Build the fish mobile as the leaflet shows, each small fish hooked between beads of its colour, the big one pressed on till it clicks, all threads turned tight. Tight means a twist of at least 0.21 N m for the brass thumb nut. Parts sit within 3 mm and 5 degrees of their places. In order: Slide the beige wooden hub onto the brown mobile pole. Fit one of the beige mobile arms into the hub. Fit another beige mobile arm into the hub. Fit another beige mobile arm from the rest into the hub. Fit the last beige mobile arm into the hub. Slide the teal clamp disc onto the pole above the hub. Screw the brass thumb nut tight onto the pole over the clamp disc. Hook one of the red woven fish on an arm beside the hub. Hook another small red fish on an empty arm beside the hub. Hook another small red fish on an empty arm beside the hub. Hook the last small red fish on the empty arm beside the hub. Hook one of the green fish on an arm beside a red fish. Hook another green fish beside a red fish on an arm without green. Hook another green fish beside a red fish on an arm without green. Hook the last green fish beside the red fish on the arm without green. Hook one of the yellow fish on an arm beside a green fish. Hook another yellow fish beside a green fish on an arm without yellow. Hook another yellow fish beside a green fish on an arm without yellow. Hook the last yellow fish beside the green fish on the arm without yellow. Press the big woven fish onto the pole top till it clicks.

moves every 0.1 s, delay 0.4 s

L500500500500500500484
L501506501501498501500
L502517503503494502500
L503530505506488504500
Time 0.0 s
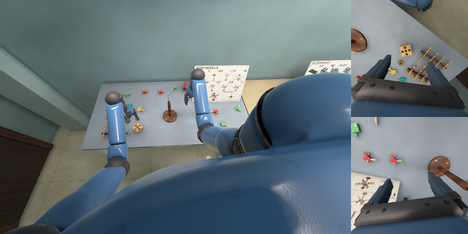C561 R534677387500600500409500459094e543641311 L430676347500600500409500459094e442639271

L504542506509484506500
L505547507510483507500
L504546507509483507500
L504539506508485506500
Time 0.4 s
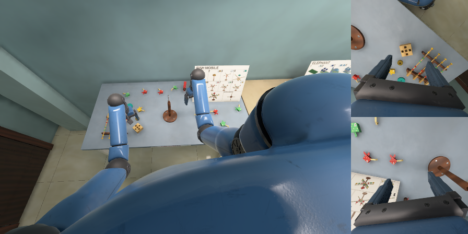C561 R534677387500600500409500459094e543641311 L430684349496600504413499450078e443640268

L503530505507488504500
L501518503504493502500
hold
L501500500
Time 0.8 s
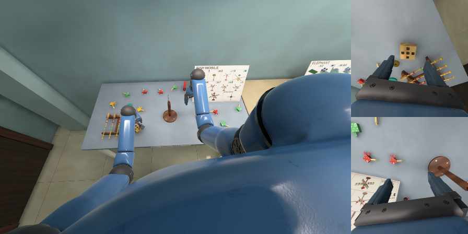C561 R534677387500600500409500459094e543641311 L432702352485598514427499432078e446642264

L501500499501500500500
hold
hold
L499507501
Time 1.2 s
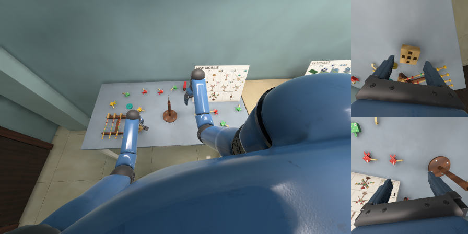C561 R534677387500600500409500459094e543641311 L432708353481597517433500426078e447643263

L497519503499500501500
L495525504
L495523504
L496519503
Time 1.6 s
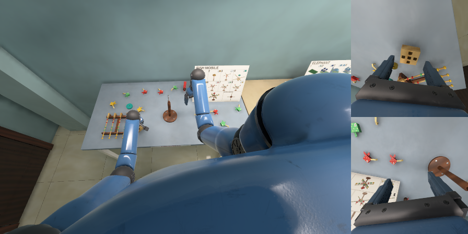C561 R534677387500600500409500459094e543641311 L432709353481597518433501426078e447643263

L497513502
L499507501
hold
L500499500
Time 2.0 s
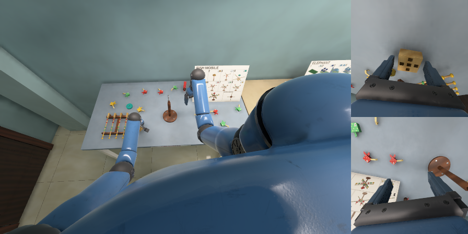C561 R534677387500600500409500459094e543641311 L431720354480597517433499426078e447640268

hold
L500500500500499500460
L500500500500499500460
L500499500500500500460
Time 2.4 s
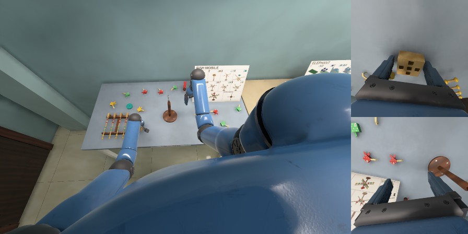C561 R534677387500600500409500459094e543641311 L430722355480597517433499426078e446640269

hold
L500500500500500500460
L500500500500500500490
L500500500500500500490
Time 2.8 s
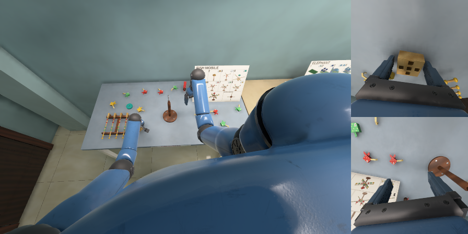C561 R534677387500600500409500459094e543641311 L430722355480597517433499425065e447640269

L500494500500500500490
L500484500
L499475500500501500500
L499469500500502501500
R500499499 L497470503500502500500
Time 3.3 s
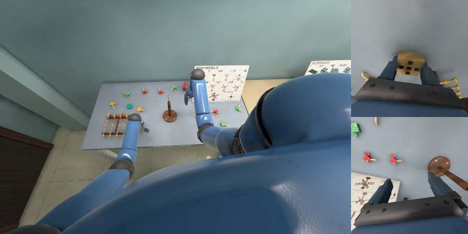C561 R534677387500600500409500459094e543641311 L430721355480597517433499425057e447640269

L495476508500503499500
L495485508
hold
hold
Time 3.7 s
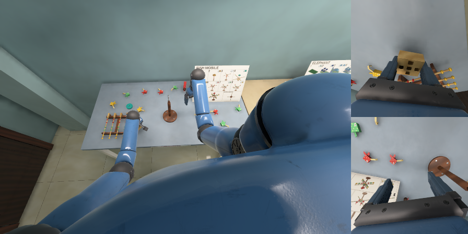C561 R534677387500600500409500459094e543641311 L430712355480596517432499426057e447641266

L500500499
hold
hold
R500499500 L500499500
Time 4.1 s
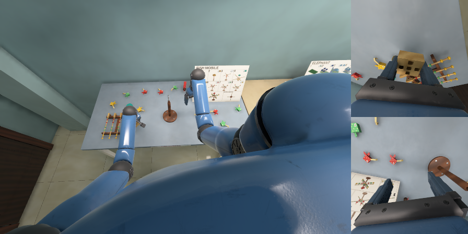C561 R534677387500600500409500459094e543641311 L428705358482597518430500428057e446641268

R500496500e500496500 L500496500e500496501
R500491500e500491500 L500491500e500491501
R500491500e500490500 L500490500e500490500
R500495499
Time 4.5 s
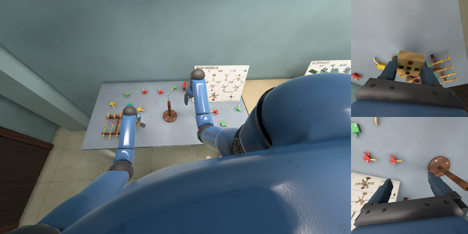C561 R534677387500600500409500459094e543641311 L428705358481597518430500428057e446641268

hold
R500500500
hold
hold
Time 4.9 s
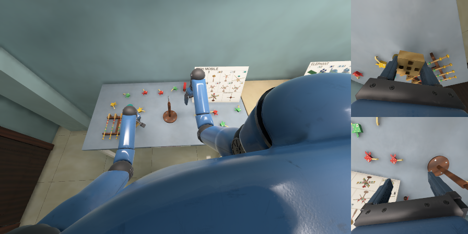C561 R534677387500600500409500459094e543641311 L428705358481597518430500428057e446641268

hold
B500503495
B499509487
B498515478
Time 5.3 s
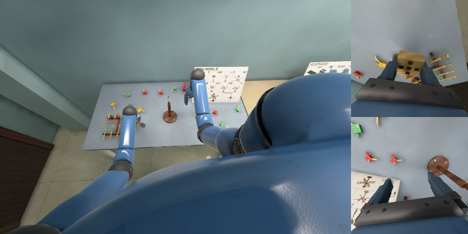C561 R534677387500600500409500459094e543641311 L428705357481597518430500428057e446641268

B498520470
B498526463
B498531456
B498535448
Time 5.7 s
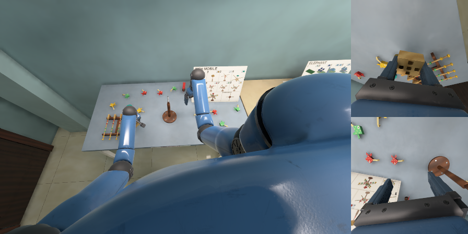C561 R533677386500600500409500459094e542641310 L428705357481597518430500428057e445641267

B498539442
B498543436
B498546431
B498548427
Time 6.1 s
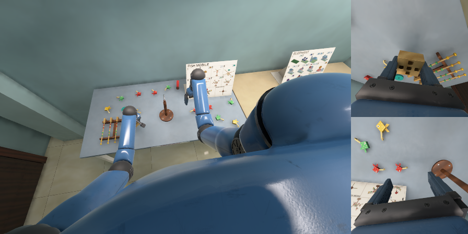C561 R533677387500600500409500459094e543641309 L428705358481597518430500428057e444641268

B498551425
B498553422
B498554420
B498554419
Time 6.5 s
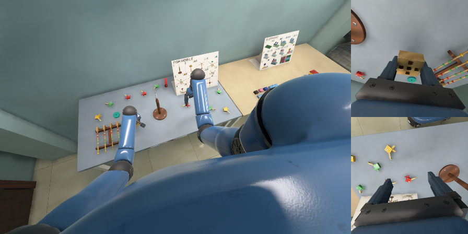C561 R533677387500600500409500459094e542641308 L428705358481597518430500428057e444641268

B498555419
L500500500 B498553421
B498552423
B498550426
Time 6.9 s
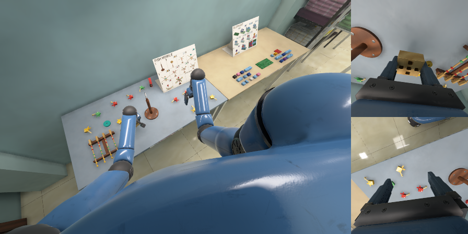C560 R534677387500600500409500459094e543641311 L428705358481597518430500428057e446641268

B498547429
B498544434
B497541439
B497537445
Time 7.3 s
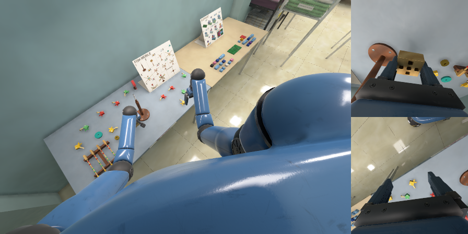C560 R534676387500600500409500459094e543641309 L428705358481597518430500428057e444641268

B498532452
B498527459
B498522467
B498516475
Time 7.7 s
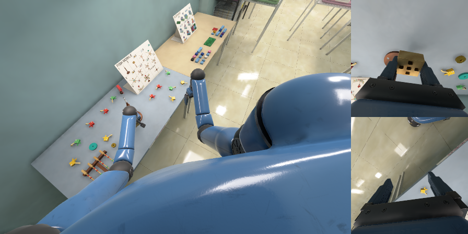C561 R534677387500600500409500459094e543641311 L428705358481597518430500428057e446641268

B499511483
B500506492
hold
hold
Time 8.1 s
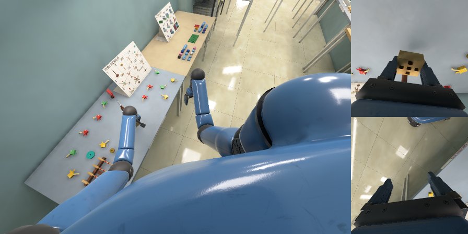C560 R534676387500600500409500459094e543641311 L428705358482597518430500428057e446641268

hold
hold
hold
L500498500
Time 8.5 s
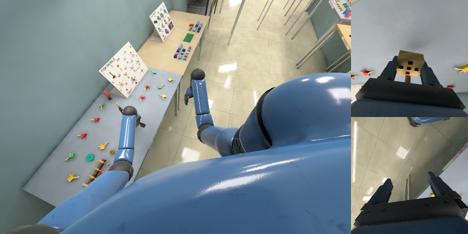C561 R534677387500600500409500459094e543641311 L428705358481597518430500428057e446641268

L501489505500500498500
L502477512500501497500
L503463518500503495500
L504452522500505494500
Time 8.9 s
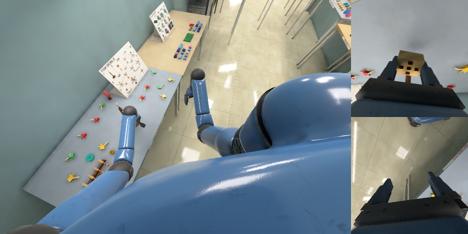C561 R534677387500600500409500459094e543641311 L428705357481597518430500428057e446641268

L503447525500510496500
L501447526501515498500
L495446524503515501500
L488446521505513503500
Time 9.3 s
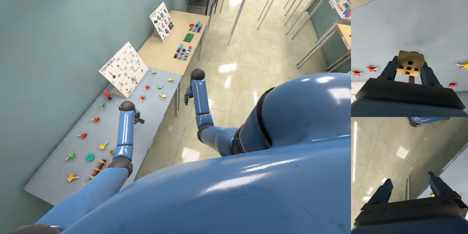C561 R534677387500600500409500459094e543641311 L429692363488598518428504431057e444637274

L480447516506511504500
L473450510505508504500
L465464503502505503500
L459481497498503503500
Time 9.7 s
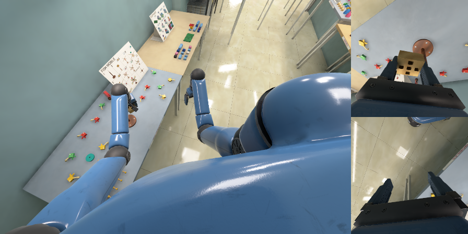C561 R534677387500600500409500459094e543641311 L429672373493597522417507445057e442631282

L465498494495501503500
L475509494495500502500
L488508496497499501500
L497502498
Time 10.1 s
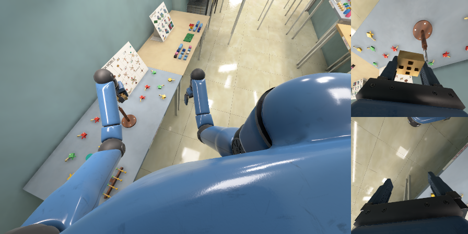C561 R533677387500600500409500459094e543641311 L417651378491595529410505456057e437626288

L501499499500500500500
hold
L501500499
L503505496
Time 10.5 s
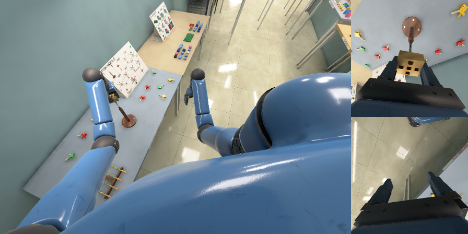C561 R534677387500600500409500459094e543641311 L406653376489597523410500457057e432624290

L506509492
L506510493
L503509497
L501515499
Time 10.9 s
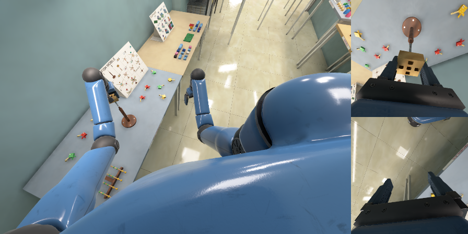C561 R534677387500600500409500459094e543641311 L406653375489597523410500457057e432624289

L500522500
L499527500
L499527500
L500520499
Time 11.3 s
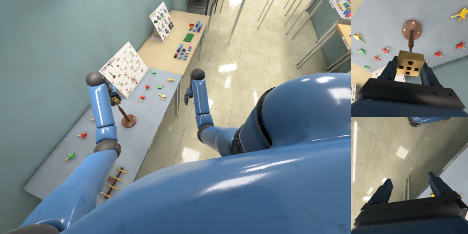C561 R534677387500600500409500459094e543641311 L408657373489597523410500457057e434627286

L501513499
L501513500
L501516500
L500514500500500500500
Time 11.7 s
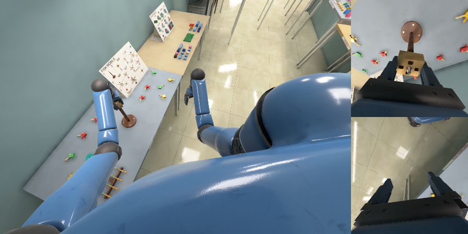C561 R534677387500600500409500459094e543641311 L408669373489597523410500457057e434629284

L500511500
hold
hold
L501501499500500500521
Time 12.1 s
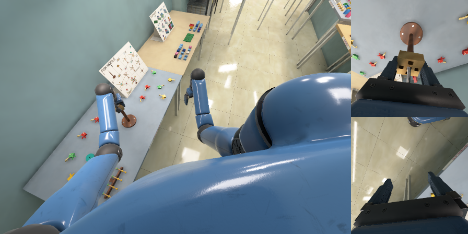C561 R534677387500600500409500459094e543641311 L408675373489597523410500457057e435630283

hold
hold
hold
hold
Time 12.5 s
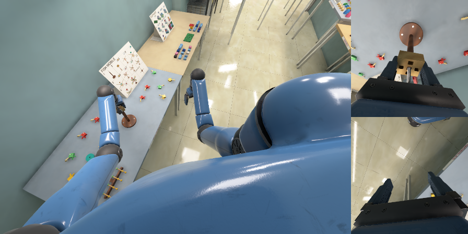C561 R534677387500600500409500459094e543641311 L408677373488596524410499457057e435630283

hold
L500498500
L501488498
L502477495
L502470488501497501500
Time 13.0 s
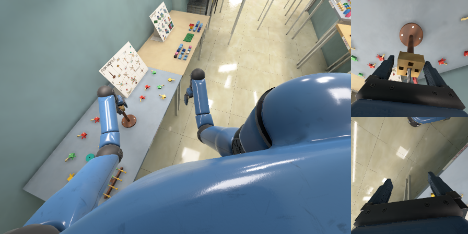C561 R534677387500600500409500459094e543641311 L408678373488597523410499457079e435630282

L501468478502494502500
L495482462501491500500
L487501448500489498500
L482517443499490497500
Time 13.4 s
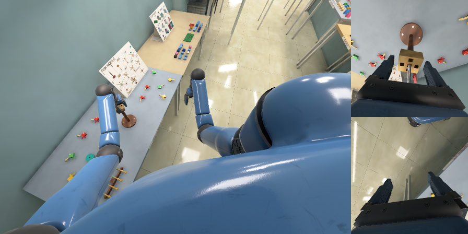C561 R534677387500600500409500459094e543641311 L409673372488597523410500457079e435630282

L480526444497492496500
L480528446497492496500
L481527447498492497500
L481526446498492498500
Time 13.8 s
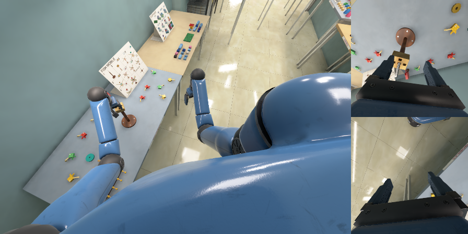C561 R533677387500600500409500459094e543641311 L405666354485596523417501444079e436640266

L480524446499491499500
L478521445500489500500
L477519445501488501500
L476518445500487503500
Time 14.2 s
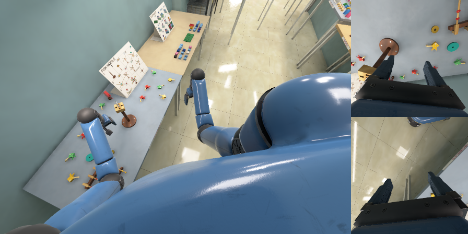C561 R534677387500600500409500459094e543641311 L397678330488598519424503435079e438647249

L474518446500486504500
L474521447499486503500
L476524448498487502500
L479527451498488500500
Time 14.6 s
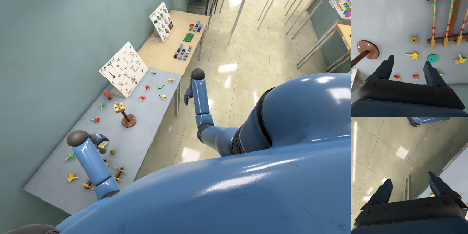C561 R534677387500600500409500459094e543641311 L387687305485597517437504423079e445649233

L482529455498489499500
L487525465498491498500
L492519475498494498500
L496510487
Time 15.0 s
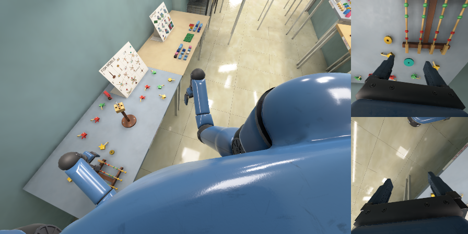C561 R534677387500600500409500459094e543641311 L376697282479597512453501411079e452650226

hold
hold
hold
hold
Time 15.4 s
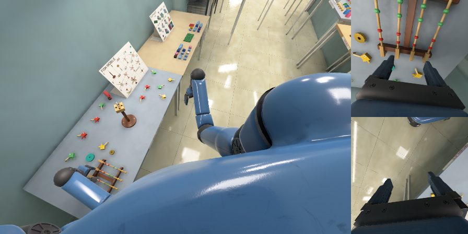C561 R534677387500600500409500459094e543641311 L371707268481598508464501407079e453650226

hold
L497515501500499500460
L494530502500499500460
L494528502500499500460
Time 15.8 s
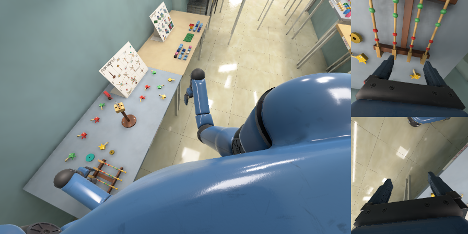C561 R534677387500600500409500459094e543641311 L371707268481598508464500407079e453650226

L495519502
L498510501500500500460
L499509500500501500472
hold
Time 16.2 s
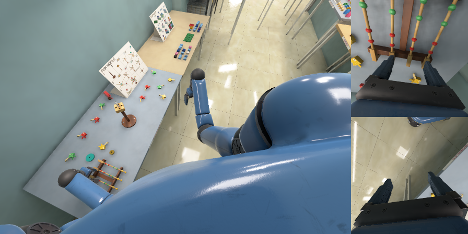C561 R534677387500600500409500459094e543641311 L369717268481598507465500406072e450650228

hold
hold
hold
hold
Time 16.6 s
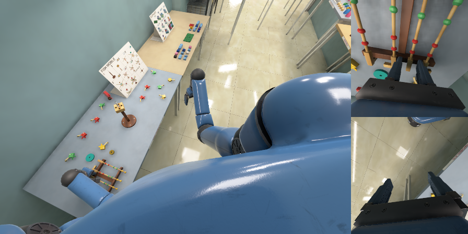C561 R534677387500600500409500459094e543641311 L368719269481598507465500406039e450650228

hold
hold
hold
L500499500500500500472
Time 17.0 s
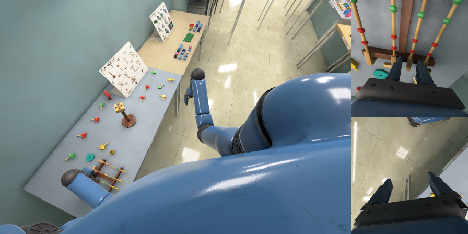C561 R533677387500600500409500459094e543641311 L368719269481598507465500406029e449650228

hold
hold
hold
L500494500
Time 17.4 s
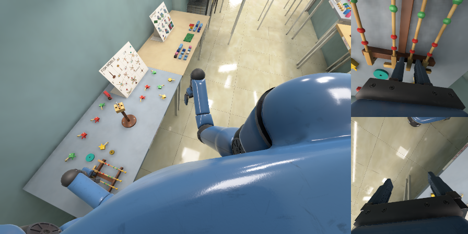C561 R534677387500600500409500459094e543641311 L368719269481598507465500406014e450650228

L500482500
L501470505499501501500
L504462513498504502500
L509458524497507503500
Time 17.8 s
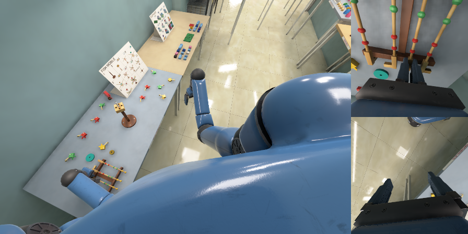C561 R534677387500600500409500459094e543641311 L368718269481598507465500406011e450650228

L514457537496510504500
L518461546496511504500
L521468551498512503500
L525473554500512500500
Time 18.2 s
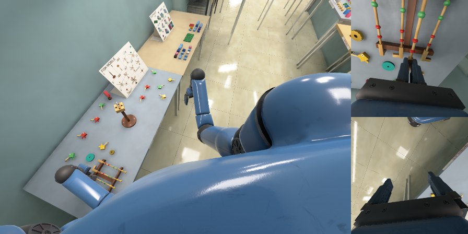C561 R534677387500600500409500459094e543641311 L370702275478597506459496409011e450650228

L528476555500512498500
L531476554501512497500
L533475553501511496500
L533474552501511496500
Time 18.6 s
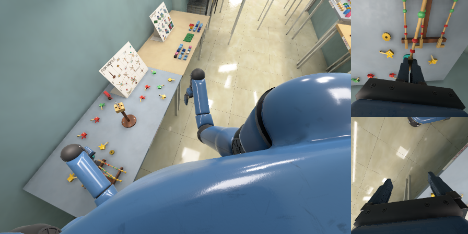C561 R534677387500600500409500459094e543641311 L380687296474596506444491417011e445649233

L533473551501512496500
L531474553501513496500
L527477555501514497500
L524480557502514497500
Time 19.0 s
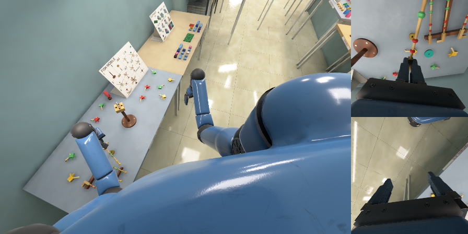C561 R534677387500600500409500459094e543641311 L394676320480597511431494428011e440647247

L521484557502514498500
L518487550502512499500
L514491539502509499500
L508495524501506500500
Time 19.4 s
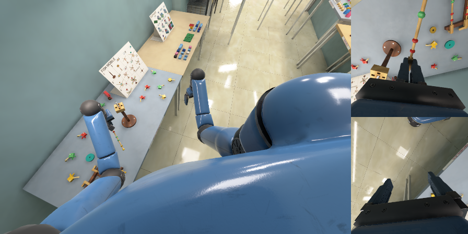C561 R534677387500600500409500459094e543641311 L406666344487598515417498444011e437641265

L503497509
hold
hold
hold
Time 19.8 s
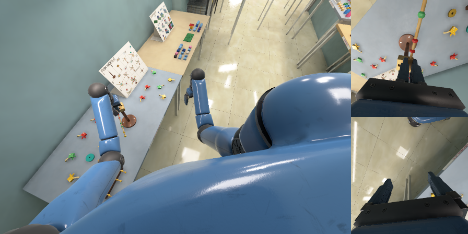C561 R534677387500600500409500459094e543641311 L413662361491598518410500457011e436634278

hold
L498505505
L496509510
L496509510
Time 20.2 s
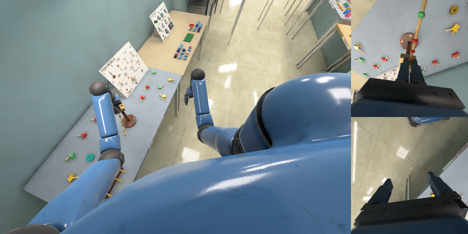C561 R534677387500600500409500459094e543641311 L413661362491598519410500457011e437633279

L497508506501501501500
L499507502
L500507500500500500500
L501511500
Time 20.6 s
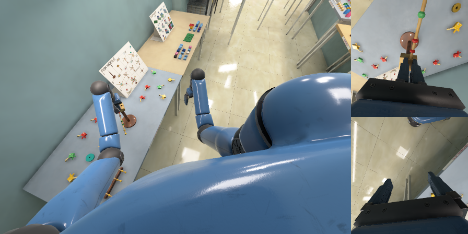C561 R534677387500600500409500459094e543641311 L412665365491598518410500457011e436632280

L500516501
L499512501
L499508500
hold
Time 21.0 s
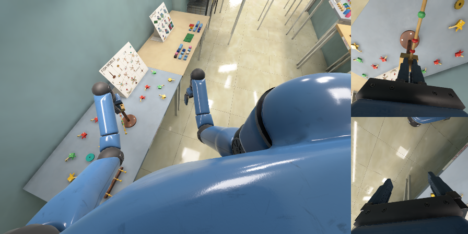C560 R533676387500600500409500459094e543641312 L411668366490598519410499457011e436633280

hold
hold
hold
L500503500499500500517
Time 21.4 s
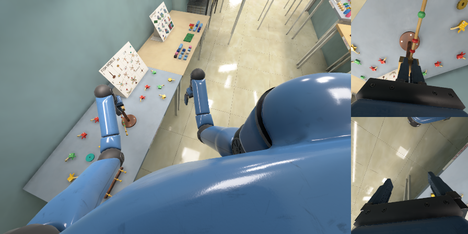C561 R533677387500600500409500459094e543641311 L411671366490598519410499457011e436633279

hold
L499503500500500500500
hold
hold
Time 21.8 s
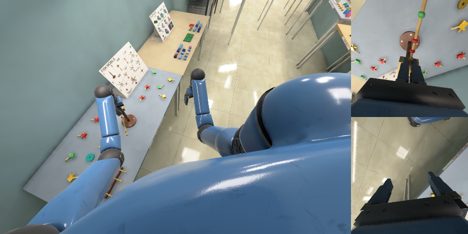C561 R533677387500600500409500459094e543641311 L411671366490598519410499457011e436633279

hold
L502493498
L503484497
L503475493501500500500
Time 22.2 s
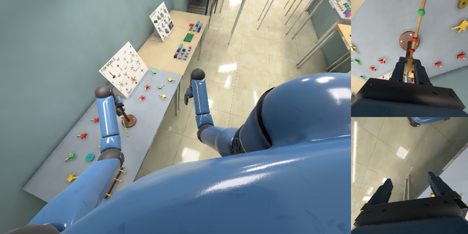C561 R534677387500600500409500459094e543641311 L411672365490598519410499457028e436633279

L502468486502500500500
L494477475501499498500
L480499463499496496500
L471519456496494495500
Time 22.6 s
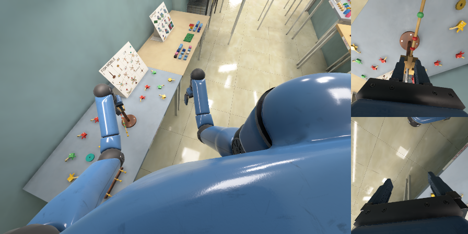C561 R534677387500600500409500459094e543641311 L412668364490598519410499457028e436633279

L469529456494492494500
L470532457494491494500
L472532456494490494500
L474531455494489495500
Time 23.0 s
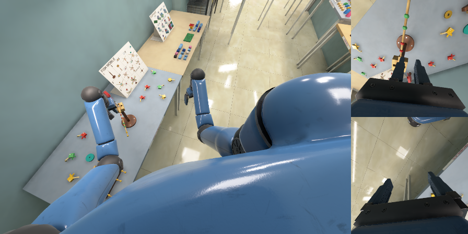C561 R533677387500600500409500459094e543641311 L407662352493598519411503454028e435637273

L475529454495489495500
L476527452495488495500
L476526450495488496500
L477524448495488497500
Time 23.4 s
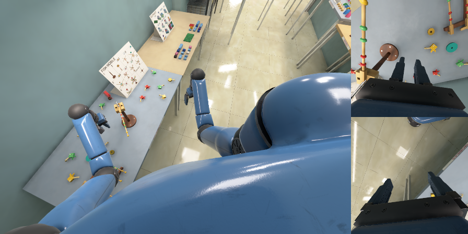C561 R534677387500600500409500459094e543641311 L394676332500599510419506441028e432642261

L477520448496487499500
L477517447496487500500
L477516446497487501500
L477516446498488503500
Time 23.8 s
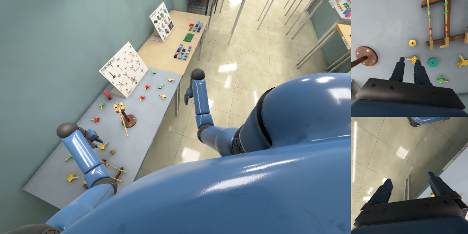C561 R534677387500600500409500459094e543641311 L382690308507600503434507425028e431646248

L478516446498489503500
L481518448499490503500
L485520450500491504500
L489518457500493503500
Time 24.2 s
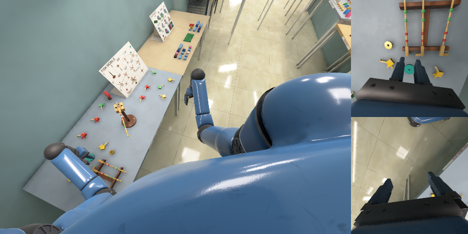C561 R534677387500600500409500459094e543641311 L371697284506600500450503414028e434648239

L493514467500495502500
L497509479500497502500
L499504491
hold
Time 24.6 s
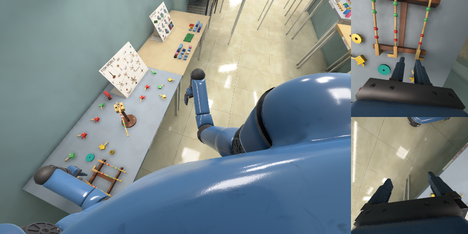C561 R534677387500600500409500459094e543641311 L365706262502600501462501408028e438649233

L500500501499500500500
hold
hold
L502508505500502500500
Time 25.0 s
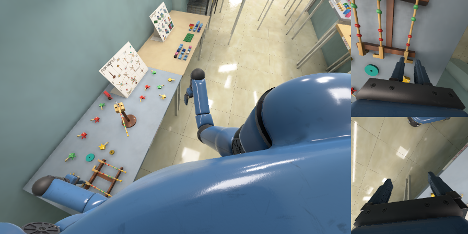C561 R534677387500600500409500459094e543641311 L364708257500600501464501407028e440649231

L504516510500504500500
L503520508
L500520503
L500517500
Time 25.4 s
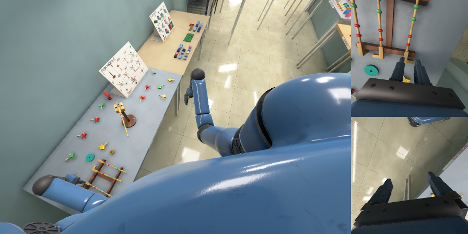C561 R534677387500600500409500459094e543641311 L364710258500600500463500407028e439649232

L500511500
L500505500
hold
hold
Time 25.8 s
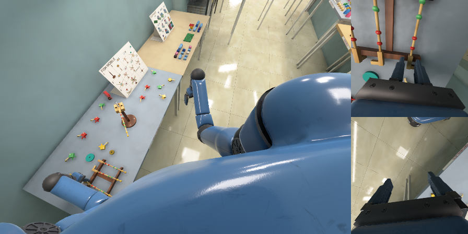C561 R534677387500600500409500459094e543641311 L365718260500600500461500408028e439649232

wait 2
L500488500
L500477500
L501473499
L501475499
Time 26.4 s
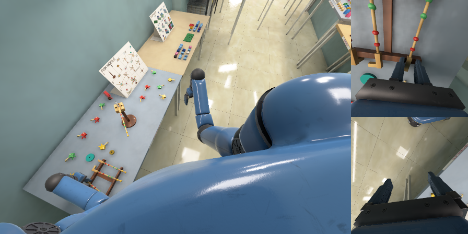C561 R534677387500600500409500459094e543641311 L365720260500600500461500408028e439649232

L500485500
L500495500
hold
hold
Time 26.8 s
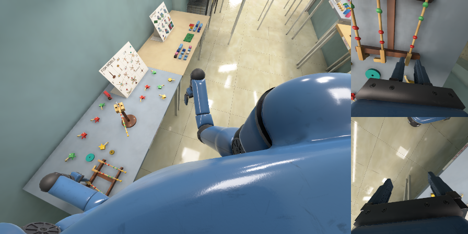C561 R534677387500600500409500459094e543641311 L365710260500600500461500408028e440649232

L501510502500506500500
L501520503500511501500
L501523502500508501500
L501521501
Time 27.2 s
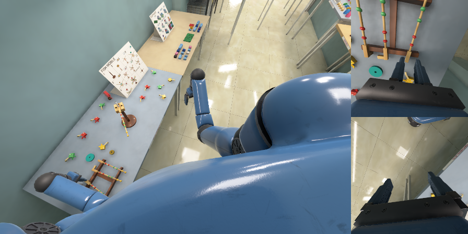C561 R534677387500600500409500459094e543641311 L365708260500600500461500408028e440649232

L500516500500500500500
L500511499
L500506499
hold
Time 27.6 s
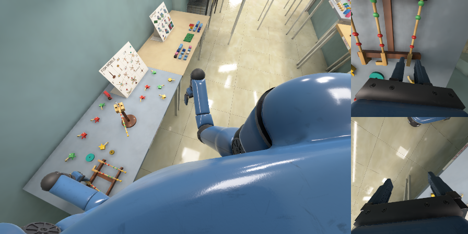C561 R534677387500600500409500459094e543641311 L365716261500600500451500413028e440649232

hold
hold
hold
L500500500500500500472
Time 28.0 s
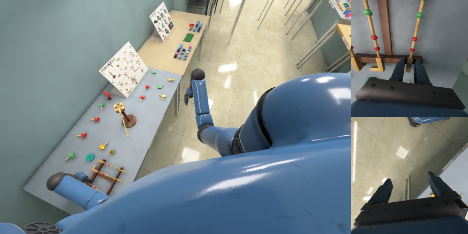C561 R534677387500600500409500459094e543641311 L365720261500600500452500412028e439649232

hold
hold
L500499500
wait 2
L500498500
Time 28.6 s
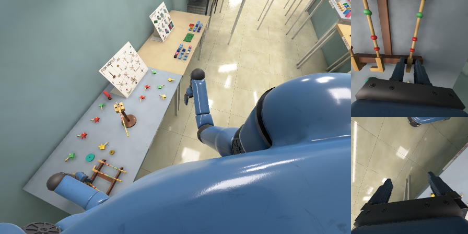C561 R534677387500600500409500459094e543641311 L365720261500600500452500412014e439649232

L500488500
L500477502500501500500
L500469509498507500500
L500465519496514499500
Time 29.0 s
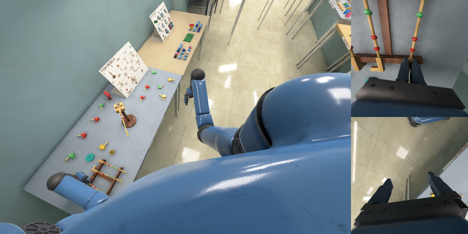C561 R534677387500600500409500459094e543641311 L365720261500600500452500412011e439649232

L501464535495522498500
L504467548495529497500
L507472554497532496500
L509477557500533494500
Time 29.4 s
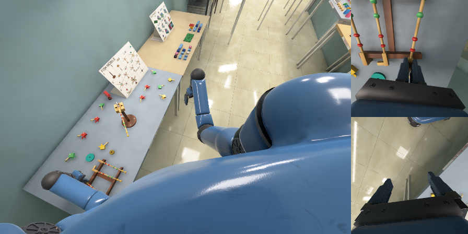C561 R534677387500600500409500459094e543641311 L365711262499600499448499415011e439649232

L511481559502533493500
L512482560503533493500
L512481559503533495500
L512479558503534497500
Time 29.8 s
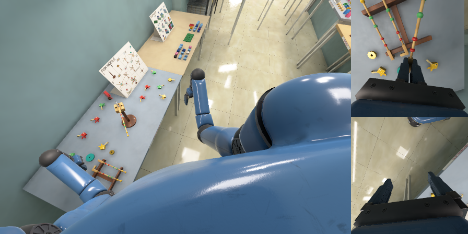C561 R534677387500600500409500459094e543641311 L368695285501600492415497448011e429646244

L513477556503533499500
L514475555503532501500
L515473555503532503500
L517473554502531504500
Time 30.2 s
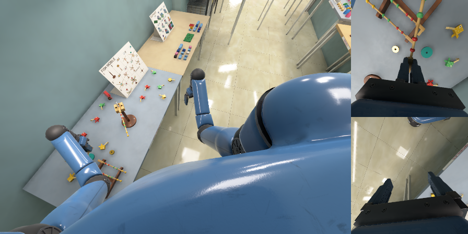C561 R534677387500600500409500459094e543641311 L373687311506600493400506497011e422640259

L520474553502531503500
L523476553503530501500
L526479551503529499500
L527483546503527498500
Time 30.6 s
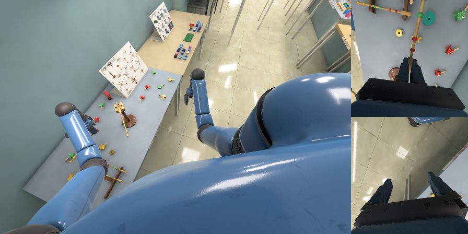C561 R534677387500600500409500459094e543641311 L379676336500600494411503546011e421632275

L523487536502521498500
L517490525502515498500
L509494513501508499500
L503498503
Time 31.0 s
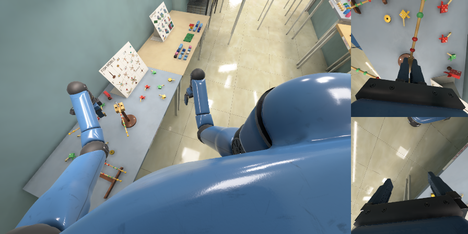C561 R534677387500600500409500459094e543641311 L390666359498600498441500581011e423621289

hold
hold
hold
L500500500
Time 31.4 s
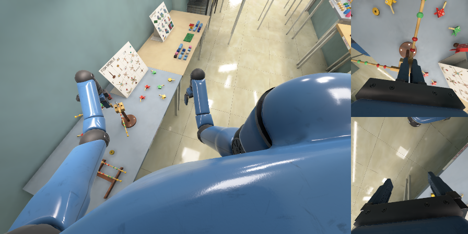C561 R534677387500600500409500459094e543641311 L396663368500600500457500590011e424616294

L504503501502500500500
L510507503504500500500
L511510503504500500500
L506509502
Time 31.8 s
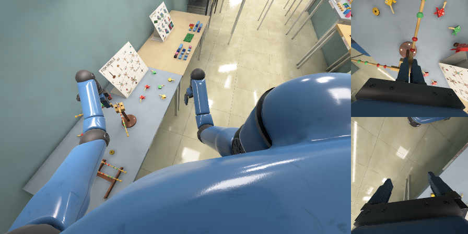C561 R534677387500600500409500459094e543641311 L396663368500600500457500590011e424616294

L502510501
L500512501
L501515500
L500512500
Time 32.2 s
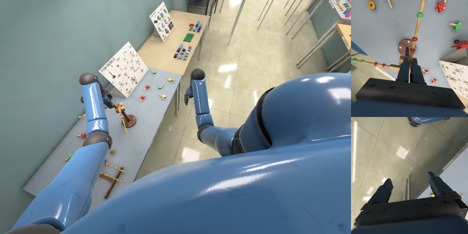C561 R534677387500600500409500459094e543641311 L400666369500600504457496590011e426619292

L500508500
hold
hold
hold
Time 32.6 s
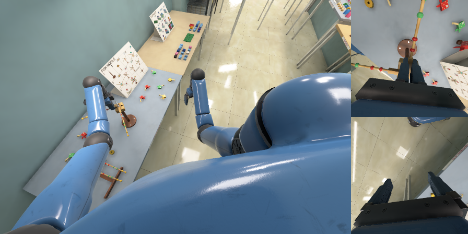C561 R534677387500600500409500459094e543641311 L400672369500600504457496590011e427620292

hold
L501502500500500501517
hold
hold
hold
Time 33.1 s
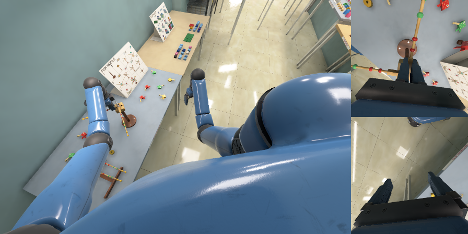C560 R534677387500600500409500459094e543641311 L400672370500600505457496590011e426620292

hold
hold
L501496498500500499500
L501485498
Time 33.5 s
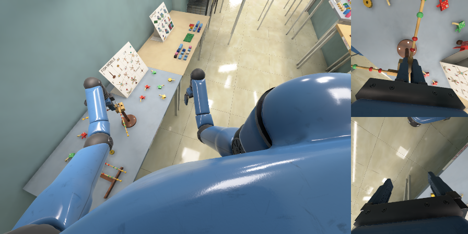C560 R534677387500600500409500459094e543641311 L400672370499600505457495590020e427620292

L498473496501503501500
L495467490502507505500
L490478476501513508500
L483499460499518509500
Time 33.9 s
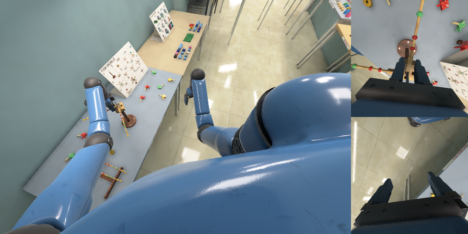C561 R534677387500600500409500459094e543641311 L400671369500600505457496590028e427620291

L479520450496519509500
L480532448494516506500
L483537449494513504500
L485538450494512503500
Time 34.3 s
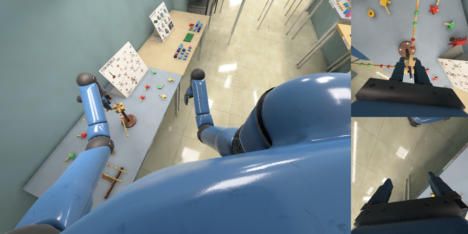C561 R534677387500600500409500459094e543641311 L397661362492599507472491595028e428628283

L487536450495512503500
L488534448496511502500
L489532447498511502500
L488529446499511503500
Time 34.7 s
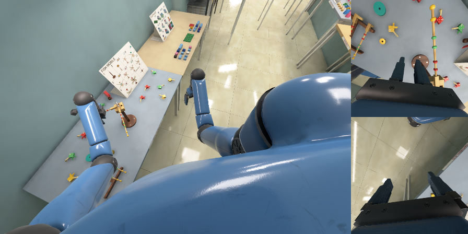C561 R534677387500600500409500459094e543641311 L389675339485599503495497600028e431639266

L487526445500511503500
L486525445501511502500
L487524447501510501500
L489524449501509500500
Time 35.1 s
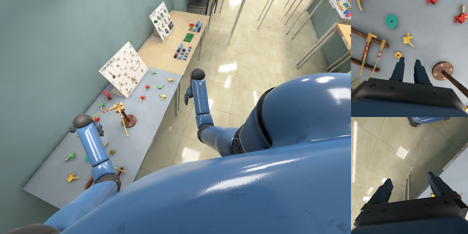C561 R534677387500600500409500459094e543641311 L383690316482598501513501599028e437647247

L492522456501507500500
L495518466500505500500
L498511479499503500500
L500504491
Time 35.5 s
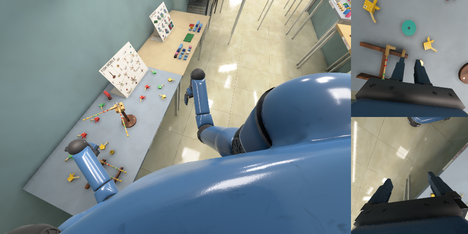C561 R534677387500600500409500459094e543641311 L377701292480598506529500596028e446650231

L500501498500501500500
hold
hold
L495513497500498500500
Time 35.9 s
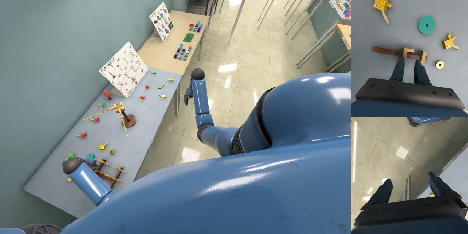C561 R534677387500600500409500459094e543641311 L375708279481598507535500594028e450650227

L491526494500496501500
L492527496
L494520500500499500500
L497510501
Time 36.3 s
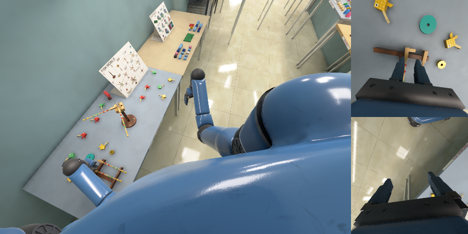C561 R534677387500600500409500459094e543641311 L375708279481598508536500593028e451650227

L500503500
hold
hold
hold
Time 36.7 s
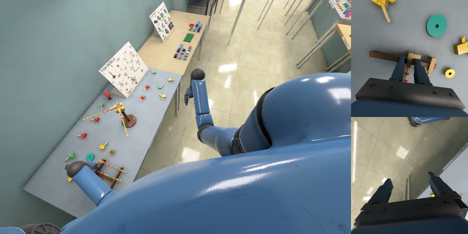C561 R534677387500600500409500459094e543641311 L372718278481598507533500595028e448650229

hold
L502489499
L504477498
L506473498
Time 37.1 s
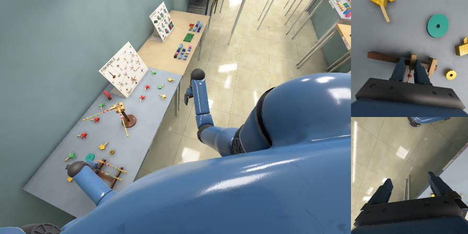C561 R534677387500600500409500459094e543641311 L372719278480598507532500595028e448650229

L506475499
L503485499
hold
L499500500
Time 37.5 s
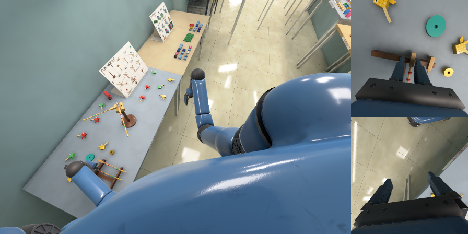C561 R534677387500600500409500459094e543641311 L373714277481598507532500595028e450650228

hold
L500502501
L498515505
L496527508
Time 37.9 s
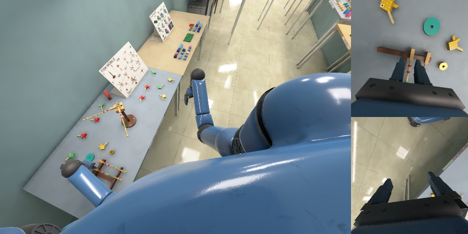C561 R534677387500600500409500459094e543641311 L374707277480598507532500595028e451650227

L496526506
L496519503
L498510501
hold
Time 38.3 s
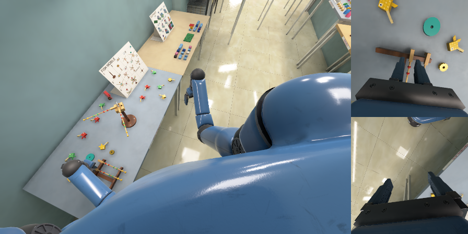C561 R533677387500600500409500459094e543641311 L373712279481598507532500595028e449650229

hold
hold
hold
L499500500500501500472
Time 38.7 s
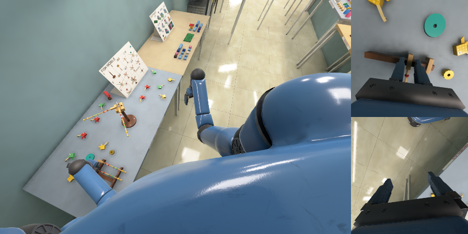C561 R534677387500600500409500459094e543641311 L372719280481598507532500595028e448650229

hold
hold
hold
hold
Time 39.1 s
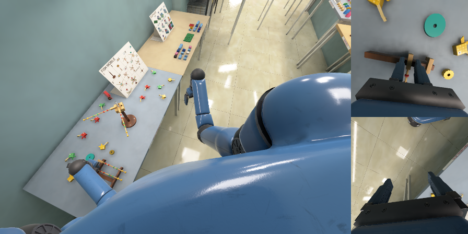C561 R534677387500600500409500459094e543641311 L372719280481598507533500595028e447650229

hold
hold
hold
L501494500
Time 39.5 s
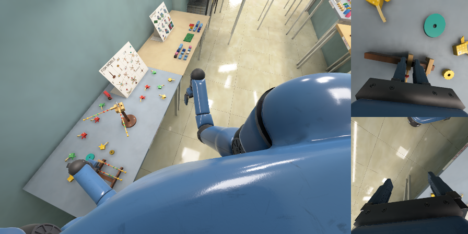C561 R534677387500600500409500459094e543641311 L372719280481598507533500594012e448650229

L501483500
L499472504501499501500
L495464513503499502500
L493460525506498502500
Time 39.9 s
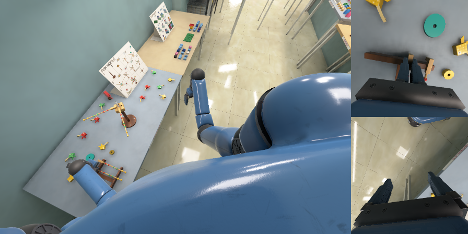C561 R534677387500600500409500459094e543641311 L372718280481598507533500594011e448650229

L491457537509497503500
L490455543511497504500
L493455544512498503500
L497455544512498502500
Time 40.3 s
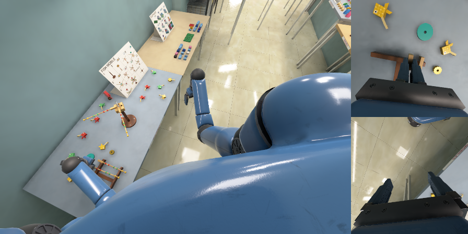C561 R534677387500600500409500459094e543641311 L370703286478597512532496595011e446650230

L500454544512497502500
L502454545511497501500
L504456545509497499500
L507460547507497497500
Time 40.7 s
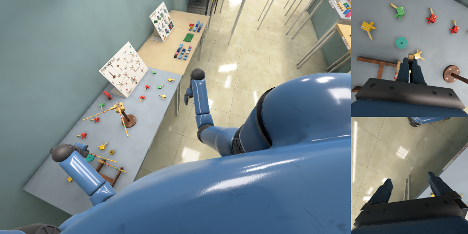C561 R534677387500600500409500459094e543641311 L368686303473593525529483594011e442649235

L510464549504496496500
L514470550501495494500
L519476552499494492500
L526481551497494491500
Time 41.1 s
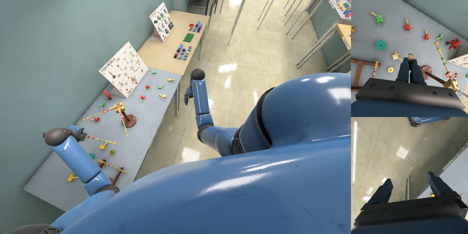C561 R534677387500600500409500459094e543641311 L369666323471588537524469592011e435647244

L532482549497494491500
L537483545499494491500
L542484542500495491500
L545487540500495491500
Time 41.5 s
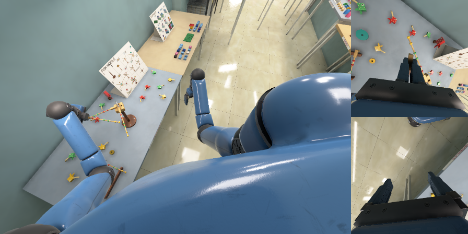C561 R534677387500600500409500459094e543641311 L378653348479591534511467594011e426637267

L547489538500494491500
L548496535497491492500
L548506533493486493500
L539518524488483497500
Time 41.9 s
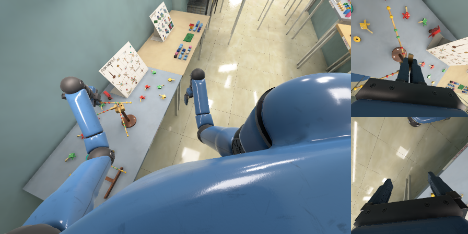C561 R534677387500600500409500459094e543641311 L396646368488594531498468595011e428628283

L524528510483482502500
L512532498482483505500
L504528491485486507500
L500520489489491506500
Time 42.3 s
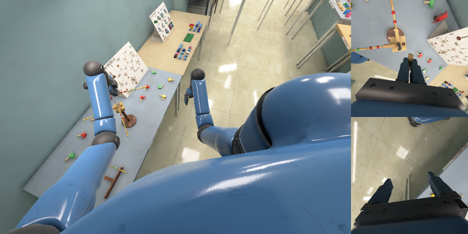C561 R534677387500600500409500459094e543641311 L416649381492598518477480595011e435617296

L499509493494496503500
L499502497498499501500
hold
hold
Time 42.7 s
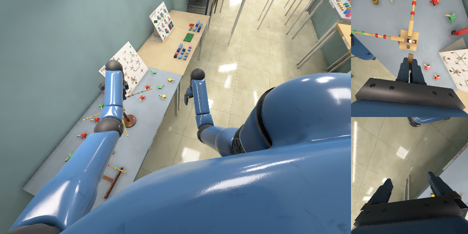C561 R534677387500600500409500459094e543641311 L419661379482598493458499591011e440608304

L495504497501500499500
L490509494502500497500
L491510495502501498500
L496510497501501499500
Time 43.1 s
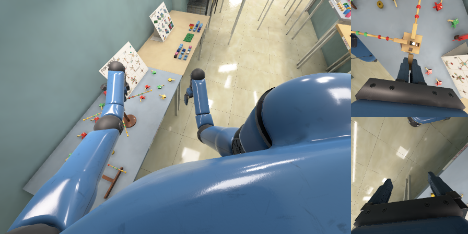C561 R534677387500600500409500459094e543641311 L419662379481598491457500590011e440607305

L499511499
L500513500
L500512500
L500509500
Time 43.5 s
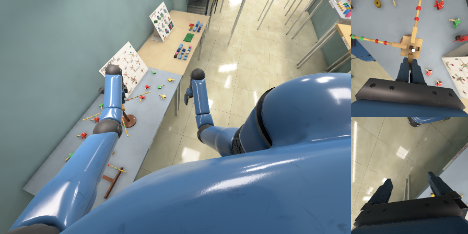C561 R534677387500600500409500459094e543641311 L416666377484598493458499591011e438611302

L500505499
hold
hold
hold
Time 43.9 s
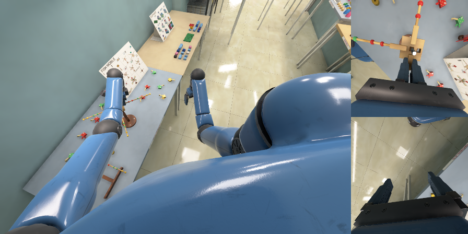C561 R534677387500600500409500459094e543641311 L415671377484598493458499591011e437611302

L500502500500500500517
hold
hold
hold
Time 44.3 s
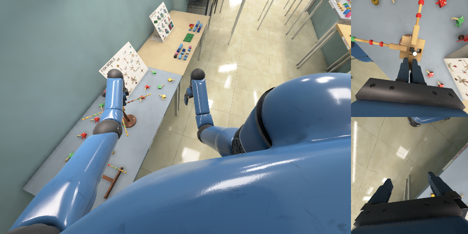C561 R534677387500600500409500459094e543641311 L416671377483598493458499591011e437611302

hold
hold
hold
hold
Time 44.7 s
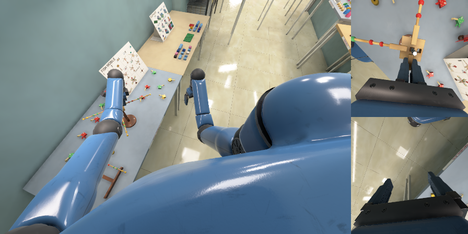C561 R534677387500600500409500459094e543641311 L416671377483598493458499591020e437611302

L502493499
L504483500
L504472501501501500500
L502462500503503501500
L498462493505507502500
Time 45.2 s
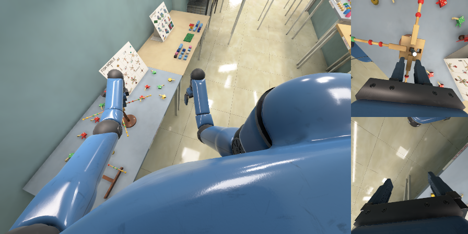C561 R534677387500600500409500459094e543641311 L416671377483598493458499591028e438611302

L493469482507511502500
L488478473508513501500
L482500463507515500500
L477522456503517500500
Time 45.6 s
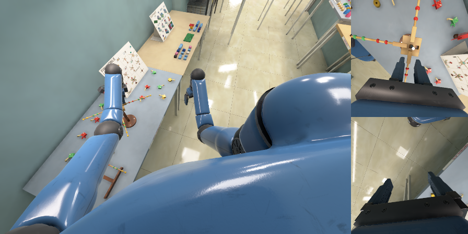C561 R534677387500600500409500459094e543641311 L417660377483598496460496591028e438612301

L476535453499516499500
L478539454497514497500
L480541454495512497500
L481540453494511497500
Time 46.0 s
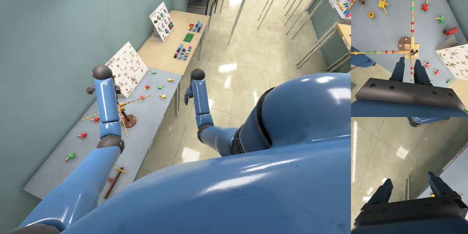C561 R533677387500600500409500459094e543641311 L412652366482598511478485596028e437626288

L482538452494510496500
L481536451494510496500
L480535451494510496500
L478534451495509496500
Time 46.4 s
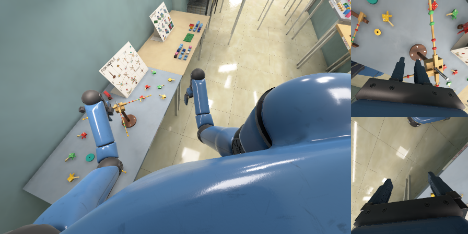C561 R534677387500600500409500459094e543641311 L401671343488599510502490599028e435641265

L477534452496509497500
L477534453497509498500
L477532454499509498500
L478530457500508499500
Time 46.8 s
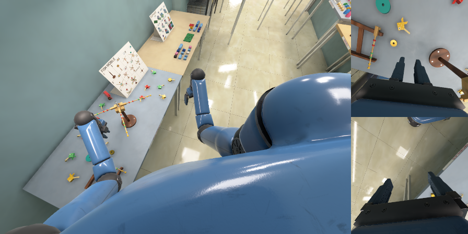C561 R534677387500600500409500459094e543641311 L392687321496600503517498599028e435646251

L483524465500506500500
L488517475500505500500
L494509488
L498502497
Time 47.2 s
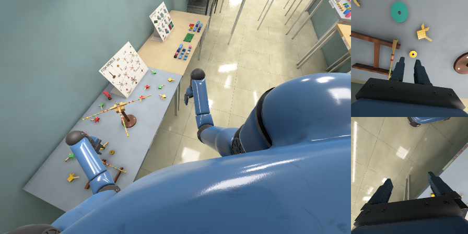C561 R534677387500600500409500459094e543641311 L383700303500600500529500596028e436647243

hold
hold
hold
hold
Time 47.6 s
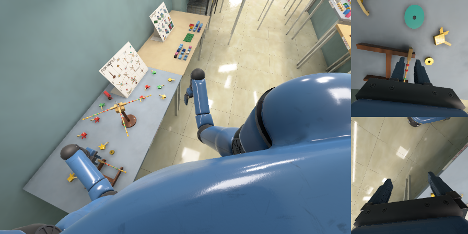C561 R534677387500600500409500459094e543641311 L377708292501600501536499593028e437648239

L500516501
L500531501499500501500
L500529501
L499519501
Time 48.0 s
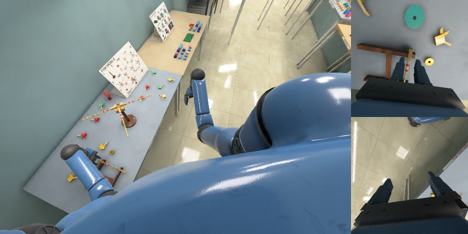C561 R534677387500600500409500459094e543641311 L377708292500600500536499593028e437648239

L500509500
hold
hold
hold
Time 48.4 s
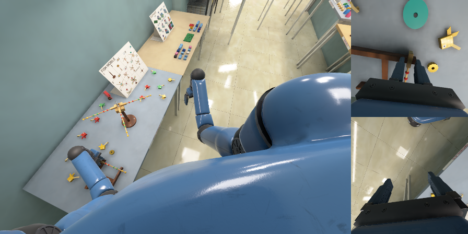C561 R534677387500600500409500459094e543641311 L377719292500600499536501593028e437648240

L500500500500500500472
hold
hold
hold
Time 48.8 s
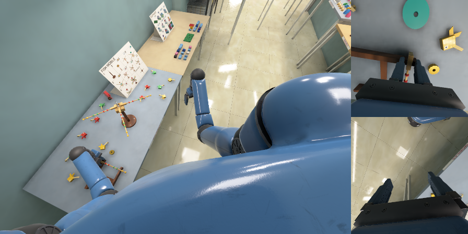C561 R534677387500600500409500459094e543641311 L377720292499600500536501593028e436648240

hold
hold
L500498500
L500488500
L499477501500499500500
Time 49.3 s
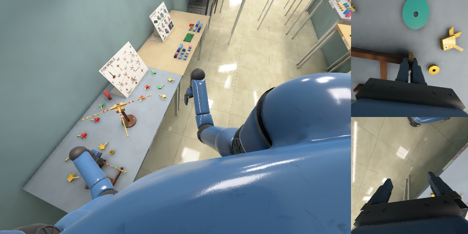C561 R534677387500600500409500459094e543641311 L377720292500600500536501593011e436648240

L496466507501495501500
L492459515502489502500
L487454525502481502500
L485452533504475502500
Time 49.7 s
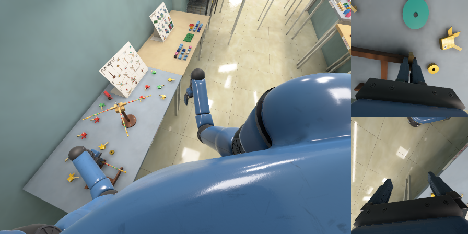C561 R534677387500600500409500459094e543641311 L377717292499600500535501594011e437648239

L486451538506472502500
L488452539506472501500
L491452540507472499500
L495453543509471497500
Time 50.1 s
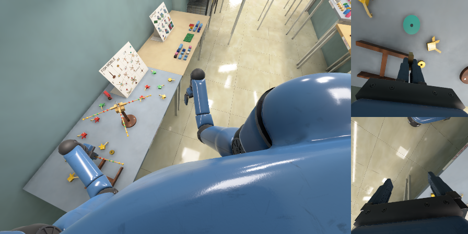C560 R534677387500600500409500459094e543641311 L373698301496600503514498599011e431646246

L498455545509470494500
L500457547509469492500
L503461549507466491500
L507467549505464490500
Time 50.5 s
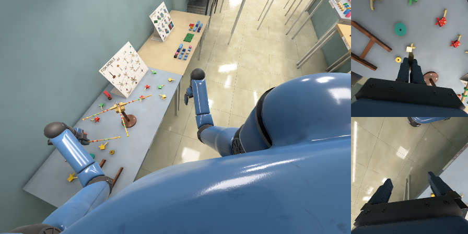C561 R534677387500600500409500459094e543641311 L368676318493599510471488595011e423641257

L511475549503464490500
L514483548500463490500
L519492549497463491500
L524500549495463493500
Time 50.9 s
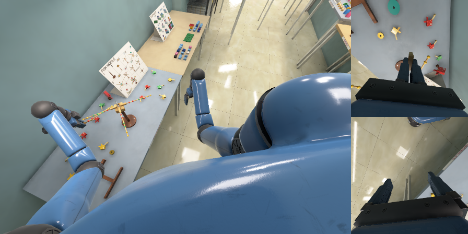C561 R534677387500600500409500459094e543641311 L369658340497598519428485567011e415631272

L530507548494465495500
L535513545493469496500
L537515536493474497500
L537515528494479499500
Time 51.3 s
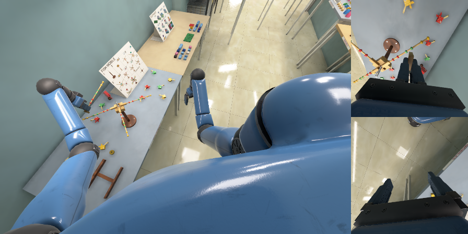C561 R534677387500600500409500459094e543641311 L375653359501598518403496525011e414621284

L534514520495483500500
L529511512495486500500
L519506506497491500500
L508502502
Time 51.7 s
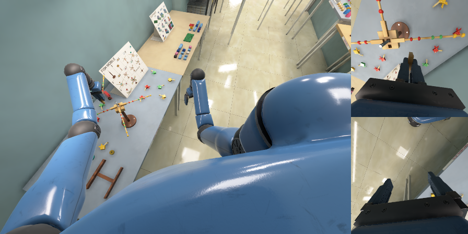C561 R534677387500600500409500459094e543641311 L392658379501600506404503474011e421602303

hold
hold
L500501498
L502505494500500501500
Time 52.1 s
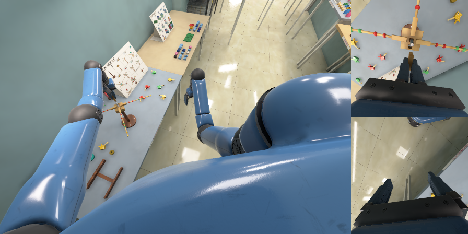C561 R533677387500600500409500459094e543641311 L402662385500600500410500457011e425594309

L504509490
L504510491500499501500
L501510495
L500511498
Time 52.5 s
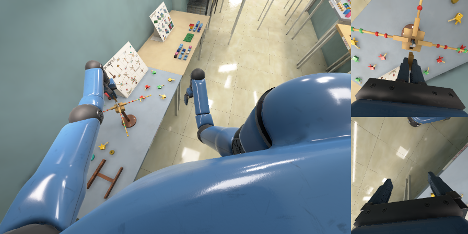C561 R534677387500600500409500459094e543641311 L403663384500600500410500457011e426597307

L500513500
L500512500
L500509500
L500505499
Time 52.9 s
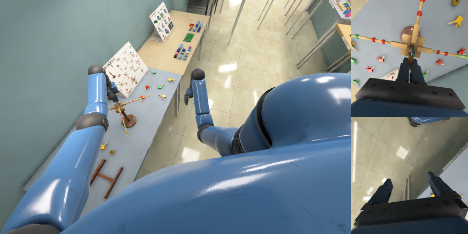C561 R534677387500600500409500459094e543641311 L404668381499600500410499457011e427603305

hold
hold
hold
L500501500500500500540
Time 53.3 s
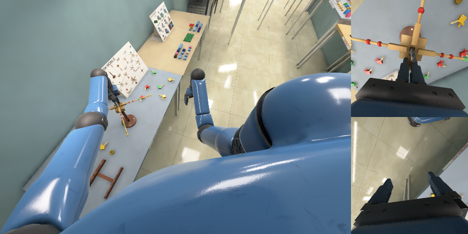C561 R534677387500600500409500459094e543641311 L404672381499600500410499457011e426601305

L500501500500500500540
L500501499500500500540
L500501499500500500540
L500501500500500500540
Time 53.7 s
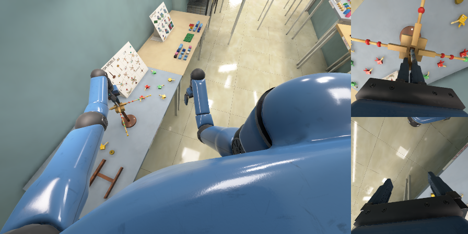C561 R534677387500600500409500459094e543641311 L404672381499600500410499457011e426601305

L500500500500500500540
L500500500500500500536
hold
L500500500
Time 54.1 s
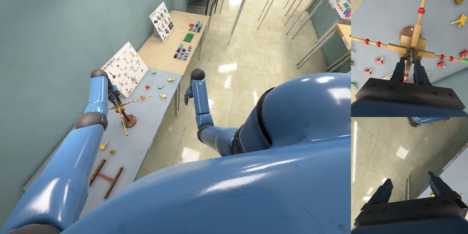C561 R534677387500600500409500459094e543641311 L404672381499600500410499457033e426601305

hold
L500493499
L500480499
L497471499502497501500
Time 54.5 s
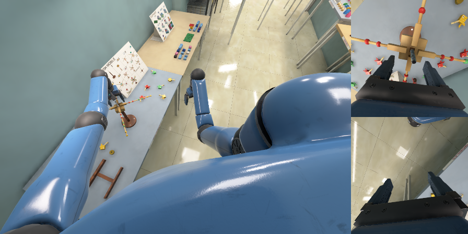C561 R534677387500600500409500459094e543641311 L404673381499600500410499457076e426601305

L491465498506492501500
L482468488508486500500
L472477473508481499500
L465488460505478498500
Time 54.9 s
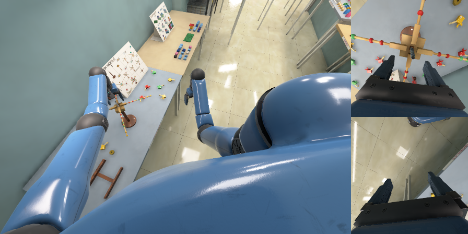C561 R534677387500600500409500459094e543641311 L403665381499600501411499455076e427604303

L463500451501479497500
L465510447497482496500
L467516445495484495500
L469520445495485494500
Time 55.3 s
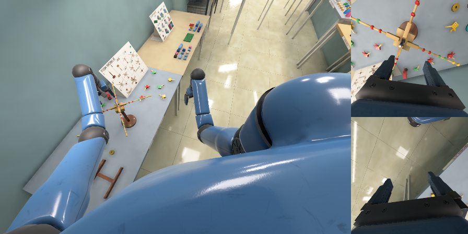C561 R534677387500600500409500459094e543641311 L392655371498599512426506433076e422617292

L471524447496485494500
L470529452498484496500
L467537460501482500500
L467544466502481503500
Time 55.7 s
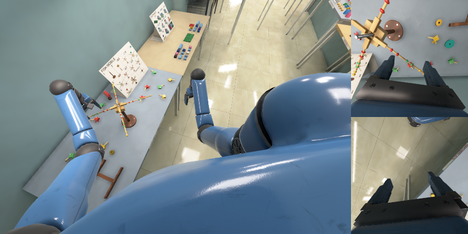C561 R534677387500600500409500459094e543641311 L377661347503600507446507416076e417627279

L470548469501482504500
L473549470500485503500
L478550467498487502500
L483550463496487501500
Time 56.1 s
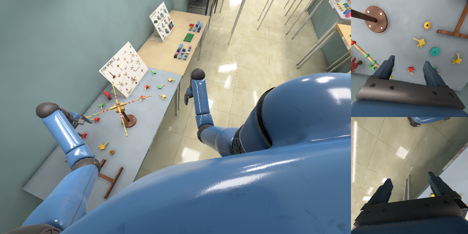C561 R534677387500600500409500459094e543641311 L365674330504600508467508406076e414632269

L488548460496489500500
L493541463496491500500
L497531470497493500500
L499521480498495499500
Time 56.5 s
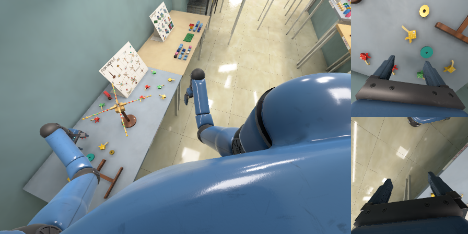C561 R534677387500600500409500459094e543641311 L354697316499600506489506401076e414636260

L500509491
hold
hold
hold
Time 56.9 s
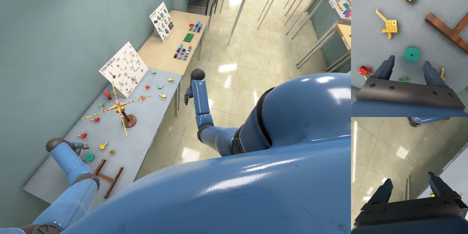C561 R534677387500600500409500459094e543641311 L351714300500600501503501400076e414639254

L500500500
L500499500
hold
hold
hold
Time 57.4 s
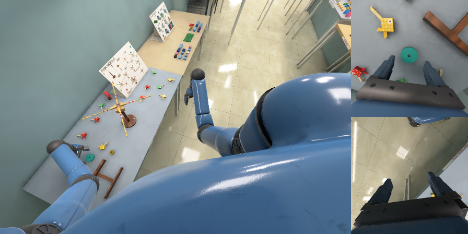C561 R534677387500600500409500459094e543641311 L351715300500600500503500400076e414639253

L501516501
L502530502499499501500
L502528501
L501519500500500500500
L500510500
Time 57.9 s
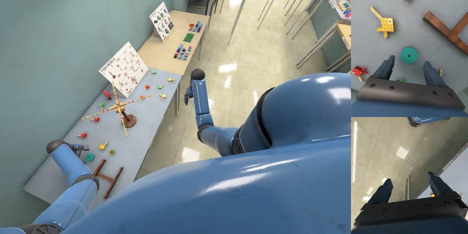C561 R534677387500600500409500459094e543641311 L351715300500600501503501400076e413638254

hold
hold
hold
L500500500500500500460
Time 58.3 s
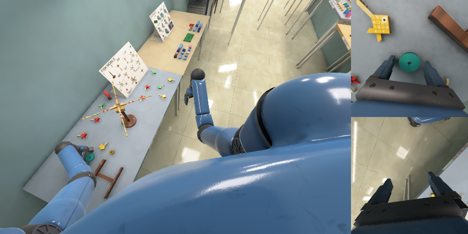C561 R534677387500600500409500459094e543641311 L352726300500600499504499400076e411636257

L500500500500500500460
L500499500500500500460
L500499500500500500460
L500500500500500500460
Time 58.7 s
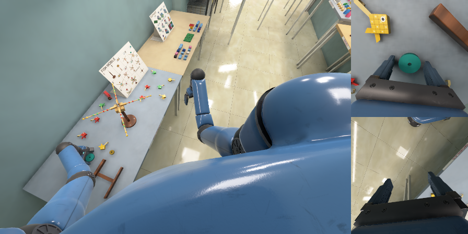C561 R534677387500600500409500459094e543641311 L352727300500600500504500400076e411636257

L500500500500500500490
L500498500500500500490
L500489500500500500490
L500478500
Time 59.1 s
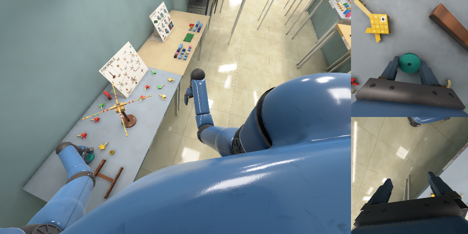C561 R534677387500600500409500459094e543641311 L352727300500600500504500400055e411636257

L503468505500502500500
L507461513500505501500
L514457521499508501500
L519455528499510501500
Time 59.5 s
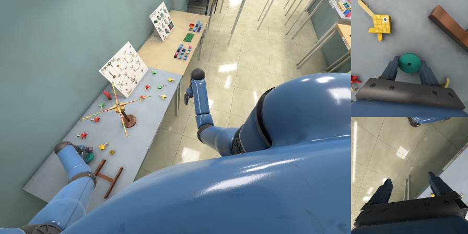C561 R534677387500600500409500459094e543641311 L352723300500600500504500400055e412637256

L523455531499511501500
L525455532500511500500
L525456533501511499500
L525456535501511499500
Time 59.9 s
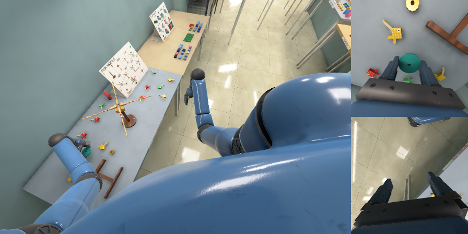C561 R534677387500600500409500459094e543641311 L357703309498600499493499400055e418639256

L524458537502511500500
L524460539503510500500
L524461541504509500500
L525463542504509500500
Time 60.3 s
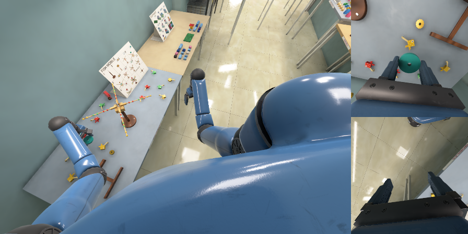C561 R534677387500600500409500459094e543641311 L368683324497600501476500403055e420638263

L526466543503508499500
L528468543503508499500
L530471544502508500500
L532476544501508500500
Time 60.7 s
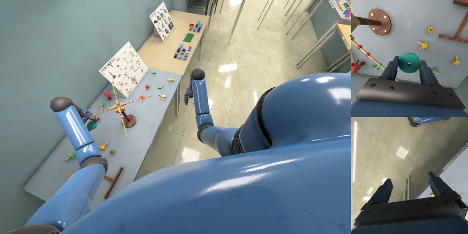C561 R534677387500600500409500459094e543641311 L379666342497600506462505408055e421632274

L533486543498508499500
L532496539496507499500
L526503530495505500500
L519507519495503501500
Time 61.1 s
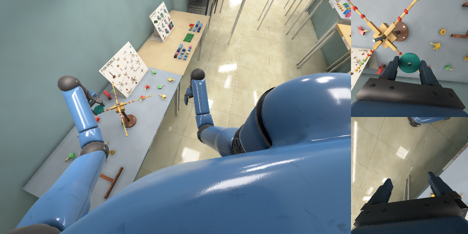C561 R534677387500600500409500459094e543641311 L390655359499600509452507412055e422625284

L510506508497502500500
L503502501
hold
hold
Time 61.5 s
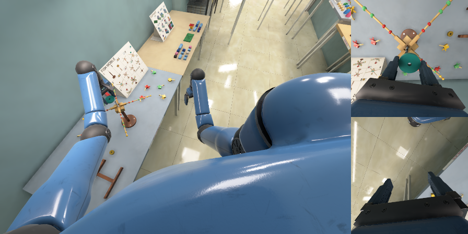C561 R534677387500600500409500459094e543641311 L403654374500600502444501417055e426613297

hold
hold
L505503497
L509507493499501500500
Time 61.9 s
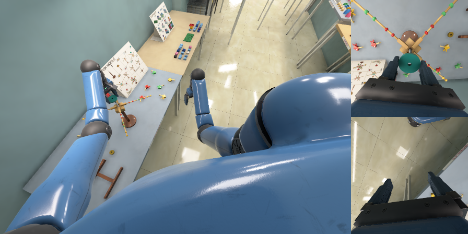C561 R534677387500600500409500459094e543641311 L405655375500600500443500418055e428610300

L508508494
L503508497500501500500
L501509499
L500511500
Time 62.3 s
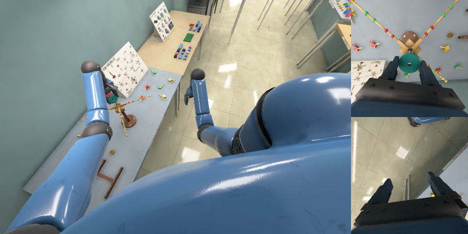C561 R534677387500600500409500459094e543641311 L407656374500600499443499418055e429613298

L500513500
L500514500
L500515500
L500514500
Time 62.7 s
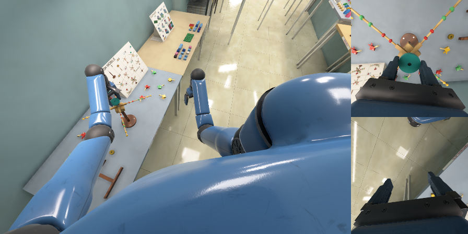C561 R534677387500600500409500459094e543641311 L408660373500600499442499418055e429614298

L500511500
L500508500
L500504500
hold
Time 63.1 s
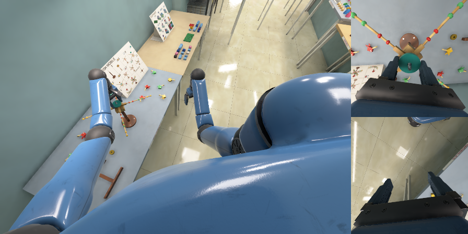C561 R534677387500600500409500459094e543641311 L408667373500600499442499418055e429615297

hold
L500502500500499500500
L500502500500498500500
L500502499500498500500
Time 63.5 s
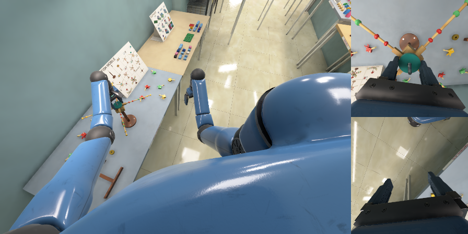C561 R534677387500600500409500459094e543641311 L408669374500600500442500418055e429615297

hold
hold
L500502500499500500521
hold
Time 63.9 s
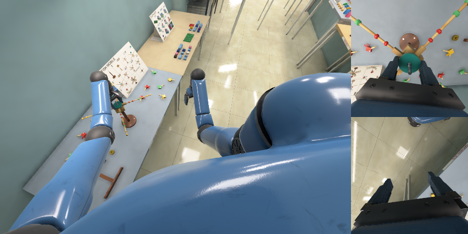C561 R534677387500600500409500459094e543641311 L407669374500600500444500417055e429615297

L500502500500500500500
hold
hold
hold
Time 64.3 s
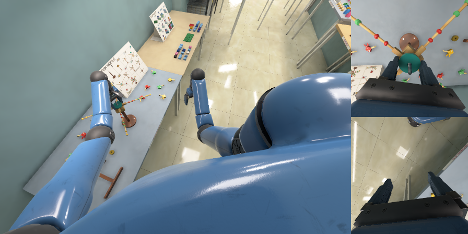C561 R534677387500600500409500459094e543641311 L407669374500600499444499417055e429615297

L500498499
L501489499
L501479499
L498471499503497500500
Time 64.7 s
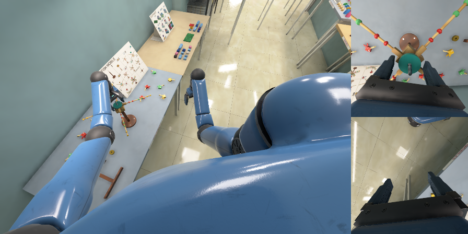C561 R534677387500600500409500459094e543641311 L408670373500600499444499417076e430615297

L495467495505493499500
L486473482508485497500
L476484468510478495500
L472503459507477493500
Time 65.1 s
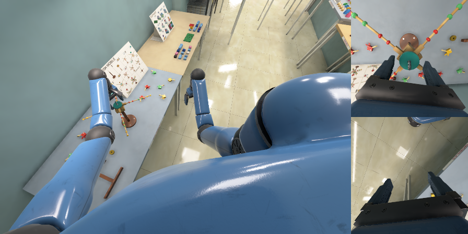C561 R534677387500600500409500459094e543641311 L407662373500600501445501416076e429615296

L473519454502480493500
L480531455499484493500
L488538457497487494500
L495543459496491496500
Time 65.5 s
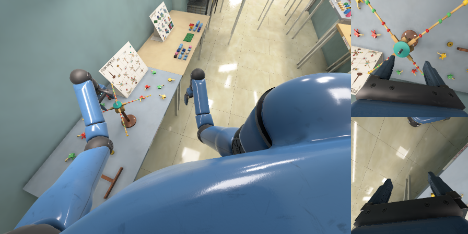C561 R534677387500600500409500459094e543641311 L399655361504599514471515405076e425626284

L500546461496494498500
L501547463496495500500
L499548464496496501500
L496549465496497503500
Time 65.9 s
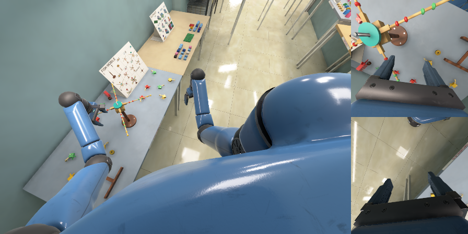C561 R534677387500600500409500459094e543641311 L393671342510599512492513401076e425636269

L494548465496496504500
L494545466495496505500
L494541467495497505500
L495532472497498504500
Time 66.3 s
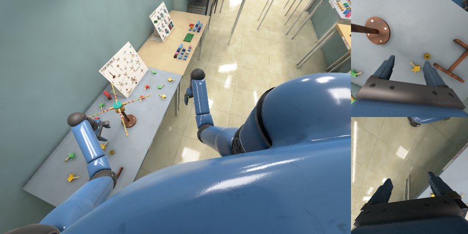C561 R534677387500600500409500459094e543641311 L392690328509599508498508400076e429642259

L496523479498499503500
L498513488
L499504497499500501500
hold
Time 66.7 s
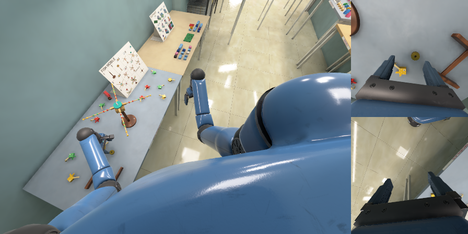C561 R534677387500600500409500459094e543641311 L389710312502600501503501400076e435647247

hold
L501499501499503501472
L501499502498505502500
L501500502498506503500
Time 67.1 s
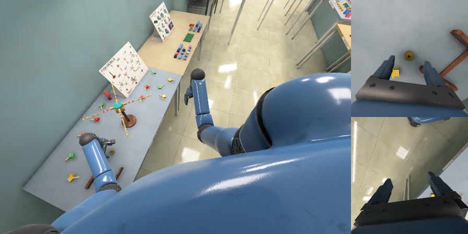C561 R534677387500600500409500459094e543641311 L389714309500600500504500400076e436647246

L501501502498507504500
hold
L500500501
hold
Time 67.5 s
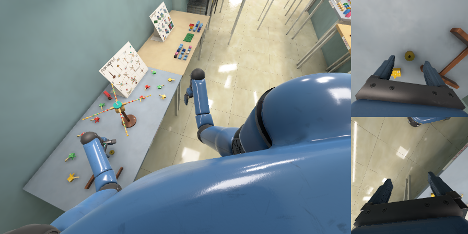C561 R534677387500600500409500459094e543641311 L389714310497600497497497400075e436647246

hold
hold
hold
L501514498500500497500
L501527496500501495500
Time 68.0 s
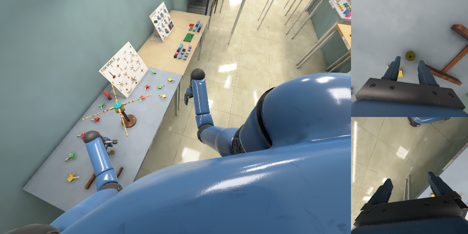C561 R534677387500600500409500459094e543641311 L389714310495600496494496400048e437647246

L500525497
L500517498500500499500
L501508499
hold
hold
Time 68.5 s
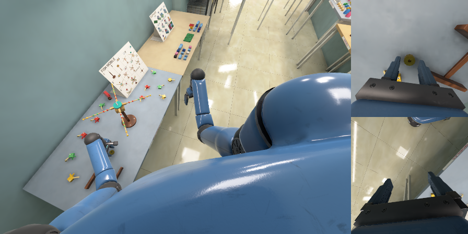C561 R534677387500600500409500459094e543641311 L389722309499600496493496400048e435647248

hold
L500500500500500500460
L500500500500500500460
L500500500500500500460
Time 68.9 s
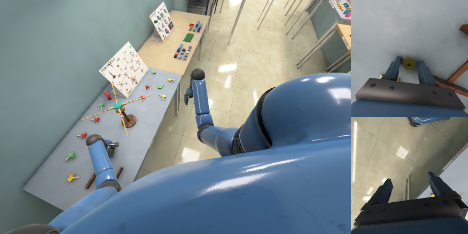C561 R534677387500600500409500459094e543641311 L389725309499600496493496400048e435646248

L500500500500500500462
hold
hold
L500498500
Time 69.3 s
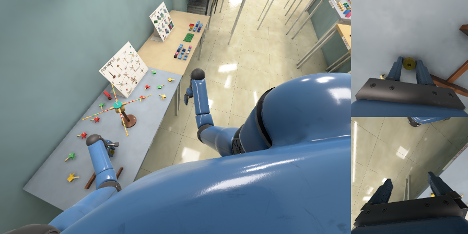C561 R534677387500600500409500459094e543641311 L389725309499600496493496400032e435646248

L500488500
L500477501
L499467506500499501500
L498459513499497503500
L498454523498495505500
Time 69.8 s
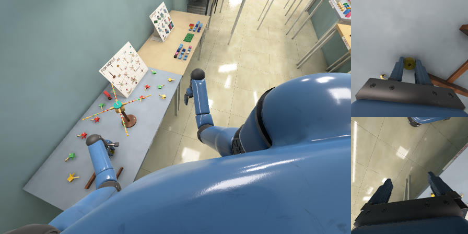C561 R534677387500600500409500459094e543641311 L389724309500600496493496400031e435646248

L500451531499493505500
L505451537501492504500
L509452539504492502500
L511454540506492500500
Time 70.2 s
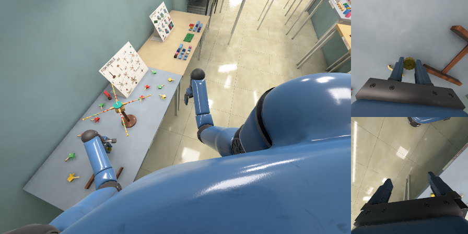C560 R534676387500600500409500459094e543641311 L389708313496600496496495400031e435646251

L511456542506491499500
L508456543506490499500
L505457544505489499500
L504457545504488499500
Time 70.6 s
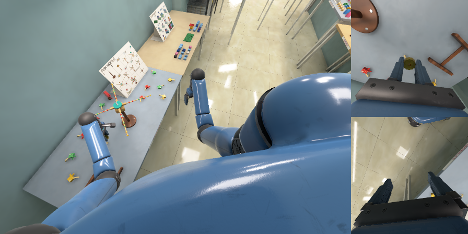C561 R534677387500600500409500459094e543641311 L391687329492600498508499400031e432641262

L505458544502488500500
L511464543500488499500
L517473541498489497500
L520485533497493495500
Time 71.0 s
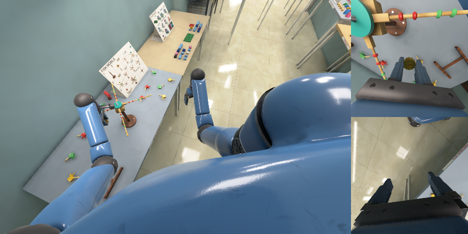C561 R534677387500600500409500459094e543641311 L395667349493600505525507403031e428632278

L520495522497497494500
L512500510499499496500
L504500502500499498500
hold
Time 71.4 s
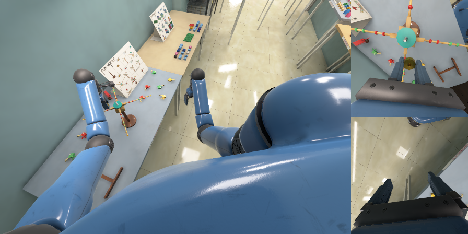C561 R534677387500600500409500459094e543641311 L400654367495600502541504409031e427616295

hold
hold
hold
L505504503500501501500
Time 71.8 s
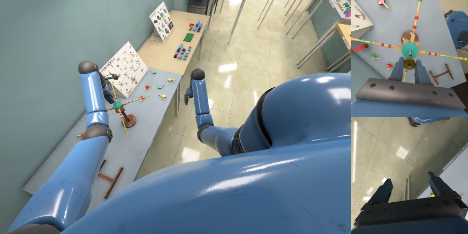C561 R534677387500600500409500459094e543641311 L405654372500600500543500410031e427613297

L510508505
L508508504
L503507501
L501509500
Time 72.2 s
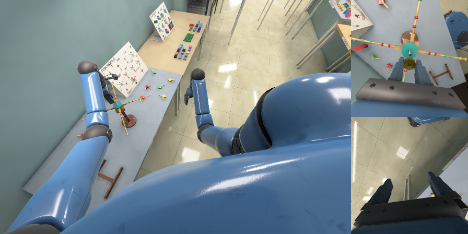C561 R534677387500600500409500459094e543641311 L405654372500600500543500410031e428613298

L501514500
L501521499
L501526499
L501522500
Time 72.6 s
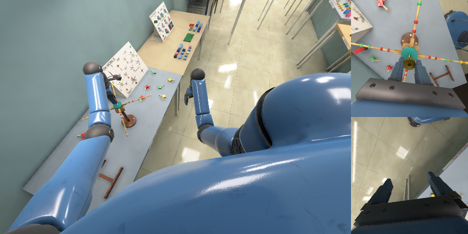C560 R533677387500600500409500459094e543641311 L407656374499600500542500409031e429613298

L501522500
L501523500
hold
hold
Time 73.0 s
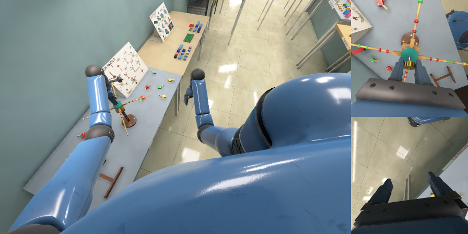C560 R533676387500600500409500459094e542641312 L407659374499600501543501410031e429614299

hold
L501512500
L501505500
L501499500
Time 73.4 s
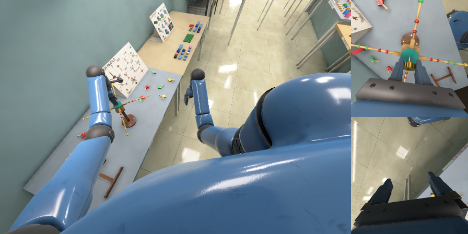C560 R533676387500600500409500459094e542641312 L407660375499600501543501410030e429614299

L501493500
L501492500
hold
hold
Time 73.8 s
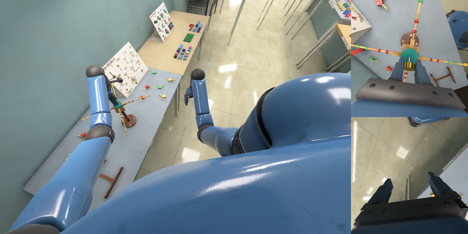C561 R534676387500600500409500459094e543641311 L408660373499600500543500410030e430614297

hold
hold
L499500500
L498500500
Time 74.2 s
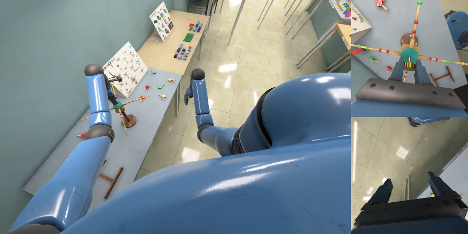C561 R534676387500600500409500459094e543641311 L408658373500600500542500409030e429614298

hold
hold
hold
L500488499
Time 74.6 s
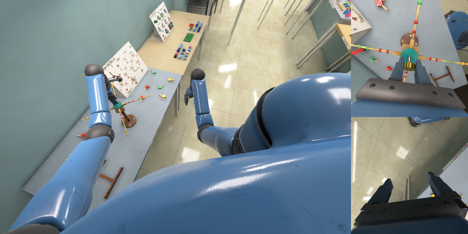C561 R534677387500600500409500459094e543641311 L408659373500600500542500409030e429614297

L498477499501500500500
L488473495507500503500
L478477487513501505500
L473499472
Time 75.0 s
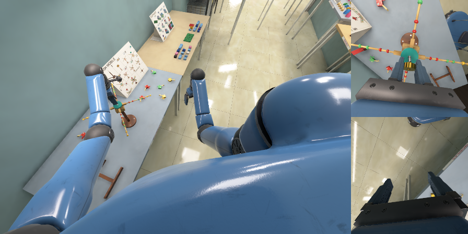C561 R534677387500600500409500459094e543641311 L407657373500600500542500409030e429614298

L473523461501501501500
L476537458496501499500
L479542459494501498500
L483545461493501497500
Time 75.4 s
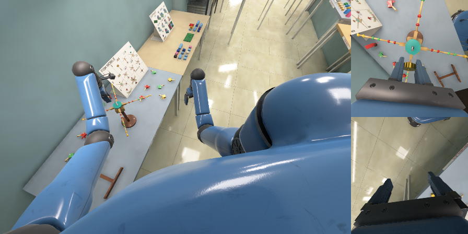C561 R533677387500600500409500459094e543641311 L399649367495599512541513410030e427622290

L486547463494501496500
L488549467496502495500
L490552471498503496500
L495555477500506498500
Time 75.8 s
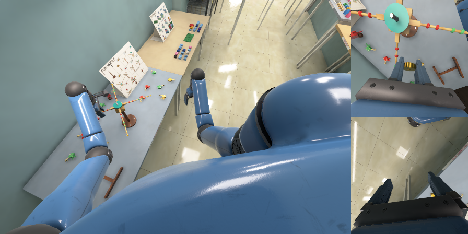C561 R534677387500600500409500459094e543641311 L390667349498600505540505408030e425631277

L502557483501508500500
L507555486500510502500
L511550486500511504500
L511539488500509503500
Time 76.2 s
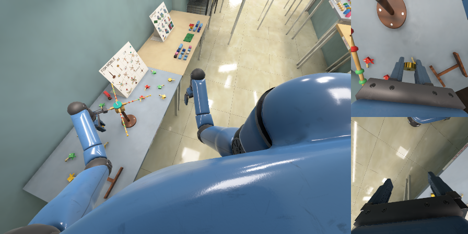C561 R534677387500600500409500459094e543641311 L386688337504600501536499407030e424636270

L508527490499506502500
L504513494500504501500
hold
L500499500
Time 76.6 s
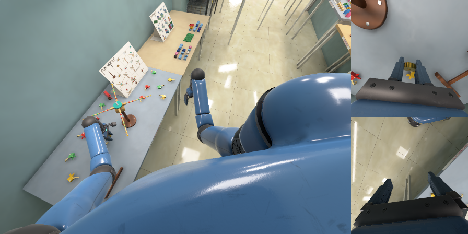C561 R534677387500600500409500459094e543641311 L389713330501600500521500402030e429641262

hold
hold
hold
L501499500
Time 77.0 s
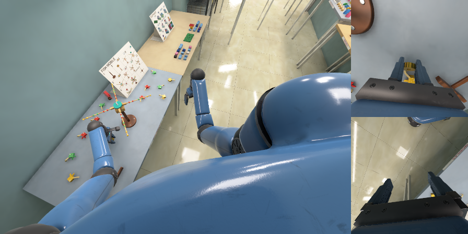C561 R534677387500600500409500459094e543641311 L391716329500600500517500401030e430641261

hold
L501499500
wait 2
L500510500
L500520500499499501500
L499520500
L499515500
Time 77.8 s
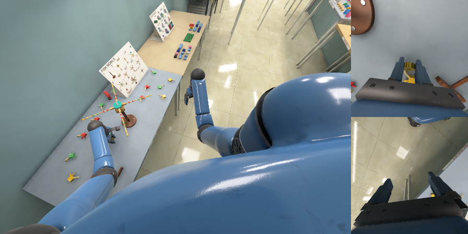C561 R534677387500600500409500459094e543641311 L391716329500600500517500401030e430641261

L500510500
L500506500
hold
L500500499
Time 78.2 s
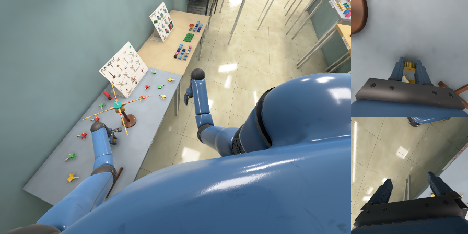C561 R534677387500600500409500459094e543641311 L391724329500600499518499402030e429640263

hold
hold
L500500500500500500518
hold
hold
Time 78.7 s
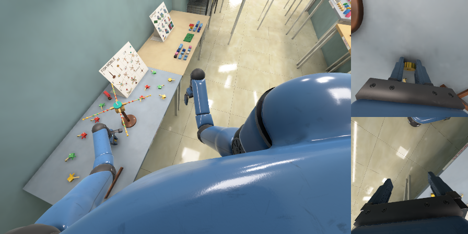C561 R534677387500600500409500459094e543641311 L391726329499600499518500402030e428640264

hold
hold
hold
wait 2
L500500500500500500460
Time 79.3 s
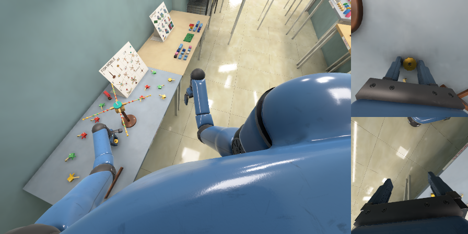C561 R534677387500600500409500459094e543641311 L390726329499600499518500402048e428639264

L500500500500500500460
L500499500500500500460
hold
L501500499
L501500499500500500467
hold
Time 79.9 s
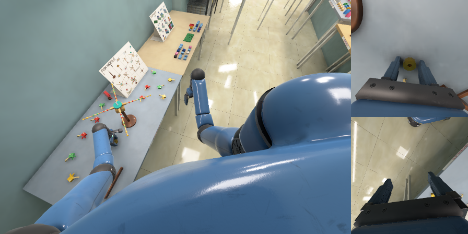C561 R534677387500600500409500459094e543641311 L390726329499600499518500402048e428639264

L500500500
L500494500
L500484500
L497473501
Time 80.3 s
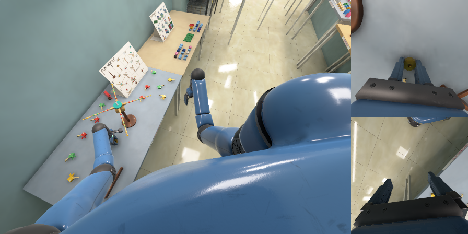C561 R534677387500600500409500459094e543641311 L391726329499600500518500402030e428640264

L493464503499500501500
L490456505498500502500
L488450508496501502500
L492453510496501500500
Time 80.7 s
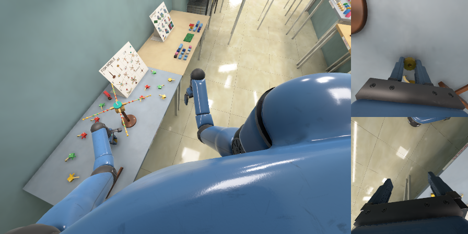C561 R534677387500600500409500459094e543641311 L390720329499600500518500402031e429641262

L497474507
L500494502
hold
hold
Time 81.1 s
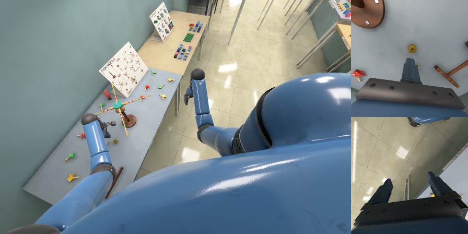C561 R534677387500600500409500459094e543641311 L386699332497600496517496402000e427639266

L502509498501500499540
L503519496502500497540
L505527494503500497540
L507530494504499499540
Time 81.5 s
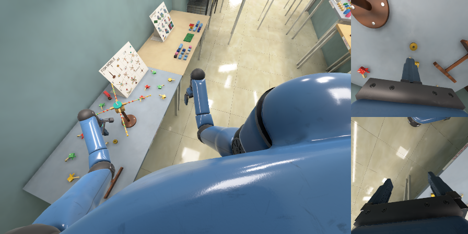C561 R534677387500600500409500459094e543641311 L386698333498600495517496402000e427638266

L507527494503499500528
L506520495501500501500
L503511497
hold
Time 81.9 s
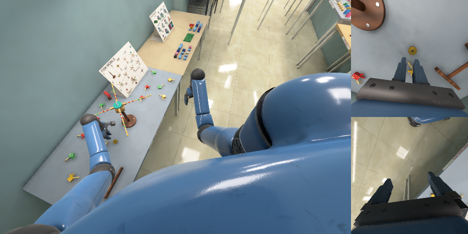C561 R534677387500600500409500459094e543641311 L388709331501600499517499402035e428640263

hold
hold
L500500500
L500502500
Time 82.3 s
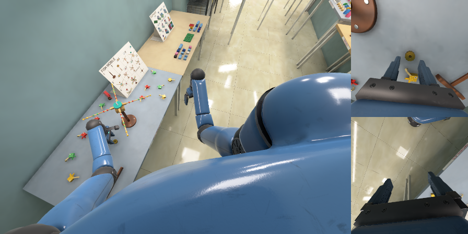C561 R534677387500600500409500459094e543641311 L390714330500600500517500402048e429641262

L501515499
L502529498
L501528498
L500519499
L499509500
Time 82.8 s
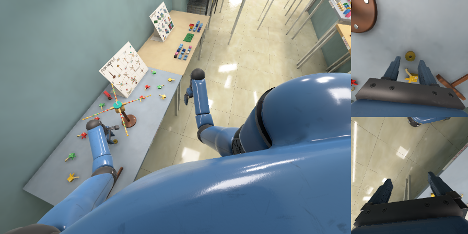C561 R534677387500600500409500459094e543641311 L390717330500600500518500402048e429641262

hold
hold
hold
hold
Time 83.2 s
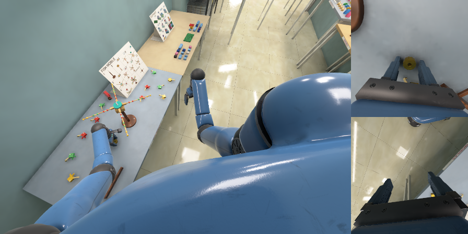C561 R534677387500600500409500459094e543641311 L390727329500600500518500402048e428639264

hold
hold
L500500499
hold
L500500500
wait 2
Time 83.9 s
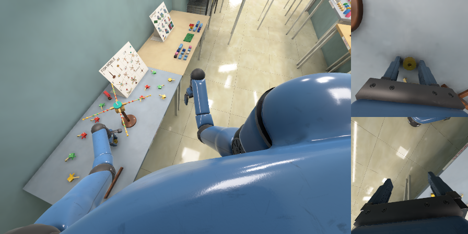C561 R534677387500600500409500459094e543641311 L390726329500600500518500402048e428639264

L501499500500501500460
L502498501500501500460
L501498501500500500460
hold
hold
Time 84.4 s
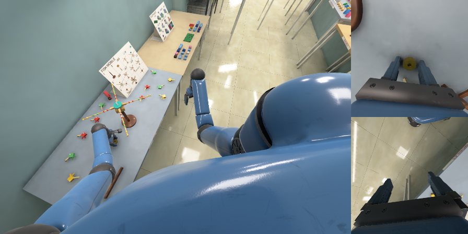C561 R534677387500600500409500459094e543641311 L390727329500600500517500402048e428639264

L500500500500500500463
hold
hold
hold
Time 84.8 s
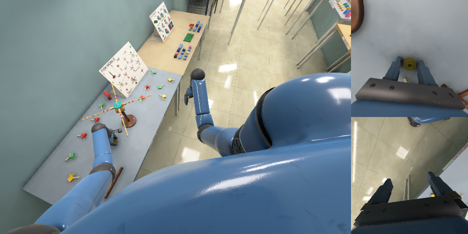C561 R534677387500600500409500459094e543641311 L390726329500600500517500401037e428639265

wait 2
L500484499
L499468499500499500500
L495457500497495500500
L492450501494491500500
L493443507494490499500
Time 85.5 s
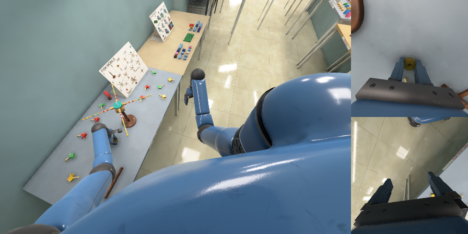C561 R534677387500600500409500459094e543641311 L390723329500600500517500401030e429640263

L497440513495491498500
L501440522498493499500
L504442530501495500500
L504444535504495502500
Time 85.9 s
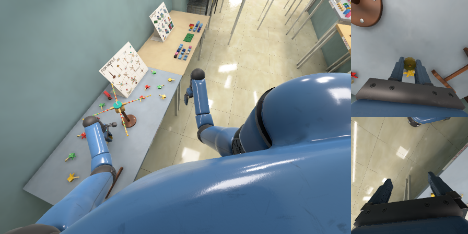C561 R534677387500600500409500459094e543641311 L388705330500600495526495404030e428640263

L503446538506495504500
L505451542507494505500
L509456545507493505500
L520467545503496502500
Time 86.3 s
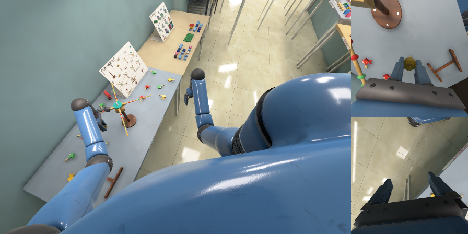C561 R534677387500600500409500459094e543641311 L389676342501600496536496407030e425632275

L530478542500499498500
L531487532498501496500
L526493520498502496500
L514497509499501498500
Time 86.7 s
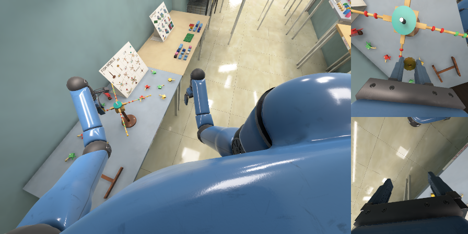C561 R534677387500600500409500459094e543641311 L394658362495600503544505410030e425622289

hold
L500500499
hold
L501500500
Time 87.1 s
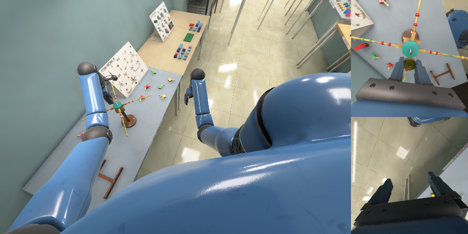C561 R533677386500600500409500459094e543641310 L404654371499600500543500410030e427614296

L506503502
L510507504499500500500
L508509503
L504508501
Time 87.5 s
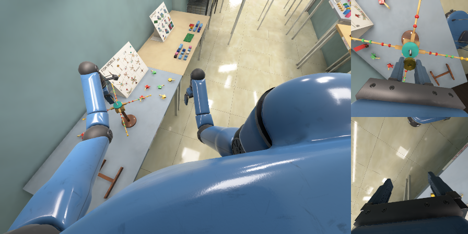C561 R534677387500600500409500459094e543641311 L404654372500600500543501410030e428614297

L501509499
L500510499
L500512500
L500514500
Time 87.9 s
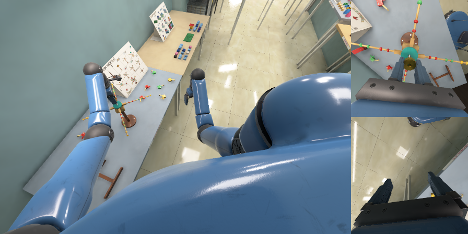C561 R534677387500600500409500459094e543641311 L407658373500600499543500410030e429614298

L500511499
L500507499
L500504499
hold
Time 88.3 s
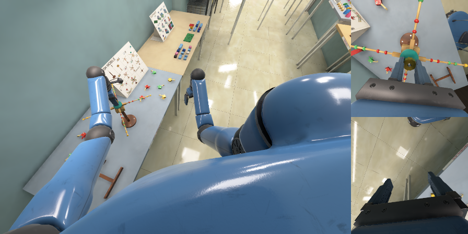C561 R534677387500600500409500459094e543641311 L408663373500600499543500410030e429615297

hold
hold
L500502499500524500500
L500502499500547499500
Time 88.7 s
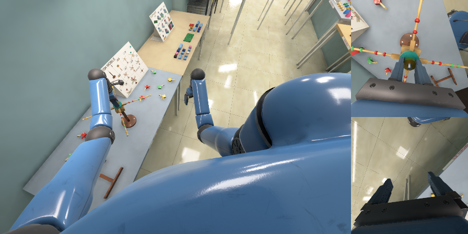C561 R534677387500600500409500459094e543641311 L407665373500600500543500410030e429615297

L500502499500555499500
L500502499500556500500
L500502499499556500500
L500502499499556500500
L500502499499556500500
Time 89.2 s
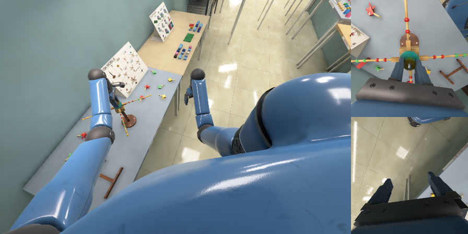C561 R534677387500600500409500459094e543641311 L407665373500600500509500400030e429615297

L500502499499556500500
L500502499499556500500
L500502499499556500500
L499502499499556500500
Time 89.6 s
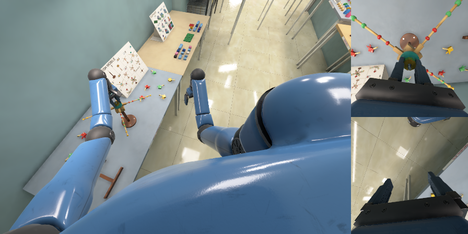C561 R534677387500600500409500459094e543641311 L408665373500600500424500435030e429615297

L499502499499556500500
L499502499500556500500
L500502499500555500500
L500502499500556500500
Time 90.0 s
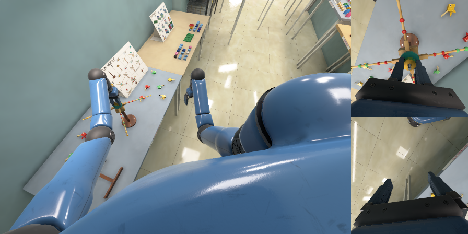C561 R534677387500600500409500459094e543641311 L408665373500600500401500513030e429615297

L500502499500556500500
L499502499500556500500
L499502499500556500500
L499502499500556500500
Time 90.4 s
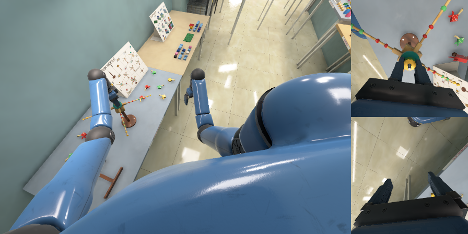C561 R533677387500600500409500459094e543641311 L407665373500600500435500576030e429615297

L500502499500556500500
L500502499500556500500
L500502499500552500500
L500502499500533500500
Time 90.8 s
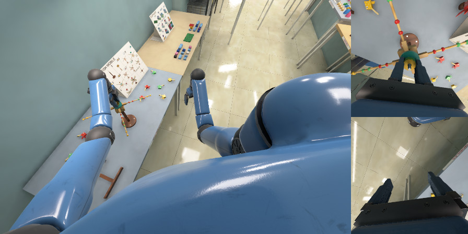C561 R533677387500600500409500459094e543641311 L407665373500600500514500599030e429615297

hold
hold
hold
L500502499500501500512
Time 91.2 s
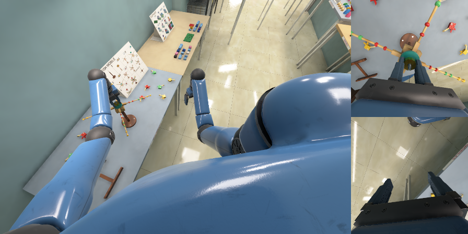C561 R534677387500600500409500459094e543641311 L408665373500600500582500557030e429615297

hold
L500502499500500500500
hold
hold
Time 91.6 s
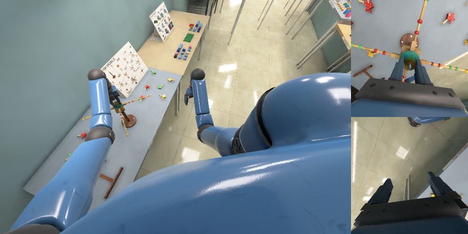C561 R534677387500600500409500459094e543641311 L408665373500600500588500548030e429615297

hold
L500499500500487500500
L500499500500463500500
L500499500500447500500
L500499500500443500500
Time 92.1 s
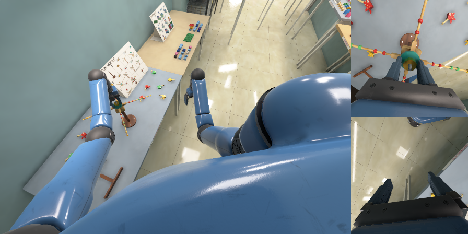C561 R534677387500600500409500459094e543641311 L408666373500600500588500548042e430616296

L500498500500442500500
L500498500500442500500
L500498499500442500500
L500499499500442501500
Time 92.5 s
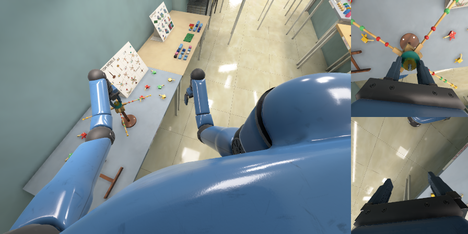C561 R534677387500600500409500459094e543641311 L408666373500600500546500589042e429616296

L500500500500442500500
L500500500500442500500
L500499500500442500500
L500499500500443500500
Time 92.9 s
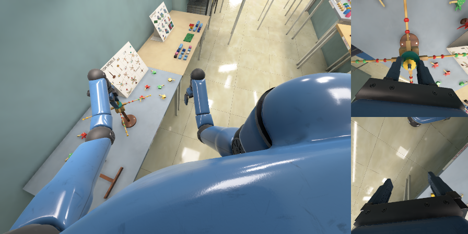C561 R534677387500600500409500459094e543641311 L408665373500600501460499592042e430616296

L500500499500442500500
L500500499500442500500
L500500500500442500500
L500499500500442500500
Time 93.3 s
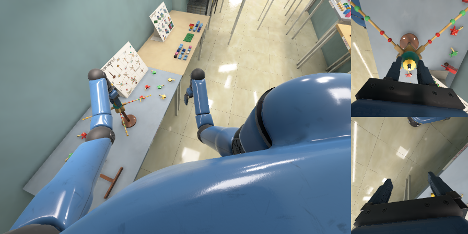C561 R534677387500600500409500459094e543641311 L408665373499600500404499527042e430615297

L500499500500442500500
L500500500500442500500
L500500499500442500500
L500499499500442500500
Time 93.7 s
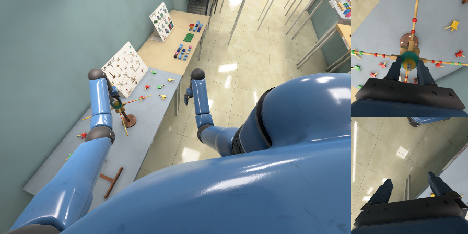C561 R534677387500600500409500459094e543641311 L408665373500600500418499443042e429615297

L500499500500442500500
L500500500500442500500
L500500500500442500500
L500500500500443500500
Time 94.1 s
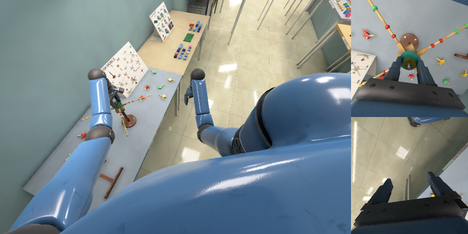C561 R534677387500600500409500459094e543641311 L408665373500600499492499400042e429615297

L500499500500442501500
L500499500500442501500
L501500500501456500500
L501500499501479500500
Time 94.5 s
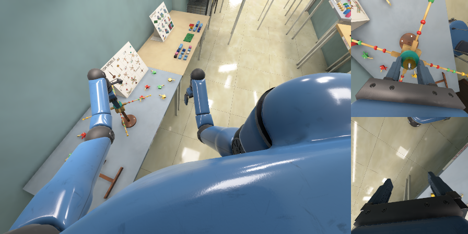C561 R534677387500600500409500459094e543641311 L408665373501600499572499431042e429615297

L500500499500494500500
hold
hold
L500499500500501500460
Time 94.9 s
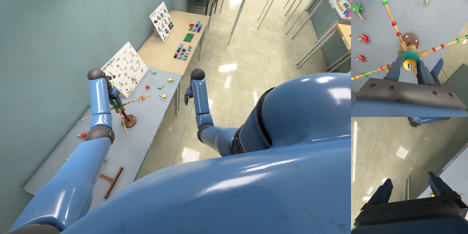C561 R534677387500600500409500459094e543641311 L408665373500600501600500496042e429616296

L500499500500501500460
L500500500500500500460
L500500500500500500465
hold
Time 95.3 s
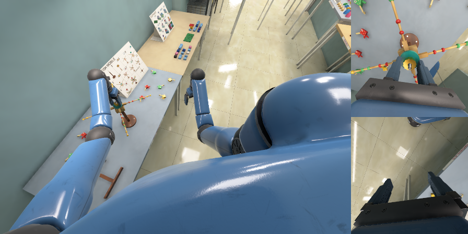C561 R534677387500600500409500459094e543641311 L408665373500600500600500498042e429615296

hold
L500500500500513500500
L500500500500537500500
L500500499500553500500
L500500499500557500500
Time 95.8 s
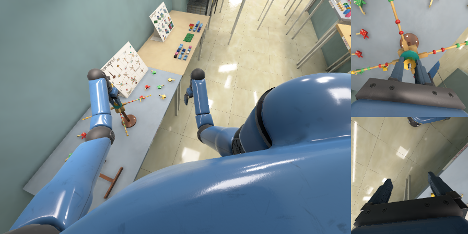C561 R534677387500600500409500459094e543641311 L408665373501600500600499498030e429615297

L500500499500558500500
L500500499500558500500
L500500499500558500500
L500500499500558500500
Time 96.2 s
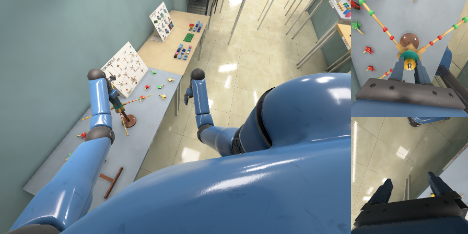C561 R534677387500600500409500459094e543641311 L408665373500600500588500452030e429615297

L500500499500558500500
L500500499500558500500
L500500499500558500500
L500500499500558500500
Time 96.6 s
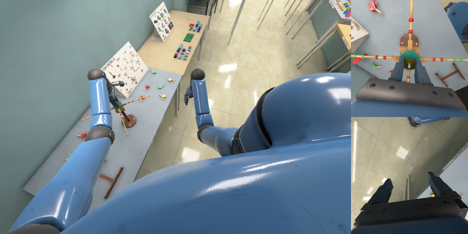C561 R534677387500600500409500459094e543641311 L408665373500600500519500402030e429615297

L500500499500558500500
L500500499500558500500
L500500499500558500500
L500500499500558500500
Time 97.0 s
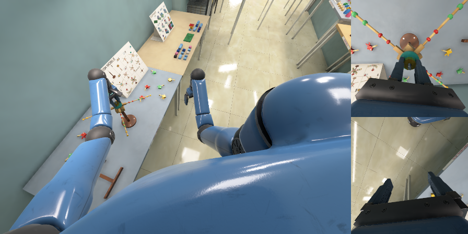C561 R534677387500600500409500459094e543641311 L408665373500600500428500431030e429615297

L500500499500558500500
L499500499500558500500
L499500499500558500500
L499500499500558500500
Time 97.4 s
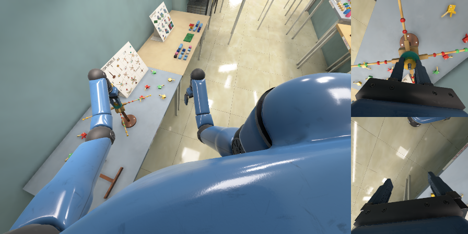C561 R534677387500600500409500459094e543641311 L408665373500600500401499512030e430615296

L499500499500558500500
L499500499500558500500
L499500499500558500500
L499500499500558500500
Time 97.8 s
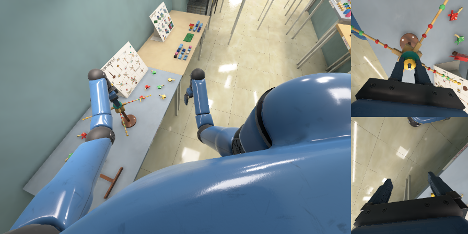C561 R533677387500600500409500459094e543641311 L408665373500600501447499585030e429616296

L499500499500558500500
L499500499500558500500
L499500499500545500500
L499500500500522500500
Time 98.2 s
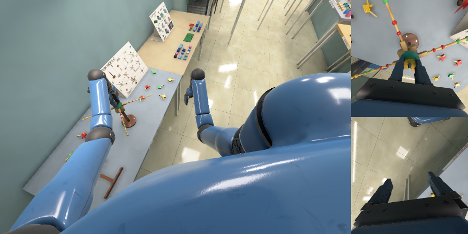C561 R534677387500600500409500459094e543641311 L408665373500600501532499595030e429616296

hold
hold
L499500499500499500512
hold
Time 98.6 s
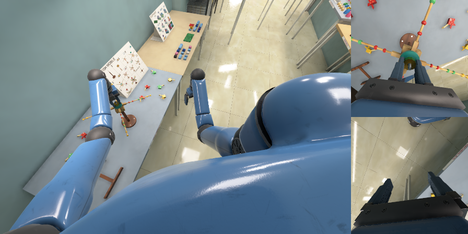C561 R534677387500600500409500459094e543641311 L408665373500600501585499552030e429616296

hold
hold
hold
hold
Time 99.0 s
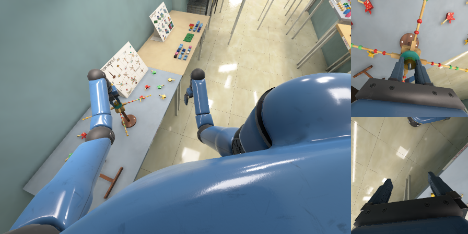C561 R534677387500600500409500459094e543641311 L408665373500600501588499548030e429616296

L501499501500496500500
L501499501500476500500
L501500500500454500500
L500500499500444500500
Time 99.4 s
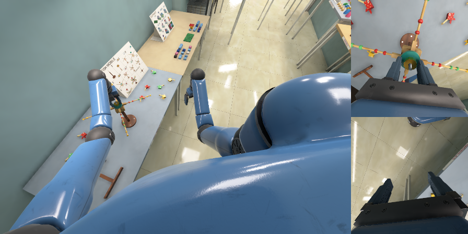C561 R534677387500600500409500459094e543641311 L407665373500600501588499548042e429616296

L500499499500442500500
L500499500500442500500
L500500500500442500500
L500500500499442500500
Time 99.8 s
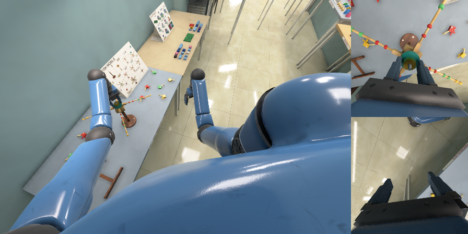C561 R534677387500600500409500459094e543641311 L408666373500600501556499583042e429616296

L500500500499442500500
L500499500500442500500
L500499499500442500500
L500500499500442500500
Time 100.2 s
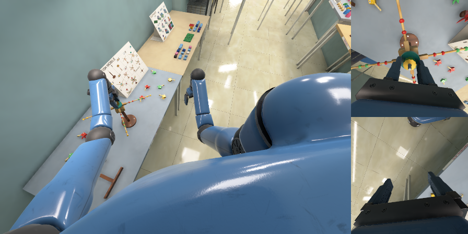C561 R534677387500600500409500459094e543641311 L408665373500600501471499596042e429615297

L500500500500442500500
L500500500500443500500
L500499500500442500500
L500499500500442500500
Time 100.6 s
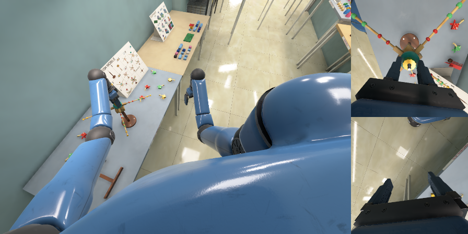C561 R534677387500600500409500459094e543641311 L408665373500600500412500548042e429615297

L500499500500442500500
L500500499500442500500
L500500499500442500500
L500500500500442500500
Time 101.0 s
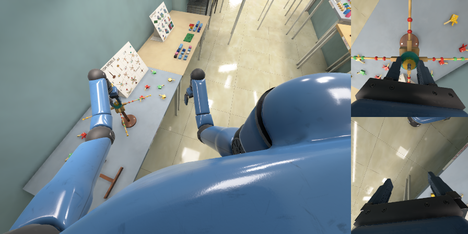C561 R534677387500600500409500459094e543641311 L408665373500600500407500462042e429615297

L500500500500442500500
L501499500500442500500
L501499500500442500500
L500500500500442500500
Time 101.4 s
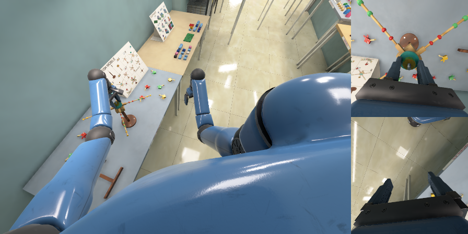C561 R534677387500600500409500459094e543641311 L407665373500600500481500402042e429615297

L500500499500443500500
L500499499500442500500
L500500500500446500500
L500500500500467500500
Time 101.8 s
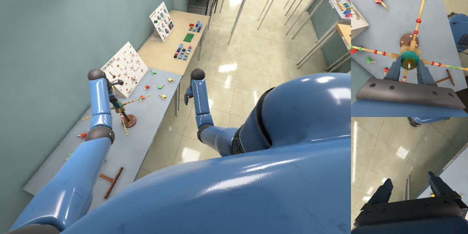C561 R534677387500600500409500459094e543641311 L408665373500600500556500417042e429615297

L500499500500489500500
L500499500500498500500
hold
hold
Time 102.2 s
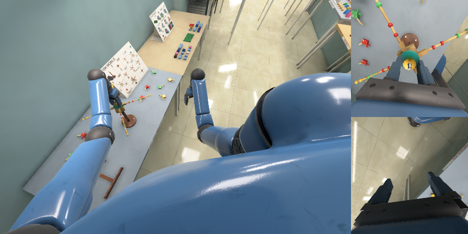C561 R534677387500600500409500459094e543641311 L408665373501600500600499493042e429615297

L500500499500500500460
L500500499500500500460
L500500500500500500460
L500500500500500500466
hold
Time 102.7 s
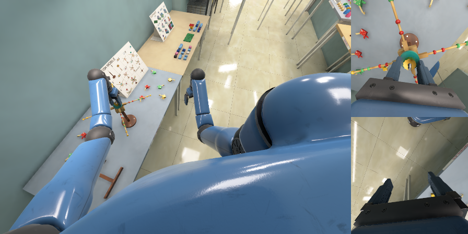C561 R534677387500600500409500459094e543641311 L408665373501600500600499498042e429615297

hold
L500500500500504500500
L500500500500525500500
L500500500500547500500
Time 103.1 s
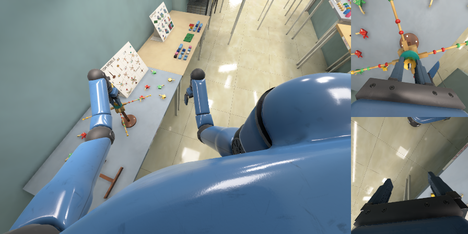C561 R534677387500600500409500459094e543641311 L408665373501600500600499498030e429615297

L500500500500556500500
L500500500500557500500
L500500500500558500500
L500500500500559500500
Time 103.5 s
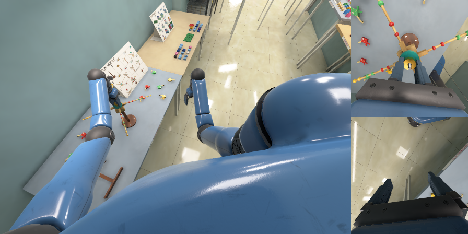C561 R534677387500600500409500459094e543641311 L408665373501600500592499462030e429615297

L500500500500558500500
L500500499500558500500
L500500499500558500500
L500500499500558499500
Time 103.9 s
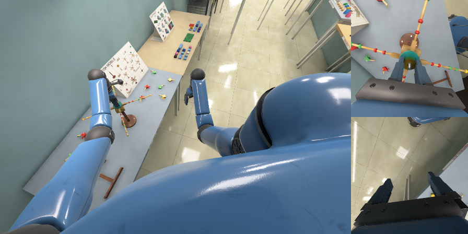C561 R534677387500600500409500459094e543641311 L408665373500600500529500404030e429615297

L500500499500558499500
L500500499500558500500
L500500499500558500500
L500500499500558500500
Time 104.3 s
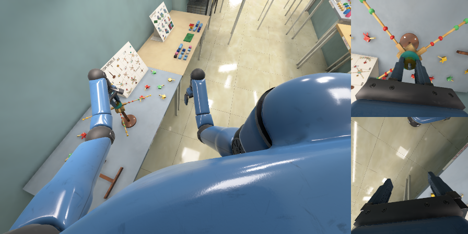C561 R534677387500600500409500459094e543641311 L407665373500600500445500417030e429615297

L500500499500558500500
L500500499500558500500
L500500498500558500500
L499500499500558500500
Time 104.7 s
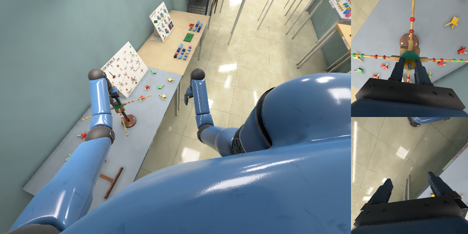C561 R534677387500600500409500459094e543641311 L408666373500600500400499490030e429615297

L499500499500558500500
L499500499500558500500
L499500499500558500500
L499500499500558500500
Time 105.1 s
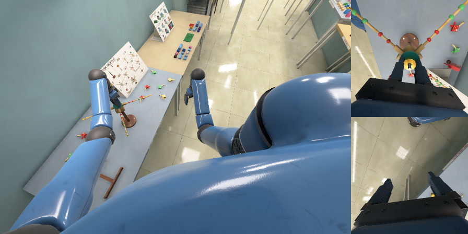C561 R534677387500600500409500459094e543641311 L408666373499600500429499571030e430616296

L499500499500558500500
L499500499500558500500
L499500499500558500500
L499500500500554500500
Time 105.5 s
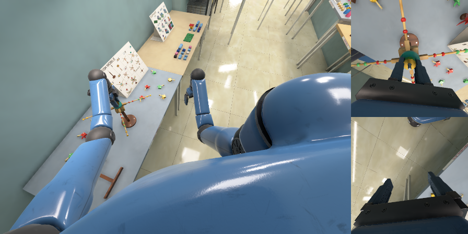C561 R534677387500600500409500459094e543641311 L408666373500600501510499599030e429616296

L499500500500533500500
L499500500500511500500
hold
hold
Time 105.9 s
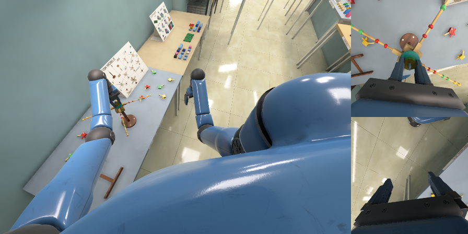C561 R534677387500600500409500459094e543641311 L408666373500600501577499564030e429616296

L499500500500500500512
hold
hold
hold
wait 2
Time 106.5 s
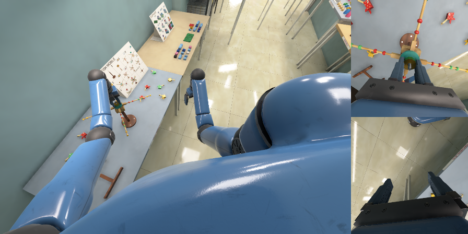C561 R533677387500600500409500459094e543641311 L408666373500600501588499548030e429616296

L501499500500487500500
L501499500500463500500
L500499500500447500500
L500500499500443500500
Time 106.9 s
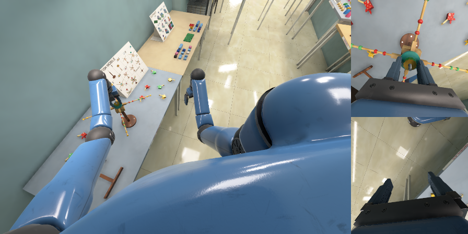C561 R534677387500600500409500459094e543641311 L407666373500600501588499548042e429616296

L500500499500442500500
L500500500500442500500
L500499500500443500500
L500499500499442500500
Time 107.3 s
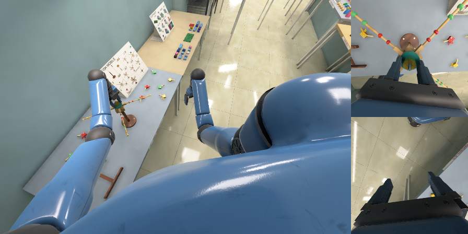C561 R534677387500600500409500459094e543641311 L407666373500600501536499593042e429616296

L500500500499442500500
L500500500500442500500
L500499499500442500500
L500499499500442500500
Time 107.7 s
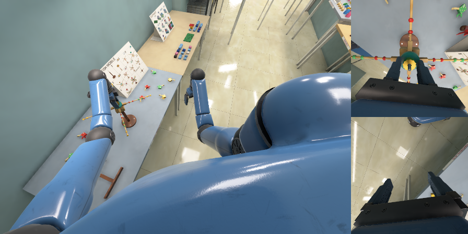C561 R534677387500600500409500459094e543641311 L407666373500600500451500587042e429615297

L500500500500442500500
L500500500500442500500
L500499500500442500500
L500499500500442500500
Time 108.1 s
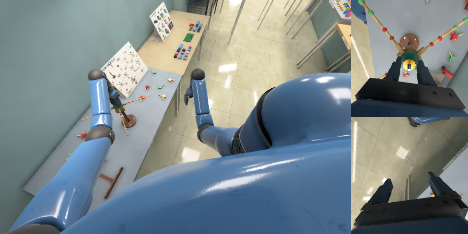C561 R534677387500600500409500459094e543641311 L407666373500600500401500517042e429615297

L500500500500442500500
L501500499500442500500
L501499499500442500500
L500499500500442500500
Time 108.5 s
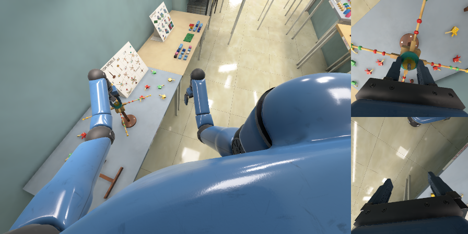C561 R534677387500600500409500459094e543641311 L407666373500600500425500434042e429615297

L500500500500442500500
L500500500500442500500
L500500500500442500500
L500500500500443500500
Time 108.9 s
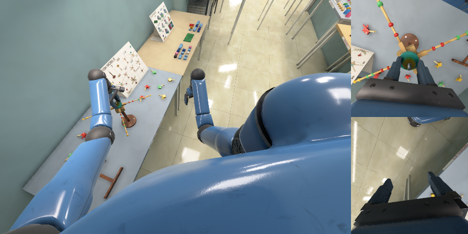C561 R534677387500600500409500459094e543641311 L408666373500600500504500400042e429615297

L500500499500442500500
L500499499500442500500
L500499500500456500500
L500500500500479500500
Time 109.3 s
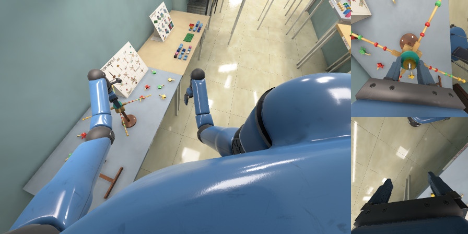C561 R534677387500600500409500459094e543641311 L408666373501600500579500439042e429615297

hold
hold
hold
L500500500500500500460
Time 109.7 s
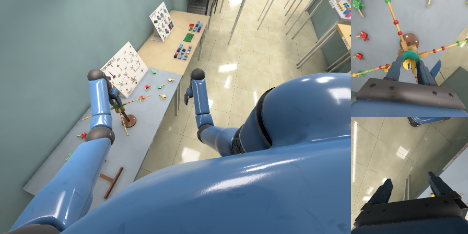C561 R534677387500600500409500459094e543641311 L408666373501600501600499498042e429616296

L500499500500500500460
L500499499500500500460
hold
L500500500500500500466
hold
L500500500500513500500
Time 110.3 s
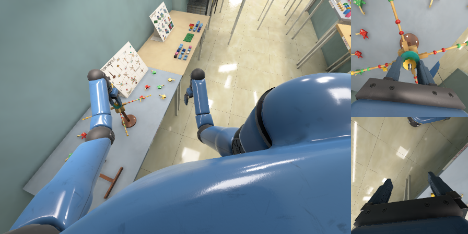C561 R534677387500600500409500459094e543641311 L408666373501600501600499498041e429615296

L500500500500537500500
L500500500500553500500
L500500500500557500500
L500500500500558500500
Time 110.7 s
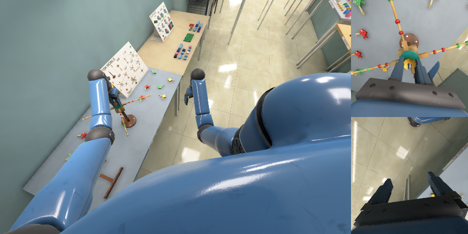C561 R534677387500600500409500459094e543641311 L408666373501600500599499490030e429615297

L500500500500558500500
L500500499500558500500
L500500499500558500500
L500500499500558500500
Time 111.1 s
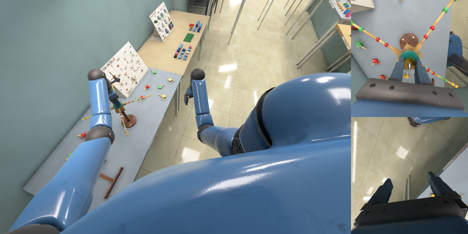C561 R534677387500600500409500459094e543641311 L408666373501600500559499419030e429615297

L500500499500558500500
L500500499500558500500
L500500499500558500500
L500500499500558500500
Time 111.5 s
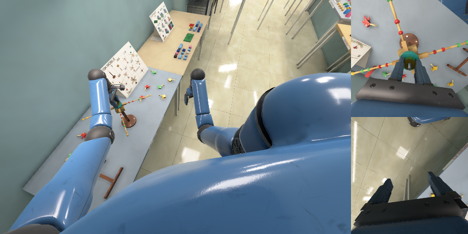C561 R534677387500600500409500459094e543641311 L408666373500600499486499401030e429615297

L500500499500558500500
L500500499500558499500
L500500499500558499500
L500500499500558500500
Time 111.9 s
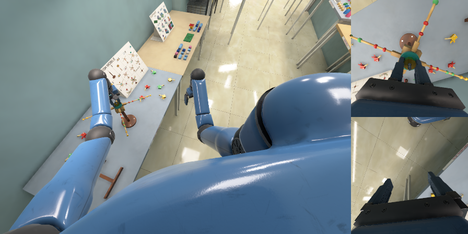C561 R534677387500600500409500459094e543641311 L408666373499600500409499458030e429615297

L499500499500558500500
L499500499500558500500
L499500499500558500500
L499500499500558500500
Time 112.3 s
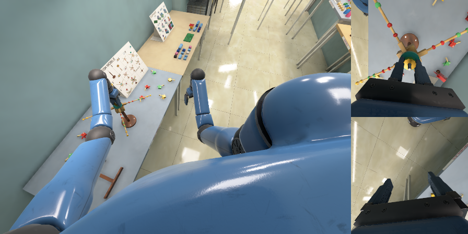C561 R534677387500600500409500459094e543641311 L408666373499600500406499534030e429615297

L499500499500558500500
L499500499499558500500
L499500499499558500500
L499500499500558500500
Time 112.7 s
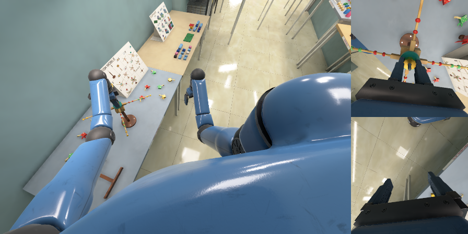C561 R533677387500600500409500459094e543641311 L408666373500600501477499597030e429616296

L499500499500558500500
L499500500500544500500
L499500500500521500500
hold
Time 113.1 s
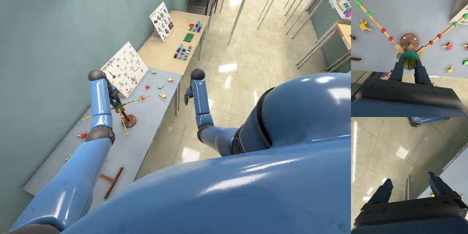C561 R533677387500600500409500459094e543641311 L408666373500600501561499579030e429616296

hold
L499500500500500500512
hold
hold
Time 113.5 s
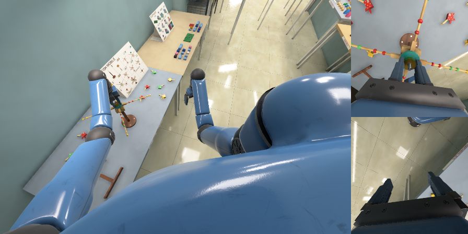C561 R533677387500600500409500459094e543641311 L408666373500600501588499548030e429616296

hold
L500500500500499500500
hold
L501499500500496500500
L501499499500476500500
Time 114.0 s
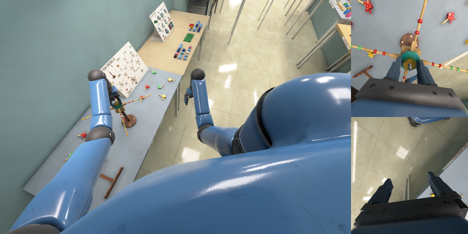C561 R534677387500600500409500459094e543641311 L407666373500600501588500548042e429616296

L500499499500455500500
L500500500500446500500
L500500500500444500500
L500500500500444500500
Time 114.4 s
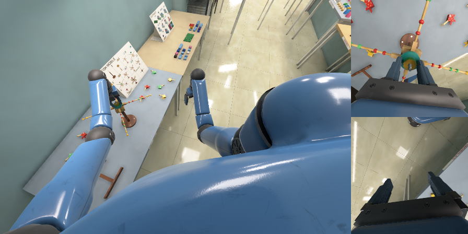C561 R534677387500600500409500459094e543641311 L408666373500600501579500562042e429616296

L500500500500444500500
L500499500500444500500
L500499499500444500500
L500499499500444500500
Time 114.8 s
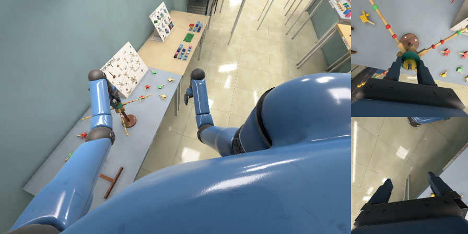C561 R534677387500600500409500459094e543641311 L408666373500600501507499600042e430616296

L500500500500444500500
L500500500500444500500
L500500500500444500500
L500500500500444500500
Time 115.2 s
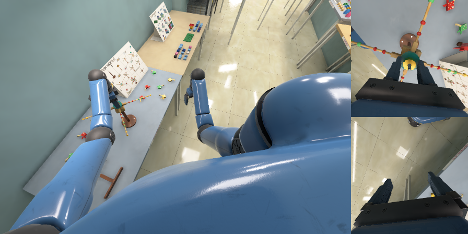C561 R534677387500600500409500459094e543641311 L407666373500600500429499570042e430616296

L500499500500444500500
L500499499500444500500
L500499499500444500500
L500500500500444500500
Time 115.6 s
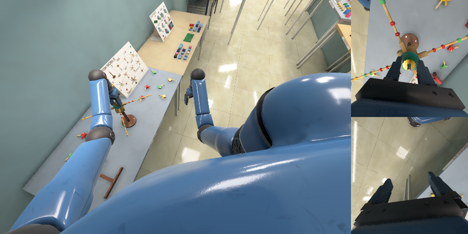C561 R534677387500600500409500459094e543641311 L407666373499600500400499492042e430615297

L500500500500444500500
L501499500500444500500
L500499500500444500500
L500500500500444500500
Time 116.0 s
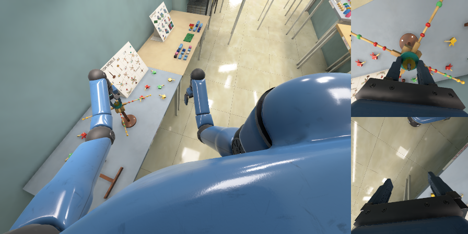C561 R534677387500600500409500459094e543641311 L407666373500600499440499420042e429615297

L500500500501448500500
L500499500501468500500
L500499499500489500500
hold
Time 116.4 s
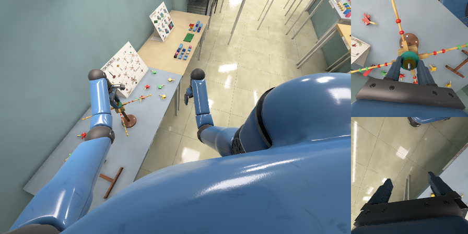C561 R534677387500600500409500459094e543641311 L407666373500600499511499401042e429615297

hold
L500500500500501500460
L500500500500500500460
L500500500500500500460
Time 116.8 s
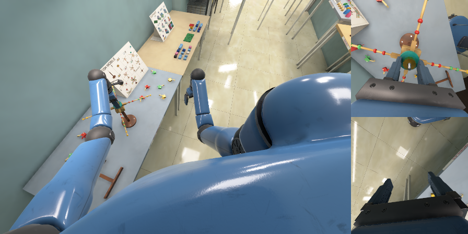C561 R534677387500600500409500459094e543641311 L408666373500600500549500413042e429615297

L500500500500500500463
hold
hold
L500500500500504500500
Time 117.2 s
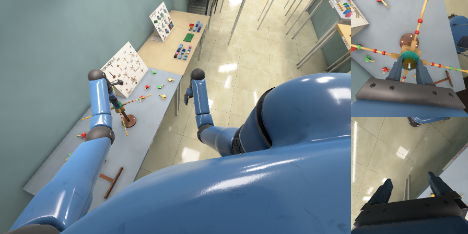C561 R534677387500600500409500459094e543641311 L407666373500600500549500413031e429615297

L500500500500524500500
L500500499500545500500
L500500499500554500500
L501500499500556500500
L501500499500556500500
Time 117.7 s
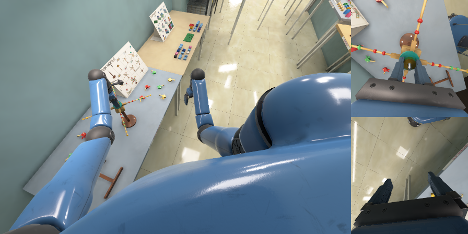C561 R534677387500600500409500459094e543641311 L407666373500600500542500409030e429615297

L500500499500556500500
L500500499500556500500
L500500499500556500500
L500500499500556500500
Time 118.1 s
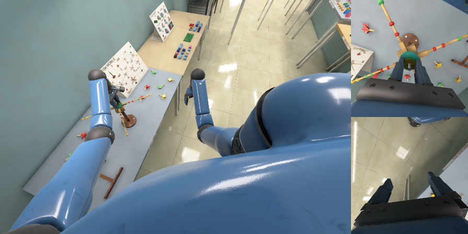C561 R534677387500600500409500459094e543641311 L408666373500600500463500407030e430615297

L500500498500556500500
L500500498500556500500
L500500498499556500500
L500500498499556500500
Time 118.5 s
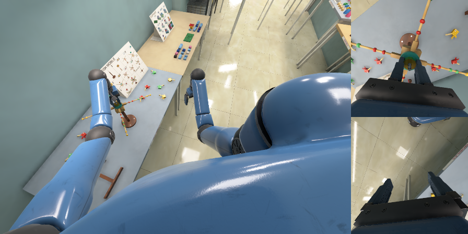C561 R534677387500600500409500459094e543641311 L407666373500600500410500457030e429615297

L499500499500556500500
L499500499500556500500
L499500499500552500500
L499500499500532500500
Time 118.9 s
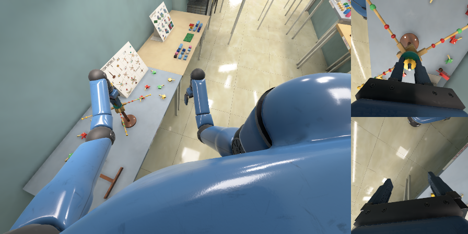C561 R534677387500600500409500459094e543641311 L408666373499600500408499540030e430616296

L499499499500511500500
hold
hold
L499499499500509500500
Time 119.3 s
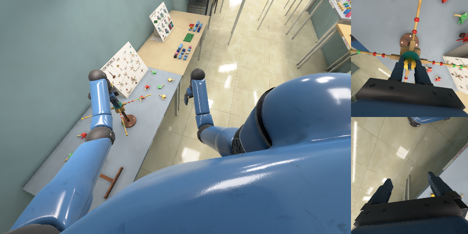C561 R533677387500600500409500459094e543641311 L408666373500600501468499595030e429616296

L499499499500515500500
L499499499500511500500
hold
hold
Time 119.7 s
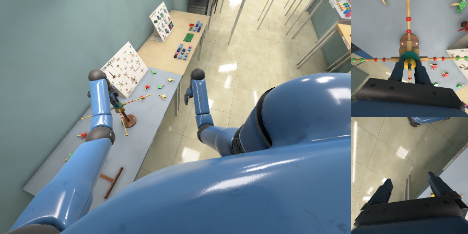C561 R534677387500600500409500459094e543641311 L408666373500600501478499598030e429616296

L499499499500501500518
hold
hold
hold
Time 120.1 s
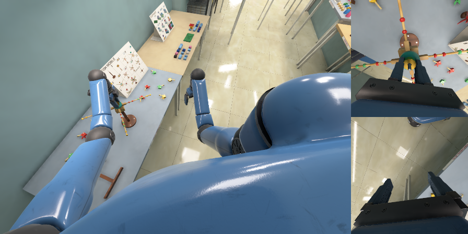C561 R534677387500600500409500459094e543641311 L408666373500600500491500600030e429616296

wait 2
L500498500
L501487500
L500474499501498501500
L492468492505492502500
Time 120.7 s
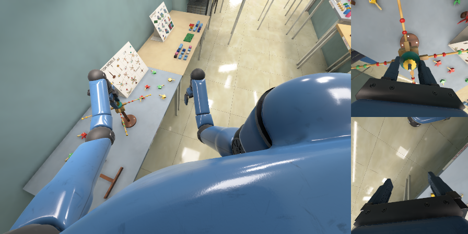C561 R534677387500600500409500459094e543641311 L408666373500600500491500600048e429616296

L481471482508485503500
L469488468507481502500
L461506458504481500500
L459520454501484499500
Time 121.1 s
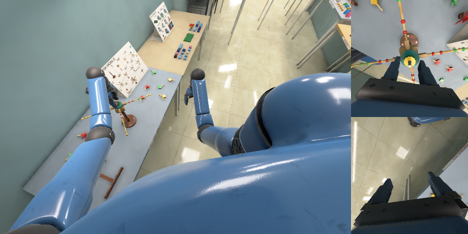C561 R534677387500600500409500459094e543641311 L407658373499600502489498599048e429617295

L461528456499487497500
L465534457498489496500
L469538458498489495500
L472541460498489495500
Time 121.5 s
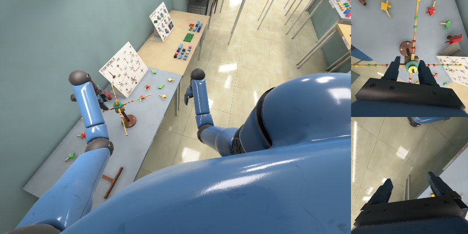C561 R534677387500600500409500459094e543641311 L393655358495599511463488592048e424628282

L472544464499489495500
L470547469500488497500
L468548473501487499500
L464544472500487501500
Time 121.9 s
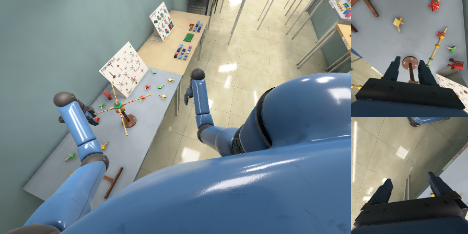C561 R534677387500600500409500459094e543641311 L378671339501600508446494584048e420635269

L460539468499487502500
L460533463498487502500
L463529457497488502500
L467525453496490502500
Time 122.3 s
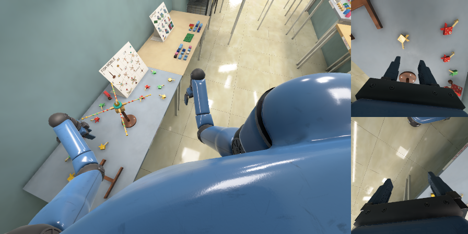C561 R534677387500600500409500459094e543641311 L364692326504600508431496573048e416636262

L472523453495491501500
L480518461496493501500
L487512471497495501500
L494506485
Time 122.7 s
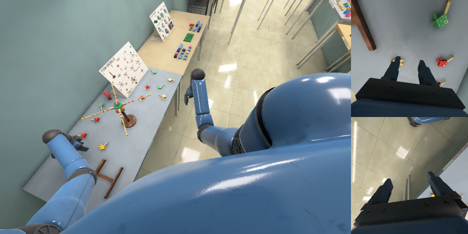C561 R534677387500600500409500459094e543641311 L349706311501600506420497560048e411636258

hold
L500499500500500500500
hold
hold
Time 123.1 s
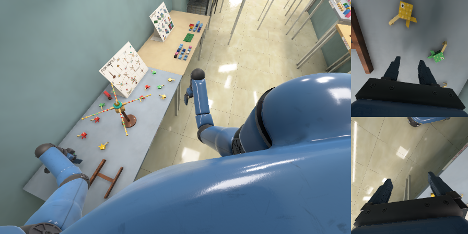C561 R534677387500600500409500459094e543641311 L339714293500600500414500551048e406635254

B502499500
B507498500
B512498501
B516497501
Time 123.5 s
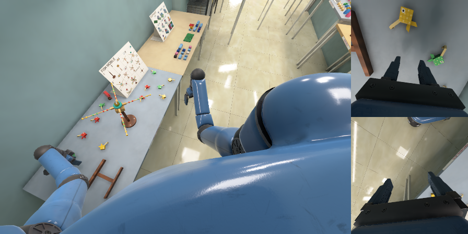C561 R534677387500600500409500459094e543641311 L339714292500600500414500551048e406635253

B520495501
L500501501 B524494502
B527494502
B529493502
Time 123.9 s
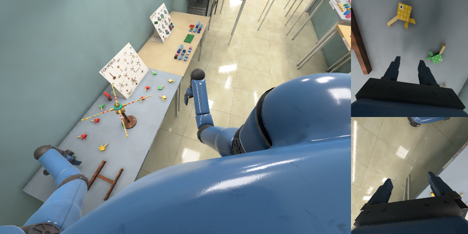C560 R533676387500600500409500459094e543641312 L339714293499600500414500551048e406635254

B531492502
B533492502
B534493502
B534492503
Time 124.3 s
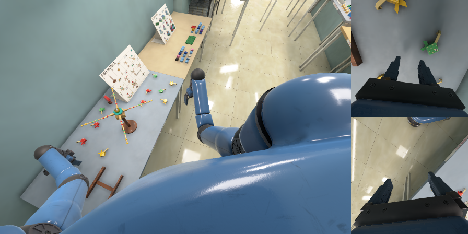C561 R534677387500600500409500459094e543641311 L339714292500600500414500551048e406635254

B534492503
B533492502
B532493502
B529493502
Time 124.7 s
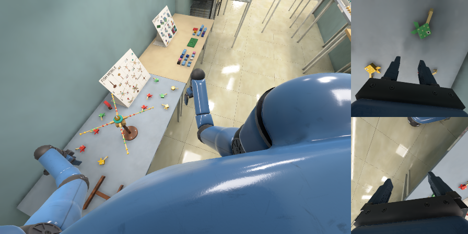C561 R533677387500600500409500459094e543641309 L339714292500600500414500551048e406635251

B526494502
B523495501
B520495501
B516496501
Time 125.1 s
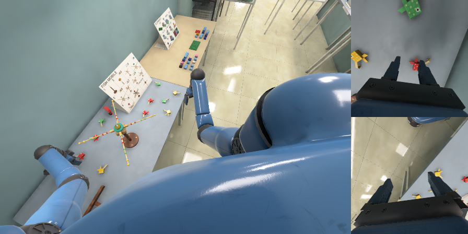C561 R534677387500600500409500459094e543641309 L339714292500600500414500551048e406635252

B511497501
B507499501
hold
hold
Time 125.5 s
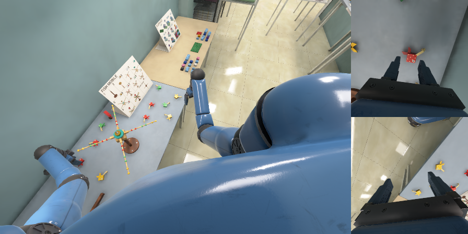C561 R534677387500600500409500459094e543641310 L339715292500600500414500551048e407635252

hold
hold
hold
hold
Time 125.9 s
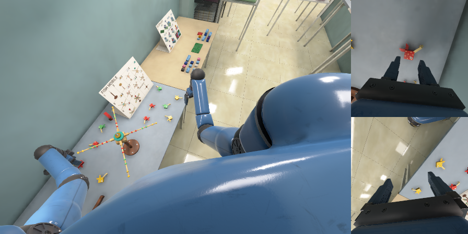C561 R534677387500600500409500459094e543641311 L339714292500600500414500551048e406635253

L502515503
L503529504
L502528503
L501519501
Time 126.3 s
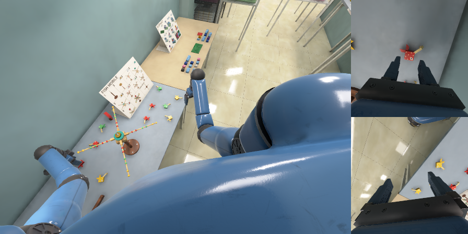C561 R534677387500600500409500459094e543641311 L339714292500600500414500551048e406635253

L501509500
hold
hold
hold
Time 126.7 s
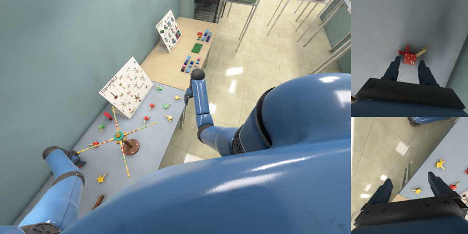C561 R534677387500600500409500459094e543641311 L340726294500600500414500551048e402631257

hold
L500500500500500499478
hold
hold
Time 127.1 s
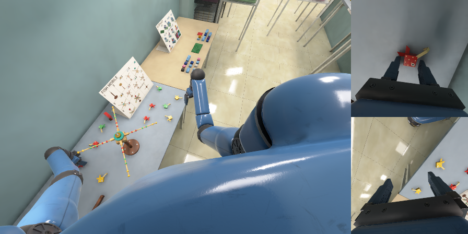C561 R534677387500600500409500459094e543641311 L340726294500600500414500551048e401631257

hold
hold
hold
R500498503501500500500 L499495500
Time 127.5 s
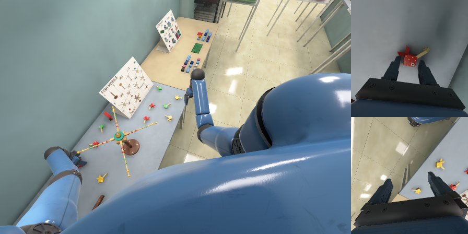C561 R534677387500600500409500459094e543641311 L340726294500600500414500551039e401630257

R501496509502500500500 L499486500
R502495513503500500500 L500476500500498500500
R502494514504500501500 L501468502500495498500
R501495511504500501500 L507469510501489495500
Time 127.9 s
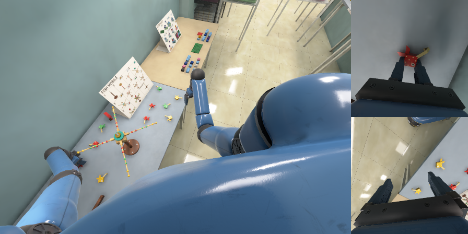C561 R534677387500600500409500459094e543641311 L340726294500600500414500551029e401630257

R501497505 L517478523503481491500
R500499501 L520487529504479491500
L516491525503483495500
L510495516502489498500
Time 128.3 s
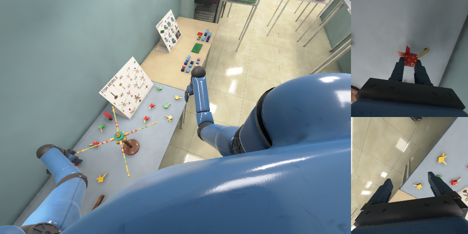C561 R534674392499600505409501459094e543640313 L341715295502600500411502545029e405634255

L504498507
L501499501501499500500
hold
hold
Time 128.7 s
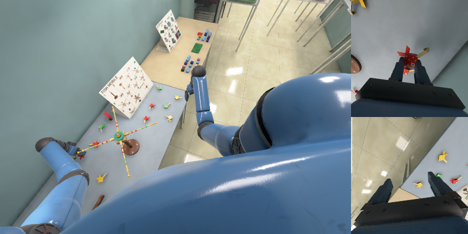C561 R534674393499600506409502459094e543639314 L348709306511599507402509519029e406633257

hold
B499500501
B496502509
B490506524
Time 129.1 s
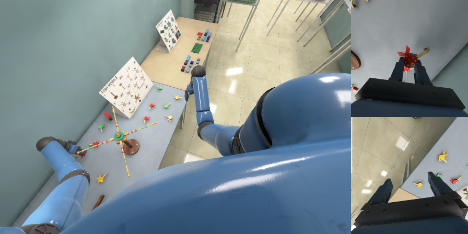C561 R534674393499600506409502459094e543639314 L349709306511599508402509518029e407634257

B483511540
B477514552
B473515561
B471516566
B471516566
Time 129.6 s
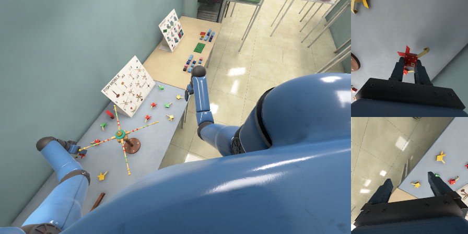C561 R534675392499600506409501459094e542639312 L348709305511599507402509518029e406633256

B473514561
B478512552
B484509539
B491505524
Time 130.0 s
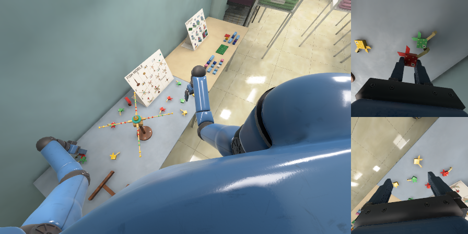C560 R535674393499600506409502459094e542639314 L349709307511599508402510518029e407634254

hold
hold
hold
hold
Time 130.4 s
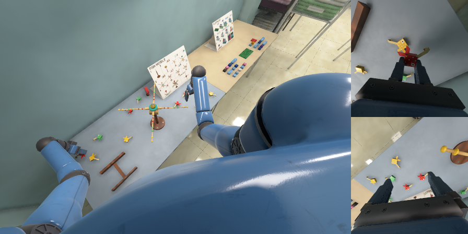C560 R534673394499600506409502459094e543639315 L349709307511599509402509518029e407634258

hold
hold
hold
hold
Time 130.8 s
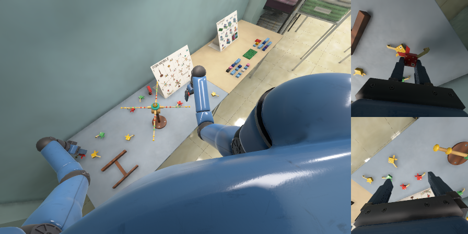C561 R534674393499600506409501459094e543639313 L348709306511599508402509518029e406634256

hold
L511499504497494497500
L524497507493486494500
L536495511489479491500
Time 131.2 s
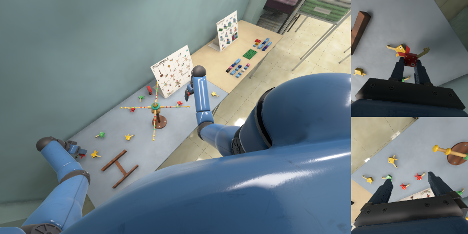C560 R534674393499600506409502459094e543639315 L349709307511599508402509518029e407634258

L544493514486473489500
L548491517485470489500
L550490519486469488500
L552489520486468487500
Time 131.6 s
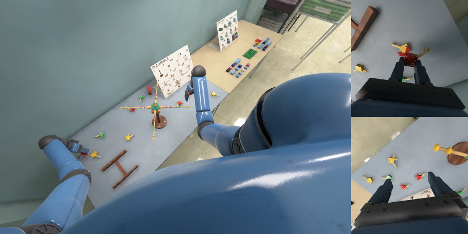C561 R534674393499600506409502459094e543639314 L356708308516599503401516503029e409634260

L553488521486468486500
L555487522486469485500
L557486522485470484500
L558486521484472484500
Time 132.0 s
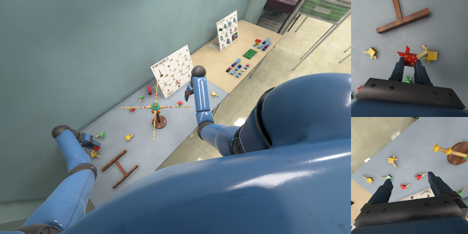C561 R534674393499600506409502459094e543639314 L377704316534594493415528455029e413633265

L559485520482473484500
L559485518479475484500
L559485517477476484500
L558484517475477485500
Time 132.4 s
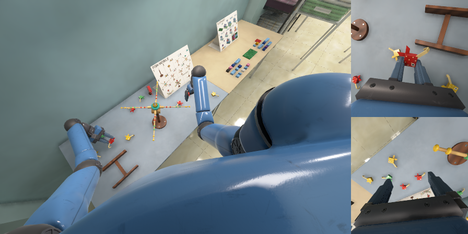C561 R534674393499600506409502459094e543639314 L402699326557582494452527416029e418634269

L555483516474478486500
L552482517473479487500
L548481519472479488500
L543480520473480489500
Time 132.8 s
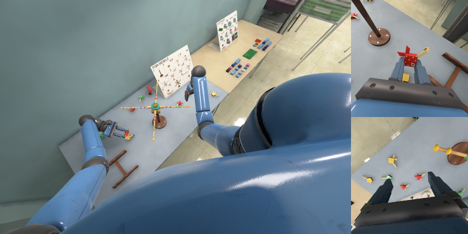C561 R534674393499600506409502459094e543639314 L428692334576565494491502400029e424635271

L537480519475482490500
L528483516479486492500
L519487512485490494500
L509493507492494497500
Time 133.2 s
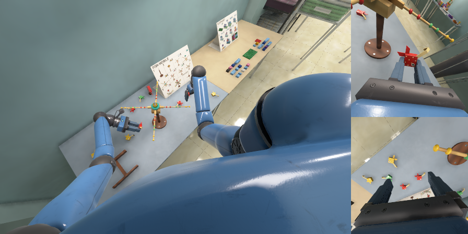C561 R534674393499600506409502459094e543639314 L450684341588548497518460410029e430636273

L502497502
L500499500
hold
L501501500
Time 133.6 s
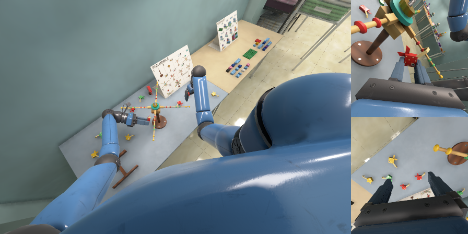C561 R534674393499600506409502459094e543639314 L461678348593538501528435429029e433636274

L507504499501501500500
L514507498501502501500
L516508498
L513507499
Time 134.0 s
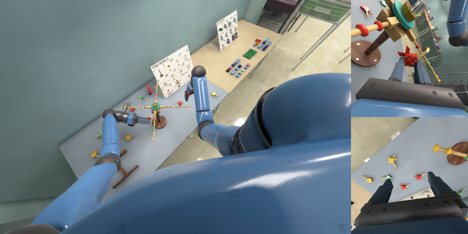C561 R534674393499600506409502459094e543639314 L462678348593538502528434430029e433636274

L506508499
L500508499
L498505500
hold
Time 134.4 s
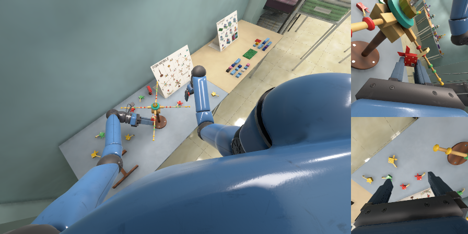C561 R534674393499600506409502459094e543639314 L467681347592538501528435429029e435636273

hold
hold
R500500500500500500460 L500500500500500500517
R500500500500500500460
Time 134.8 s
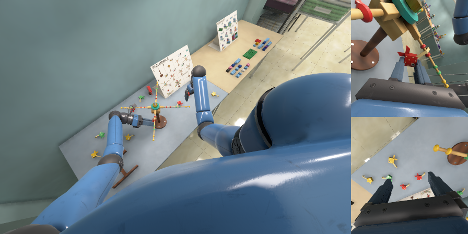C561 R534674393499600506409502459094e543639314 L468683347592538501527435429029e435636274

R500499500500500500460
R500499500500500500460
R500499499500500500470
R500500499
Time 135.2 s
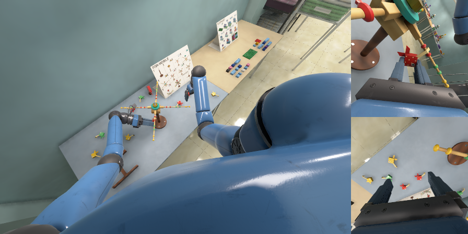C561 R534674393499600506409502459094e543639314 L467683347592538501528435429029e435636274

hold
hold
R501499501500501500500 L499499499
R506493503502507501500 L492497499
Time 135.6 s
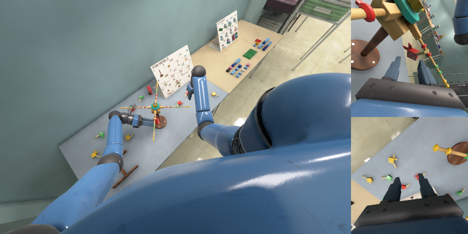C561 R534674393499600506409502459046e543639314 L467683347592538501528435429046e435636274

R512486506504515502500 L485494499
R518479510506524504500 L480492499
R524473514508531505500 L478491499
R526471514509532504500 L485492498
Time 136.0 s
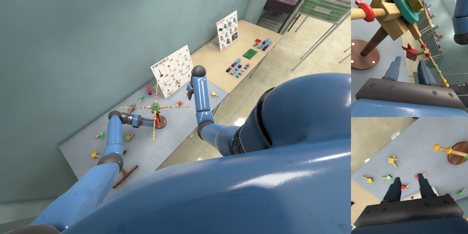C561 R535673393499600506408501461046e543639314 L467683347592538501527435429046e435636274

R525473513508530504500 L493495496
R520479511506525504500 L498497496
R514485508505518503500
R507492504503509501500
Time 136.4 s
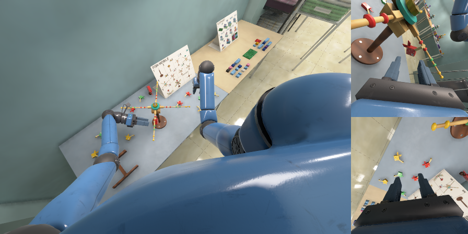C561 R545662399498598519400497505046e547639316 L458679347592538501528435429046e431635274

R502497501
hold
hold
L500500500
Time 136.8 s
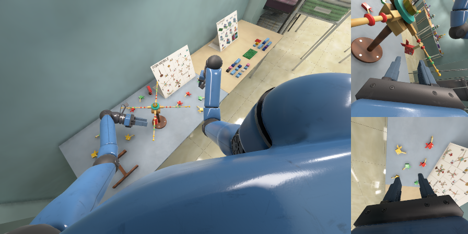C561 R551655403500596526406491532046e549638318 L457679346592538501528435429046e431636274

hold
hold
B500499504
B500497511
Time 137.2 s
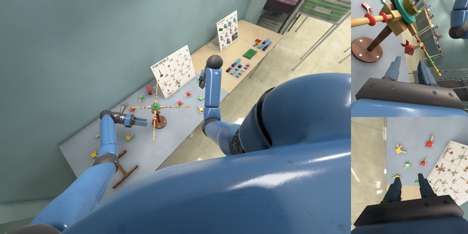C561 R551655403500596527406491532046e549638318 L457679346592538501527435429046e431635274

B500495520
B501493529
B502491537
B502489544
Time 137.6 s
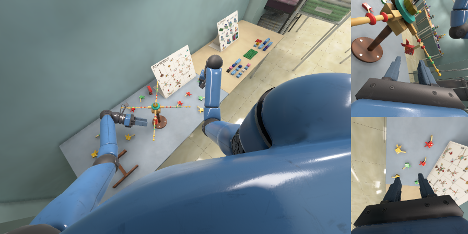C561 R551655403500596527406491532046e549638318 L457679346592538501528435429046e431635274

B502487550
B502486557
B502485563
B503483569
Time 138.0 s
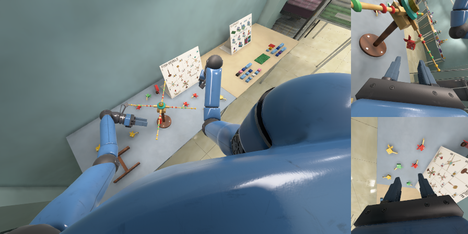C560 R551655403500596527406491532046e550638317 L457679346592538501528435429046e431635275

B503482573
B503481576
B503481577
B504480579
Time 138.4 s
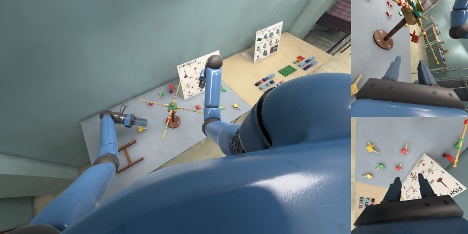C561 R551655403500596527406491532046e549638318 L457679346592538501528435429046e431635274

B504480581
B504481581
B504481579
B503481576
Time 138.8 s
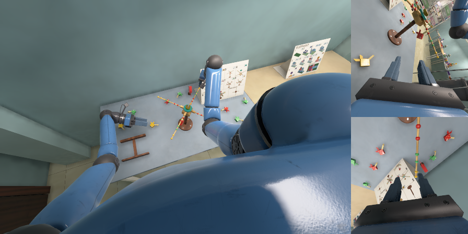C561 R551655403500596526406492532046e549638318 L457679346592538501528435429046e431635274

B503482573
B503483570
B503484565
B502485560
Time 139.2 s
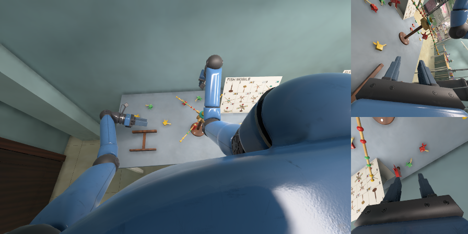C561 R551655403500596526406492532046e549638317 L457679346592538501527435429046e431635273

B502487553
B502489546
B501491539
B501492532
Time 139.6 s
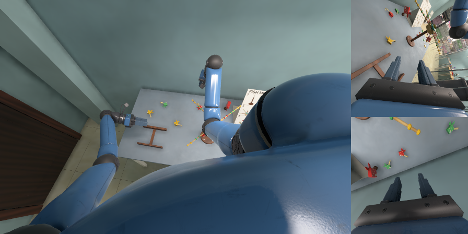C561 R551655403500596526406492532046e549638318 L457679346592538501528435429046e431635274

B501494523
B500497514
B500499506
hold
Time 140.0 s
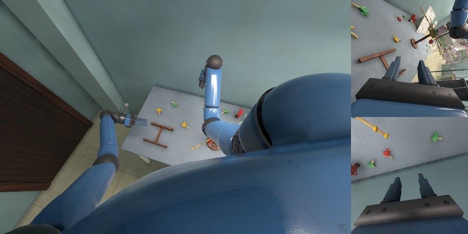C561 R551655403500596526406492532046e549638318 L457679346592538501528435429046e431635273

hold
hold
R506509498499508501500
R514521495498517502500
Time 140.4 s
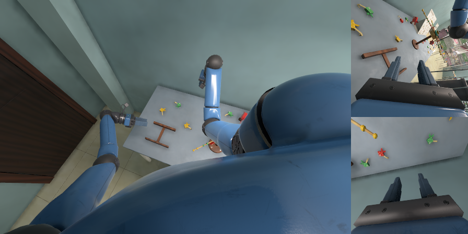C561 R551655403500596526406492532046e549638318 L457679346592538501528435429046e431635273

R521532492497526504500
R526540490496534505500
R529544490496537505500
R529546490496537505500
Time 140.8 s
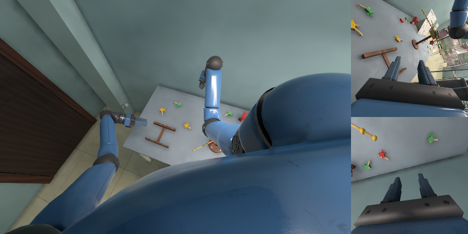C561 R553658402502597525409491540046e549638317 L457679346592538501527435429046e431635274

R528545489496537505500
R527544488496538504500
R527544489496538504500
R527544490496537505500
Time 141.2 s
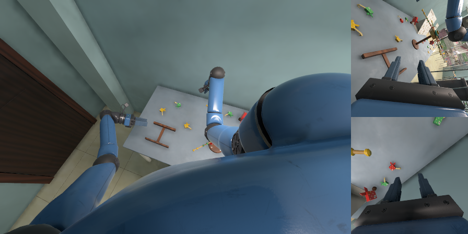C561 R565676398505598517441489580046e552640312 L457679346592538501528435429046e431635274

R527543490496536505500
R525540491497534504500
R519531493498527503500
R513522494498519502500
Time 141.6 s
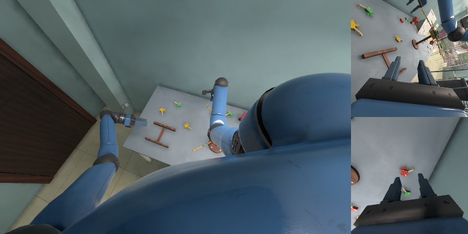C561 R577696393505600507495493600046e556641311 L457679346592538501528435429046e431635274

R507511496499510501500
hold
hold
hold
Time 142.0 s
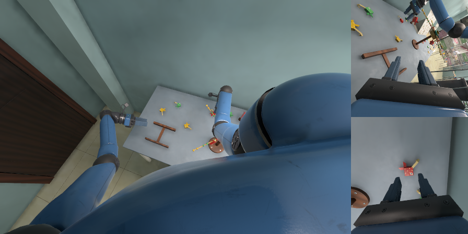C561 R587714389500600500543500590046e562638315 L457679346592538501528435429046e431635273

R499515500
R498529500500499500500
R498528500
R499519501
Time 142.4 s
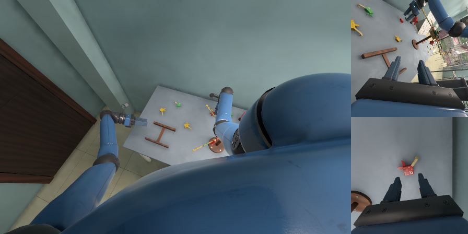C561 R588714389500600500546500589046e562637315 L457679346592538501528435429046e431635274

R500509500
hold
hold
hold
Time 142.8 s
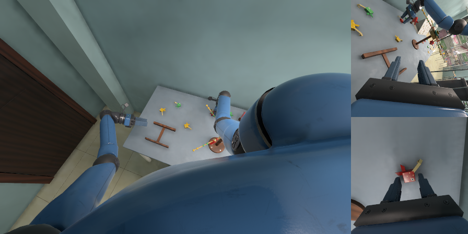C561 R587726389500600500545500589046e563635320 L457679346592538501528435429046e431635273

R500500500500500500481
hold
hold
hold
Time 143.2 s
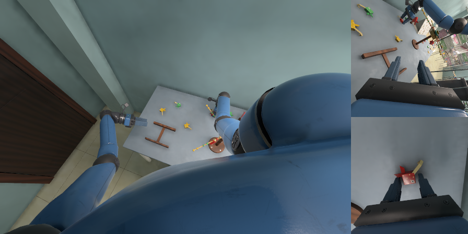C561 R587726389500600500545500589046e564634320 L457679346592538501528435429046e431635274

R500499500
hold
R500498500500500500497
R500488500
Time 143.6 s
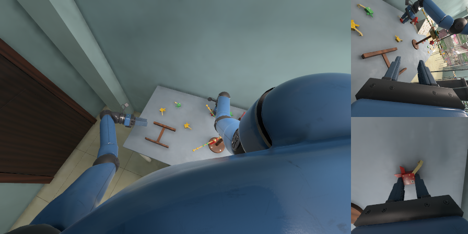C561 R587726389500600500545500589029e564634320 L457679346592538501528435429046e431635274

R500477500501500500500
R497465503502500499500
R494455505503500498500
R489447506506499497500
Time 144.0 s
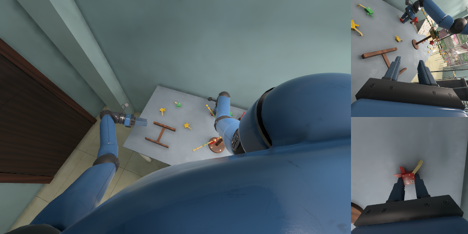C561 R587724389500600500545500589029e563635319 L457679346592538501528435429046e431635274

R486444505510499497500
R486444499516498502500
R488446493522495507500
R490446489528494512500
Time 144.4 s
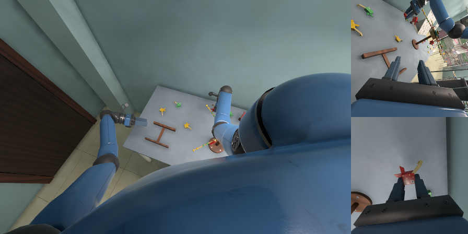C561 R584705391503600506544493589029e559640311 L457679346592538501527435429046e431635274

R490445486531494515500
R489444483530494517500
R487446482527493519500
R490457485521494517500
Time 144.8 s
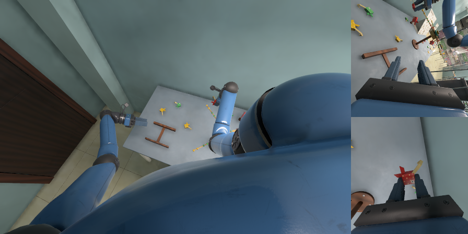C561 R579684390496595532541472587029e557645300 L457679346592538501527435429046e431635273

R496471488515495514500
R499485494508497508500
R500495498
hold
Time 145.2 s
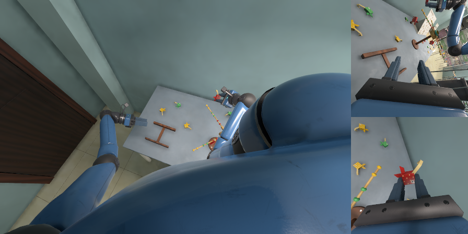C560 R574658382468566568545448572029e553649280 L457679346592538501527435429046e431635274

R501500500500500501500
hold
hold
hold
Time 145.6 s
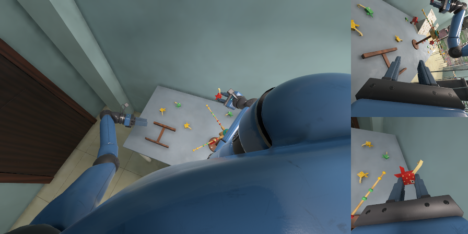C561 R574654380462559571547446570029e552649278 L457679346592538501528435429046e431635274

B495499500
B485498500
B474497501
B463497501
B454496501
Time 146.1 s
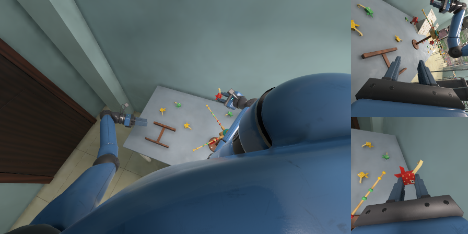C561 R574654380461558571548446570029e553649278 L457679346592538501528435429046e432635273

B446494500
B441493501
B438493501
B437494501
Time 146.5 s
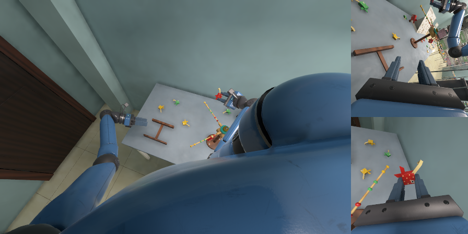C561 R574655379461559571547447570029e554649275 L457679345592538500527435429046e433635270

B437494501
B438494501
R499499499 B443494501
B449494501
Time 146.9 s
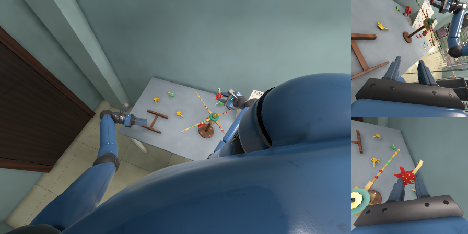C561 R574654380461558571548446570029e554649276 L457679346592538501528435429046e433635271

B456495501
B465496501
B475497500
B486499500
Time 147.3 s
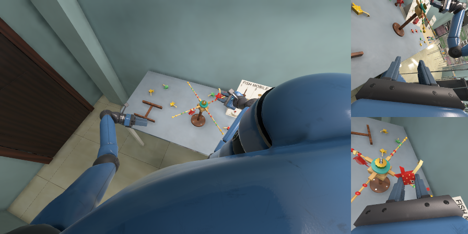C560 R574654380461558571548446570029e553649277 L457678346592538501528435429046e432636272

hold
hold
hold
hold
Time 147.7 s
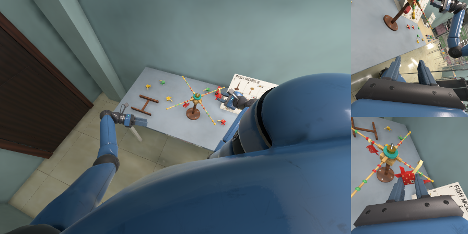C560 R574654380461558572548446570029e552649279 L457678346592539501528435429046e430636274

hold
hold
hold
hold
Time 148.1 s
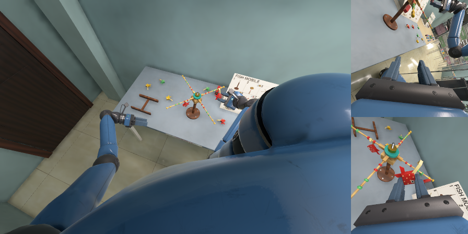C561 R574654380461559571547446570029e553649278 L457679346592538501527435429046e432635273

hold
R495512508503501501500
R491525515508501502500
R487538521512502502500
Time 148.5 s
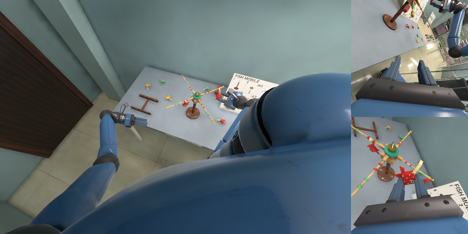C560 R574654380461558571548446570029e552649279 L457679346592538501528435429046e431635274

R484545525513502503500
R486540522512502503500
R490529517509502502500
R494516509
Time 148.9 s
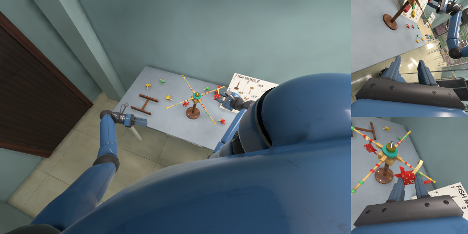C561 R571662385461552576549442565029e550650275 L457679346592538501528435429046e431635273

hold
hold
hold
hold
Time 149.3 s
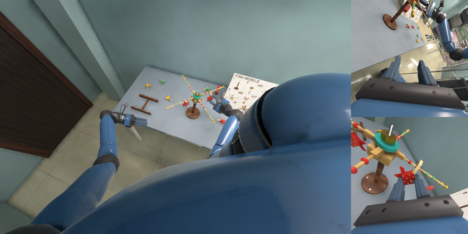C561 R566677393462538584553435554029e549650275 L457679346592538501528435429046e431635273

R496503507501500501500
R493507514
R493508515
R494507512
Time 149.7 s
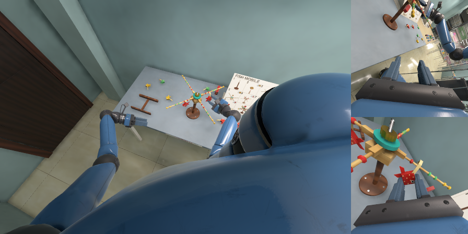C561 R566677394462538584553435554029e549650275 L457679346592538501528435429046e431635274

R497508505
R500508499501501500500
R501505498
R501501499500500500500
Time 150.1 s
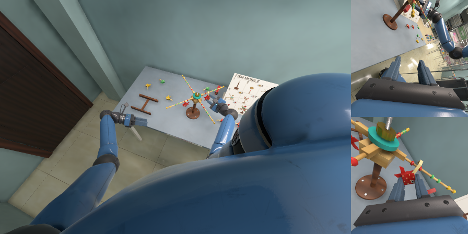C561 R563680399461537584554435553029e551649278 L457679346592538501528435429046e431635273

hold
hold
R500500500500500500517
hold
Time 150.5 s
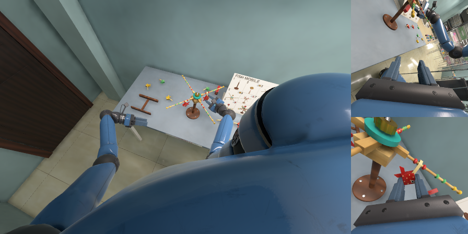C561 R563683399462536585554434552029e551649279 L457679346592538501528435429046e431635274

hold
hold
R501499498
R504496490
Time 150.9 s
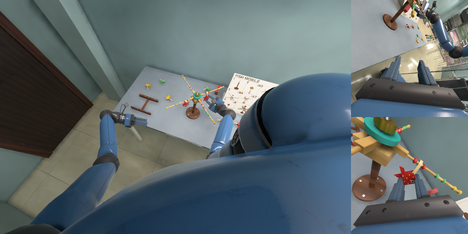C561 R563683399462537585554434553029e551649278 L457679346592538501528435429046e431635274

R508492481
R510491475499496496500
R512494473497492492500
R514504475493486485500
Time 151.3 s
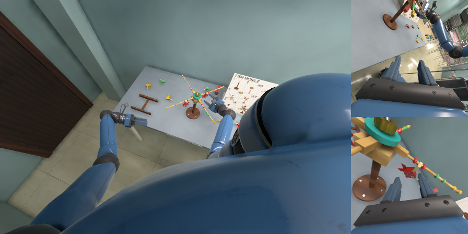C561 R563683398462536585554434553046e550649277 L457679346592538501528435429046e431635274

R517515479489480479500
R522525486486478477500
R526531490483478476500
R529532492481479476500
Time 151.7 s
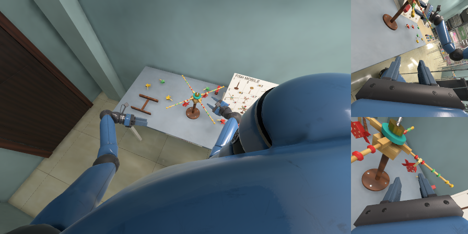C560 R568680388458543580543432559046e549650275 L457679346592538501527435429046e431635274

R530531493480481477500
R532532491480482476500
R535532489480483476500
R534530489482483477500
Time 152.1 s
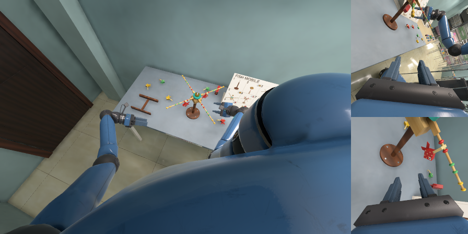C561 R578691381457573553497440580046e558648287 L457679346592538501528435429046e431635274

R532527491486483478500
R525521493490485482500
R517514496492489488500
R509506498496494494500
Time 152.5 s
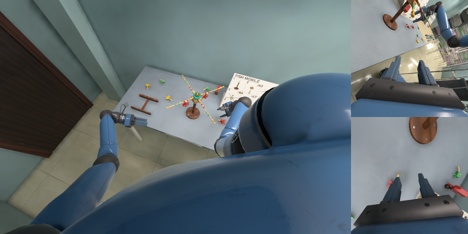C561 R593706377478596518458474587046e564644300 L457679346592538501528435429046e431635274

hold
R500500499500500499500
R500500500
hold
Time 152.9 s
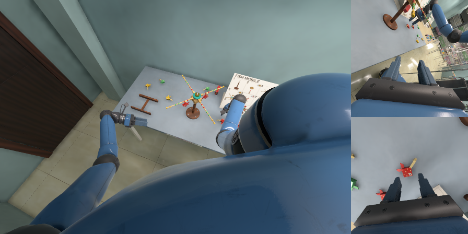C561 R602714375497600501439497579046e565642305 L457679346592538501528435429046e431635273

R500502501
R499516500500501500500
R499528500
R500527501
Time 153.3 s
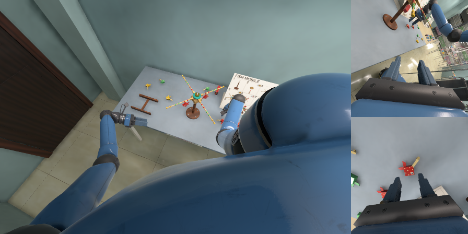C561 R603714375500600500437500578046e565642305 L457679346592538501528435429046e431635274

R500519500
R500509500
R500502500
hold
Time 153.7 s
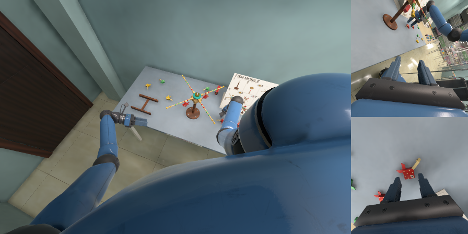C561 R602723375499600500438500578046e567640308 L457679346592538501528435429046e431635274

hold
hold
R500500500500500500480
hold
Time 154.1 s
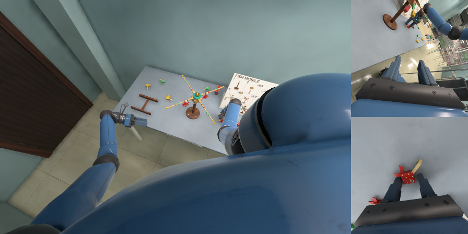C561 R602726375500600500438500578046e567640309 L457679346592538501528435429046e431635274

hold
hold
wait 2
R500498500
R500488499
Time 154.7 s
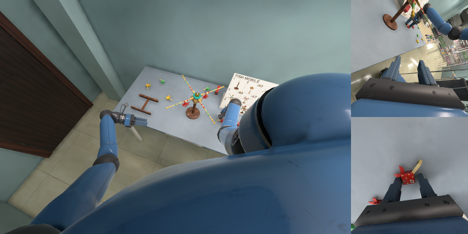C561 R602726375500600500438500578046e567640309 L457679346592538501528435429046e431635274

R500477499500499499500
R502467499499494495500
R503460497497488491500
R505453493493480484500
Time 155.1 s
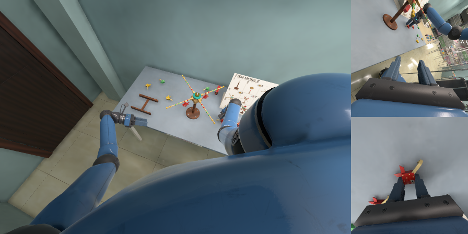C561 R602725375500600500438500578029e567640308 L457679346592538501528435429046e431635274

R506448490490474479500
R505443486488473477500
R503440483485473476500
R498441480483474476500
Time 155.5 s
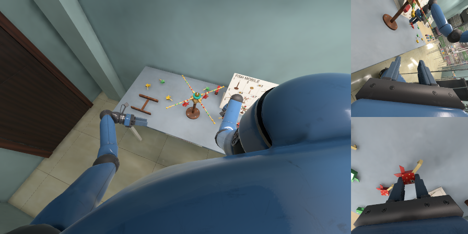C561 R603712374507600499431506572029e564642304 L457679346592538501527435429046e431635274

R493445480481474477500
R486452481478474480500
R479459483477474482500
R471468487476474484500
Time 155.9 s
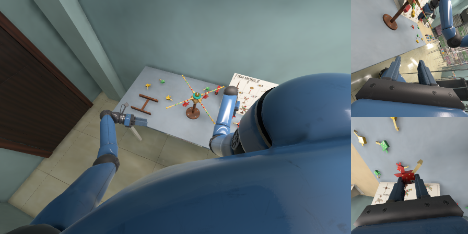C561 R605685367546588491417546531029e554646296 L457679346592538501527435429046e431635274

R465475490475473485500
R460482492475472487500
R456488492475472489500
R455494493474473489500
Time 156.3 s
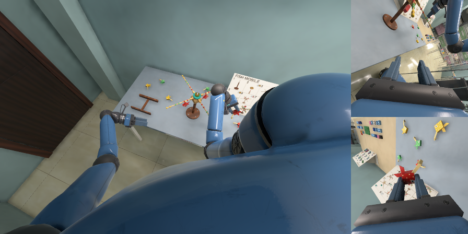C561 R599667360570570490429569487029e549648290 L457679346592538501527435429046e431635274

R455498494474473489500
R455503494474473489500
R456506494474473489500
R459510496474474488500
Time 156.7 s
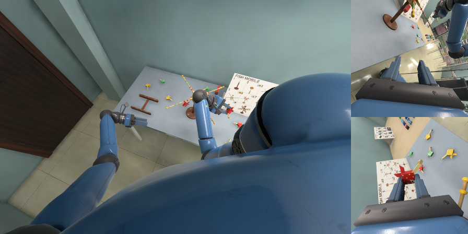C561 R579658356586551503464564432029e546649279 L457679346592538501527435429046e431635274

R462513498473475486500
R466516502472477484500
R471519506472480483500
R478522513471482481500
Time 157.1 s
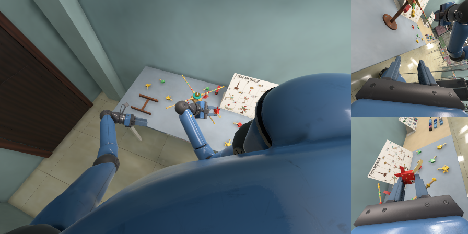C561 R560659353589541521506534406029e547650273 L457679346592538501527435429046e431635274

R484524519471485480500
R491524524472488480500
R497522526473491481500
R501518522478494485500
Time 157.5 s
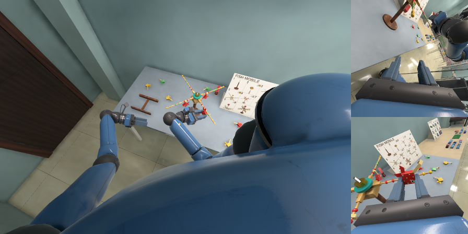C561 R546666355589530535540488409029e546650275 L457679346592538501528435429046e431635274

R502513516484495490500
R502507509492497495500
R501502502498499499500
hold
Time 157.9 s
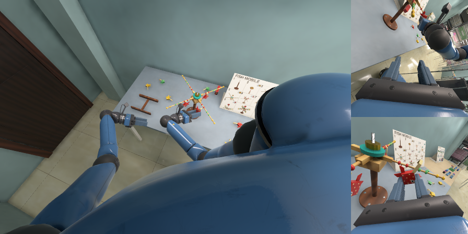C561 R543676364590520539543445429029e540649281 L457679346592538501528435429046e431635274

hold
hold
hold
R508502504
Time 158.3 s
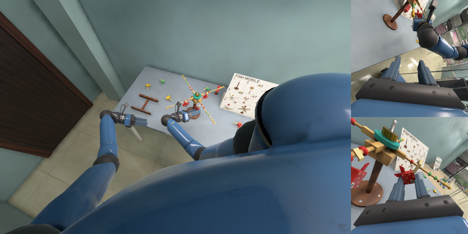C561 R543679368590517540540431440029e538648284 L457679346592538501528435429046e431635274

R515504507500499500500
R517504506
R514503505
R507506503
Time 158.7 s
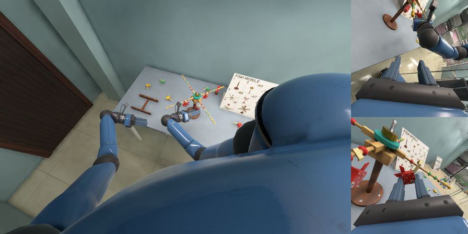C561 R543679368590517540540431440029e538648284 L457679346592538501527435429046e431635274

R501508501
R499506500
hold
hold
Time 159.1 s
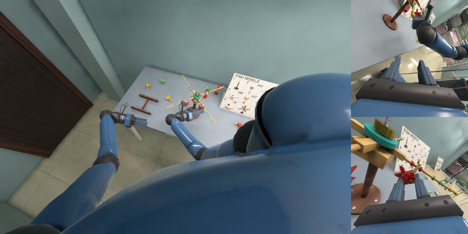C561 R550681371590517541541431440029e540649284 L457679346592538501528435429046e431635274

hold
hold
hold
R500499500500500499517
hold
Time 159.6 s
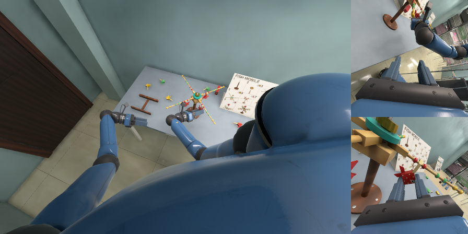C561 R550684371590517541541431440029e540649284 L457679346592538501528435429046e431635274

hold
hold
hold
hold
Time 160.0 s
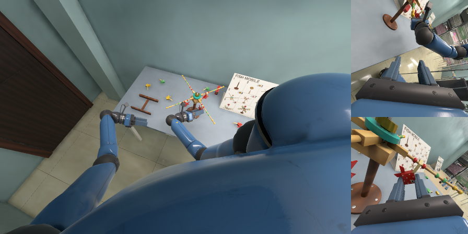C561 R550683371590516541540430440029e540648284 L457679346592538501528435429046e431635274

R494499497
R482497492500500501500
R478489490505502502500
R483477491513505504500
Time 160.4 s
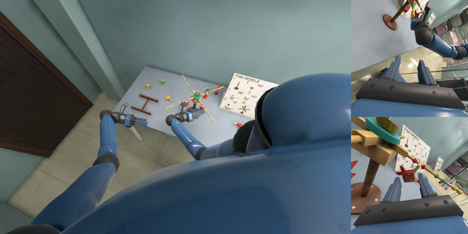C561 R550683371590516541540430440046e540648284 L457679346592538501528435429046e431635274

R493466493522508507500
R504458495530511509500
R513457497535513510500
R517459497536514510500
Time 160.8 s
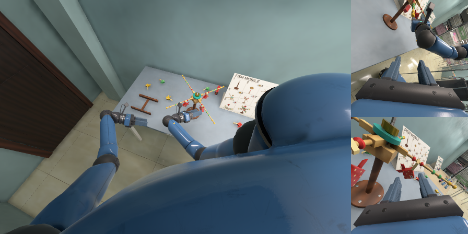C561 R543680368590516540540435436046e538648284 L457679346592538501528435429046e431635274

R520463498535515510500
R524468500534516511500
R530475505534516512500
R536482511533517513500
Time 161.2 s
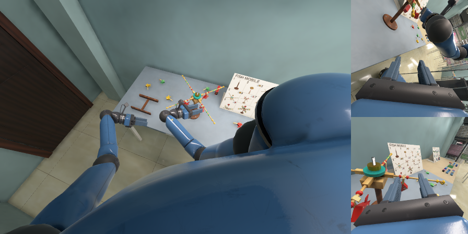C561 R545662366594513531533478408046e538648285 L457679346592538501527435429046e431635274

R543490517532518514500
R550498522531518514500
R555505524529518514500
R557510524527518514500
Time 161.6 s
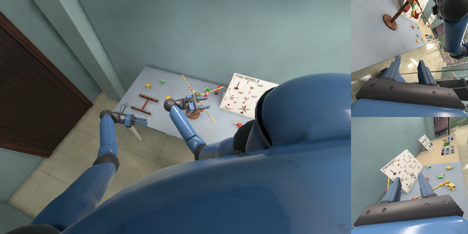C561 R555650367597517517513526404046e538648288 L457679346592538501527435429046e431635274

R558515521526518514500
R558519518526518514500
R557524513526520514500
R555529507526521515500
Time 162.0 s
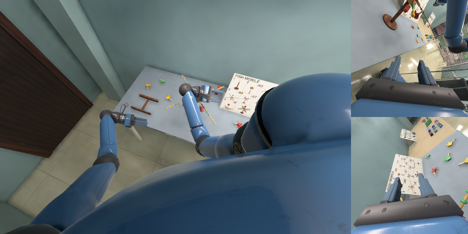C561 R580649377593536500473569433046e542644302 L457679346592538501528435429046e431635274

R551535501526522516500
R546542494526523517500
R539549488525524517500
R531554483524524518500
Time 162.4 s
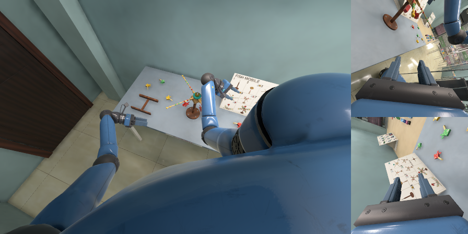C561 R605659384582556491443579476046e552641312 L457679346592538501528435429046e431635274

R523557480523524519500
R516559477523525519500
R511556476522525518500
R507550476521525517500
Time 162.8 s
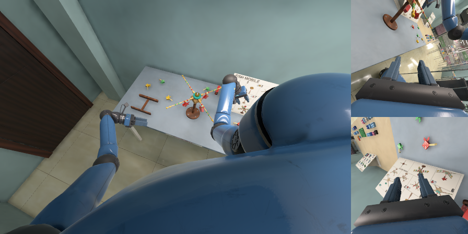C561 R625678381561578491426561529046e563640310 L457679346592538501528435429046e431635274

R505540479519522515500
R502529484514517511500
R501516491508511507500
R500506496503505503500
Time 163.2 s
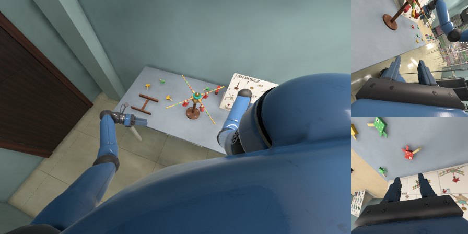C561 R631700372538592500432528568046e567642304 L457679346592538501528435429046e431635274

R500501499501501500500
hold
R500499500
R502507501
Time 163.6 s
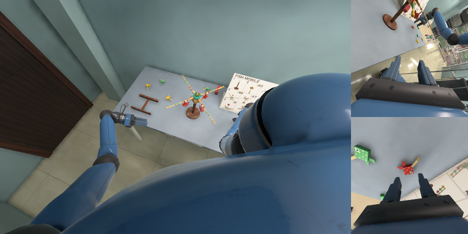C561 R633714365522597513452500588046e569644298 L457679346592538501528435429046e431635274

R506522502
R507528503499500500500
R505523503
R503514502
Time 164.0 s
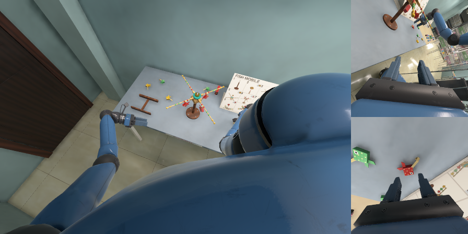C561 R633714365523597513452500588046e569644297 L457679346592538501528435429046e431635274

hold
hold
hold
hold
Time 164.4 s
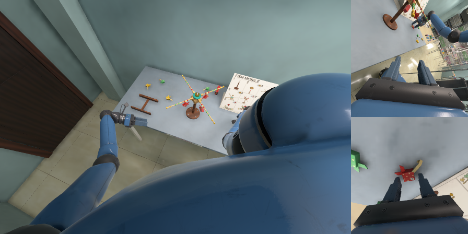C561 R635725366523597512452500588046e573641302 L457679346592538501528435429046e431635273

R500500500500500500480
hold
hold
hold
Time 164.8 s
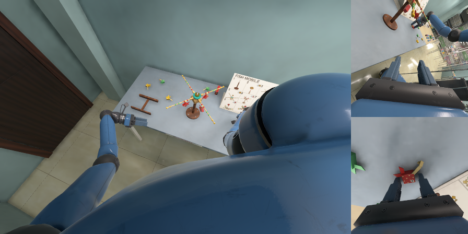C561 R636725366523597512452500588046e573641302 L457679346592538501527435429046e431635274

hold
hold
R500493500
R500482500
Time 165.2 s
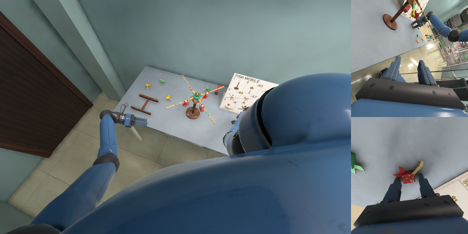C561 R635725366523597512452500588035e573641302 L457679346592538501528435429046e431635274

R497470504499499501500
R490462511498498503500
R480457518496497505500
R471454524494496507500
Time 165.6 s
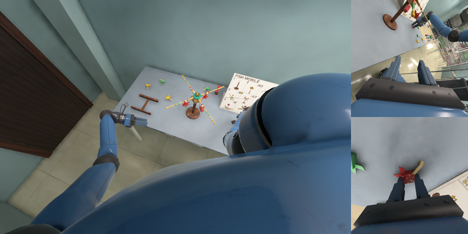C561 R635723366523597512452500588029e572641301 L457679346592538501528435429046e431635274

R466452527493495509500
R464450526494495511500
R464450525497493512500
R463450526499491513500
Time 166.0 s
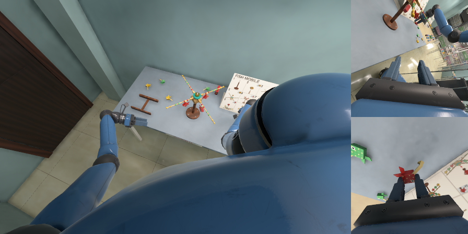C561 R631708371519598510449501586029e571641302 L457679346592538501528435429046e431635274

R461453530502490513500
R460457534505488513500
R457463538506487513500
R453470540506487512500
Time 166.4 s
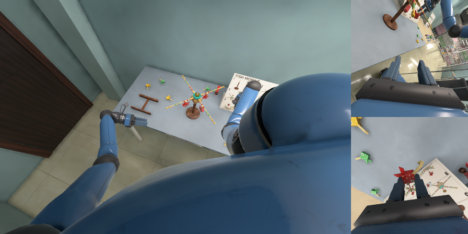C561 R613684383501600503440498580029e572635314 L457679346592538501528435429046e431635273

R449478539505487510500
R445486537504487510500
R442494534502488511500
R440501529501488512500
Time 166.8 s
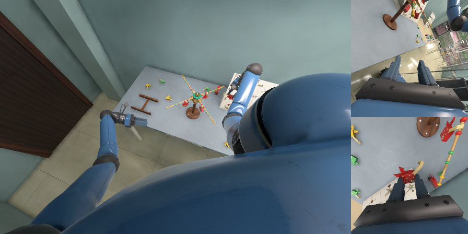C561 R597668396484598508430483569029e573630323 L457679346592538501528435429046e431635274

R441510522499489513500
R443519515497491514500
R450522507496493513500
R463520501496496510500
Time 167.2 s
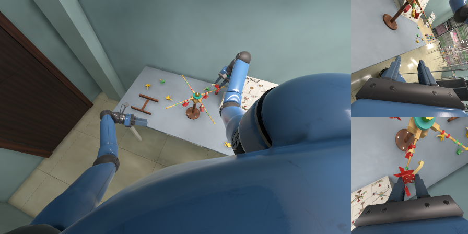C561 R570662414465593507421467552029e567620336 L457679346592538501528435429046e431635274

R478513499498498507500
R491505499
hold
hold
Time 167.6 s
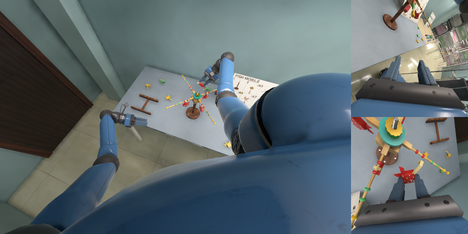C561 R549669419449586497422455544029e563614343 L457679346592538501528435429046e431635273

hold
hold
R495507497499500500500
R490514494
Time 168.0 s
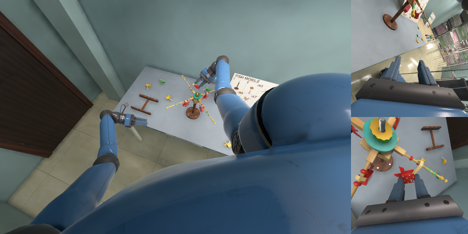C561 R543672419443582495424451543029e561612345 L457679346592538501528435429046e431635274

R488514494499500501500
R491511495
R498510498
R503509501
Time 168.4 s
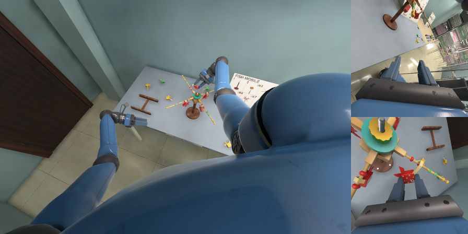C561 R541674418443582494424451544029e561613344 L457679346592538501528435429046e431635274

R504504502
hold
hold
hold
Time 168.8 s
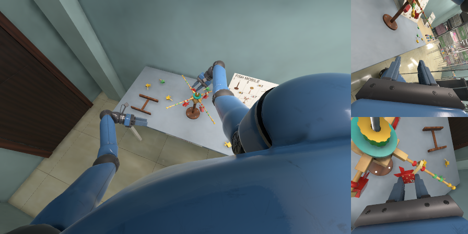C561 R539680417443582493425451544029e560613344 L457679346592538501528435429046e431635274

hold
R500500500500500500517
hold
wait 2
R500499499
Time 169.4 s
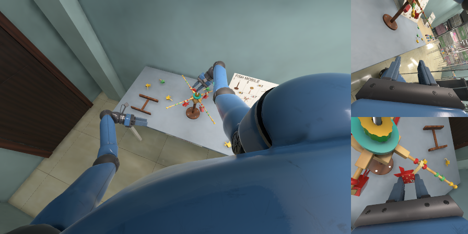C561 R539680417443582494425451544029e560612345 L457679346592538501528435429046e431635274

R506491500
R514482501
R521474501502494498500
R527470498505487495500
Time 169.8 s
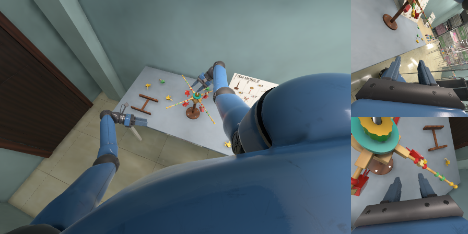C561 R539680417443582494425451544046e560612345 L457679346592538501528435429046e431635274

R537469496510480492500
R546471494514474489500
R554477493517474487500
R559486492519476486500
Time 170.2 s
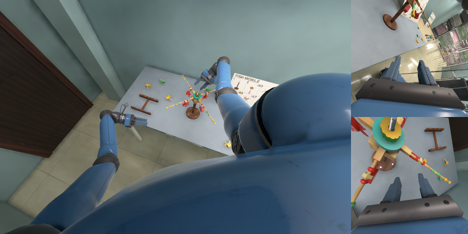C561 R548670418446584492419452535046e563611345 L457679346592538501528435429046e431635274

R561496487519477485500
R560503480518478483500
R554513471513477481500
R546521464508475479500
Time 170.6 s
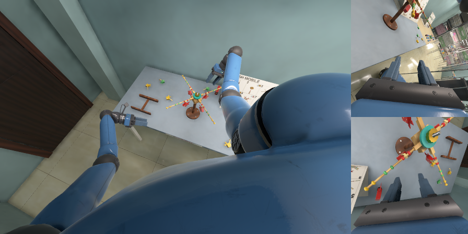C561 R571660415466594498407466490046e568615340 L457679346592538501527435429046e431635274

R537528458502474480500
R529532454496475482500
R524535453492476485500
R521537452490478487500
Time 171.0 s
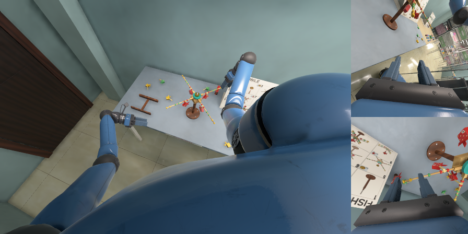C561 R595665403491599510412497453046e570629326 L457679346592538501528435429046e431635274

R520537453490479490500
R521536453491480493500
R521535453492482494500
R521534453493483496500
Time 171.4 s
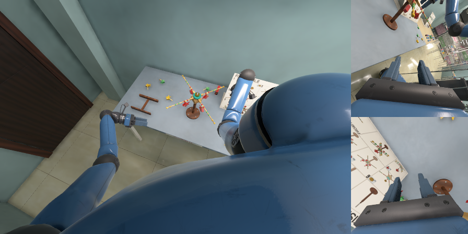C561 R607679382512599502436509424046e566639311 L457679346592538501527435429046e431635274

R521534453495484497500
R520534453496485498500
R517531454497487498500
R515528456499488499500
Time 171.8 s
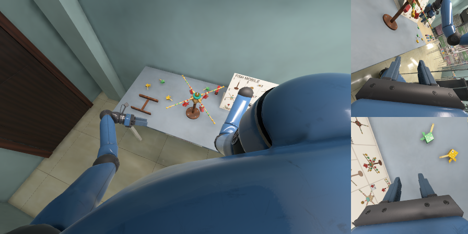C561 R616695362521598495461504408046e562645297 L457679346592538501528435429046e431635274

R511523463500490499500
R506516472499493499500
R503509485499496499500
R501503495500499499500
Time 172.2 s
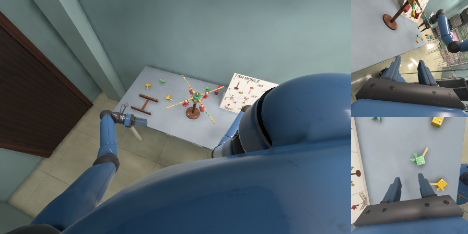C561 R624709341524597496481500402046e557648283 L457679346592538501528435429046e431635274

hold
hold
hold
hold
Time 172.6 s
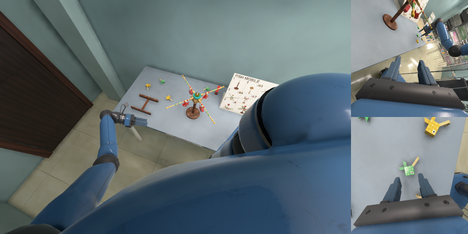C561 R626714334526597497488500401046e555649279 L457679346592538501528435429046e431635274

R503515500
R506528499
R506526499
R505518500500500500500
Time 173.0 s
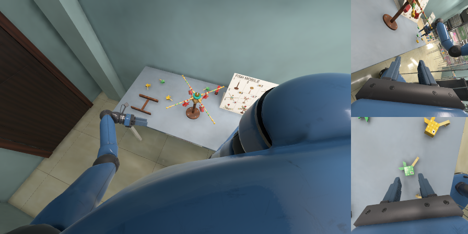C561 R626714333526597497488500401046e554649279 L457679346592538501528435429046e431635274

R502509499
R501502499
R500499500
hold
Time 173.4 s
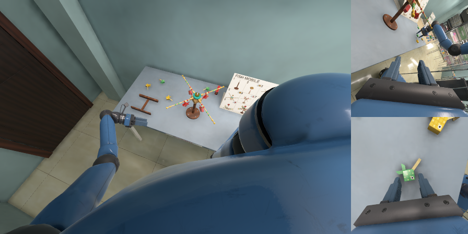C561 R628725333526597497488500401046e557649281 L457679346592538501528435429046e431635274

hold
R500500500
R500500500500500500480
hold
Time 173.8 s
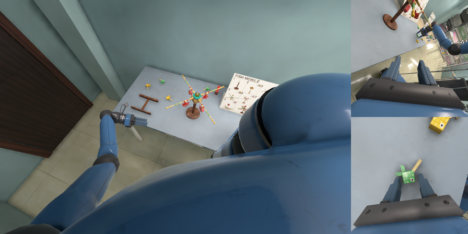C561 R628725333526597497488500401046e557649282 L457679346592538501527435429046e431635274

hold
hold
hold
hold
R500494500
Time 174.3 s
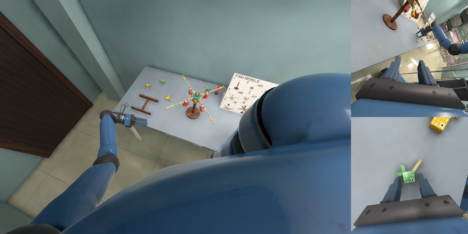C561 R628725333526597497488500401041e557649281 L457679346592538501528435429046e431635274

R500483500
R495472500499498499500
R487464501497495496500
R477459502494492492500
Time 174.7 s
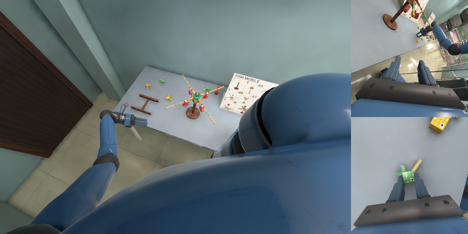C561 R628725333526597497488500401029e557649281 L457679346592538501528435429046e431635274

R467456501492489488500
R464452499492488484500
R465449497492488482500
R469446498493488480500
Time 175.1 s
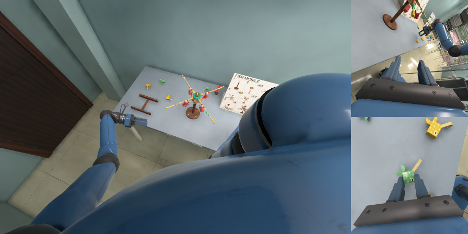C561 R624712334530595495493498400029e551649277 L457679346592538501528435429046e431635274

R472444499495488477500
R472443501497488475500
R471443505498487474500
R467447509499485473500
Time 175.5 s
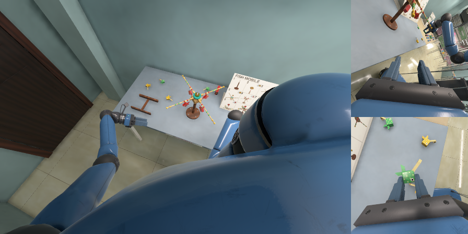C561 R611693333551586492507487401029e545649267 L457679346592538501527435429046e431635274

R461453513500484472500
R454464516501483472500
R447478517499481474500
R442494514497480476500
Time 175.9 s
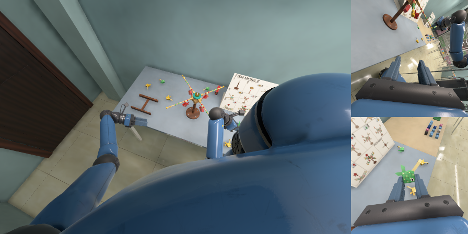C561 R596665335582558503521476405029e549648254 L457679346592538501527435429046e431635274

R442511510494481479500
R446526505491483481500
R453538501489485482500
R464545503487487485500
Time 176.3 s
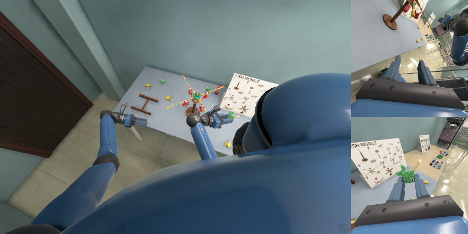C561 R578652340594526524532466412029e556647254 L457679346592538501528435429046e431635274

R477548512487490488500
R489540520490493492500
R498523525495495497500
R502509522498497500500
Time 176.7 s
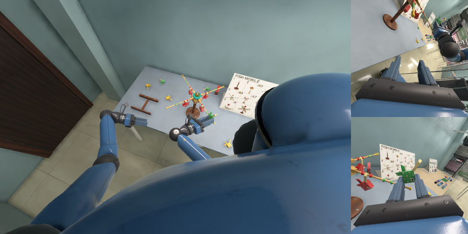C561 R553665343588501548540442429029e559648263 L457679346592538501528435429046e431635274

R502502511
hold
hold
R500500500
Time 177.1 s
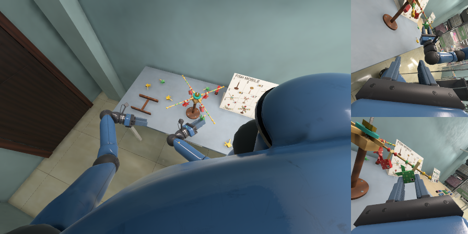C561 R549678350583498556539431439029e554649267 L457679346592538501528435429046e431635274

R503501502
R510503505500499500500
R515505506
R515504506
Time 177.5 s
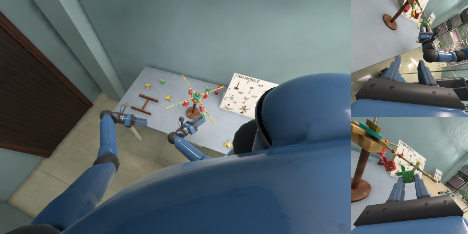C561 R549679353582499557540430440029e553649267 L457679346592538501528435429046e431635274

R510505504
R504508501
R500507500
R499503500
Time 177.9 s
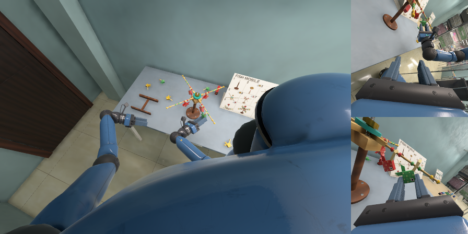C561 R554680355582499557541430441029e553649266 L457679346592538501528435429046e431635274

R500501500499500500500
hold
hold
hold
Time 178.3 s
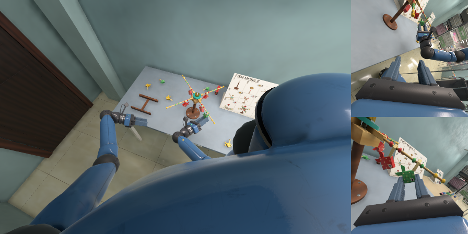C561 R555683356582499558541431441029e552649266 L457679346592538501528435429046e431635274

R500500500500500500517
hold
hold
hold
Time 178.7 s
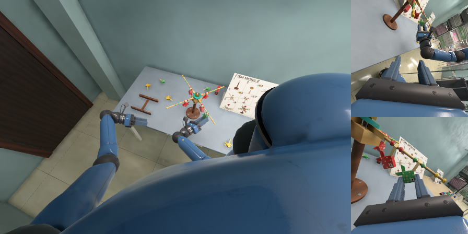C561 R555683356582499558541430441029e552649266 L457679346592538501528435429046e431635274

hold
hold
R499499499
R490500493
R481500487501500500500
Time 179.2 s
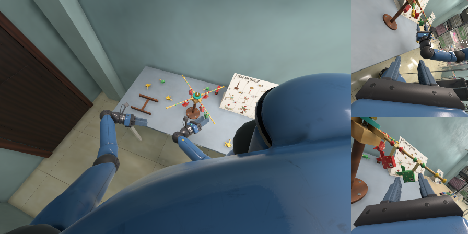C561 R555683356582499558541430441046e553649266 L457679346592538501528435429046e431635274

R475491492506501503500
R473480503512503508500
R475467517520506514500
R479457528526508518500
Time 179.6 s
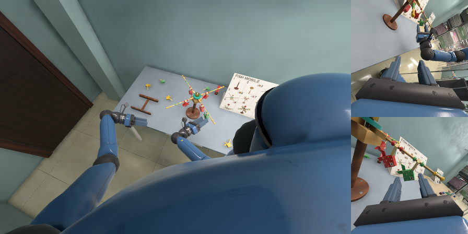C561 R551683353582499558541430441046e552649267 L457679346592538501528435429046e431635274

R487453532528510521500
R495455531529511522500
R504459530529512523500
R511463529527513523500
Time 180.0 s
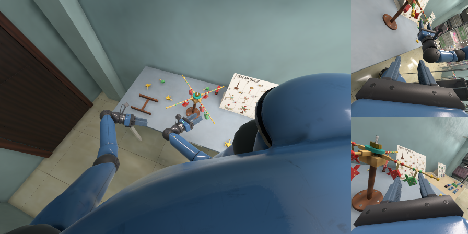C561 R540670360586500551546459421046e544650276 L457679346592538501528435429046e431635274

R517469530526513524500
R522475532526512525500
R524482535526512525500
R524488540526512526500
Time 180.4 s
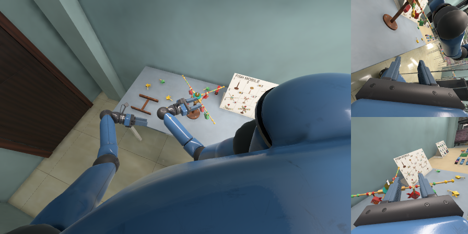C561 R541652373592513536535512407046e535647289 L457679346592538501528435429046e431635274

R521498547524511527500
R518510553522511528500
R513525552519512528500
R509538548515512529500
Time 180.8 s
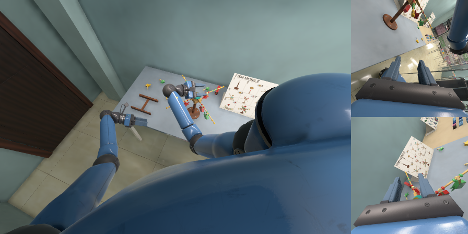C561 R551643389589536528503556417046e533643303 L457679346592538501528435429046e431635274

R509549538511514531500
R511556526508517532500
R511555514506519531500
R510549505504520529500
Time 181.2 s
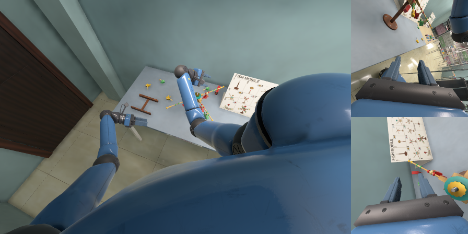C561 R557650409575560527467570437046e534637317 L457679346592538501528435429046e431635274

R507538500503517523500
R505525499502512516500
R502513498501507509500
R500504499
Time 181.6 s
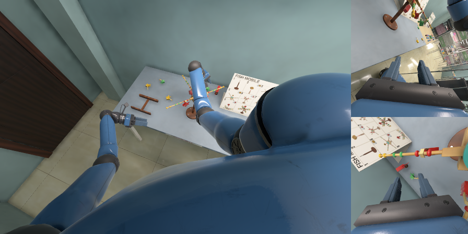C561 R562673419548586518423551461046e541630329 L457679346592538501528435429046e431635273

hold
hold
hold
R500500499 B502497500
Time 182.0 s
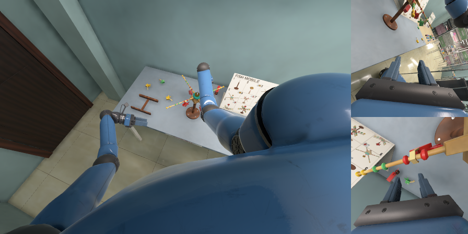C561 R564683420531594514409534477046e547628331 L457679346592538501528435429046e431635274

B507493500
B513487501
B518482501
B523477501
B526474501
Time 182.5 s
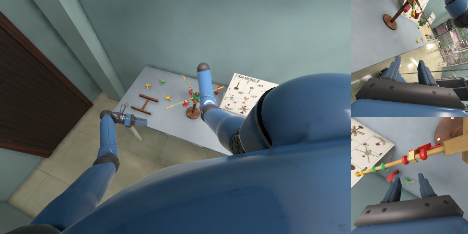C560 R564682420532594514409534476046e547628333 L457679346592538501527435429046e432635275

B528471501
B530470501
B530470501
B530470501
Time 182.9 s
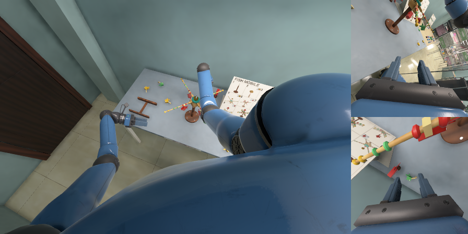C560 R564682420532594514409534476046e548628334 L457679346592538501528435429046e432635276

B528472501
B526474501
B522477501
B518482501
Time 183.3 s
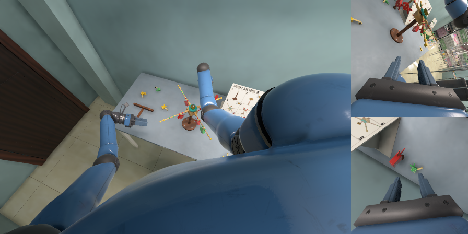C561 R564683419532594514409534476046e547628331 L457679346592538501528435429046e431635274

B513487501
B508492501
hold
hold
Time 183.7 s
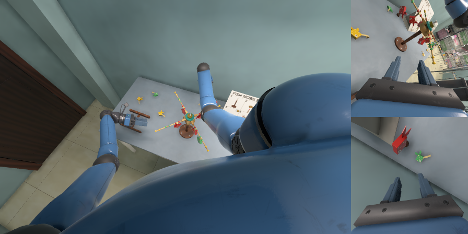C561 R564683419531594514409534476046e547628331 L457679345592538500528435429046e431635274

hold
hold
hold
hold
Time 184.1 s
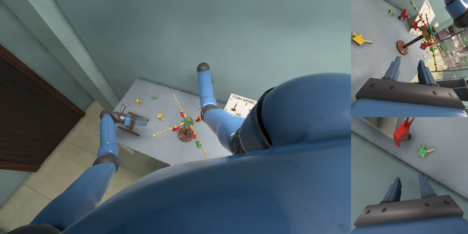C561 R564683419531594514409534476046e547628331 L457679346592538501528435429046e431635273

R500511498502506503500
R500523494505513507500
R500535489508519511500
R500543488510524514500
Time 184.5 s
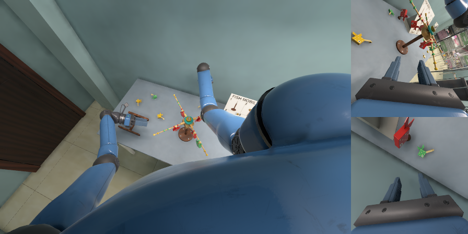C560 R564682420532594514409534476046e547628332 L457679346592538501528435429046e431635274

R500546488510525515500
R500544489509524514500
R500536491508520511500
R500525494506514508500
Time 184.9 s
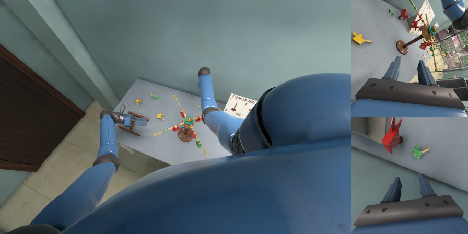C561 R564692417525596516404526495046e549630328 L457679346592538501527435429046e431635273

R500512497503507504500
hold
hold
hold
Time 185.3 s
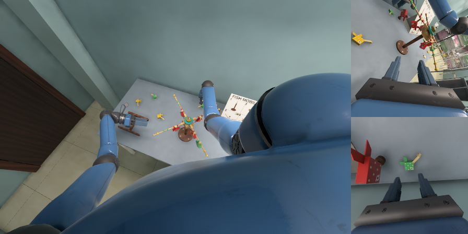C561 R564711412512597522405505532046e551635322 L457679346592538501528435429046e431635274

hold
hold
R501515502
R502528504
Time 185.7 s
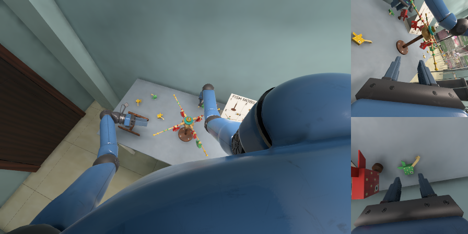C561 R564714412510597524407500538046e552635321 L457679346592538501528435429046e431635274

R502526504500499501500
R501518504
R501509502
hold
hold
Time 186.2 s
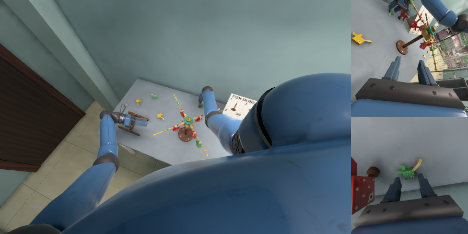C561 R565723413509597524407500537046e553631328 L457679346592538501528435429046e431635274

hold
hold
hold
R500500501500500500480
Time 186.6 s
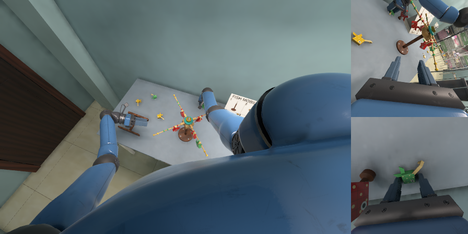C561 R565725414509597524407500537046e553628331 L457679346592538501528435429046e431635274

hold
hold
hold
hold
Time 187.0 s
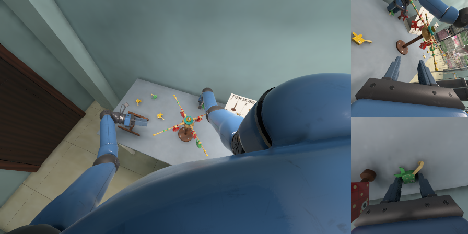C561 R565725413509597524407500537046e553628331 L457679346592538501528435429046e431635274

hold
R500494500
R500485500
R498474498499500502500
R495463497497500505500
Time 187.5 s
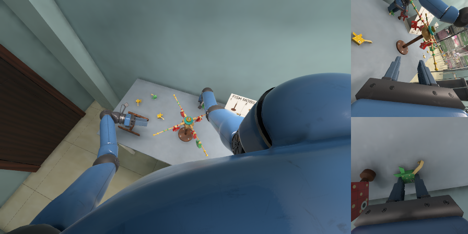C561 R565725414509597524407500537029e553628331 L457679346592538501528435429046e431635274

R485459492493499512500
R471458484489498522500
R458462476486498529500
R450468471486500532500
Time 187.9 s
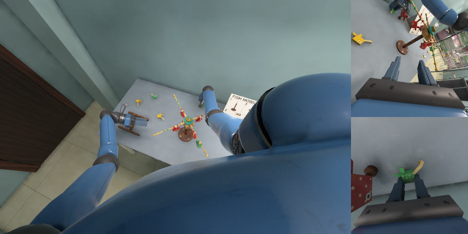C561 R564717413507597523407498537029e553633324 L457679346592538501527435429046e431635273

R449469470487501533500
R450465470488502534500
R453462471488501533500
R457463471488500530500
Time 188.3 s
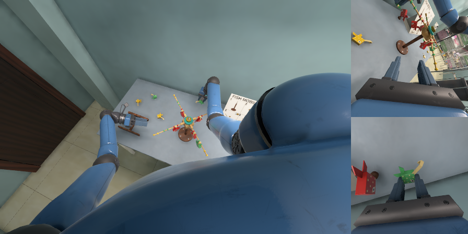C561 R553701407479597509410477537029e554634323 L457679346592538501527435429046e431635274

R463470475489500525500
R471482479490499518500
R481491486492499511500
R492496494496500505500
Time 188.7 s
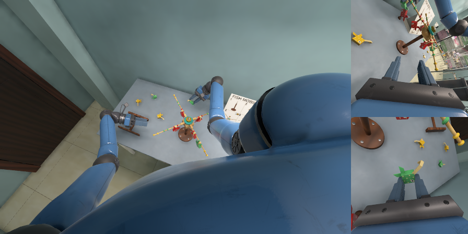C561 R529684393432573492433442547029e555637318 L457679346592538501527435429046e431635274

R498499498
R500500500500500501500
hold
hold
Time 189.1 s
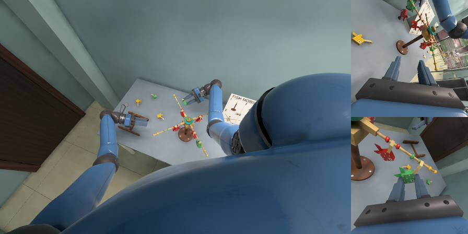C561 R518677385417554484447435554029e554638316 L457679346592538501527435429046e431635274

R492503496
R485507493
R484507493
R487506495
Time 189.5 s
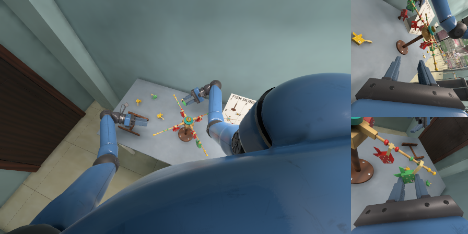C561 R518677385417553484448434554029e554638316 L457679346592538501528435429046e431635274

R494508497
R500509500
R502506501
hold
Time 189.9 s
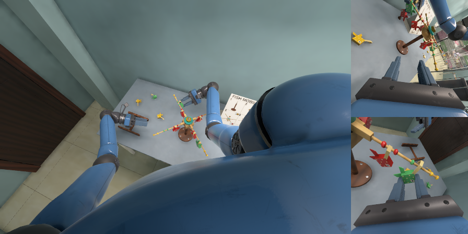C561 R512680382417553484448434554029e552640313 L457679346592538501527435429046e431635274

hold
R500499500500500499500
hold
hold
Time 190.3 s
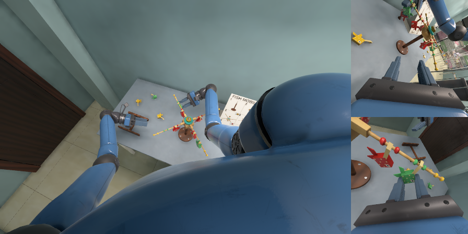C561 R512683382417553484448434554029e552640313 L457679346592538501528435429046e431635274

hold
hold
R500500499500500500517
hold
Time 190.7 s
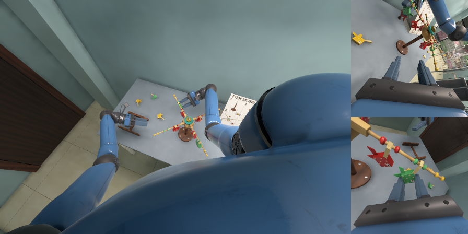C561 R512683382417553484447435554029e552640313 L457679346592538501528435429046e431635274

hold
R500499500
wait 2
R506496501 L500495503
R515491503 L499486508
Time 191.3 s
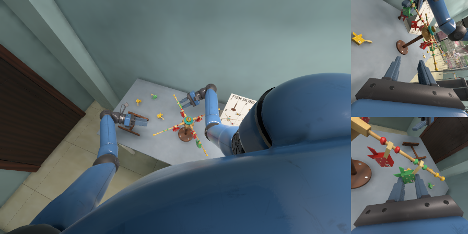C561 R512683382417553484447435554043e552640313 L457679346592538501528435429046e431635274

R523484505500503499500 L498475514
R529477507498508497500 L497465520
R534470510496515494500 L497460522
R538463512495523491500 L497460522
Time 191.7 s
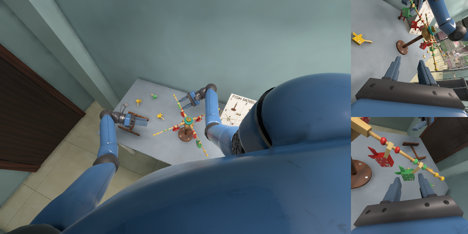C561 R514681382417553484447435554046e553639314 L457677347592538501528435429046e431635275

R538460512494527490500 L497466519
R537461511494526490500 L497474514
R532467510495523492500 L498484509
R524475508496518494500 L499493504
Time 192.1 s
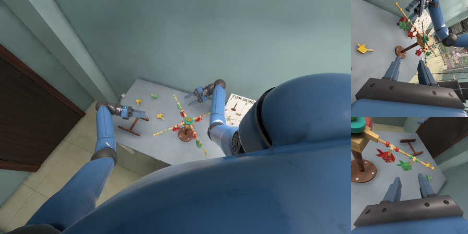C561 R527670386419559496453441566046e557641310 L456662356592538501528435429046e429629282

R515484505497511496500
R507493502 L500500500
hold
R499501500500500500500
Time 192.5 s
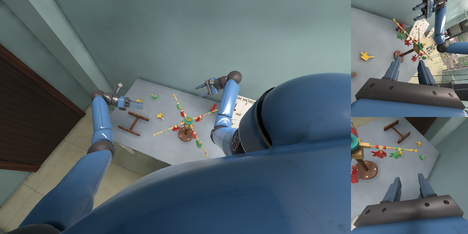C561 R542655391431570519474452584046e560641309 L455652361592538501527435429046e428626286

R499500500
hold
hold
hold
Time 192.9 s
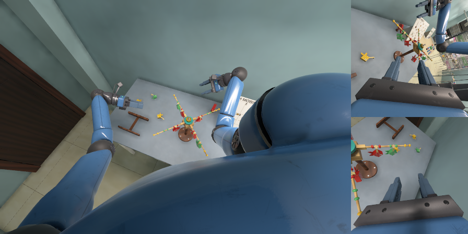C561 R545652392434572522479454586046e560641309 L455652361592538501527435429046e428626286

R500500499
hold
L500499499
hold
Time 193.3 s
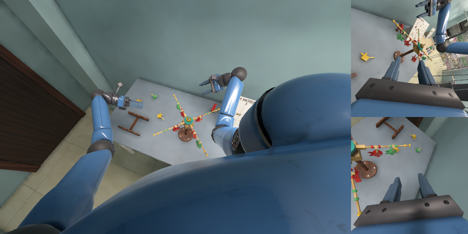C561 R545652392434572522479454586046e560641309 L455652361592538501527435429046e428626286

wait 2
L500500500 B500502494
B502503484
B505505472
B507507462
B508509452
B510510443
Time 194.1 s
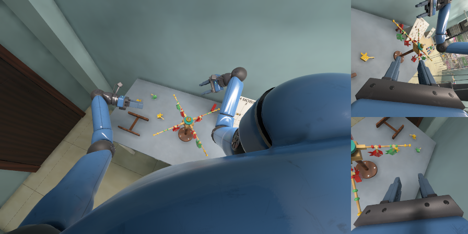C561 R545652392434572522479454586046e561641309 L455652361592538501527435429046e428626287

B511511436
B512512431
B512513426
B513513424
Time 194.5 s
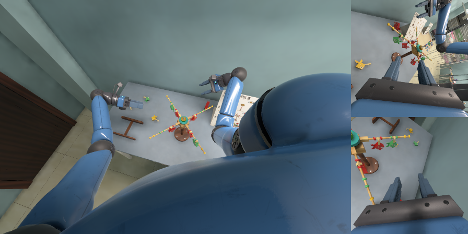C561 R545652392434572522479454586046e561641308 L455652361592538501527435429046e428626288

B513513424
B513512425
B513512427
B512512432
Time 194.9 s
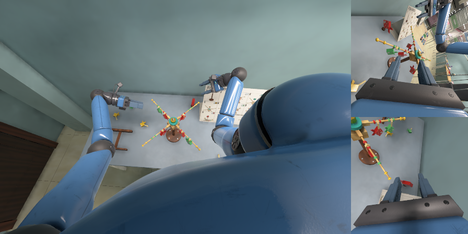C561 R545652392434572522479454586046e561641308 L455652361592538501527435429046e429626289

B510511438
B509509446
B507507456
B506506466
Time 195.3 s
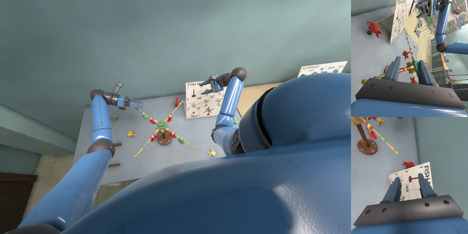C561 R545652392434572522479454586046e561641308 L455652361592538501527435429046e428626288

B504504476
B502503487
hold
hold
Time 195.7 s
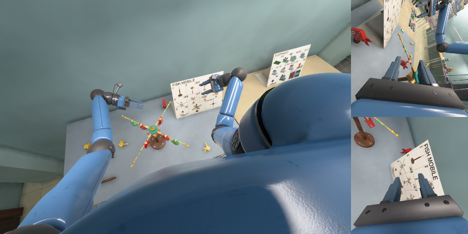C561 R545652392434572522479454586046e561641309 L455652361592538501527435429046e428626287

hold
hold
hold
hold
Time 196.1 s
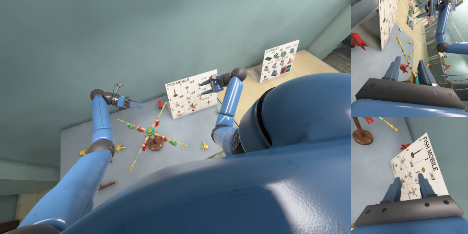C561 R545652392434572522479454586046e560641309 L455652361592538501527435429046e428626286

hold
hold
hold
R500502499 L500502499
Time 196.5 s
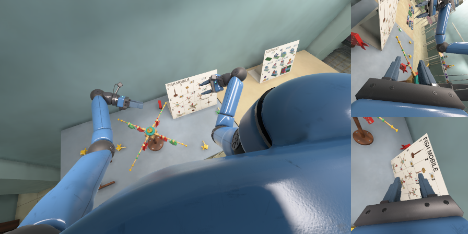C561 R545652392434572522479454586046e560641309 L455652361592538501528435429046e428626286

R500509500e500509500 L500509500e500509500
R500517500e500518501 L500517500e500518500
R500521500e500522500 L500521500e500522500
R500522501e500521500 L500522501e500520500
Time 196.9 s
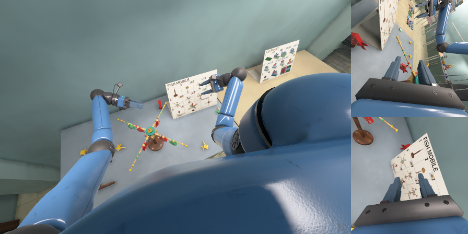C561 R545652392434572522479454586046e560641309 L455652361592538501527435429046e428626286

R500519500e500520500 L500519500e500520500
R500512499e500515501 L500511499e500516500
L500504499
hold
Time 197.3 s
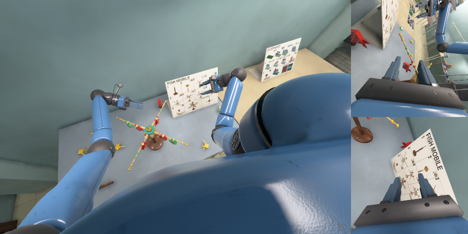C561 R545652392434572522479454586046e560642309 L455653361592538501527435429046e428627286

hold
L500500500
R500500500
R504504500499502499500
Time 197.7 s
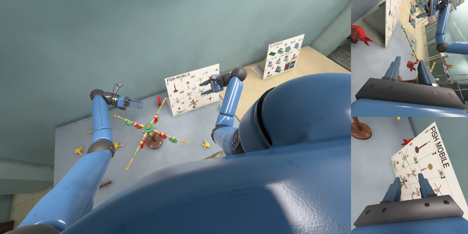C561 R545652392434572522479454586046e560641309 L455652361592538501527435429046e428626286

R514513501496507496500
R526524501492514493500
R539536502487521489500
R548544502485525487500
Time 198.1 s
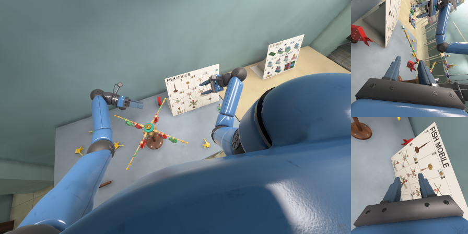C561 R546653392435573523480455587046e560641309 L455652361592538501527435429046e428626286

R551546501484527486500
R552546500484527485500
R552546500484527485500
R551545499484527485500
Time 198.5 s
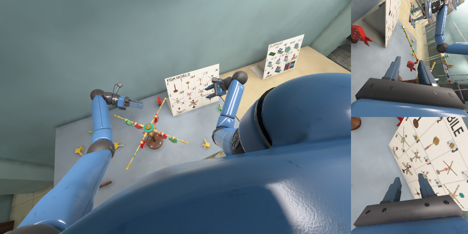C561 R562667393454585525501473596046e561642307 L455652361592538501527435429046e428626286

R549543499485526486500
R544538499487523487500
R534529499489518489500
R522518499493512493500
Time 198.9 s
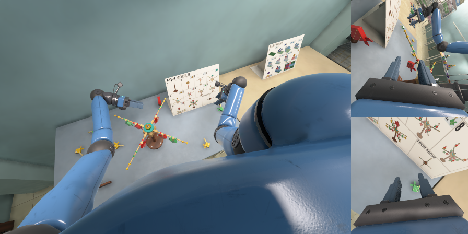C561 R584688393482597515537493593046e564639311 L455652361592538501528435429046e428626286

R511508500497506496500
R503501500
hold
hold
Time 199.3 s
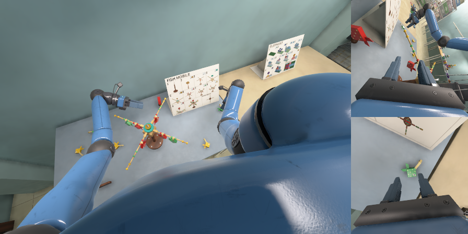C561 R599702392499600500560501580046e568634319 L455652361592538501528435429046e428626286

R500515500501499500500
R500530500
R500529500
R500518501
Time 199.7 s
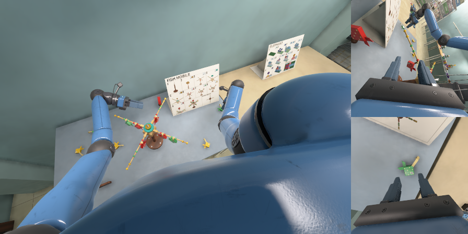C561 R600702392500600500562500579046e568634320 L455652361592538501527435429046e428626286

R500508500
R499502499
hold
hold
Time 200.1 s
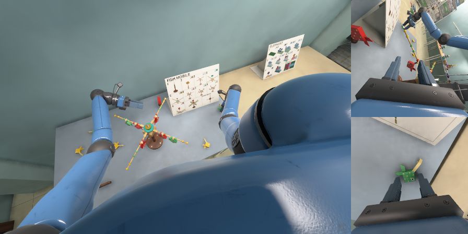C561 R600713392500600500561500579046e569632321 L455652361592538501528435429046e428626286

hold
hold
R501500500
R501500501
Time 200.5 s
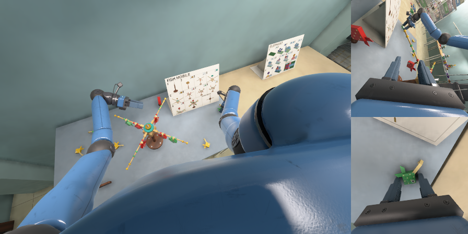C561 R600714392500600501561499579046e569632321 L455652361592538501527435429046e428626286

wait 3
R500499500500500500480
hold
hold
R500500499
hold
hold
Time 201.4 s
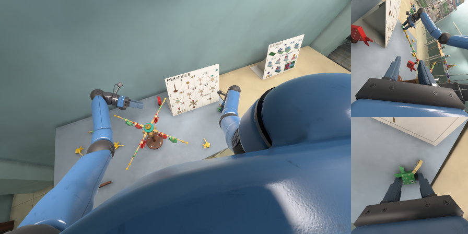C561 R600714392500600501561499579046e569632322 L455652361592538501527435429046e428626286

hold
hold
R500494500
R500484500
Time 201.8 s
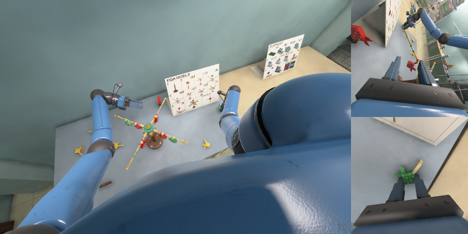C561 R600714392500600501561499579029e569632322 L455652361592538501527435429046e428626286

R496473500501498501500
R490466499503496502500
R478464495507492504500
R462465491511487507500
R449470488514483511500
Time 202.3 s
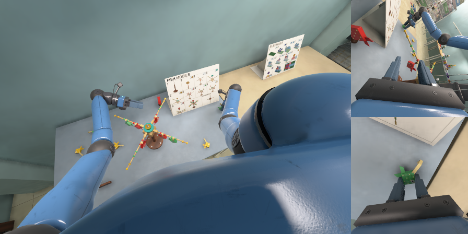C561 R600709392500600501561499579029e569633321 L455652361592538501527435429046e428626286

R441478487515481515500
R438484487516481517500
R437488487517482518500
R437488486517484519500
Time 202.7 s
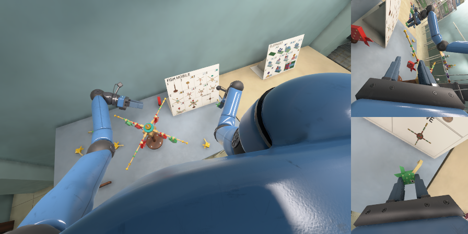C561 R584692389488598516545491589029e561642306 L455652361592538501527435429046e428626286

R436487485517486519500
R437485484517488519500
R439483482517490518500
R440482481516491517500
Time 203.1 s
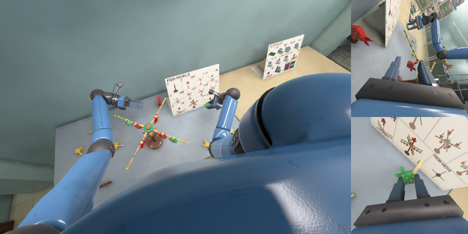C561 R557686383458585532525477594029e554648290 L455652361592538501527435429046e428626286

R441481480516491516500
R441481479516490515500
R441481479516490514500
R443483480517489513500
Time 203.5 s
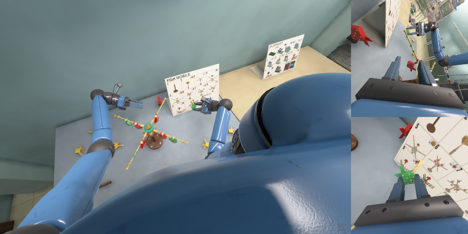C561 R530679376433561542518459589029e548650274 L455652361592538501527435429046e428626286

R446485480517489512500
R454488482514490511500
R464492486511492509500
R478496491508495506500
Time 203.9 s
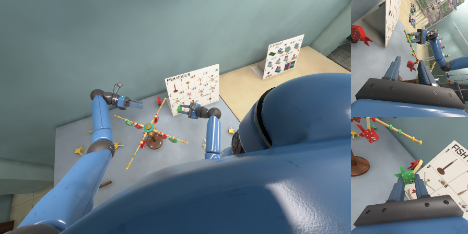C561 R508671368418539543516444581029e546649264 L455652361592538501527435429046e428626286

R491499496
R498500499
hold
hold
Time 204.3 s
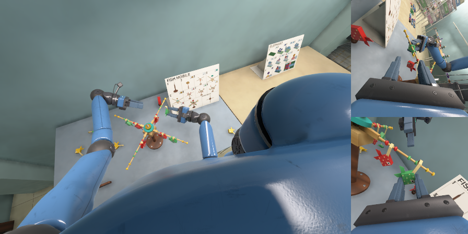C561 R490667361409518537515431571029e548649260 L455652361592538501527435429046e428626286

R491502502
R483503504499501500500
R483503505
R487504505
R493507503
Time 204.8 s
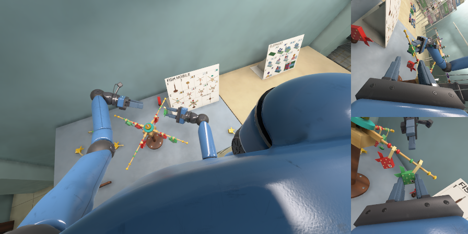C561 R488667360408517536515430570029e549649260 L455652361592538501527435429046e428626286

R498509500
hold
R501501500
hold
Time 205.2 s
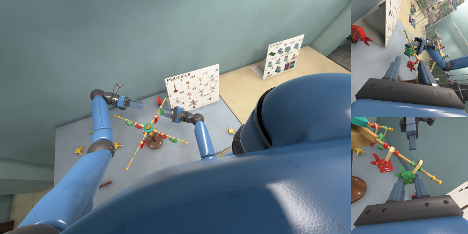C561 R481669362409517537515431570029e549649263 L455652361592538501527435429046e428626286

hold
R500500500500500500517
hold
hold
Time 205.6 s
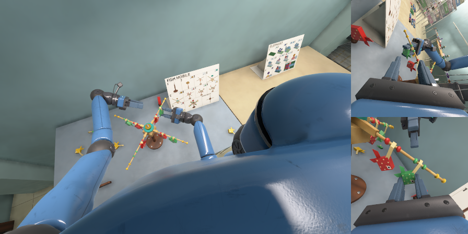C561 R481671362409517537515431570029e549649263 L455652361592538501527435429046e428626286

hold
hold
hold
R502499499 L499500501501501501500
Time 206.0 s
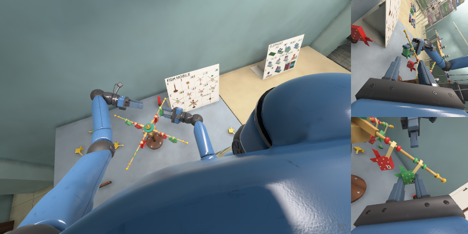C561 R481671362409517537515431570036e549649263 L455652361592538501527435429046e428626286

R510498495 L495504505506503504500
R520495492 L490508510512507507500
R527489489499502499500 L482511513518512511500
R528481489498502499500 L476512515523517515500
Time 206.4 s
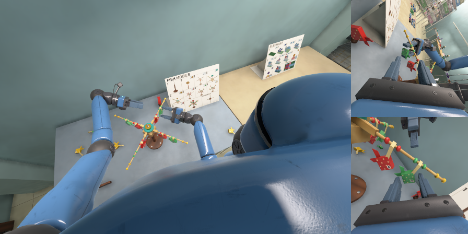C561 R481671362409517537515431570046e549649263 L455652361592538501527435429046e428626286

R516465493498500500500 L470512512525521516500
R503449498499499502500 L466511508524524515500
R497445500 L461511503523525514500
R497449499501499500500 L457511499522527513500
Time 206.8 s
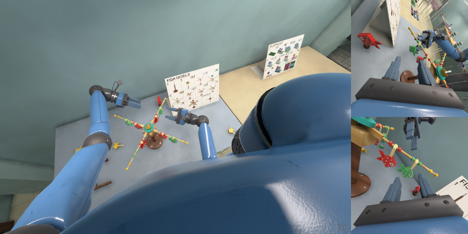C561 R492666358410519538516432571046e548648256 L447657367585553497521461411046e425616294

R498459498502499500500 L454512493520529513500
R499470498502499500500 L452513489519530513500
R499484498 L452517485517531513500
R500495499501500500500 L451521482515531513500
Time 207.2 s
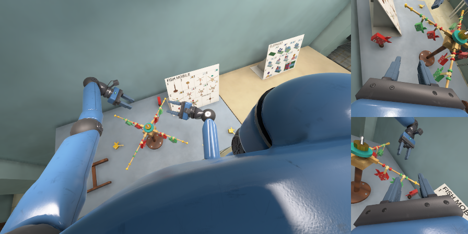C561 R492644357409518537516432572046e548648257 L430662368569572489489496401046e419602302

L453526480513532513500
L455531478512533514500
L459535476511534514500
L463537474510534513500
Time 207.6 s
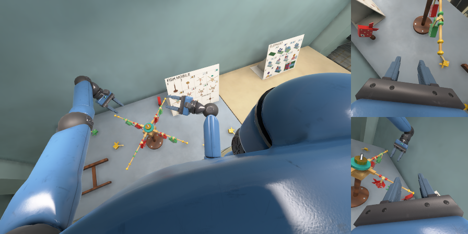C561 R492636357409518537515431571046e548649259 L411668363550585484450513415046e415598303

L465536474511534511500
L466535474512534508500
L468532474511533506500
L470527477511531505500
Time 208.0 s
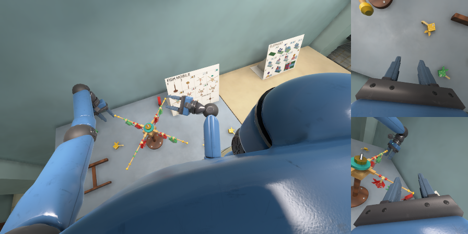C561 R492636357409517537515431570046e548649259 L392682353522596482413511453046e415609296

L476520482509525503500
L483513487506517503500
L491507493503509502500
hold
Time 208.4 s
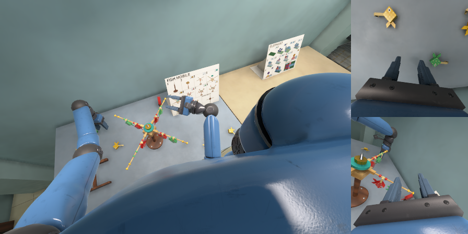C561 R492636357409517537515430570046e548649259 L377697342504600492400504503046e417625282

hold
L501500501500500500500
hold
L500499500 B499504497
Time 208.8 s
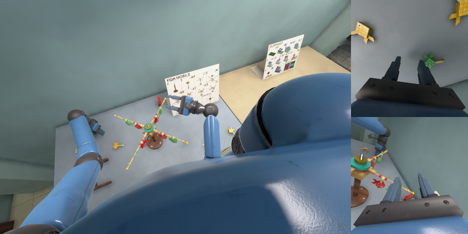C561 R492636357409517537515430570046e548649259 L370702337500600500403500525046e417631274

B497511492
R499499499 B495519486
B493525481
B492532476
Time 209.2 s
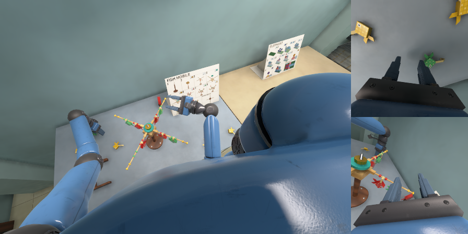C561 R492636357409517537515431570046e548649259 L371702338500600500403500525046e417631274

B490538471
B489543467
B489546465
B489548463
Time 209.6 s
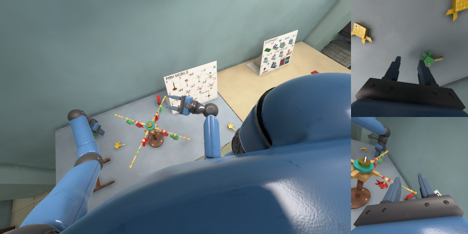C561 R492636357409517537515431570046e548649258 L370702337500600500403500525046e416630273

B488549462
B487550462
B488550462
B489548463
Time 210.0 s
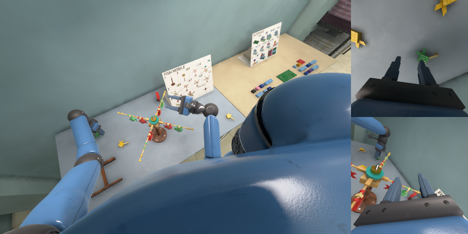C561 R492635357409517537515430570046e549649261 L370702338500600500403500525046e418631274

B489544466
B490540470
B491535473
B493529477
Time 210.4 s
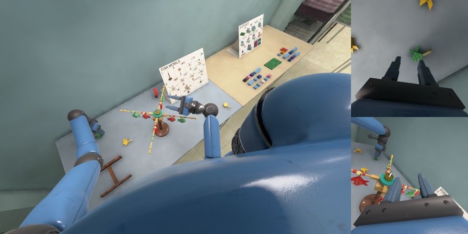C560 R492635357409517537515430570046e548649259 L371702338500600500403500525046e417631274

B494522482
B496515488
B497508494
hold
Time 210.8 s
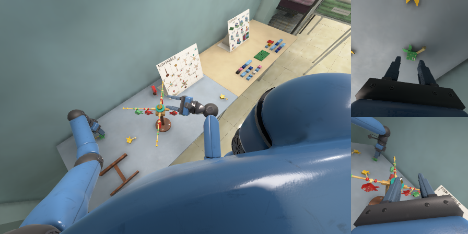C560 R492635357409517537515430570046e550649260 L371702338500600500403500525046e418630274

hold
hold
hold
hold
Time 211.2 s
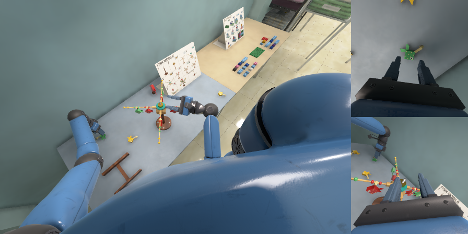C560 R492635357409517537515430570046e549649259 L371702338500600500403500525046e417630274

hold
L499515501
L500530502
L500528502
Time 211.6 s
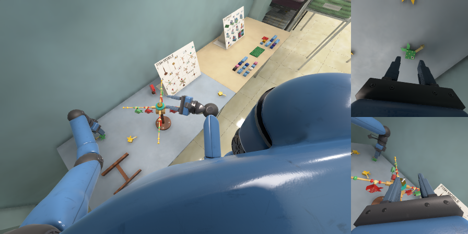C561 R492636357409517537515431570046e548649259 L371702338500600500403500525046e416630273

L500519501501500500500
L500510500
hold
hold
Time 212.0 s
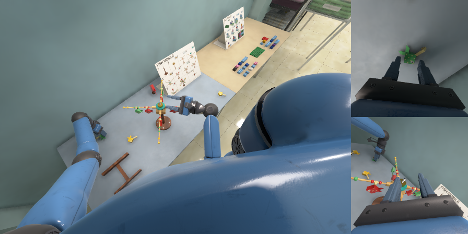C561 R492636357409517537515430570046e548649259 L370711338500600499403500525046e414627277

hold
hold
hold
L500500501
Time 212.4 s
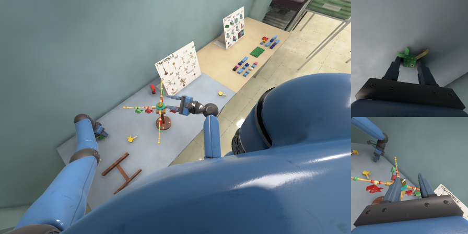C561 R492636357409517537515430570046e548649259 L370714338500600500403500525046e414627277

L501500501
L501499501
hold
hold
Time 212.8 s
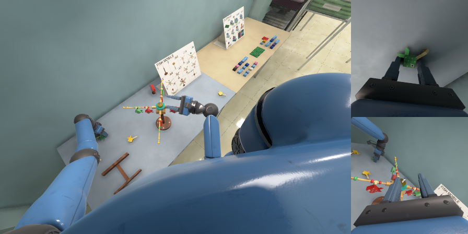C561 R492636357409517537515431570046e548649259 L370714338500600500403500525046e414626277

hold
L500500500500500500480
hold
hold
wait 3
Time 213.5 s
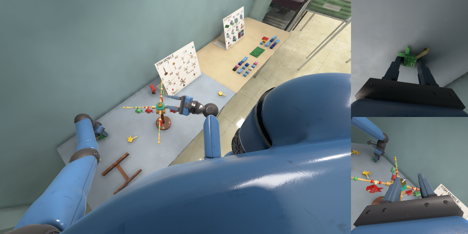C561 R492636357409517537515430570046e548649259 L371714339500600500403500525046e414626278

L500493500
L500482500
L502472499499496499500
L506465499497489498500
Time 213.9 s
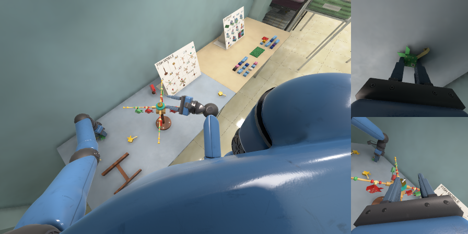C561 R492636357409517537515430570046e548649259 L371714339500600500403500525029e414626278

L515465499495480495500
L526469499493471492500
L537477498491466488500
L548486497490465485500
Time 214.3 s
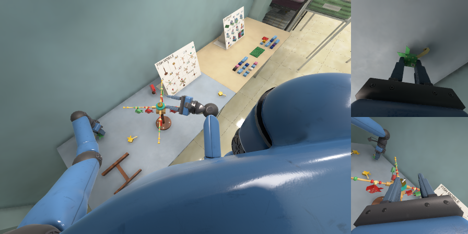C561 R492636357409517537515430570046e548649259 L371705339501600499402501520029e416629275

L557495496489466482500
L563501494488468480500
L566503492487469479500
L566504490485470478500
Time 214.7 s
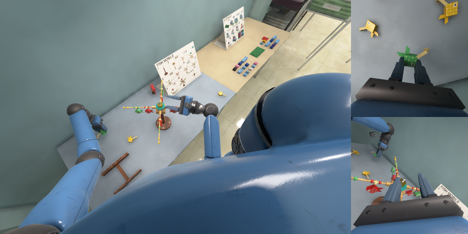C561 R492636357409517537515431570046e548649259 L387692338520598492406517469029e419630275

L563502489483471478500
L559498488480472479500
L554494488478473480500
L549490489477474481500
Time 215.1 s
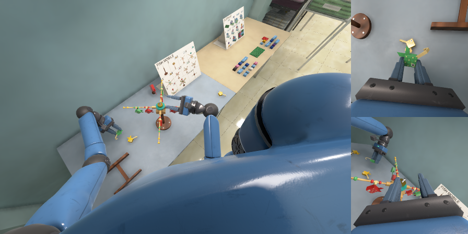C561 R492636357409517537515430570046e548649259 L415693334553585491439530427029e424635271

L544485490475475483500
L541480491473476484500
L539476493472478485500
L539473495471480484500
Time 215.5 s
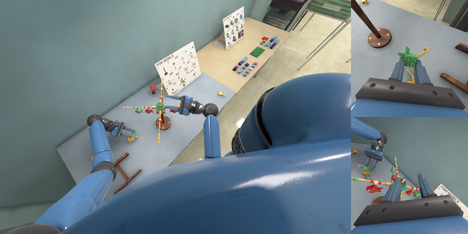C561 R492636357409517537515430570046e548649259 L439691329578563494482514403029e430640263

L540470495470484483500
L540469494470488483500
L534472494474491484500
L525478495479494487500
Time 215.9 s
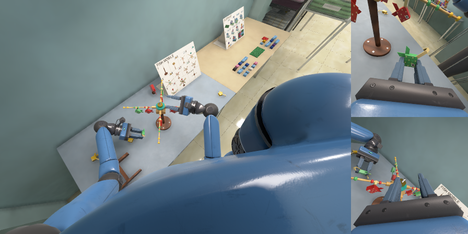C561 R492636357409517537515430570046e548649259 L457680326591542500513472405029e437645254

L515486497486497492500
L506494499494499496500
L501499499
L500500500
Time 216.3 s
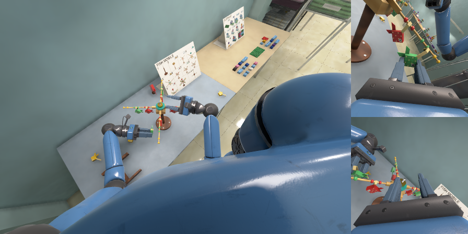C561 R492636357409517537515430570046e548649259 L471669324598521501515434426029e442647248

hold
L505501500
L513502499501500501500
L517503499
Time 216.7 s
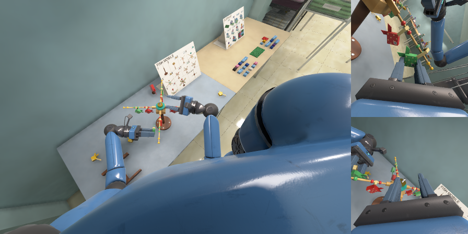C561 R492636357409517537515430570046e548649259 L473667323599517501513430430029e442647248

L516503500501499500500
L511505501
L504508500
L500508499
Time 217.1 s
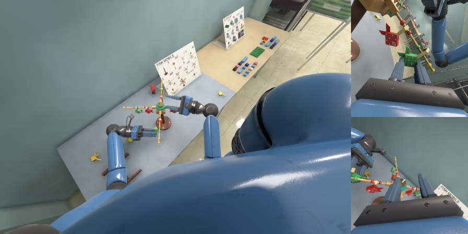C561 R492636357409517537515430570046e548649259 L478668323598518501514431429029e444648246

hold
hold
hold
L500500500500501500517
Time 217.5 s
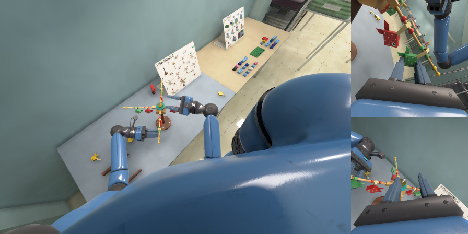C561 R492636357409517537515430570046e548649259 L481670323598518502514431429029e444648246

hold
hold
hold
L500499500
hold
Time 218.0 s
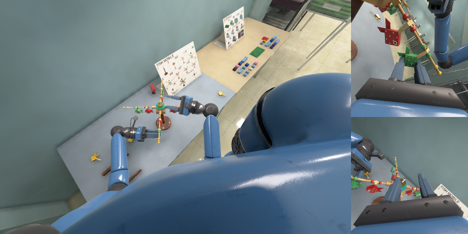C561 R492636357409517537515430570046e548649259 L480671323598518502513431429029e444648246

hold
hold
L494499500
L482497499500499500500
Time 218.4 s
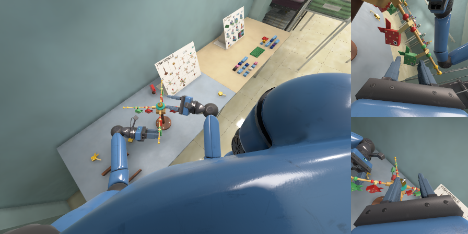C561 R492636357409517537515430570046e548649259 L480671323598518501513431429046e444648246

L471498499500497504500
L464501501499495510500
L460508501497491518500
L457519500495486526500
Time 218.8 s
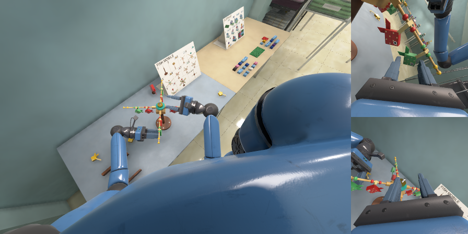C561 R492636357409517537515430570046e548649259 L478671323598518502514431429046e443648247

L459530497494484531500
L462536496494483533500
L462536498494483533500
L460533502494482532500
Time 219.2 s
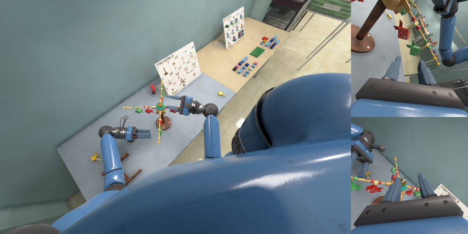C561 R492636357409517537515430570046e548649259 L464672323594533509530433432046e442648245

L458530504493483532500
L455529502493485532500
L457525499495489528500
L466519496496493522500
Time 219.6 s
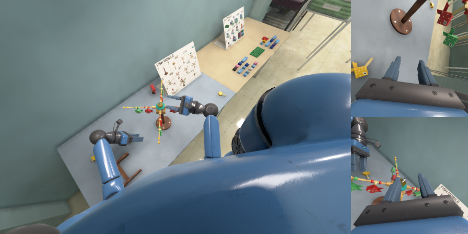C561 R492635357409517537515430570046e548649259 L444688323558577526578457454046e446649235

L478511496498496515500
L491505498499498507500
L498501500
hold
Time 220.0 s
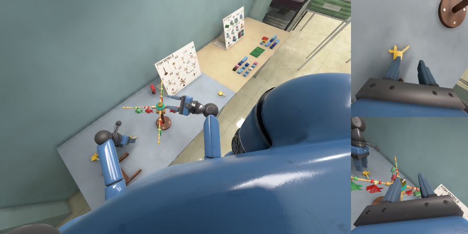C561 R492636357409517537515431570046e548649259 L427698323519594527595488473046e447649234

hold
L502515505
L503529509
L503527508500501499500
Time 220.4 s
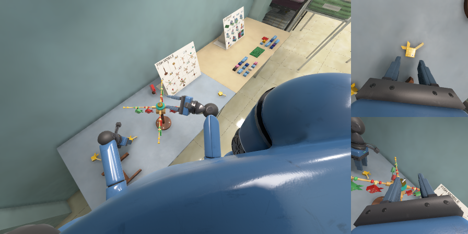C561 R492636357409517537515430570046e548649259 L421701322505597525597500477046e447649233

L502518505
L501509502
hold
L500499500
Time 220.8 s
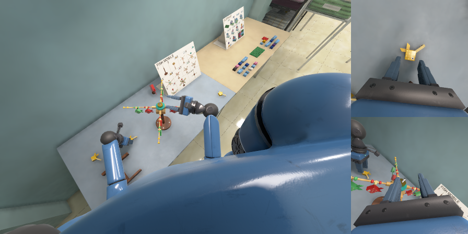C561 R492636357409517537515430570046e548649259 L422709325506597525597500477046e446649236

hold
L500500500500499500480
L500500500
hold
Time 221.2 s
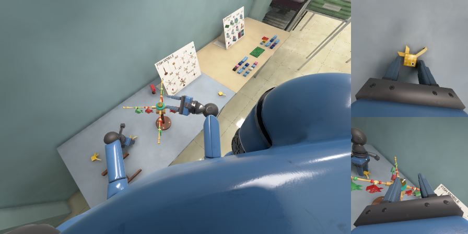C561 R492636357409517537515430570046e548649259 L423713326507597525597500476046e446649236

hold
hold
hold
L500498500
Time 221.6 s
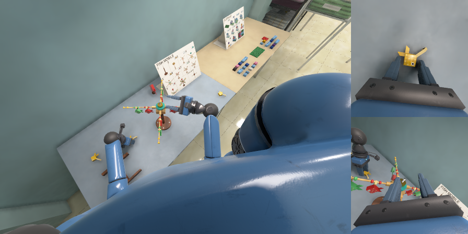C561 R492636357409517537515430570046e548649259 L423713326506597525597500477046e446649236

L500488500
L501476500501501499500
L505465500502503493500
L512460499503506484500
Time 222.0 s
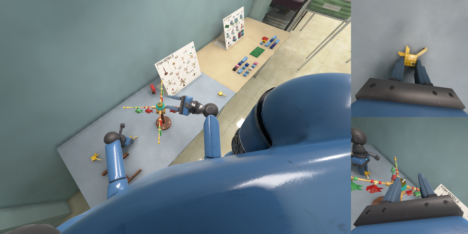C561 R492636357409517537515430570046e548649259 L423713326506597525597500477029e446649236

L525465496505510474500
L538472492508512467500
L547476487510512464500
L553477483510511462500
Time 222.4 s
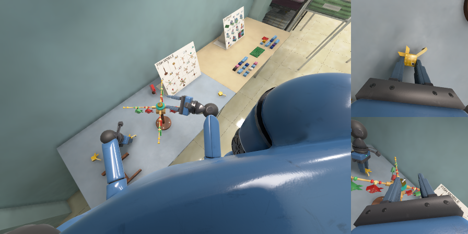C561 R492636357409517537515430570046e548649259 L424703326511596526597496475029e446649236

L553471479510510462500
L551463476510510462500
L548459476510511463500
L545462477510512466500
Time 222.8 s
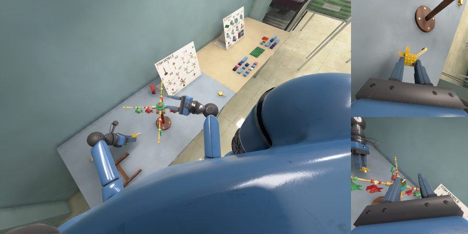C561 R492636357409517537515431570046e548649259 L442689321561573531577454455029e446649233

L536473482509509473500
L526484488507505479500
L514493494503502488500
hold
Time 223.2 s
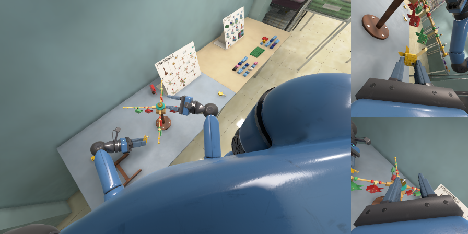C561 R492635357409517537515430570046e548649259 L463673312593525526535431437029e449650228

L501500500
hold
L501500500
L508501500501501500500
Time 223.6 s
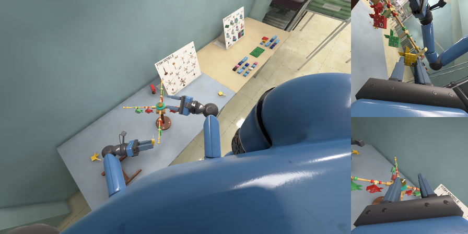C561 R492636357409517537515430570046e548649259 L473667307598499520514430430029e450650226

L516502500501502501500
L517503500
L514504501
L507507501
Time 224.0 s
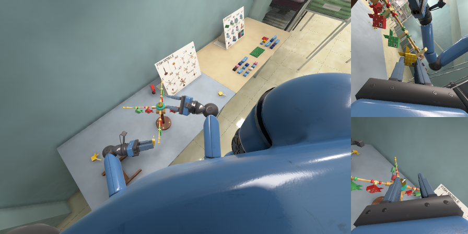C561 R492636357409517537515430570046e548649259 L473667307598499520513430429029e450650226

L501508499
L499505500
hold
L500500500
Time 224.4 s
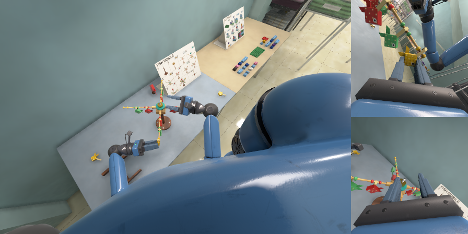C561 R492636357409517537515430570046e548649259 L480669307598499518513431429029e450650225

hold
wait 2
L500500500500500500517
hold
hold
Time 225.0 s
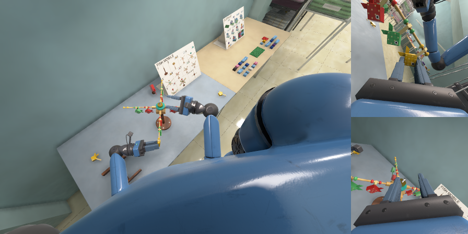C561 R492636357409517537515430570046e548649259 L480670307598499518513431429029e450650225

hold
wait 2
L493500498
L480500495
L468505495501500505500
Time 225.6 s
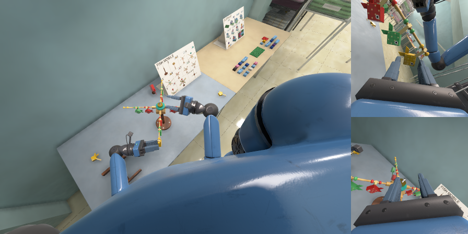C561 R492636357409517537515430570046e548649259 L480671307598499518513431429046e450650225

L459514498503499513500
L452524501504498522500
L445531504502497530500
L440532504499496533500
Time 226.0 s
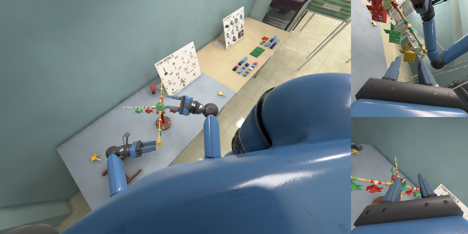C561 R492636357409517537515430570046e548649259 L474671306598500518514431429046e450650226

L437530502497496533500
L435527499494497533500
L432522496491498534500
L431518494489500535500
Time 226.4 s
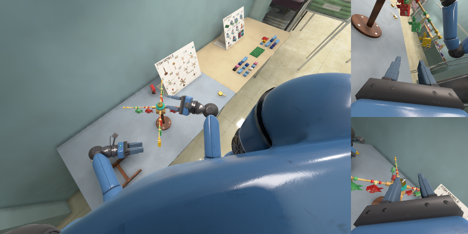C561 R492636357409517537515430570046e548649259 L448684307589540523543446428046e446650232

L430515492488503536500
L430514491489508536500
L430515491489512536500
L430513489489515535500
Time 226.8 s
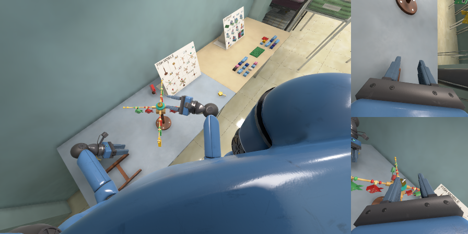C561 R492636357409517537515430570046e548649259 L419694305558580518568466435046e441649237

L433510487489517532500
L442506487490517526500
L456502489491514520500
L472499493494509513500
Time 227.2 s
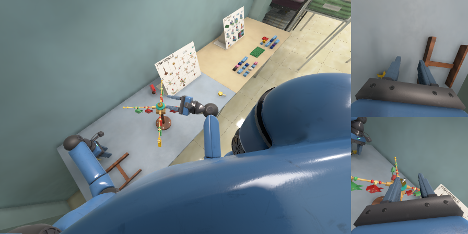C561 R492636357409517537515430570046e548649259 L388700301511599498568491427046e436647243

L488498497497504506500
L497499499
hold
hold
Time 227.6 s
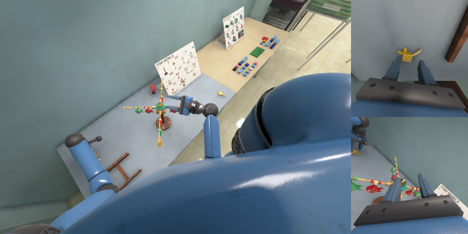C561 R492636357409517537515430570046e548649259 L369702296480597487553499415046e434647245

L496515499
L493529498501501501500
L494527497
L496518497
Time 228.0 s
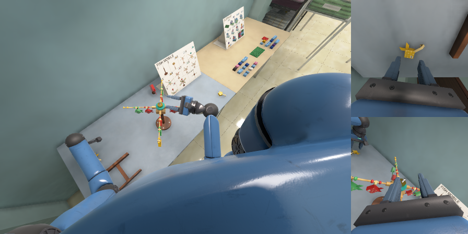C561 R492636357409517537515430570046e548649259 L368702296478597486553499415046e434647245

L498508499
hold
L500500500
hold
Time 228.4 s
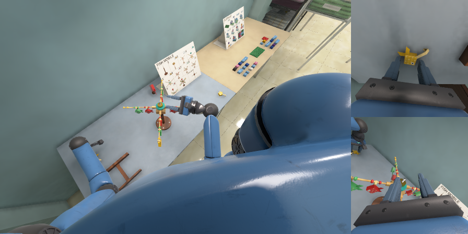C561 R492636357409517537515430570046e548649259 L366712295478597487552500414046e434647245

L500500500500500500480
hold
hold
hold
L500498499
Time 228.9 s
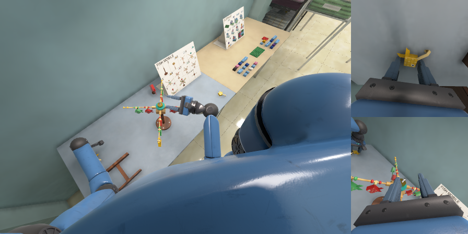C561 R492636357409517537515430570046e548649259 L365713295477597487552500414046e433647245

L500490499
L500480500
L502474502501500499500
L506474505503500499500
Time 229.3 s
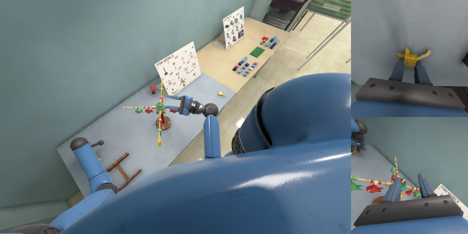C561 R492636357409517537515430570046e548649259 L365713295477597487552501414029e433647245

L512485508507499498500
L516496510509499497500
L511501507506499498500
L504501503503500499500
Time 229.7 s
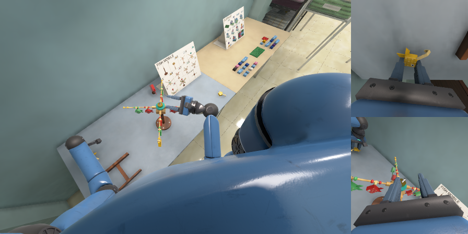C561 R492636357409517537515430570046e548649259 L366703296478597489552502414029e434647244

hold
hold
L500499500
R500495500e500496500 L500495500e499496501
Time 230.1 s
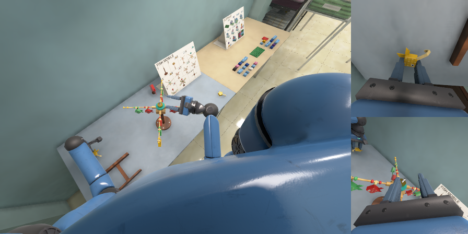C561 R492636357409517537515430570046e548649259 L371702299481598498553509415029e436648242

R500488500e500488500 L500488500e499488501
R500481500e500481500 L500481499e500481500
R500476499e500479501 L500476499e500479500
R500474499e500480502 L500474499e499479501
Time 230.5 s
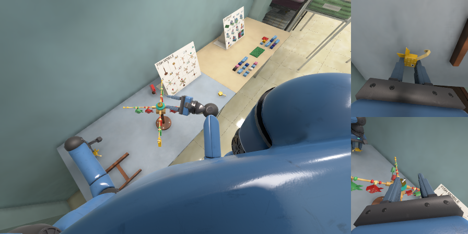C561 R492636357409517537515431570046e548649259 L371702299481598498553509415029e437648242

R500477500e500480501 L500477500e499480501
R500479500e500480500 L500479501e500480501
R500480500e500480500 L500480500e500480501
R501481500e500480500 L500481500e500480500
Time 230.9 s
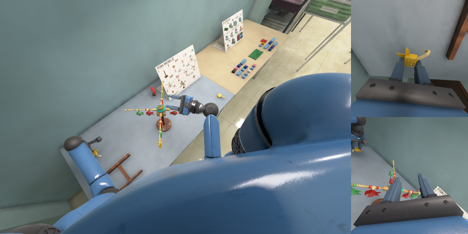C561 R492634357409517537515430570046e548650259 L371701299481598498553509415029e437649242

R501482500e500480499 L500482500e500480500
R500483500e500480499 L500483500e500480500
R500488500e500482498 L500488500e500482500
hold
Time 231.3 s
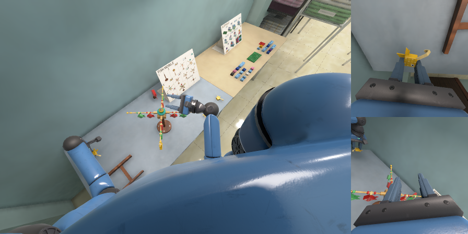C561 R492634357409517537515430570046e548649259 L371700299481598498553509415029e436648242

hold
hold
hold
hold
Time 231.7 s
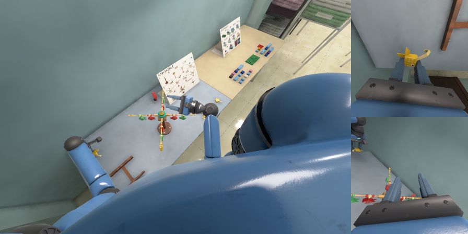C561 R492636357409517537515430570046e548649259 L371702299481598498553509415029e436648242

B500499500
B500495502
B499489506
B498483509
B497476512
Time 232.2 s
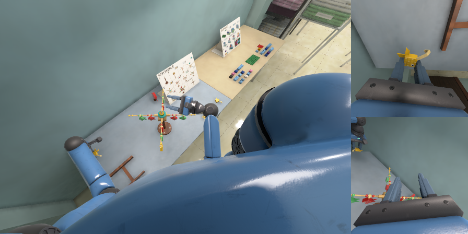C561 R492636357409517537515431570046e548649259 L371702299481598498553509415029e437648242

B497470515
R503500500 L503498500 B496465518
B496460521
B495456523
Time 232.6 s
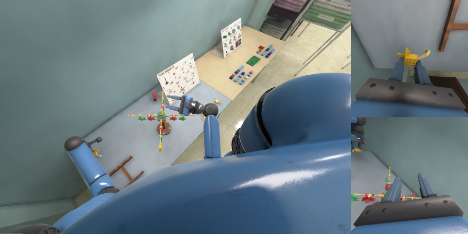C560 R493635357409518537515430570046e551649260 L371702299482598498553509415029e439648242

B495452525
B495449527
B495447528
B495445528
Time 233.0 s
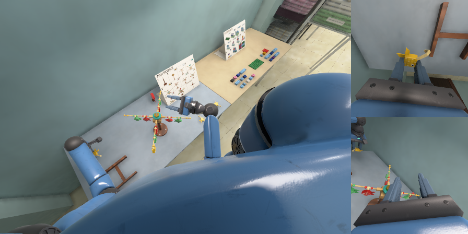C561 R492636357409517537515430570046e548649259 L371702299481598498553509415029e437648242

B495444529
B495444529
B495445529
B495447528
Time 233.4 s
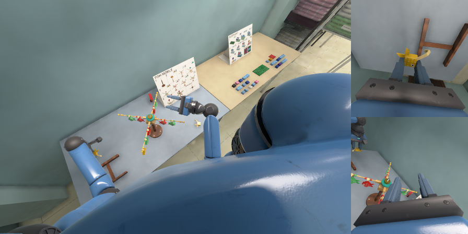C560 R492636357409517537515430570046e551649260 L371702299481598498553509415029e440648242

B495449527
B495452525
B495455523
B496460521
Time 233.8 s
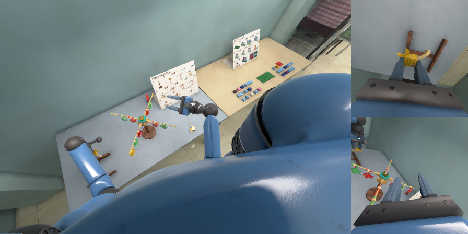C561 R492636357409517537515430570046e550649260 L371702299481598498553509415029e439648242

B496465519
B497470516
B497476512
B498482509
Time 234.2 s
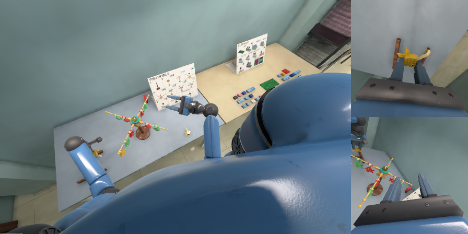C561 R492636357409517537515431570046e549649260 L371702299481598498553509415029e438648242

B498489506
B499495503
hold
hold
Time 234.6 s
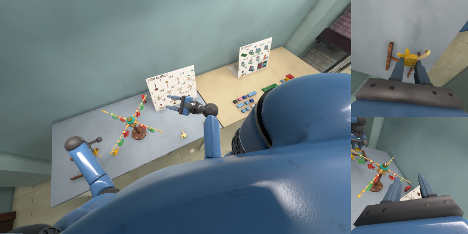C561 R492636357409517537515431570046e547649258 L371702299481598498553509415029e436648241

hold
hold
hold
L510493510505496497500
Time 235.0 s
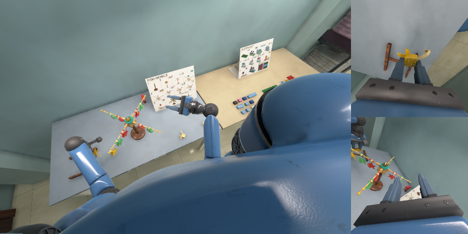C561 R492636357409517537515430570046e548649259 L371702299481598498553509415029e436648242

L519485520511490492500
L527474528517486488500
L534465533521483485500
L538458530522481483500
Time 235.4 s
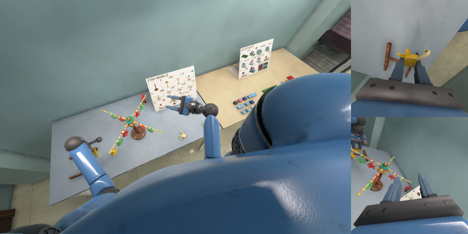C561 R492636357409517537515430570046e548649259 L371702300482598499553509416029e437648242

L541455525522482482500
L549460518521483480500
L557470512519485477500
L563482508516489476500
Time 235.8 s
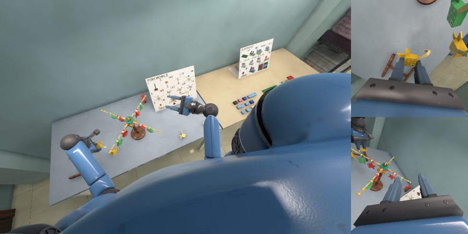C561 R492636357409517537515430570046e548649259 L382691311496598520570517431029e438648241

L565491505513492475500
L566499504511493474500
L566503503509494474500
L565507502507494474500
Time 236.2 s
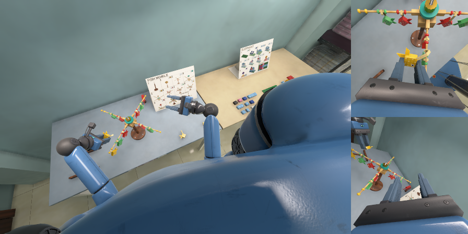C561 R492636357409517537515431570046e548649259 L403675319515586550590510457029e445649233

L564510501506494474500
L562514502504493474500
L559519503503492474500
L553525504501491477500
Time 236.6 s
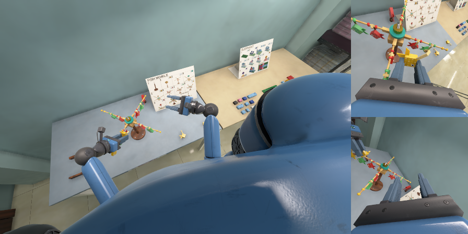C561 R492636357409517537515430570046e548649259 L436673321539563566592477467029e458648215

L545530504499490481500
L533528502498492486500
L522523500497494491500
L511513500
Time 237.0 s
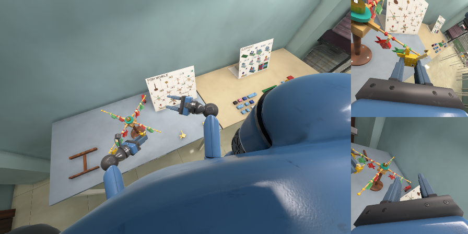C561 R492635357409517537515430570046e548649259 L462680323552542575580445475029e456646203

L503505500499499499500
hold
hold
hold
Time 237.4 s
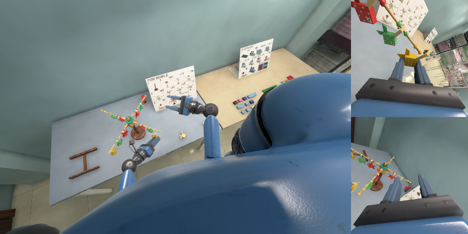C561 R492636357409517537515430570046e548649259 L475690324551535579571431485029e451646201

hold
L500499499
hold
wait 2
L501502508500501501500
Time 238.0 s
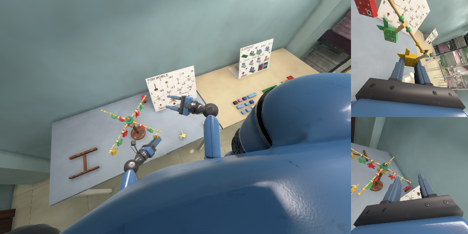C561 R492636357409517537515430570046e548649259 L476691324550535579570430486029e451646201

L503504515
L505504517500501500500
L505504513499501500500
L503507507
L500508501
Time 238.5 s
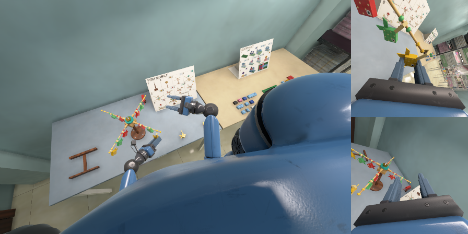C560 R492635357409517537515430570046e548649259 L476692326551535579571431486029e450647205

L500505498
hold
hold
hold
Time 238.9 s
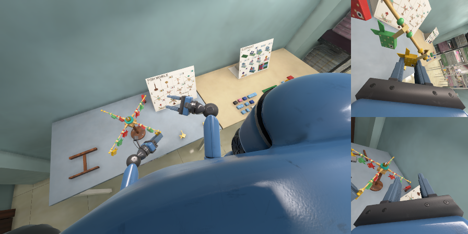C561 R492636357409517537515431570046e548649258 L478695330551536578571431485029e450648209

L499500500500500500517
hold
L500500500
hold
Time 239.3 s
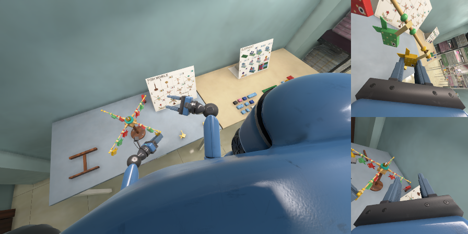C561 R492636357409517537515430570046e548649259 L478696330551536578571431486029e450648209

hold
hold
R500501500501500499500 L499499499
R500508500505497494500 L495496491
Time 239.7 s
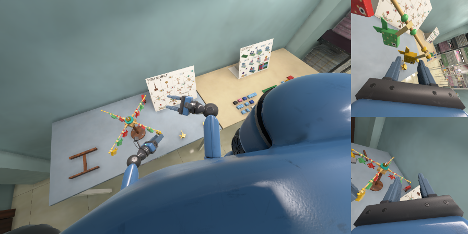C561 R492636357409517537515430570046e548649259 L477696330551536578571431485046e450648209

R501516500511494488500 L490492481
R504526500517490482500 L486487473501503502500
R506534500521486477500 L487483467500507504500
R510539502522482475500 L501476463498515503500
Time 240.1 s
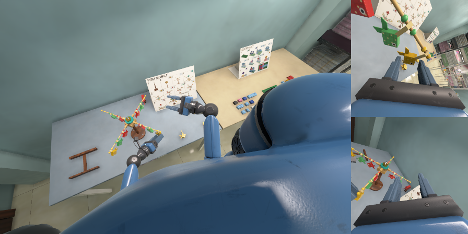C561 R492637357409520536511428568046e548649259 L476695328551536578571431486046e450647207

R516543504521480475500 L515472463496522502500
R523546506520478476500 L516476469497521504500
R528548507518476476500 L510484476499517506500
R534550507516474476500 L505492486499510504500
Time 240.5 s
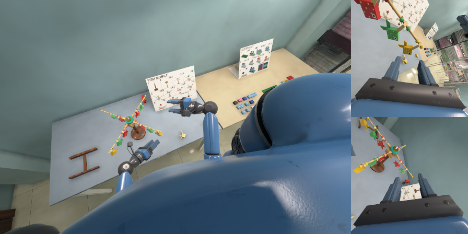C560 R494649357411536528480414547046e548649263 L472689317556538574572433480046e455645200

R539550507514472477500
R542549507513470479500 L501499500500501500500
R543547506513469480500
R542544506513468481500
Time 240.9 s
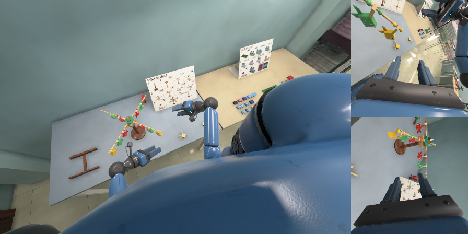C561 R507673360424564511436423501046e548650275 L477680303571545554568437463046e459643196

R540542506513467482500
R540540507513467483500
R540538509513467483500
R541537510513467483500
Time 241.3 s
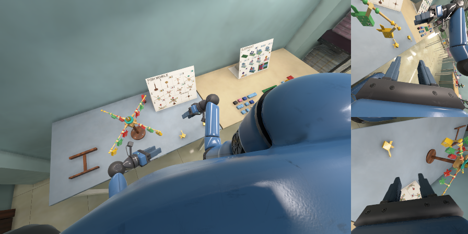C561 R526694362445583494427449454046e549648287 L478680304571546553568437462046e459643196

R542536512513467484500
R543534513512468484500
R542531513511470485500
R534524510509475488500
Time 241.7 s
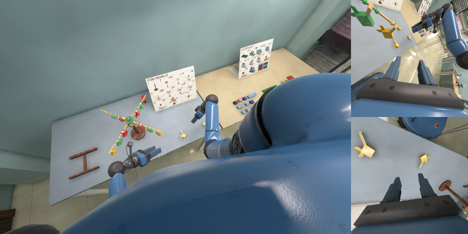C561 R541709366468594490448473419046e550647292 L478680304571545553568437462046e459643196

R524516507506482491500
R513508505503490494500
R504502502
hold
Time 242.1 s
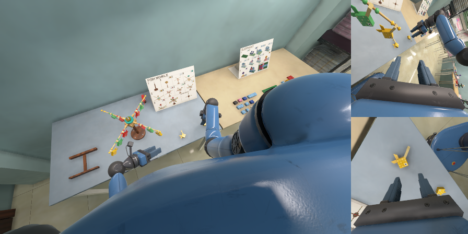C561 R561725371495600497491497400046e551646296 L478680304571545553568437462046e459643196

hold
hold
hold
hold
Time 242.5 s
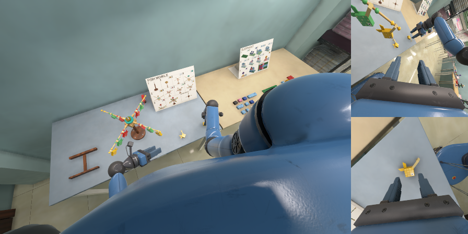C561 R564727372500600499500499400046e552646297 L478680304571545553568437462046e459643196

R499500500
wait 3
R499515499501500500500
R498530499
R498528499
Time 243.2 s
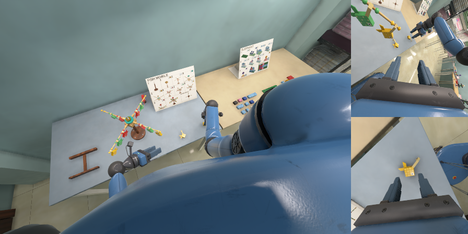C561 R564727372500600499500499400046e552646296 L478680304571545553568437462046e459643196

R499519500 L500500500
R500509500
R500502500
hold
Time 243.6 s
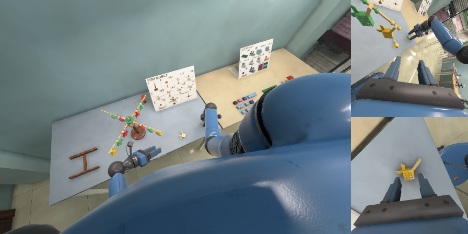C561 R563736372500600500500500400046e552645299 L478680304571545553568437462046e459643197

hold
R500500499500501501480
R500500500
R500500500500500500500
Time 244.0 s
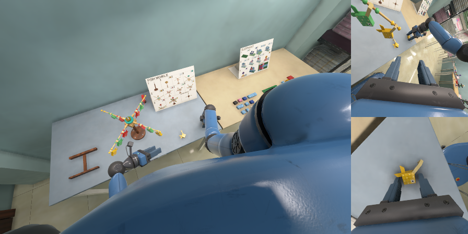C561 R563739372500600500500500400046e552645301 L478680304571545553568437462046e459643196

hold
hold
hold
R500498500
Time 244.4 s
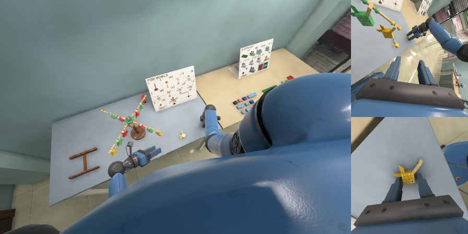C561 R563739372500600500499500400030e552645301 L478680304571545553568437462046e459643196

R500488500
R500478500500501500500
R497471501497506501500
R493468501493513501500
R487468503489522502500
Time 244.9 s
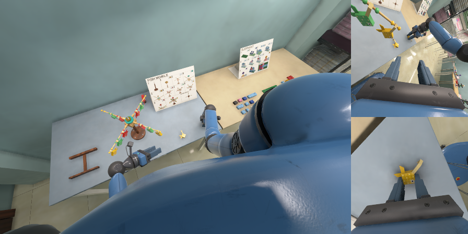C561 R563737371500600500499500400029e552645299 L478680304571545553568437462046e459643196

R480470505485529503500
R471473507482532505500
R462476507481532507500
R453480508481531510500
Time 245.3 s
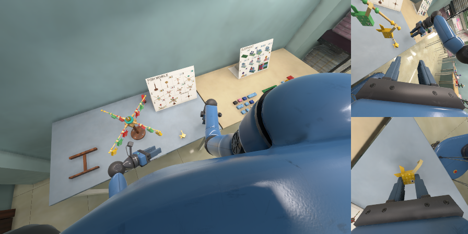C560 R560723372497600491480491403029e551645301 L478680304571545553568437462046e459643197

R446483509481530513500
R441484510482530514500
R440485511484531514500
R439485512484532514500
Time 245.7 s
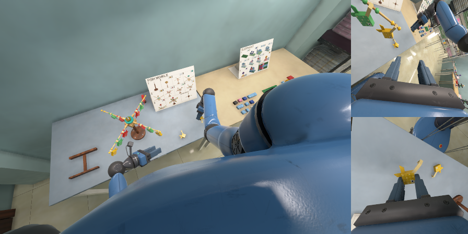C561 R547714375481594472444467424029e551641312 L478680303571545553568437462046e459643196

R440484513484533513500
R441484516484533512500
R442484517485533511500
R441484519485534510500
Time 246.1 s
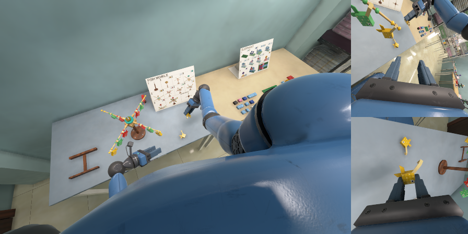C561 R518706380445576466428436474029e549633325 L478680303571545553568437462046e459643196

R440484520484534510500
R440485521485534511500
R441486521486534511500
R445487519487533512500
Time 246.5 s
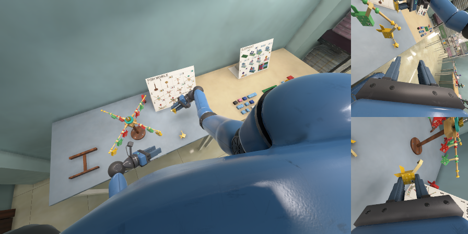C561 R496700386423561481436426518029e545633324 L478680303571545553568437462046e459643196

R452488517488530512500
R465491513490524510500
R477493508493518508500
R489497504496510505500
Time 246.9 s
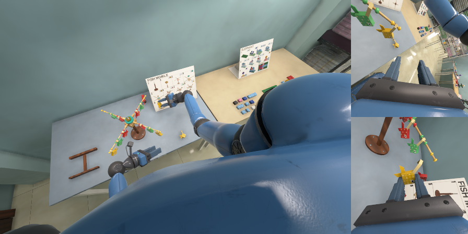C561 R467693396412545514473428564029e537638315 L478680304571545553568437462046e459643196

hold
R500500501
hold
R499500501
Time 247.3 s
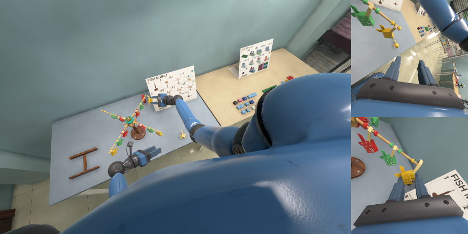C561 R456690400413538532499435576029e533640311 L478680304571545553568437462046e459643197

R492503502501501500500
R485506504
R484508505
R487507505
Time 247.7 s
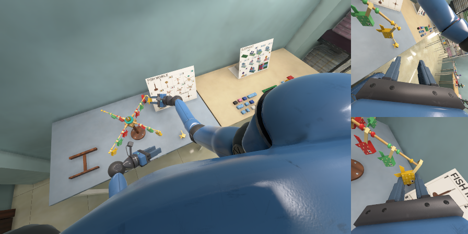C561 R455690400413538533500435576029e533640311 L478680304571545553568437462046e459643196

R495508503
R501508500
R502505499
hold
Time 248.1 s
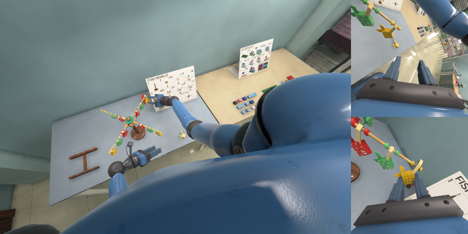C561 R449693402414537534501435576029e529636317 L478680304571545553568437462046e459643196

hold
R500500500
R500500500500500500517
R500500500
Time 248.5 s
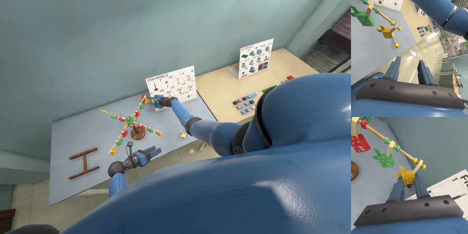C561 R449695402414537534501435576029e528635318 L478680304571545553568437462046e459643196

hold
hold
hold
hold
R502499499
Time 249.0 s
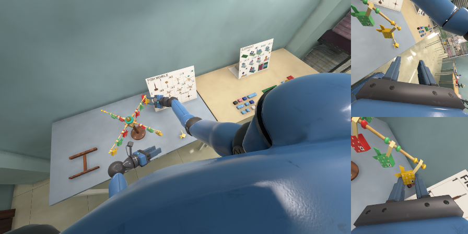C561 R449695402414537534501435576029e528635318 L478680304571545553568437462046e459643196

R511495496
R521492492500501499500
R529492488498501496500
R533496484495502493500
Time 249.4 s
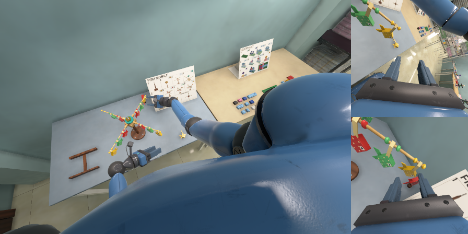C561 R449695402414537534501435576046e528635318 L478680304571545553568437462046e459643196

R537506482490505487500
R540516479486509480500
R544527475483512475500
R546536471482513472500
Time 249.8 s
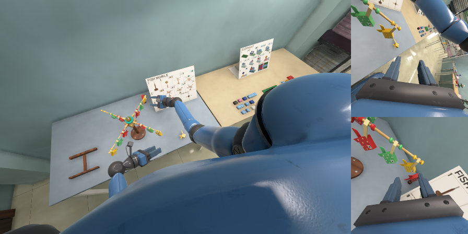C561 R457693399415540534500436576046e534641309 L478680303572545553568437462046e459643196

R545540466482514470500
R545539462482514469500
R544535459482515469500
R542529457483516468500
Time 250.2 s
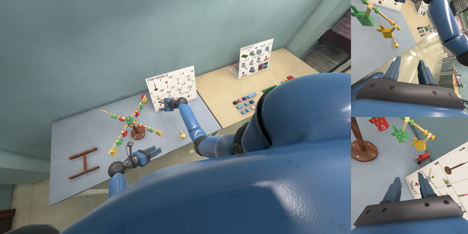C561 R475699390435568532494453588046e539646296 L478680304571545553568437462046e459643197

R539521456484517469500
R535515457486519471500
R529513461487520472500
R524512466487519474500
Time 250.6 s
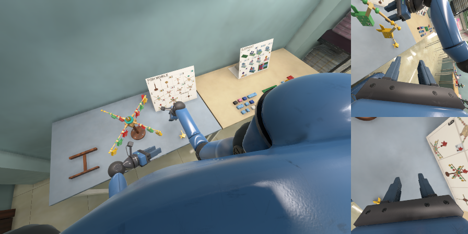C561 R498717371485597517502483599046e539648289 L478680304571545553568437462046e459643197

R518510474489515478500
R512506483492509484500
R506503491496504491500
hold
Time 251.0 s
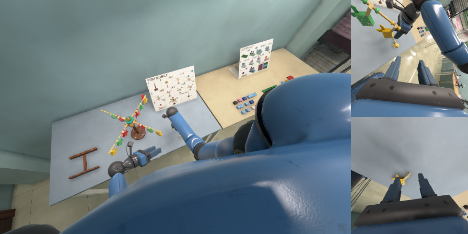C561 R513724353530595494527497596046e535647293 L478680304571545553568437462046e459643197

hold
R500499499
hold
hold
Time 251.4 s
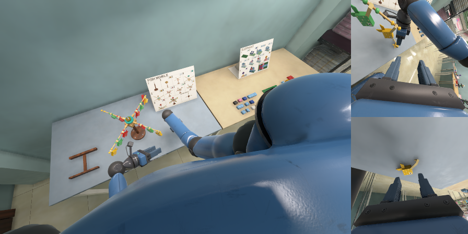C561 R518727347547586481538500592046e531645297 L478680303571545553568437462046e459643196

R506514497
R512527493499500501500
R512525493
R508517496
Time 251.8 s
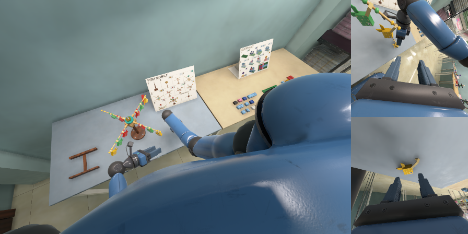C561 R517727347547586481538500592046e531645297 L478680304571545553568437462046e459643197

R505508498
hold
R500500500
hold
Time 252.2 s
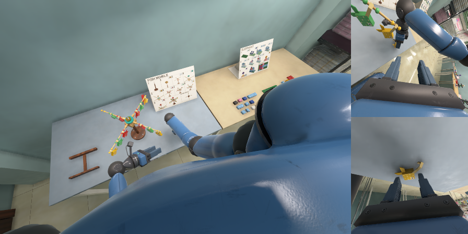C561 R522736344546586480538501592046e531644298 L478680304571545553568437462046e459643196

R500500500500500500480
hold
hold
hold
hold
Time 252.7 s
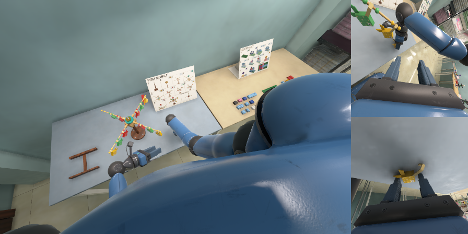C561 R523737344546587480538501592046e532645298 L478680304571545553568437462046e459643196

hold
R500498500
R500488500
R499477501
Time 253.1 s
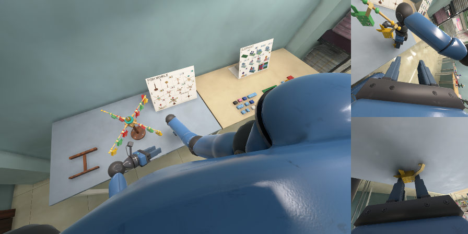C561 R523737344546587480538501592029e532645298 L478680304571545553568437462046e459643196

R497468503500495504500
R494460507499489508500
R488455513498481515500
R480453521498475521500
R474453528500473525500
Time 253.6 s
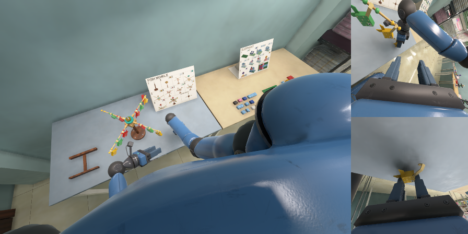C561 R522732344546587481538501592029e533646295 L478680303571545553568437462046e459643196

R470455533501474527500
R468455534502475527500
R468454532502476528500
R468452529502476528500
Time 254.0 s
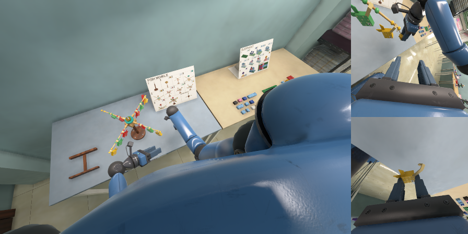C560 R517713350529595489511508599029e539648288 L478680304571545553568437462046e459643197

R468450526502475527500
R469451524502475525500
R473455522501476523500
R479464518500481518500
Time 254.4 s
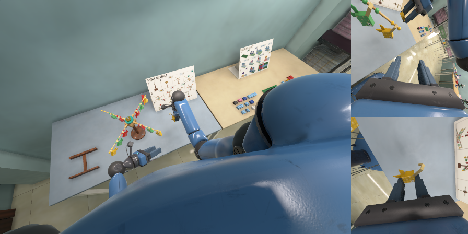C561 R501690366485599496466499594029e539646297 L478680304571545553568437462046e459643196

R486474514500487512500
R493486507501493506500
R498496501
hold
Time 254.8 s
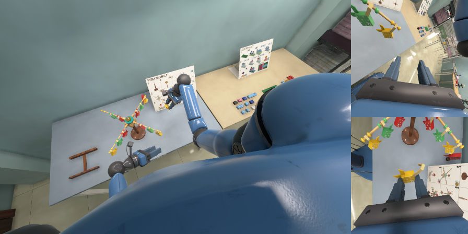C561 R489670376454588487438479576029e537640312 L478680304571545553568437462046e459643196

hold
hold
hold
B502500503
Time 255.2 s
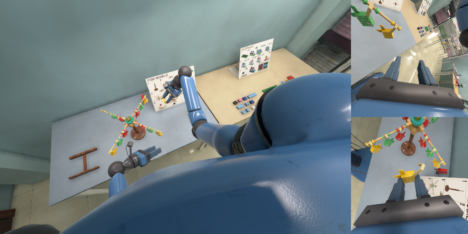C561 R486665379448584483433473570029e536638315 L478680303571545553568437462046e459643196

B506497513
B512494528
B518490542
R499501503499500500500 B523488552
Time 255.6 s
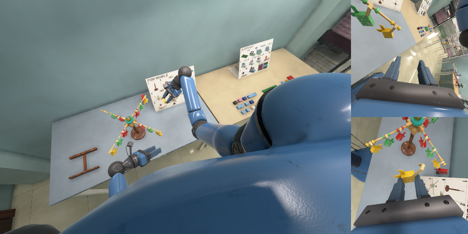C561 R486665379448584483434473570029e536638315 L478680304571545553568437462046e459643197

B528486561
B531485567
B532484571
B531485571
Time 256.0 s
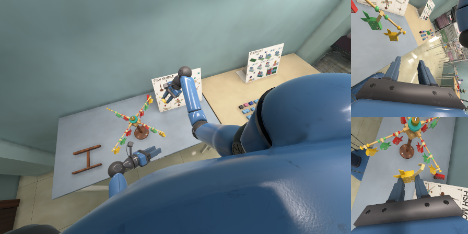C560 R486664379448584483434473570029e534638319 L478680304571545553568437462046e460643198

B529486568
B527487562
R500499498 B523488553
B518490542
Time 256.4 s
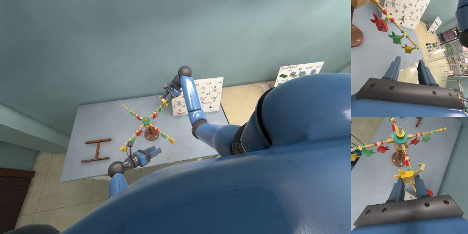C561 R486665379448584482434474570029e533638317 L477680303571546553568437463046e460643196

B512493529
B506497514
hold
hold
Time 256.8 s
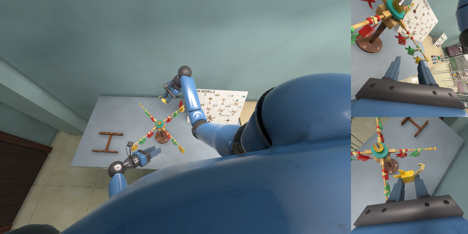C561 R486665379448584482434474570029e536638315 L478680303572545553568437462046e459643196

hold
hold
hold
R498502503500499501500
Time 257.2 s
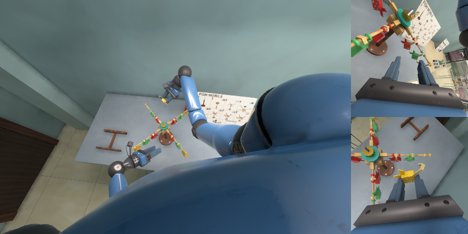C561 R486665379448584482434474570029e536638314 L478680303571546553568437463046e459643196

R490507507502496504500
R480514511504493508500
R468523517507489512500
R459531522509487516500
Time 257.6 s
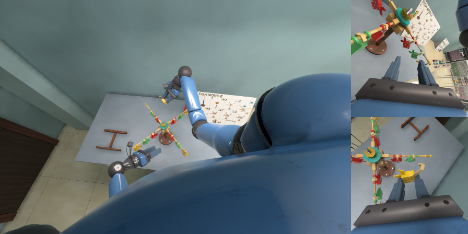C561 R486665379448584482434474570029e536638315 L478680304571545553568437462046e459643197

R459535522511488516500
R462536519512491515500
R471531514511494511500
R481525509510497507500
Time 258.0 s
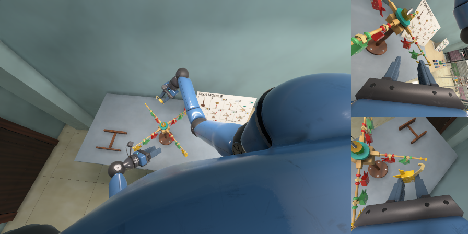C561 R477671384441578481430462561029e534636319 L478680304571545553568437462046e459643197

R490514504506499504500
hold
hold
hold
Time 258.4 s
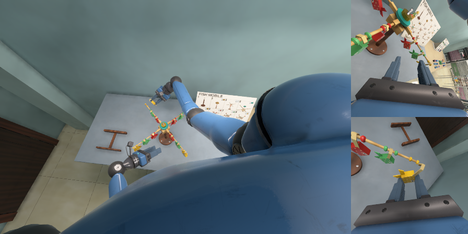C561 R460688392427567483433438541029e528627329 L478680303571545553568437463046e459643196

R494503494501501500500
R488506488502502500500
R487507487
R489506490
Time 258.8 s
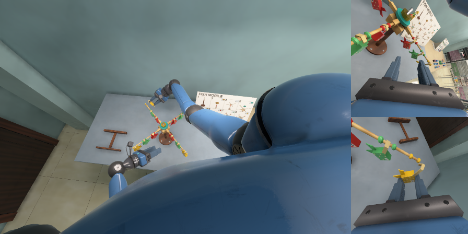C561 R459690393426565485435435539029e527626330 L478680304571545553568437462046e459643197

R494507495
R500509499
hold
R501502501
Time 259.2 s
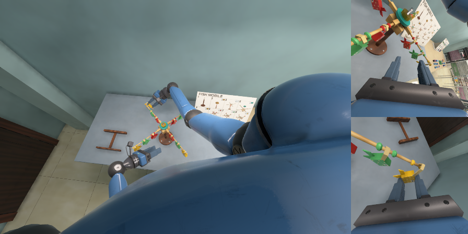C561 R454692388426566488435434539029e526630325 L478680304571545553568437462046e459643196

hold
R500499500
R500499500500500500517
hold
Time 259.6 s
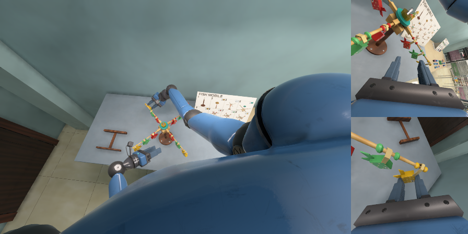C561 R453695388426566488436434539029e526629326 L478680303571545553568437462046e459643196

hold
hold
hold
hold
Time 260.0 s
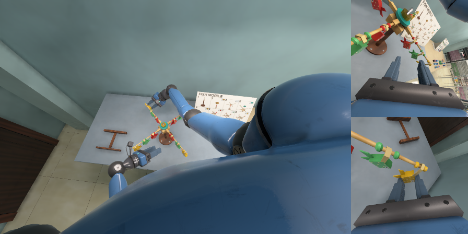C561 R453695388426566488436434539029e526629326 L478680304571545553568437462046e459643197

R501498500
R510491501
R520485503502499500500
R523485504507493498500
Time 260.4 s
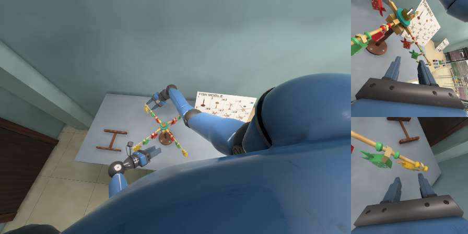C561 R454695388426566488436434539046e526629326 L478680303571545553568437462046e459643196

R522488503513485496500
R519493502518477494500
R517498501522472492500
R516499502523469492500
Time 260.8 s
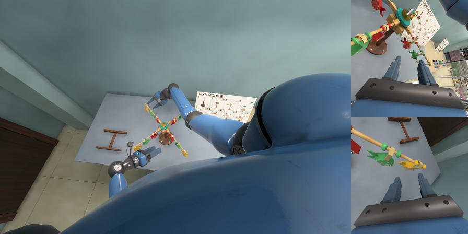C561 R459691389426566488434434536046e530632323 L478680304571545553568437462046e459643196

R517499502522468493500
R519499503521467494500
R520501503521466494500
R520502503520466494500
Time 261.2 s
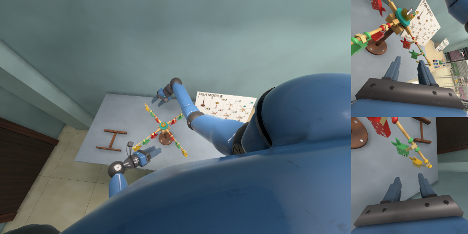C561 R468689390438577484423437490046e529631325 L478680304571545553568437462046e459643196

R519503502518465494500
R518504503517465494500
R517505504517464494500
R517506504516464493500
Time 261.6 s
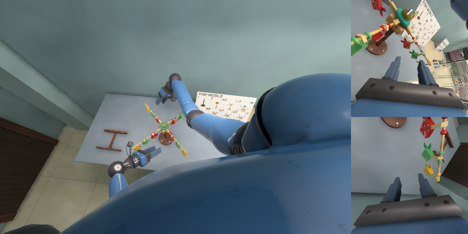C561 R476689391455588484438456435046e529630325 L478680304571545553568437462046e459643196

R518506505515464492500
R521507507514464491500
R523507509514464490500
R526508511513464489500
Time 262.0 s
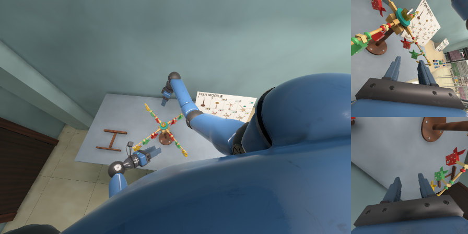C561 R484691393471595488481482404046e529631325 L478680304571545553568437462046e459643196

R531511513512464489500
R537516513512464489500
R542520512511464488500
R546525510510465488500
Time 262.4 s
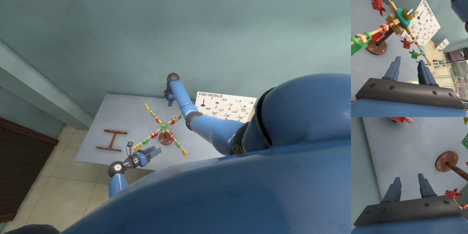C561 R494694396489599498534502406046e529632323 L478680304571545553568437462046e459643196

R547528507509467490500
R540525503507473492500
R529518501505481494500
R515509500502491496500
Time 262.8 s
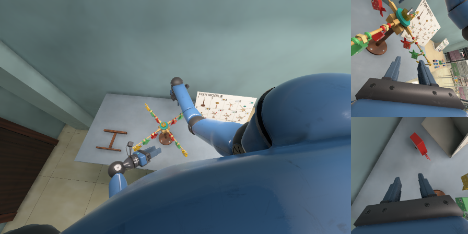C561 R508700401502599511574506433046e532635319 L478680304571545553568437462046e459643196

hold
R499500500501500500500
R499500500
R500500500500500500500
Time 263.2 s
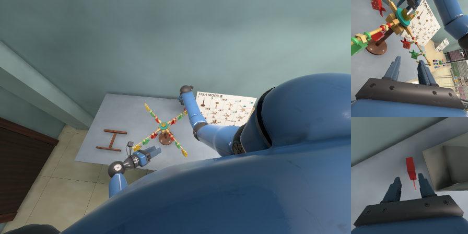C561 R526711403507597524596500471046e538640313 L477680304571545553568437462046e459643196

hold
R501502500
R502515503500501500500
R502528506500502500500
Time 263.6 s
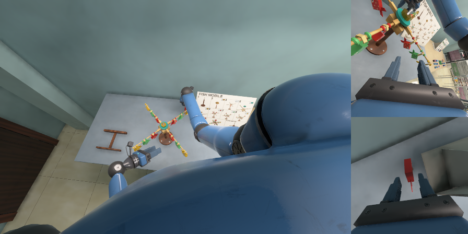C561 R526712403508597525596500471046e539640312 L478680304571545553568437462046e459643196

R502532507
R503529508
R502523506
R501517504
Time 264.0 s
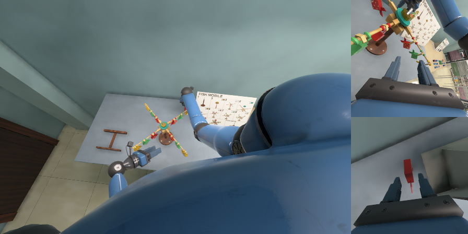C560 R527716404508597524596499470046e538638316 L478680304571545553568437462046e459643197

R501509502
hold
hold
hold
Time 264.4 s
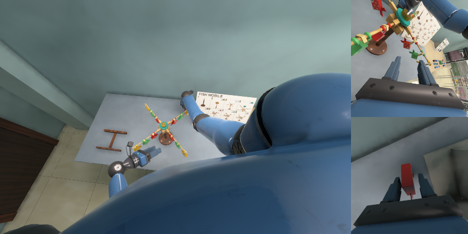C561 R528728407508597524595499470046e537631326 L478680303571545553568437462046e459643196

hold
hold
R500500499
hold
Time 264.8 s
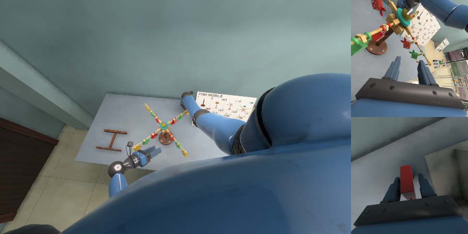C561 R528730408508597524595499470046e537631327 L478680304571545553568437462046e459643197

hold
hold
R500499500500500500460
R500499500500500500460
R500500500500500501460
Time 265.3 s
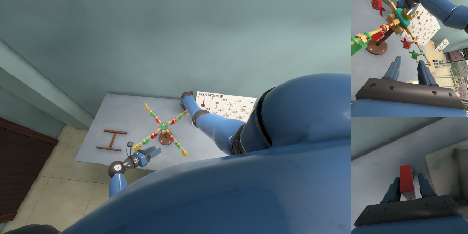C561 R528730407508597524595499470046e537631326 L478680304571545553568437462046e459643196

hold
R500500500500500500469
hold
R500493500
R500481500
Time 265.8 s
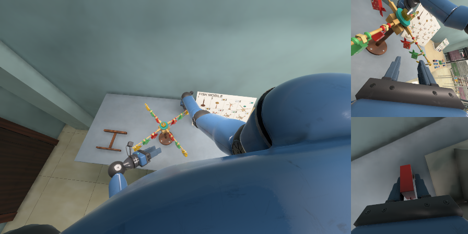C561 R528730407507597524595500470026e537631326 L478680304571545553568437462046e459643196

R497469499500502499500
R492458499499504498500
R483451497498507498500
R471449494498510498500
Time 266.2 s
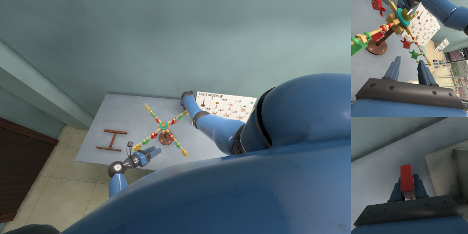C561 R528726407508597524595500470025e538634323 L478680303571545553568437462046e459643196

R460452492498511498500
R454456490498510499500
R451458488499509500500
R451457487501508500500
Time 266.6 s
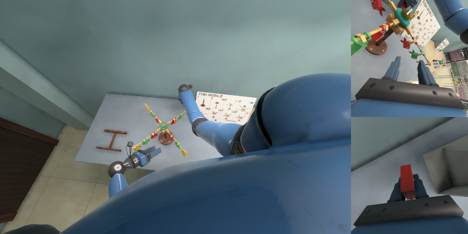C561 R520706406513597522592497460025e534637317 L478680304571545553568437462046e459643197

R452456488502507501500
R452455489502506501500
R453457491501505501500
R453459494500505501500
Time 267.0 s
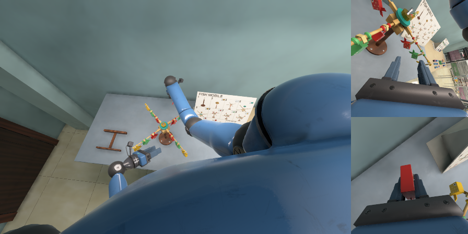C561 R500686401516597520585496448025e525634318 L478680303571545553568437462046e459643196

R459465495499504501500
R468473496499502501500
R481483497499501501500
R493492499
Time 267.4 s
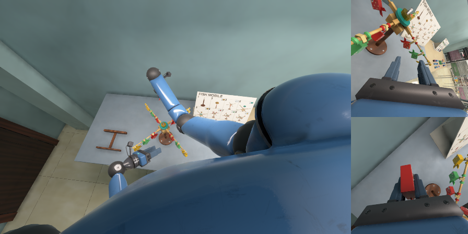C561 R481669397516596521581499442025e517630320 L478680304571545553568437462046e459643197

hold
hold
hold
hold
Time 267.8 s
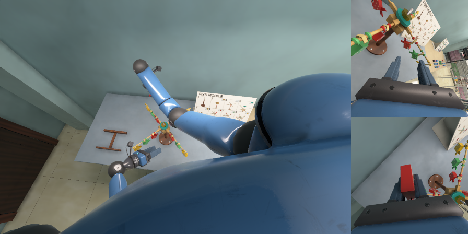C561 R469659396516597519579499439025e508622324 L478680304571545553568437462046e459643196

B499501500
B492502497
R500500499 B481504493
B468506488
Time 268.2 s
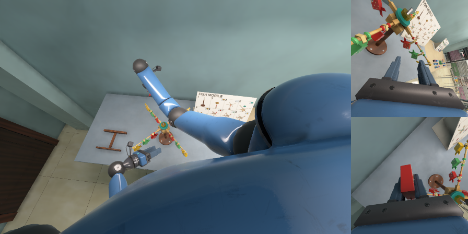C561 R469659396516597519579499439025e508622324 L478680304571545553568437462046e459643196

R502495494501500501500 B457509485
B448510482
B442512479
B440513478
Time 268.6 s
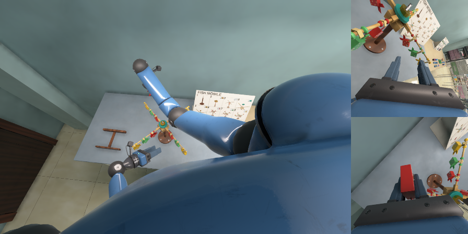C561 R470661395516597518579498439025e509622321 L478680302572546553568437463046e460643194

B443512479
B448511481
B454510483
B464508486
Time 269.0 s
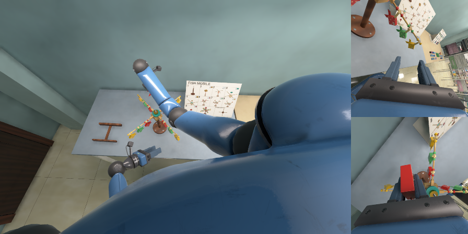C560 R469659396515597519579500439025e507622324 L477680304571545553568437462046e458643197

B476505490
B489502495
hold
hold
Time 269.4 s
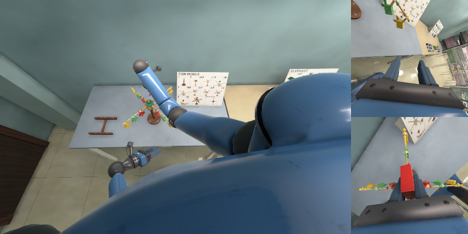C560 R469659396515597519579500439025e507622327 L478680304571545553568437462046e458643199

hold
hold
hold
hold
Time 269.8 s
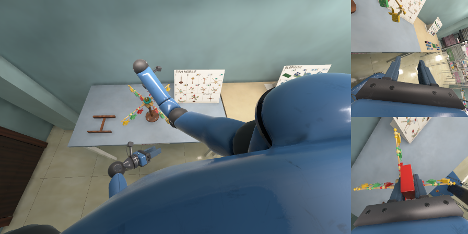C560 R469659396515597519579499439025e508622324 L478680304571545553568437462046e459643197

hold
hold
hold
R489498499
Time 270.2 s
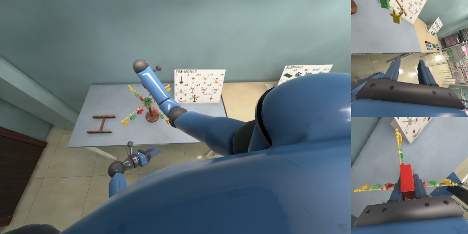C561 R469659396515597519579499439025e508622324 L478680303571545553568437462046e459643196

R478493494500502499500
R468491488501505499500
R462493485501507500500
R466499488501506500500
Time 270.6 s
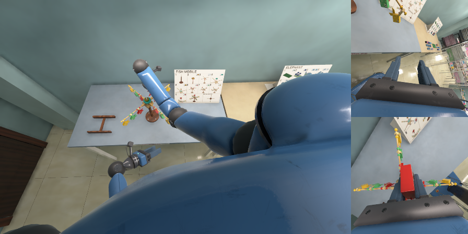C561 R468659395515597519579499439025e507622323 L478680303571546553568437463046e459643196

R475504493501503501500
R487504497
hold
hold
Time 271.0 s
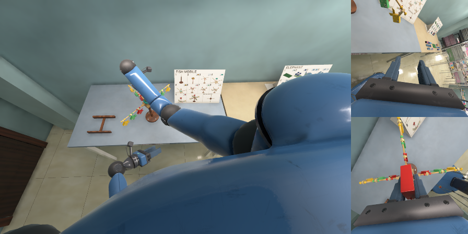C560 R453657391518597518574499433025e497615324 L478680304571545553568437462046e459643197

hold
R504504503500501499500
R507508506501501499500
R506508505
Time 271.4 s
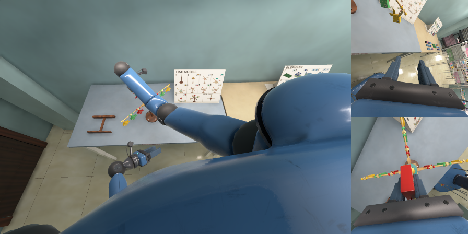C561 R450658389517597519573500432025e496614323 L478680303571545553568437462046e459643196

R503508502
R501508501
R501508500
R501508500
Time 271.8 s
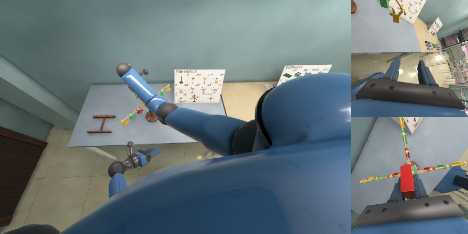C561 R452660391518596519573500431025e497614324 L478680304571545553568437462046e459643197

R500507500
R500507500
R500509500
R500512500
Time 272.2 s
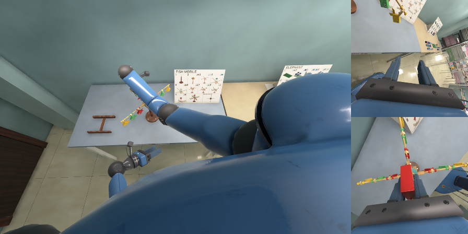C561 R452664391518596519573500431025e497614324 L478680304571545553568437462046e459643196

R500514500
R500514501
hold
hold
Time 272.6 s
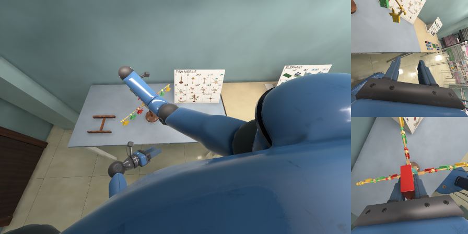C560 R451665392518596520573501431025e496614325 L477680304571545553568437462046e459643198

R501510500
R501507500
R501503500
R501499500
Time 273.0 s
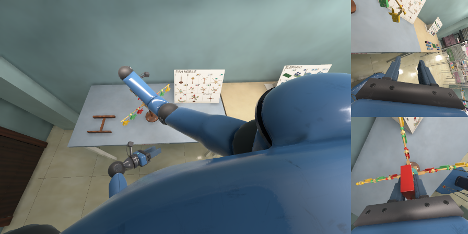C560 R451665393518596520573501431025e496614325 L477680304571545553568437462046e458643198

hold
R500498500
hold
hold
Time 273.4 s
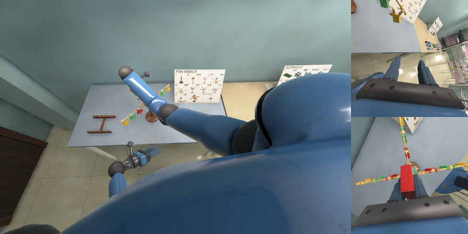C561 R452665391518596519573500431025e497615323 L478680304571545553568437462046e459643196

R500498500500500500519
hold
hold
hold
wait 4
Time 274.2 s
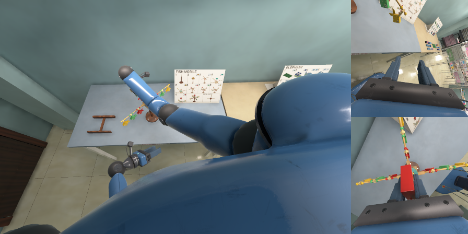C561 R452665391518596519573500431025e497615323 L478680303571545553568437462046e459643196

R499493498
R496480495
R493468492
R492460491
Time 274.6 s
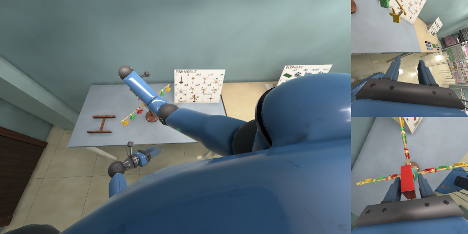C561 R452664392518596519573500431044e497615323 L478680304571545553568437462046e459643196

R492455495503500502500
R493450504508498506500
R496453510511497508500
R499462512511497507500
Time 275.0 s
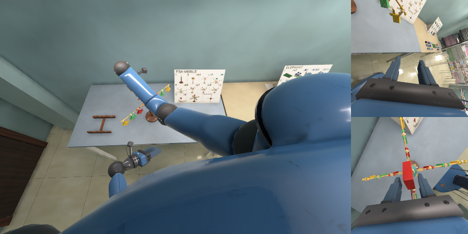C561 R449652389518596520573500432044e495613323 L478680304571545553568437462046e459643196

R500476510507497504500
R500490505503499502500
R500498502501500500500
hold
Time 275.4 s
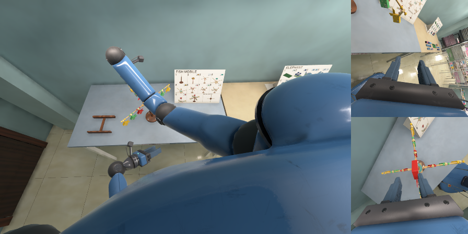C561 R447632392507594534574518436044e495613323 L478680304571545553568437462046e459643197

hold
hold
hold
hold
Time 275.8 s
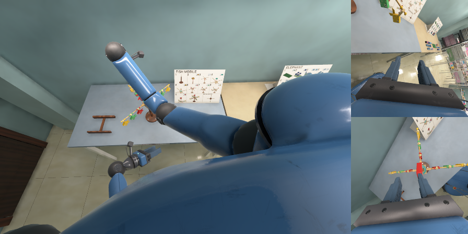C561 R447629393506593536575520437044e495612323 L478680304571545553568437462046e459643196

hold
hold
hold
hold
hold
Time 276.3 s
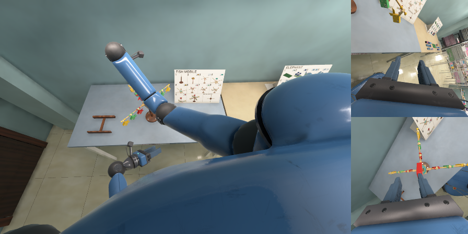C561 R447629393506593537575520437044e494612323 L478680304571545553568437462046e459643196

hold
hold
hold
hold
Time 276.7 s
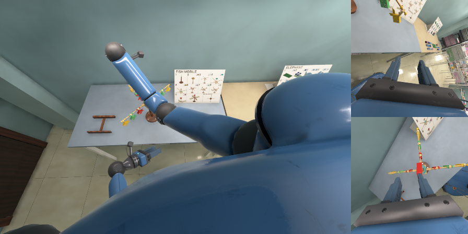C561 R447629393506593536575520437044e495612323 L478680304571545553568437462046e459643196

hold
hold
hold
hold
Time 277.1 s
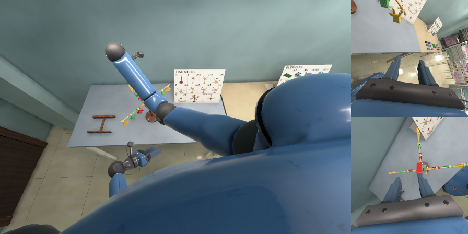C561 R447629393506593536575520437044e495612323 L478680304571545553568437462046e459643196

done
